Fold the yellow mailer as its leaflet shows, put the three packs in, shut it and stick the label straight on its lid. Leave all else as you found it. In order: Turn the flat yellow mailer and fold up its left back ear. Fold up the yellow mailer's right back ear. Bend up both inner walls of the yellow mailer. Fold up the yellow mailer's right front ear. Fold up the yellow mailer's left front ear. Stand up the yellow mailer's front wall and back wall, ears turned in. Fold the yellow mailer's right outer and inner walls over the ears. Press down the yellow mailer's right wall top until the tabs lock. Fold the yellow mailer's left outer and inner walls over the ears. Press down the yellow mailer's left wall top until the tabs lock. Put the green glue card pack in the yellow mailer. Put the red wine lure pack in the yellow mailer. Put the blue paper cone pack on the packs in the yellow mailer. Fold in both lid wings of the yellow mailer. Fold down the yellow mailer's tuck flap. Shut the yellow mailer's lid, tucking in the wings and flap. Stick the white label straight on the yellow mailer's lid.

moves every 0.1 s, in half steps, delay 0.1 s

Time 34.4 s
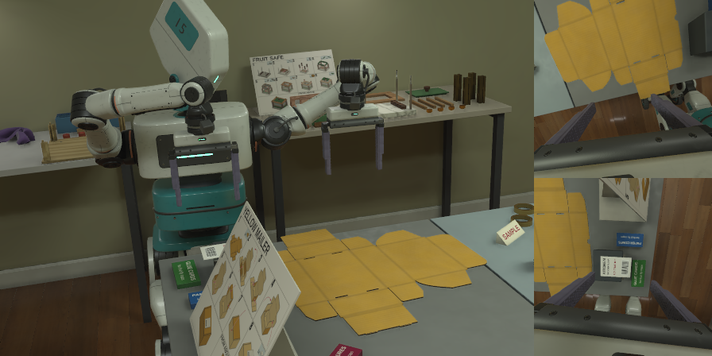C519 R458639619500600500401500487128e387583643 L551643670500600500401500487128e567594741

hold
R500496500 L500496500
R500488500e500488500 L500488500e500488500
R500476500e500474500 L500476500e500476500
R500466500e500464500 L500464500e500464500
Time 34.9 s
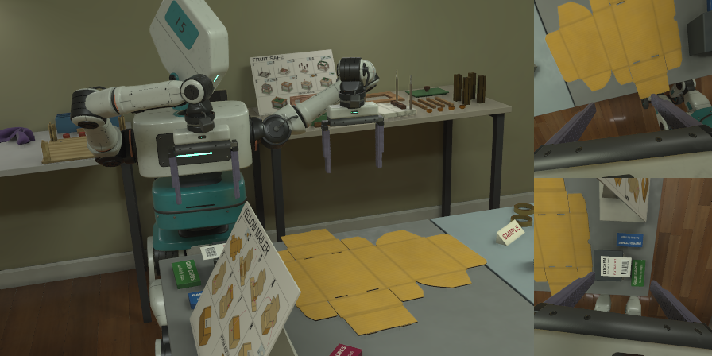C519 R458636619500600500401500487128e387581643 L551640670500600500401500487128e567591741

R500456500e500460500 L500456500e498458499
R500450500e502456501 L500450500e498454499
R500452500e502456501 L500452500e498454499
R500456500e500458500 L500456500e500456500
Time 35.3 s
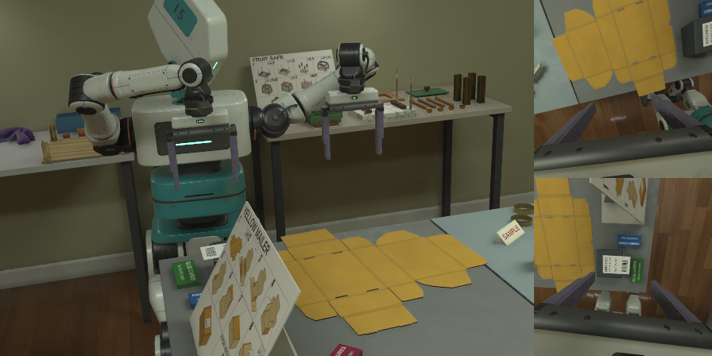C519 R458626619500600500401500487128e388571644 L551629670500600500401500487128e566581741

R500460500e500458500 L500460500e500458500
R500460500e500458500 L500460500e500460500
R500458500e500458500 L500458500e500460500
R500458500e500458500 L500458500e500458500
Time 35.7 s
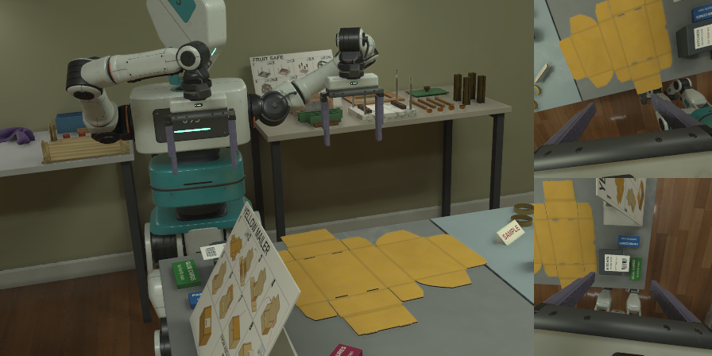C519 R458617619500600500401500487128e388562644 L551620670500600500401500487128e566572741

R500458500e500458500 L500460500e500458500
R500458500e500460500 L500460500e500458500
R500460500e500460500 L500460500e500460500
R500462500e500460500 L500462500e500462500
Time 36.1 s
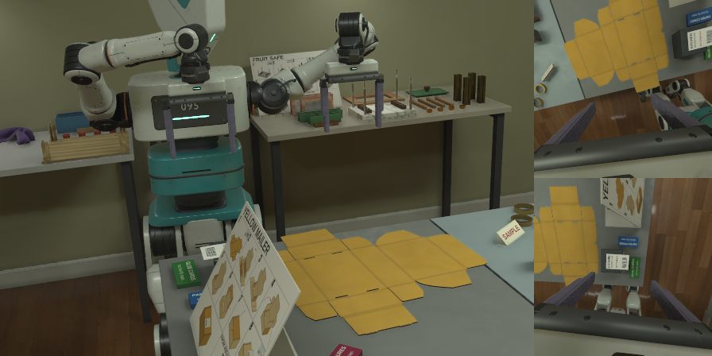C519 R458607619500600500401500487128e388553644 L551611670500600500401500487128e566563741

R500462500e500460500 L500462500e500462500
R500462500e500462500 L500460500e500460500
R500462500e500462500 L500462500e500462500
R500464500e498462499 L500466500e502464501
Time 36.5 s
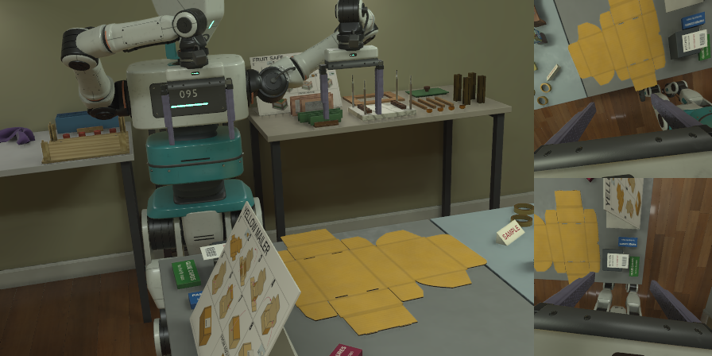C519 R458599619500600500401500487128e388545644 L551602670500600500401500487128e566555741

R500472500e498464496 L500472500e504466501
R500484500e498474496 L500482500e503478500
R500494500
hold
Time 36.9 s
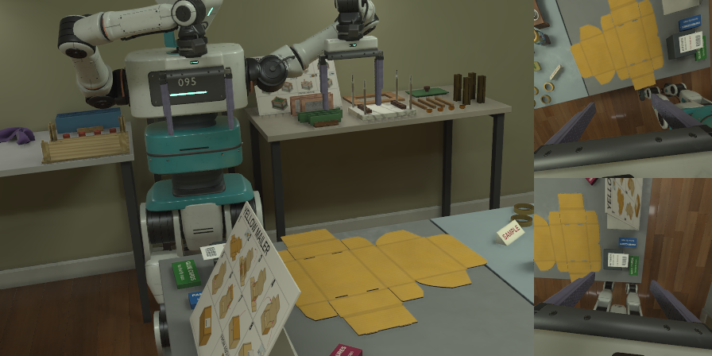C519 R458595619500600500401500487128e387539643 L551598670500600500401500487128e567550741

hold
hold
hold
B499500502
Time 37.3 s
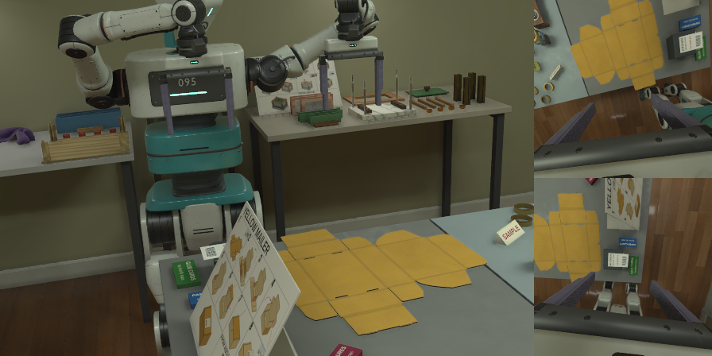C519 R458595619500600500401500487128e387539643 L551598670500600500401500487128e567550741

B491500509
B479500521
B466499535
R502496510 L501496508 B455498547
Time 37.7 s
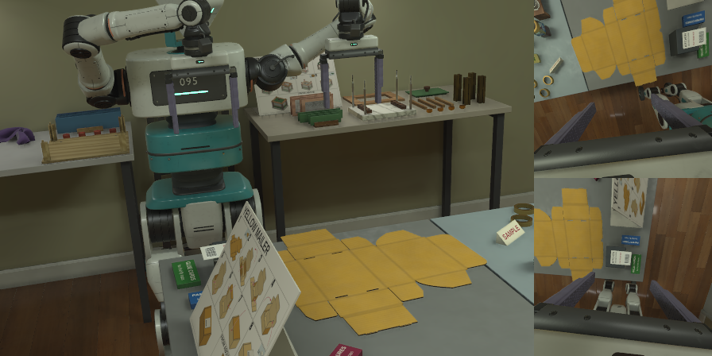C519 R463595628500600500402500481128e391539648 L553599685500600500402500481128e565550757

B447497556
B441497562
B438496565
B438496566
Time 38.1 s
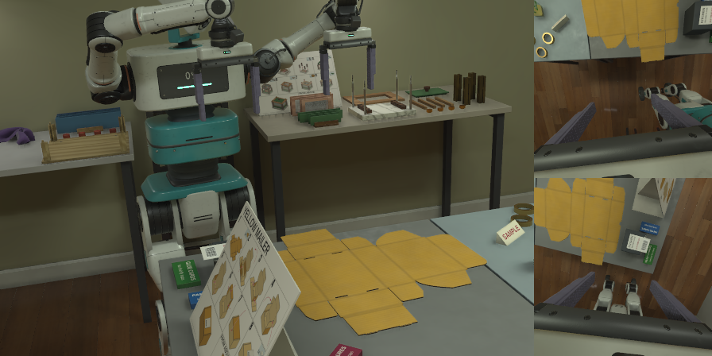C519 R476595659500600500407500464128e401539666 L554598732500600500407500464128e552550805

R500500500 L499500502 B441496563
B446497557
B454498548
R498500496 B465499537
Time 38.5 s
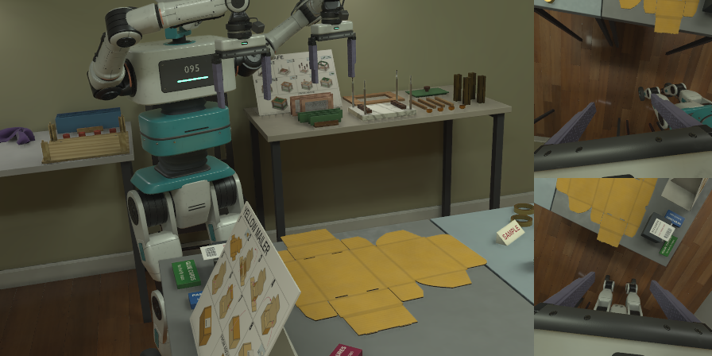C519 R482595691500600500415500448128e408539684 L546598776500600499415500448128e531550847

L499500494 B477499525
R501502493 B490500512
L502500494 B503500504
B515500505
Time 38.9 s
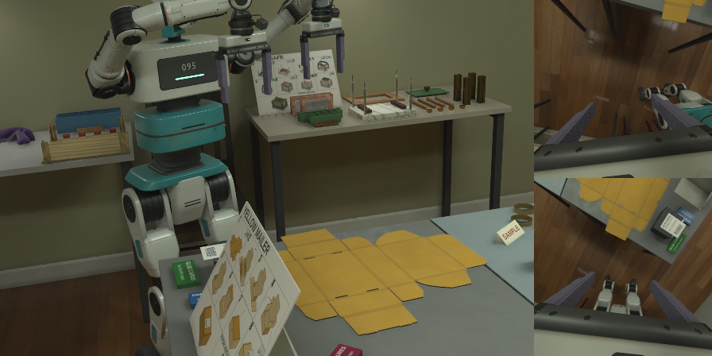C519 R482595699500600500417500444128e409539688 L542598787500600499417500444128e525550857

B525500511
B535501517
B544501521
B552501525
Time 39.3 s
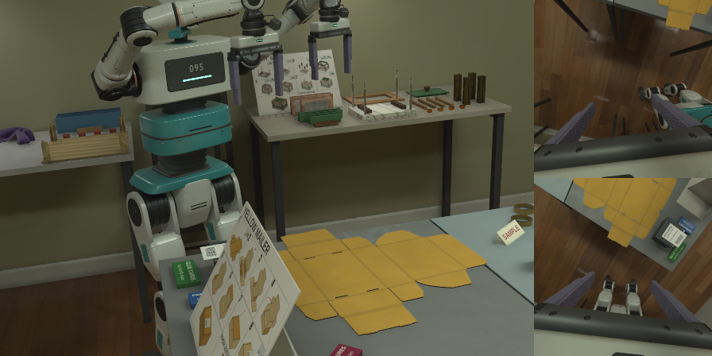C519 R495595690500600500420500440128e422539676 L551598780500600500420500440128e530550850

B558501528
B563502530
B565502531
B565502532
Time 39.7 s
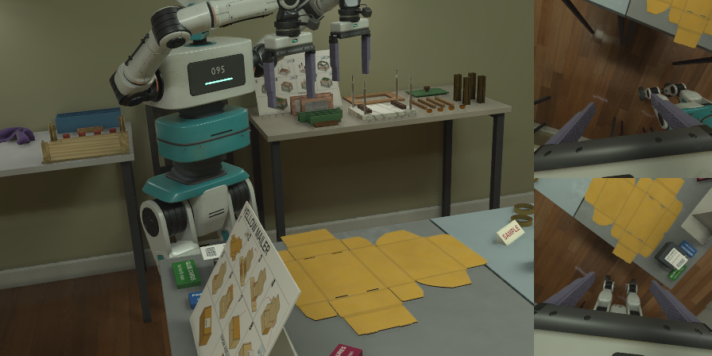C519 R519595675500600500426500433128e448539655 L567598771500600500426500433128e540550838

B564502531
L499500502 B561502529
B556502527
B549501524
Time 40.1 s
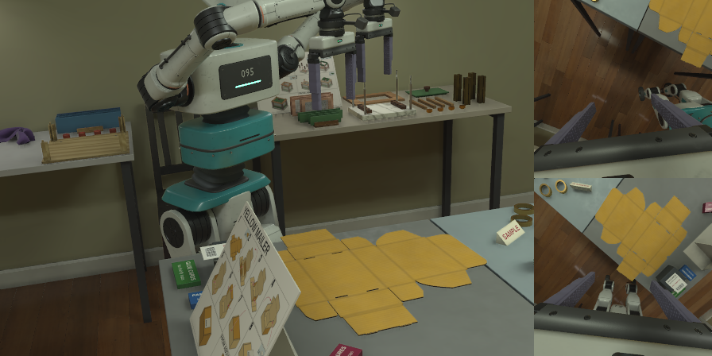C519 R545595663500600500432500427128e476539637 L584598763500600500432500427128e550550828

B541500519
B532500515
B521501510
B510500505
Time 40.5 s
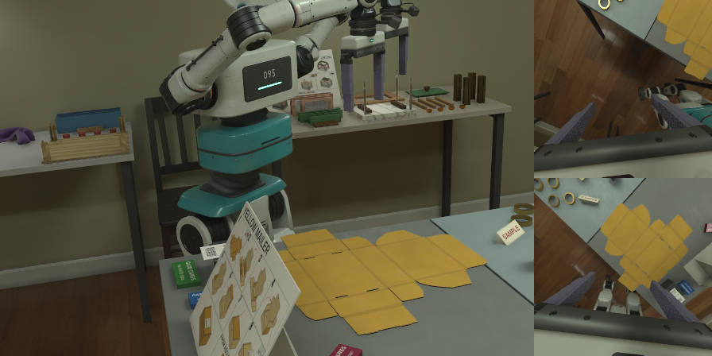C519 R560595658500600500436500423128e491539628 L594598759500600500436500424128e557550822

hold
hold
L498498499
hold
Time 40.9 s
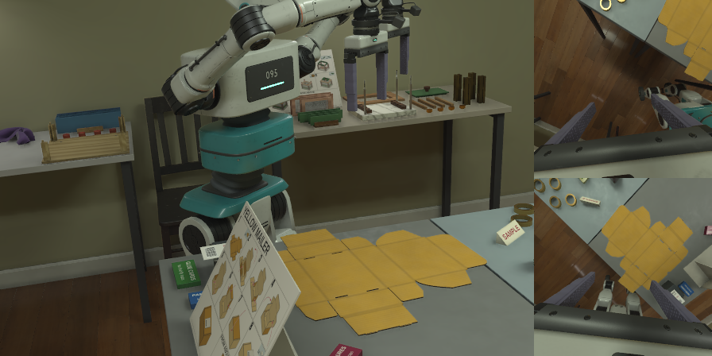C519 R560595658500600500436500423128e492539628 L593598759500600500436500423128e557550822

hold
R498500499
L500500500
hold
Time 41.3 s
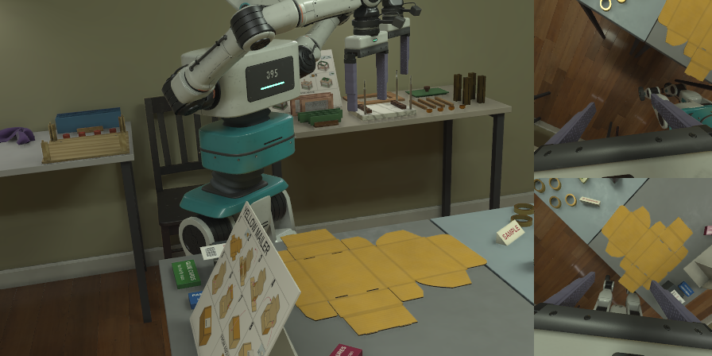C519 R560595658500600500436500423128e492539628 L593598759500600500436500423128e557550822

hold
hold
hold
hold
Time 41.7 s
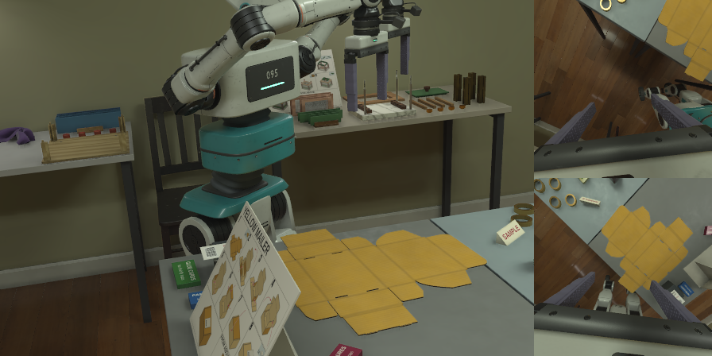C519 R560595658500600500436500423128e492539628 L594598759500600500436500423128e557550822

L502502501496498502500
L502506501493496502500
L503508503493494502500
L504510501492494504500
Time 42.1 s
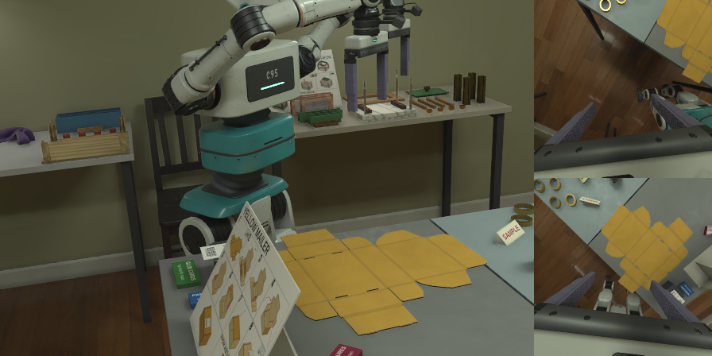C519 R560595658500600500436500423128e492539628 L594599759499600496438496422128e557553823

L504510498491494505500
L503514497488494506500e507536511
L504516495487494507500e510542510
L505518491485494509500e512544507
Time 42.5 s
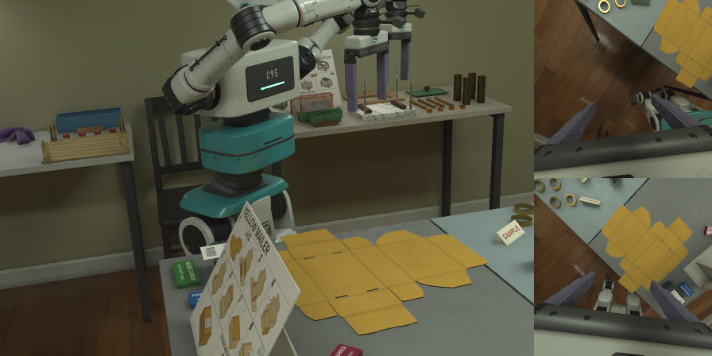C519 R560595658500600500436500423128e492539628 L595602758494599487442486420128e558560826

L504518485485494509500e515544504
L503518480485496509500e520550501
L503518474487498510500e524546496
L504518467487498510500e530546488
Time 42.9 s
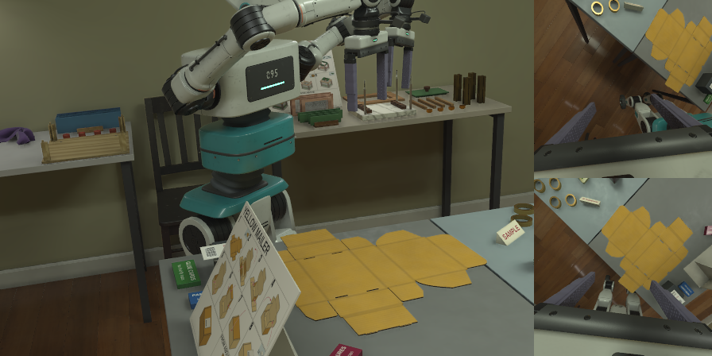C519 R560595658500600500436500423128e492539628 L596606754488596475446473420128e562570826

L503518461488500508500e530540485
L504514457491504508500e536538480
L502510453491506508500e541530474
L500508449492508507500e538526469
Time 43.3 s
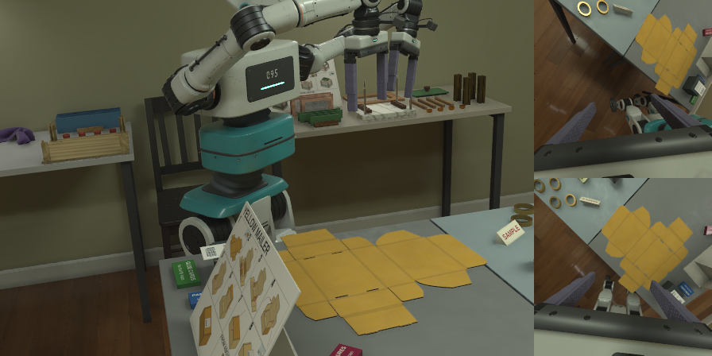C519 R560595658500600500436500423128e492539628 L596609745481593468447463424128e569578821

L499504448496508505500e539520464
Re500500500 L497500446499508504500e541508461
L499498448502508501500e537498458
L500492446504510498500e538490453
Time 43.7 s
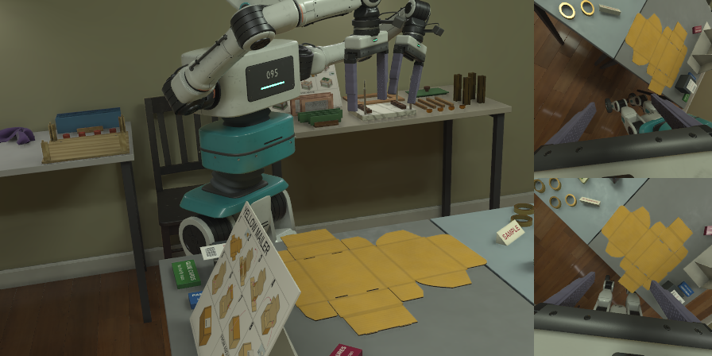C519 R560595658500600500436500423128e492539628 L596610734476592468443460428128e578581813

L499490450507510495500e534480455
L500490459508508493500e527474460
L500488464509506492500e523468462
L503486471512504492500e519462464
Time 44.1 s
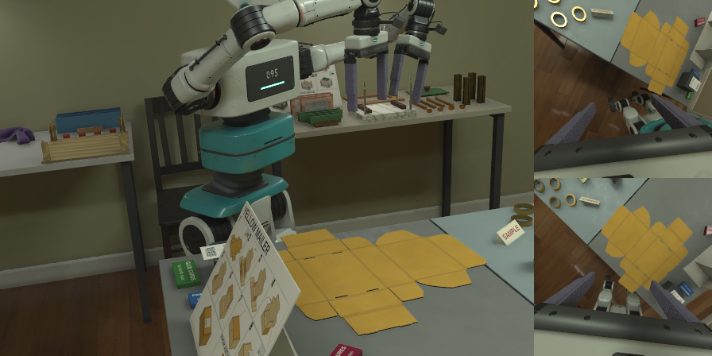C519 R560595658500600500436500423128e492539628 L596608724478595476437468429128e585575804

L504486475513504490500e515458466
L507486482513504490500e509456469
L507484488514500488500e505456471
L509484492513498487500e502456476
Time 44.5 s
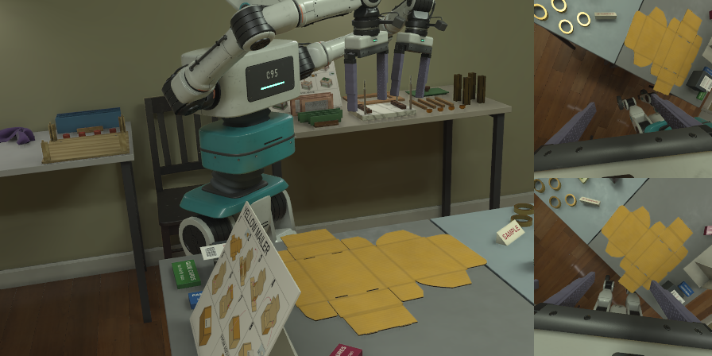C519 R560595658500600500436500423128e492539628 L597604720485598487434480428128e587566796

L511484496513498487500e498458480
L513484500512498489500e495460483
L512484502509496489500e493464487
L510484503508496491500e492470491
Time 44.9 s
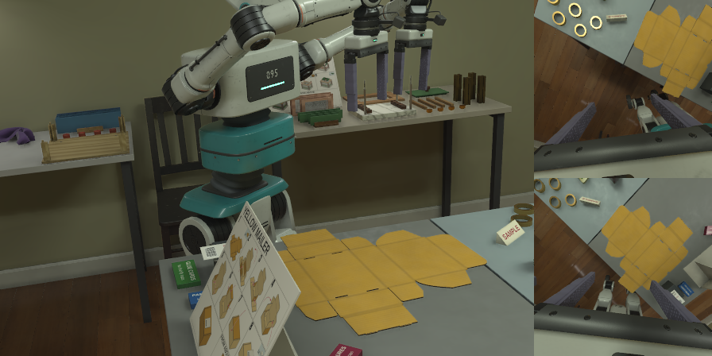C519 R560595658500600500436500423128e492539628 L600601720494600495434493425128e586557792

L509488505506496492500e493476492
L507490503506498492500e495480493
L506492502504498495500e497486495
L504496501503498497500e497492497
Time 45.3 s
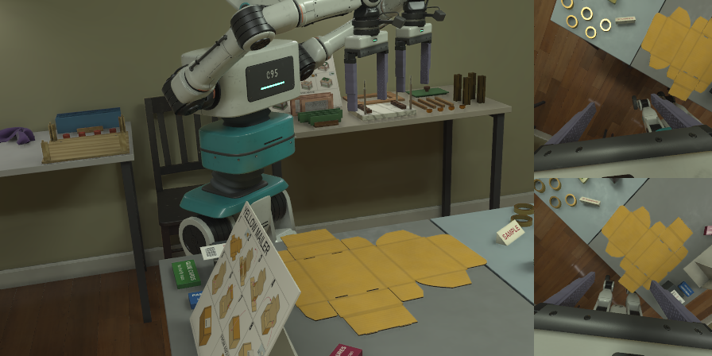C519 R560595658500600500436500423128e492539628 L601598720500600499436499424128e585553791

hold
hold
hold
R510542478498496496472 L477534474500488500462
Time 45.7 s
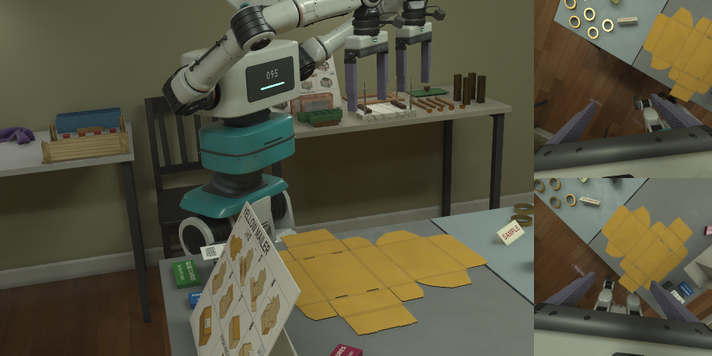C519 R560595658500600500436500423128e492539628 L602598720500600500436500423128e585552791

R521584455495492493500 L456570446499476502500
R522602444496490492500 L447586432499472502500
R523598446495490491500 L447586435497472500500e514496457
R523596449495490491500 L445584438497472500500e513494449
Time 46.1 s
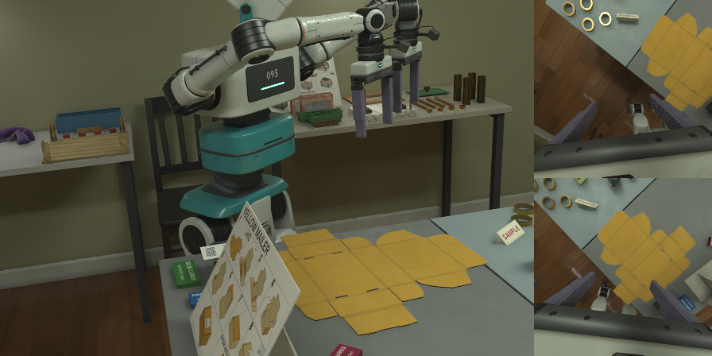C519 R564615647506600497441501419113e491548620 L591615708500600500452500412100e588552783

R523596449495490491500 L446582436497472500500e515498440
R523598446495490491500 L447584435496470502500e514502432
R523598446495492491500 L447584435496470502500
R523596446495492491500e501542483 L446584436497472500500
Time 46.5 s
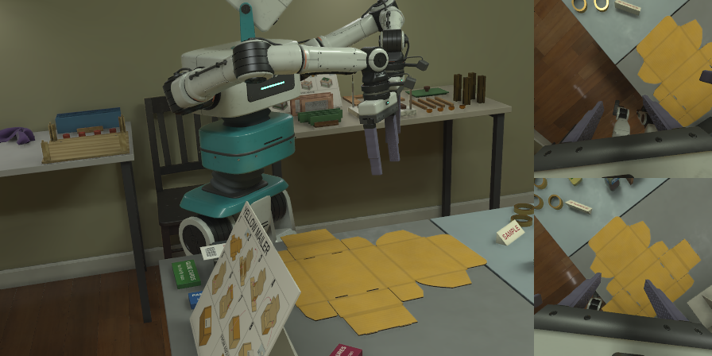C519 R569636636512599494447501415100e491559614 L579633694500600498473499404090e591552768

R524596448495490491500e501544486 L447584435497472500500
R524596448495490491500 L447584435497472500500
R524596448495490491500 L447584435497472500500
R523596446495492491500 L449584436497470500500
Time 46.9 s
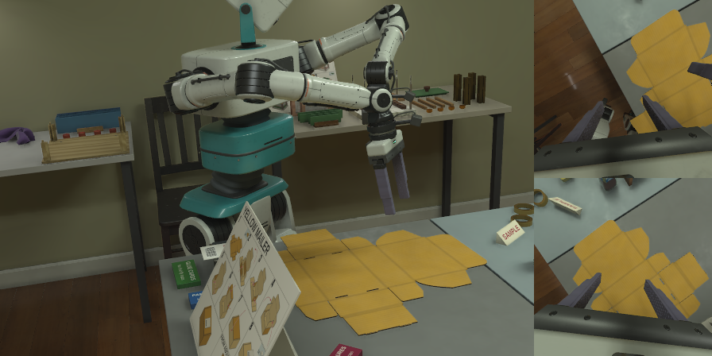C519 R574658624519598492454501411100e492570611 L568652680501600498494498400090e591556747

R521596448493492492500 L450582434496470502500e484534405
R523596449495490491500 L449582433494472501500e477538407
R523588452495490491500 L447584435496472499500e470546407
R514556470 L447584435497472500500e463554409
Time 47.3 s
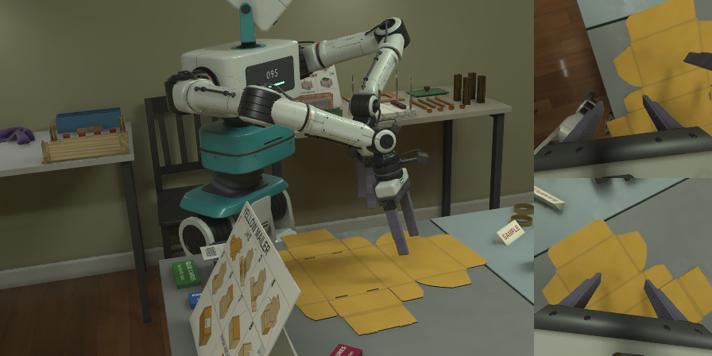C519 R579679613525596490460500408100e493584611 L556670666501600497516496401090e586565726

L454578440497474500500
R502498501498500499500 L470548463497484500500
hold
hold
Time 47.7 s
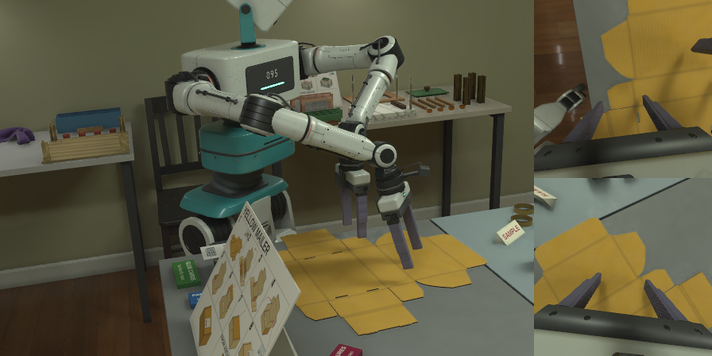C519 R580681612527596489461500408100e494586611 L549681658501600496528496404090e581573715

hold
hold
hold
R501532498 L501518498
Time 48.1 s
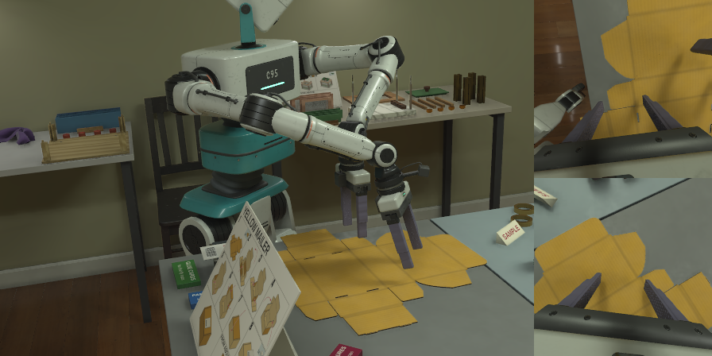C519 R580681612527596489461500408100e494585611 L549681658501600496528495404090e581573715

R503560500 L501536498
R502556501 L501544498
R501530498 L503540497500498500500
R499516502 L502524494
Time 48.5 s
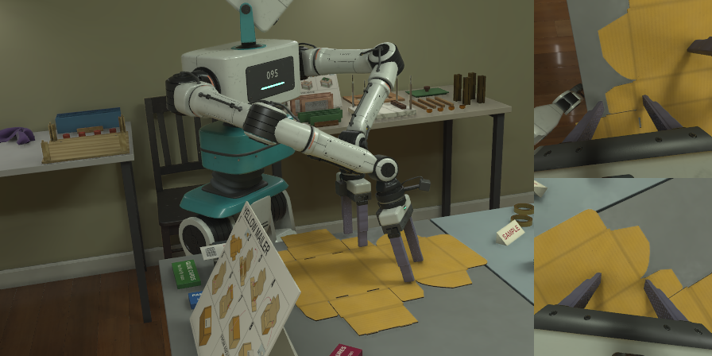C519 R580689612527596489461500408100e495591613 L550689657501600496528496404090e580579713

L505510491
L504502488
L504500488
L503498493
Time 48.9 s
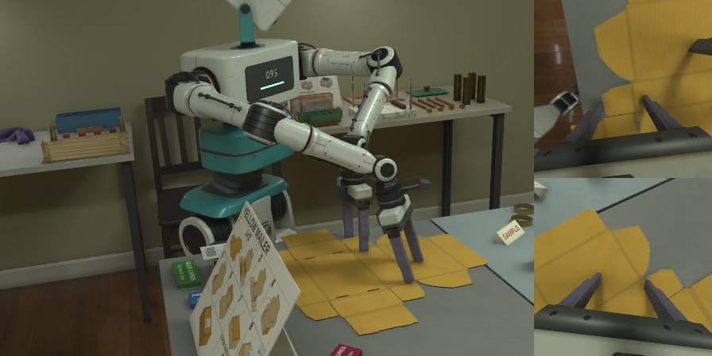C519 R580689612527596488461500408100e495592613 L550690656501600496529496404090e580580713

L502494494496500499500
L502482494490500497500
R496516502 L503468493485500496500
L507452485475500493500e521466532
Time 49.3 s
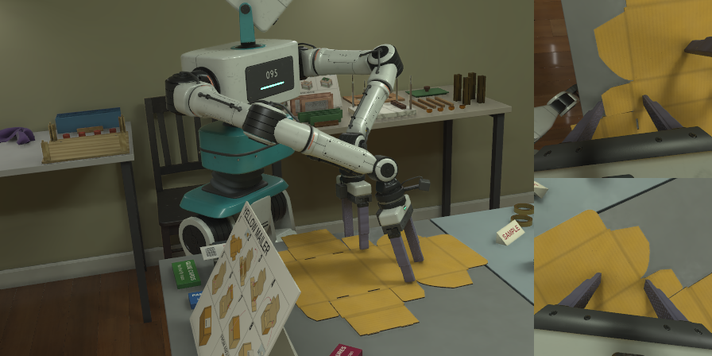C519 R581689611527595488461500408100e495592613 L550687655503599490528490405090e581577714

L509440476465500490500e531476548
L512440466463500488500e532496549
L514450457465500490460e526514538
L516472454469500491460e519534528
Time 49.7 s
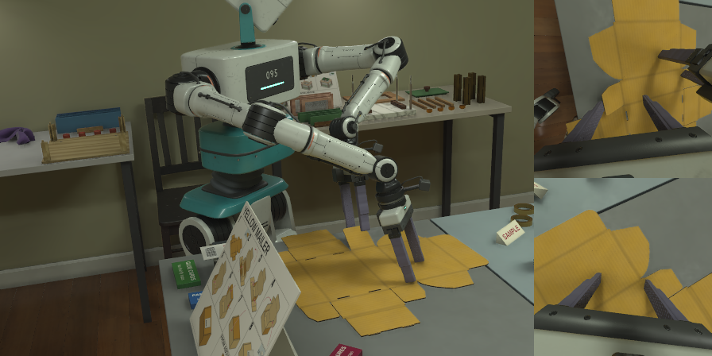C519 R581689611528595488461500408099e495592613 L551675650510594467527465410091e587575723

L517498460475500493460e515552523
Re505506504 L510520488481500495500e518568532
L503532518484500495460e521580548
L498538537487500494460e518592558
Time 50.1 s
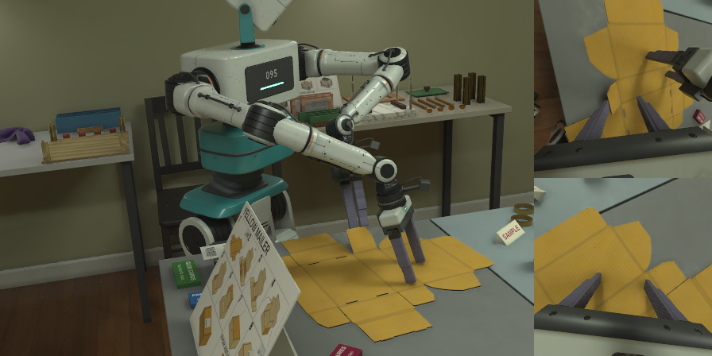C519 R581689610529595487460500408100e495592613 L551676650512589457526455415051e590587730

L500538538489500494460e512586558
L501522524493500497460e506552541
L500506510496502499460
L499500502498500499464
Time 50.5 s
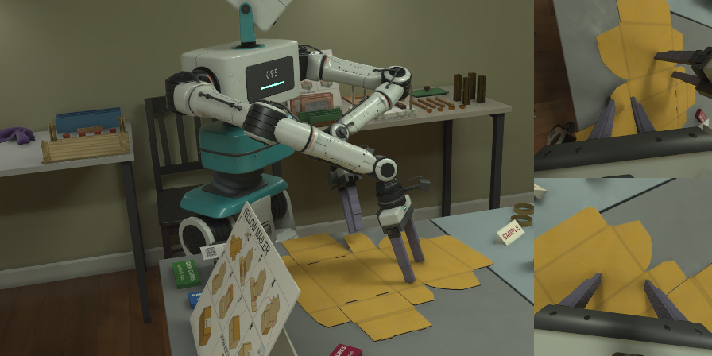C519 R581689611528595488460500408100e495591613 L550681656514587452525450417014e592599738

hold
hold
hold
hold
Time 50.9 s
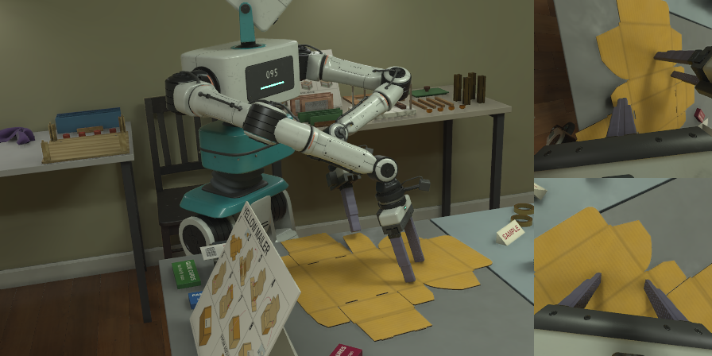C519 R581689611528595488460500408100e495591613 L550681656515587452525450417000e592599738

hold
hold
L501502498
L504502498
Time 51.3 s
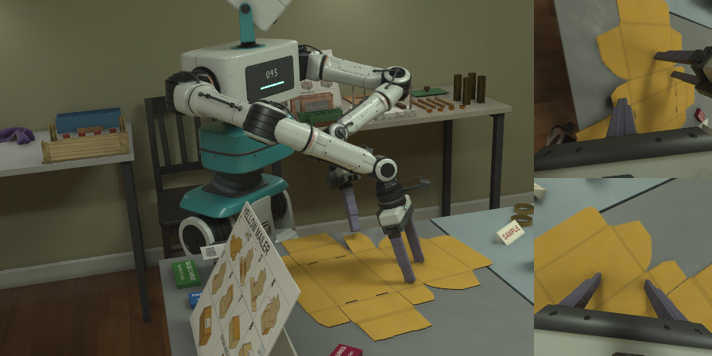C519 R581689611528595488460500408100e495591613 L550681656515587452525450417000e592599738

hold
L501502498
hold
hold
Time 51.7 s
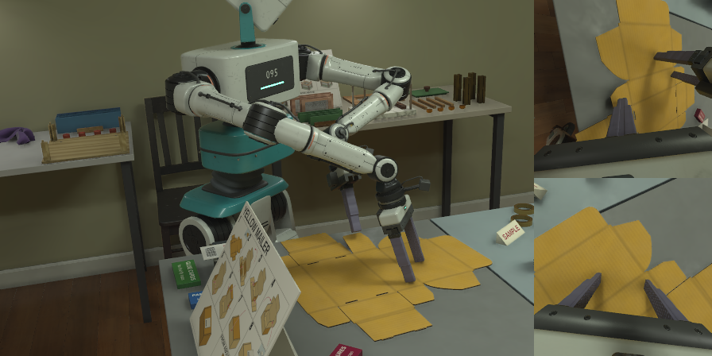C519 R581689611528595488460500408100e495591613 L550681656515587452525450417000e592599738

L499490502504498501540
L496480505509496505540e501492496
L496476505512496504540e499494494
L496476505512496504540e498492490
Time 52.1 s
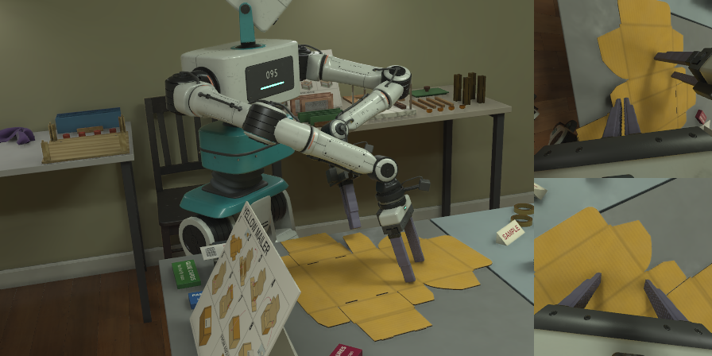C519 R581689611528595488461500408100e495591613 L550677656514589457528455415028e592598737

L495474503512494504532e499490489
L495482503512496504500
L499512502506498502500e493524497
L501544498498498499500e490564515
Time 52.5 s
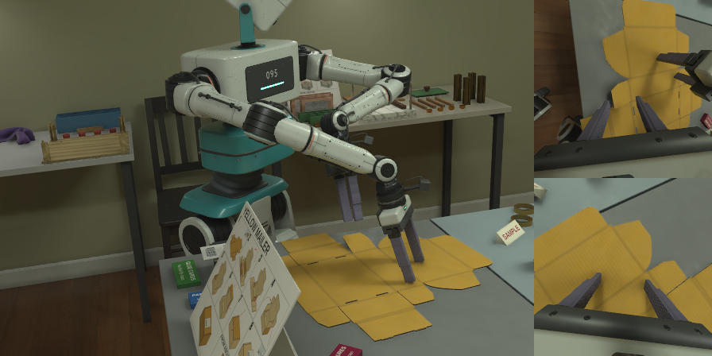C519 R581689611528595488461500408100e495591613 L549675657513592464531462413060e591598735

L503562497496500499500e484582523
L504558495494500498490e480580528
L506532489487500494500e482568532
L505504484479500491460e485554534
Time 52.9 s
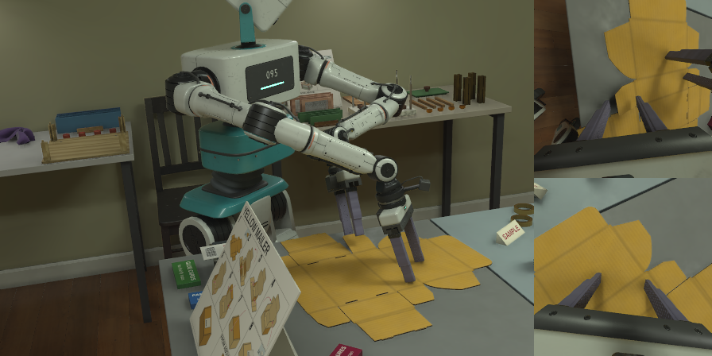C519 R581689611527595488461500408100e495591613 L549685656515590459530456415060e587615741

L506488479484500495460e488536521
L509484479494500498460e489522507
L515482471498500499476
L509486476
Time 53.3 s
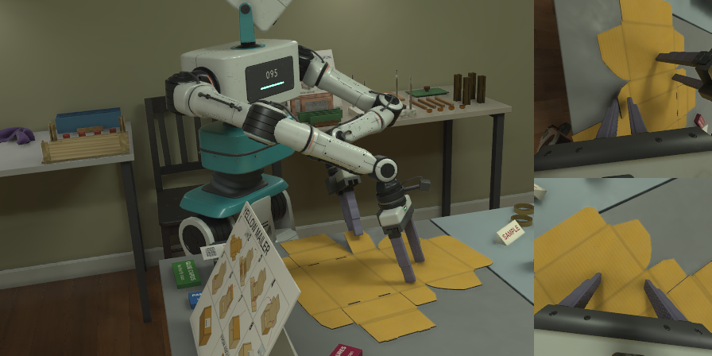C519 R581689611528595488461500408100e495591613 L551682652517587453529450418020e585620743

L508490483
L502498494
hold
hold
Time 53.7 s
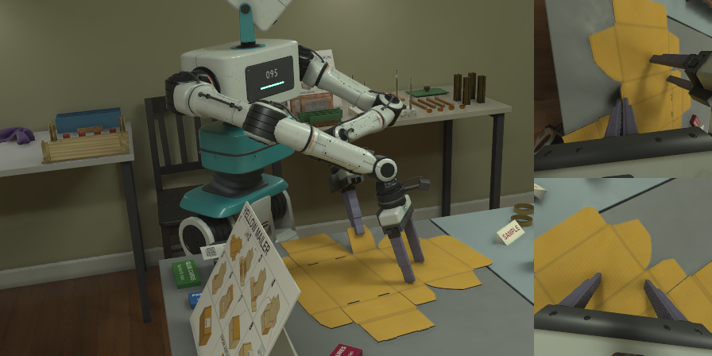C519 R581689611528595488460500408100e495591613 L552680650517586452530449419002e585619742

R493480502 L500502500
R486448502502500504460 L504502501
R463442486503510505460 L519502508501512498500
R427468472507518513460 L533502516501522498500
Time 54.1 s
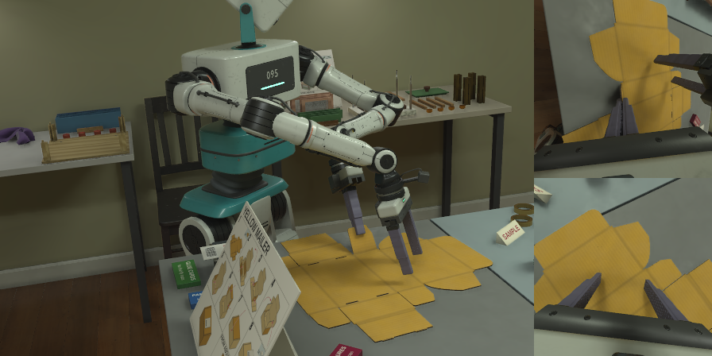C519 R577681610525596488458500409100e492585610 L554680650516586452526449418002e586618744

R406492463508524519500 L540502517502528501500
R400506461509528520460 L540502514503528500500
R400510461509528520460 L540502511501526498500
R399512463509526520460 L541502510501526498500
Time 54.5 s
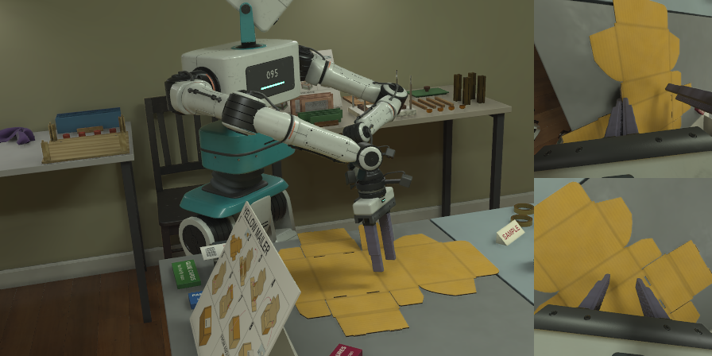C519 R556681602510599492441499419060e481582602 L562680653504586450508450414002e591612754

R399510463508526519460e455492476 L541502510501526498500e516466525
R407510466508526519460e457492481 L541502507501526498500
R442506479506516512500e473498489 L542502505501528498500
Re494498498 L542502505501528498500
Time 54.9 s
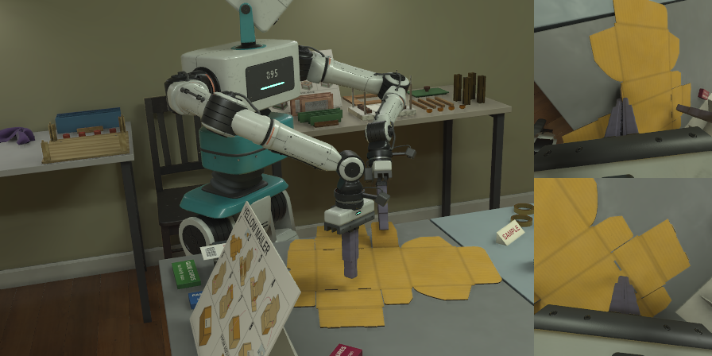C519 R537683596497600497428495430000e473581598 L571680655494586450490450414002e594605759

L542502503501526498500
R503500500 L540502501501526498500
L538502500501528498500
L538502500501528498500
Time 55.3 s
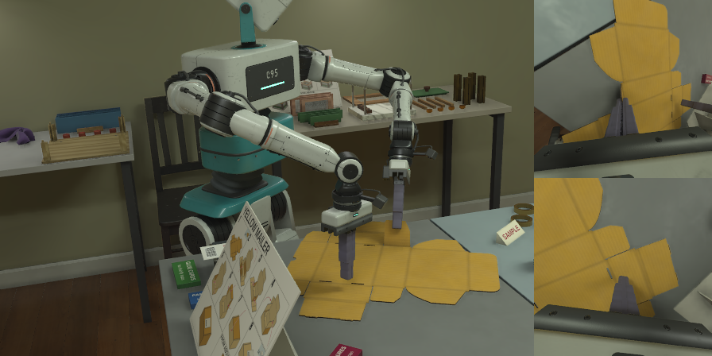C519 R537683595496600497429495430000e473581598 L580680655483586453472450418002e595603760

L538502497500526497500
L538502497500526497500
L537502496501528498500
L538502494501528498500
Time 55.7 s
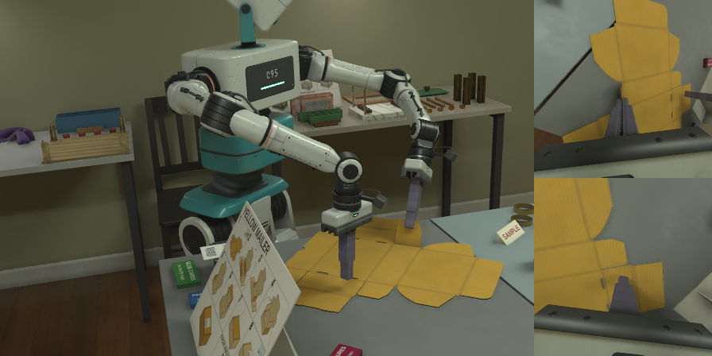C519 R537683596496600496429495430000e473581598 L588680655474586457456450426002e594604756

L538502494500528497500
L537502496500526497500
L535502495500526497500
L533502494500524497500
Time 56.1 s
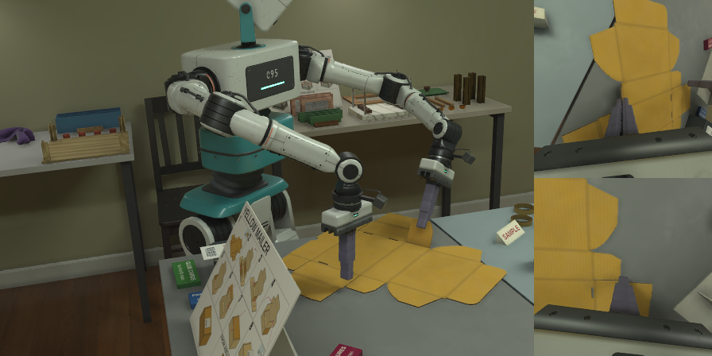C519 R537683596496600496429495430000e473581598 L595680654465586463441449437002e592605747

L521502496500516497500
L508502499
hold
hold
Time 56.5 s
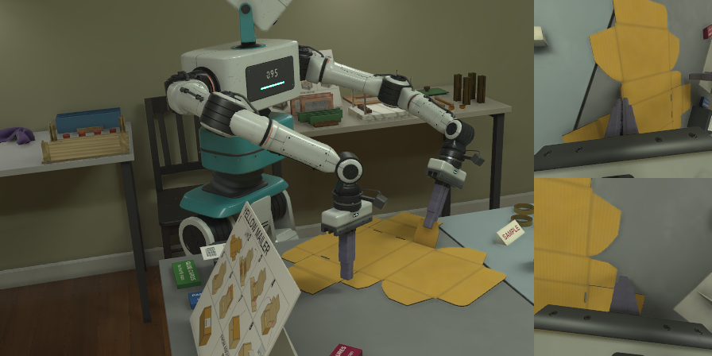C519 R537683596496600496429495430000e473581598 L598680653463586466437449441002e591605742

R496510505500504500500
R491522508
R495534506500502500500
R502538504
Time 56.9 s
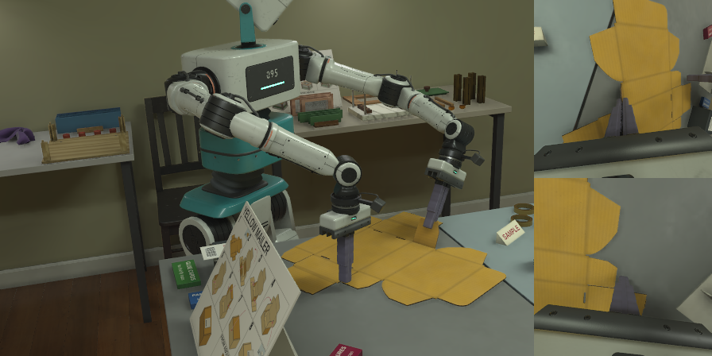C519 R536687597496600496427495432000e473583598 L598680653463586466437450441002e591605742

R503528505
R506510505
R509500508
R509500508
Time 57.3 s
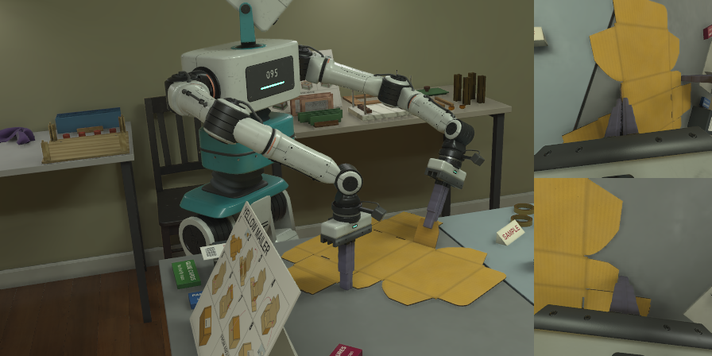C519 R537691598496600496427495432000e475585599 L598680653463586466437450441002e591605742

R506498505
R505494504
R503486503
R505478504
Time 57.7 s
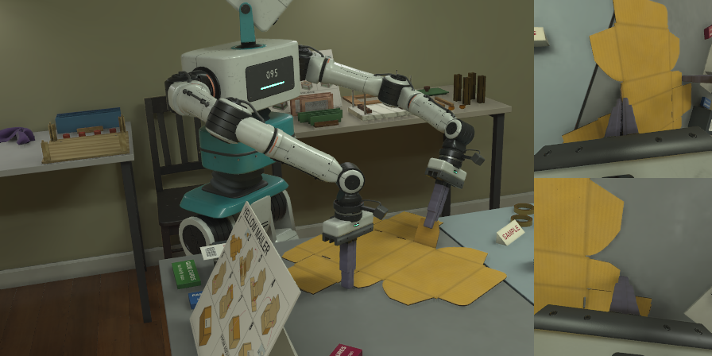C519 R538689598496600496427494432000e475585599 L598680653463587466436450441002e591605742

R508466509
R514454514
R522450520
R527454527
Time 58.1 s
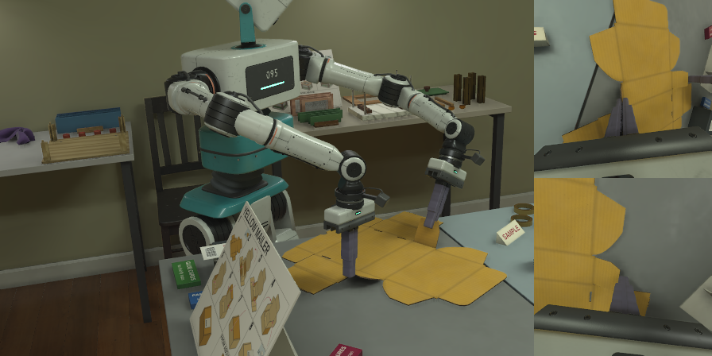C519 R540681600496600496427494432000e476580599 L598680654463587466437450441002e591605742

R535464533
R541472538
R545484544
R543492542
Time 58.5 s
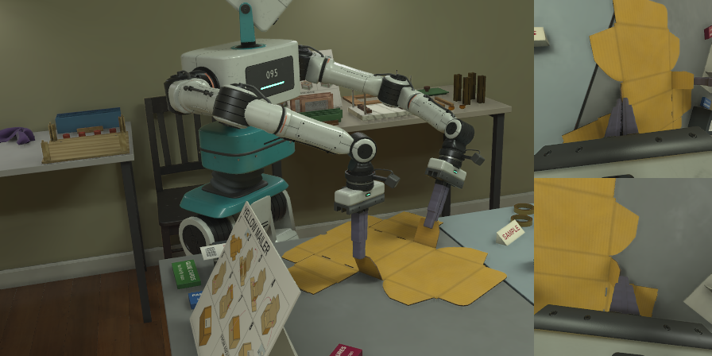C519 R548675608496600496427495432000e482578603 L598680653463587466437450441002e591605742

R543504539
R540516537503500497500
R535530530513500487500
R528542525522500476500
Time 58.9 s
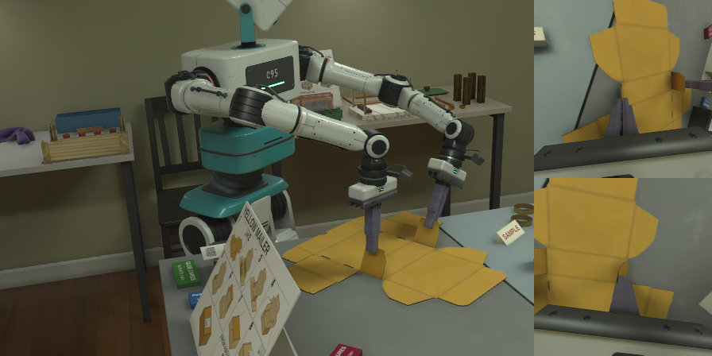C519 R557678616500600500427500431000e488582606 L598680653463586466437450441002e591605742

R522550518524502473500e466536478
R517550517520500478500e471536485
R511536509510500488500e485532493
R505522504504500495500e496518499
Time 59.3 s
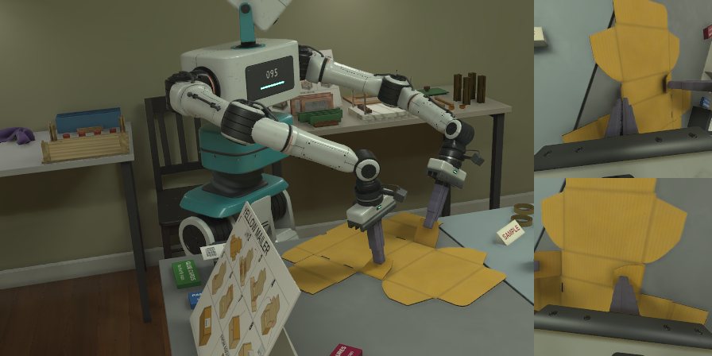C519 R560687619515598514428520433000e483590603 L598680653463586466437450441002e591605742

R502512501
R502510501 L500502500500500500538
R502510501
hold
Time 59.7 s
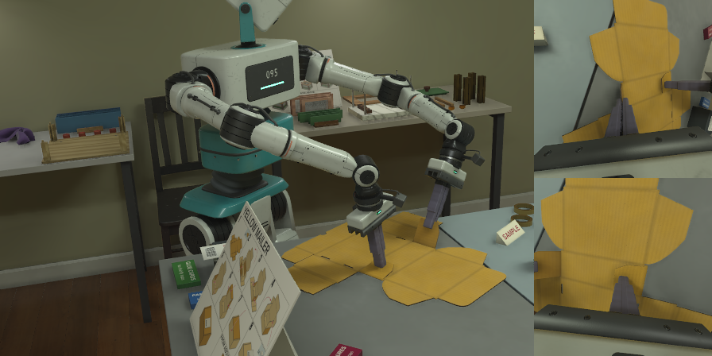C519 R561688620516598514429521433000e483590604 L598680653463586466437449441002e591605742

hold
hold
hold
L497496495501500498500
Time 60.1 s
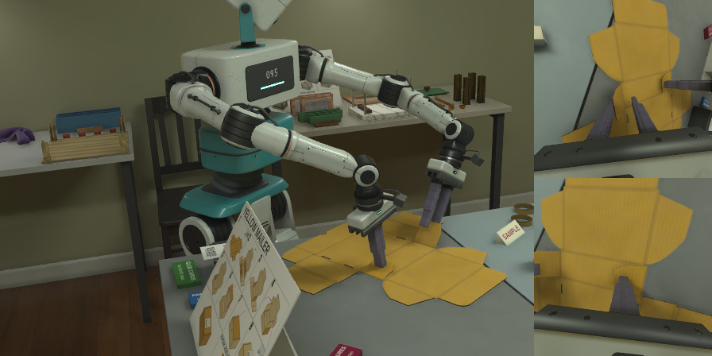C519 R561688620516598514429521433000e483590604 L598680653463586466437450441040e591605742

L473480476508500491500
L448466456514500486500e500462464
L440480447512500489500e492472453
L445504448e484498453
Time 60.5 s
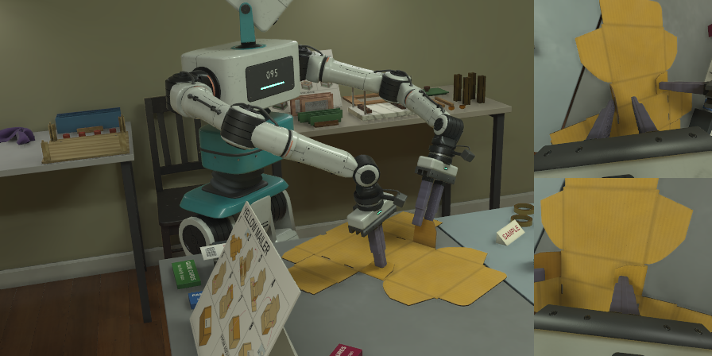C519 R561688620516598514429521433000e483591604 L589676646470591472433459438040e591600736

L451534456e479516460
L457552461
L475546477
L490528490
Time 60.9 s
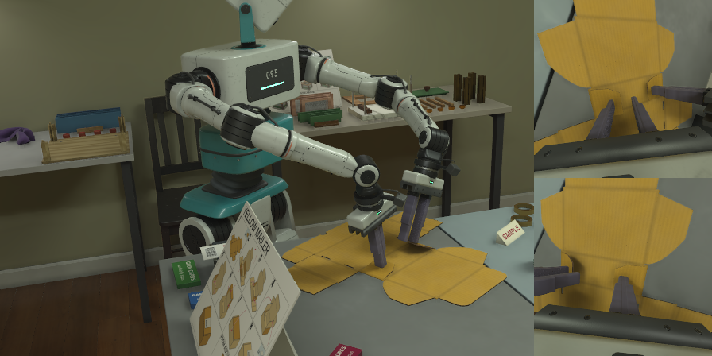C519 R561688620516598514429521433000e483591604 L580684638470591473433459438040e586605728

L498518496
R496504499497500503500 L501510498
R486478489486500517500 L509484508504500495500
R473446476475500528500 L521456519508500491500
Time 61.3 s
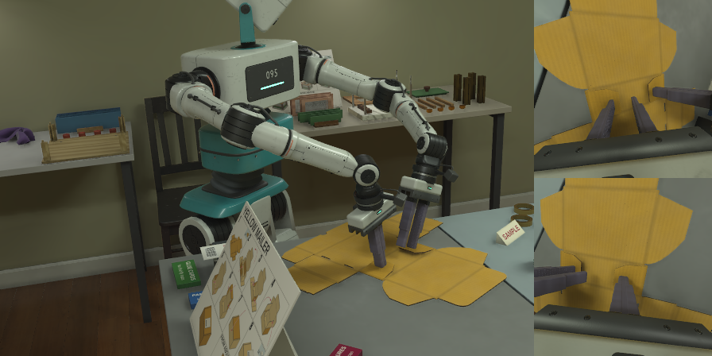C519 R560687619511599510428515432000e485588605 L580684638471592474432461437039e586604728

R465428467474500526500 L535438530509500489500
R456434462482500519500 L538440539510500490500
R454444455 L544448541512500489500
R448452456499500504512 L546458548512500489472e517458524
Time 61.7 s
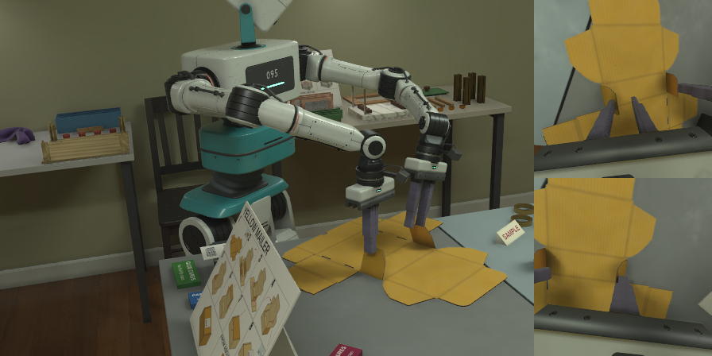C519 R551673611497600497427495432000e484577604 L589672646479596480430472435040e590595732

R435472469 L536472557513500487500
R420496482 L526488567513500487500
R402522485 L525512581513500487500
R393538483e416498471 L529530592512500489500
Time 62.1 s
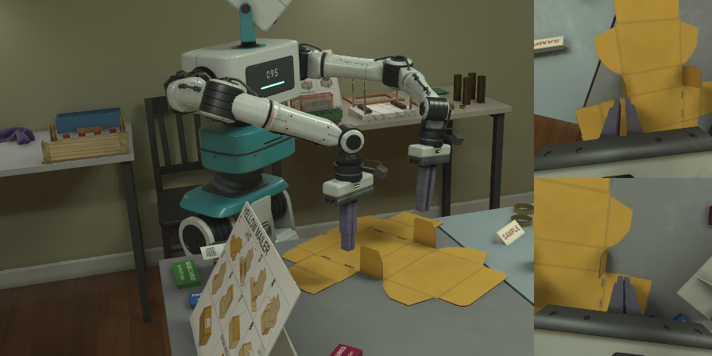C519 R534671605497600497427495432012e468574597 L596669660489599489428485433012e594590741

R389546482 L531538599510500490500e515496564
R387544484e399522478 L531538599510500490500
R386546483e393538483 L531538599510500490500
R393542483e394544492 L531540599512500489500
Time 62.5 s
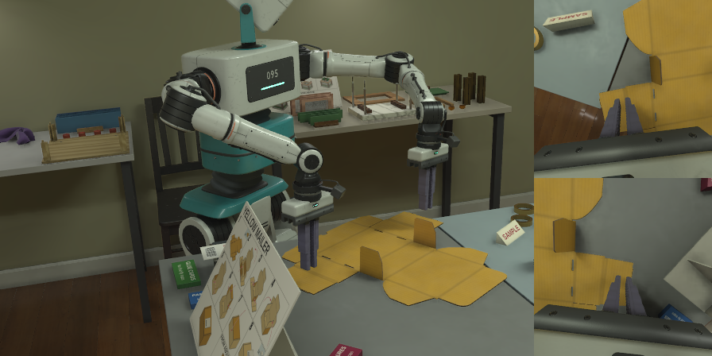C519 R509681601497600497427495432012e446578592 L603677682497600496427495432012e597590756

R435526489 L531538599512500489500
R478510495 L529536592510500490500
L518522558
L507508521
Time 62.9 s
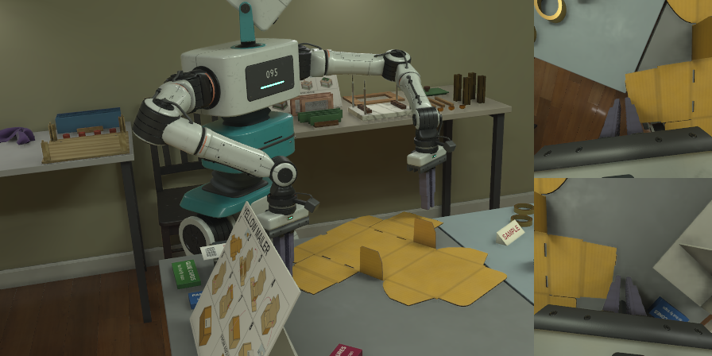C519 R501684600496600497427495432012e438581592 L608684700504600503427504432012e597590768

hold
hold
hold
hold
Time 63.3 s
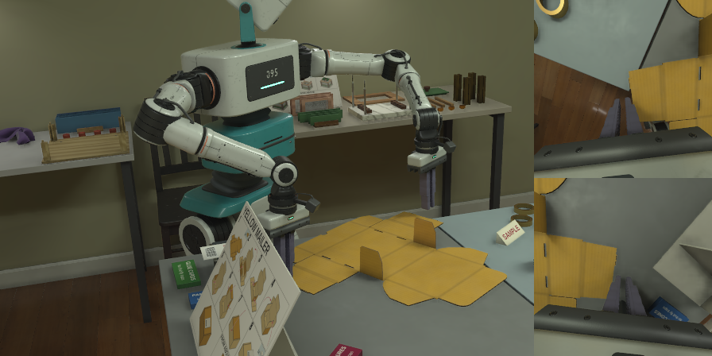C519 R501684600496600497427495432012e438581592 L608684700504600503427505432012e597590768

L498498499
hold
hold
hold
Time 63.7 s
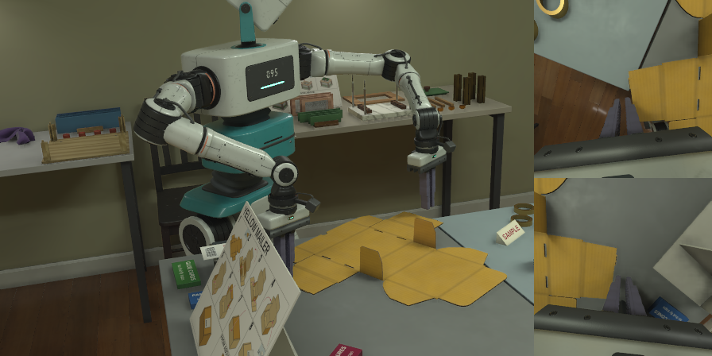C519 R501684600496600497427495432012e438581592 L608684700504600503427505432012e597590768

R502512501 L500512500
R504524501 L500524500
R504530501 L498530499
R504528501 L498528499
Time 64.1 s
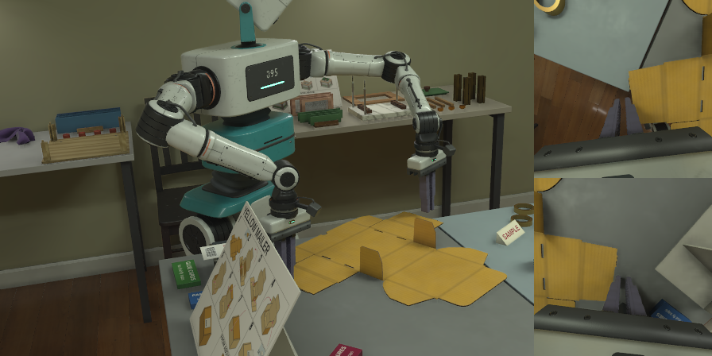C519 R502688600496600497427495432012e440583592 L608688700504600503427505432012e597592767

R505518504 L497518497
R508506506 L495506493
R509500508 L493500492
R509500508 L492500494
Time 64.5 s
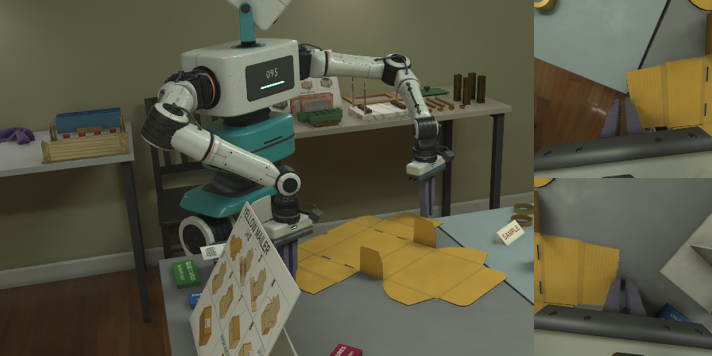C519 R502691601496600497427494432011e442584592 L607691699504600503427505432011e596594765

R509498508 L492498494
R509496508 L492494494
R508486506 L492486491
R509474508 L490476490
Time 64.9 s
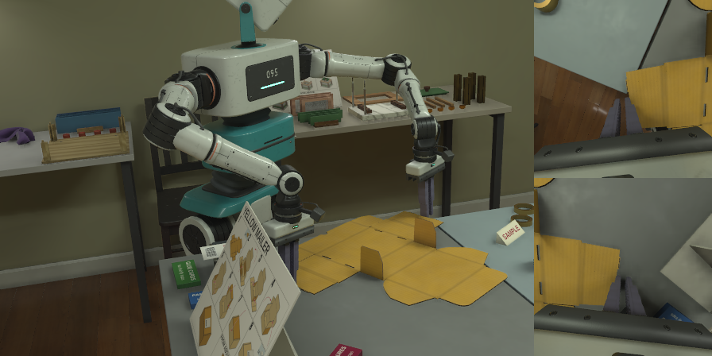C519 R503690601495600496427493432011e443584592 L607689699505600504427506432011e597593765

R513460513 L486460486
R521450519 L479450481
R528446525 L470448473
R533450532 L465452467
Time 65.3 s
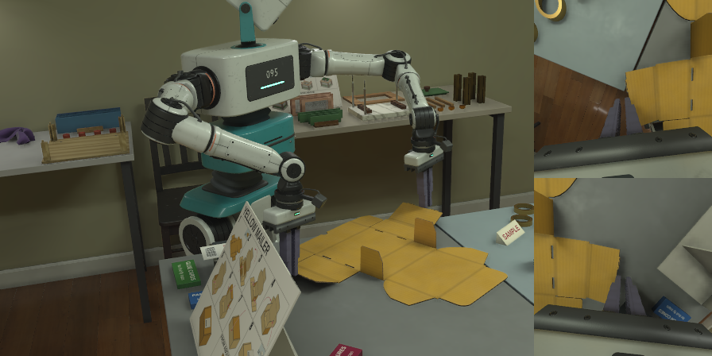C519 R505680603495600496427493432011e443580592 L605680697505600504427507432011e597589765

R538462536 L460464463
R533476532 L467478468e502486476
R503500503e497496500 L497502497
R470520471 L532520531
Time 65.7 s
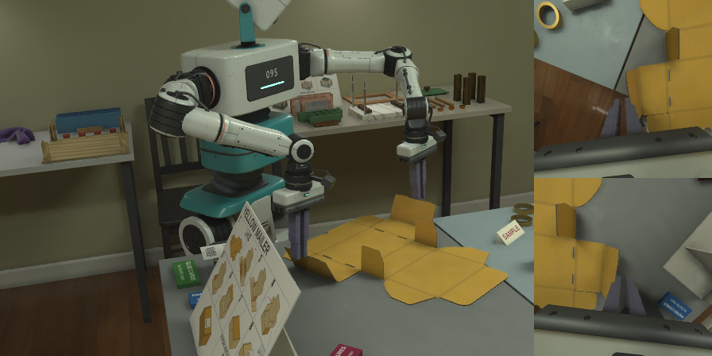C519 R509675607495600496427494432012e446578592 L601675692504600503427505432011e597586763

R457520461 L543520542
R459508472500500500488 L534508538500504500488
R475484518 L496490525502528501500
R490464569 L453476514503556503500
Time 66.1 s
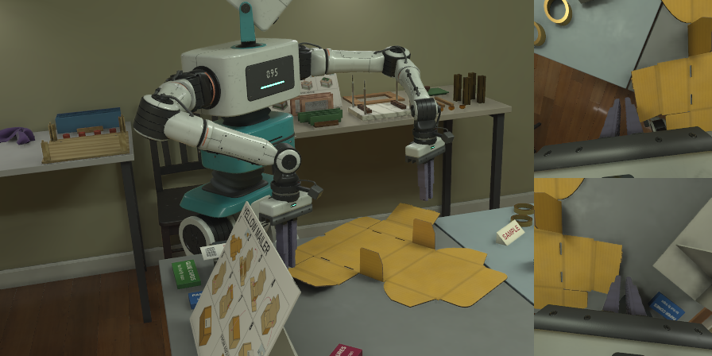C519 R502676604496600497427495432012e437579592 L606676700503600503421505439000e597587770

R496454594 L433468507503568503500
R496460597 L433466507500568503500
R497494590e541492500 L434470506502568504500
R496532582e556510501 L437474505502568504500e503482500
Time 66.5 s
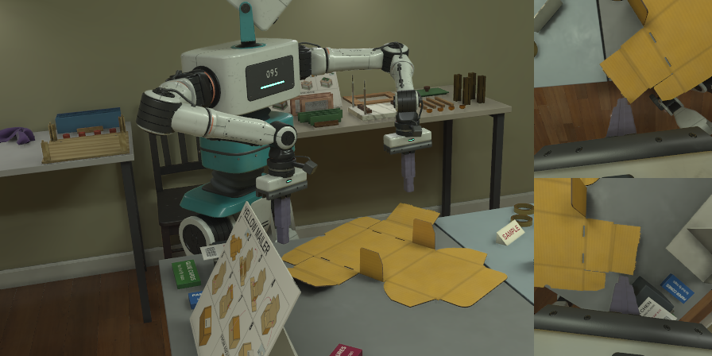C519 R501669624496600496427494432000e442576592 L591669702503600502401504486000e597585773

R497566567e558530501 L441490506503568503500
R497580552 L447510506503568503500
R499554527 L455536505505568504500
R498520509 L463554504503568503500
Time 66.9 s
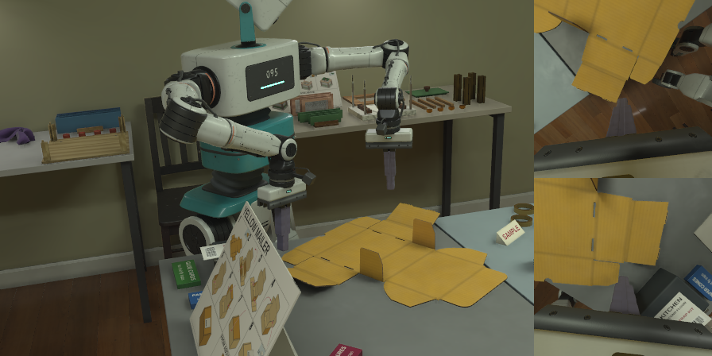C519 R500683635495600496427494432000e453583593 L579671703503600503407502537000e597584771

L466562504503570503500
R500498500 L469562503503564503500
L482540501502540501500
hold
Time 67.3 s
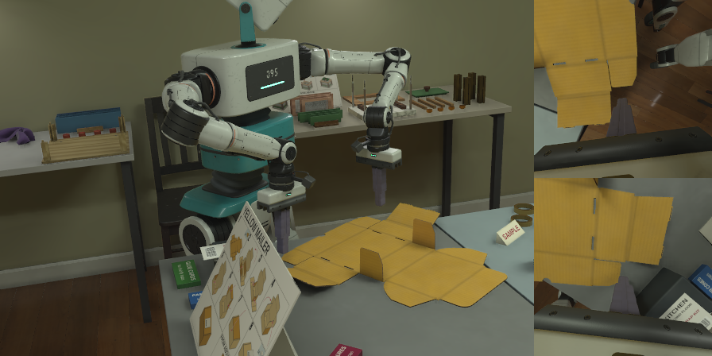C519 R500683635496600497427495432000e453583593 L573683704503600504431499573000e597589766

hold
hold
hold
R499510489500498500500 L492510494500498500500
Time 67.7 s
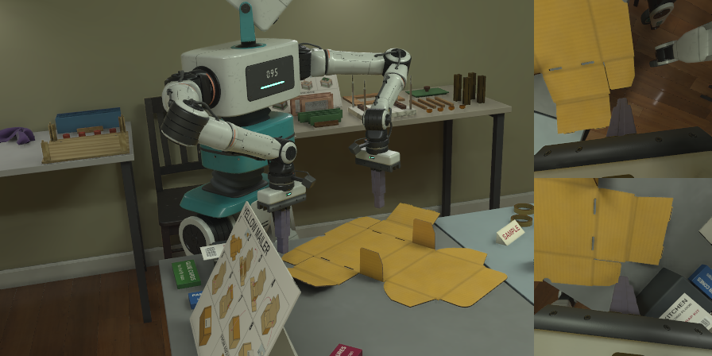C519 R500683635496600497427495432000e453583592 L573683704503600504432499573000e597589766

R496522479500496500500 L488520490500496500500
R497534485 L489534491
R501540498 L494540495
R506528505 L497528495e500508487
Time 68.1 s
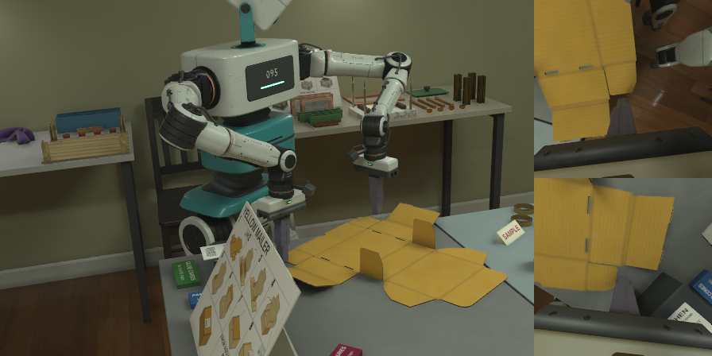C519 R500690633496600497428495430000e452586593 L571690702503600504431499572000e597593763

R508508506 L495510493
R509500508 L493498492
R507500508 L492498494
R506498505 L494498495
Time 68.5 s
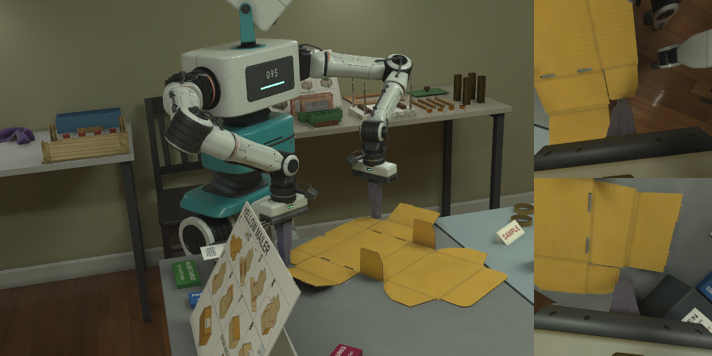C519 R501691634495600496428494431000e455587593 L571691701504600505430499572000e597593760

R506496505 L494494495
R506486505 L492486494
R507476508 L492478494
R511464512 L489464488
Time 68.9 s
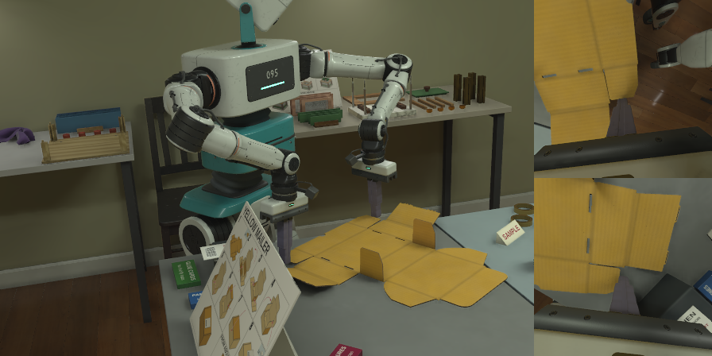C519 R501688634495600496428493431000e455586593 L570688701504600505430499572000e597592760

R517454517 L483454483
R521452519e516472503 L479452481e502490494
R522456523e526474506 L476456476e500480472
R530462529e535482508 L470464471500500500500
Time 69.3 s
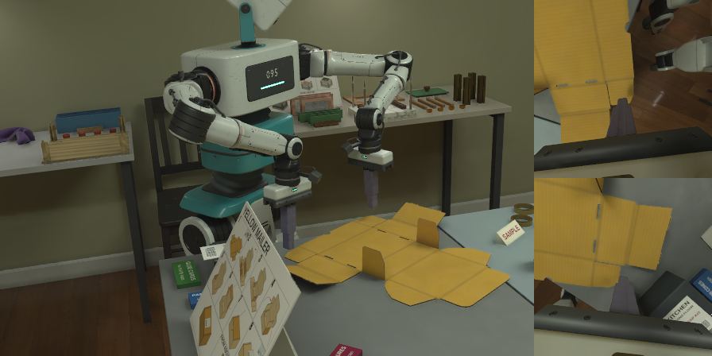C519 R506678638496600496428495430000e458581593 L566678697503600504431500572000e597588757

R535472533e548486513 L465472464
R540482540e553494514 L462482461
R541492541e557498518 L460492460
R540506540e556508522 L459504462
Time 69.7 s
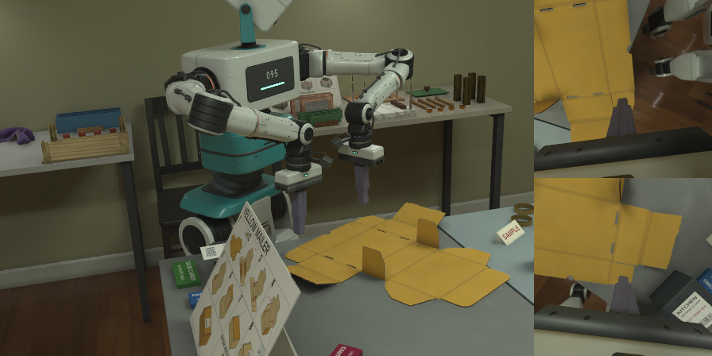C519 R514674646496600496428494431000e470579597 L558674689504600504431500572000e596587746

R540516537503500497500 L462516461
R533530532513500487500 L467530468496500505500
R528540525523500475500 L473538473491500508500
R519550521524500473500 L478548480
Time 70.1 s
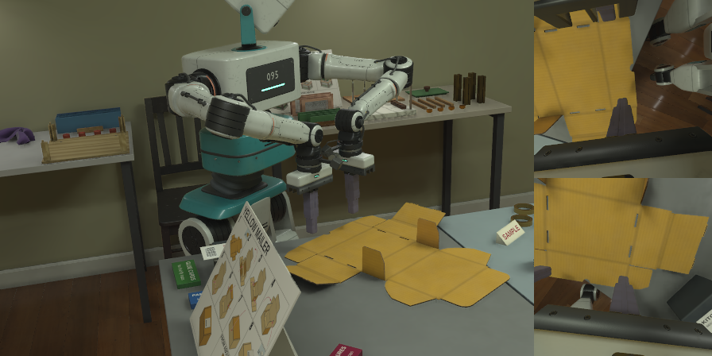C519 R522680653505600505428507431000e472585598 L550680681501600501430500572000e593592738

R516550518520500478500 L483548483
R510536510513500487500 L490536490
R505520504 L495524496
R503512503 L498518499
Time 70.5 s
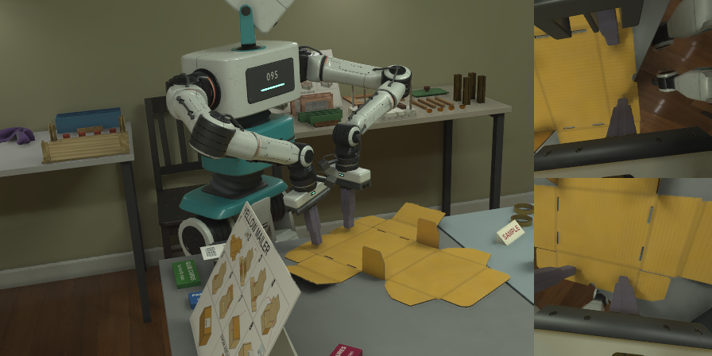C519 R524688656515598515430521432000e466592596 L548688679500600501431500572000e591598735

R502510501 L498514499
R500506500 L498508499
L500504500
hold
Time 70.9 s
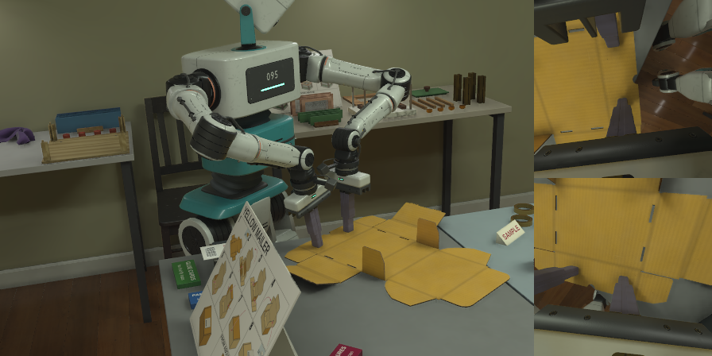C519 R524690656515598515430521432000e467593596 L547690679500600500431500572000e591599735

hold
hold
R474480474490502510500 L508496478494504508500
R448462450481506521500 L513494462487506513500
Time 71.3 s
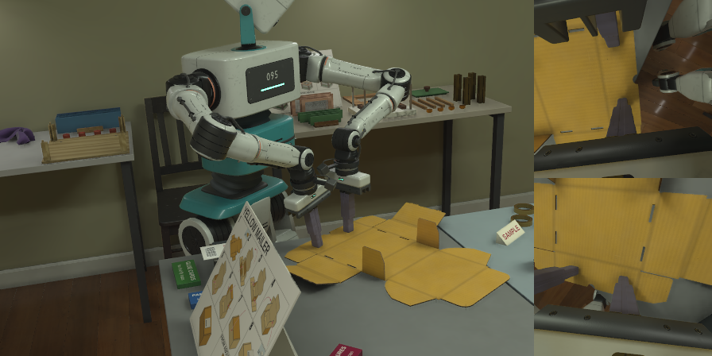C519 R522688654512599512429517432000e466591596 L548690677498600499432500573000e591599736

R434472439481504521500 L511508470490504510500
R429494435485502516500 L502522488
R429508435489500514500 L500522497
R437516441490500512500
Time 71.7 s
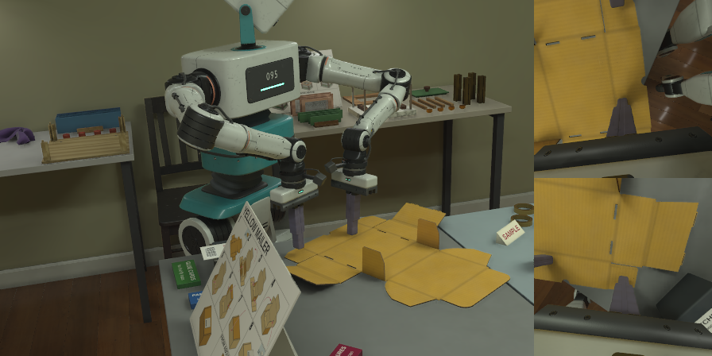C519 R507685641500600500426500432000e458586593 L549690673494600494433500574000e591600737

R465526464492500509500e487500497 L500522503
R492534488
R504524501
R508510506
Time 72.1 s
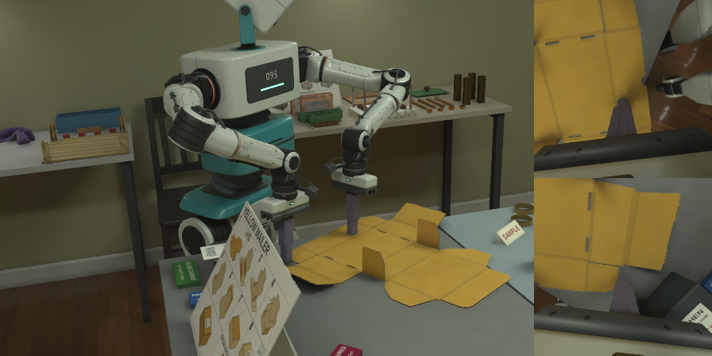C519 R502691636496600497426495432000e457588593 L549690673494600494433500574000e591600737

R511502506
R511500506
R511498506
R511496506
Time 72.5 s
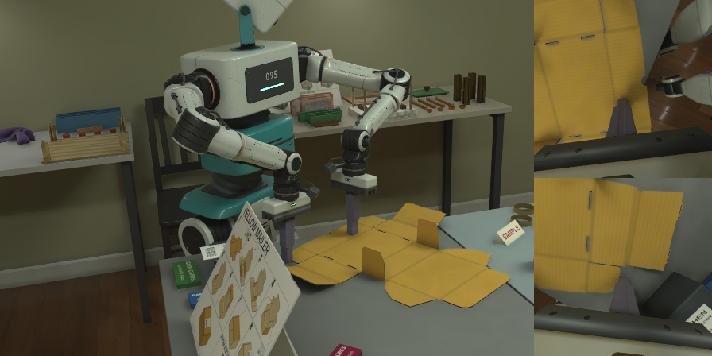C519 R503691637495600496426493433000e459588594 L549690673494600494433500574000e591600737

R511486506
R511476509
R514464511
R520454516
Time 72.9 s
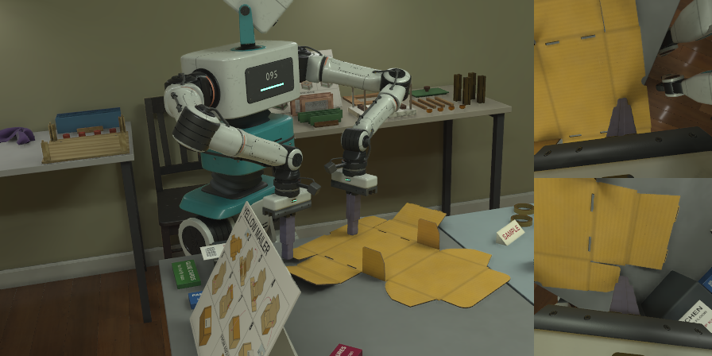C519 R504686637495600496426493433000e459586594 L550690673495600495433501574000e592600737

R528452523
R534456528
R542464534
R547472540
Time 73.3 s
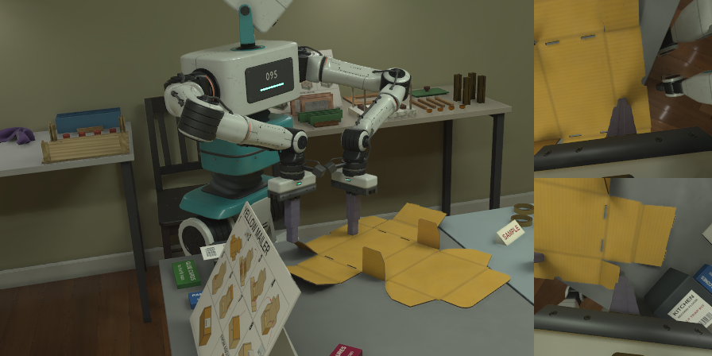C519 R509676642495600496426493433000e464581595 L550690673495600494433501574000e591600737

R550486543
R546496539e555496521
R544506538
R542516537503500497500
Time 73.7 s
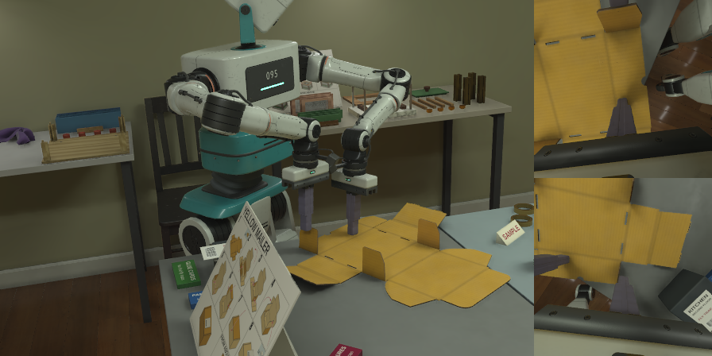C519 R519675651496600496426494433000e477581600 L550690673495600494433501574000e591599737

R536530532511500486500
R530542524523500475500
R522550518526500474500
R519552515520500478500
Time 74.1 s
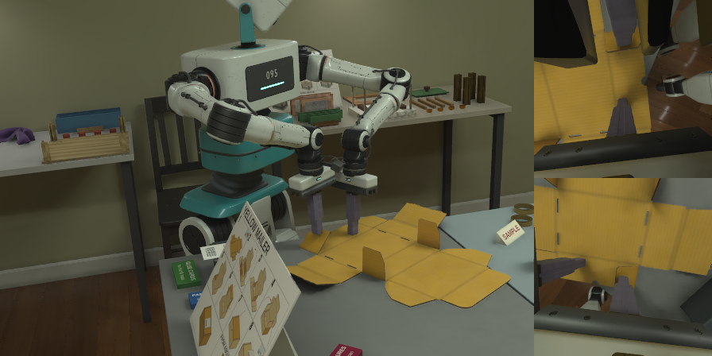C519 R525683657510599509427513433000e473589598 L550690673495600494433501574000e591599737

R512542510511500486500
R505528504
R503522500
R503524500
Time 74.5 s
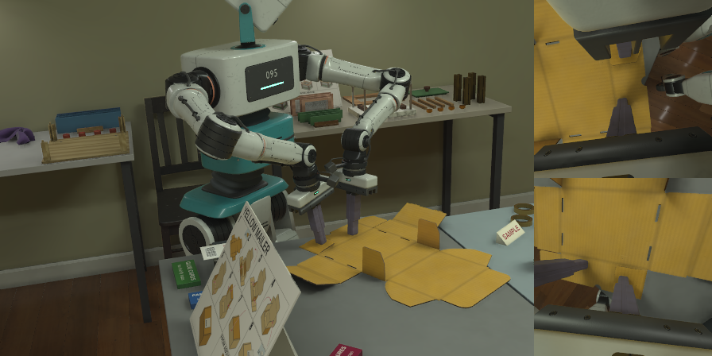C519 R527688659516598514428521434000e470594598 L550690673495600494433501574000e591599737

hold
R503524500
hold
hold
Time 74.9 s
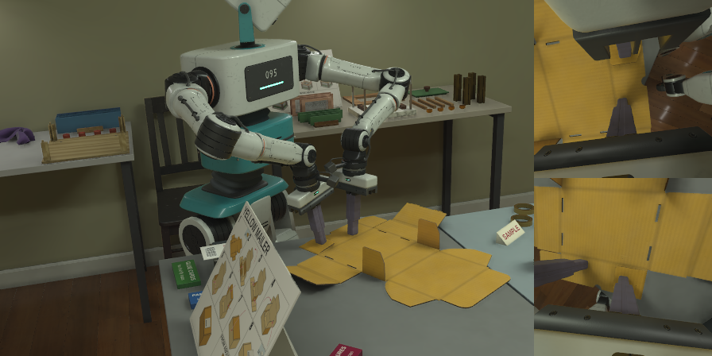C519 R527689659516598514428521434000e470594598 L550690673495600494433501574000e591599737

L512494533
R503522500 L528472564
R498520499 L550470571494500508500
L566488568489500514500
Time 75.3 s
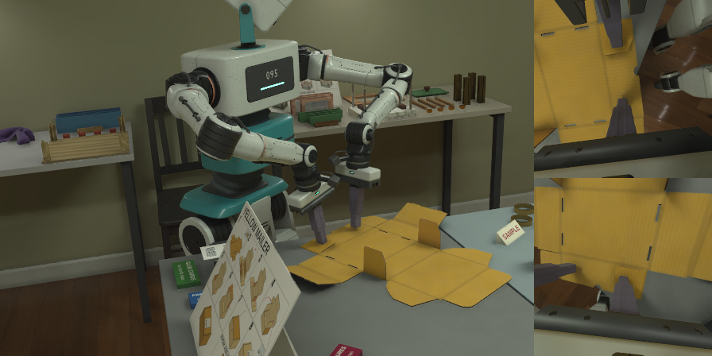C519 R527689659516598514428522434000e470594598 L556686683492599492433501574000e595596751

R498518499 L573502566486500517500
L573504566486500517500
L571508562486500517500
L563516556485500516500
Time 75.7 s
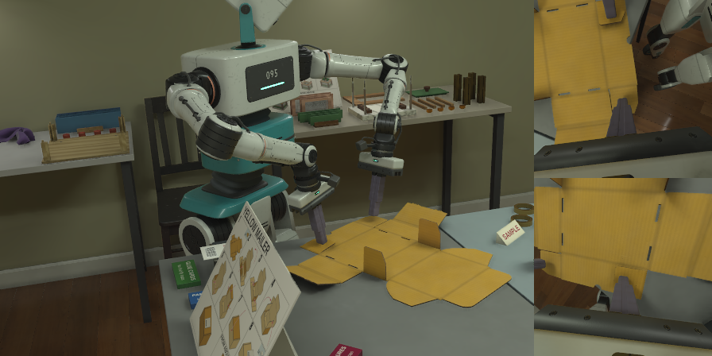C519 R527688659516598514428522434000e470594598 L571686698480596482433500574000e594595779

L538534533488502511500
L511548509495502506500
L492536491
L486512486500500500500
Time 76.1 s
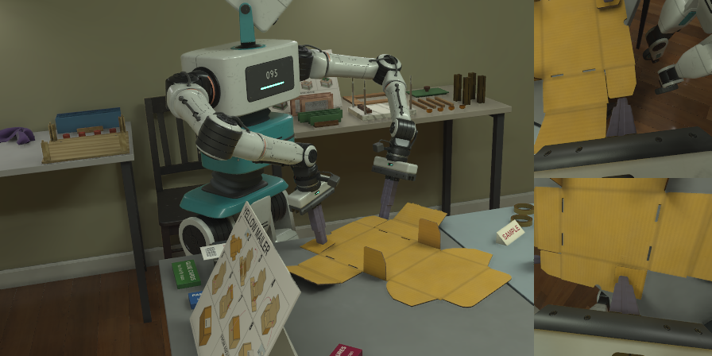C519 R527688659516598514428522434000e470594598 L575694701474594477433500575000e593598785

L489492488
L489476488e505486497
L484460485501500498500
L479450481505500497500
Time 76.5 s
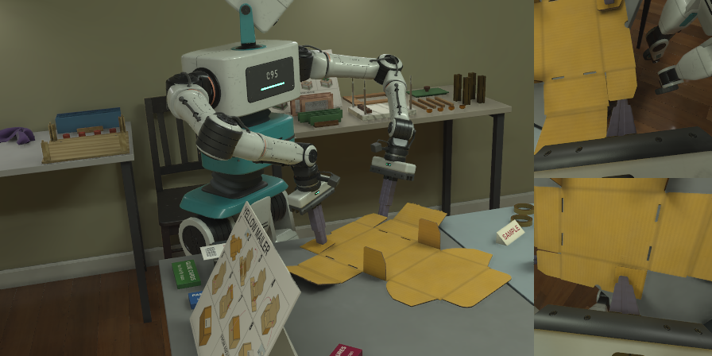C519 R527688659516598514428521434000e470594598 L574689700476594478433500574000e593595784

R502518501502500501500 L472448475512502489500
L465452470517502483500
L460460463520500478500
L460470463523500475500
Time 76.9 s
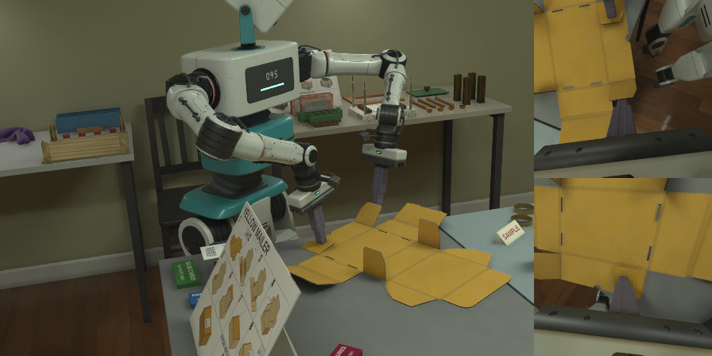C519 R527689658516598514428521434000e470594598 L568678695488599489433500574000e596591771

L462478464523500475500e503480369
L462486464522500476500
L462496464514500486500
L463510463
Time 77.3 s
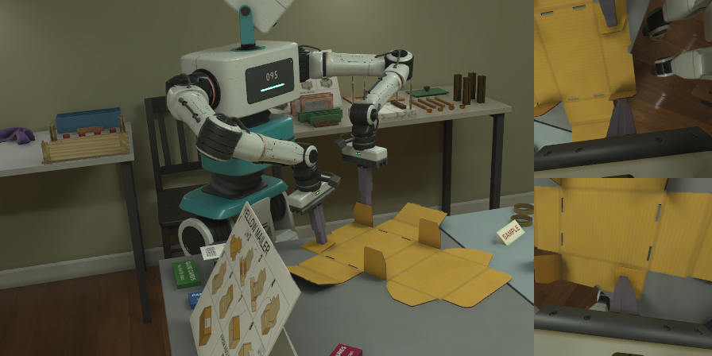C519 R528688659516598514428522434000e470594598 L559675687504600504433500574000e596588746

R497518500 L467526468496500505500
L471538472492500509500
L478546477494500508500
L483548483
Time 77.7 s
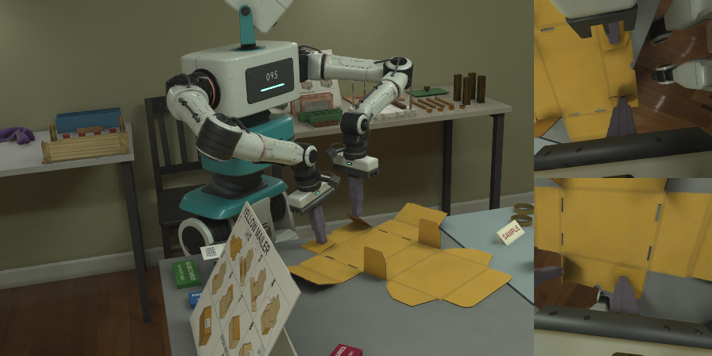C519 R528688659516598514428522434000e470594598 L553682681500600501433500574000e594594740

L490538490
L497526495
L500518497
L500516497
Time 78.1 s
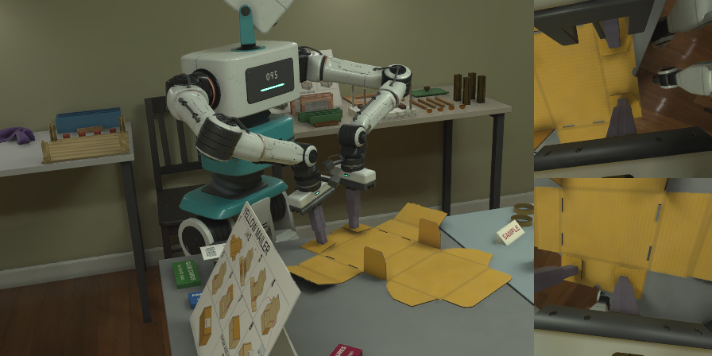C519 R528688659516598514428522434000e470594598 L551688680500600500433500574000e592597738

hold
hold
R487486487486500517500e537472512 L514484511503500497500e505480507
R477452474473500530500 L528452523505500494500
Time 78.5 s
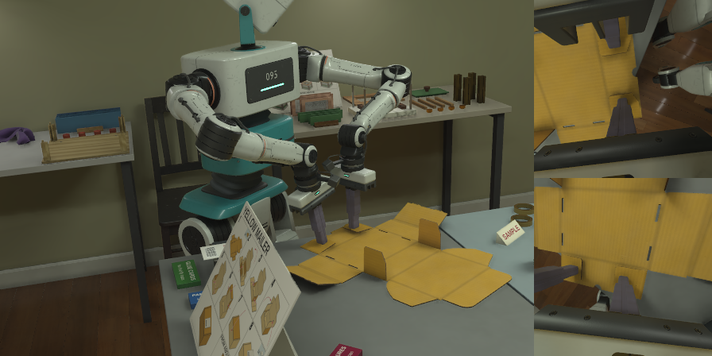C519 R526688658511599511427516433000e473592598 L552687681501600501433500574000e593596739

R472428465475500528500 L541432533505500494500
R460428460482502519500 L543432539
R454438455491500511500 L546440542
R459448459497500503500 L543448539501500498540
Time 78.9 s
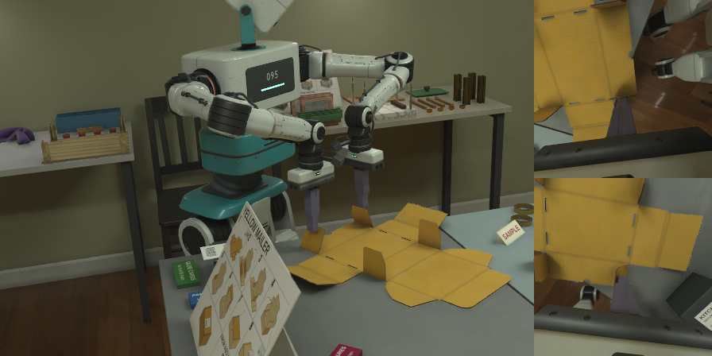C519 R518673649497600497426496433000e473580598 L562673689503600503433500574000e596587749

R501460483505500494500 L501456511494500495540
R551470507513500487500 L458466485485500493540
R585486519518500484500 L457496483482500491540
R598500525519500479500 L479526494482500491540
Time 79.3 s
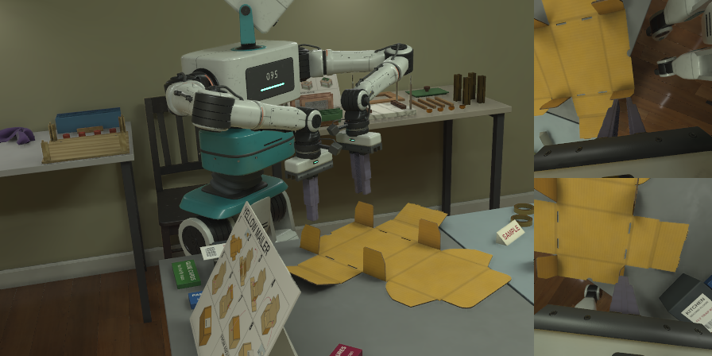C519 R526666649505600505426507433000e469579597 L558666689509599494433511574038e597584751

R601506525522500476500e518522507 L502548504487500494539e503518518
R601506525522500476500 L517556511e502520522
R599512523520500475500 L515562507498500499500
R592524523519500477500 L508560499
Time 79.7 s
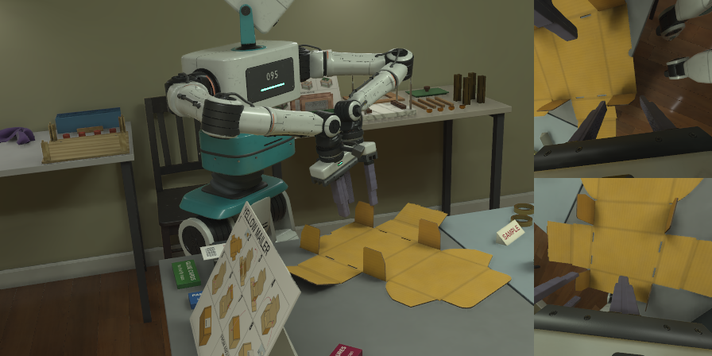C519 R548668654522595520429530436000e474584598 L560677690512599488434517573077e597589754

R567550515514500483500 L503538497
R539576509509500489500 L501512498
R517588504505500494500
R504586501
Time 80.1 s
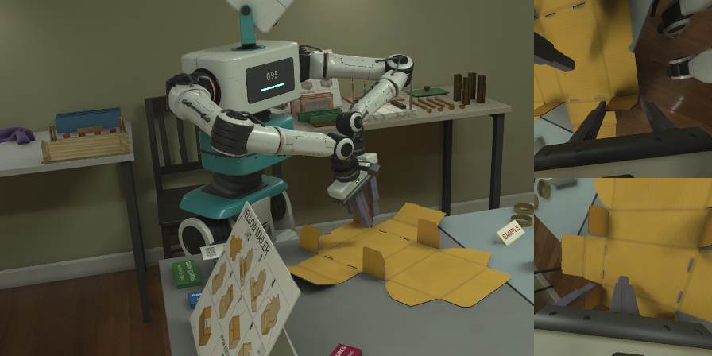C519 R558682656529592528432540438000e477596601 L560682689512599488434517573077e596592754

R500566500
R500544500 L501498498
R498522499 L509484489
R494522498 L519470479
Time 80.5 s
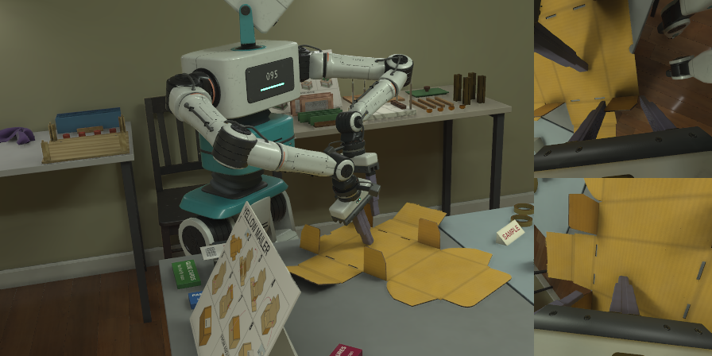C519 R559690656531591528433542438000e477601602 L560681689512598487434517573077e596591753

L523466475
L525464472
L531466468
L533472465
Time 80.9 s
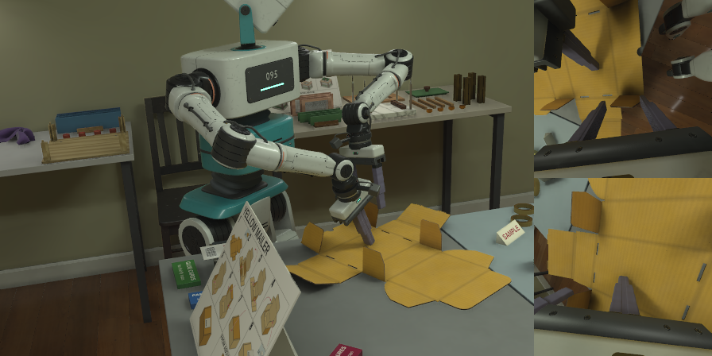C519 R559690656532591527433542439000e477601602 L565673684511599488434516573078e597587752

L537478460
L539486457
L541494456
L541504456
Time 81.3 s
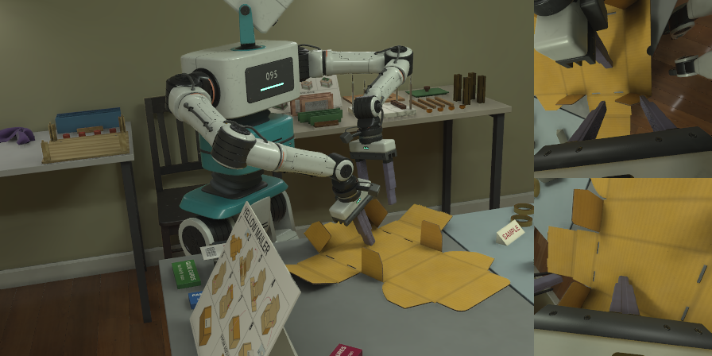C519 R560690655532591527433542439000e477601602 L572669676511599489434515573078e596585749

L542516457e496504479
L537520463e497504482
L517504488
R488518506 L497480510
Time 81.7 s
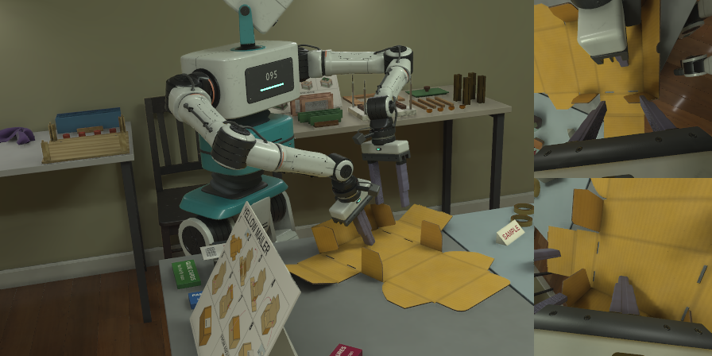C519 R560690655532591527433542439000e477601602 L577668670510599489433515573078e596584746

R488498506 L492462514
R487476500 L488462506497502500500
R484452469497500503500 L471480485499502507500
R476434437496500505500e464446474 L456498465500500516500
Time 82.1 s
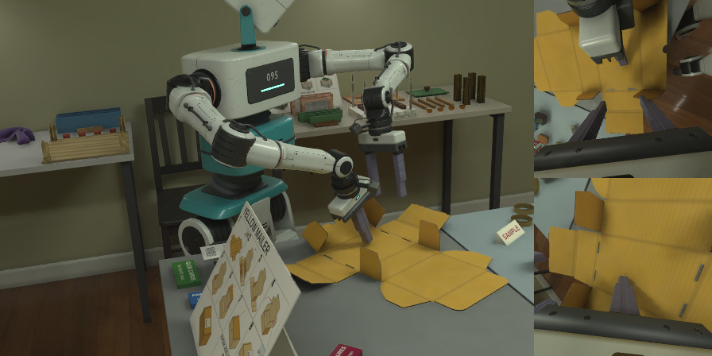C519 R557684653530592527432540438000e475598600 L574662670509599487434515573077e596581747

R470430422495500506500e459444475 L447506455502500520500
R475434419494500508500 L447508455501502521500
R499446412488500508500 L449512454499502520500
R528460402483500512500 L454524461501502518500
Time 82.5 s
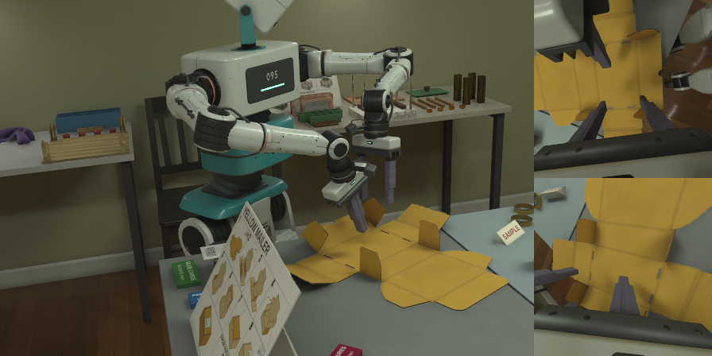C519 R553670635526594521430533436000e468587596 L562663661494599489433504574077e593585738

R554476397477502512500 L469544472500502513500e488526470
R570488397474502513500 L483562483499500507500
R570496394473502514500 L493572492
R558502395475502516500 L498574499
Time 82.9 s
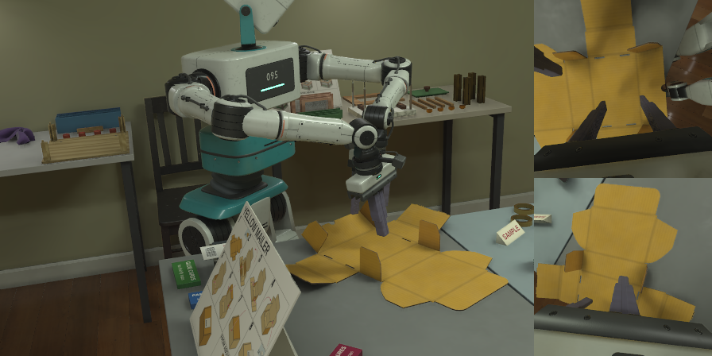C519 R566666613516599505427515433000e482584603 L557675656487599489433500574077e591593732

R517516406484502520500 L500572500
R482526424494500521500 L500568500
R478522454497500513500 L500556500
L500540500
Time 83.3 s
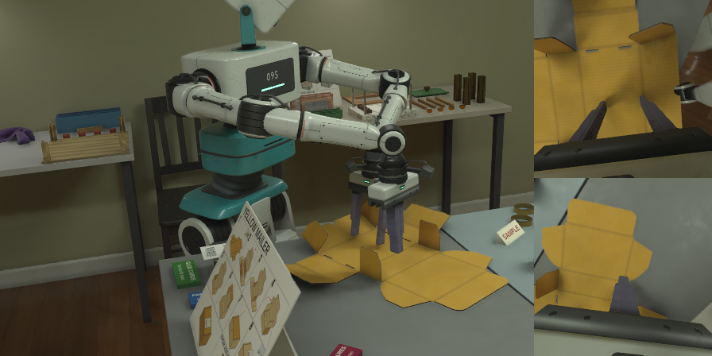C519 R566670597502600498426501433000e492587610 L557690656487599489433500574077e589601732

R500502500 L500524503
hold
hold
hold
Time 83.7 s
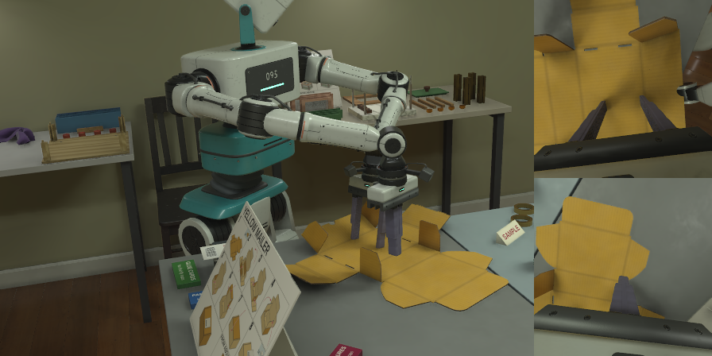C519 R566670597502600497426500433000e492587610 L557690656488599489433500574077e589601731

hold
hold
R503502497
R504504495
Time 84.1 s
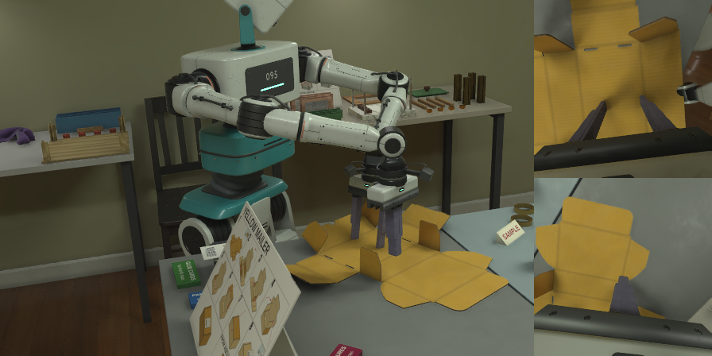C519 R566670597502600497426500433000e492587610 L557690656488599489433500574077e589601731

hold
hold
hold
R488528503500506500500
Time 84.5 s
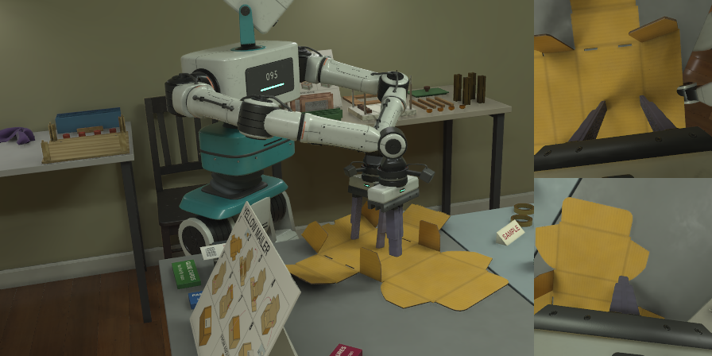C519 R566670596502600497426500433000e492588610 L557690656488599489433500574077e589601731

R472556506500510500500
R472566509
R482554509500504500500
R486518514495502496500
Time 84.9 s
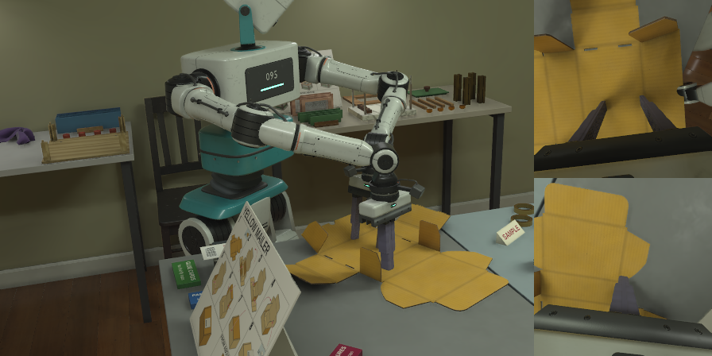C519 R561682599502600497423500437000e488592607 L557690656488599489433500574077e589601731

R483484517492500494500
R482466522491500492500
R482468526491500492500e466460478
R476474530491500492500e469462481 Le498504499
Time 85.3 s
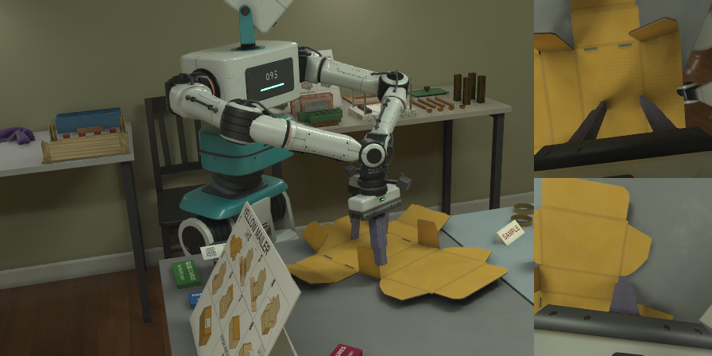C519 R557676602509599489422500437000e481585602 L557690656487599489434500575077e589601731

R474476533492500494500
R470482537495500496500
R466496539
R463504542500500503500
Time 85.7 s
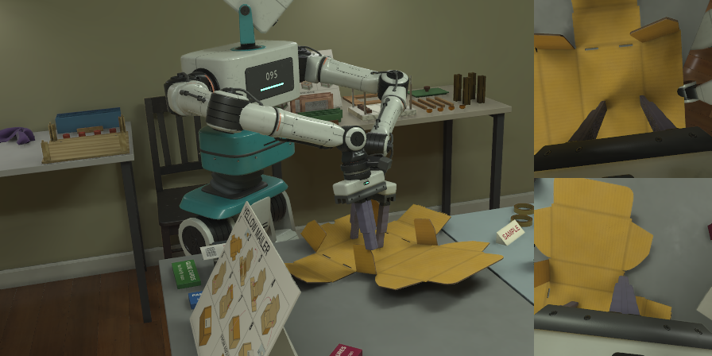C519 R553670609515597483422501437000e475579599 L557690656487599489435500576077e589600731

R462512544 L504524501
R461520543502498504500
R463530540
R467540535
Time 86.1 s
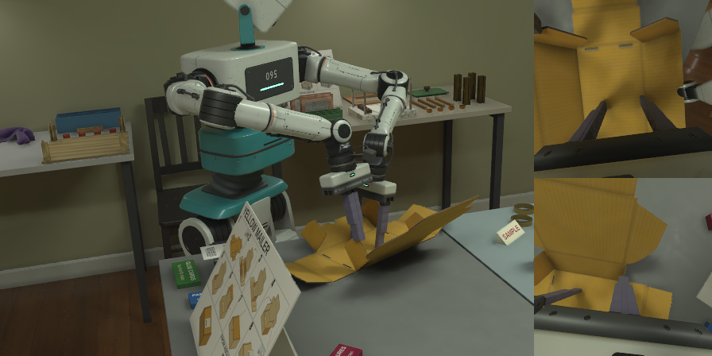C519 R546669618517597481423501437000e472578598 L557690656487599489435500576077e589600731

R472546526501500506500 L504518501
R481544511 L503482500500496500500
L504440498500500500500
L502406494499504502500
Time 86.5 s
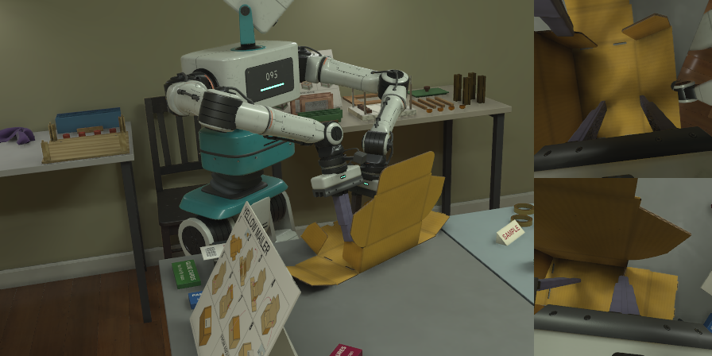C519 R543673621515597482422500437000e472580598 L557684656487599489435500576077e590597732

L502400501500504500475e511442506
L506412518501504496500
R498506499502500501500 L514430537500502490500
L525464564500502484500
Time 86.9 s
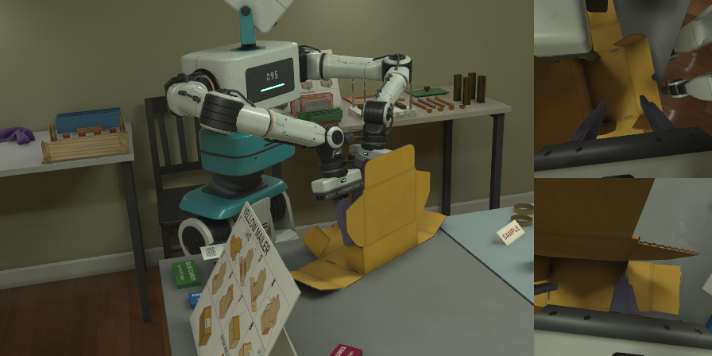C519 R542674621515597482423500437000e472580598 L559665660491599489437503577067e593586736

L534492586502500478500
L534504594503498477500
L532504588502498478500
L521504553
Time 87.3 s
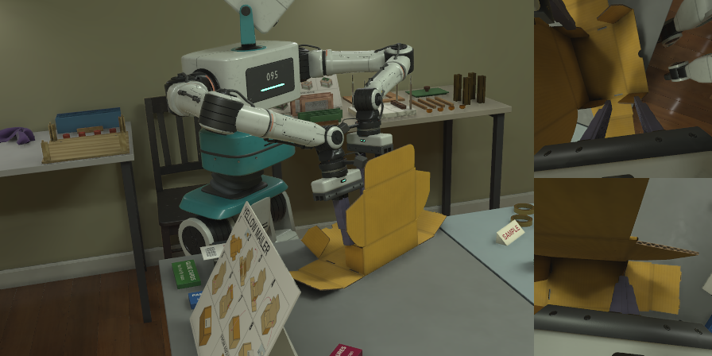C519 R542674621515597482422500437000e472580598 L566664679507599489437513577052e597582751

L506504518
hold
L500502500501500498500
hold
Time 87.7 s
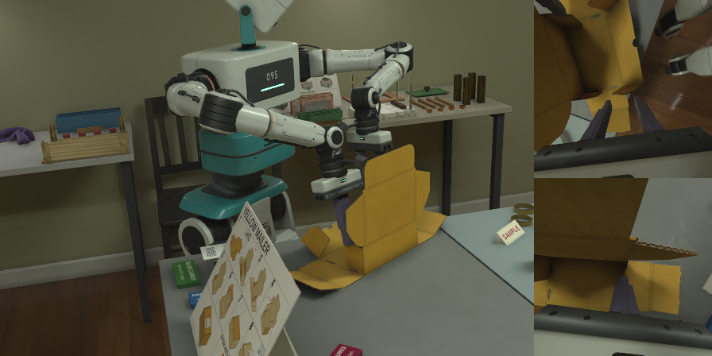C519 R542674621515597482422500437000e472580598 L567664681509599489438514577052e597582753

hold
R501508498 L486512486500492500500
R501510498 L476526476500484500500e494508457
R501512498 L482534481
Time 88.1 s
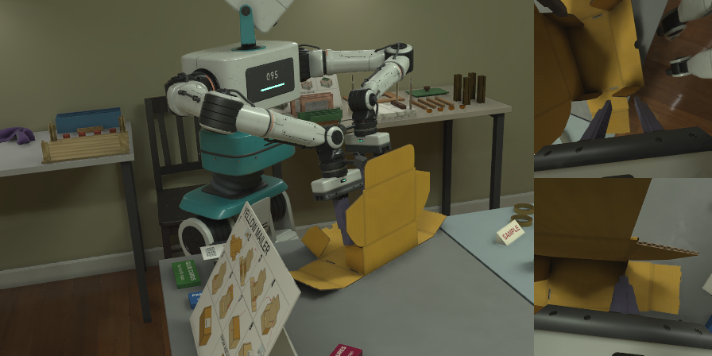C519 R542674621515597482422500437000e472580598 L564667679510599490433514573052e596583748

R500514497 L497532488500496500500
L513518484
L528502471
L534496464
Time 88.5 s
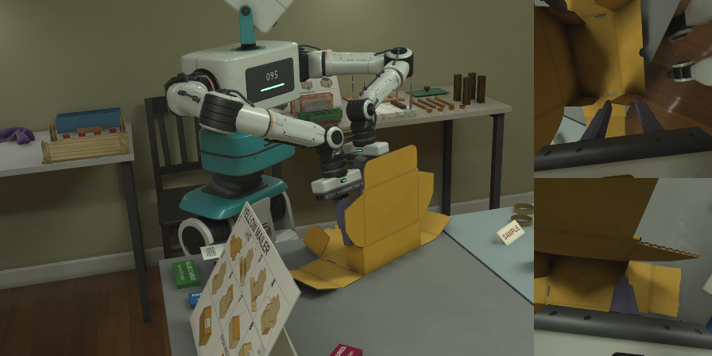C519 R543674621516597482422501437000e472580598 L566670675510599490432514572052e595585745

L536498462
L536504462
L534510464
L533516465
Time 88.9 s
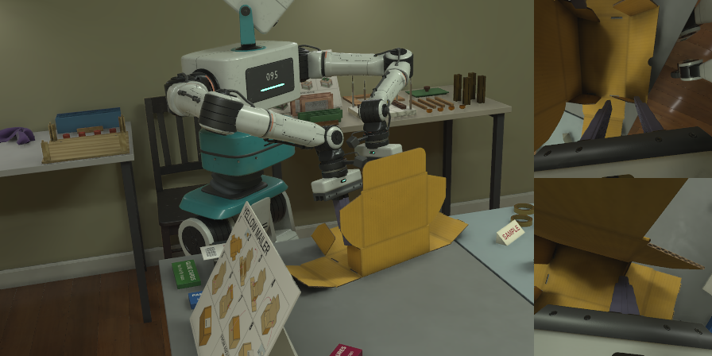C519 R543674621516597481422501437000e472580598 L574671667510599491432513572052e594586741

L531520468502500501493
R497514500 L518524481508500509500
L505524494516500515500
L500516497511500512500
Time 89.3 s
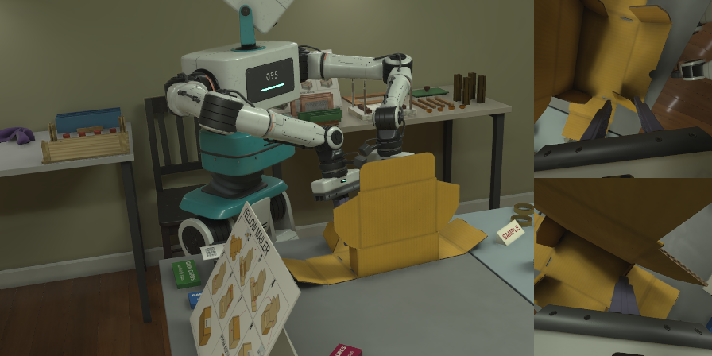C519 R543674621516597481422501437000e472580598 L578675663503600497431504573049e593589735

R498508496500498503512
R499480476502492504500 L501500498500500500500
R495450452502486504500 L502500501500500500507e500492497
R468460444505488507500 L500500500
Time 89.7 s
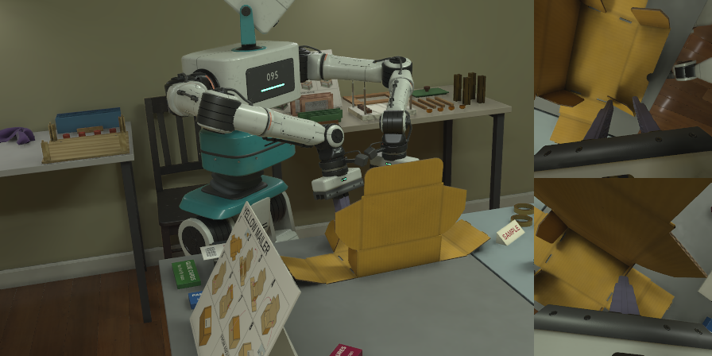C519 R542669616515597483426500433010e468577596 L578676663501600499431501573045e592590734

R435494447507496511500
R418514449508500512500
R415516450508500512500 L500500500
R414516451509500515500e435502491
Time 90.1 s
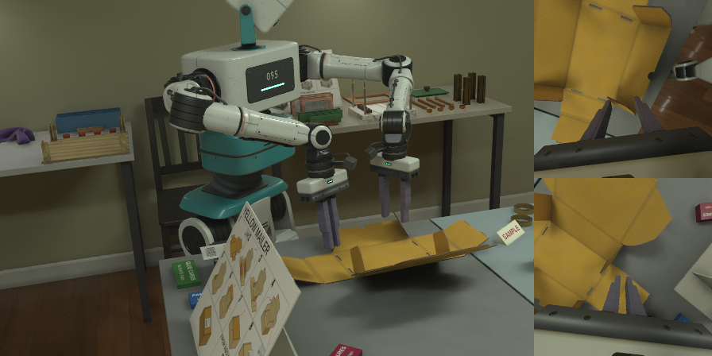C519 R526669605508599489428498431012e452577593 L578676663501600499431501573052e592589734

R415518452509500515500e440500495
R418522452507500513500
R423532456507500511500
R445556469505500509500
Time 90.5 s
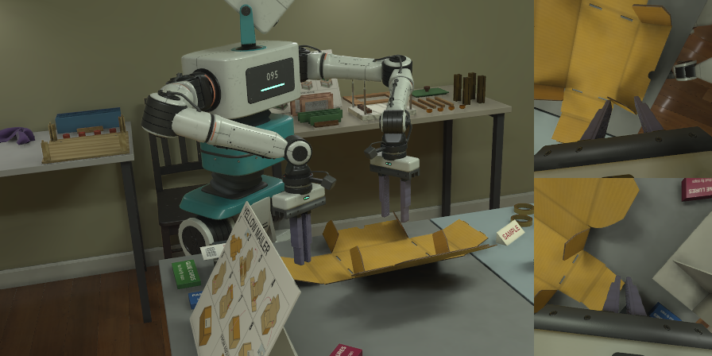C519 R508674595499600495428496431012e439579592 L578676663501600499431501573052e592589735

R473572483
R489552494
hold
R500500500
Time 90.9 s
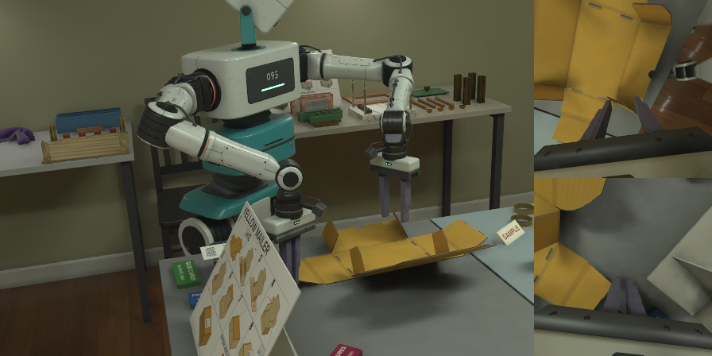C519 R504685593496600497428495431012e439583592 L578676663501600499431501573052e592589735

hold
hold
hold
hold
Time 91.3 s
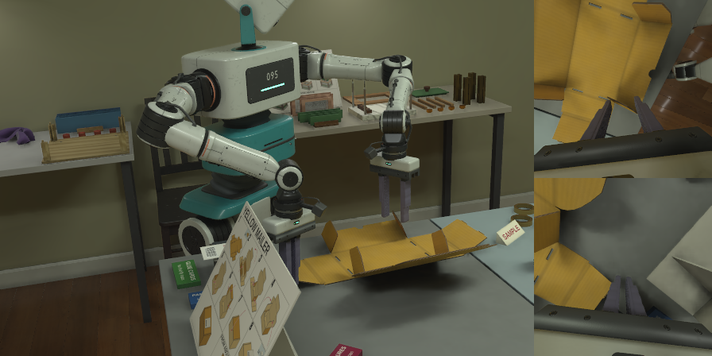C519 R504684593496600496428495431012e439583592 L578676663501600499431501573052e592589734

R500498503
hold
R500500500
hold
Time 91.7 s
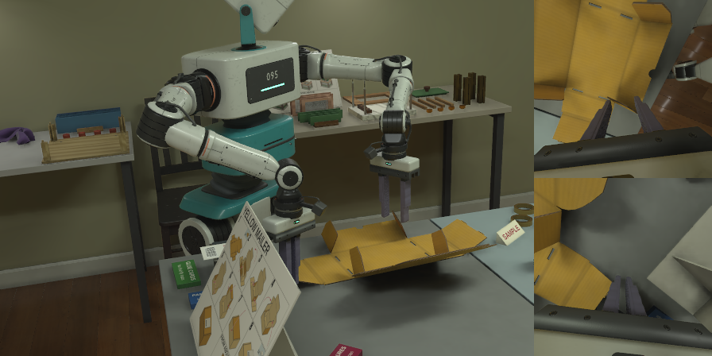C519 R504684593496600496428495431012e439583592 L578676663501600499431501573052e592589734

hold
R512470520501510496488 L500474500
R526444544502522491500 L500448497
R540454568504536485500e504480501 L500440487499506502500
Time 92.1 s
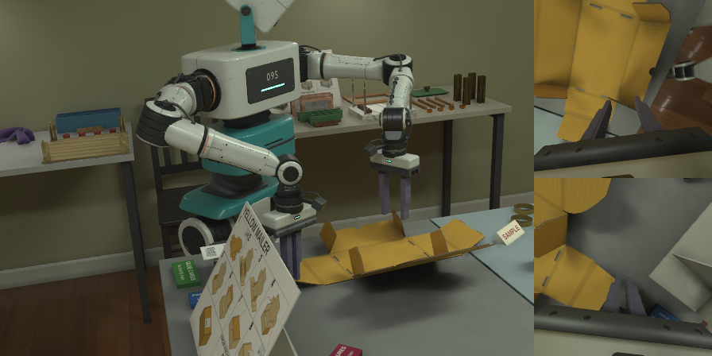C519 R507678597500600497423498437012e438581592 L578670663501600499431501573052e593587735

R555482585505544481500 L501450473498516506500
R564496590505544481500 L501470447496530512500
R570500585505540481500 L502490424493540515500
R583508566504528485500 L499504415493546515500e466516434
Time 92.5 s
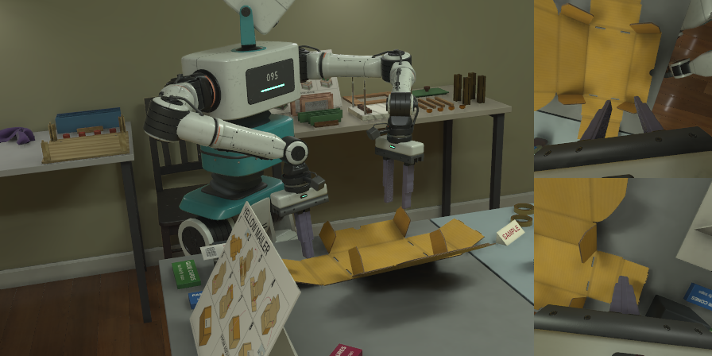C519 R520676616513599498407511464000e446581592 L578663652493600497448499585052e590586728

R595516548502514491500 L501514419492544514500e459520426
R604520537502506494500 L501544442492532509500e464532446
R602522533 L501578470496516505500
R588530527501500496500 L502594488497506500500
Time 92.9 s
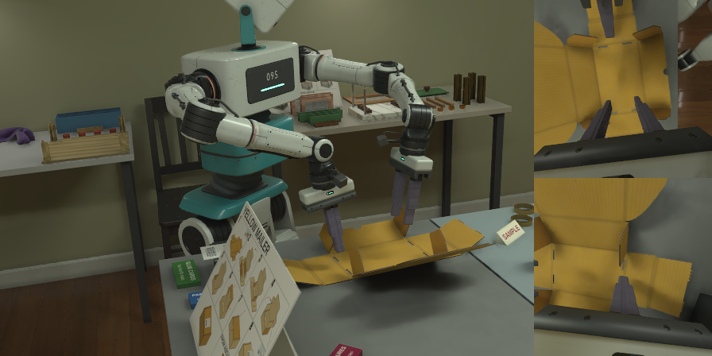C519 R542680625517599498406515471000e468585596 L578672639484599496469499595052e582593716

R569540520 L501592496
R538548510 L500578500498500499500
R512548502 L500560500
R500530497 L500534500
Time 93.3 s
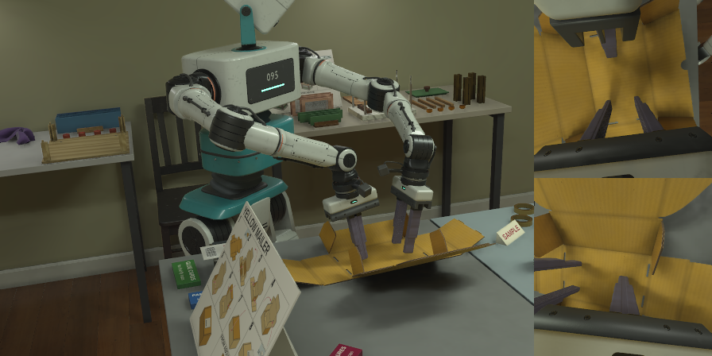C519 R551689628518598498406517471000e477592600 L578689639483599495470500595052e578603714

hold
hold
R502506501500490500500 L498508512500490500500
R505506504500480500500 L497508523500482500500
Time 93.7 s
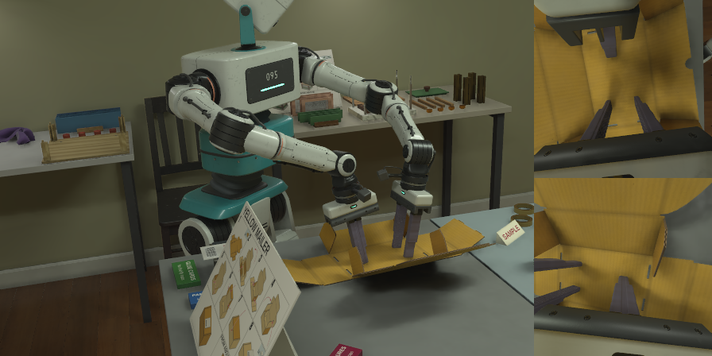C519 R551690628519598499407517468000e477592600 L578689639485599494468501595052e578603715

R506506505500478500500 L495510529500478503500e528494535
R506506505500478500500 L495510529500478503500e525494536
R508506506500478500500 L493510531502478501500
R508506506500478500500 L492510532502478501500
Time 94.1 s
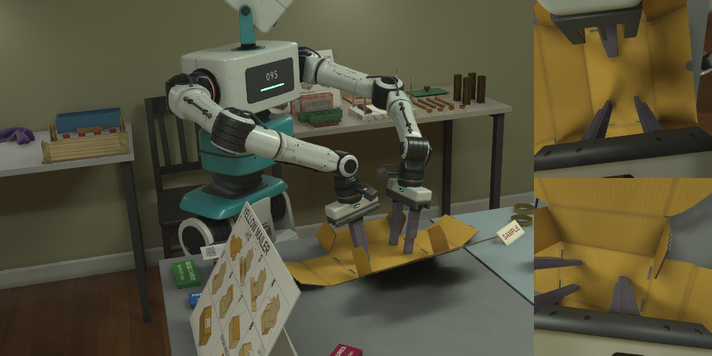C519 R553690630518598502413517453000e478592601 L577689645485599492453501588052e584602722

R509506505500478500500 L491510531502476501500
R509506505500478500500 L492510529502476501500
R508506506500476500500 L492510529502478501500
R509508508498478499500 L492508527502480501500
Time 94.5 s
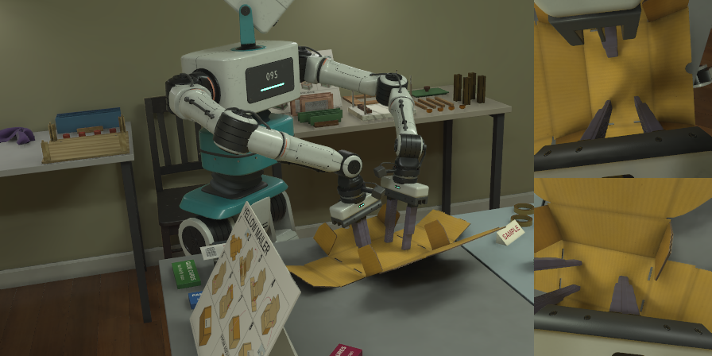C519 R554690631517598506422517439000e479593602 L576690650487599490439500579052e588601729

R506510502498488499500 L492504519499486502500
R503516500 L495492509
R500520497500498500500 L496458502502498501500
R497524497 L497422497e510456503
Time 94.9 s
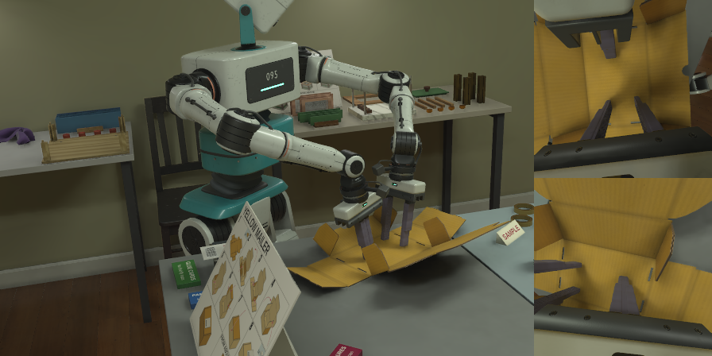C519 R556690632518598506426518435000e480593602 L575686653487599489434500575052e590599732

L498408499502498501500e512446510
L499410504500498500500
L495424522501498496500
L491444547503498490500
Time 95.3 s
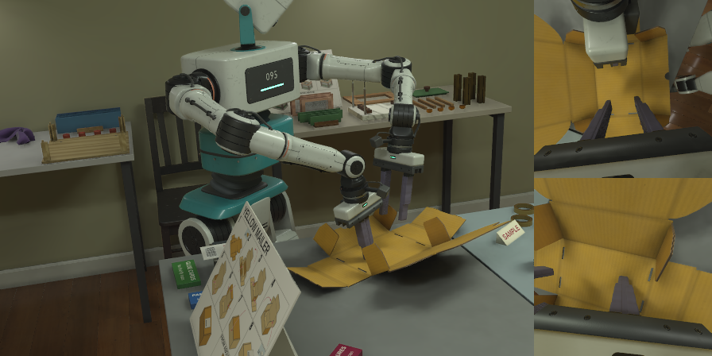C519 R556690632518598507426518435000e480593602 L574667655489599488433502574052e593588736

L489474568503498484500
L488500582502498481500
L485510588502500478500
L486510584503500480500e507482542
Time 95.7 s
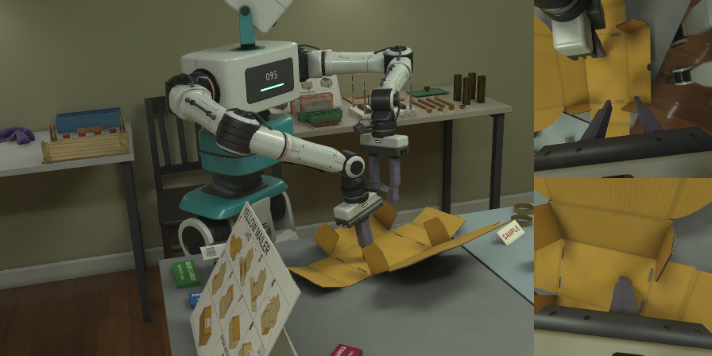C519 R556690632518598507426518435000e480593602 L571664672504599489433511573052e596583748

L491506552
L497504516503500497500
hold
hold
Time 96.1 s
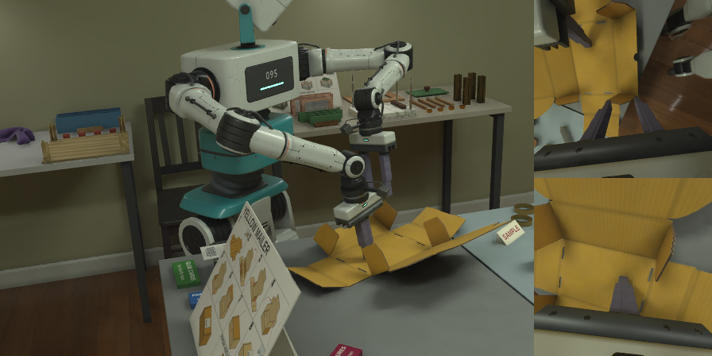C519 R556690632518598507426518435000e480593602 L569664679510599490434514573052e597582751

hold
hold
L504502498
L504504498
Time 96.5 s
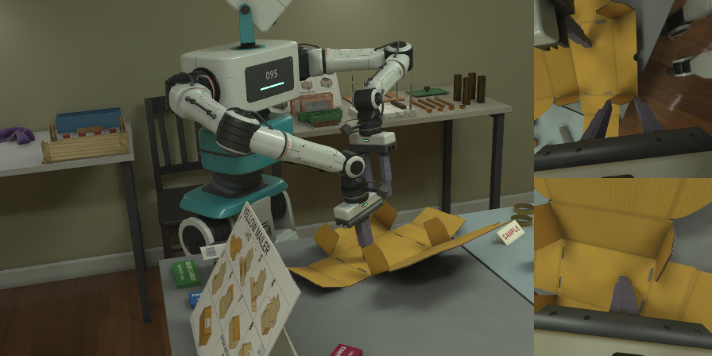C519 R556690632518598507426518435000e480593602 L570664679510599490434514574052e597582751

hold
L503502497
hold
hold
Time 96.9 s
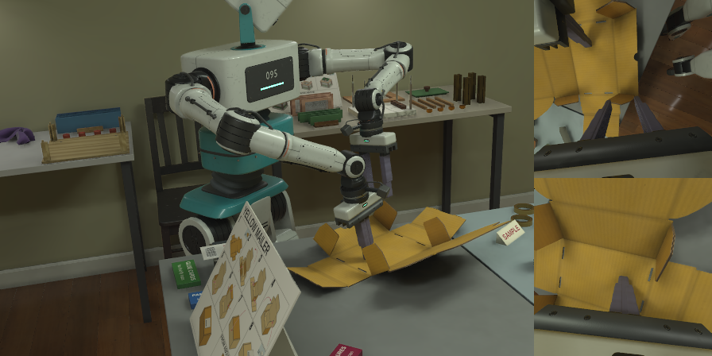C519 R556690632518598507426518435000e480593602 L570665679510599490434514573052e597582751

L519514495500510500500
L535526492500518500500
L529534493
L513532493500504500500
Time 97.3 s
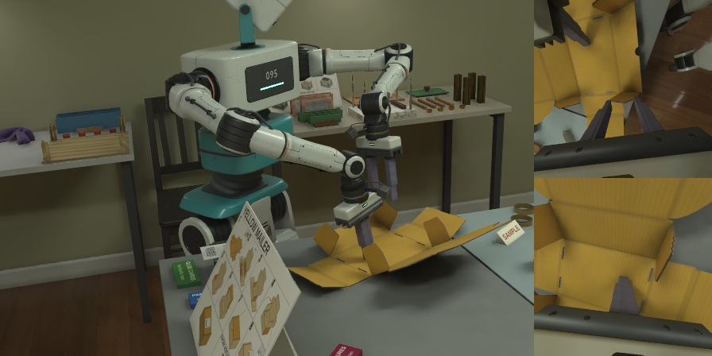C519 R556690632518598507426518435000e480593602 L575669678509599489440514579052e597584752

L513516484
L521498473
L528494466
L529498464
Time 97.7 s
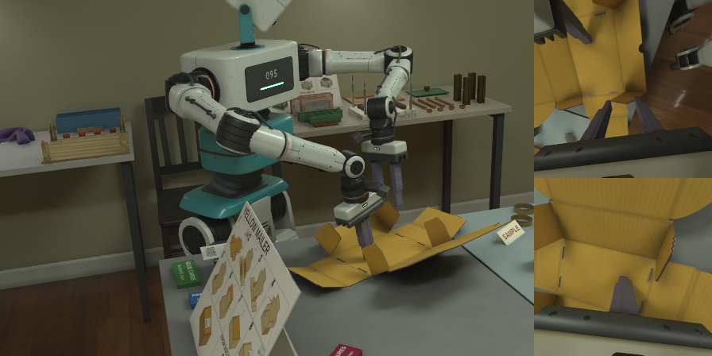C519 R556690632518598506426518435000e480593602 L578669674508599490440513579053e596585749

L529504464
L529510464
L530514463495500496500
L532518464488500490500e498504490
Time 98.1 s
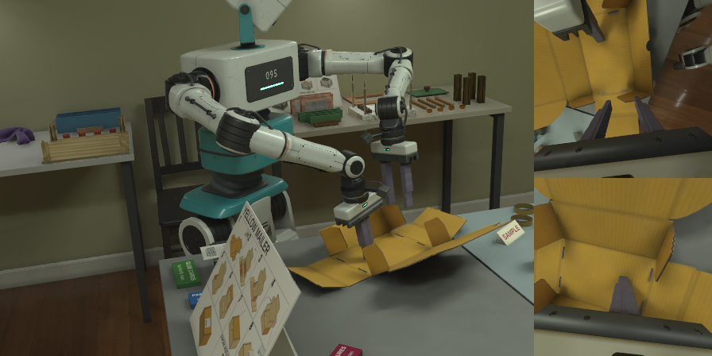C519 R556690632518598506426518435000e480593602 L583669666509599489440514579052e595585744

L530522465475500480500
R494522498 L527522470466500475500
R494504498 L515522484477500484500
R494480498499502502500 L505518497492500494500
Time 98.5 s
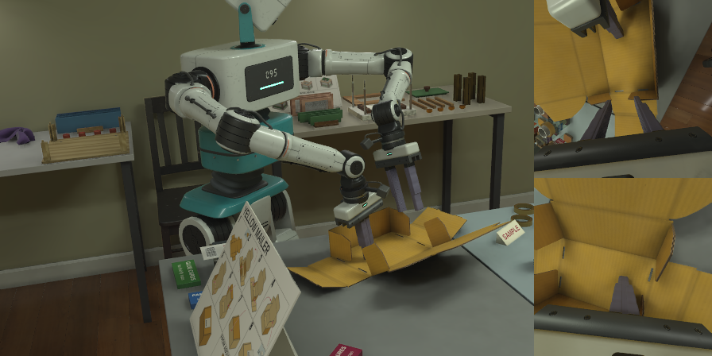C519 R556690632518598507426518435000e480593602 L588670659522593471444537574052e596587748

R495442496500504500500
R498410496500506500500
R499400494499508502500
R501406486497506503500
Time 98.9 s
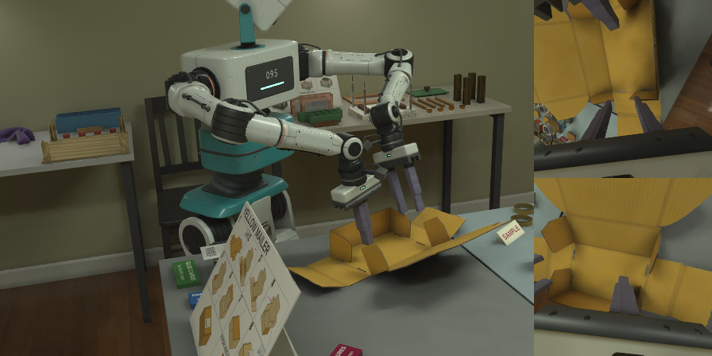C519 R555673631518598505423517438000e477584600 L588670659523593470444537574052e596587748

R505434455494504508500
R510464421487504513500
R514486403483502515500
R514496406483500515500
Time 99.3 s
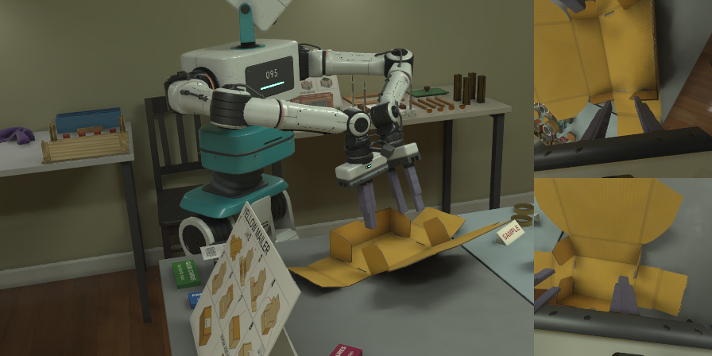C519 R557663617510599496421506439000e479578601 L588670659523593470444537574052e596587748

R509500441490500510500
R503502480
hold
R501502498
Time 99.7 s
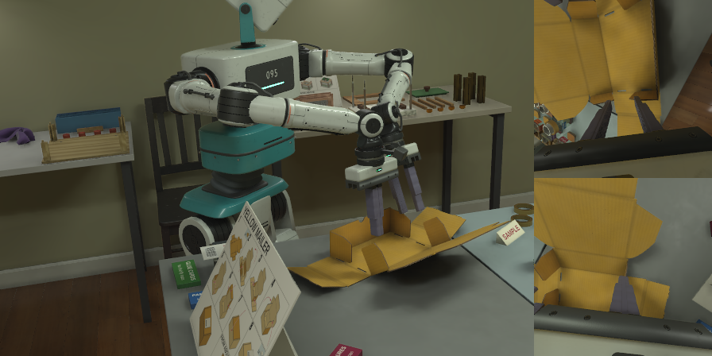C519 R557663609506600492421500439000e481578602 L588670659523593470444537574052e596587748

R501504498
R497514497
R493526497
R495530496
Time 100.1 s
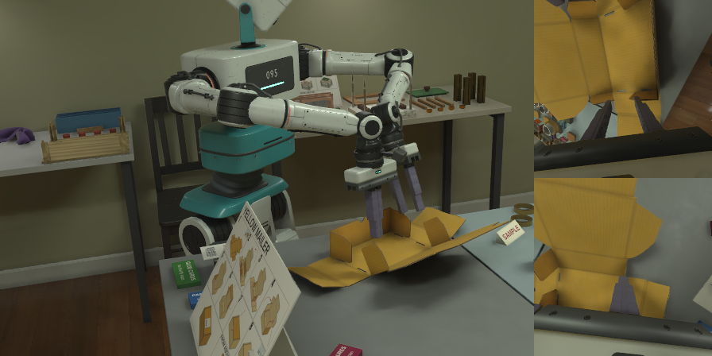C519 R557665609506599492421500439000e481579602 L588670659523593470444537574052e596587748

R498526499
R492514509495500496500
R484508520492500494500
R479510527492500494500
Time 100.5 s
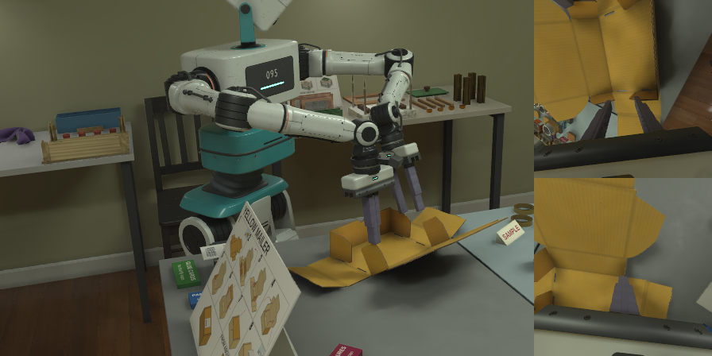C519 R555668611509599489421501439000e479579601 L588670659523593470444537574052e596587748

R479512527491500495500
R479516527491500495500
R477518525494500495500
R478522524497500497500
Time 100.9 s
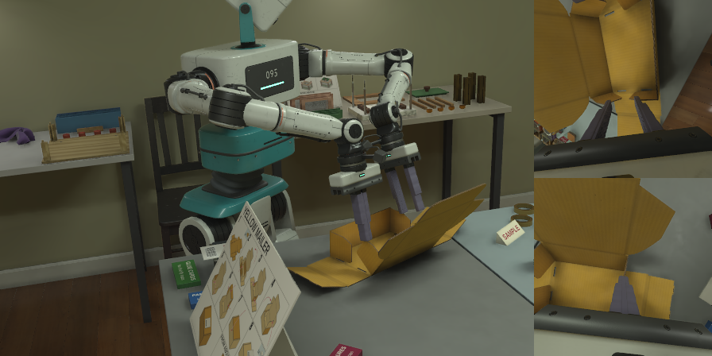C519 R551669617514597482421500439000e476578600 L588670659523593470444538574052e596587748

R480524522
R478526524
R480526522
R481526521
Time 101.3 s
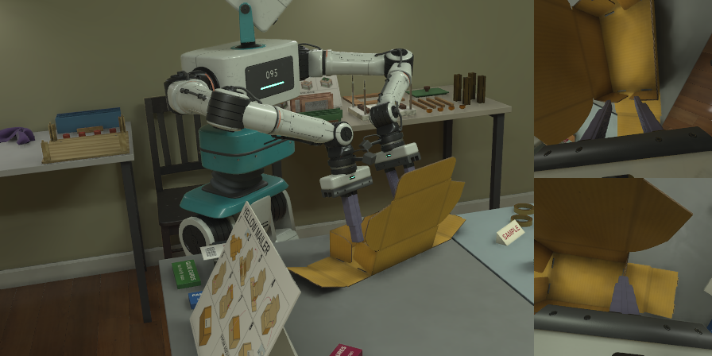C519 R546673622515597482421500439000e476580600 L588670659523593470444538574052e596587748

R482526519
R488520511
hold
hold
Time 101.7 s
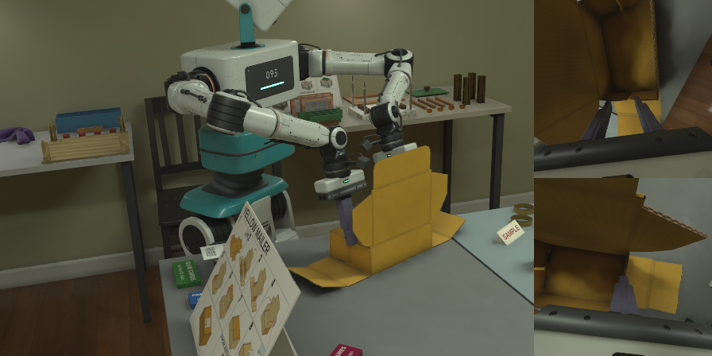C519 R544675625515597482421500439000e476581600 L588670659523593470444538574052e596587748

L503522503520500513500
L502528501537500527494
R500506497500500500500 L502534501540500530500
L497536503534500525500
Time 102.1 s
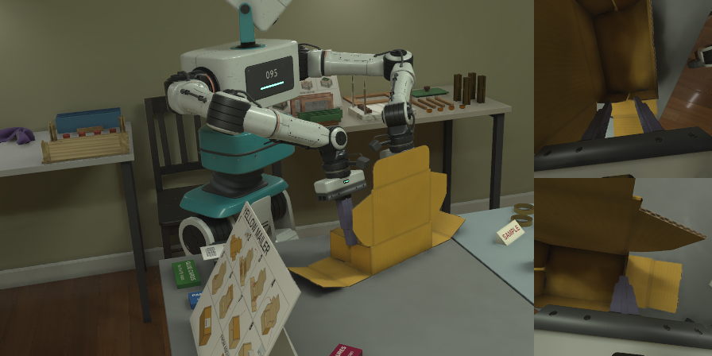C519 R544676625515597481421500439000e476581600 L589672659507599491441512580048e593587737

L497528503517498514500
R498498499502500501512 L497522503505498504500
R494468495
R484438487502500504500 L497522503500500500507
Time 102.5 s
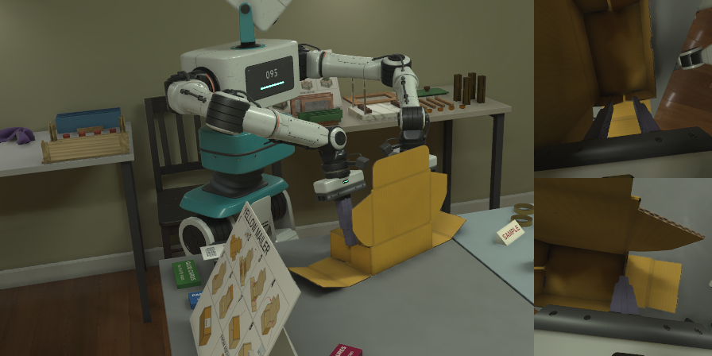C519 R543673624515597482421500439000e475579599 L588673659501600499440502580046e591588733

R458458469505500507500
R435494453510502510500e432488476
R423514443510502513500e428496478
R424518441510500513500
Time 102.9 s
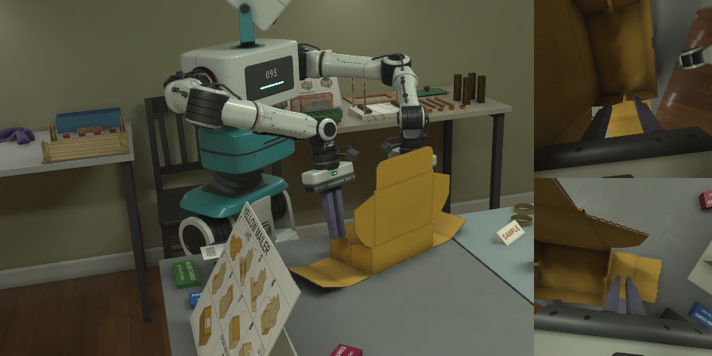C519 R531668615508599487420499440012e461576594 L589673659501600498440503580052e592588733

R423518443510500513500
R423518443508500512500
R424522444508500512500
R429532448508502512500
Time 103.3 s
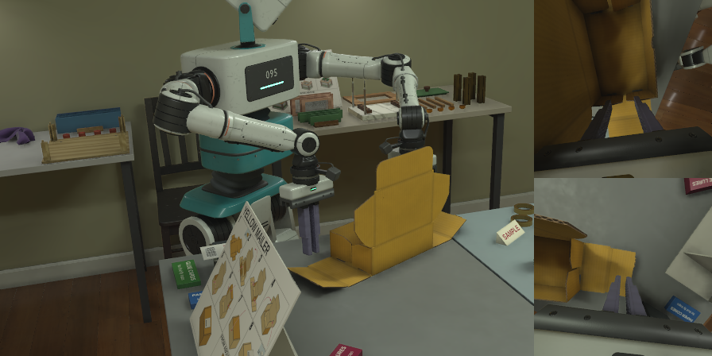C519 R513672603500600494421496439012e445578592 L589673659501600498440503580052e592588733

R452556464507502508500
R475574480503500505500
R492554491e510516498
Re507502501
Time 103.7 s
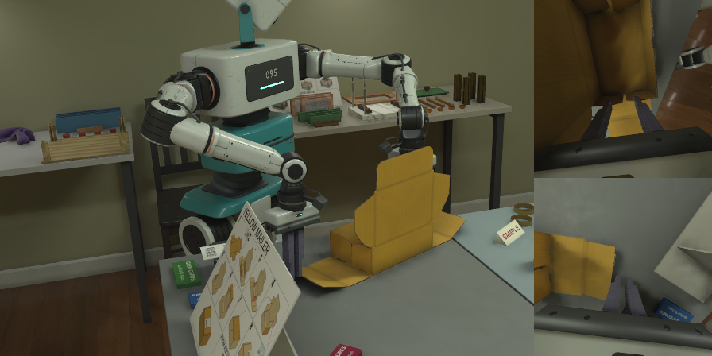C519 R506684598496600498421495439012e442583592 L589673659502600498440503580052e592588733

hold
hold
hold
hold
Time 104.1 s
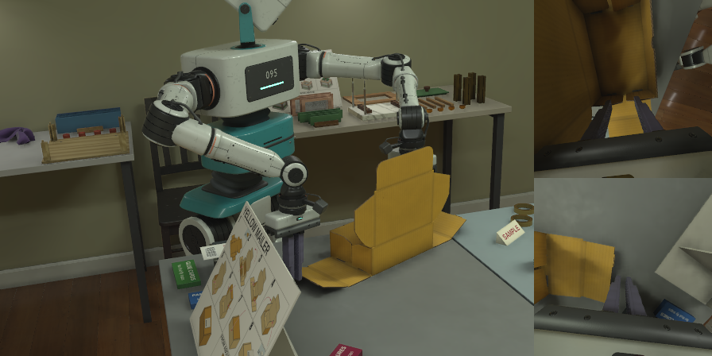C519 R506684598496600497421495439012e443583592 L589673659502600498440503580052e592588733

hold
R504504498
hold
R501502498
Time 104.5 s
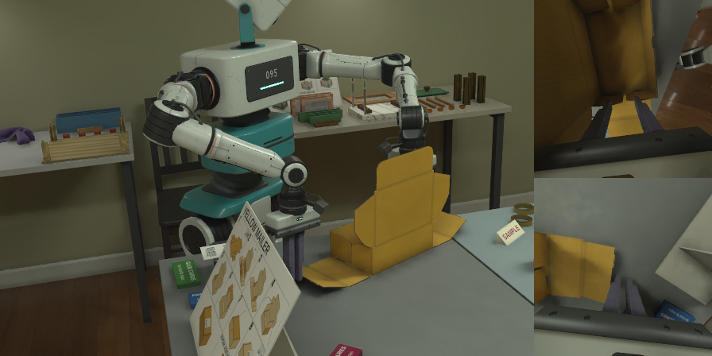C519 R506684598496600497421495439012e443583592 L589673659502600498440503580052e592588733

hold
hold
R504524498506500492500
R507542495511500486500
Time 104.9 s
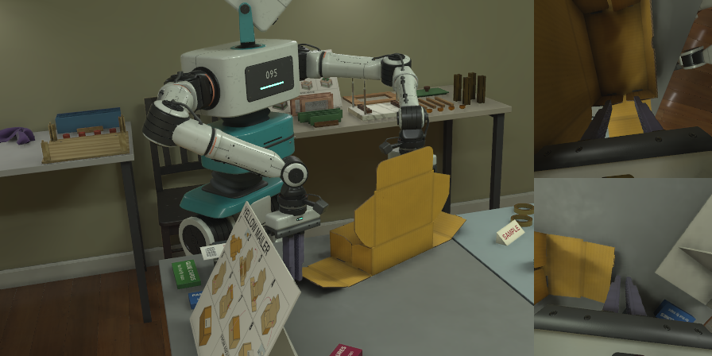C519 R507686598498600499421498439012e442584592 L589673659501600497440503580052e592588733

R512532502511500486500
R520506511509500489500
R520484513509500489500
R518470512510500488500
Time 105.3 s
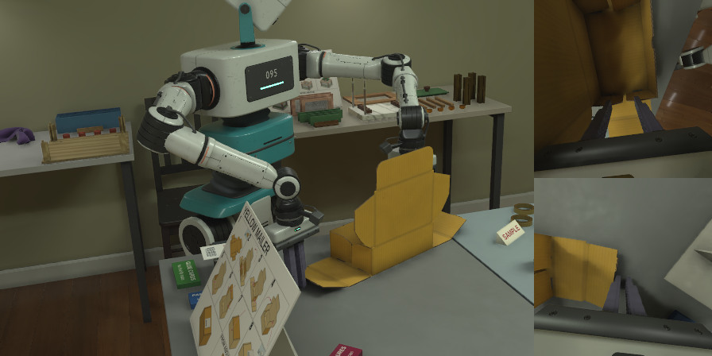C519 R509688600507600506421509440012e438586592 L589673659501600498440503580052e592588733

R522456518511500486500
R528442525511500486500
R536434532509500489500e493478499
R545432536506500492500e513472500
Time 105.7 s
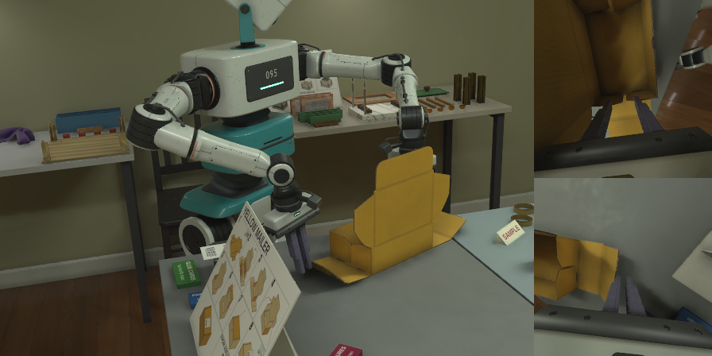C519 R515676605517598513422522441012e434583592 L588673659502600498440503580052e592588733

R553436540504500495500e530474498
R559444542503500497500
R565454547503500497500
R570466551504500495540
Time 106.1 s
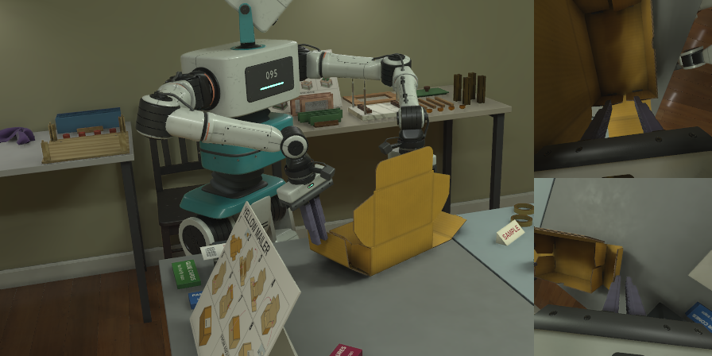C519 R527663614521597515423526441012e442578592 L588673659502600498440503580052e592588733

R571486552507500495540
R568508549509500492540
R557530541511500486538
R545544531512500482500
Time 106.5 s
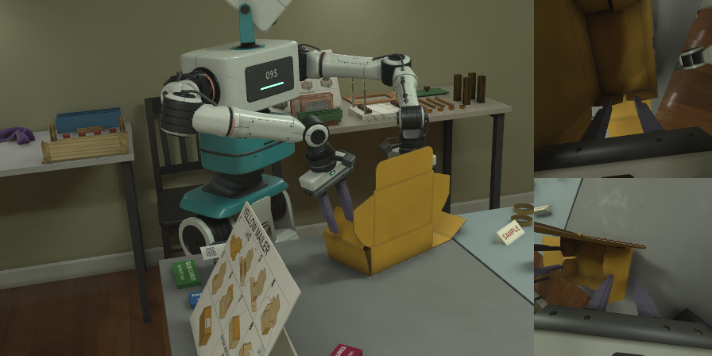C519 R541663625527594521425534443060e453580593 L588673659501600497440503580052e592588733

R534548522511500486500
R526548518506500492500
R517540511488502506500e545496508
R511532506468504518496
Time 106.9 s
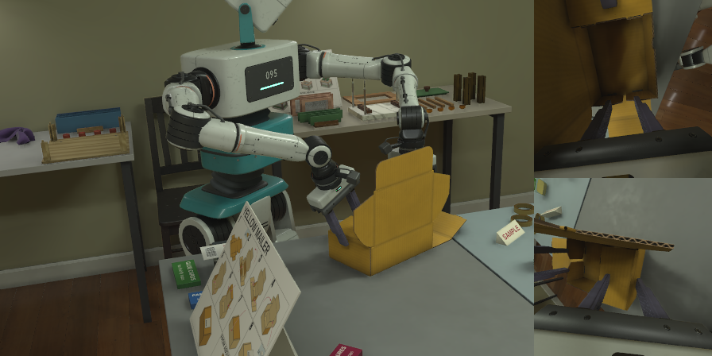C519 R546673629532592522426539444060e458585593 L588673659502600498440503580052e592588733

R507530501457504522500
R503534497454506519488
R498536493453506514500
R498540493454502506492
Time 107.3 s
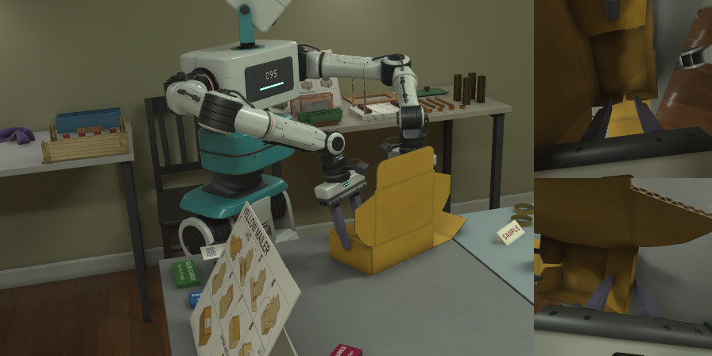C519 R547679629519598489421509440048e477580600 L589673659502600498440503580052e592588733

R496534489458502492500
R496532489465500480492
R494528488471500479493
R498526490477500481487
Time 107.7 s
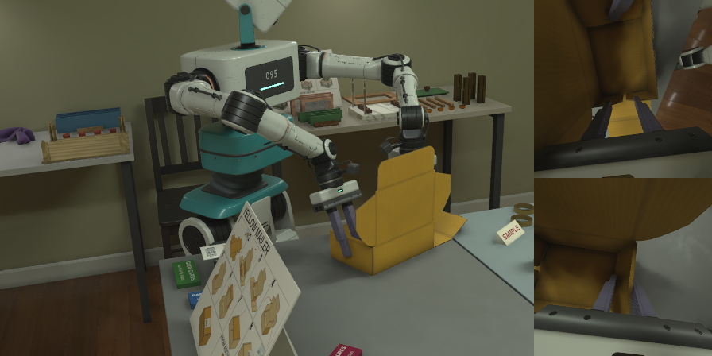C519 R546685627529588462421500439033e486584605 L589673659502600498440503580052e592588733

R495516491486500489500
R489508488497500497467
R490504490501500498500
R493502492503500497500
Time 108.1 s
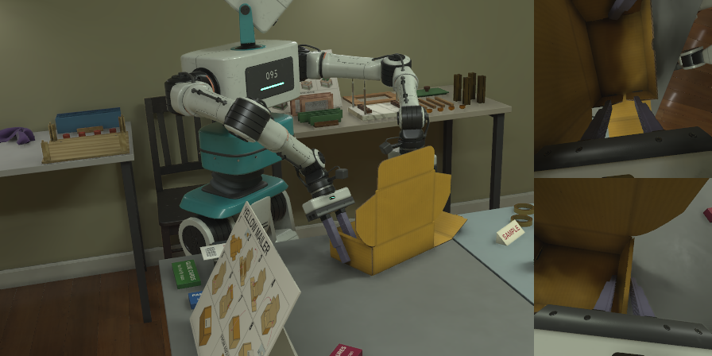C519 R544687626534584457421501439009e485587605 L589673659501600498440503580052e592588733

R498500496504500495500
R500496497505500494500
R500498497503500497500
R503496497499500502500
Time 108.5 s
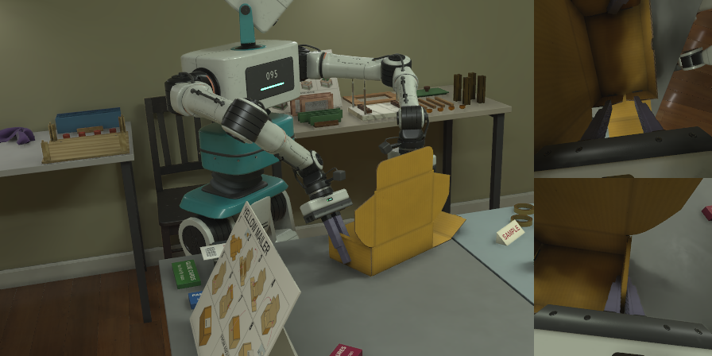C519 R543687625533584457420501440008e485587604 L588673658501600497440503580052e592588733

hold
hold
hold
L496488502503488503460
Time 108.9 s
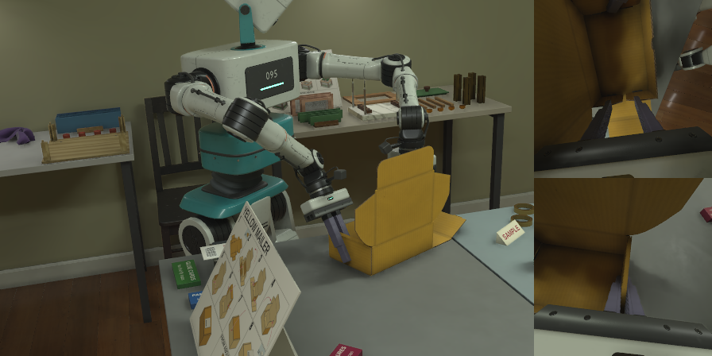C519 R543687625533584457420500440008e485586605 L588673659501600497440503580052e592588733

L489456494503474505460e497474488
R500500500 L479452481501454508460
L472470477501436511460
R500502503500498500500 L470490476504426514471
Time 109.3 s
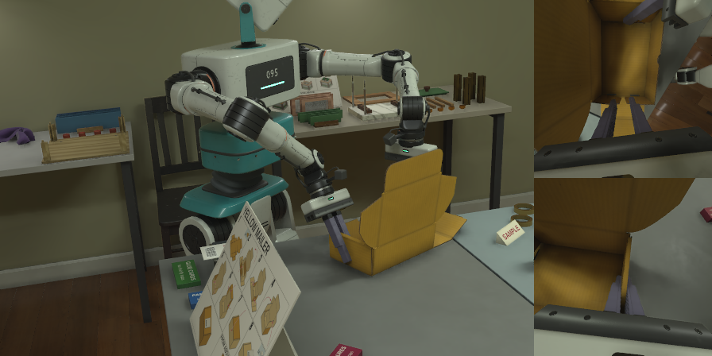C519 R543687625533584457420500440008e485586605 L584665656495600499417497556013e591585731

L472494475503426515500
R500500500 L472494475502426514500e494500488
L472494475500426513500e498496493
L471494472501426511500
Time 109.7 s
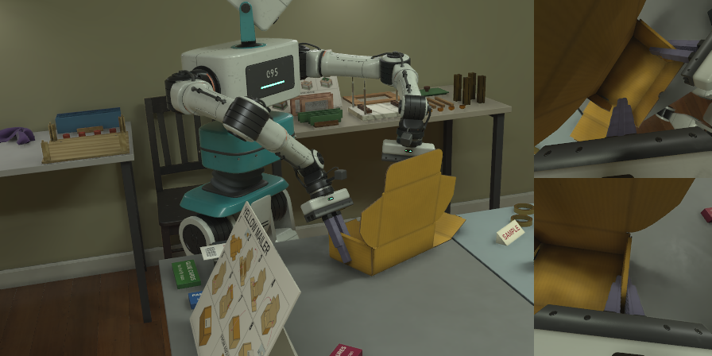C519 R543687625533584457421500439008e485586605 L578664650486599495401487503000e589586728

L471494472502426514500
L467492468502426514500
L460496463502430514500
L445500448501450508500e481498467
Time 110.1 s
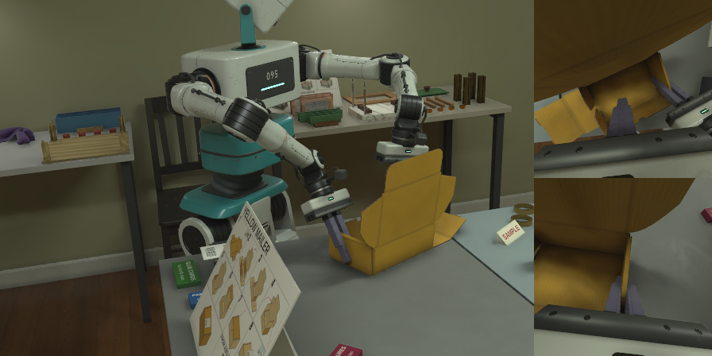C519 R543687625533584457421500439008e485586604 L570662643481597487416477451000e588587726

L432504435501474506500e465498441
L423506430500490503500
L424508431
L429516435
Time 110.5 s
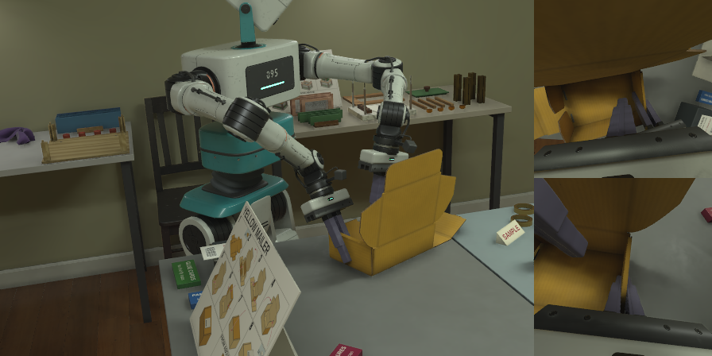C519 R543687625533584457421500439008e485586605 L555664629480597486423476441000e579588712

L437526444
L462538467
L490544490
L504534501
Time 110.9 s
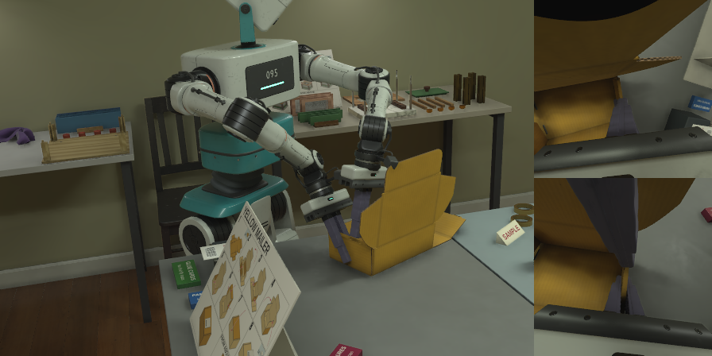C519 R543687625533584457421500439008e485586604 L546670621480597486423476441000e570593704

L505528504
R502498501500500500500 L508536506e500510503
R502498501500500500510 L509542508
R502498501500500500509 L509544508
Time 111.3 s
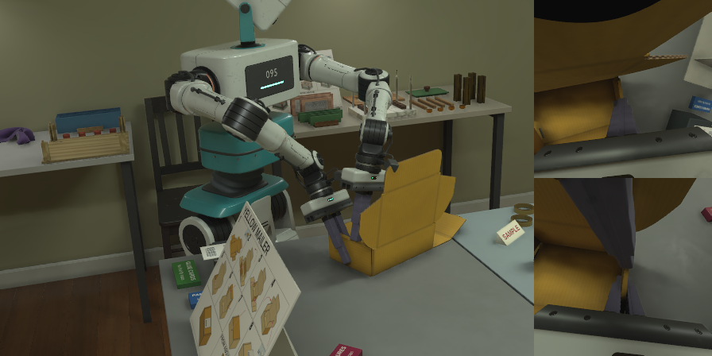C519 R543687625533584457420500439008e485587605 L546671621479596484423474442000e571593704

hold
hold
hold
hold
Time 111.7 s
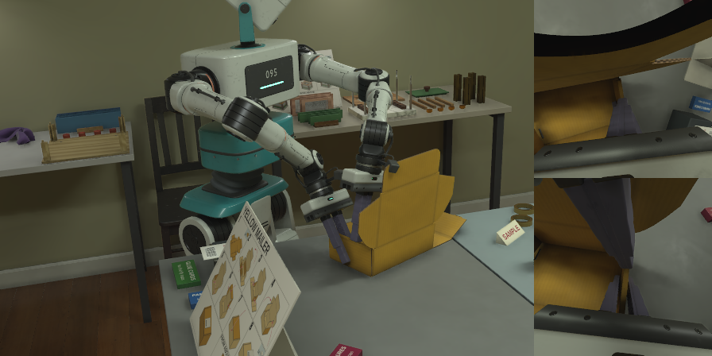C519 R543687625533584457421500439017e485586605 L546671621479596484423473442000e571593704

hold
hold
hold
L508540506
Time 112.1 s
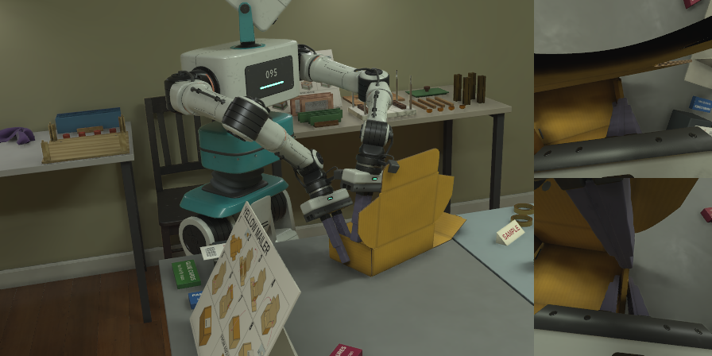C519 R543687625533584457421500439017e485586605 L546671621479596484423473442000e571593704

R503502497502500501483
hold
hold
hold
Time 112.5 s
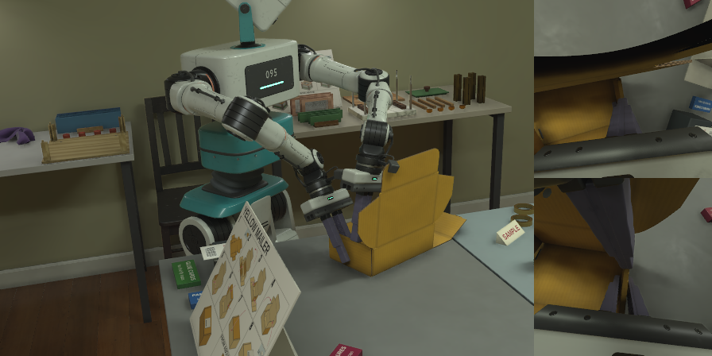C519 R543687625533584457421500439017e485586605 L546671621479596484423473442000e571593704

hold
L508540506
hold
hold
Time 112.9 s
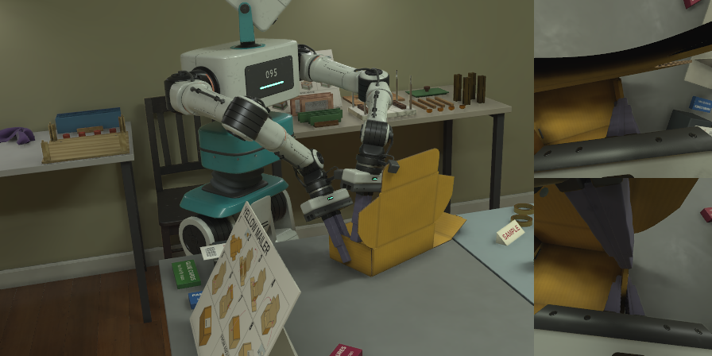C519 R543687625533584457420500439008e485586604 L546671621479596484423473442000e571593704

R501502498500500500510
R501502498500500500508
hold
hold
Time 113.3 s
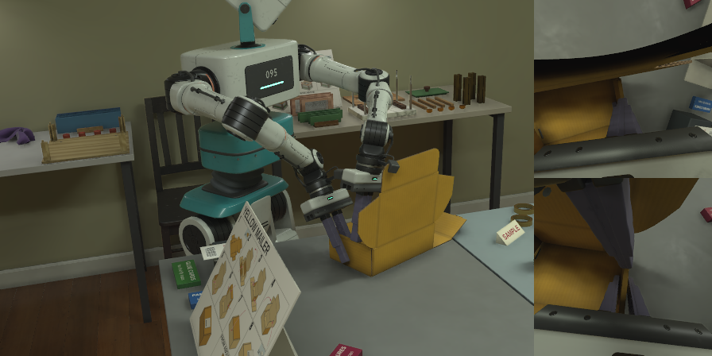C519 R543686625533584457421500439018e485586605 L546671621479596484423473442000e571593704

R503504497
L508542506
hold
hold
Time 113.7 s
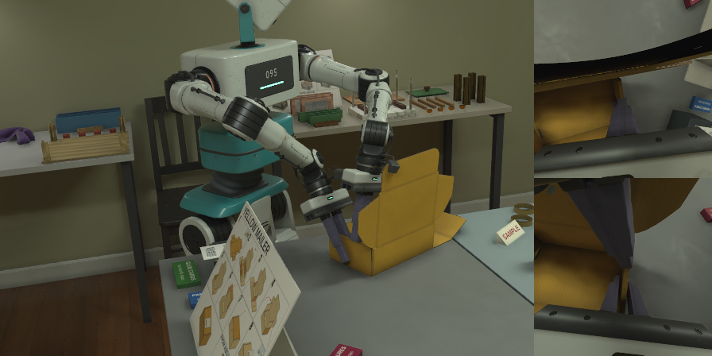C519 R543686625533584457420500439016e485586605 L546671621479596484423473442000e571593704

hold
L508544506
L506534505
L503516503
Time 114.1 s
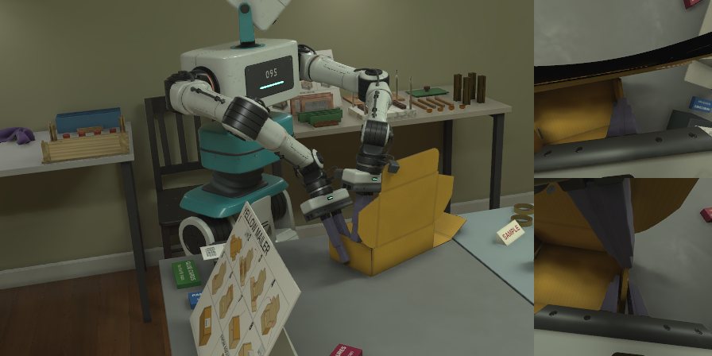C519 R543687625533584457420500439016e485586605 L546671621479596484423474442000e571593704

L502508501
L502506501
hold
hold
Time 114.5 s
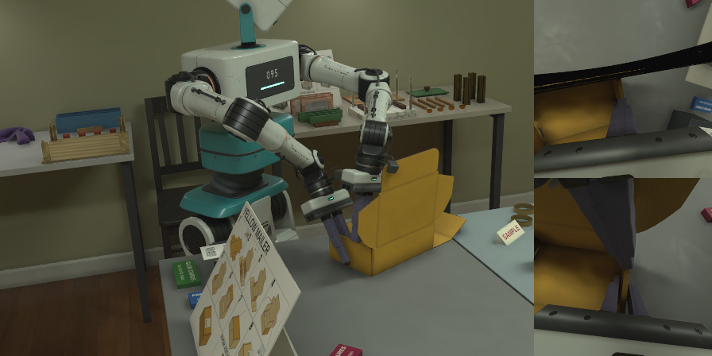C519 R543687625533584457421500439016e485586605 L546671621480597485423475442000e570593704

hold
hold
hold
R498502499
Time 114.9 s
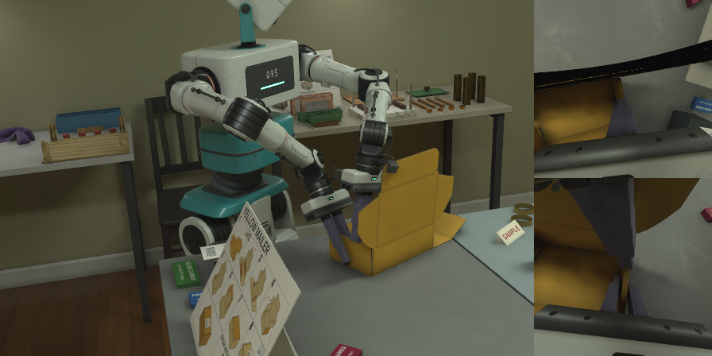C519 R543687625533584457420500439016e485586605 L546671621480597485423475442000e570593704

hold
R500502500
hold
R500502500
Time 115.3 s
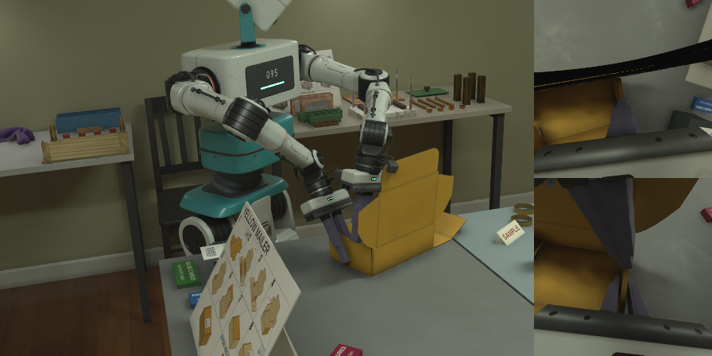C519 R543687625533584457420500439016e485586605 L546671621480597485423475442000e570593704

R500502500500500500483 L503502505501500498512
L512478514503500497500
L525454530505500494500
L544460554508500491500
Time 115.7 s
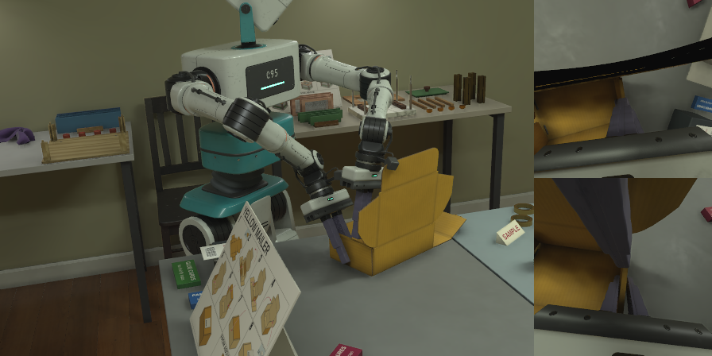C519 R543687625533584457420500439016e485586605 L549666624483598487422478441012e573589706

L561486574510500488500e546468548
L570500582511500486500e545472552
R500500500500500500500 L571500580511500486500e540478550
L574500574510500490500e537486553
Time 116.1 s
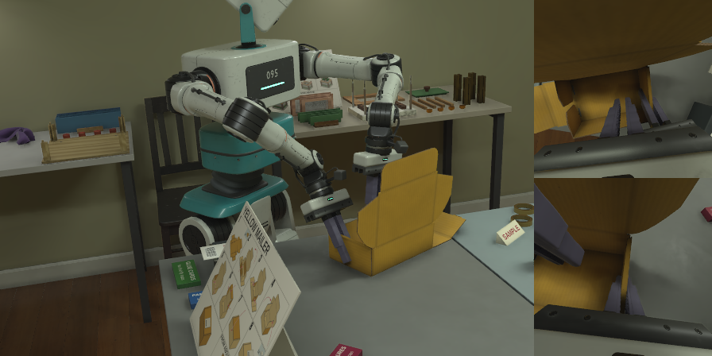C519 R543687625533584457421500439008e485586604 L563665641493600494421490440012e583583717

L580500570508500493500e535488559
L583502566505500497500e531492553
L582500561504502495500
L582500561504502495500
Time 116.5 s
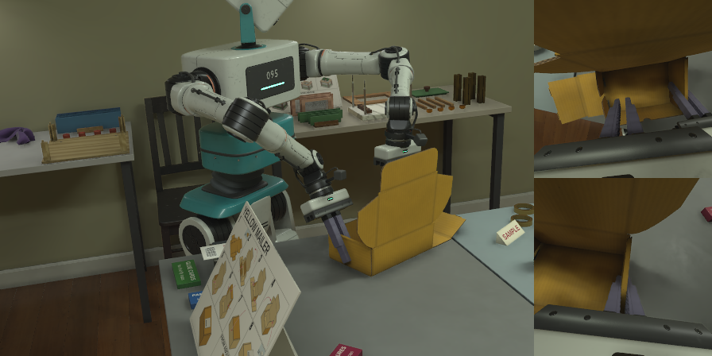C519 R543687625533584457421500439008e485586604 L581664655497600497420496440012e590581730

L582500561504500495500
L584502562504498495500
L584500562504500495500e515494548
L584500562505500497500e512494543
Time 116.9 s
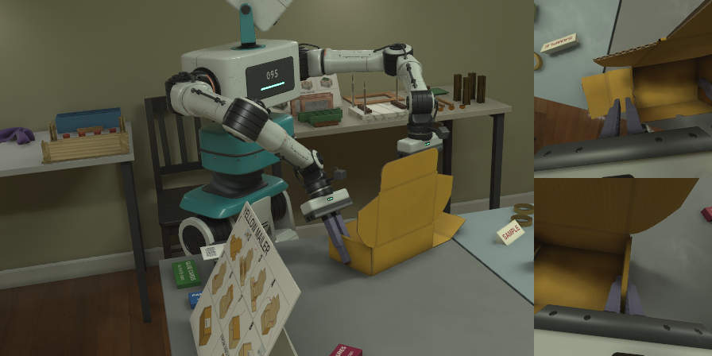C519 R543687625533584457421500439008e485586604 L599664668500600500420500440012e595581742

L583500559504500495500e509494543
L582504561504500495500e507498542
L580508560e507504536
L568534549503500497500
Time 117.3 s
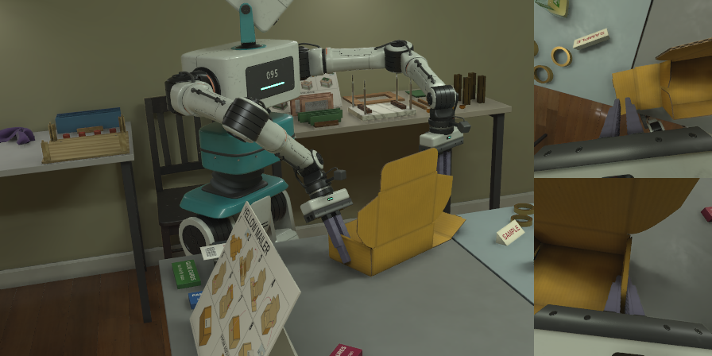C519 R543687625533584457421500439008e485586604 L617665682502600502420503440012e597581751

L551564536503500497500
L526588518
L509590505
L500558500
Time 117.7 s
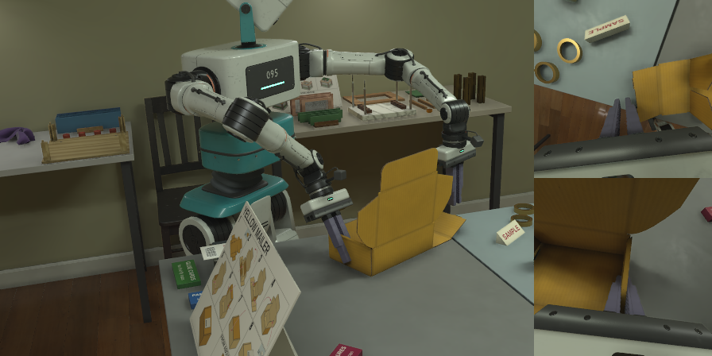C519 R543687625533584457421500439008e485586604 L624682687503600503420504440012e596590751

hold
L498500499
hold
hold
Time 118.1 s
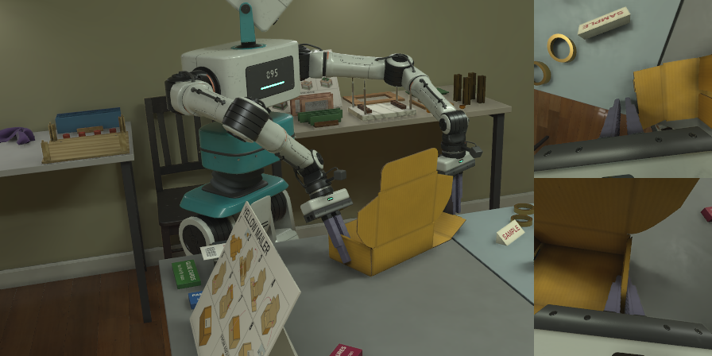C519 R543687625533584457421500439008e485586604 L624684687504600503420505440012e596591750

hold
hold
R500498500 L497498500
hold
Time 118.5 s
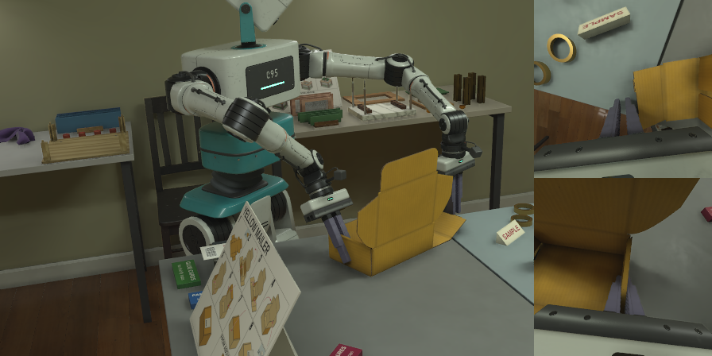C519 R543687625533584457421500439008e485586604 L623684687504600503420505440012e596591751

hold
hold
L502522501495498506500
L499540502489498514500
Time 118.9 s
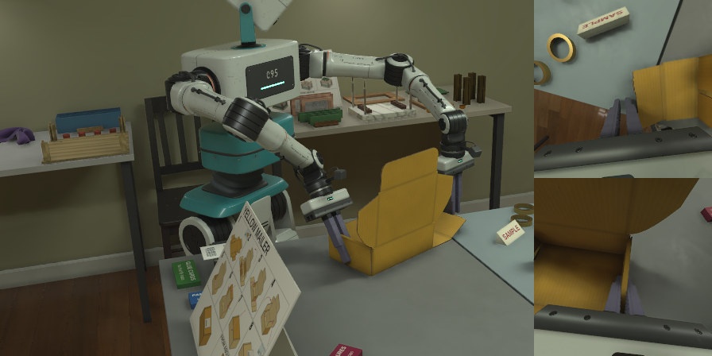C519 R543687625533584457421500439008e485586604 L623686686502600502420502439012e596592751

L491530498489500514500e499518507
L484504487492500509500
L481482485492500509500
L482470488490500512500
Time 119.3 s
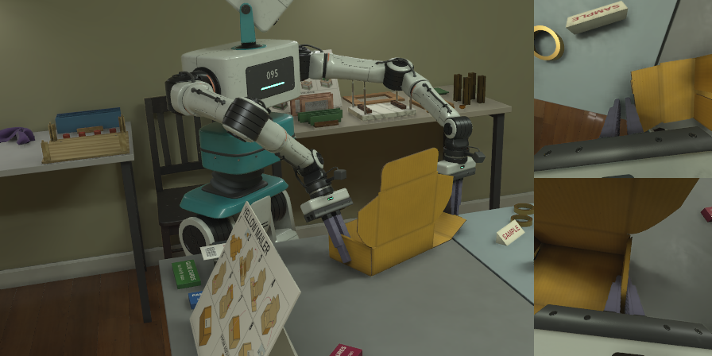C519 R543687625533584457421500439008e485586604 L620688685493600495421491440012e596594752

L479454488487500516500
L468442482489500514500
L460432473491500511500
L455428466494500508500e504468501
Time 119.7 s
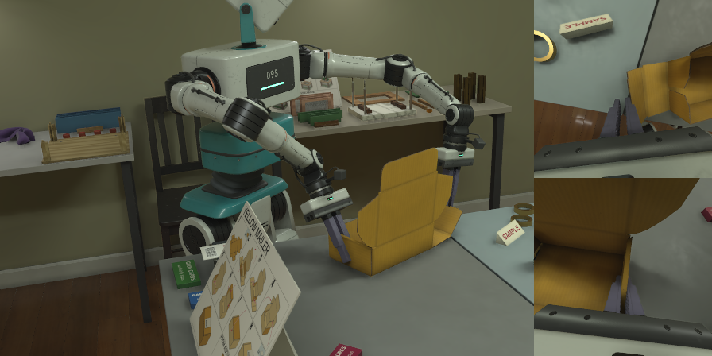C519 R543687625533584457421500439008e485586604 L614676681483598486422478441012e597591757

L449434461497500507500
L441442455
L435452450497500503500
L433464449496500505540
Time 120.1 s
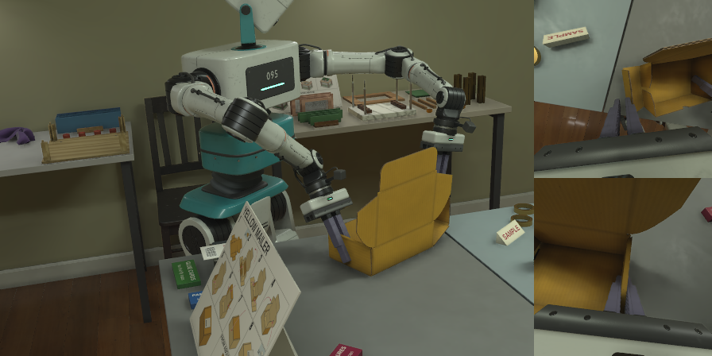C519 R543687625533584457421500439008e484586604 L602663671480597484423475441012e597585754

L432484448494500508540e497494472
L433506449491502511540
L444528458490502515540
L457542468489500517535
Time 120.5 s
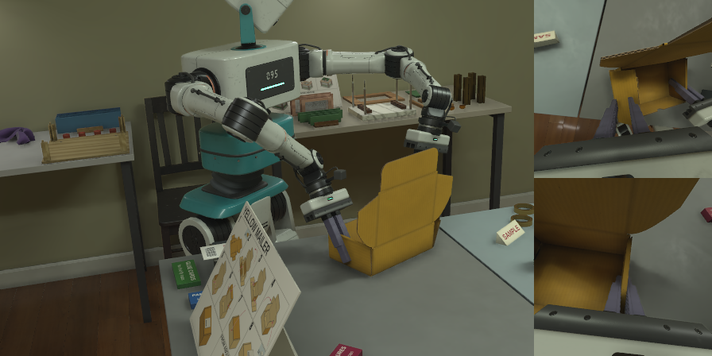C519 R543687625533584457421500439008e485586604 L588663661473594479425466443046e596587748

L469546475489500514500
L475544480492500507500
L483538489501498486500
L492532494510494465497
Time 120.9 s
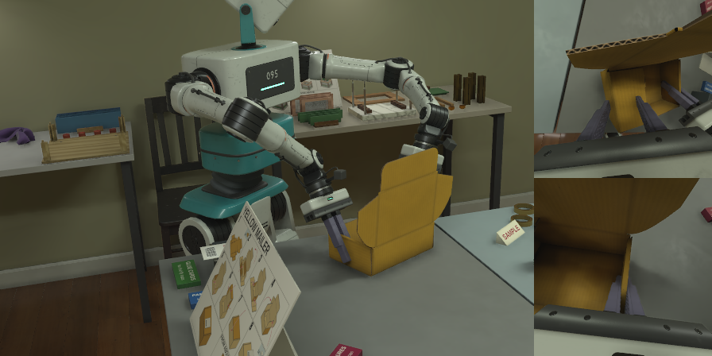C519 R543687625533584457421500439008e484586604 L583672657471592475426462444059e595593746

L497528497511494455500
L503530500506494451488e493464461
L506532502499496450500
L506534502494498454490
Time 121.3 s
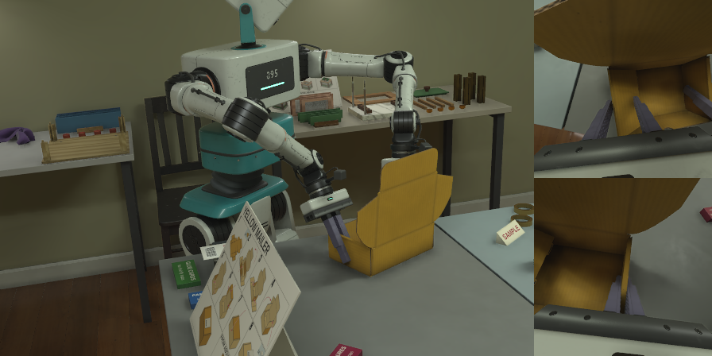C519 R543687625532584457420500439008e485586604 L583678656507597478421492440048e594586740

L507534503482498462493
L506534502471500472494
L506532505472500480495
L509524505477500484479
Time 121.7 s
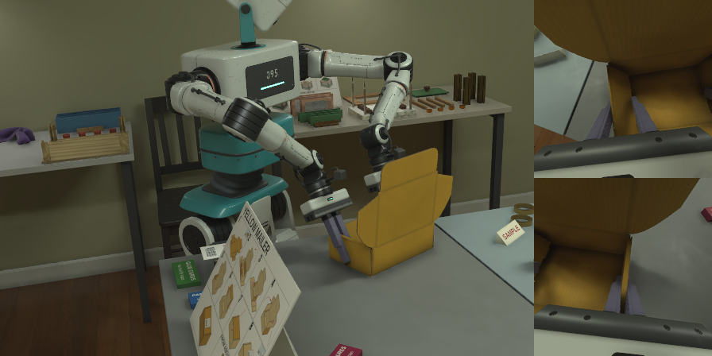C519 R543687625533584457421500439008e485586604 L584685657529588463421500439041e594590742

L511514506485500490500
L512506507494500498464
L509502508497500503500
L502502501498502506500
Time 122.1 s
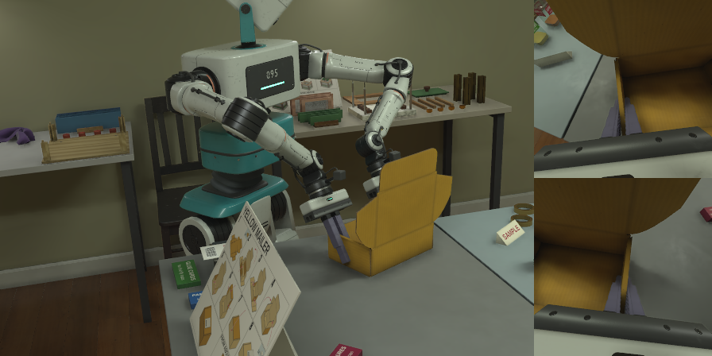C519 R542687625533584457420500439008e485586604 L587686659533584457421500439008e595594747

L502502501497500507500
L500502503497500507500
L500502503500500503500
L500502500501502498500
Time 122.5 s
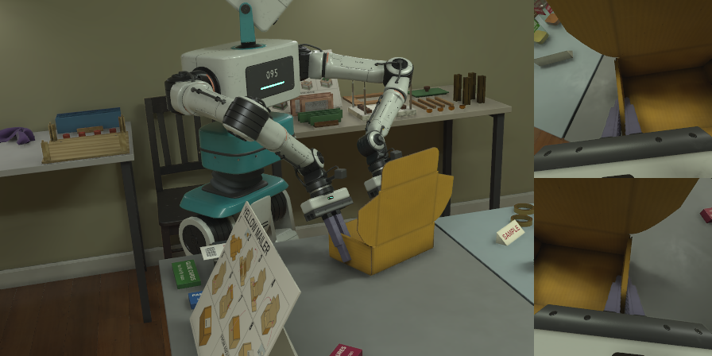C519 R543686625533584457421500439008e485586605 L588686659533584456421499439008e595594747

hold
hold
hold
R500500500500500500521
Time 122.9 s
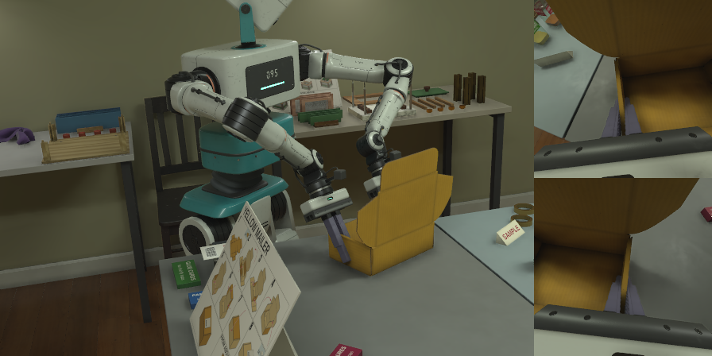C519 R543687625533584457421500439008e485586604 L587686659533584457421500439008e595594747

hold
hold
L502502501500500500500
hold
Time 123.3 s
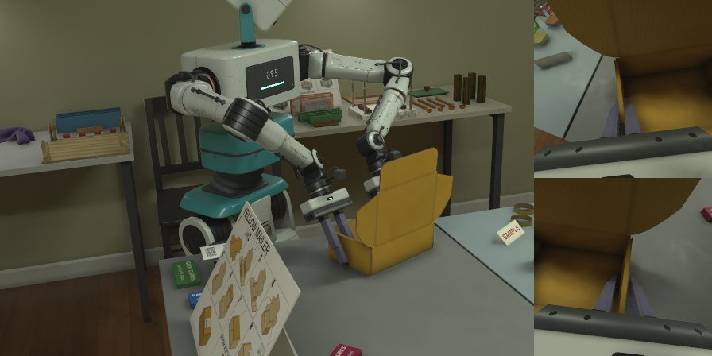C519 R543687625533584457420500439029e485586604 L587686659533584457420500439008e595594747

hold
R500498500
R497494500
R490474510500498500500
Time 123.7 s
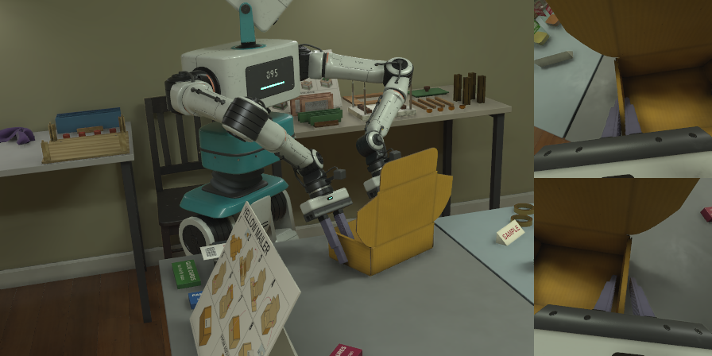C519 R542686625533584457421500439029e484586604 L587686659533584457421500439008e595594747

R479444527
R471424539
R469418542
R489430542506500502470
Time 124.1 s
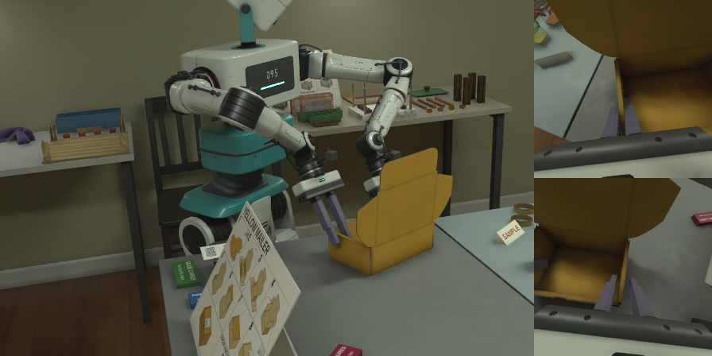C519 R537671632534584458421501439029e483577603 L587686659533584457421500439008e595594747

R526450541513500506500
R560472540521498506500
R582490535525496507500
R592500533529496508500
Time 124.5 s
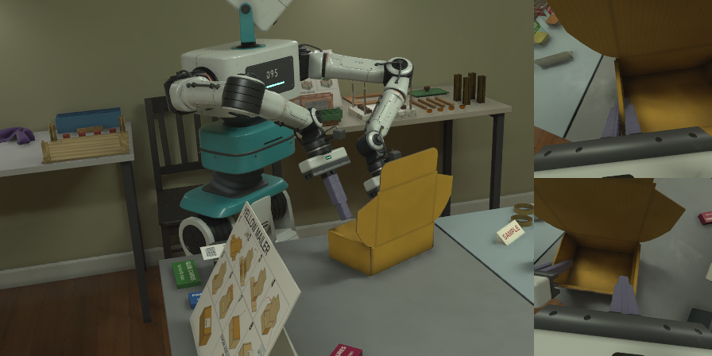C519 R547664641530591470422505438000e486573606 L587686659533584457421500439008e595594747

R595502532529496508500
R596502531529496505500
R594502530529496505500
R594500530528496507500
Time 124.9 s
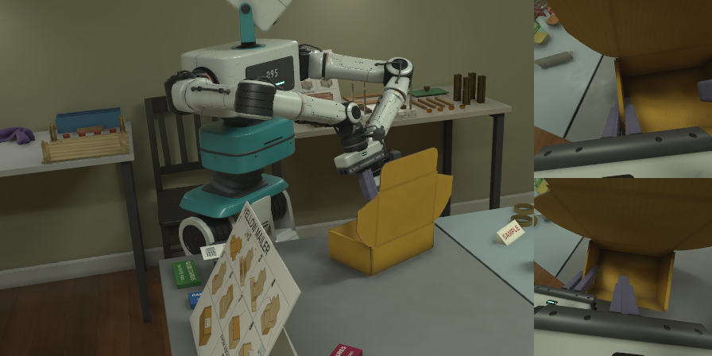C519 R568664648525597492423514438000e493578611 L587686659533584457421500439008e595594747

R596500531528498507500
R589508530526498506500
R580520525523496503500
R557532518516498503500
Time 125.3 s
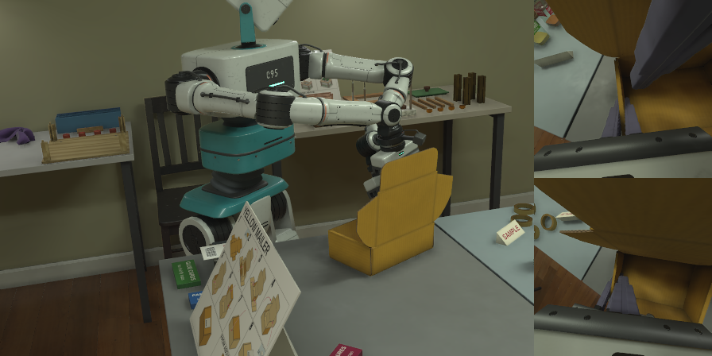C519 R587666654519597512423522440000e504587622 L587686659533584457421500439008e595594747

R525540507507500501500
R504538498
R497528495
R495530493
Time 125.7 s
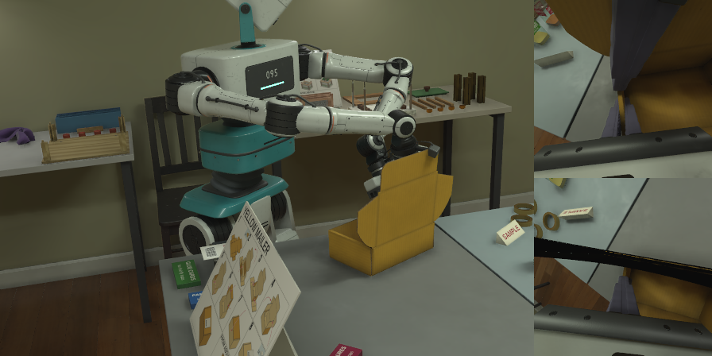C519 R591671655520597515423525441000e506592626 L588686659533584457421500439008e595594747

R492538491
R492542491 L498502499500500500510
L500502497502502501509
hold
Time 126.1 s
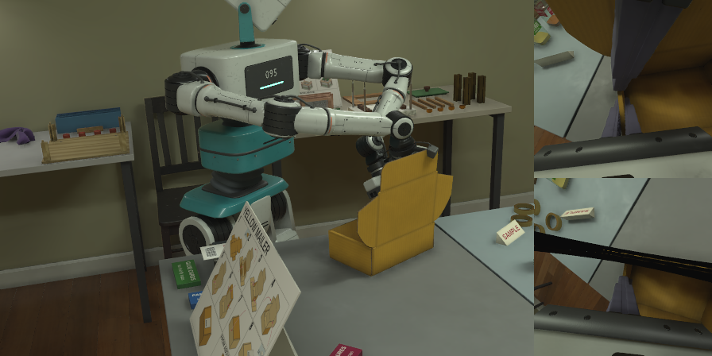C519 R591671656521596516424527441000e505592625 L588686659534584457421500439008e595594747

hold
hold
L504500498
R490542490
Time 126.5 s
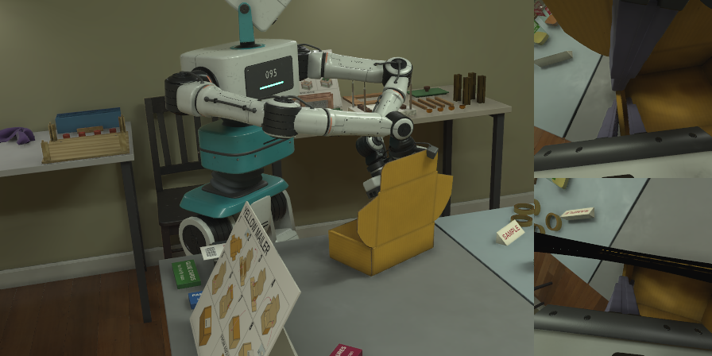C519 R591671656521596516424527441000e505592625 L587686659533584457420500440017e595594747

hold
hold
hold
L503502500500500500483
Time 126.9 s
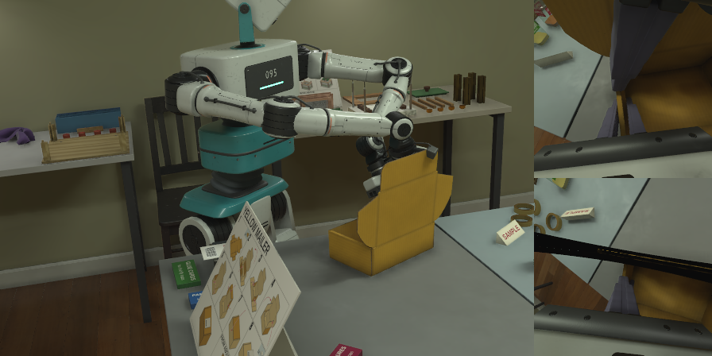C519 R591671656522596517424527441000e505592625 L587686659533584457420500440017e595594747

hold
hold
L503504497
hold
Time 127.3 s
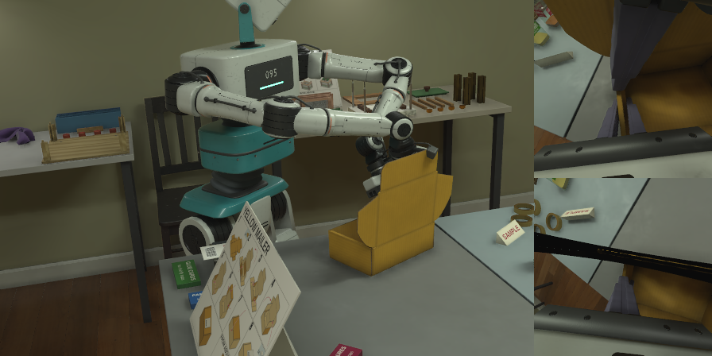C519 R590671655521596516424527441000e505592625 L587686659533584457420500439009e595594747

hold
hold
hold
L503504497500500503510
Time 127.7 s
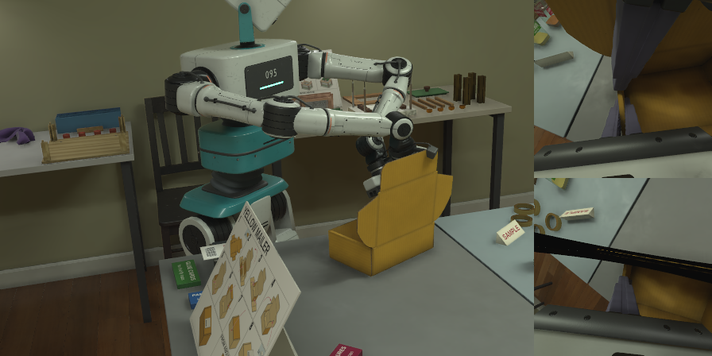C519 R590671655521596516424527441000e505592625 L587686659533584457420501439008e595594747

L503504497500500503509e499494494
hold
hold
R493538492
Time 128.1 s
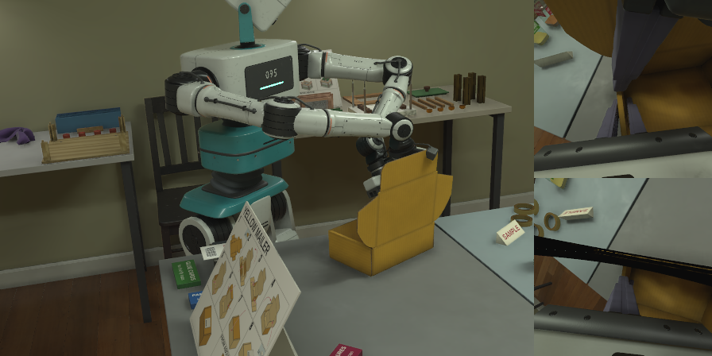C519 R590672655521596516424527441000e505592625 L587686659533584457420500439017e595593746

L503504500500500500500
hold
hold
R493540492
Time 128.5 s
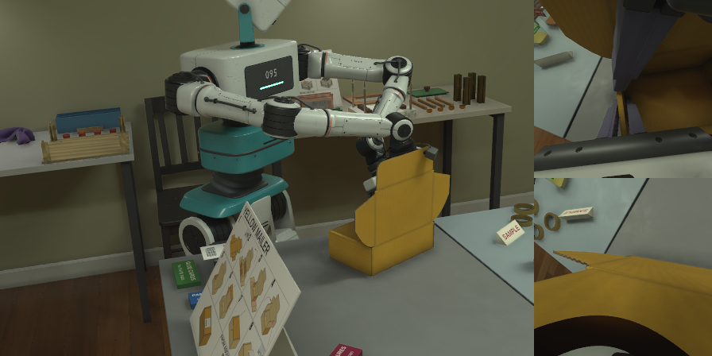C519 R590672655521596516424527441000e505592625 L587686659533584457420500439017e595593747

hold
hold
R493542492
R495532493
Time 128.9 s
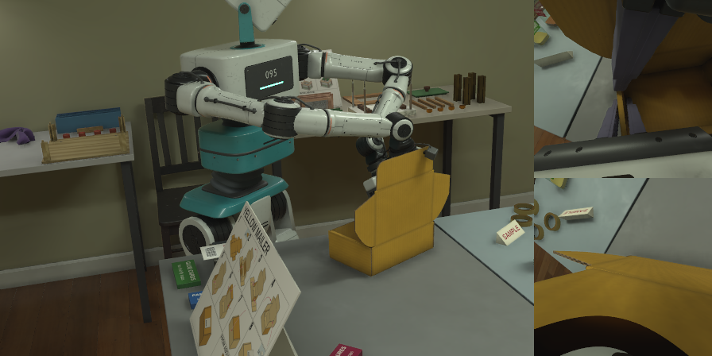C519 R590672655521596516424527441000e505592625 L587686659533584457420500439017e595593747

R498514496
R500506497
R501504498 L501500498
hold
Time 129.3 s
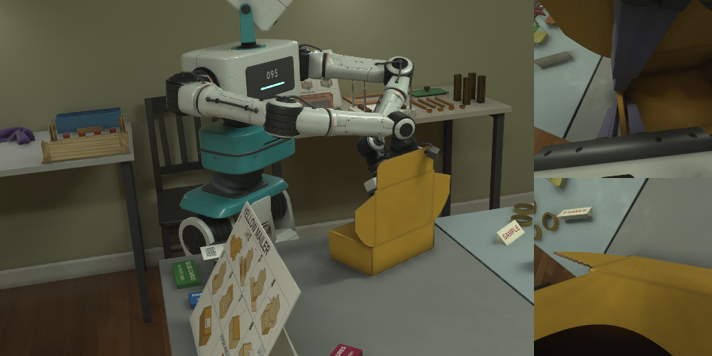C519 R591671655519597515423525441000e506592626 L588686659533584457420500439017e595593747

hold
hold
hold
hold
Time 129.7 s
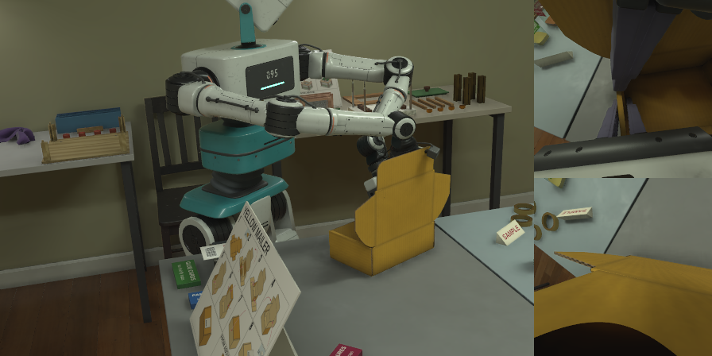C519 R591671655519597515423525441000e506592626 L588686659533584457420500439017e595593747

L500504500
L500506500
hold
hold
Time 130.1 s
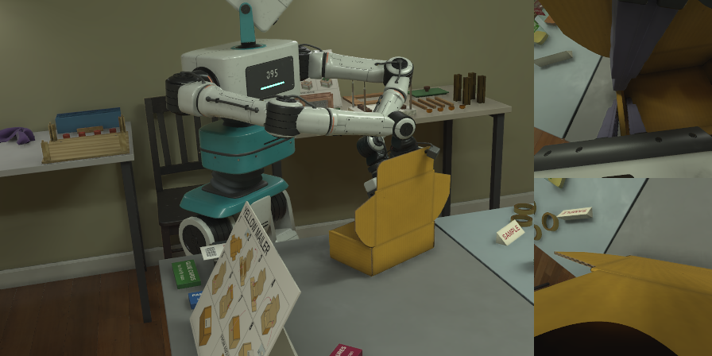C519 R591671655519597515423525441000e506592626 L588687659533584457420500439017e595593746

L500500500
L500500500500500500483
hold
hold
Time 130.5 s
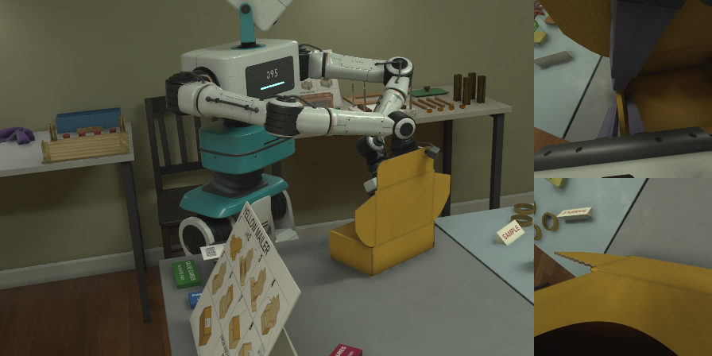C519 R591671655519597515423525441000e506592626 L587687659533584457420500439017e595593746

hold
hold
hold
R497498500
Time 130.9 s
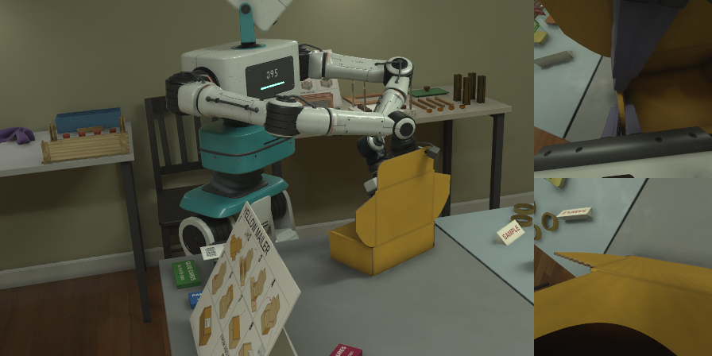C519 R591671655519597515423524441000e506592626 L588687659533584457421500439009e595593747

R493466497499500502500
R481432492497500503500
R442440479494500508500
R401468467490502515500 L502498501
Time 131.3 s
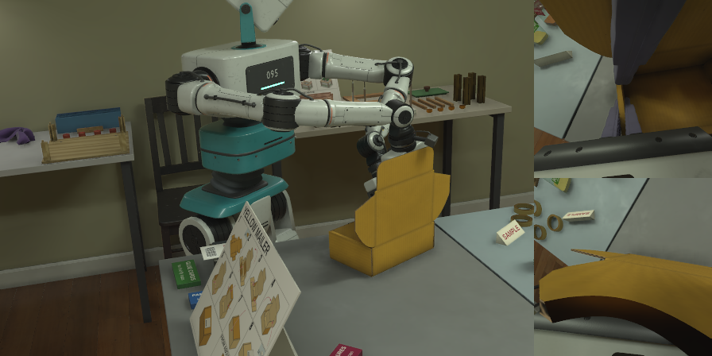C519 R585661653517598512423521440000e503585621 L588687659533584457420500439009e595593746

R382484459489502517500 L505482504
R380486458488500518500e441462445 L511464509500496500500
R377488458488498518500e441460452 L536470526500490500500
R386490463489500517500e443468459 L556488539499488502500
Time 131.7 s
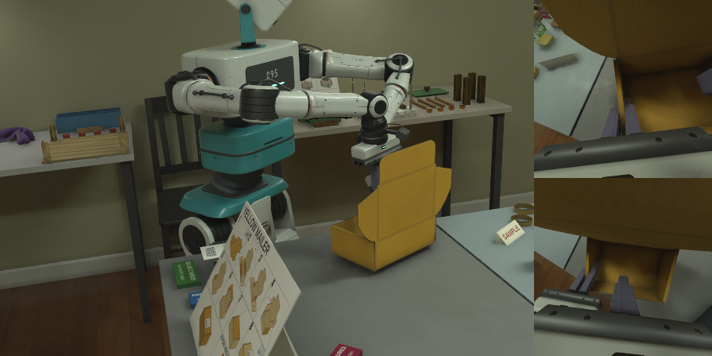C519 R559658644505600504421507439000e490577608 L591682662535584458422501437009e596590750

R428494475493500512500e469488478 L552508537499490502500
R473498492e494498495 L535518523500492500500
L518528512
L505528504
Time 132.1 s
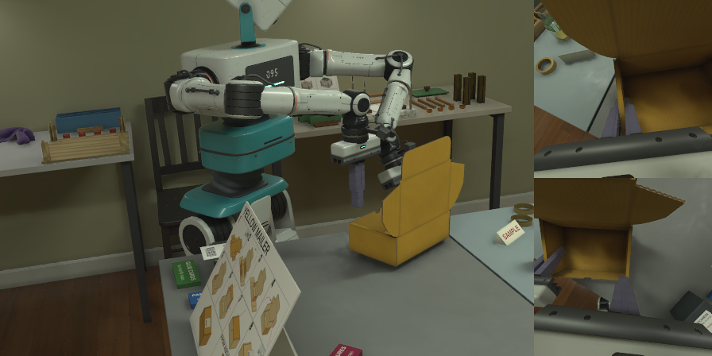C519 R550657641500600500421501439000e485575605 L599685668536584461426500432009e597591756

L499516502
hold
L500502500500500500500
hold
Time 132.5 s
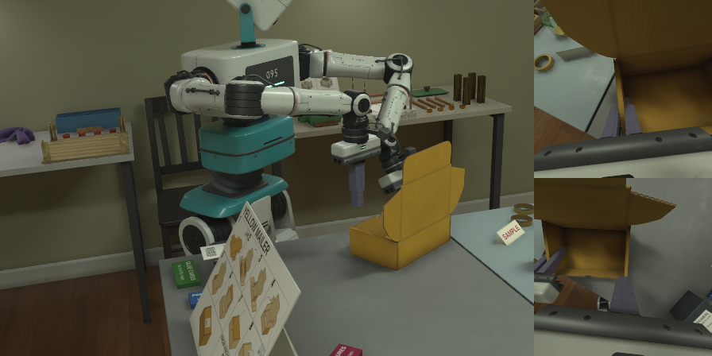C519 R550657641500600500421500439000e485575605 L599687668537584460426500432009e597592756

hold
L500504500500500500527
hold
hold
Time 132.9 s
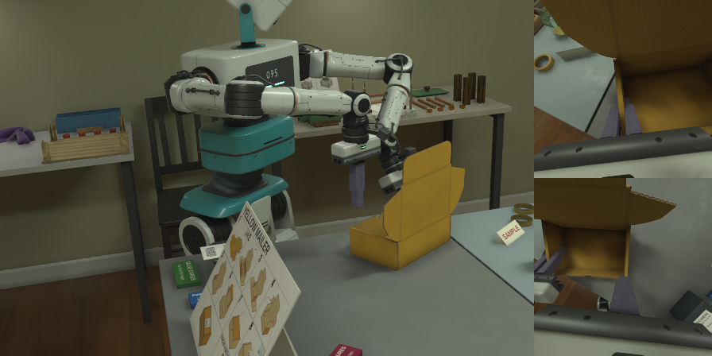C519 R550657641500600500421500439000e485575605 L599687668537584460426500432009e597592756

hold
hold
hold
R500500503500496500540 L497492503
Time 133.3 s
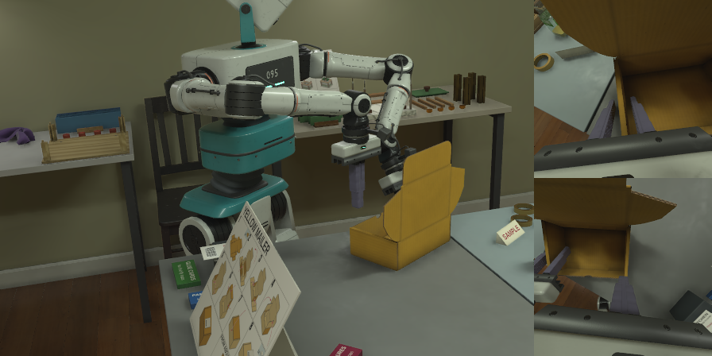C519 R550657641500600500421500439000e485575605 L599687668537584460426500432036e596592755

R499502517500474500540 L485464516
R498502534500450500540 L472432531e505460532
R496502543500438500540 L467416538e504450539
R495502545500436500540 L466416542502500501531e502452542
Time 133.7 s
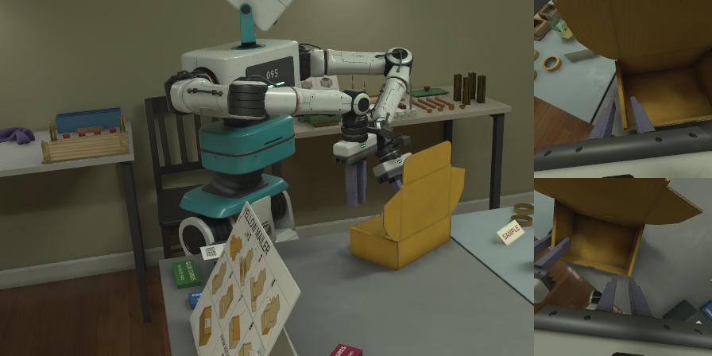C519 R550657647500600500443500418044e488576607 L594675673537584460426500432036e597585762

R498502544500436500530e511498509 L476426552505498504500e499456553
R498504544500436500500 L488438570507496503500e493460563
R498504544500436500500 L506460592512494507500e485472586
R497500542500442500500 L523478608515494510500e476480604
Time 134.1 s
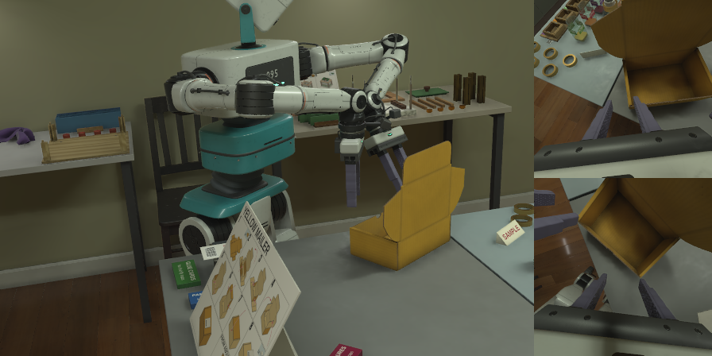C519 R549658657500600500489500401074e492576610 L592662688535587465428501431067e596577777

R498500524500464500500 L530488616518494512500e467488615
L528488618518492512500e459498605
L528488618518492512500e451508599
R500500500 L528488609517492511500
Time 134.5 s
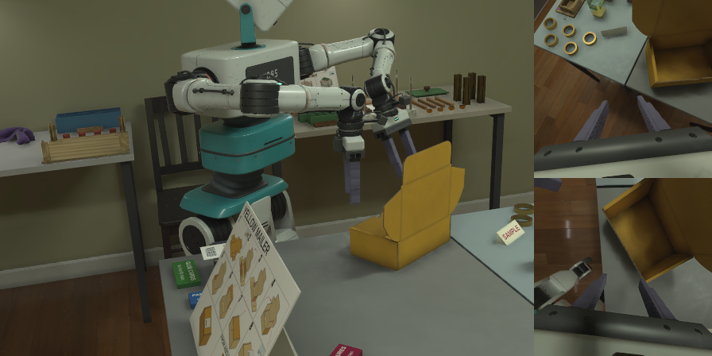C519 R549658660500600500505500400074e493576611 L598658713529593478431504427067e587577801

L517494568
L507498523506498502500
hold
hold
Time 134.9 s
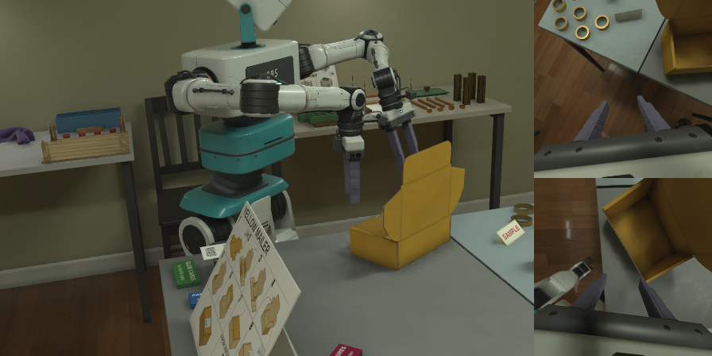C519 R549658660500600500505501400074e493576611 L600658722526595483433505426067e583578807

hold
hold
L502500501
L502498501
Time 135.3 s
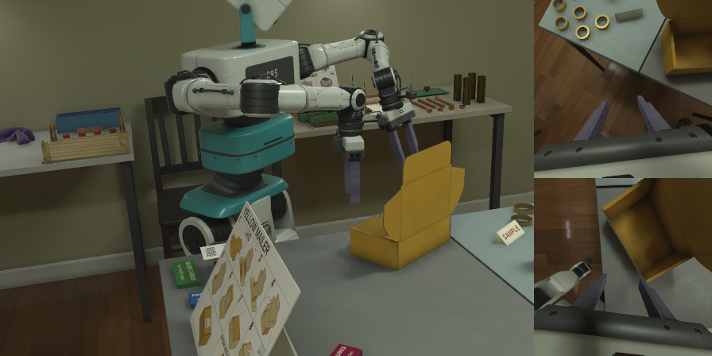C519 R549658660500600500505500400074e493576611 L600658722526595483433506426067e583578807

L502498501
hold
hold
B500500498
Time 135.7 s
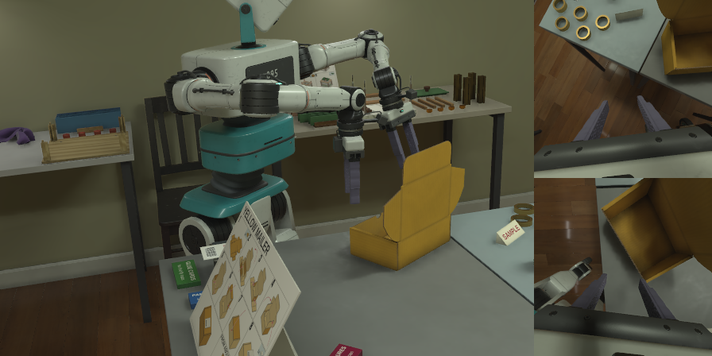C519 R549658660500600500505500400074e493576611 L600657722526595483433506426067e583578807

B500500493
B500500486
B500500478
R498500499 B500500470
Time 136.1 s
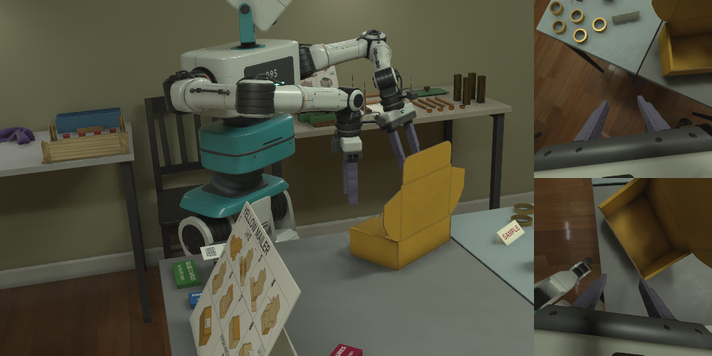C519 R546658657500600500501500400074e489576610 L600657717525595482430505429067e586578803

B500500463
L500500497 B500500457
B500500450
B500500444
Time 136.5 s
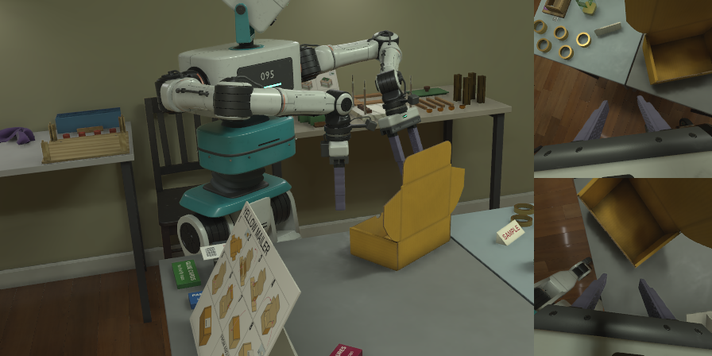C519 R537658648500600500488500401074e474576609 L598657700523595479421506439067e595578787

B500500439
R498500499 B500500434
B500500429
B500500426
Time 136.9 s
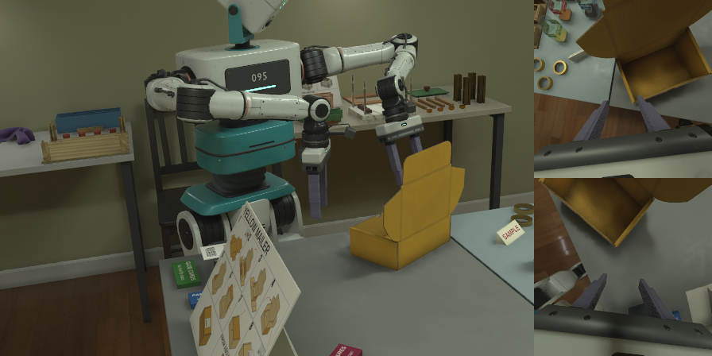C519 R520658637500600500468500405074e451576611 L591657676518595475411506455067e606578761

B501500423
L498500499 B501500420
B500500418
B500500417
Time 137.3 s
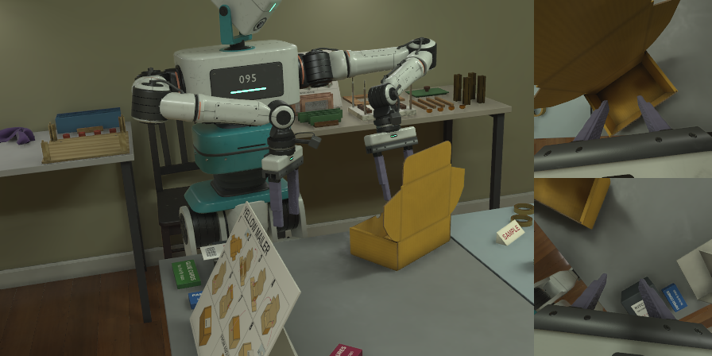C519 R498658627500600501446501416074e424576619 L576658648512595472403506478067e611578727

B500500417
B500500418
B500500419
B500500420
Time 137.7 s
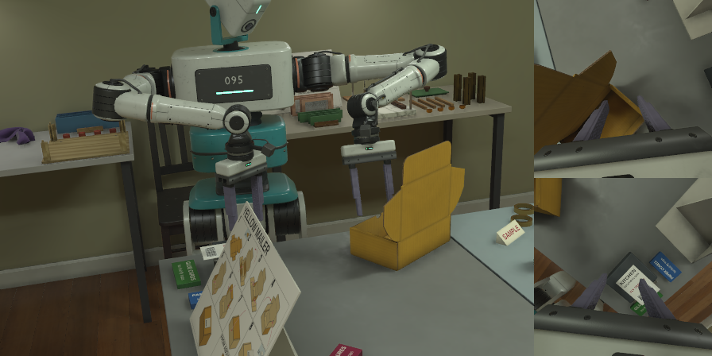C519 R473658624500600500427501432074e400576634 L554657624504595470400506503067e607578692

B500500423
B500500426
B500500430
B501500435
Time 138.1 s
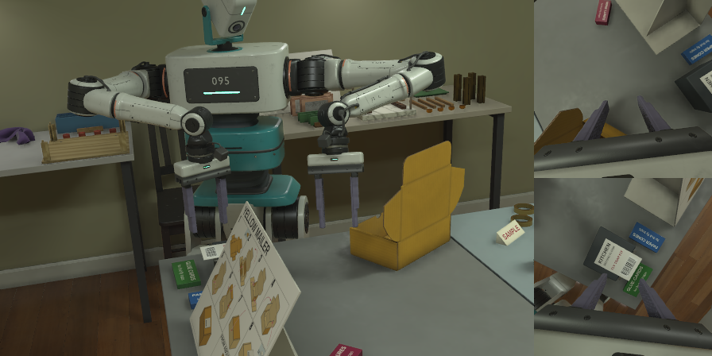C519 R450658626500600500413501450074e381576653 L529657608497595469404506526067e596578662

B501500440
L503500500 B500500445
B500500451
B500500457
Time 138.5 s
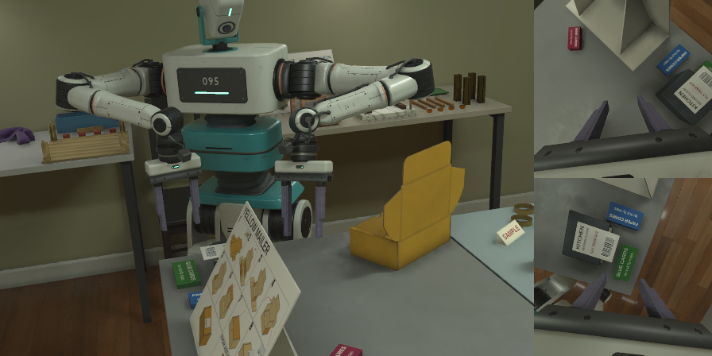C519 R434658631501600500406501466074e370576669 L509657600492595470409506542067e584578642

R501500498 B500500464
B500500471
B500500479
L502500501 B500500486
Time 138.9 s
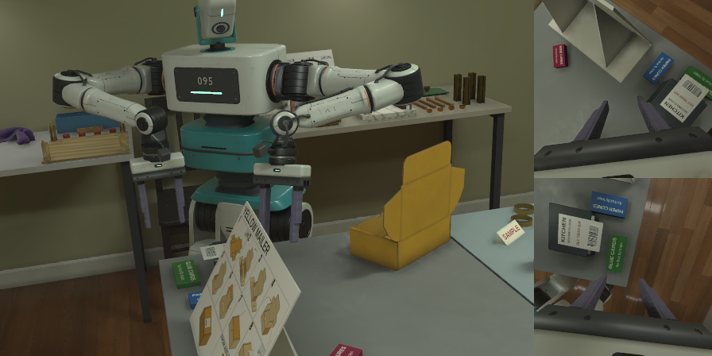C519 R426658634501600500403501474074e366576678 L497657597489595471414506550067e576578632

R503500500
hold
hold
hold
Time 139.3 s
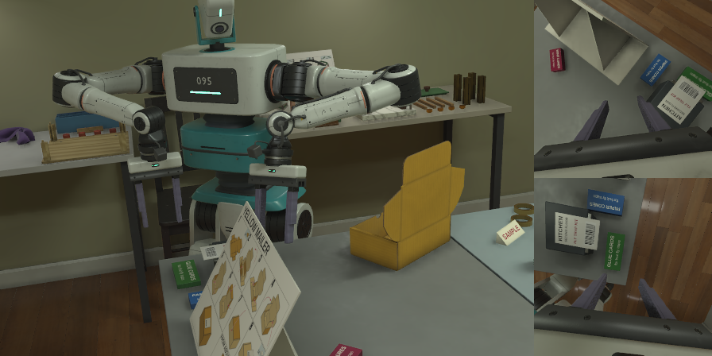C519 R425658635500600500403500475074e366576679 L496657597489595471414506551067e576578631

hold
R522540492 L519512451496500502500
R545580482 L539526400493500505500
R554598477500498500500 L548534382492500507500
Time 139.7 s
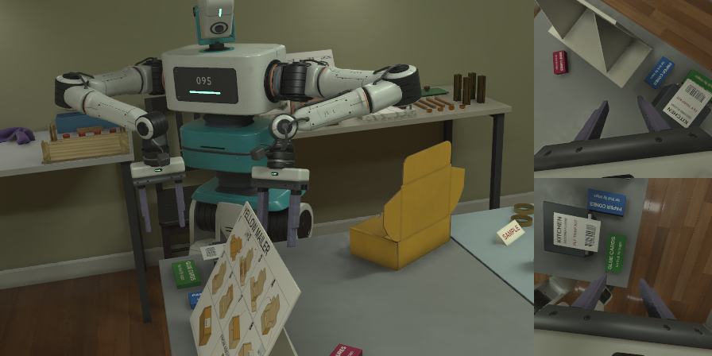C519 R430666633500600501403500475074e370581676 L500660587487594469414505551067e577580633

R549590480499498502500 L547530381491500505500
R529554490 L546528383489500504500
L546528383489502504500
L546530383491500505500
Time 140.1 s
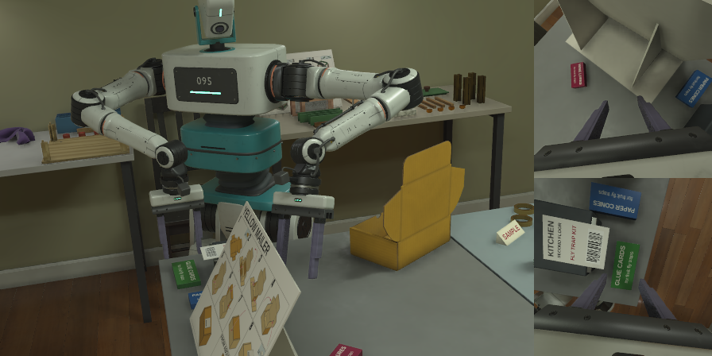C519 R437679630499600500403500475074e378589671 L510667561484592463414505551067e576581631

R500500500 L546530383489500507500
L546530383488500506500
L546528383489500504500
L544528384489500504500
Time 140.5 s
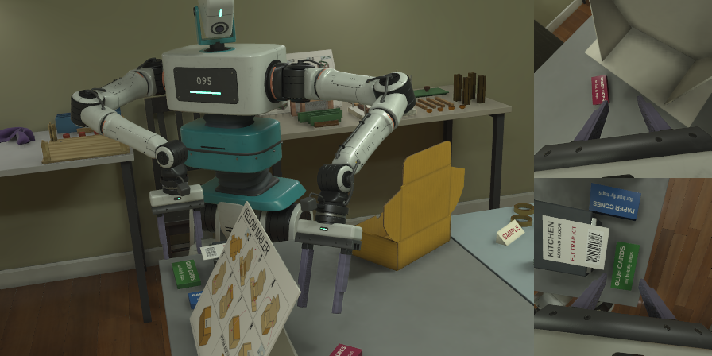C519 R437679630500600500403500475074e378589672 L520673536480588457414505551067e568583624

L541526392489500504500
L526516429
L508506473496500502500
L499500494
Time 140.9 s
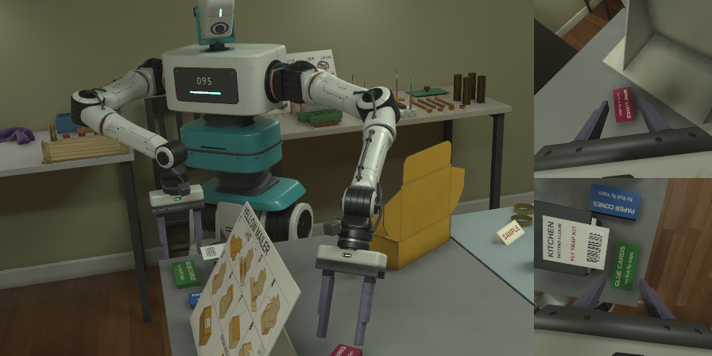C519 R437679630500600500403500475074e378589672 L526677521478586454414505551067e560589618

hold
hold
hold
hold
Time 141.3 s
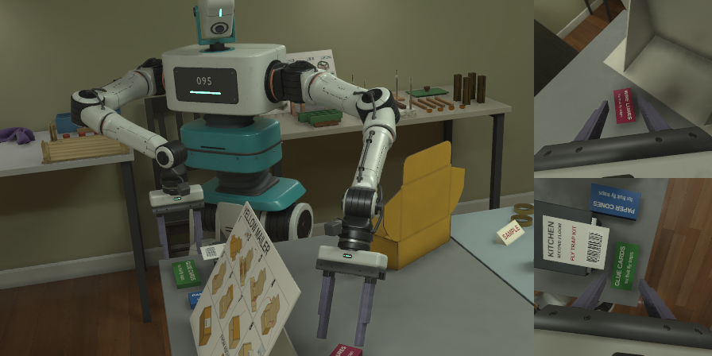C519 R437679630500600500403500475074e378589672 L526677521478585453414505551067e560589618

hold
L497498500
hold
L500500500
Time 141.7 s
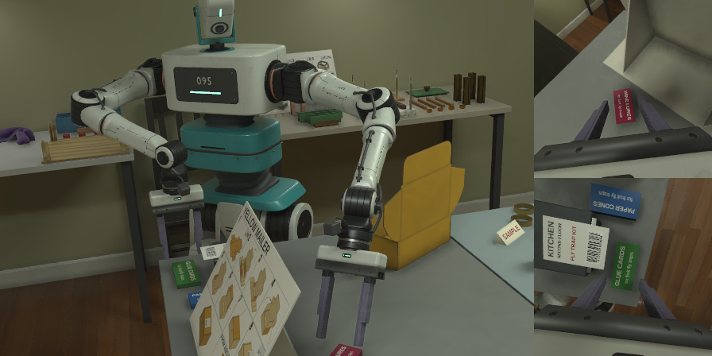C519 R437679630500600500403500475074e378589672 L525677521478585453414505551067e560589618

hold
hold
R498530499 L500530497
R497558500500502500500 L501558493
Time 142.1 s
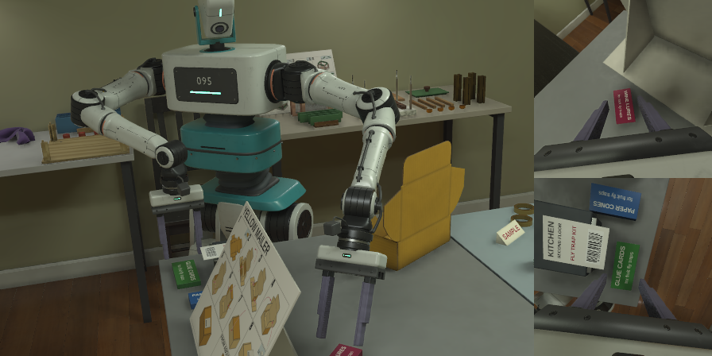C519 R436681630500600500403500475074e378590671 L525679520478585453414505551067e559590618

R500558500 L499558494
R500538500500500500497 L500536497500498500497
R499518502498500499496 L500516500500498500496
hold
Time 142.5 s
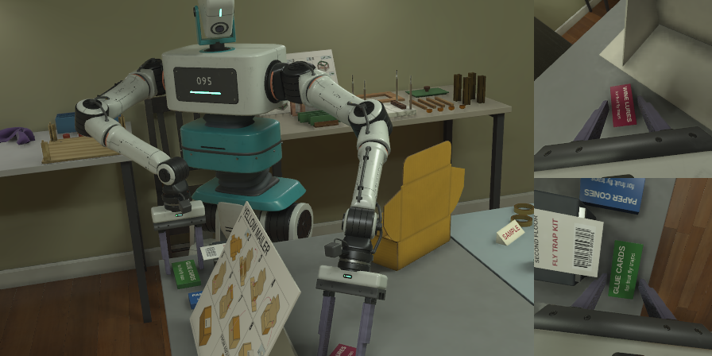C519 R436690631500600500403500475070e380595672 L525688520478586453414505550063e555596616

R498500499500500500497 L501500498500500500497
hold
R500498500500500500497 L502500501500500500497
hold
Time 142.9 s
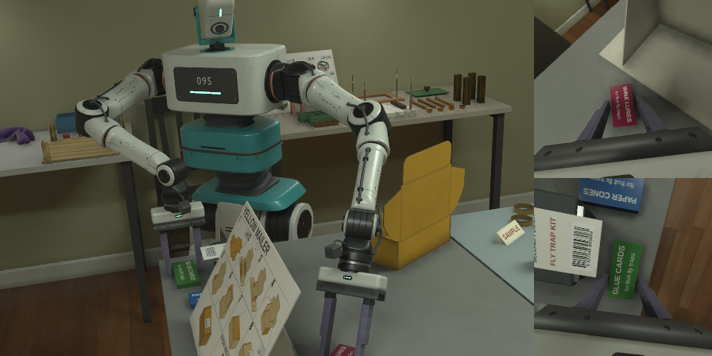C519 R436690630500600500403500475064e379595672 L525688520478586453414505550057e555596616

R500500500500500500497 L500500500500500500497
hold
R500500500500500500497 L500500500500500500497
R500500500
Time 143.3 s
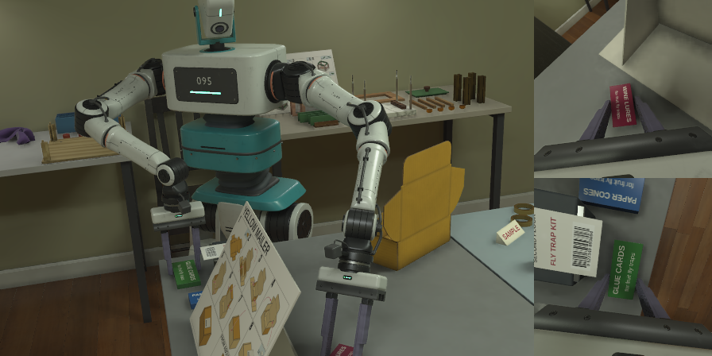C519 R436690630500600500403500475059e380595672 L525688520478586453414505550051e555596616

R500500500500500500497 L500500500500500500497
L500500500
hold
R500494500 L499494502
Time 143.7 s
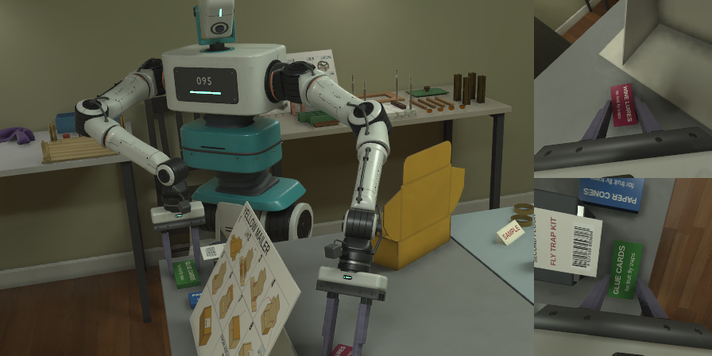C519 R436690630500600500403500475058e379595672 L525688520478585453414505550050e555596616

R497462500500504500500 L495460509e519462505
R492428501500510500500 L491426524501500498500
R475416508500530500500 L478428559505500497500
R457422515500550500500 L466452591508498496500
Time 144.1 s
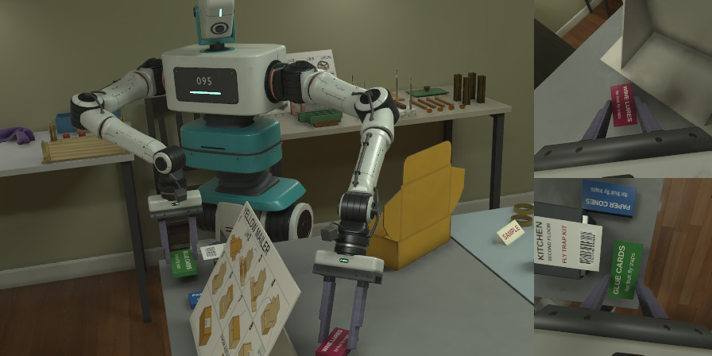C519 R434678631500600500401500486058e375588673 L523677526479587455414506550050e562586620

R449430516500562500500 L460466604508498496500
R447434514500564500500 L458470607508500496500
R447436514502564501500 L456470609509500495500
R453440514502560501500e461460533 L456470609509498495500
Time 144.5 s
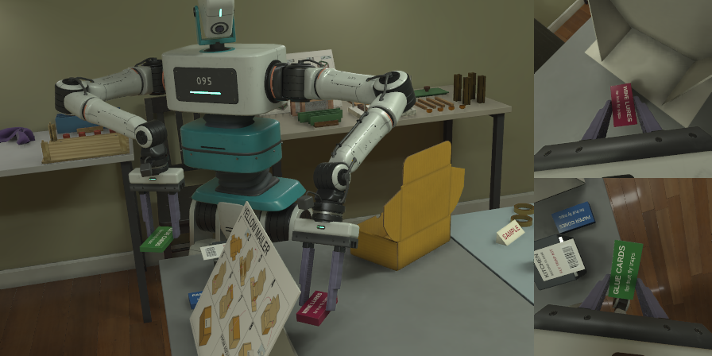C519 R422663634500600500406500533058e364579680 L514670549483590459413506549050e573581628

R470462509500536500500e479472519 L458470607511498496500
R489488504500512500500 L459470608511500496500
R500500500 L459470608511500496500
L458468607509500495500
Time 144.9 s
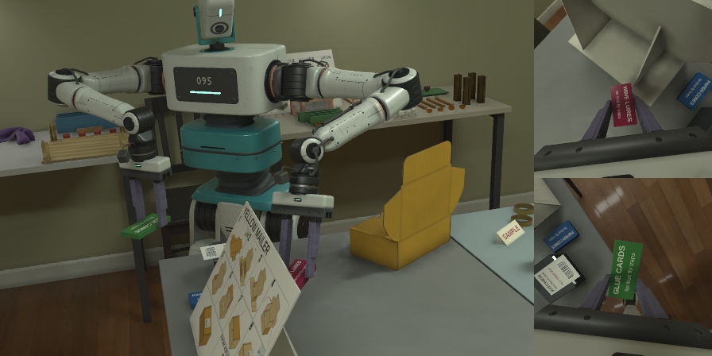C519 R418658636500600500412500548058e362576683 L505663573486593465413506549050e577581633

R500500500 L458470607509498495500
L461472600509498495500
L477484564
L491494524
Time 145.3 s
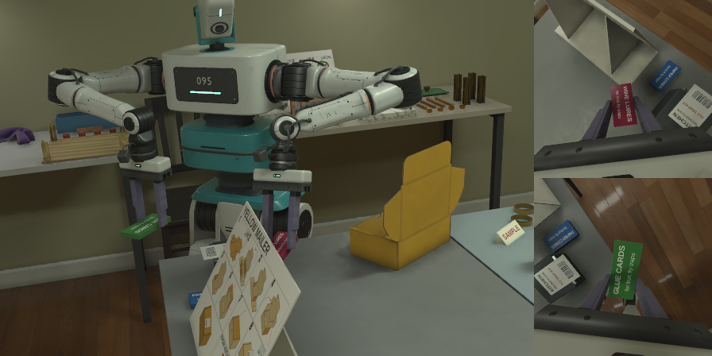C519 R418658636500600500412500548058e362576683 L498657592490594469412506547050e576579632

hold
L500502500503502500500
hold
hold
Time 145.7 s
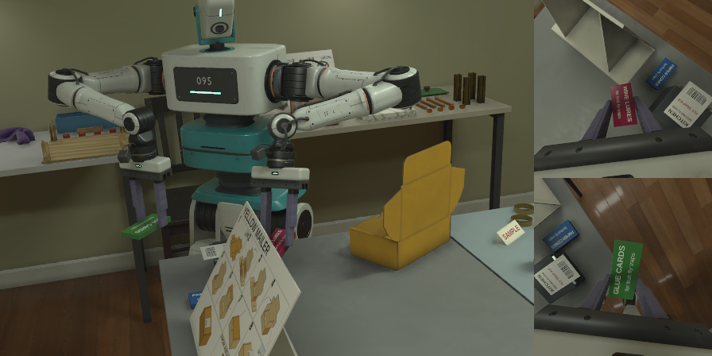C519 R418658636500600500412500548058e362576683 L498658592490595470413506548050e576579631

B500500501
B498500506
B493500517
B488500529
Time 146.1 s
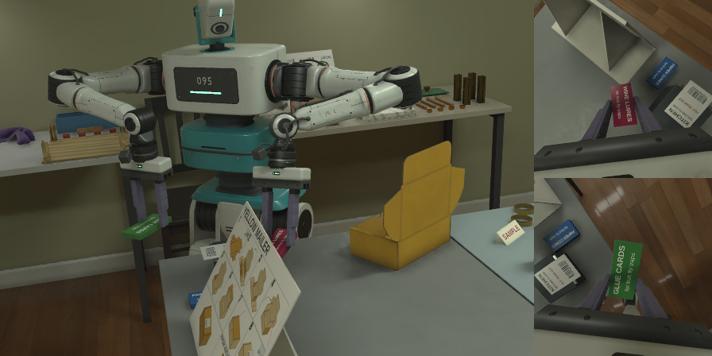C519 R421658635500600500411500546058e363576681 L501658594491595470412506546050e578579635

L503498503 B484499541
R503498500 L503498503 B480499551
L502498501 B477499560
B474499567
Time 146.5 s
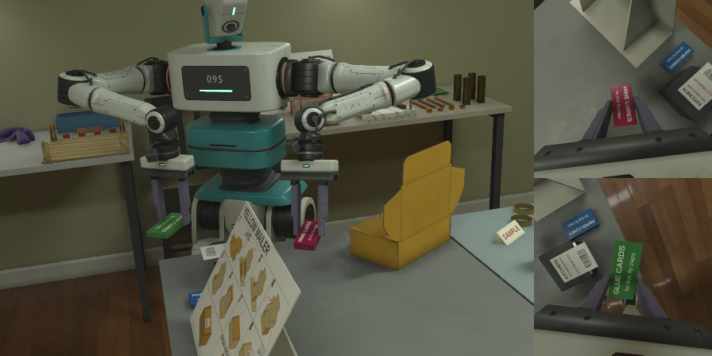C519 R438658636500600500405500532058e374576673 L524658607495595469406506533050e594580660

R502498501 L502498501499498502500 B472498572
B471498575
L499498502500500500500 B471498576
L500500500 B471498576
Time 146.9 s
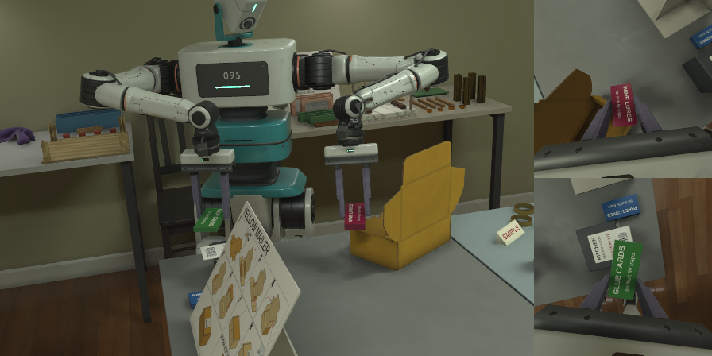C519 R464658643500600500401500510058e393576664 L553657634502595468401505510050e610580701

R500500500 B472498573
B474498568
B476498562
B479499554
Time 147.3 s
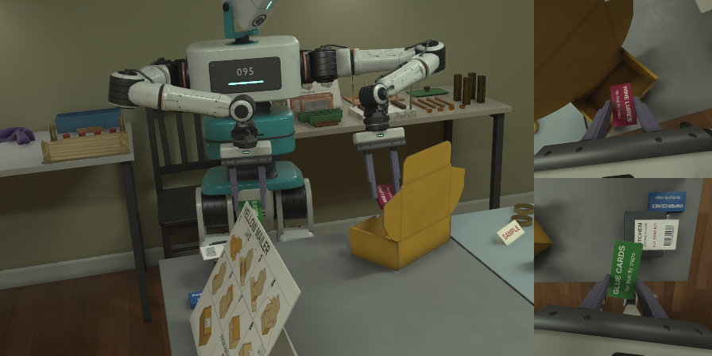C519 R485658654500600500401500489058e412576660 L575658664508595469401505489050e616580741

B483499543
L498500499 B488500532
R498500499 B492500521
R498500499 L498500496 B497500510
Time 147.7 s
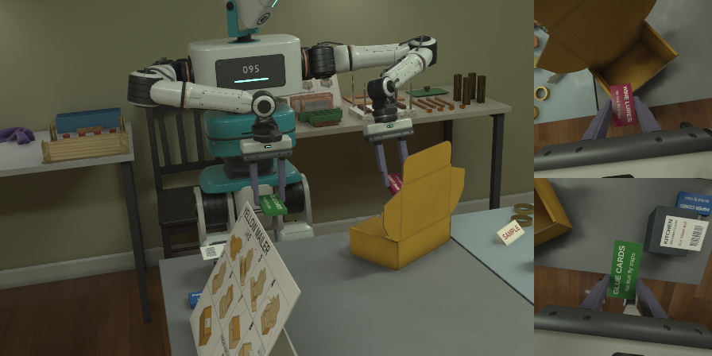C519 R495658661500600500402500479058e421576659 L583658680511595470402505479050e616580762

R498500499 B502500508
B507500518
B511500533
L502500501 B515501547
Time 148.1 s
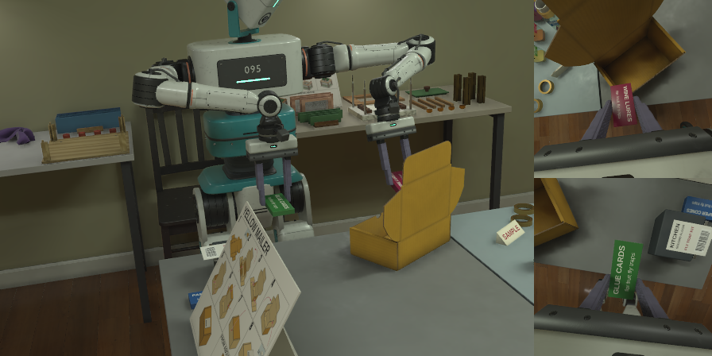C519 R500658659500600500404500473058e427576654 L587658684513595471404505473050e616580766

B518501558
L502500501 B520501566
R502498501 B522501571
R502498501 B523502573
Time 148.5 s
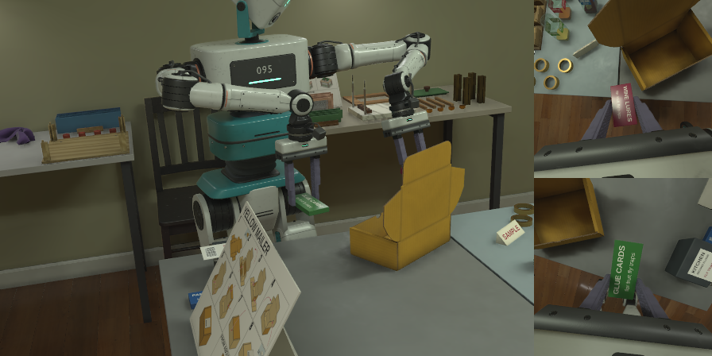C519 R523658658500600500411500455058e452576638 L603658699519595474411505455050e615580786

B523502571
B521501566
B518501559
B515501549
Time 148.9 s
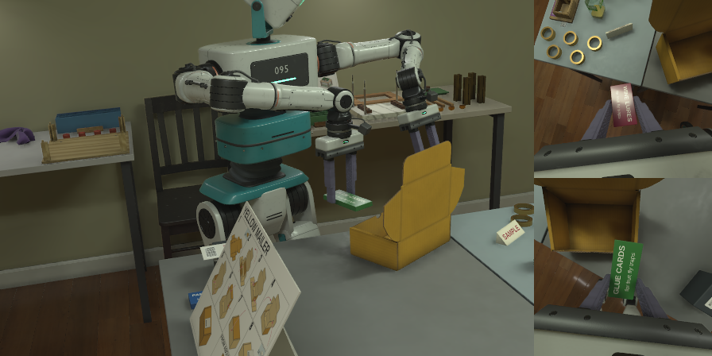C519 R546658660500600500422500438058e481576627 L617658717523595479422505438050e611580804

B511501536
B507500522
L498498499
R497498497 L497498497
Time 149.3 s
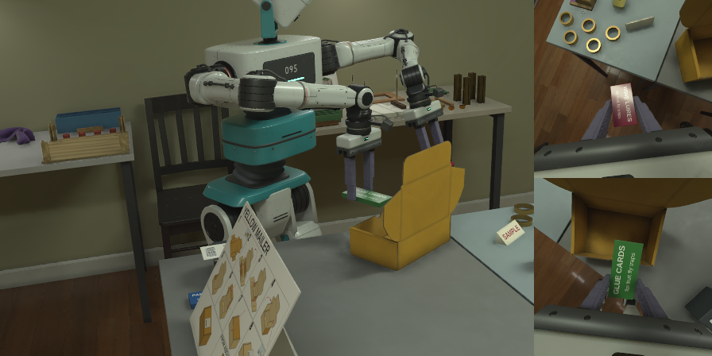C519 R555658663500600500427500432058e492576624 L621658724525595480427505432050e608580811

L498498499
hold
hold
R530508465 L484502462495500496500
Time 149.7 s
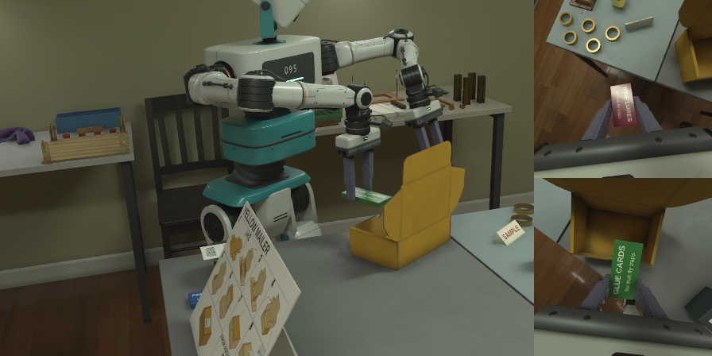C519 R554658662500600500426500432058e491576624 L620658724525595481426505432050e608580811

R558520431 L469506424491500492500
R564536423 L463510406490502490500
R557546433 L464508407489502488500
R534566461 L463506409488500490500e524494396
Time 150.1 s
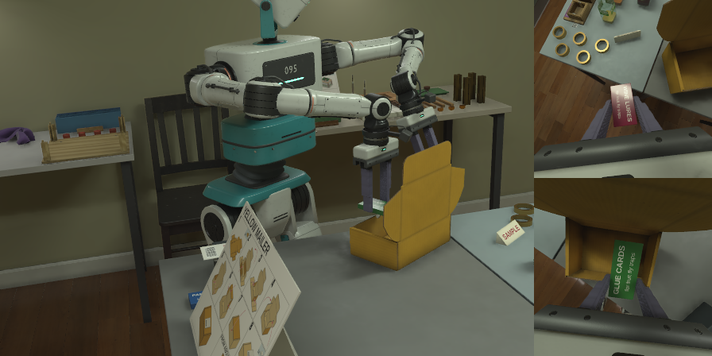C519 R566665648499600500426500432058e496582627 L613659705531591474426506433050e616578792

R513586484 L463506409488500490500e517496393
R501594496 L463506409489502491500
R500588500 L466506418489502491500
R502564501 L479502450
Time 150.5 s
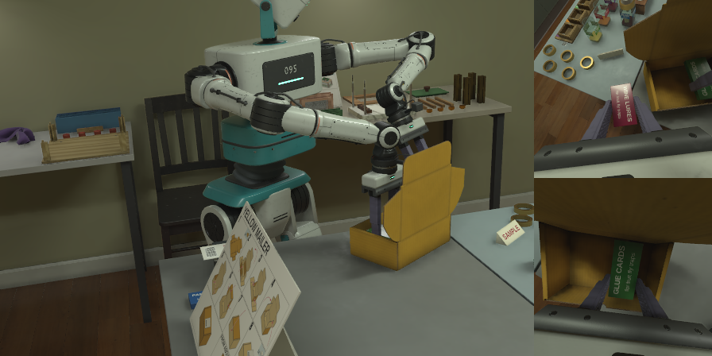C519 R568684646500600500426500432058e499593629 L605661686538586467427506432050e618579769

R500538500
R499516502 L500498500
hold
hold
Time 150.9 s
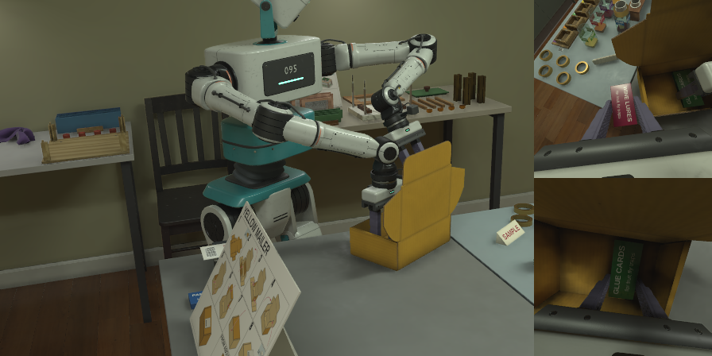C519 R568689646500600500426500432058e499595630 L604661684538586466427505432050e618579767

hold
R501500498500498500512
hold
hold
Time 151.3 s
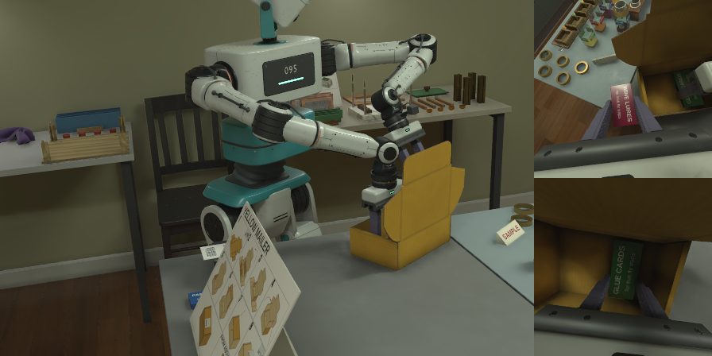C519 R568689646500600500427500432058e499596630 L604661684538586466426505432050e618579767

L500500500
hold
hold
R499492502
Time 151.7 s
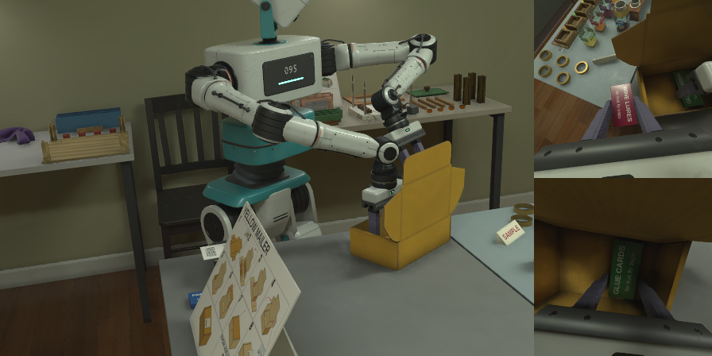C519 R568689646500600500427500432070e499596630 L604661684538586465426505432050e618579767

R500456500
R500418500
R500400500
R494402498502502501540 L497498495
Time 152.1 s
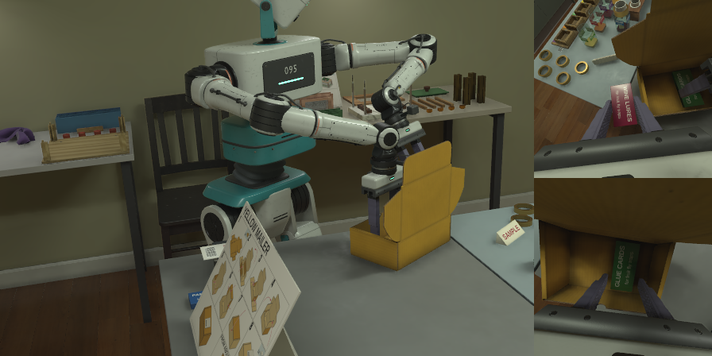C519 R568674646500600499427500432070e497587628 L604661684538586465426505432050e618579767

R465426482502506501540 L477500461
R432452466500510500540e434462460 L456500424e484500402
R407478453500512500540e411472454 L446498405e475500388
R395494449502512501540 L444500406e467504394
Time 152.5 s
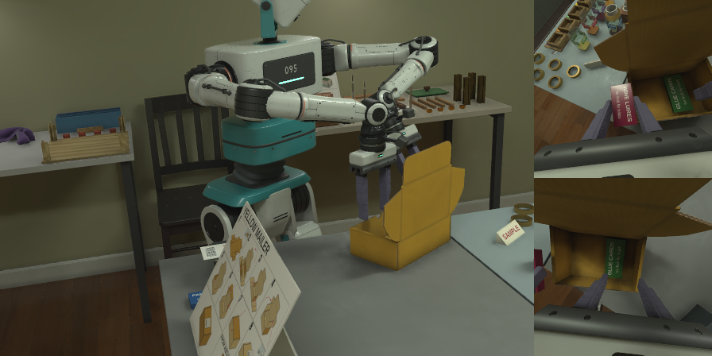C519 R555663639501600499423500437091e484579620 L596661670538586466427506432050e615580750

R393502448502512501535 L449512413e462518403
R393504448500514503500 L456528424e463524422
R393504448500514503500 L472556455497500500500e470540448
R395502449502514501500 L490580484e483550476
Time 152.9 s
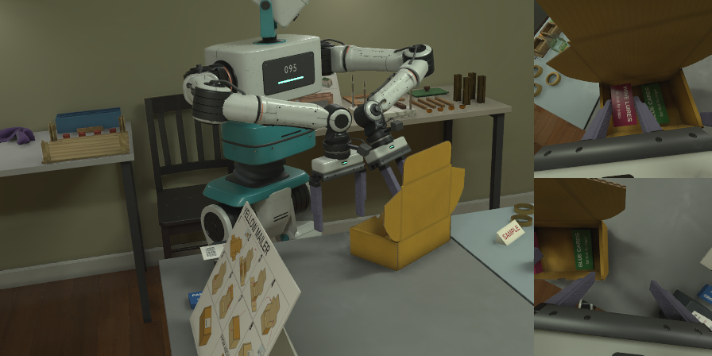C519 R532663628500600500417500445126e460578614 L587668655538586466427506432050e607585732

R395500449500514500500 L500592500e491554492
R393502448499514502500 L502588501e489552494
R393502448500514503500 L500564500e491536495
R393502448500514503500 L500536500
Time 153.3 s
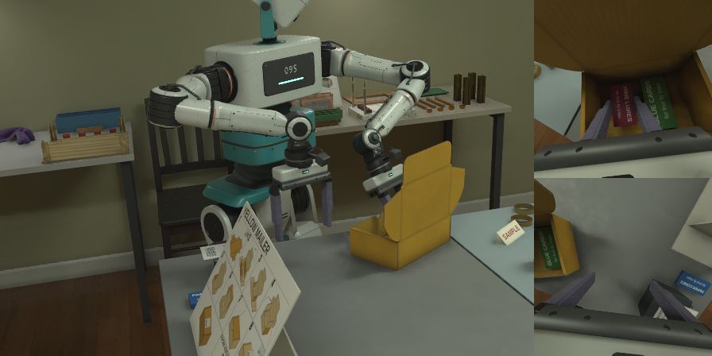C519 R508663617501600500411501454126e435579615 L587686654538586465427505432050e604595730

R395502449500514503500 L502514501
R395502449499514502500 L499504502
R395504446500514500500
R396508447500514500500
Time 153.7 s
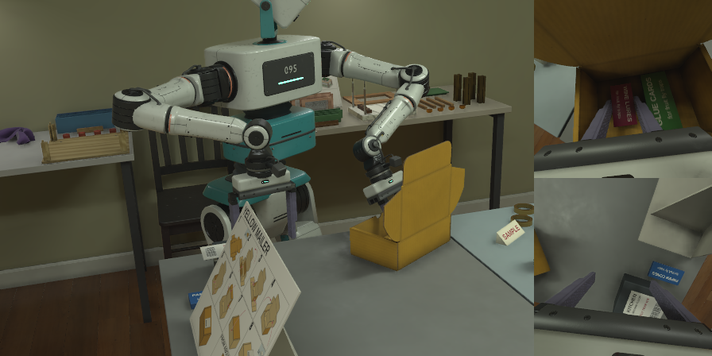C519 R485664605501600500407501464126e413581624 L587688655538586465427505432050e604597730

R401528451500514503500
R407550453500514503500
R413564455499514502500
R422566460497514500500
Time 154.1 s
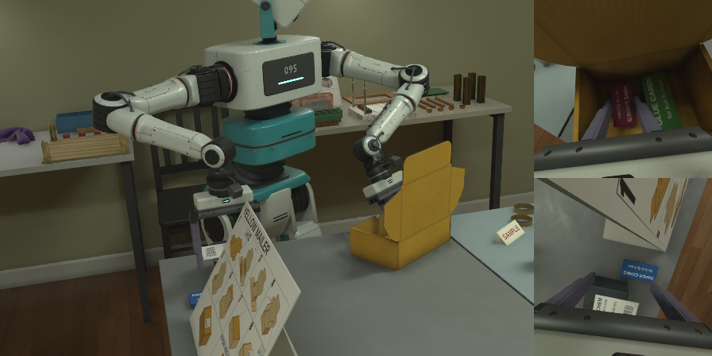C519 R464673595500600501404500474126e402584631 L587688655538586465427505432050e604597730

R453542475
R485514493
R500500500
hold
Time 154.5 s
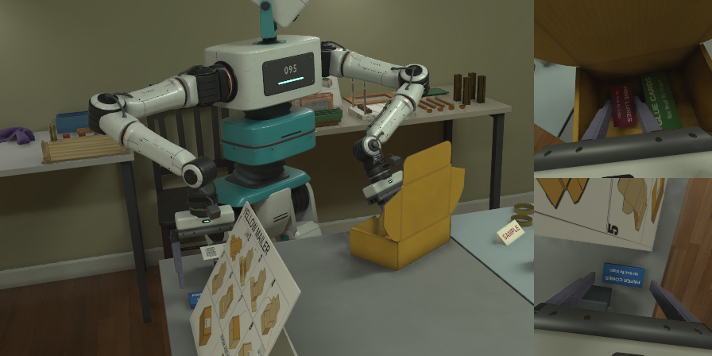C519 R458679592500600500403500477126e401584633 L587688655538586465427505432050e604597730

R501504498
R500530500
R499556502
R497554500
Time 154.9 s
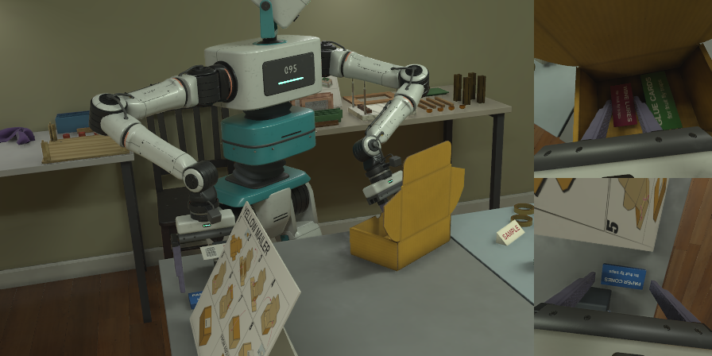C519 R458685592500600500403500477126e402585631 L587688655538586465427505432050e604597730

R500536500500502500497 L500500500500500500514
R500516500
R500506500500500500500
R500500500500498500496
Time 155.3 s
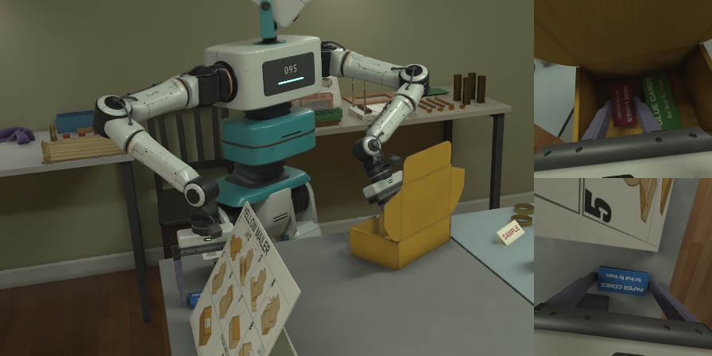C519 R458690592500600500403500478123e404586630 L587688655538586465427505432054e604597730

hold
R500498500500500500497
R500500500
R500500500500500500497
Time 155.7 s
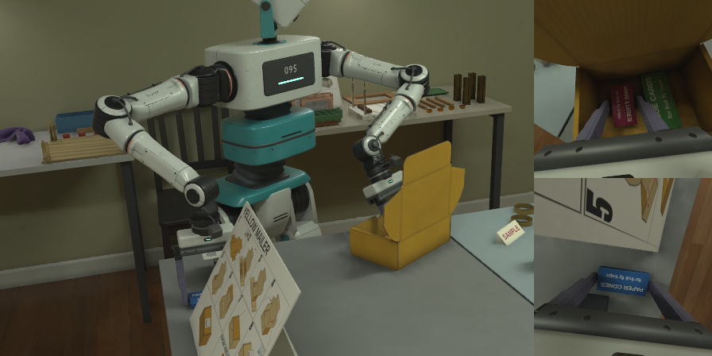C519 R458690592500600500403500477119e404586630 L587688655538586465427505432064e604597730

hold
R500500500500500500497
hold
R500500500500500500497
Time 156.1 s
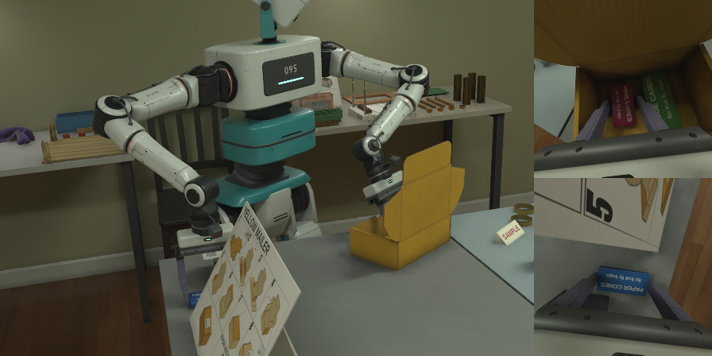C519 R458690592500600500403500477113e404586630 L587688655538586465427505432064e604597730

hold
R500500500500500500497
hold
hold
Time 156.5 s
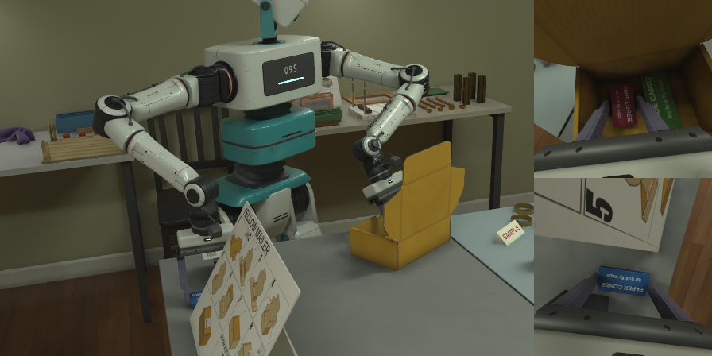C519 R458690592500600500403500477109e404586630 L587688655538586465427505432064e604597730

R500492500 L500494500
R500454500 L500456500
R503410500500498500500 L502416501
R506386502500494500500 L502398501e516440513
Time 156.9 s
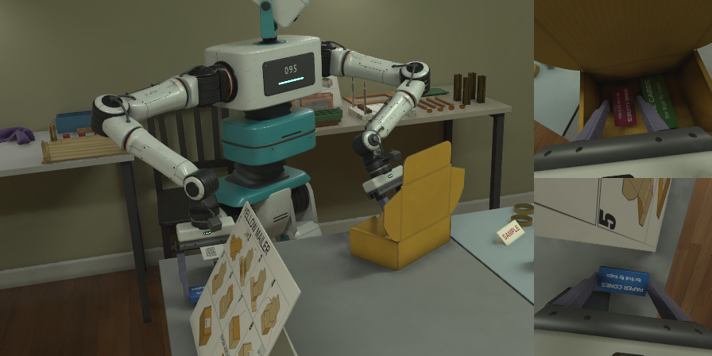C519 R458680592500600500403500477109e401585632 L587678655538586465427505432064e606592732

R517388508500488500500 L506400505500504500500e516436518
R552422524502486501500e495496503 L525414523500524500500e535438564
R589462543502486501500e542492464 L546432548499544502500e550448620
R610486552502486501500e564482449 L561450564497558503500e550460661
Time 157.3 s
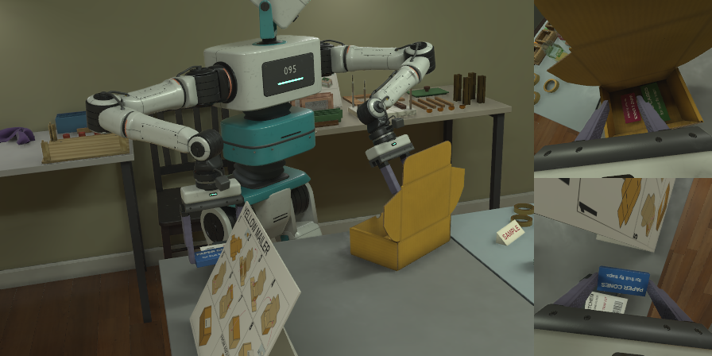C519 R469663597500600500405500468109e403583631 L592659660531585458416504446064e613579746

R610496552502488501500 L565464573497564503500e535470677
R595500545500490500500 L556472568499560502500e512474651
R581502542501492498500 L549474557499552502500e497480618
R575502537501492498500 L547476553499548502500e491494601
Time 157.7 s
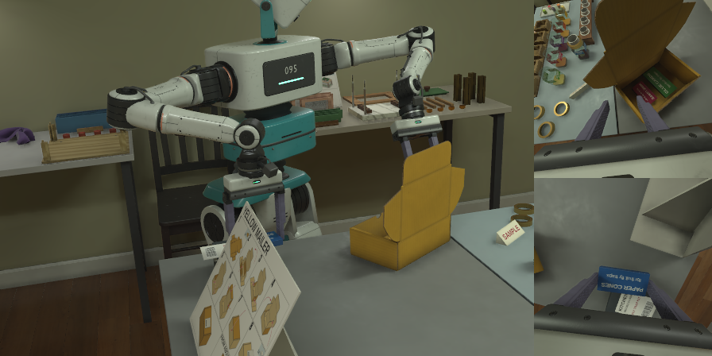C519 R490663607499600500408499460109e418580621 L605652674508585448401502487064e617573779

R575500535501492498500 L548476549497548500500e488502582
R573498533500492500500 L546478545497548500500e489514558
R572500535500492500500 L544480538499548502500e493526541
R580500538500490497500 L545482508499552502500e505528491
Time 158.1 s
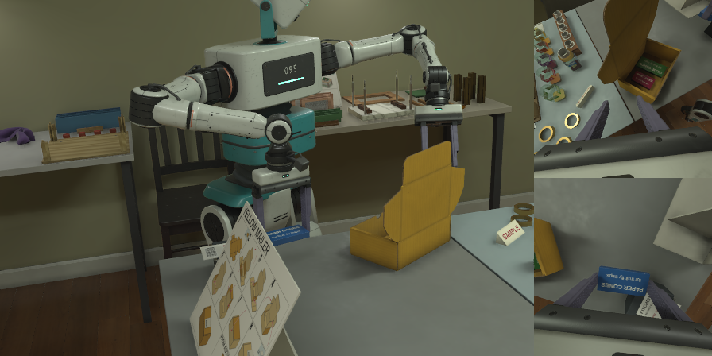C519 R506662615499600500411499455109e433578616 L615647684489584446402501522064e615576793

R587500542501490498500 L545486469500558503500
R587500539500492500500 L541488446499558504500
R573502533500492500500 L532490444497548503500
R560500530501492498500 L530492450497540500500
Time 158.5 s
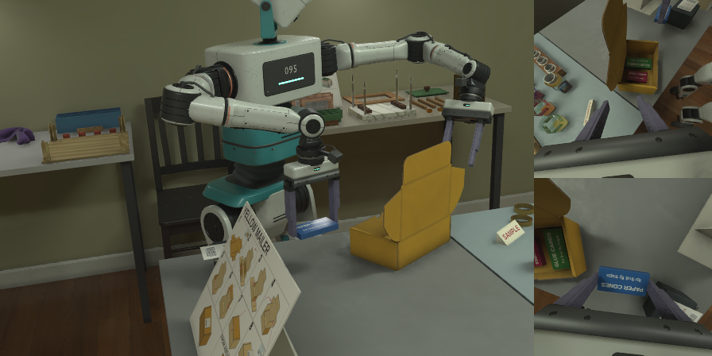C519 R524663623499600500414499449109e452577613 L624644675465582455419498559064e618580774

R557498528500494497500 L530492453498536499500
R570500531500492497500 L523494462500526500500
R591500543500490500500 L512498482500512500500
R607500552500488500500
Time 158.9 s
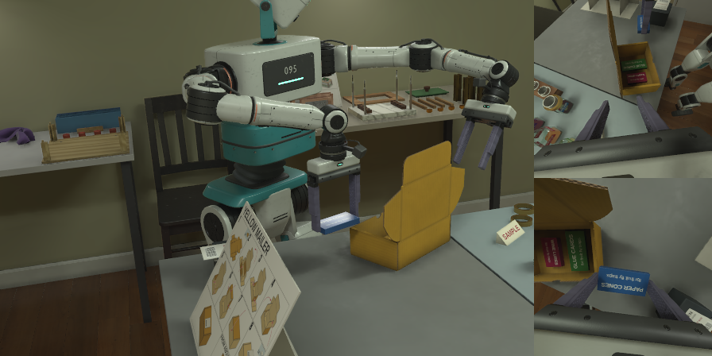C519 R540663631499600500417500444109e469578615 L628643667456582463433497574064e616582755

R614498556498488499500
R614500553500488497500
R612500552501488498500
R605510548500488500500
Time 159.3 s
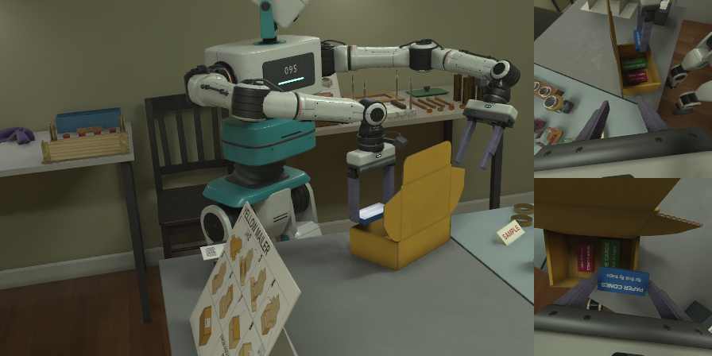C519 R565663643499600500423500436109e493581625 L628643667457582462432498574064e616582756

R591532543498490499500
R564560529500492497500
R528588510
R506588499 L498500499
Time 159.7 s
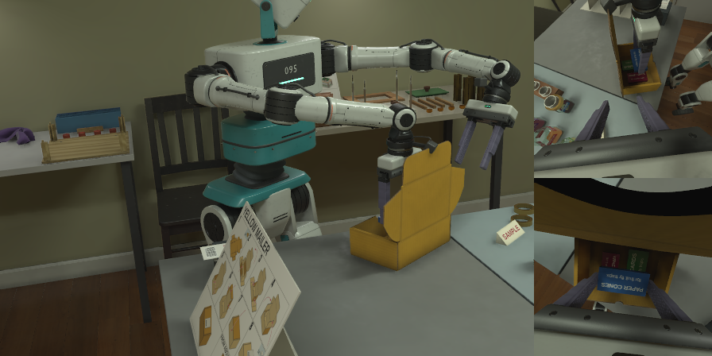C519 R579675650499600501427499432109e507590637 L628643668457582462432498573064e616582756

R498566496
R500538497
hold
R500502497498500499500
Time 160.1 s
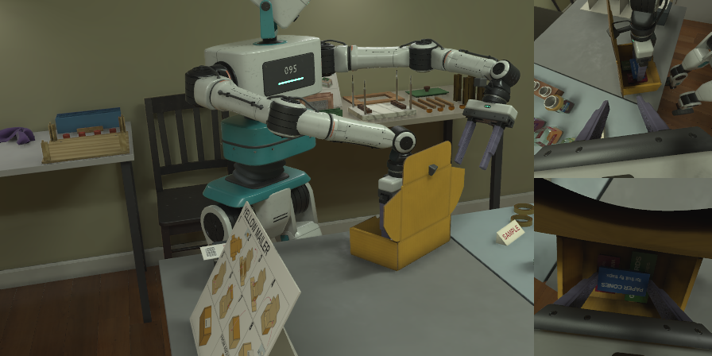C519 R579684650499600501427500432109e508595638 L628643668457582462432498573064e616582756

hold
hold
hold
R500500500500500500511
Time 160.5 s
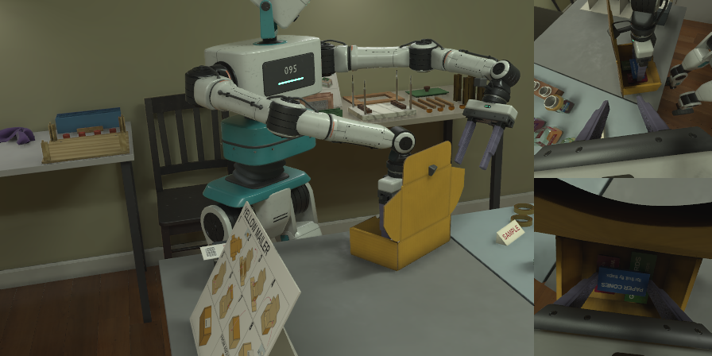C519 R578684649500600500427500432109e508595638 L628643668457582462432498573064e616582756

hold
hold
hold
hold
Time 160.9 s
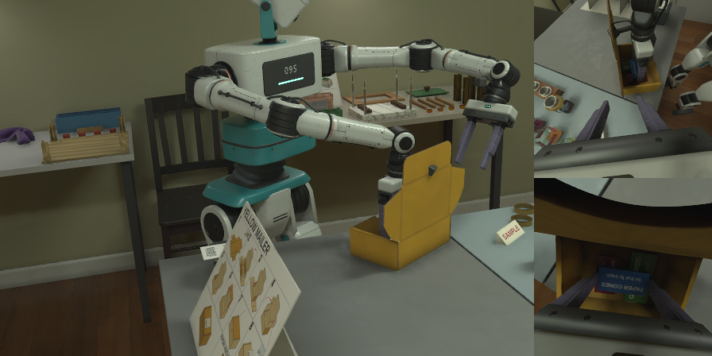C519 R579684649500600500427500432120e508595638 L628643668457582462432498573064e616582756

hold
R500494500 L500500500500500500497
R500458500 L500500500500500500496
R498418499500500500497
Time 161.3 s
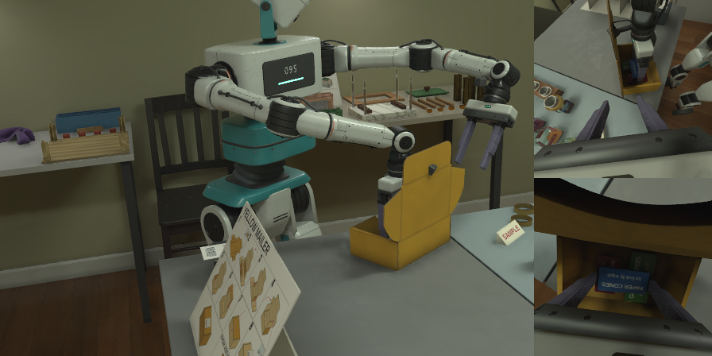C519 R579681649500600500427500432120e507593637 L628643667457582462432498573060e616582756

R497400495500504500500 L500500500500500500497
R491400492502512501500e487440482
R474404474503532503500e470442473 L500500500500500500497
R458408456503552503497e450446463
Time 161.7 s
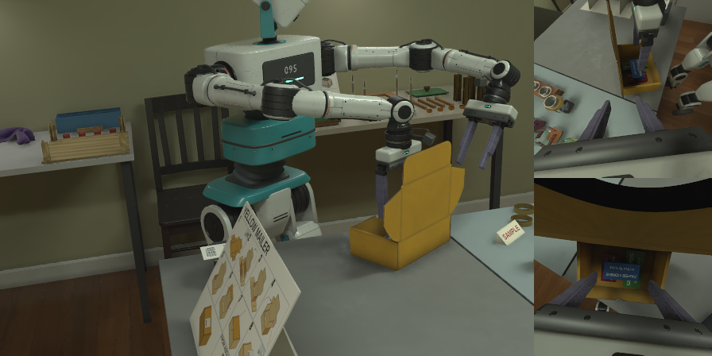C519 R576659647500600500419500441117e503580632 L628643668457582462432498573054e616582755

R448412443506562502500e444450461 L500500500500500500497
R447414442506566502497e439454464
R447414445506568502500 L500500500500500500497
R447416445505568504497
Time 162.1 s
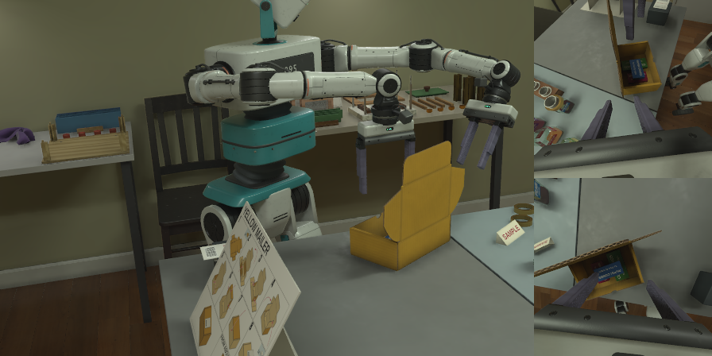C519 R564640634501600504401501487111e489570624 L628643668457582462432498573048e616582756

R448414443505566504500 L500500500500500500497
R452422441506566502497
R477456436506570502500 L500500500500500500497
R506496428504572501497
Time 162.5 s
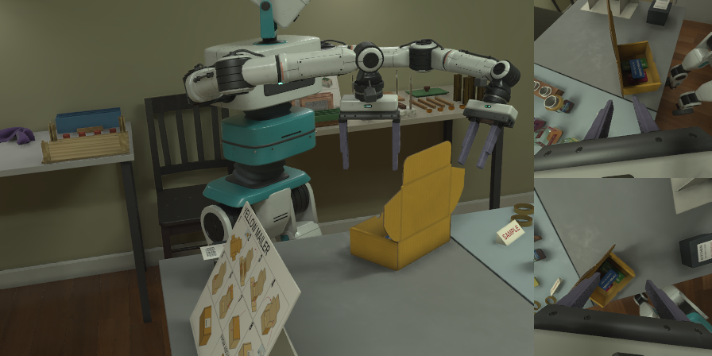C519 R555624621502600508407499538105e479564620 L628643668457582462432498573042e616582756

R536536426504568501500 L501502498500500500497
R549554429503562500497
R534540455501538498500 L500500500500500500497
R513516484498512499497
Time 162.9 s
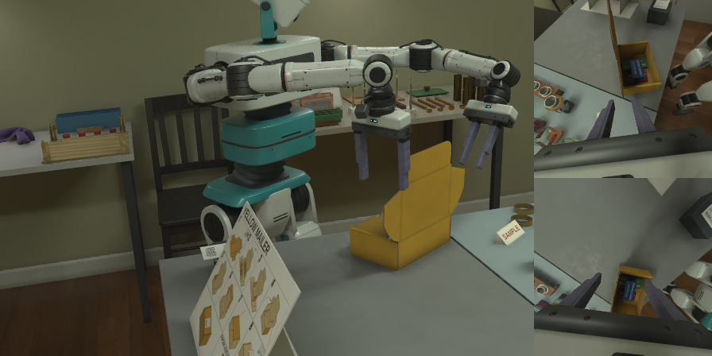C519 R563632607506599510432497573099e487569623 L628643667457582462432498573036e616582756

hold
R502500501498500499497
hold
R500500500500500500497
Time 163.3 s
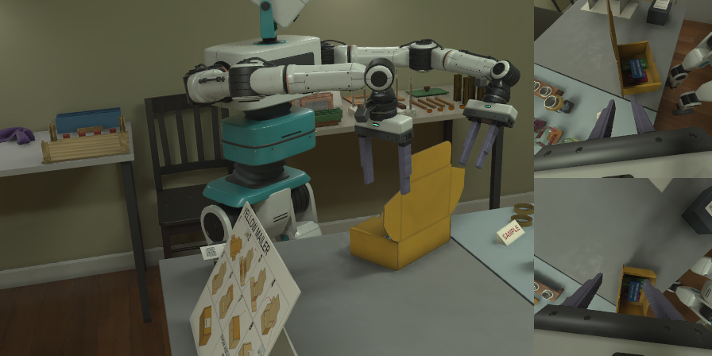C519 R563632607507599509432498574093e487569623 L628643667457582462432498573036e616582756

hold
R500500500500498500497
hold
R500500500500500500497
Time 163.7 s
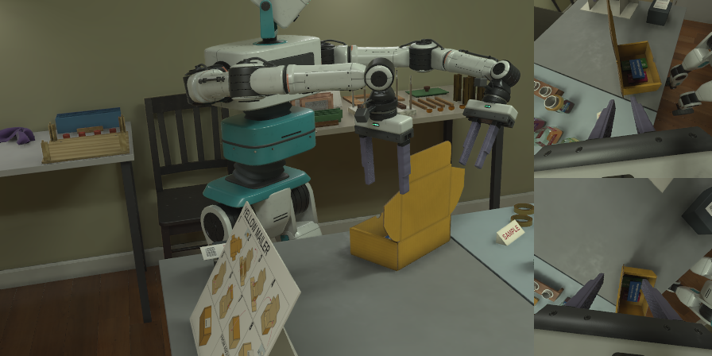C519 R563632607506599509432498573087e487569623 L628643667457582462432498573036e616582756

hold
R500500500500500500497
hold
R500500500500500500497
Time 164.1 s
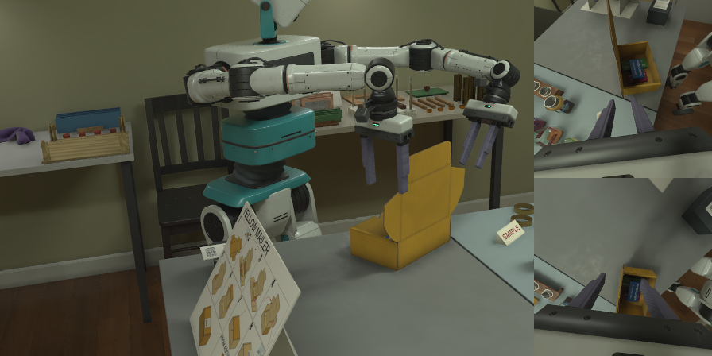C519 R563632607506599509432498573081e487569623 L628643667457582462432498573036e616582756

hold
R500500500500500500497
hold
R500500500500500500497
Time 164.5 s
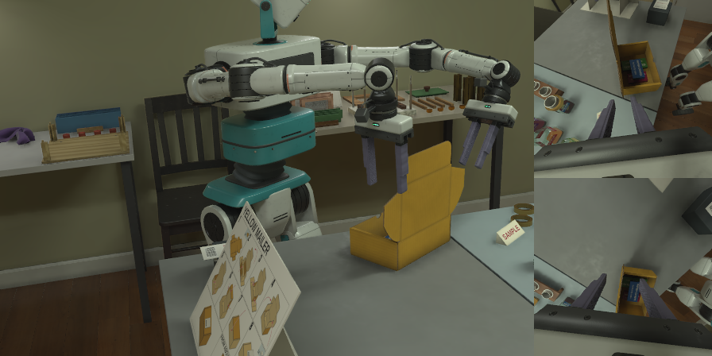C519 R563632607506599509432498573075e487569623 L628643667457582462432498573036e616582756

hold
R500500500500500500497
hold
R500500500500500500497
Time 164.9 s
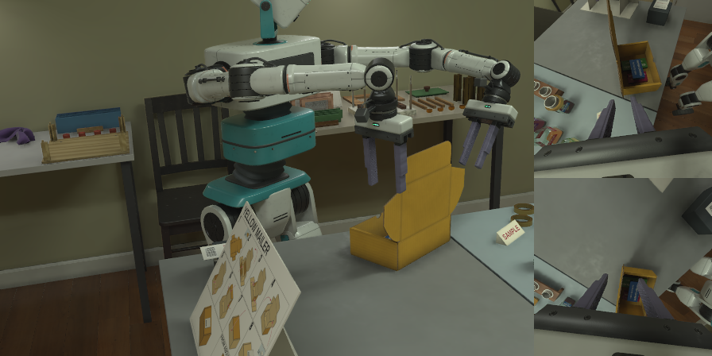C519 R563632607506599509432498573069e487569623 L628643667457582462432498573036e616582756

hold
R500500500500500500497
hold
R500500500500500500497
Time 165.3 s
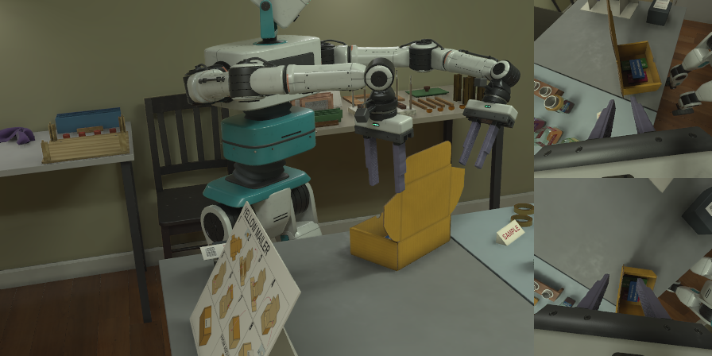C519 R563632607506599509432498573063e487569623 L628643667457582462432498573036e616582756

hold
R500500500500500500497
hold
R500500500500500500497
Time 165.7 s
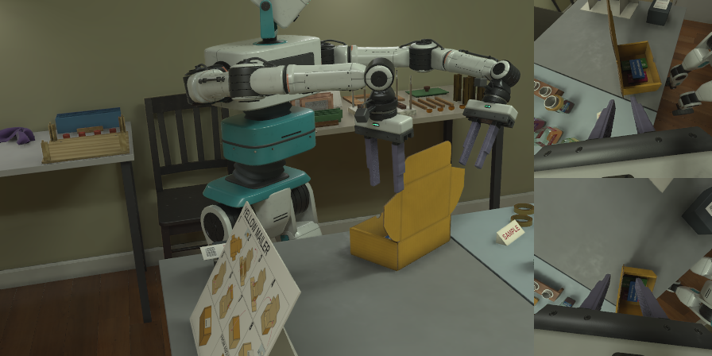C519 R563632607506599509432498573057e487569623 L628643667457582462432498573036e616582756

hold
R500500500500500500497
hold
R500500500500500500497
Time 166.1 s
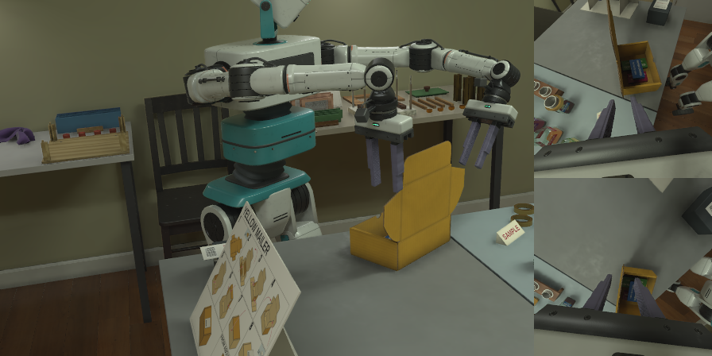C519 R563632607506599509432498573051e487569623 L628643667457582462432498573036e616582756

hold
R500500500500500500497
hold
R500500500500500500497
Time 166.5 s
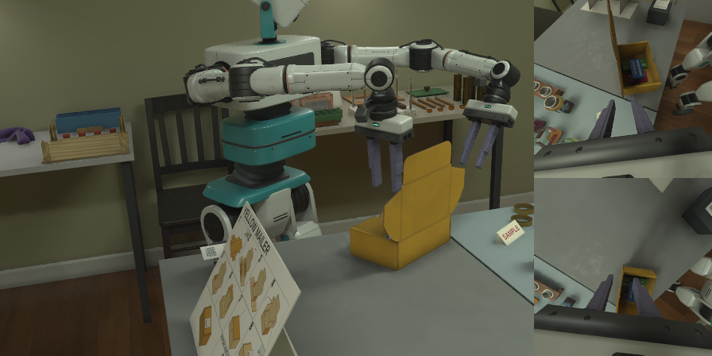C519 R563632607506599509432498573045e487569623 L628643667457582462432498573036e616582756

hold
R500500500500500500497
hold
R500502500500500500491 L500500500500500500494
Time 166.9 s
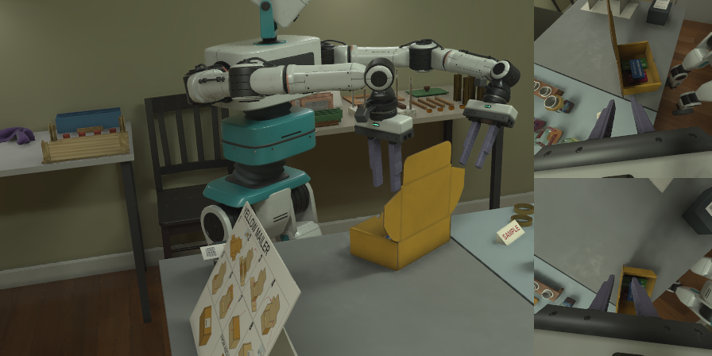C519 R563632607506599509432498573039e487569623 L628643667457582462432498573036e616582756

R502520501 L491516492
R505550504 L478542480
R506570505 L471558472e495522483
R506574505500500500470 L470560471500500500470e495520478
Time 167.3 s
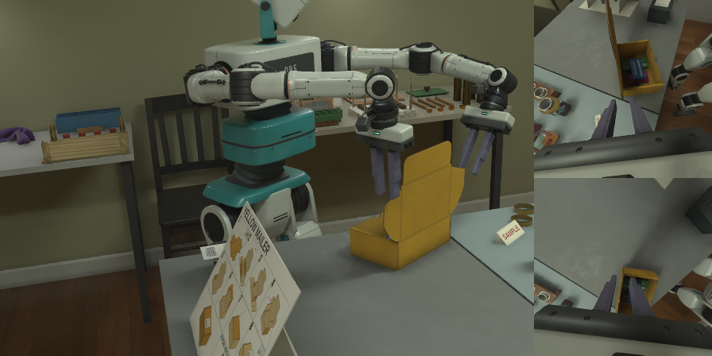C519 R564642608506599509432498573030e487573622 L624650664456582462432498573030e616586753

R502554504 L476544478
R500524503 L489520491
hold
hold
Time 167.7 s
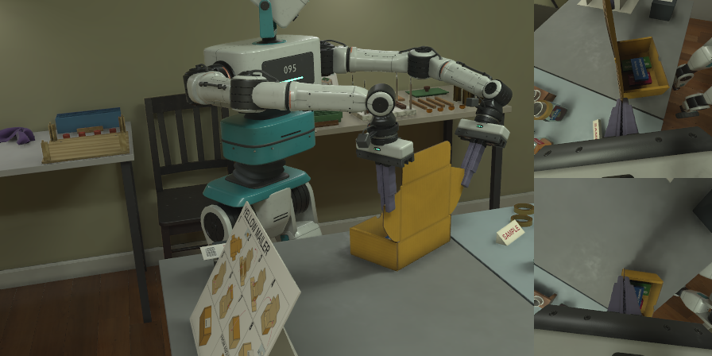C519 R564647608507599508432499573001e487576622 L622655662457582462432499573002e615587752

R499514507502514501500 L492514501501486498500
R493514515500538500500 L484514507501464498500
R490514522500554500500e472488487 L476514511501448498500
R490514525502560501500e476486491 L472514513503440500500
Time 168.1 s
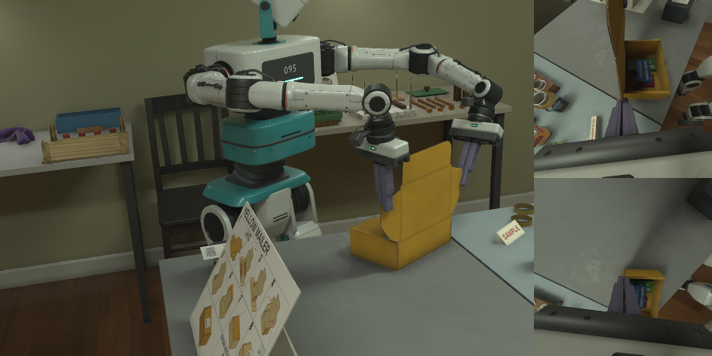C519 R562647610509599505451500587001e483574620 L620655663468582452417500555001e618585765

R494514526503562503500e485488496 L468514511504440501500
R497514526503558503500 L470514509506444502500e499450527
R498514524503552503500 L471514507506450502500e496444505
R501514524503550503500 L473514504506454502500
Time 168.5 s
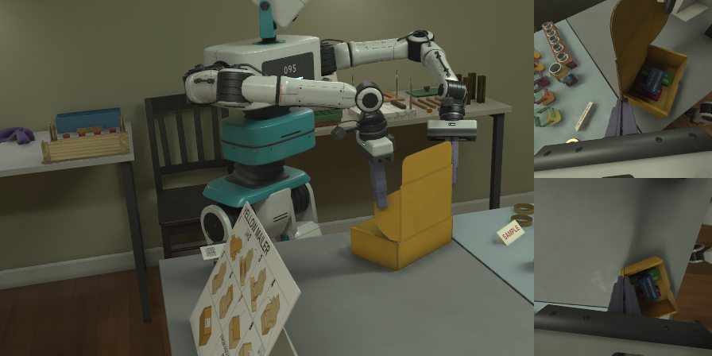C519 R561647615511599501492500600001e480570619 L614654665492581443401500514001e618574774

R502514522502548504500 L473514502506456502500e497474482
R504514524502548504500 L473514502506456502500e501506483
R506514525502552504500 L470514499507450503500e504532475
R509512528502560504500 L468514495507442503500e502530450
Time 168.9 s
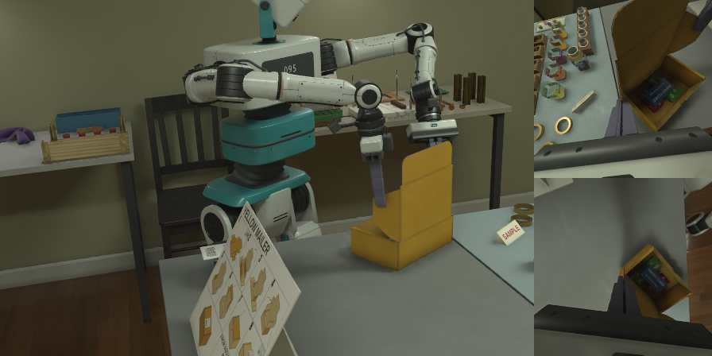C519 R562647620510599497530500596001e481568620 L609654665513581443403500478001e618574771

R511512527503564503500 L470514489505438504500
R516512525505564504500 L472514487506438505500
R518512522503564505500 L475512483506436505500
R517514521503562503500 L477514484505440504500e470506391
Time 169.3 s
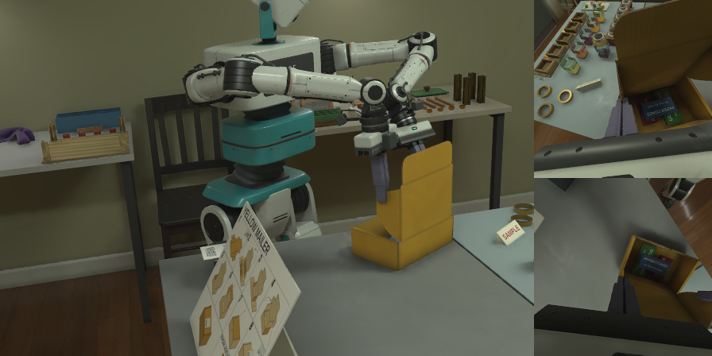C519 R565647625508599492571500571001e486566623 L603654662538581456424500435001e615577753

R502522522492540491500 L483524496492462494500
R486530524476514478500 L486534512479486481500
R476538527470502473500 L487538520473498473500
R474540523472500475500 L489538517474500474500
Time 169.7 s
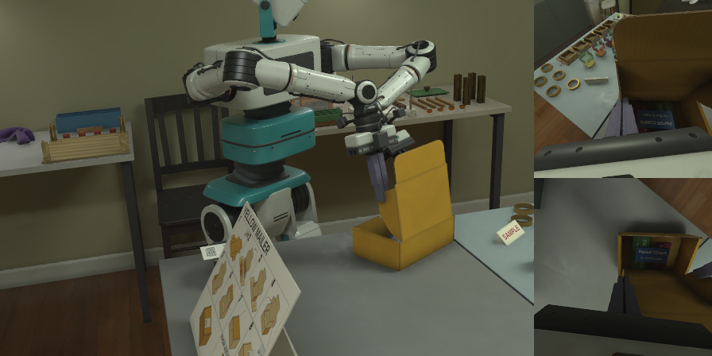C519 R563650630522594474582497558001e483560623 L599658663557565450437496423001e612585743

R477540520473500476500 L490536512476500476500e486552476
R479540517476502476500 L491534511478500477500
R483540515478502477500 L494532508479500478500
R486538512479500481500 L496530505481498482500
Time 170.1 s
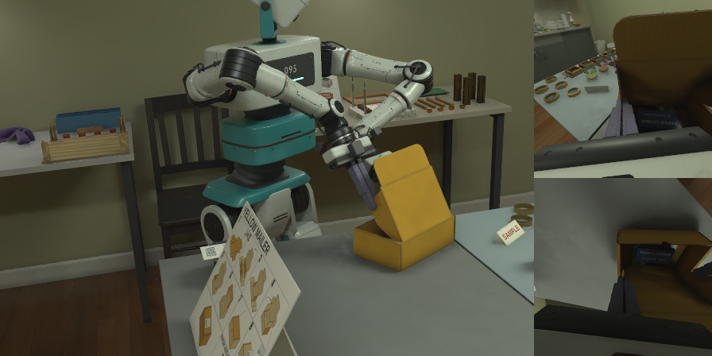C519 R559657634541579453581493559001e485563623 L596665665568539437435492425001e607599737

R491526508490500490500 L499520504490498490500e488540498
R496514505
R497510503506500502500
hold
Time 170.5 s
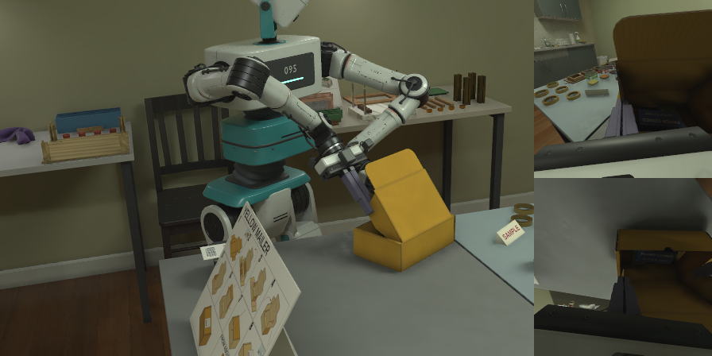C519 R559659635545573449580492559001e487567623 L596667666570531435434491425001e605605737

hold
L500504500505500504513
hold
hold
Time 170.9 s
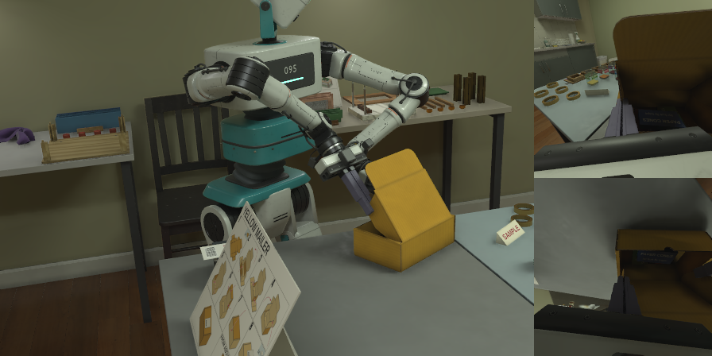C519 R559659635545573449580492559001e487567623 L596667666570530435434491425001e606605737

hold
L501502498
hold
hold
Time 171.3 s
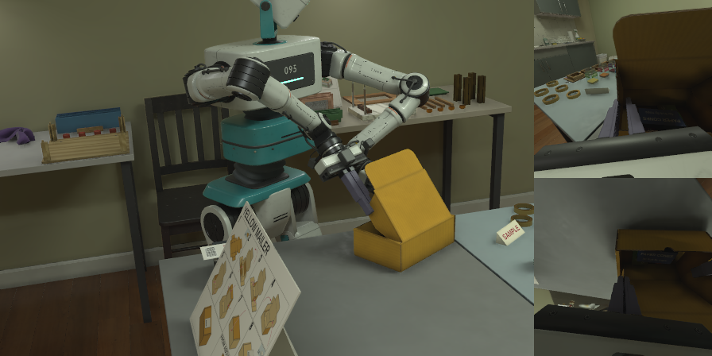C519 R559659635546572448580492559001e487567623 L596667666570533436435492425015e606604737

L506500492
L514500486500500500485e504504511
L513500487
hold
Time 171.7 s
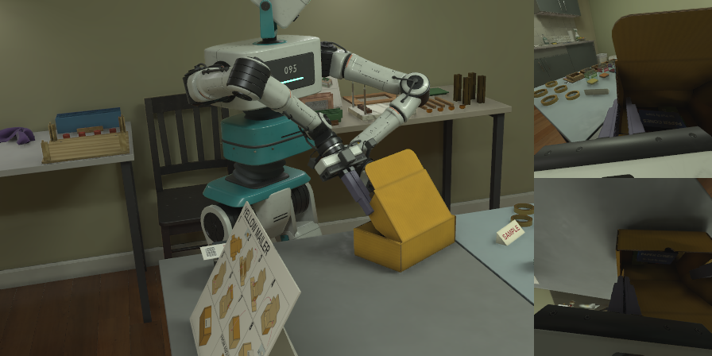C519 R559659635545572448580492559001e487567623 L598667664570533436435492425015e606605738

L500500497
hold
R497508503
R497508503506500502520
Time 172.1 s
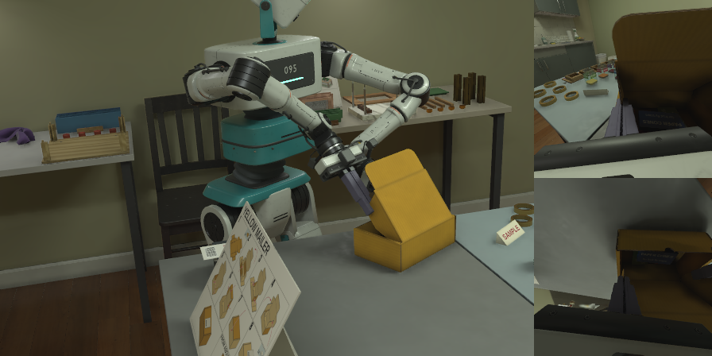C519 R559659635545572448580492559001e487567623 L598667664569533435434491425002e607605739

hold
hold
hold
hold
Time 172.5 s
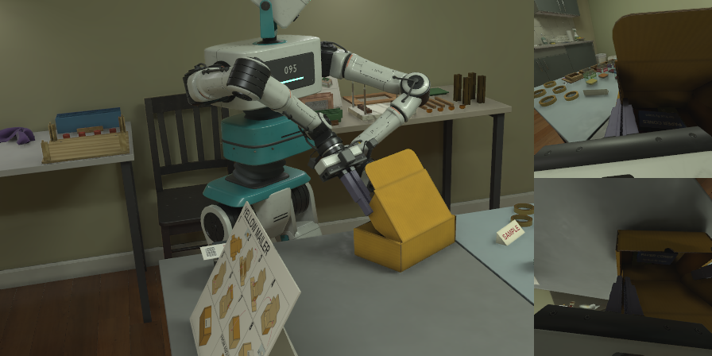C519 R558660635545573449580492559021e487567623 L598667664569533435434491425002e607604739

hold
R499494502502498501500
R483466512498492506500e489462504
R464436522493482512500e472432506
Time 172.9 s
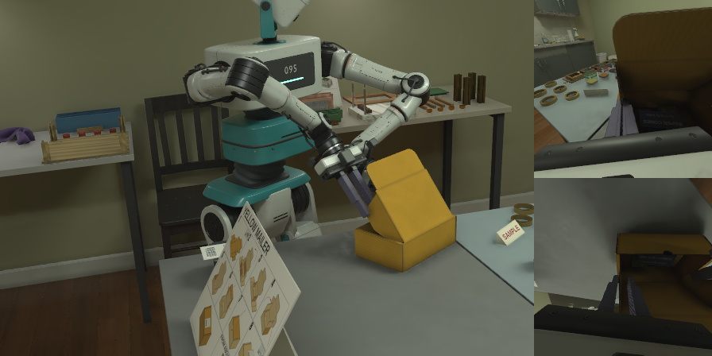C519 R557657636545575451579493561021e486564623 L598667664569533436435492425002e607604739

R447436511493466525500e437422498
R441452494496450537540e406422496
R446460485499440543540e399426504
R456462488500438541540e410436513
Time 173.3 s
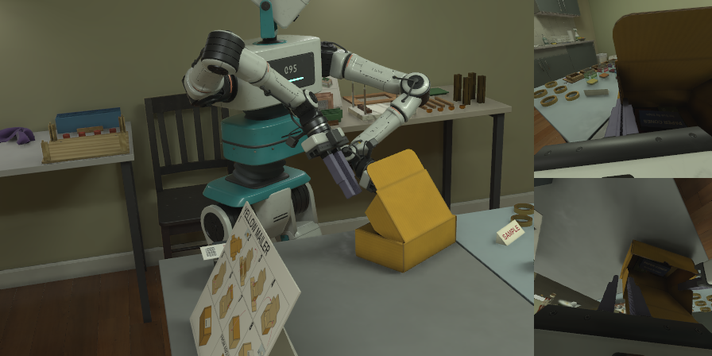C519 R545645636541583462553512584021e468547623 L598667664569533436435492425002e606604738

R476460491500438538540e435452514
R495460496500436536540e463474511
R506460499501434534529e479504494
R508458499501434534500e494518488
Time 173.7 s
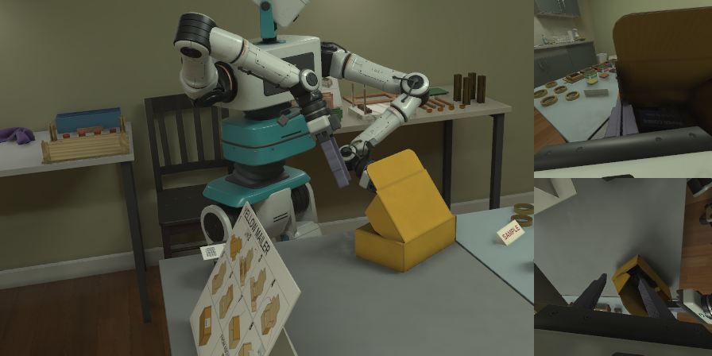C519 R543636635531593480504520598085e458542625 L598667664569533436435492425002e606604738

R507458498502432532500e512512494
R508456499502432532500e527504501
R515456497499432533500
R525460494501434531500
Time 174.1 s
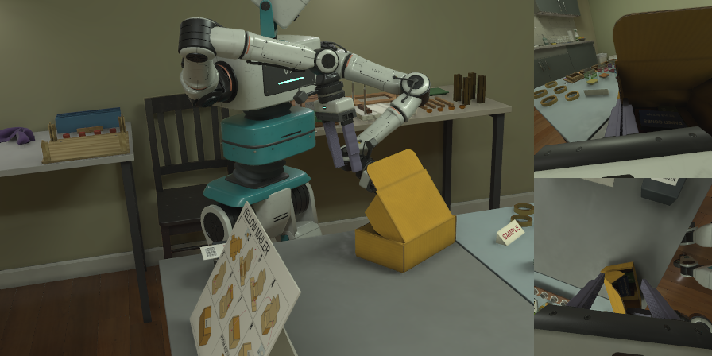C519 R545626634514599492452514587085e464544625 L598667664570533436435492425002e606605738

R552480496501452521500
R581504495500478510500
R599518495499494504500
R600520493
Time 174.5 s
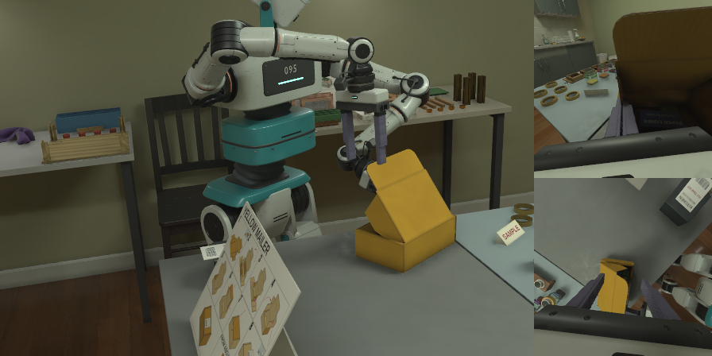C519 R561625633504600496433506574085e484548629 L598667664570533436435492425002e606605738

R583528502
R561536513498500496500
R525540523
R490538528
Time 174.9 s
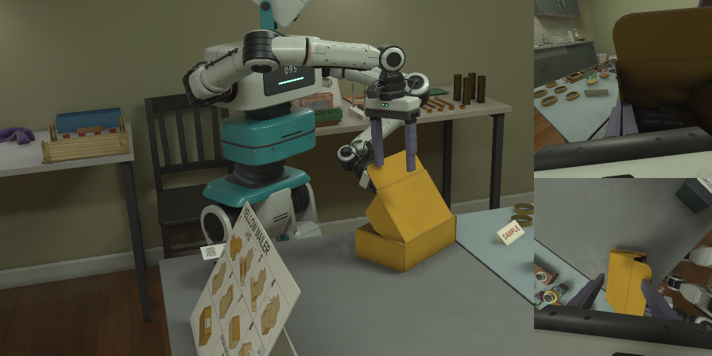C519 R573632636504600496433506574085e496554634 L598667664570533436435492425002e606605738

R477538525e488494493
R481542518
R487546513500500500500
R491550508
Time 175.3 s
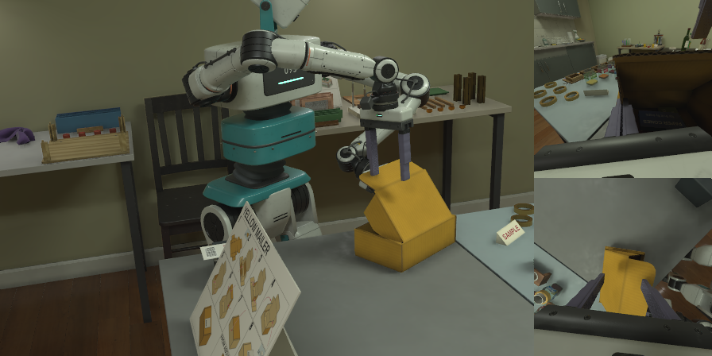C519 R570640640505600495433507574084e495554632 L598667664569532435434491425002e606605738

R496552502
R501552496500500500484
R500550497505500504500
R496548502510500510500
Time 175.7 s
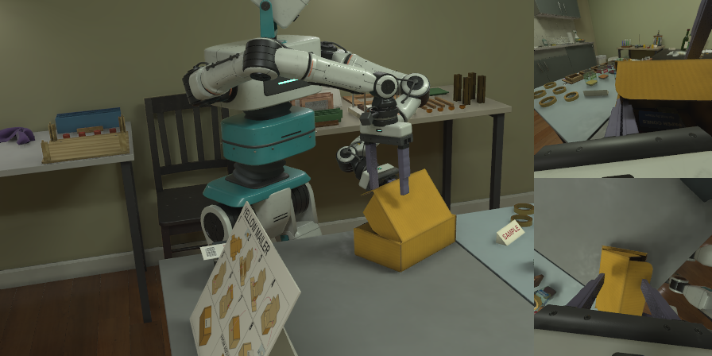C519 R570649640504600497433505574085e497560631 L598667664569531435434491425002e606605738

R495534503
R497516500503500503500
hold
hold
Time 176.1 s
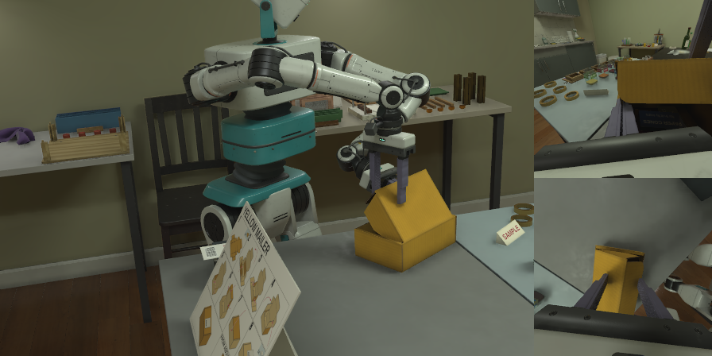C519 R570653641500600501433499574069e499563632 L598667664569532436434491425002e606605739

hold
hold
L500500500502500501518
hold
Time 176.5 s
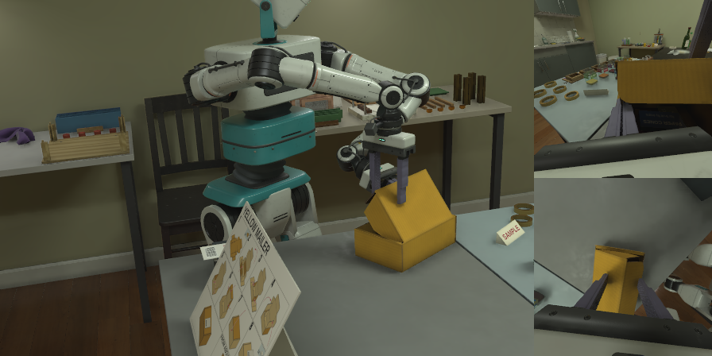C519 R570653641500600501433499574069e499563632 L598667664569533435434491425002e607605739

hold
hold
hold
hold
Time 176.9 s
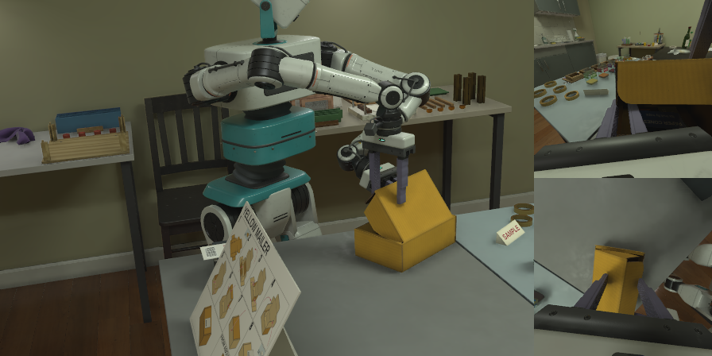C519 R570653641500600501432500574069e498563631 L598667664569533436434491425020e607604739

L493500505
L481498521e499522514
R500506497 L468498533e497538523
L465500541e496540525
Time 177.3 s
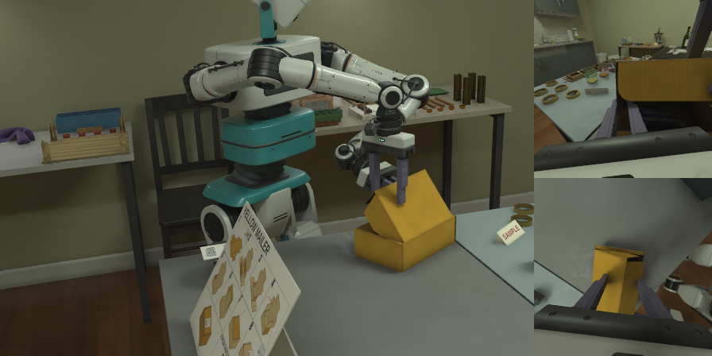C519 R570653641500600500432500574069e498563631 L594667668569533436434491425020e607608742

R500508497497500497490 L476496540e499536533
R502510494489500491490 L506490541e512524558
R502512494483502486490 L531482541e522506574
R501510496481502482500 L540480543e523494577
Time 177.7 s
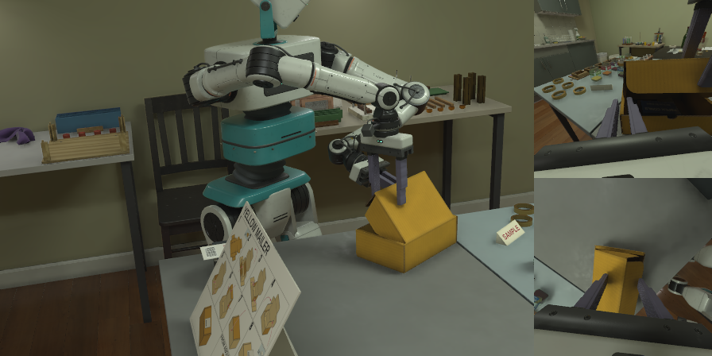C519 R570655640506600493433509573069e497561631 L594664677569534436434491425020e609613753

R498516499478500480500 L534484535e516496569
R492526504473500476500 L518492519e507500539
R484536513472500475496e504480511 Le500502510
R485536516476500478500e506504502
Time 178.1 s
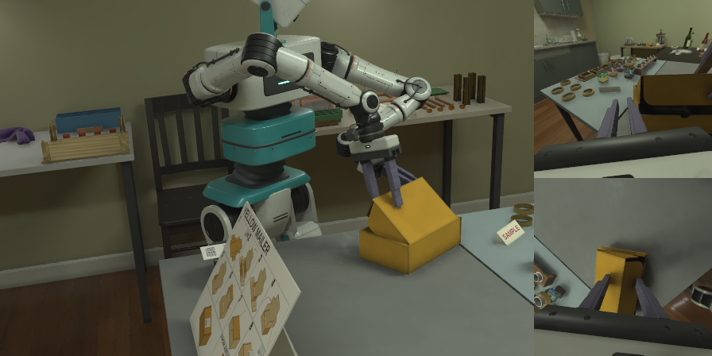C519 R568660641523594474437535569060e496555633 L599662682569533436434491425020e611612763

R487532516486500486496e508526493
R490526512e502530488
R492524509506500505500e499528489
R491526508516500515500 L501502498
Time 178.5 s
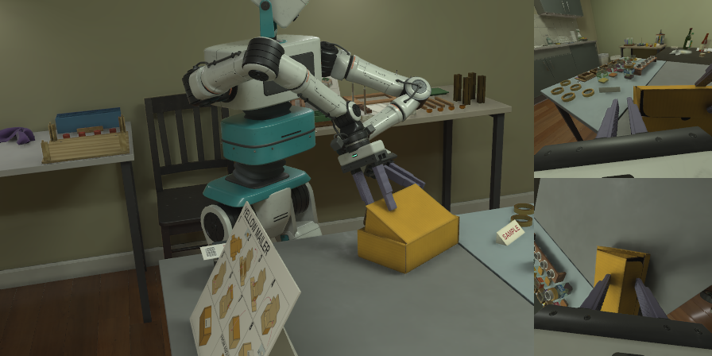C519 R567663644529590468439543567057e496559631 L599662682569533436434491425020e611613763

R488528508526500526500
R488526508535500533500
R486528514536500534528
R477532522528500525500
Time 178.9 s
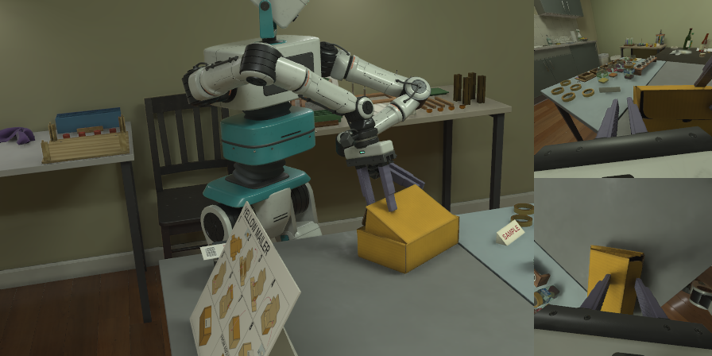C519 R567662644515598484434521572057e495562629 L599662682569533436434491425020e611613763

R471538530517500517500
R474544523508500509500
R479554514505500507500
R487558507503500505500
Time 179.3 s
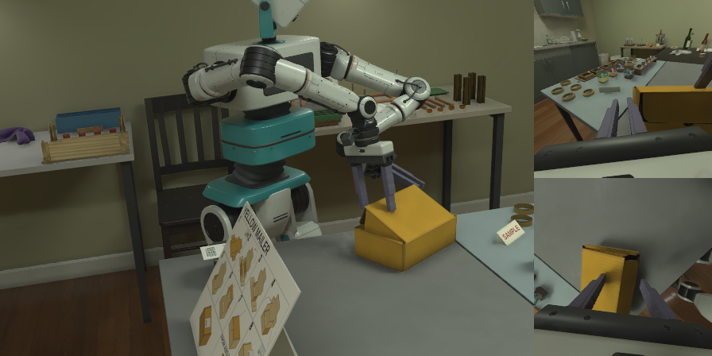C519 R564663648514598485434521572085e495562629 L599662682569533436434491425020e611613763

R485566506505500507500
R485572506
R484578507
R505506494502500501500
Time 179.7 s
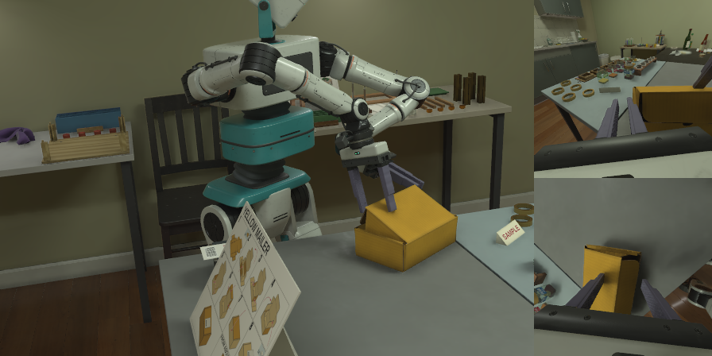C519 R564664648520596479436529571086e495561630 L598661682569533436434491425020e611613763

hold
hold
hold
R499500502
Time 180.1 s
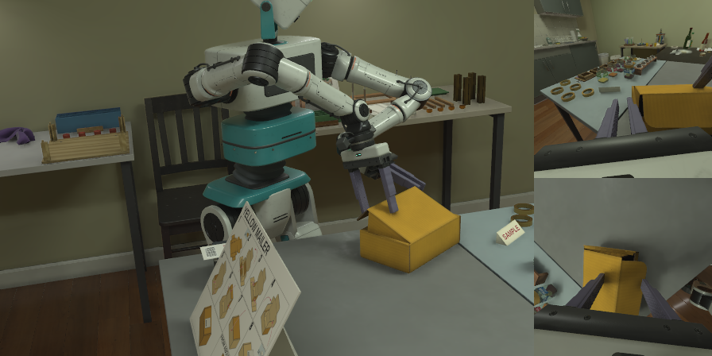C519 R565664647520596479435529571085e495561630 L599662681569533436434491425020e611613763

hold
L501502498503502500480
L505502491518520494500
R500502500500500500500 L511504483536540490500
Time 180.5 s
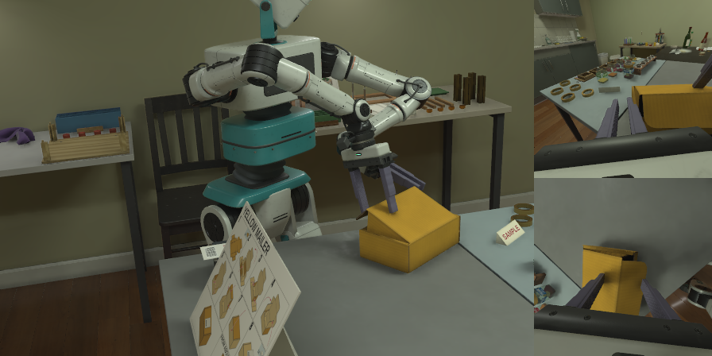C519 R565664647519596480435527571085e495561630 L599662680566536434430497429020e613610764

L513504480546550488500e529406544
L512504479547552486500e522410543
L512504482547550486500e513424541
L513506484548550488500e506434533
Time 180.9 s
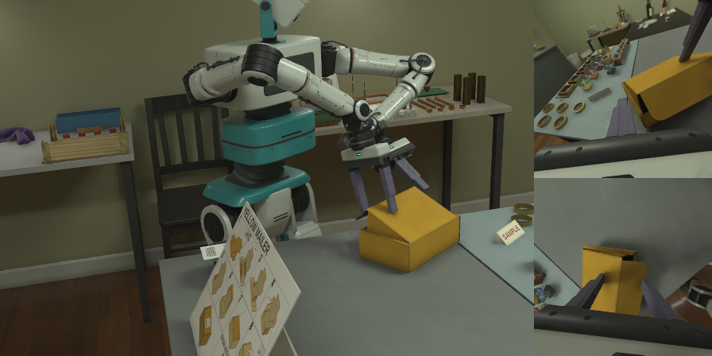C519 R565664647519596480435528571085e495561630 L602663676544554428410525463000e618591773

L513504484548552488500e503436518
R501500498502500501528e498502499 L513502484546552488500e502438501
R508498496508500509500 L513504487546552488500e498444486
R515494494516498515500 L513504487547552486500e498448470
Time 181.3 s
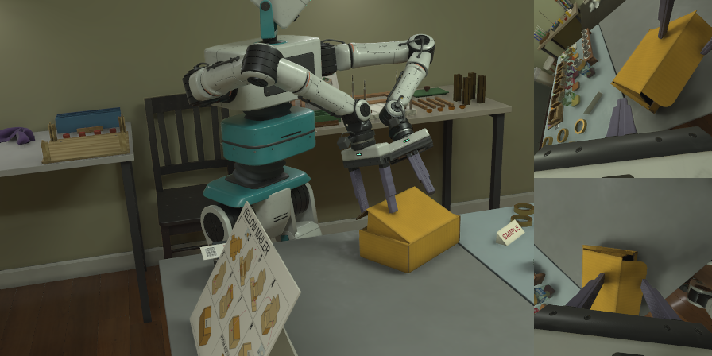C519 R565664647516597482435524572085e496561630 L605663673524574438408539510000e618578775

R517494495521498519500 L514504488548552488500e495458452
R518492494521498519500 L513504490547552486500e494468447
R517492495521498519500 L507510488544548487500e491484431
R517490495521498519500 L500520484540542489500
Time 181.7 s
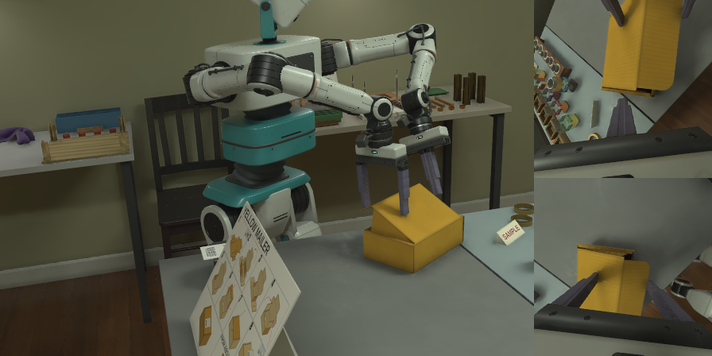C519 R569662645502600498432503573113e499568631 L609664670514590459425536555000e617571763

R517492495521498519500 L489528481525528494500
R518492494519498518500 L484534482
R510496498513498513500 L488536490
R504500501 L495532496500500500500
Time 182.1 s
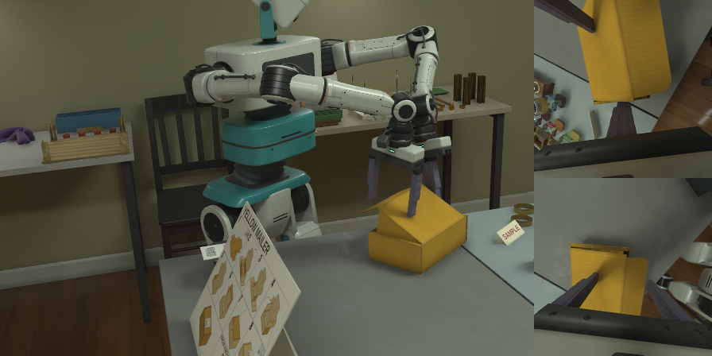C519 R572660644489599511432484571113e506575636 L606671666511594468433531568000e615573753

L498520499
hold
hold
L497518503
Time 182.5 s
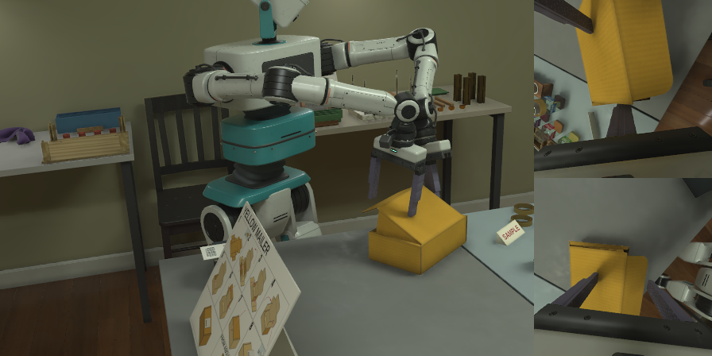C519 R572660645489599511431484571113e507575636 L606671666512594468434531568000e615574752

hold
R508504493500496500500
R517508485498494499492
R521510481497494497500
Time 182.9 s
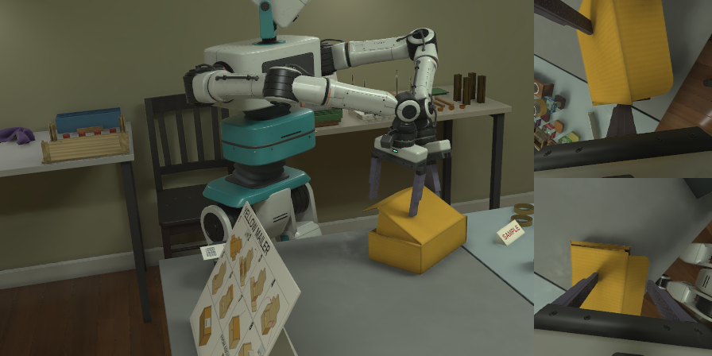C519 R574660644489599510430485570113e508576637 L606671666512594468434532568000e615574752

R521508481497494497481
R518508484495496493500
R514510488492500491490
R512510489489500488500
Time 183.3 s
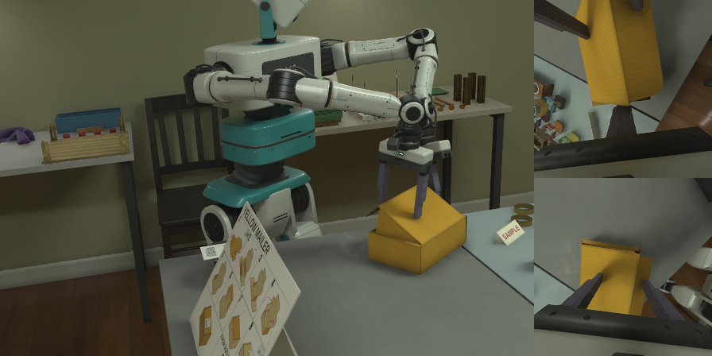C519 R577661640494600506427491568084e509577638 L606671666512594468434532568000e615574752

R510512490488500486500
R513512490487502484500
R512512492485502483500
hold
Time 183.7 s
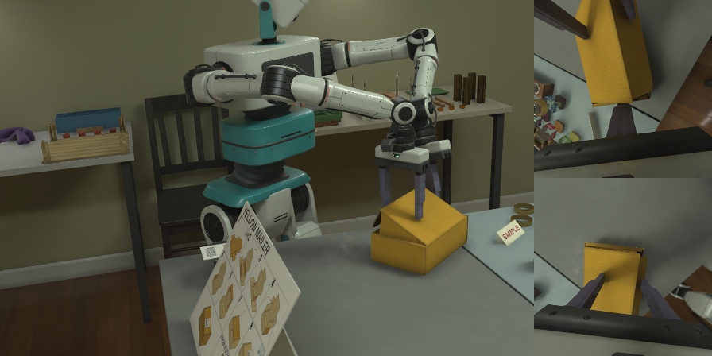C519 R578664639504600496427506568084e505573634 L606671666512594467434532568000e615574752

R507502498497502495500
hold
hold
R507494498505494504500
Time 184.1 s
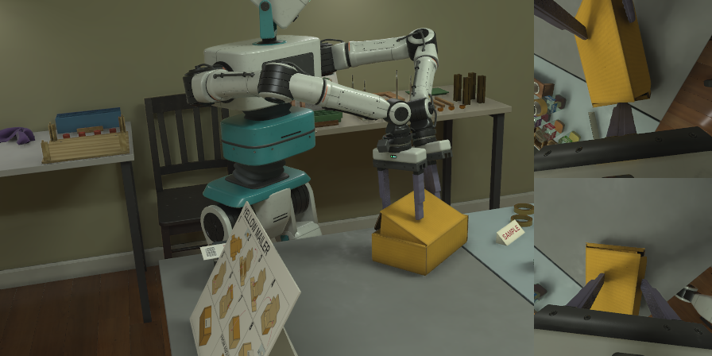C519 R578664638505600494427508568084e504573634 L606671666512594467433532567000e615574752

R509488495511490509500
R511486493513494513500
R511488493512498514500
R511496493511500512500
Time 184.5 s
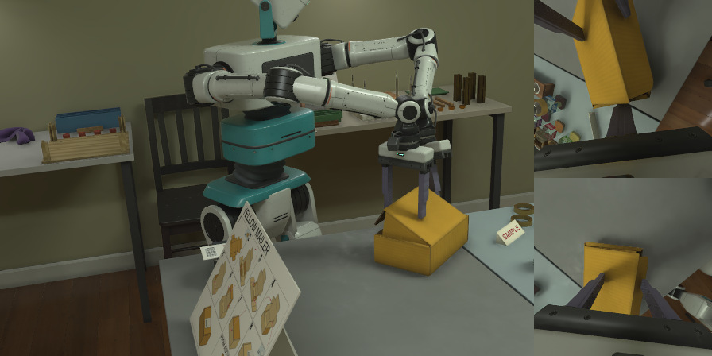C519 R580661637496600503423495564084e509577639 L606671665512594467434532567000e615574752

R513502493509502508500
R516506490507502508500
R515508491505500507500
R508510496505500504500
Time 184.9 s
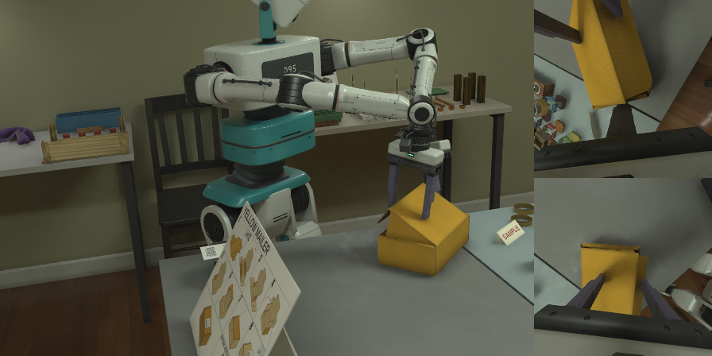C519 R582661636489599508424487563084e517583648 L606671665512594467433532567000e615574752

hold
hold
hold
R501504498500502500493 L497524507
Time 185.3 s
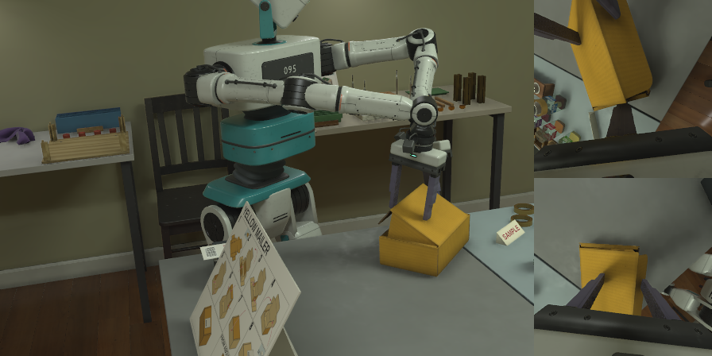C519 R582661636489599509424486563084e517584649 L606671665512594467434532567000e615574752

R501502498498500499486 L497528507
R503502497495500493500 L497530507
R503502497493500489479
R501504498493498489500
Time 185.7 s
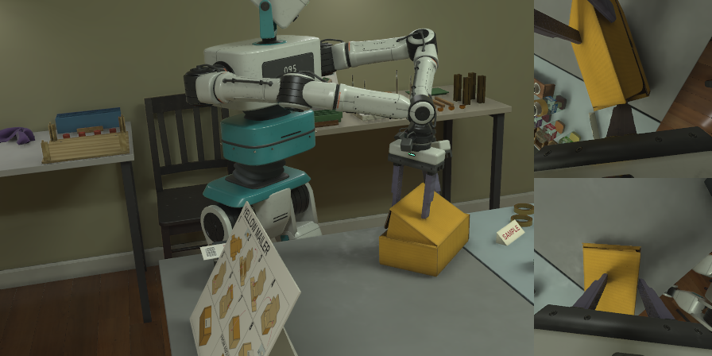C519 R582661635494600504423493563064e513580643 L606671665512593467434533567000e615574752

R503504500495498491491
R505504497493498492500
R504504498495498493500
R505504497497498495500
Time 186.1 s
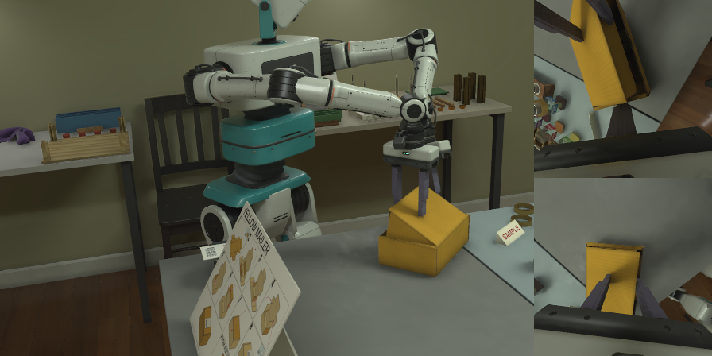C519 R582661636500600499421501562056e509576638 L606671665512593467434533567000e615574752

hold
hold
hold
R504510495495502493500e489486491
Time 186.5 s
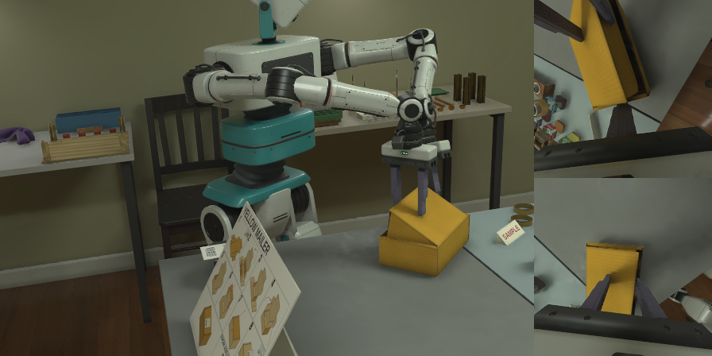C519 R582661636501600499421501561056e509576638 L606671665512593467433533567000e615574752

R503518497490502487500e478476482
R501522498488502483500
R500522500490500484500 L500528510
R501520498490500484500 L500524510
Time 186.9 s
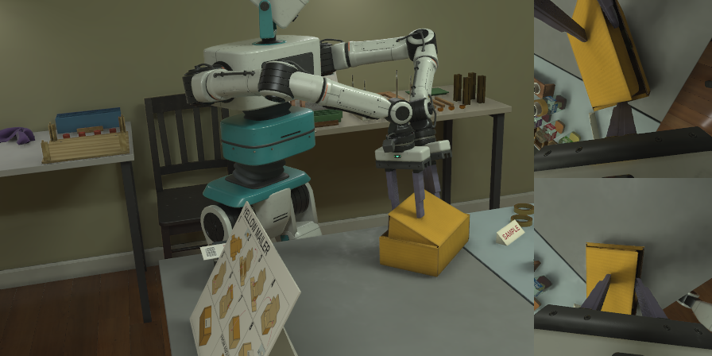C519 R581664636512599492422514561056e504571634 L606671665512593467433533567000e615574752

R497520500492500488529 L498518509
R484516510500494500500
R472510519509488515500 L498518509
R476506517511490519500
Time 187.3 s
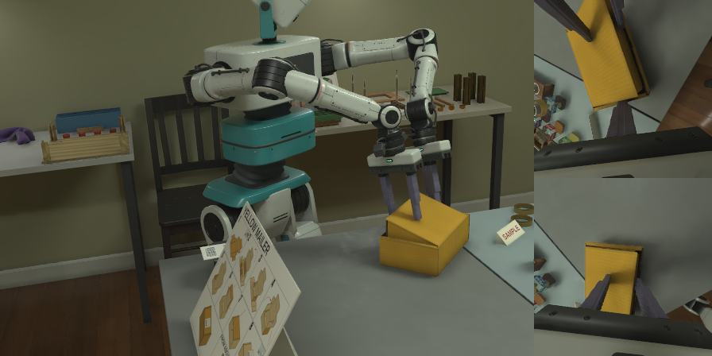C519 R578666638514599491420517557057e501570632 L606671665512594467434532568000e615574752

R491508508507496513500 L501516508
R500508500502500504500 L503496512
R499514502500500497500 L506472518
R494524501497500495500 L512436520e502462532
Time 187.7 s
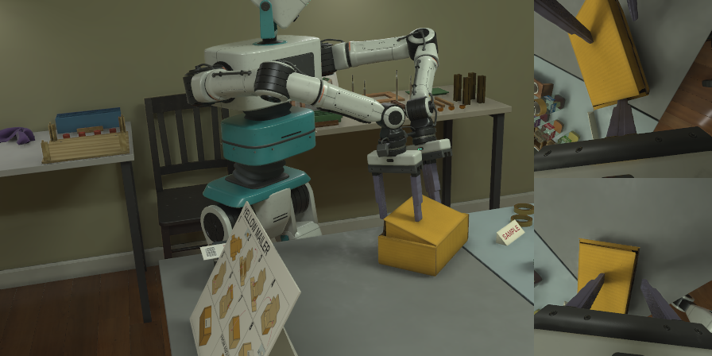C519 R577667639510599493418512556085e502571632 L607669667511594468433531568000e615573755

R496526502495500493500 L513416518e500452538
R496526502 L508442512
R497526500 L503482505
R498524499
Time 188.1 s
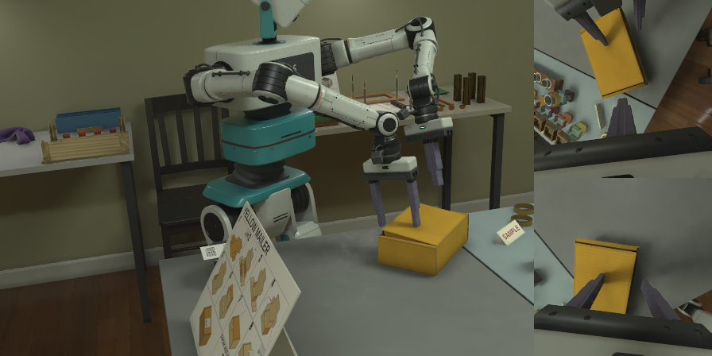C519 R576672640513599491419516556085e501573631 L608657670511594468434531568000e615566760

hold
R500478500502500504500
R500444500505500507500
R501426498505500507500
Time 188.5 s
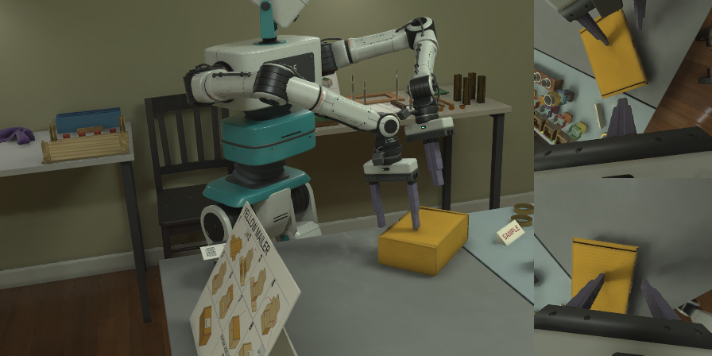C519 R576668640511599493418513556085e501571632 L609657670511594469433531568000e615566760

R500430500505500507500
R500456500503500505500
hold
hold
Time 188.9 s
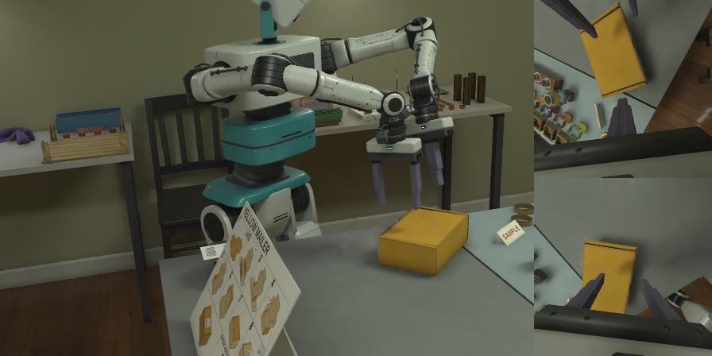C519 R576658640508600495418509556085e500567632 L609657670511594469433531568000e615566760

hold
hold
R443494495510516503460
R387486491521532506460e407472443
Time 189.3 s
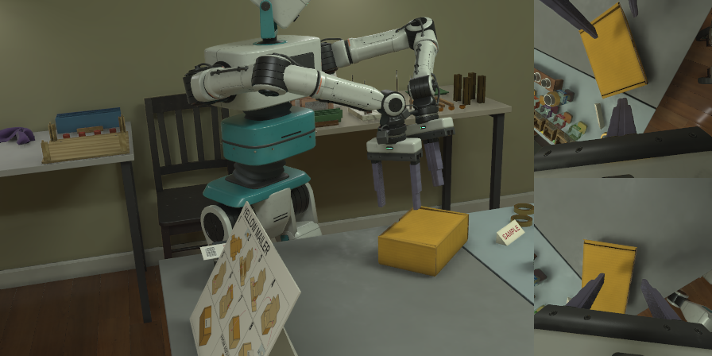C519 R572658639506600497420507560085e497566629 L609657670511594468433531568000e615566760

R362482487525538507460e384472440
R362484489527538508500
R364484491528538510460
R364482491527538511500
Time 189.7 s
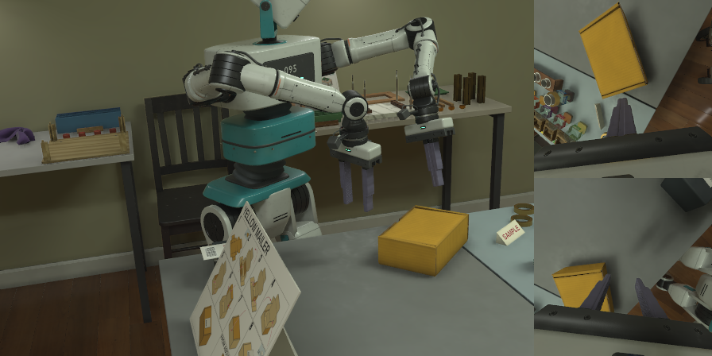C519 R543654637504599515440490580045e470563618 L609657670511594468433531568000e615566760

R362482489527538511500
R365482489527538508500e356510494
R365480489527538508500
R367480490527538511500e353542520
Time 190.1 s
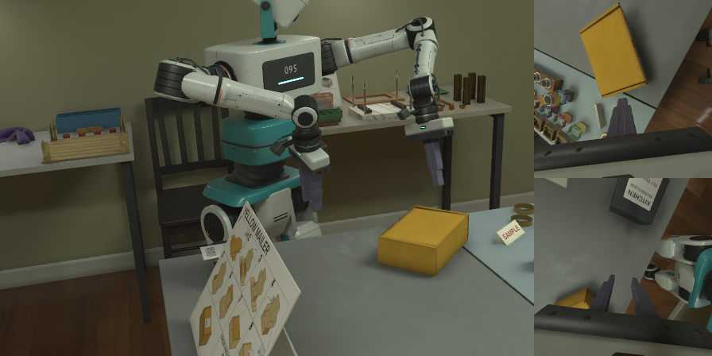C519 R514650634505594532466471590039e438565616 L609657670511594468434531568000e615566760

R367482490527538511500
R366482488525538510500
R368482489528540510500
R369486487530542511500
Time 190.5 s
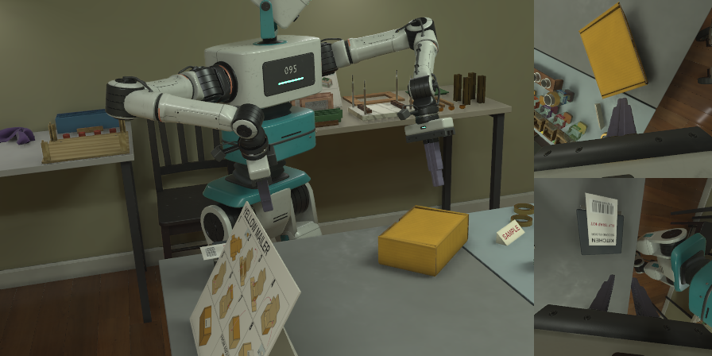C519 R485646632512587548495452588039e408577627 L608657670511594468433531568000e615566760

R375496479534550512500
R383508473540556514500
R400522468542560515500
R419532463543562517500
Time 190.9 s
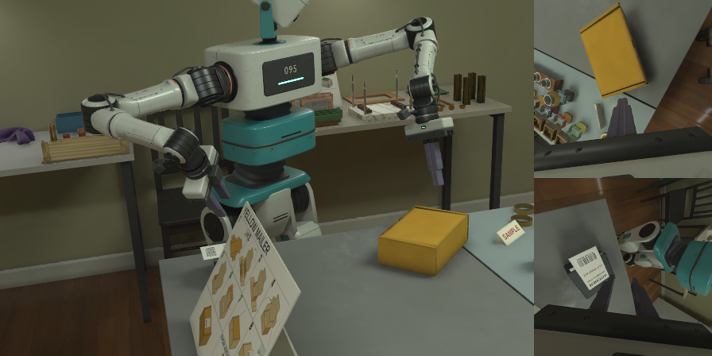C519 R461647626528573563532432566039e393587640 L608657670511594468433531568000e615566760

R433540459544564515500
R443546456540562514500e508488486
R458564456531550512500e529486467
R474580462522536510500e551494446
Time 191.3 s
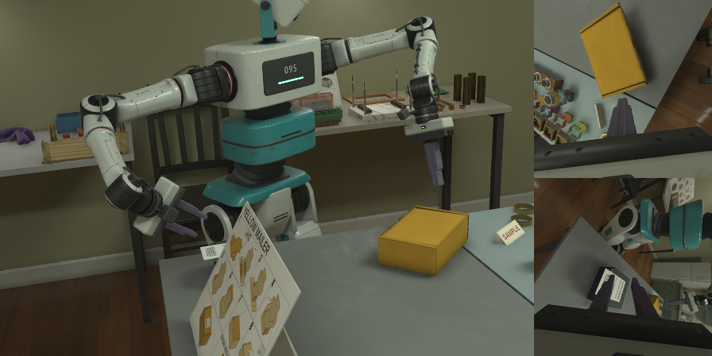C519 R448658617551557565559422522039e396585638 L608657670511594468434531568000e615566760

R500582477511518506500e554508451
R519568492e539520467 Le500502500
R517540501e519518489
hold
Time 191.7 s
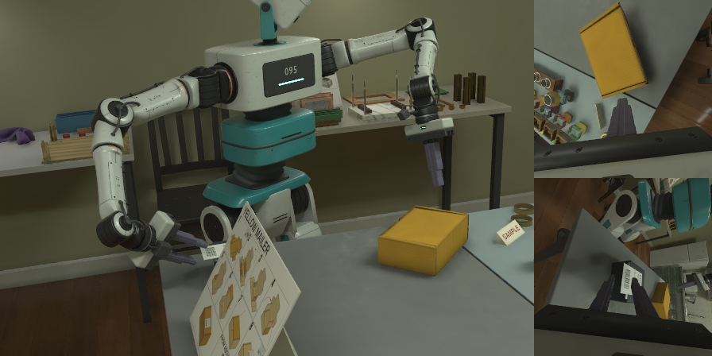C519 R450672614555554564562422513039e405588630 L609657670511594469433531568000e615566760

hold
hold
R513500503
R526500503
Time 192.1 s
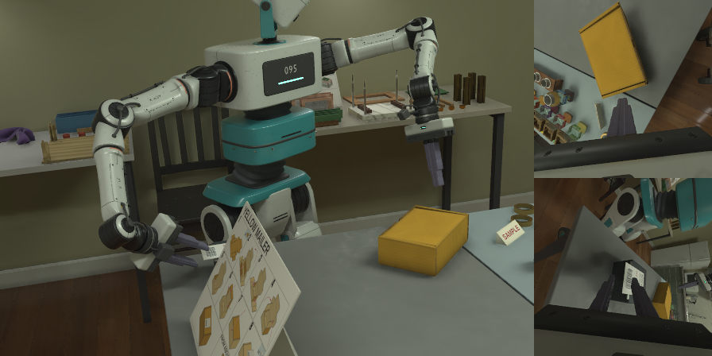C519 R451672615554555563562423513039e404588630 L609657670511594469433531568000e615566760

R530500504
R529498505
R516486503
R500476500
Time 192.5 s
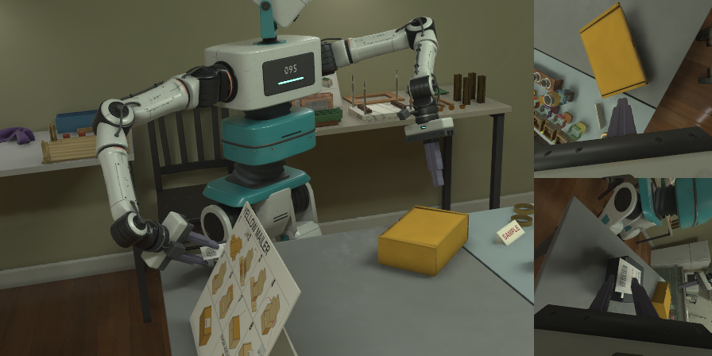C519 R457671615554555564562423514039e404588630 L609657670511594469433531568000e615566760

R497482500
hold
R500500500
R500500500501500498461
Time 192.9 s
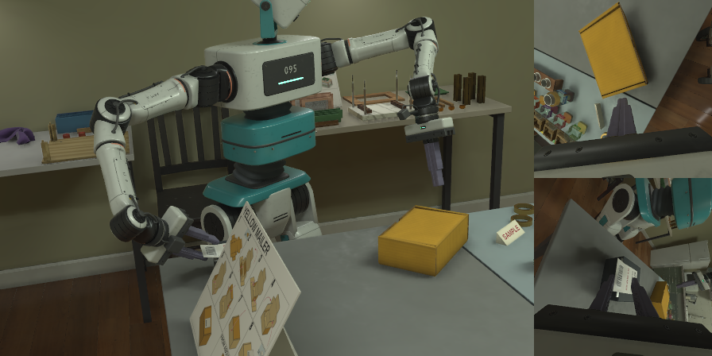C519 R456668615554555563562423514039e403587631 L609657670511594469433531568000e615566760

hold
hold
hold
hold
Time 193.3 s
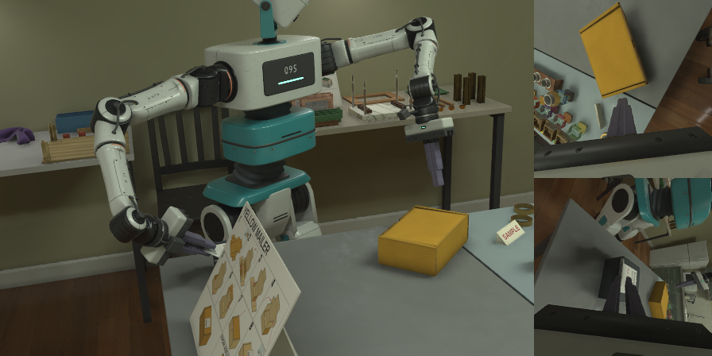C519 R456669615555554564562422513000e403587631 L609657670511594469433531568000e615566760

R500500500
R500498500
R503482500
R509464502
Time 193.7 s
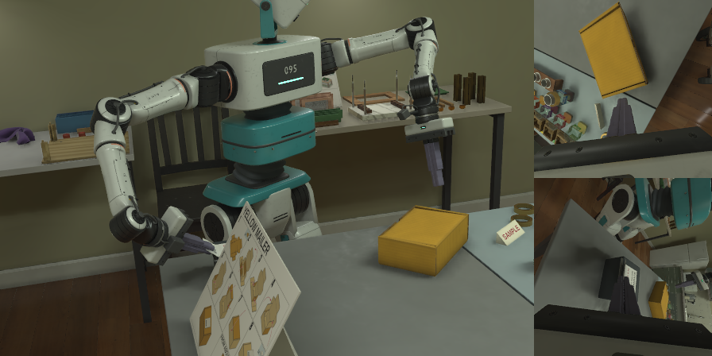C519 R456667615555554564562423513000e402587631 L609657670511594469433531568000e615566760

R517450504
R523442506
R521440506
R515444504
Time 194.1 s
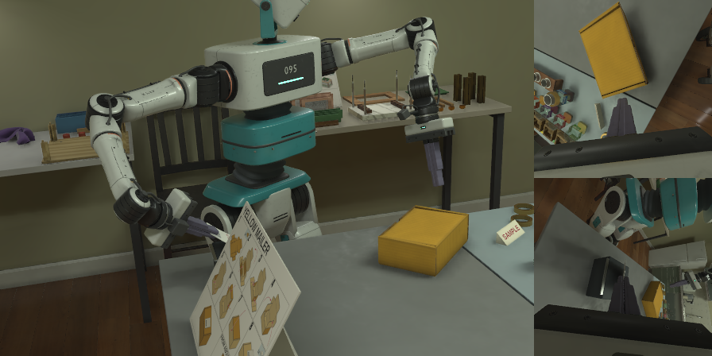C519 R461655616555555563562423513000e398585636 L609657670511594469433531568000e615566760

R513446503
R513450503
R506470502
R502490501
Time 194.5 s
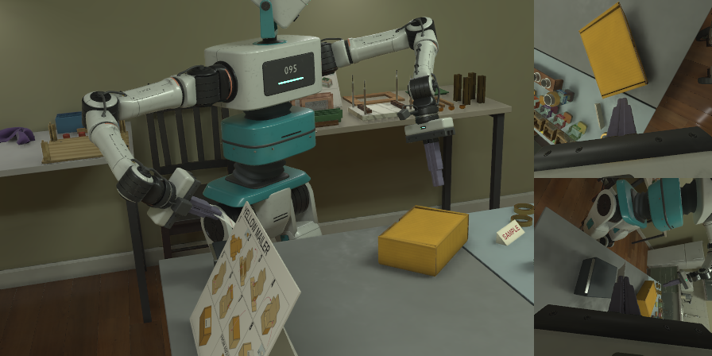C519 R463645617555555563562423513000e395584638 L609657670511594469433531568000e615566760

R500498500
hold
R503500500
L502500501 B500500498
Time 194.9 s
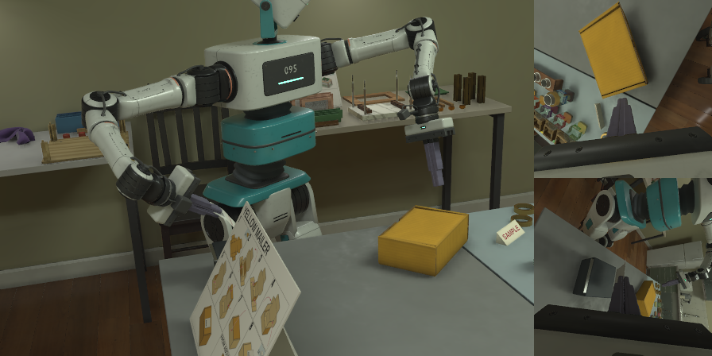C519 R463645617555554564562422513000e395584638 L609657670511594469433531568000e615566760

R504500498500498500500 L503500503500498500500 B499500496
R508500496 L505500504 B499500493
R511500496500498500500 L507500508500498500500 B499500490
R514500496500498500500 L510500510500498500500 B498500487
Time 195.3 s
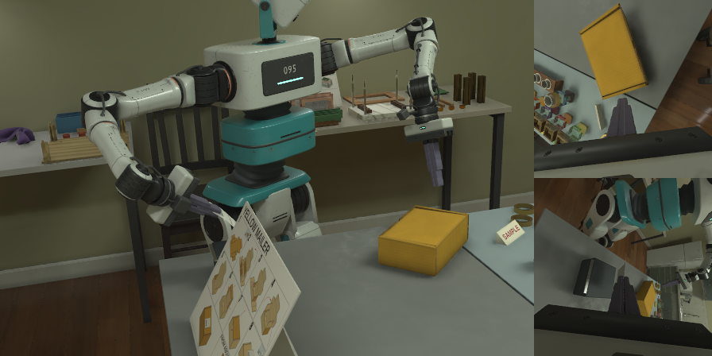C519 R462645617555554563562422513000e394584639 L608657669511594468434531569000e615566759

R518500494500496500500 L511500512500496500500 B498500485
R522500492500496500500 L515498517500494500500 B498500483
R528500491500494500500 L518500519500494500500 B497500481
R532500489500494500500 L518502522500494500500 B497500480
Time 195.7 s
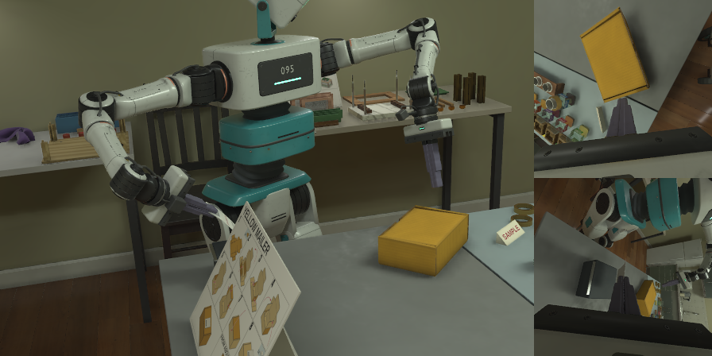C519 R460645617556554562562422512000e392584640 L607657667510594468435531570000e616566757

R534500489500494500500 L520500526500494500500 B497500479
R537500489499492502500 L524500527500492500500 B497500478
R538500487499492502500 L526500528500492500500 B497500477
R540500489500492500500e533498468 L525500530500492500500 B497500477
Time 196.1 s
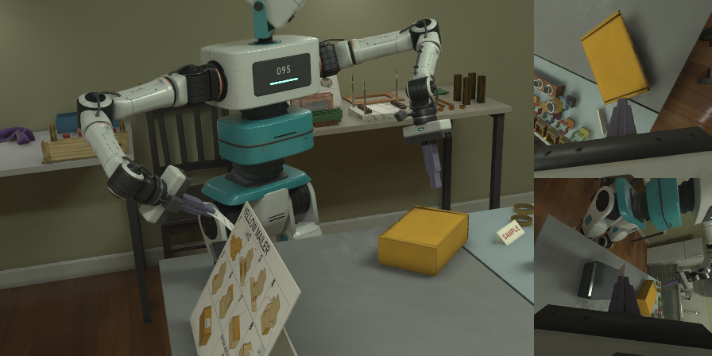C519 R458645618556555562563423511000e391585641 L606657666510594468436531570000e618567755

R540502489500492500500e536496468 L525500530501492498500 B497500478
R541500487500492500500 L526500531501492498500 B497500479
R540500489500492500500 L526500531500492500500 B498500480
R539500490500492500500 L523500532500492500500e504498534 B498500481
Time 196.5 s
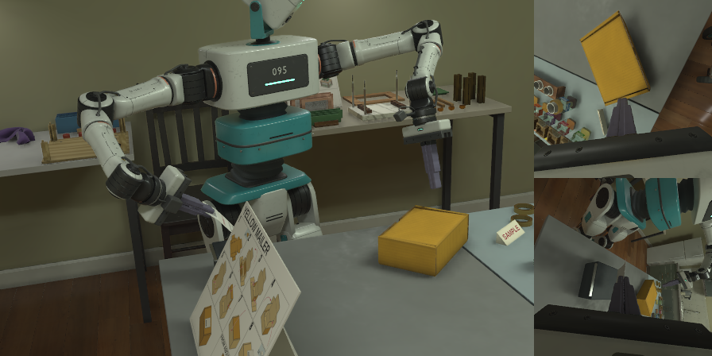C519 R458645618556555562563423511000e392585641 L606657666510594468436531571000e619568755

R537500489498494499500 L523502529500492500500 B498500483
R533500491498494499500 L521500528500492500500 B498500486
R529500493500494500500 L520500526500492500500 B498500489
R526500493500494500500 L517500521500494500500 B499500491
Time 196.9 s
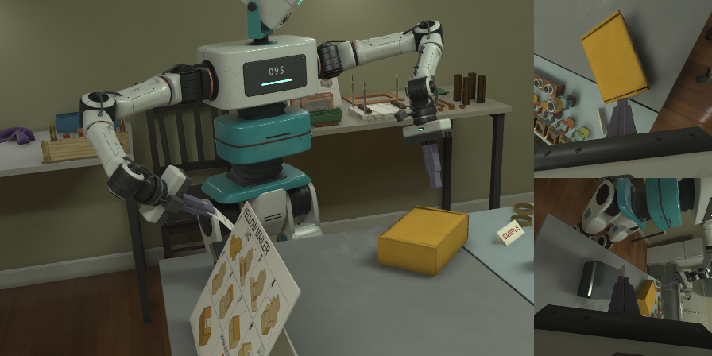C519 R459645617556555562562423512000e393585641 L607657667511594468435531569000e620569757

R522500495500496500500 L512500517500496500500 B499500494
R517500495500496500500 L509500515 B499500497
R512500497 L507500513500498500500
R511500499500498500500 L507500511500496500500
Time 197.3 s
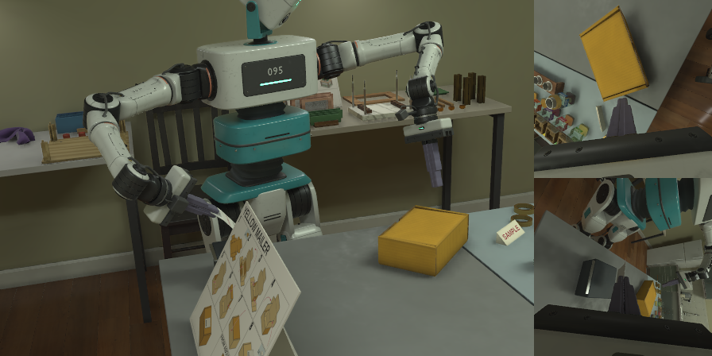C519 R462645617555555563562423513000e396586640 L608657669511594468434531569000e620569759

L505500507
R503500500
hold
hold
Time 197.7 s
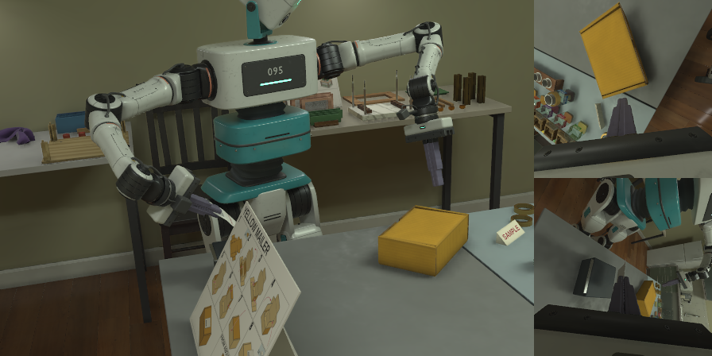C519 R463645617555554563562423513000e397586640 L608657670512594468434531568000e620570760

hold
R547494525500510500500
R594486552500520500500
R611480563500524500500
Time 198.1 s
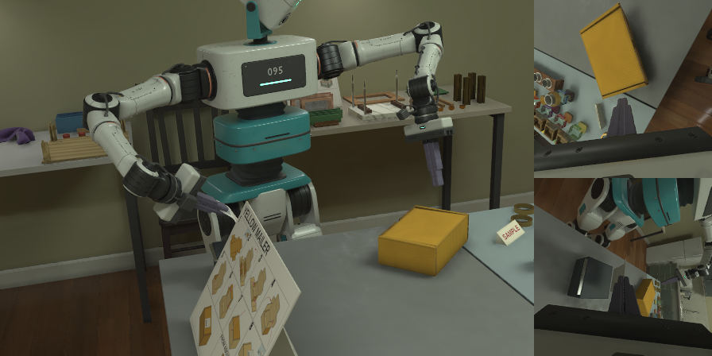C519 R473644622559555559563423509000e393585642 L608657670512594468434531568000e620570760

R610482561500526500500
R614484556500526500500
R617484553500526500500e505488494
R619488544500526500500e519488482
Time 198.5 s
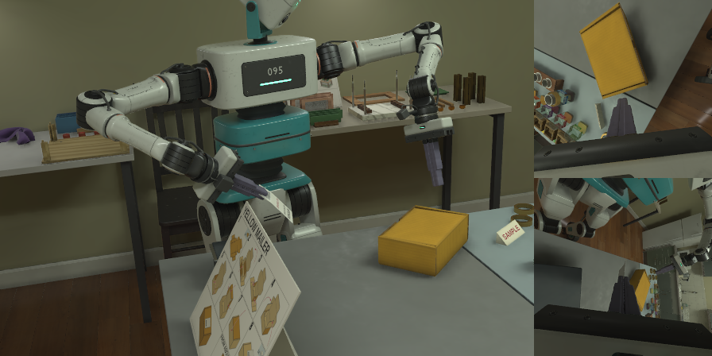C519 R497640635569555547564423497000e391583643 L608657670512594468434531568000e620570760

R622490534500526500500e538488474
R625496523500526500500e560488464
R628498513500526500500 L502500494500498503500
R628502503500524500500 L516504464506490518500e501516467
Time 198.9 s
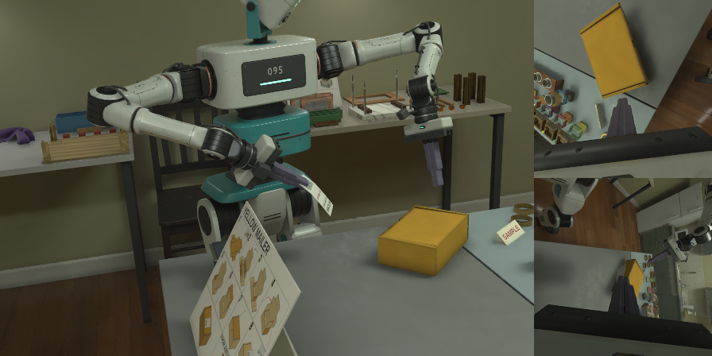C519 R524639640576556534563424485000e403580636 L608657670511594468433531567000e620570760

R627504495498522499500 L530508431511482534500
R622508488498522499500 L531510420513480541500
R617508486498522499500 L530504421510480539500
R617508489500520500500 L520500447504486527500
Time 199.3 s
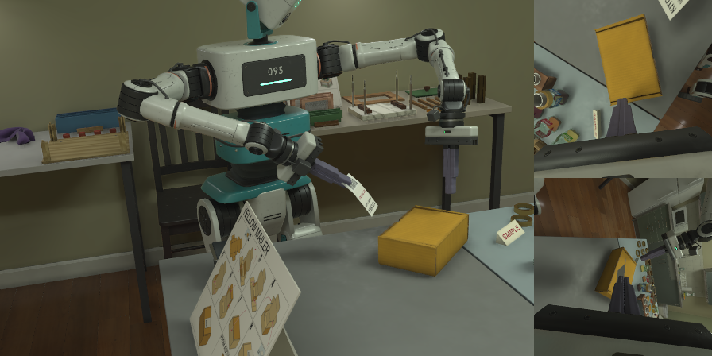C519 R550640639580555522559423476000e426575629 L615658654488597477419504559000e618575742

R624508487500522500500 L508500478
R627508486497522500500
R628508485497522500500 L503498500498498499500
R604530486497520500500
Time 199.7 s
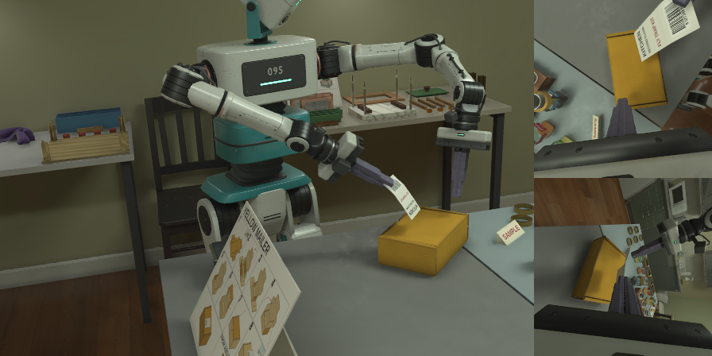C519 R577642636582556510556424467000e456569631 L615658651484596477417500556000e618576739

R567558490498514499500
R533554494 L500500500
R511526496
R504504498499502502500
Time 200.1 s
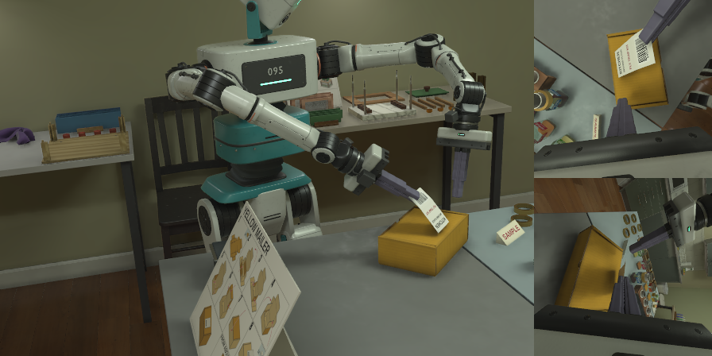C519 R587651635583555505553423464000e466575634 L616658651485596477417500556000e618576739

hold
R500500500
R498502499
hold
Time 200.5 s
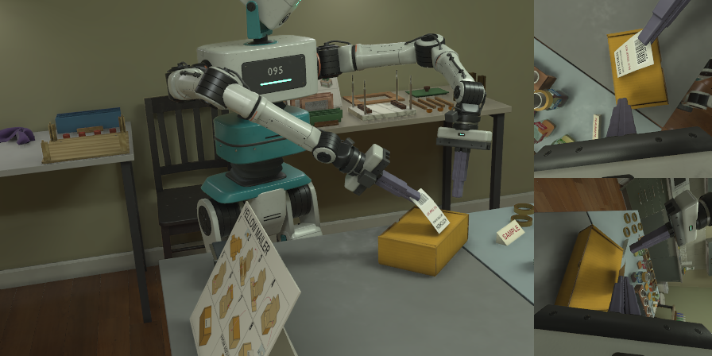C519 R587651635583556504553424464000e467573635 L616658651485596477417500556000e618576739

hold
R497512500
R493524502500502500500
R487530507
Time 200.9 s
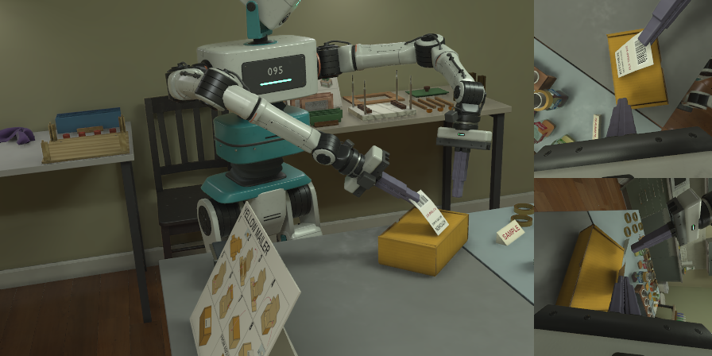C519 R586654635583556503553424463000e467575634 L616658651485596477417500556000e618576739

R482532513 L498502496
R482538513 L479510472
R484542510 L457518448500502500500e480502445
R487546507 L449522436
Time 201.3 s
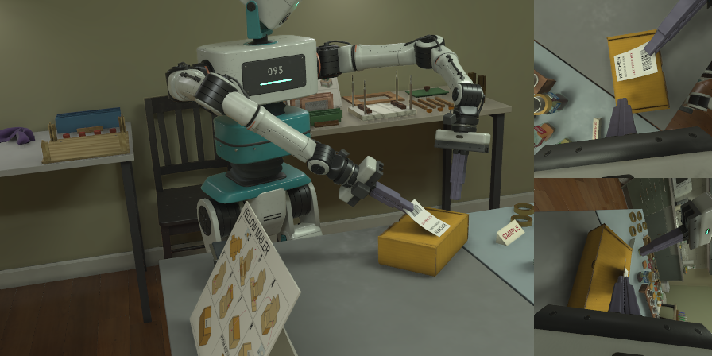C519 R583662638583556503553424463000e467579634 L611660645484596477418500557000e616577733

R491546505 L450522437
R496528505 L454522445500500500500
L459520455
L460518460
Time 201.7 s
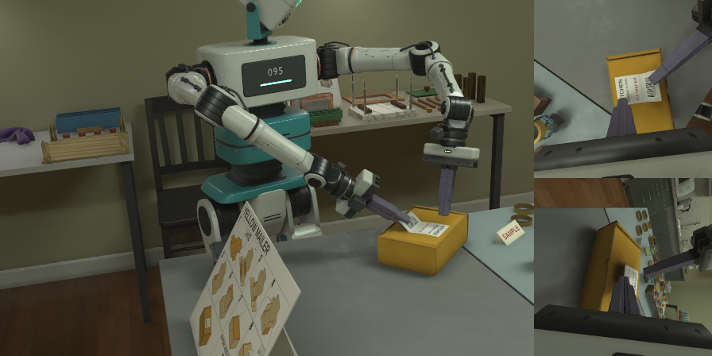C519 R581668639583556503553424463000e466584634 L601665633484596478418500557000e609580721

L463518463
L476528476e480510474
R500500500500500500514 L491534492
R500498500 L499524502
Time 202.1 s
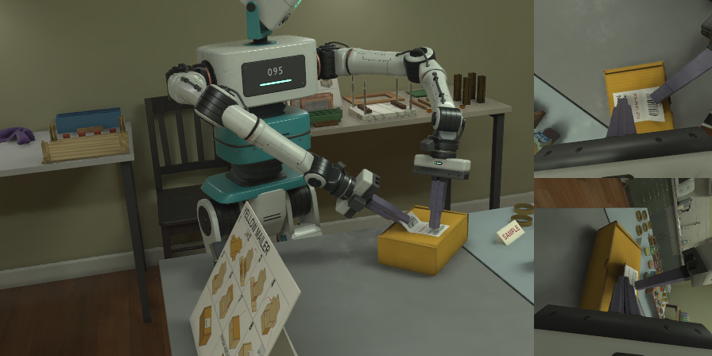C519 R581668639583556503553424463000e466584634 L595670628484596477418500557000e605583715

R501496498
R504494498
R498490499
R482482501
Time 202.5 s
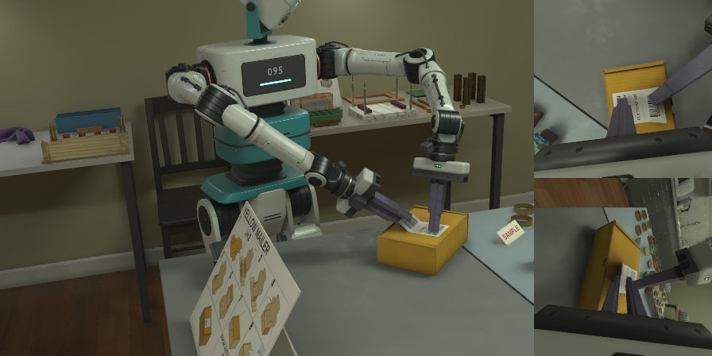C519 R582667638583556503553423463014e466583634 L595671628484596477418500557000e605583715

R463472496 L504508501
R455470476 L503494503
R454472458 L498478506
R455472441 L472476519
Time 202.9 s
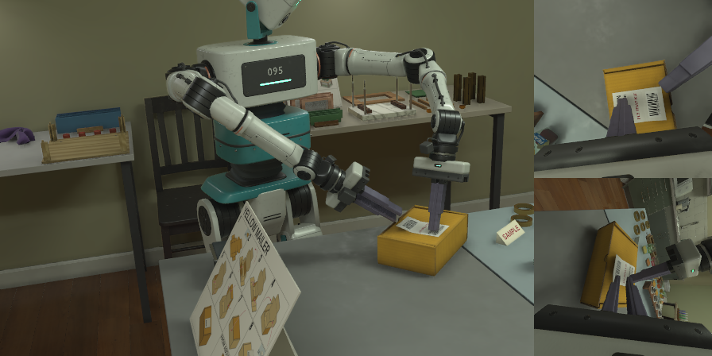C519 R573661634583556503553424463014e456578631 L595669629484596477418500557000e606582716

R456472427 L452490534
R457474419 L464516525
R460478425 L487530510
R475488454 L496508502
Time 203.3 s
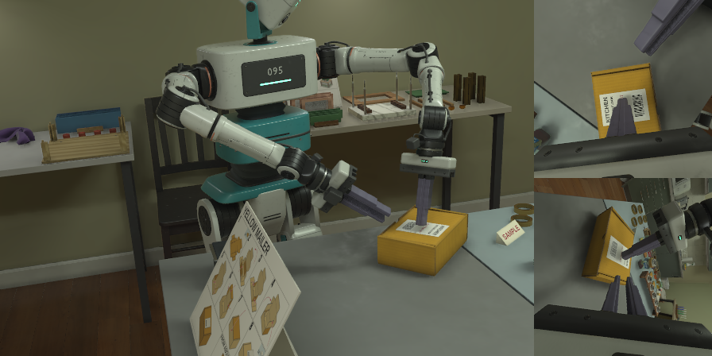C519 R563655617583556503553424463014e441584628 L588671633485596477418500557000e608580719

R491496485 L493478505e502482504
L470476522e507474513
L450492537e509474518
R500500500 L462518528
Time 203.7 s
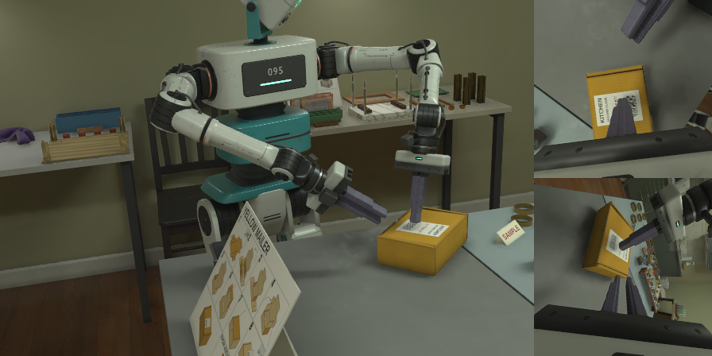C519 R562655616583556503553424463014e440585628 L582668638485596477418500557000e609576721

R501496496500500500540 L485528509500500500540
R502482476500500500540 L506494499502500501540
R503466458500500500540 L520448498502502501540
R501474470500500500540 L533432514500500500540
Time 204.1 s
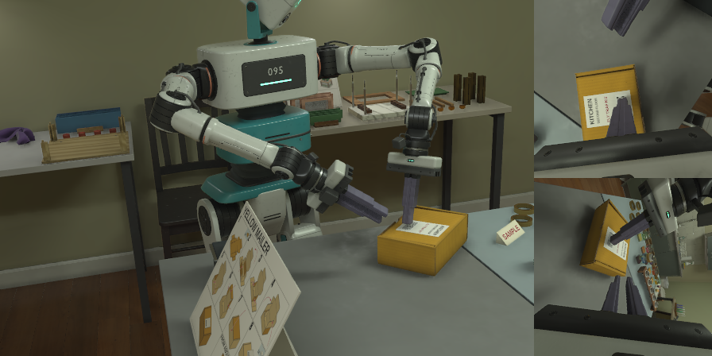C519 R562651611583556503553424463014e439584628 L582665639484596477418500557015e610575723

R500490490500500500540 L544444535500500500540
R503500500500500500537 L549452544500500500534e523474554
L551456546e520476558
L549456547e519482559
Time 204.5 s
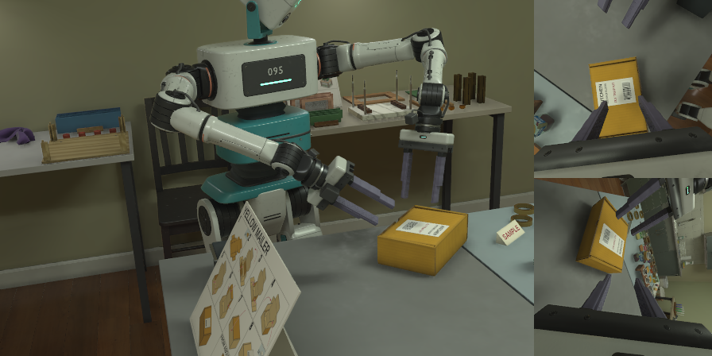C519 R562650609583556503553424463054e440585628 L593654647485596477418501557070e615570734

L546458545
L530474527
hold
R498500499
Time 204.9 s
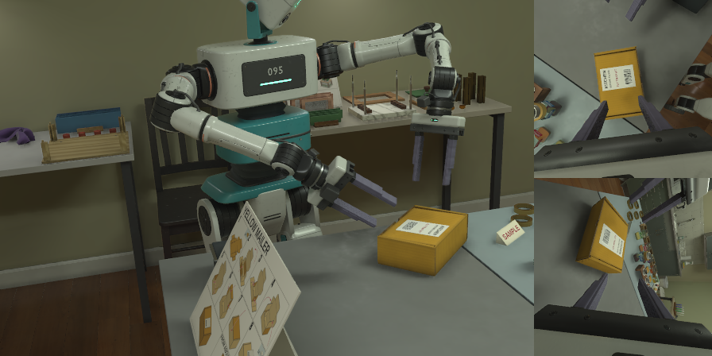C519 R562650609583556503553424463070e440584628 L599648653484596477418500557070e617568742

L498500499
hold
hold
hold
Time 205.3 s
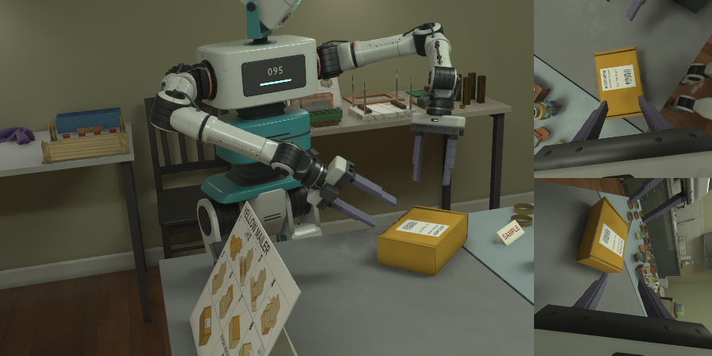C519 R562649609583556503553424463070e439584628 L599648653485596477418500557070e617568742

hold
hold
hold
hold
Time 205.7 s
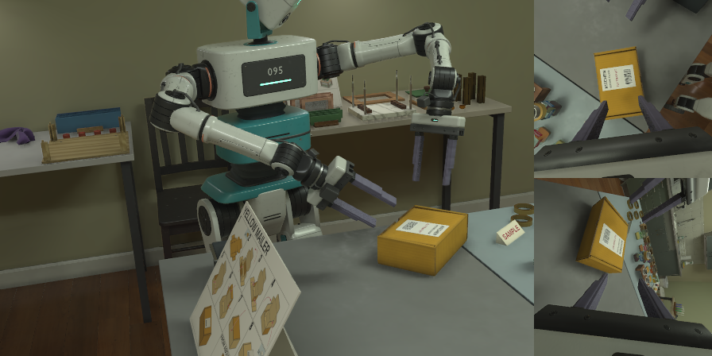C519 R562649609583556503553424463070e439584628 L599648653485596477418500557070e617568742

hold
hold
hold
hold
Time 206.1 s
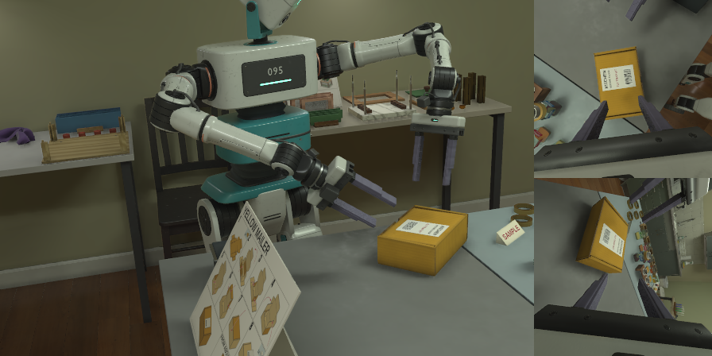C519 R562649609583556503553424463070e439584628 L599648653485596477418500557070e617568742

hold
hold
hold
hold
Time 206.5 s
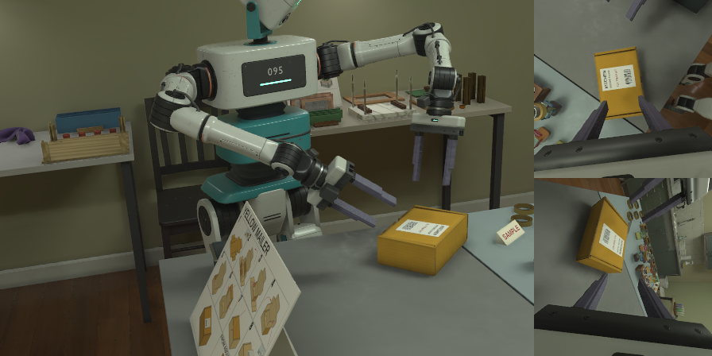C519 R562649609583556503553424463070e439584628 L599648653485596477418500557070e617568742

done
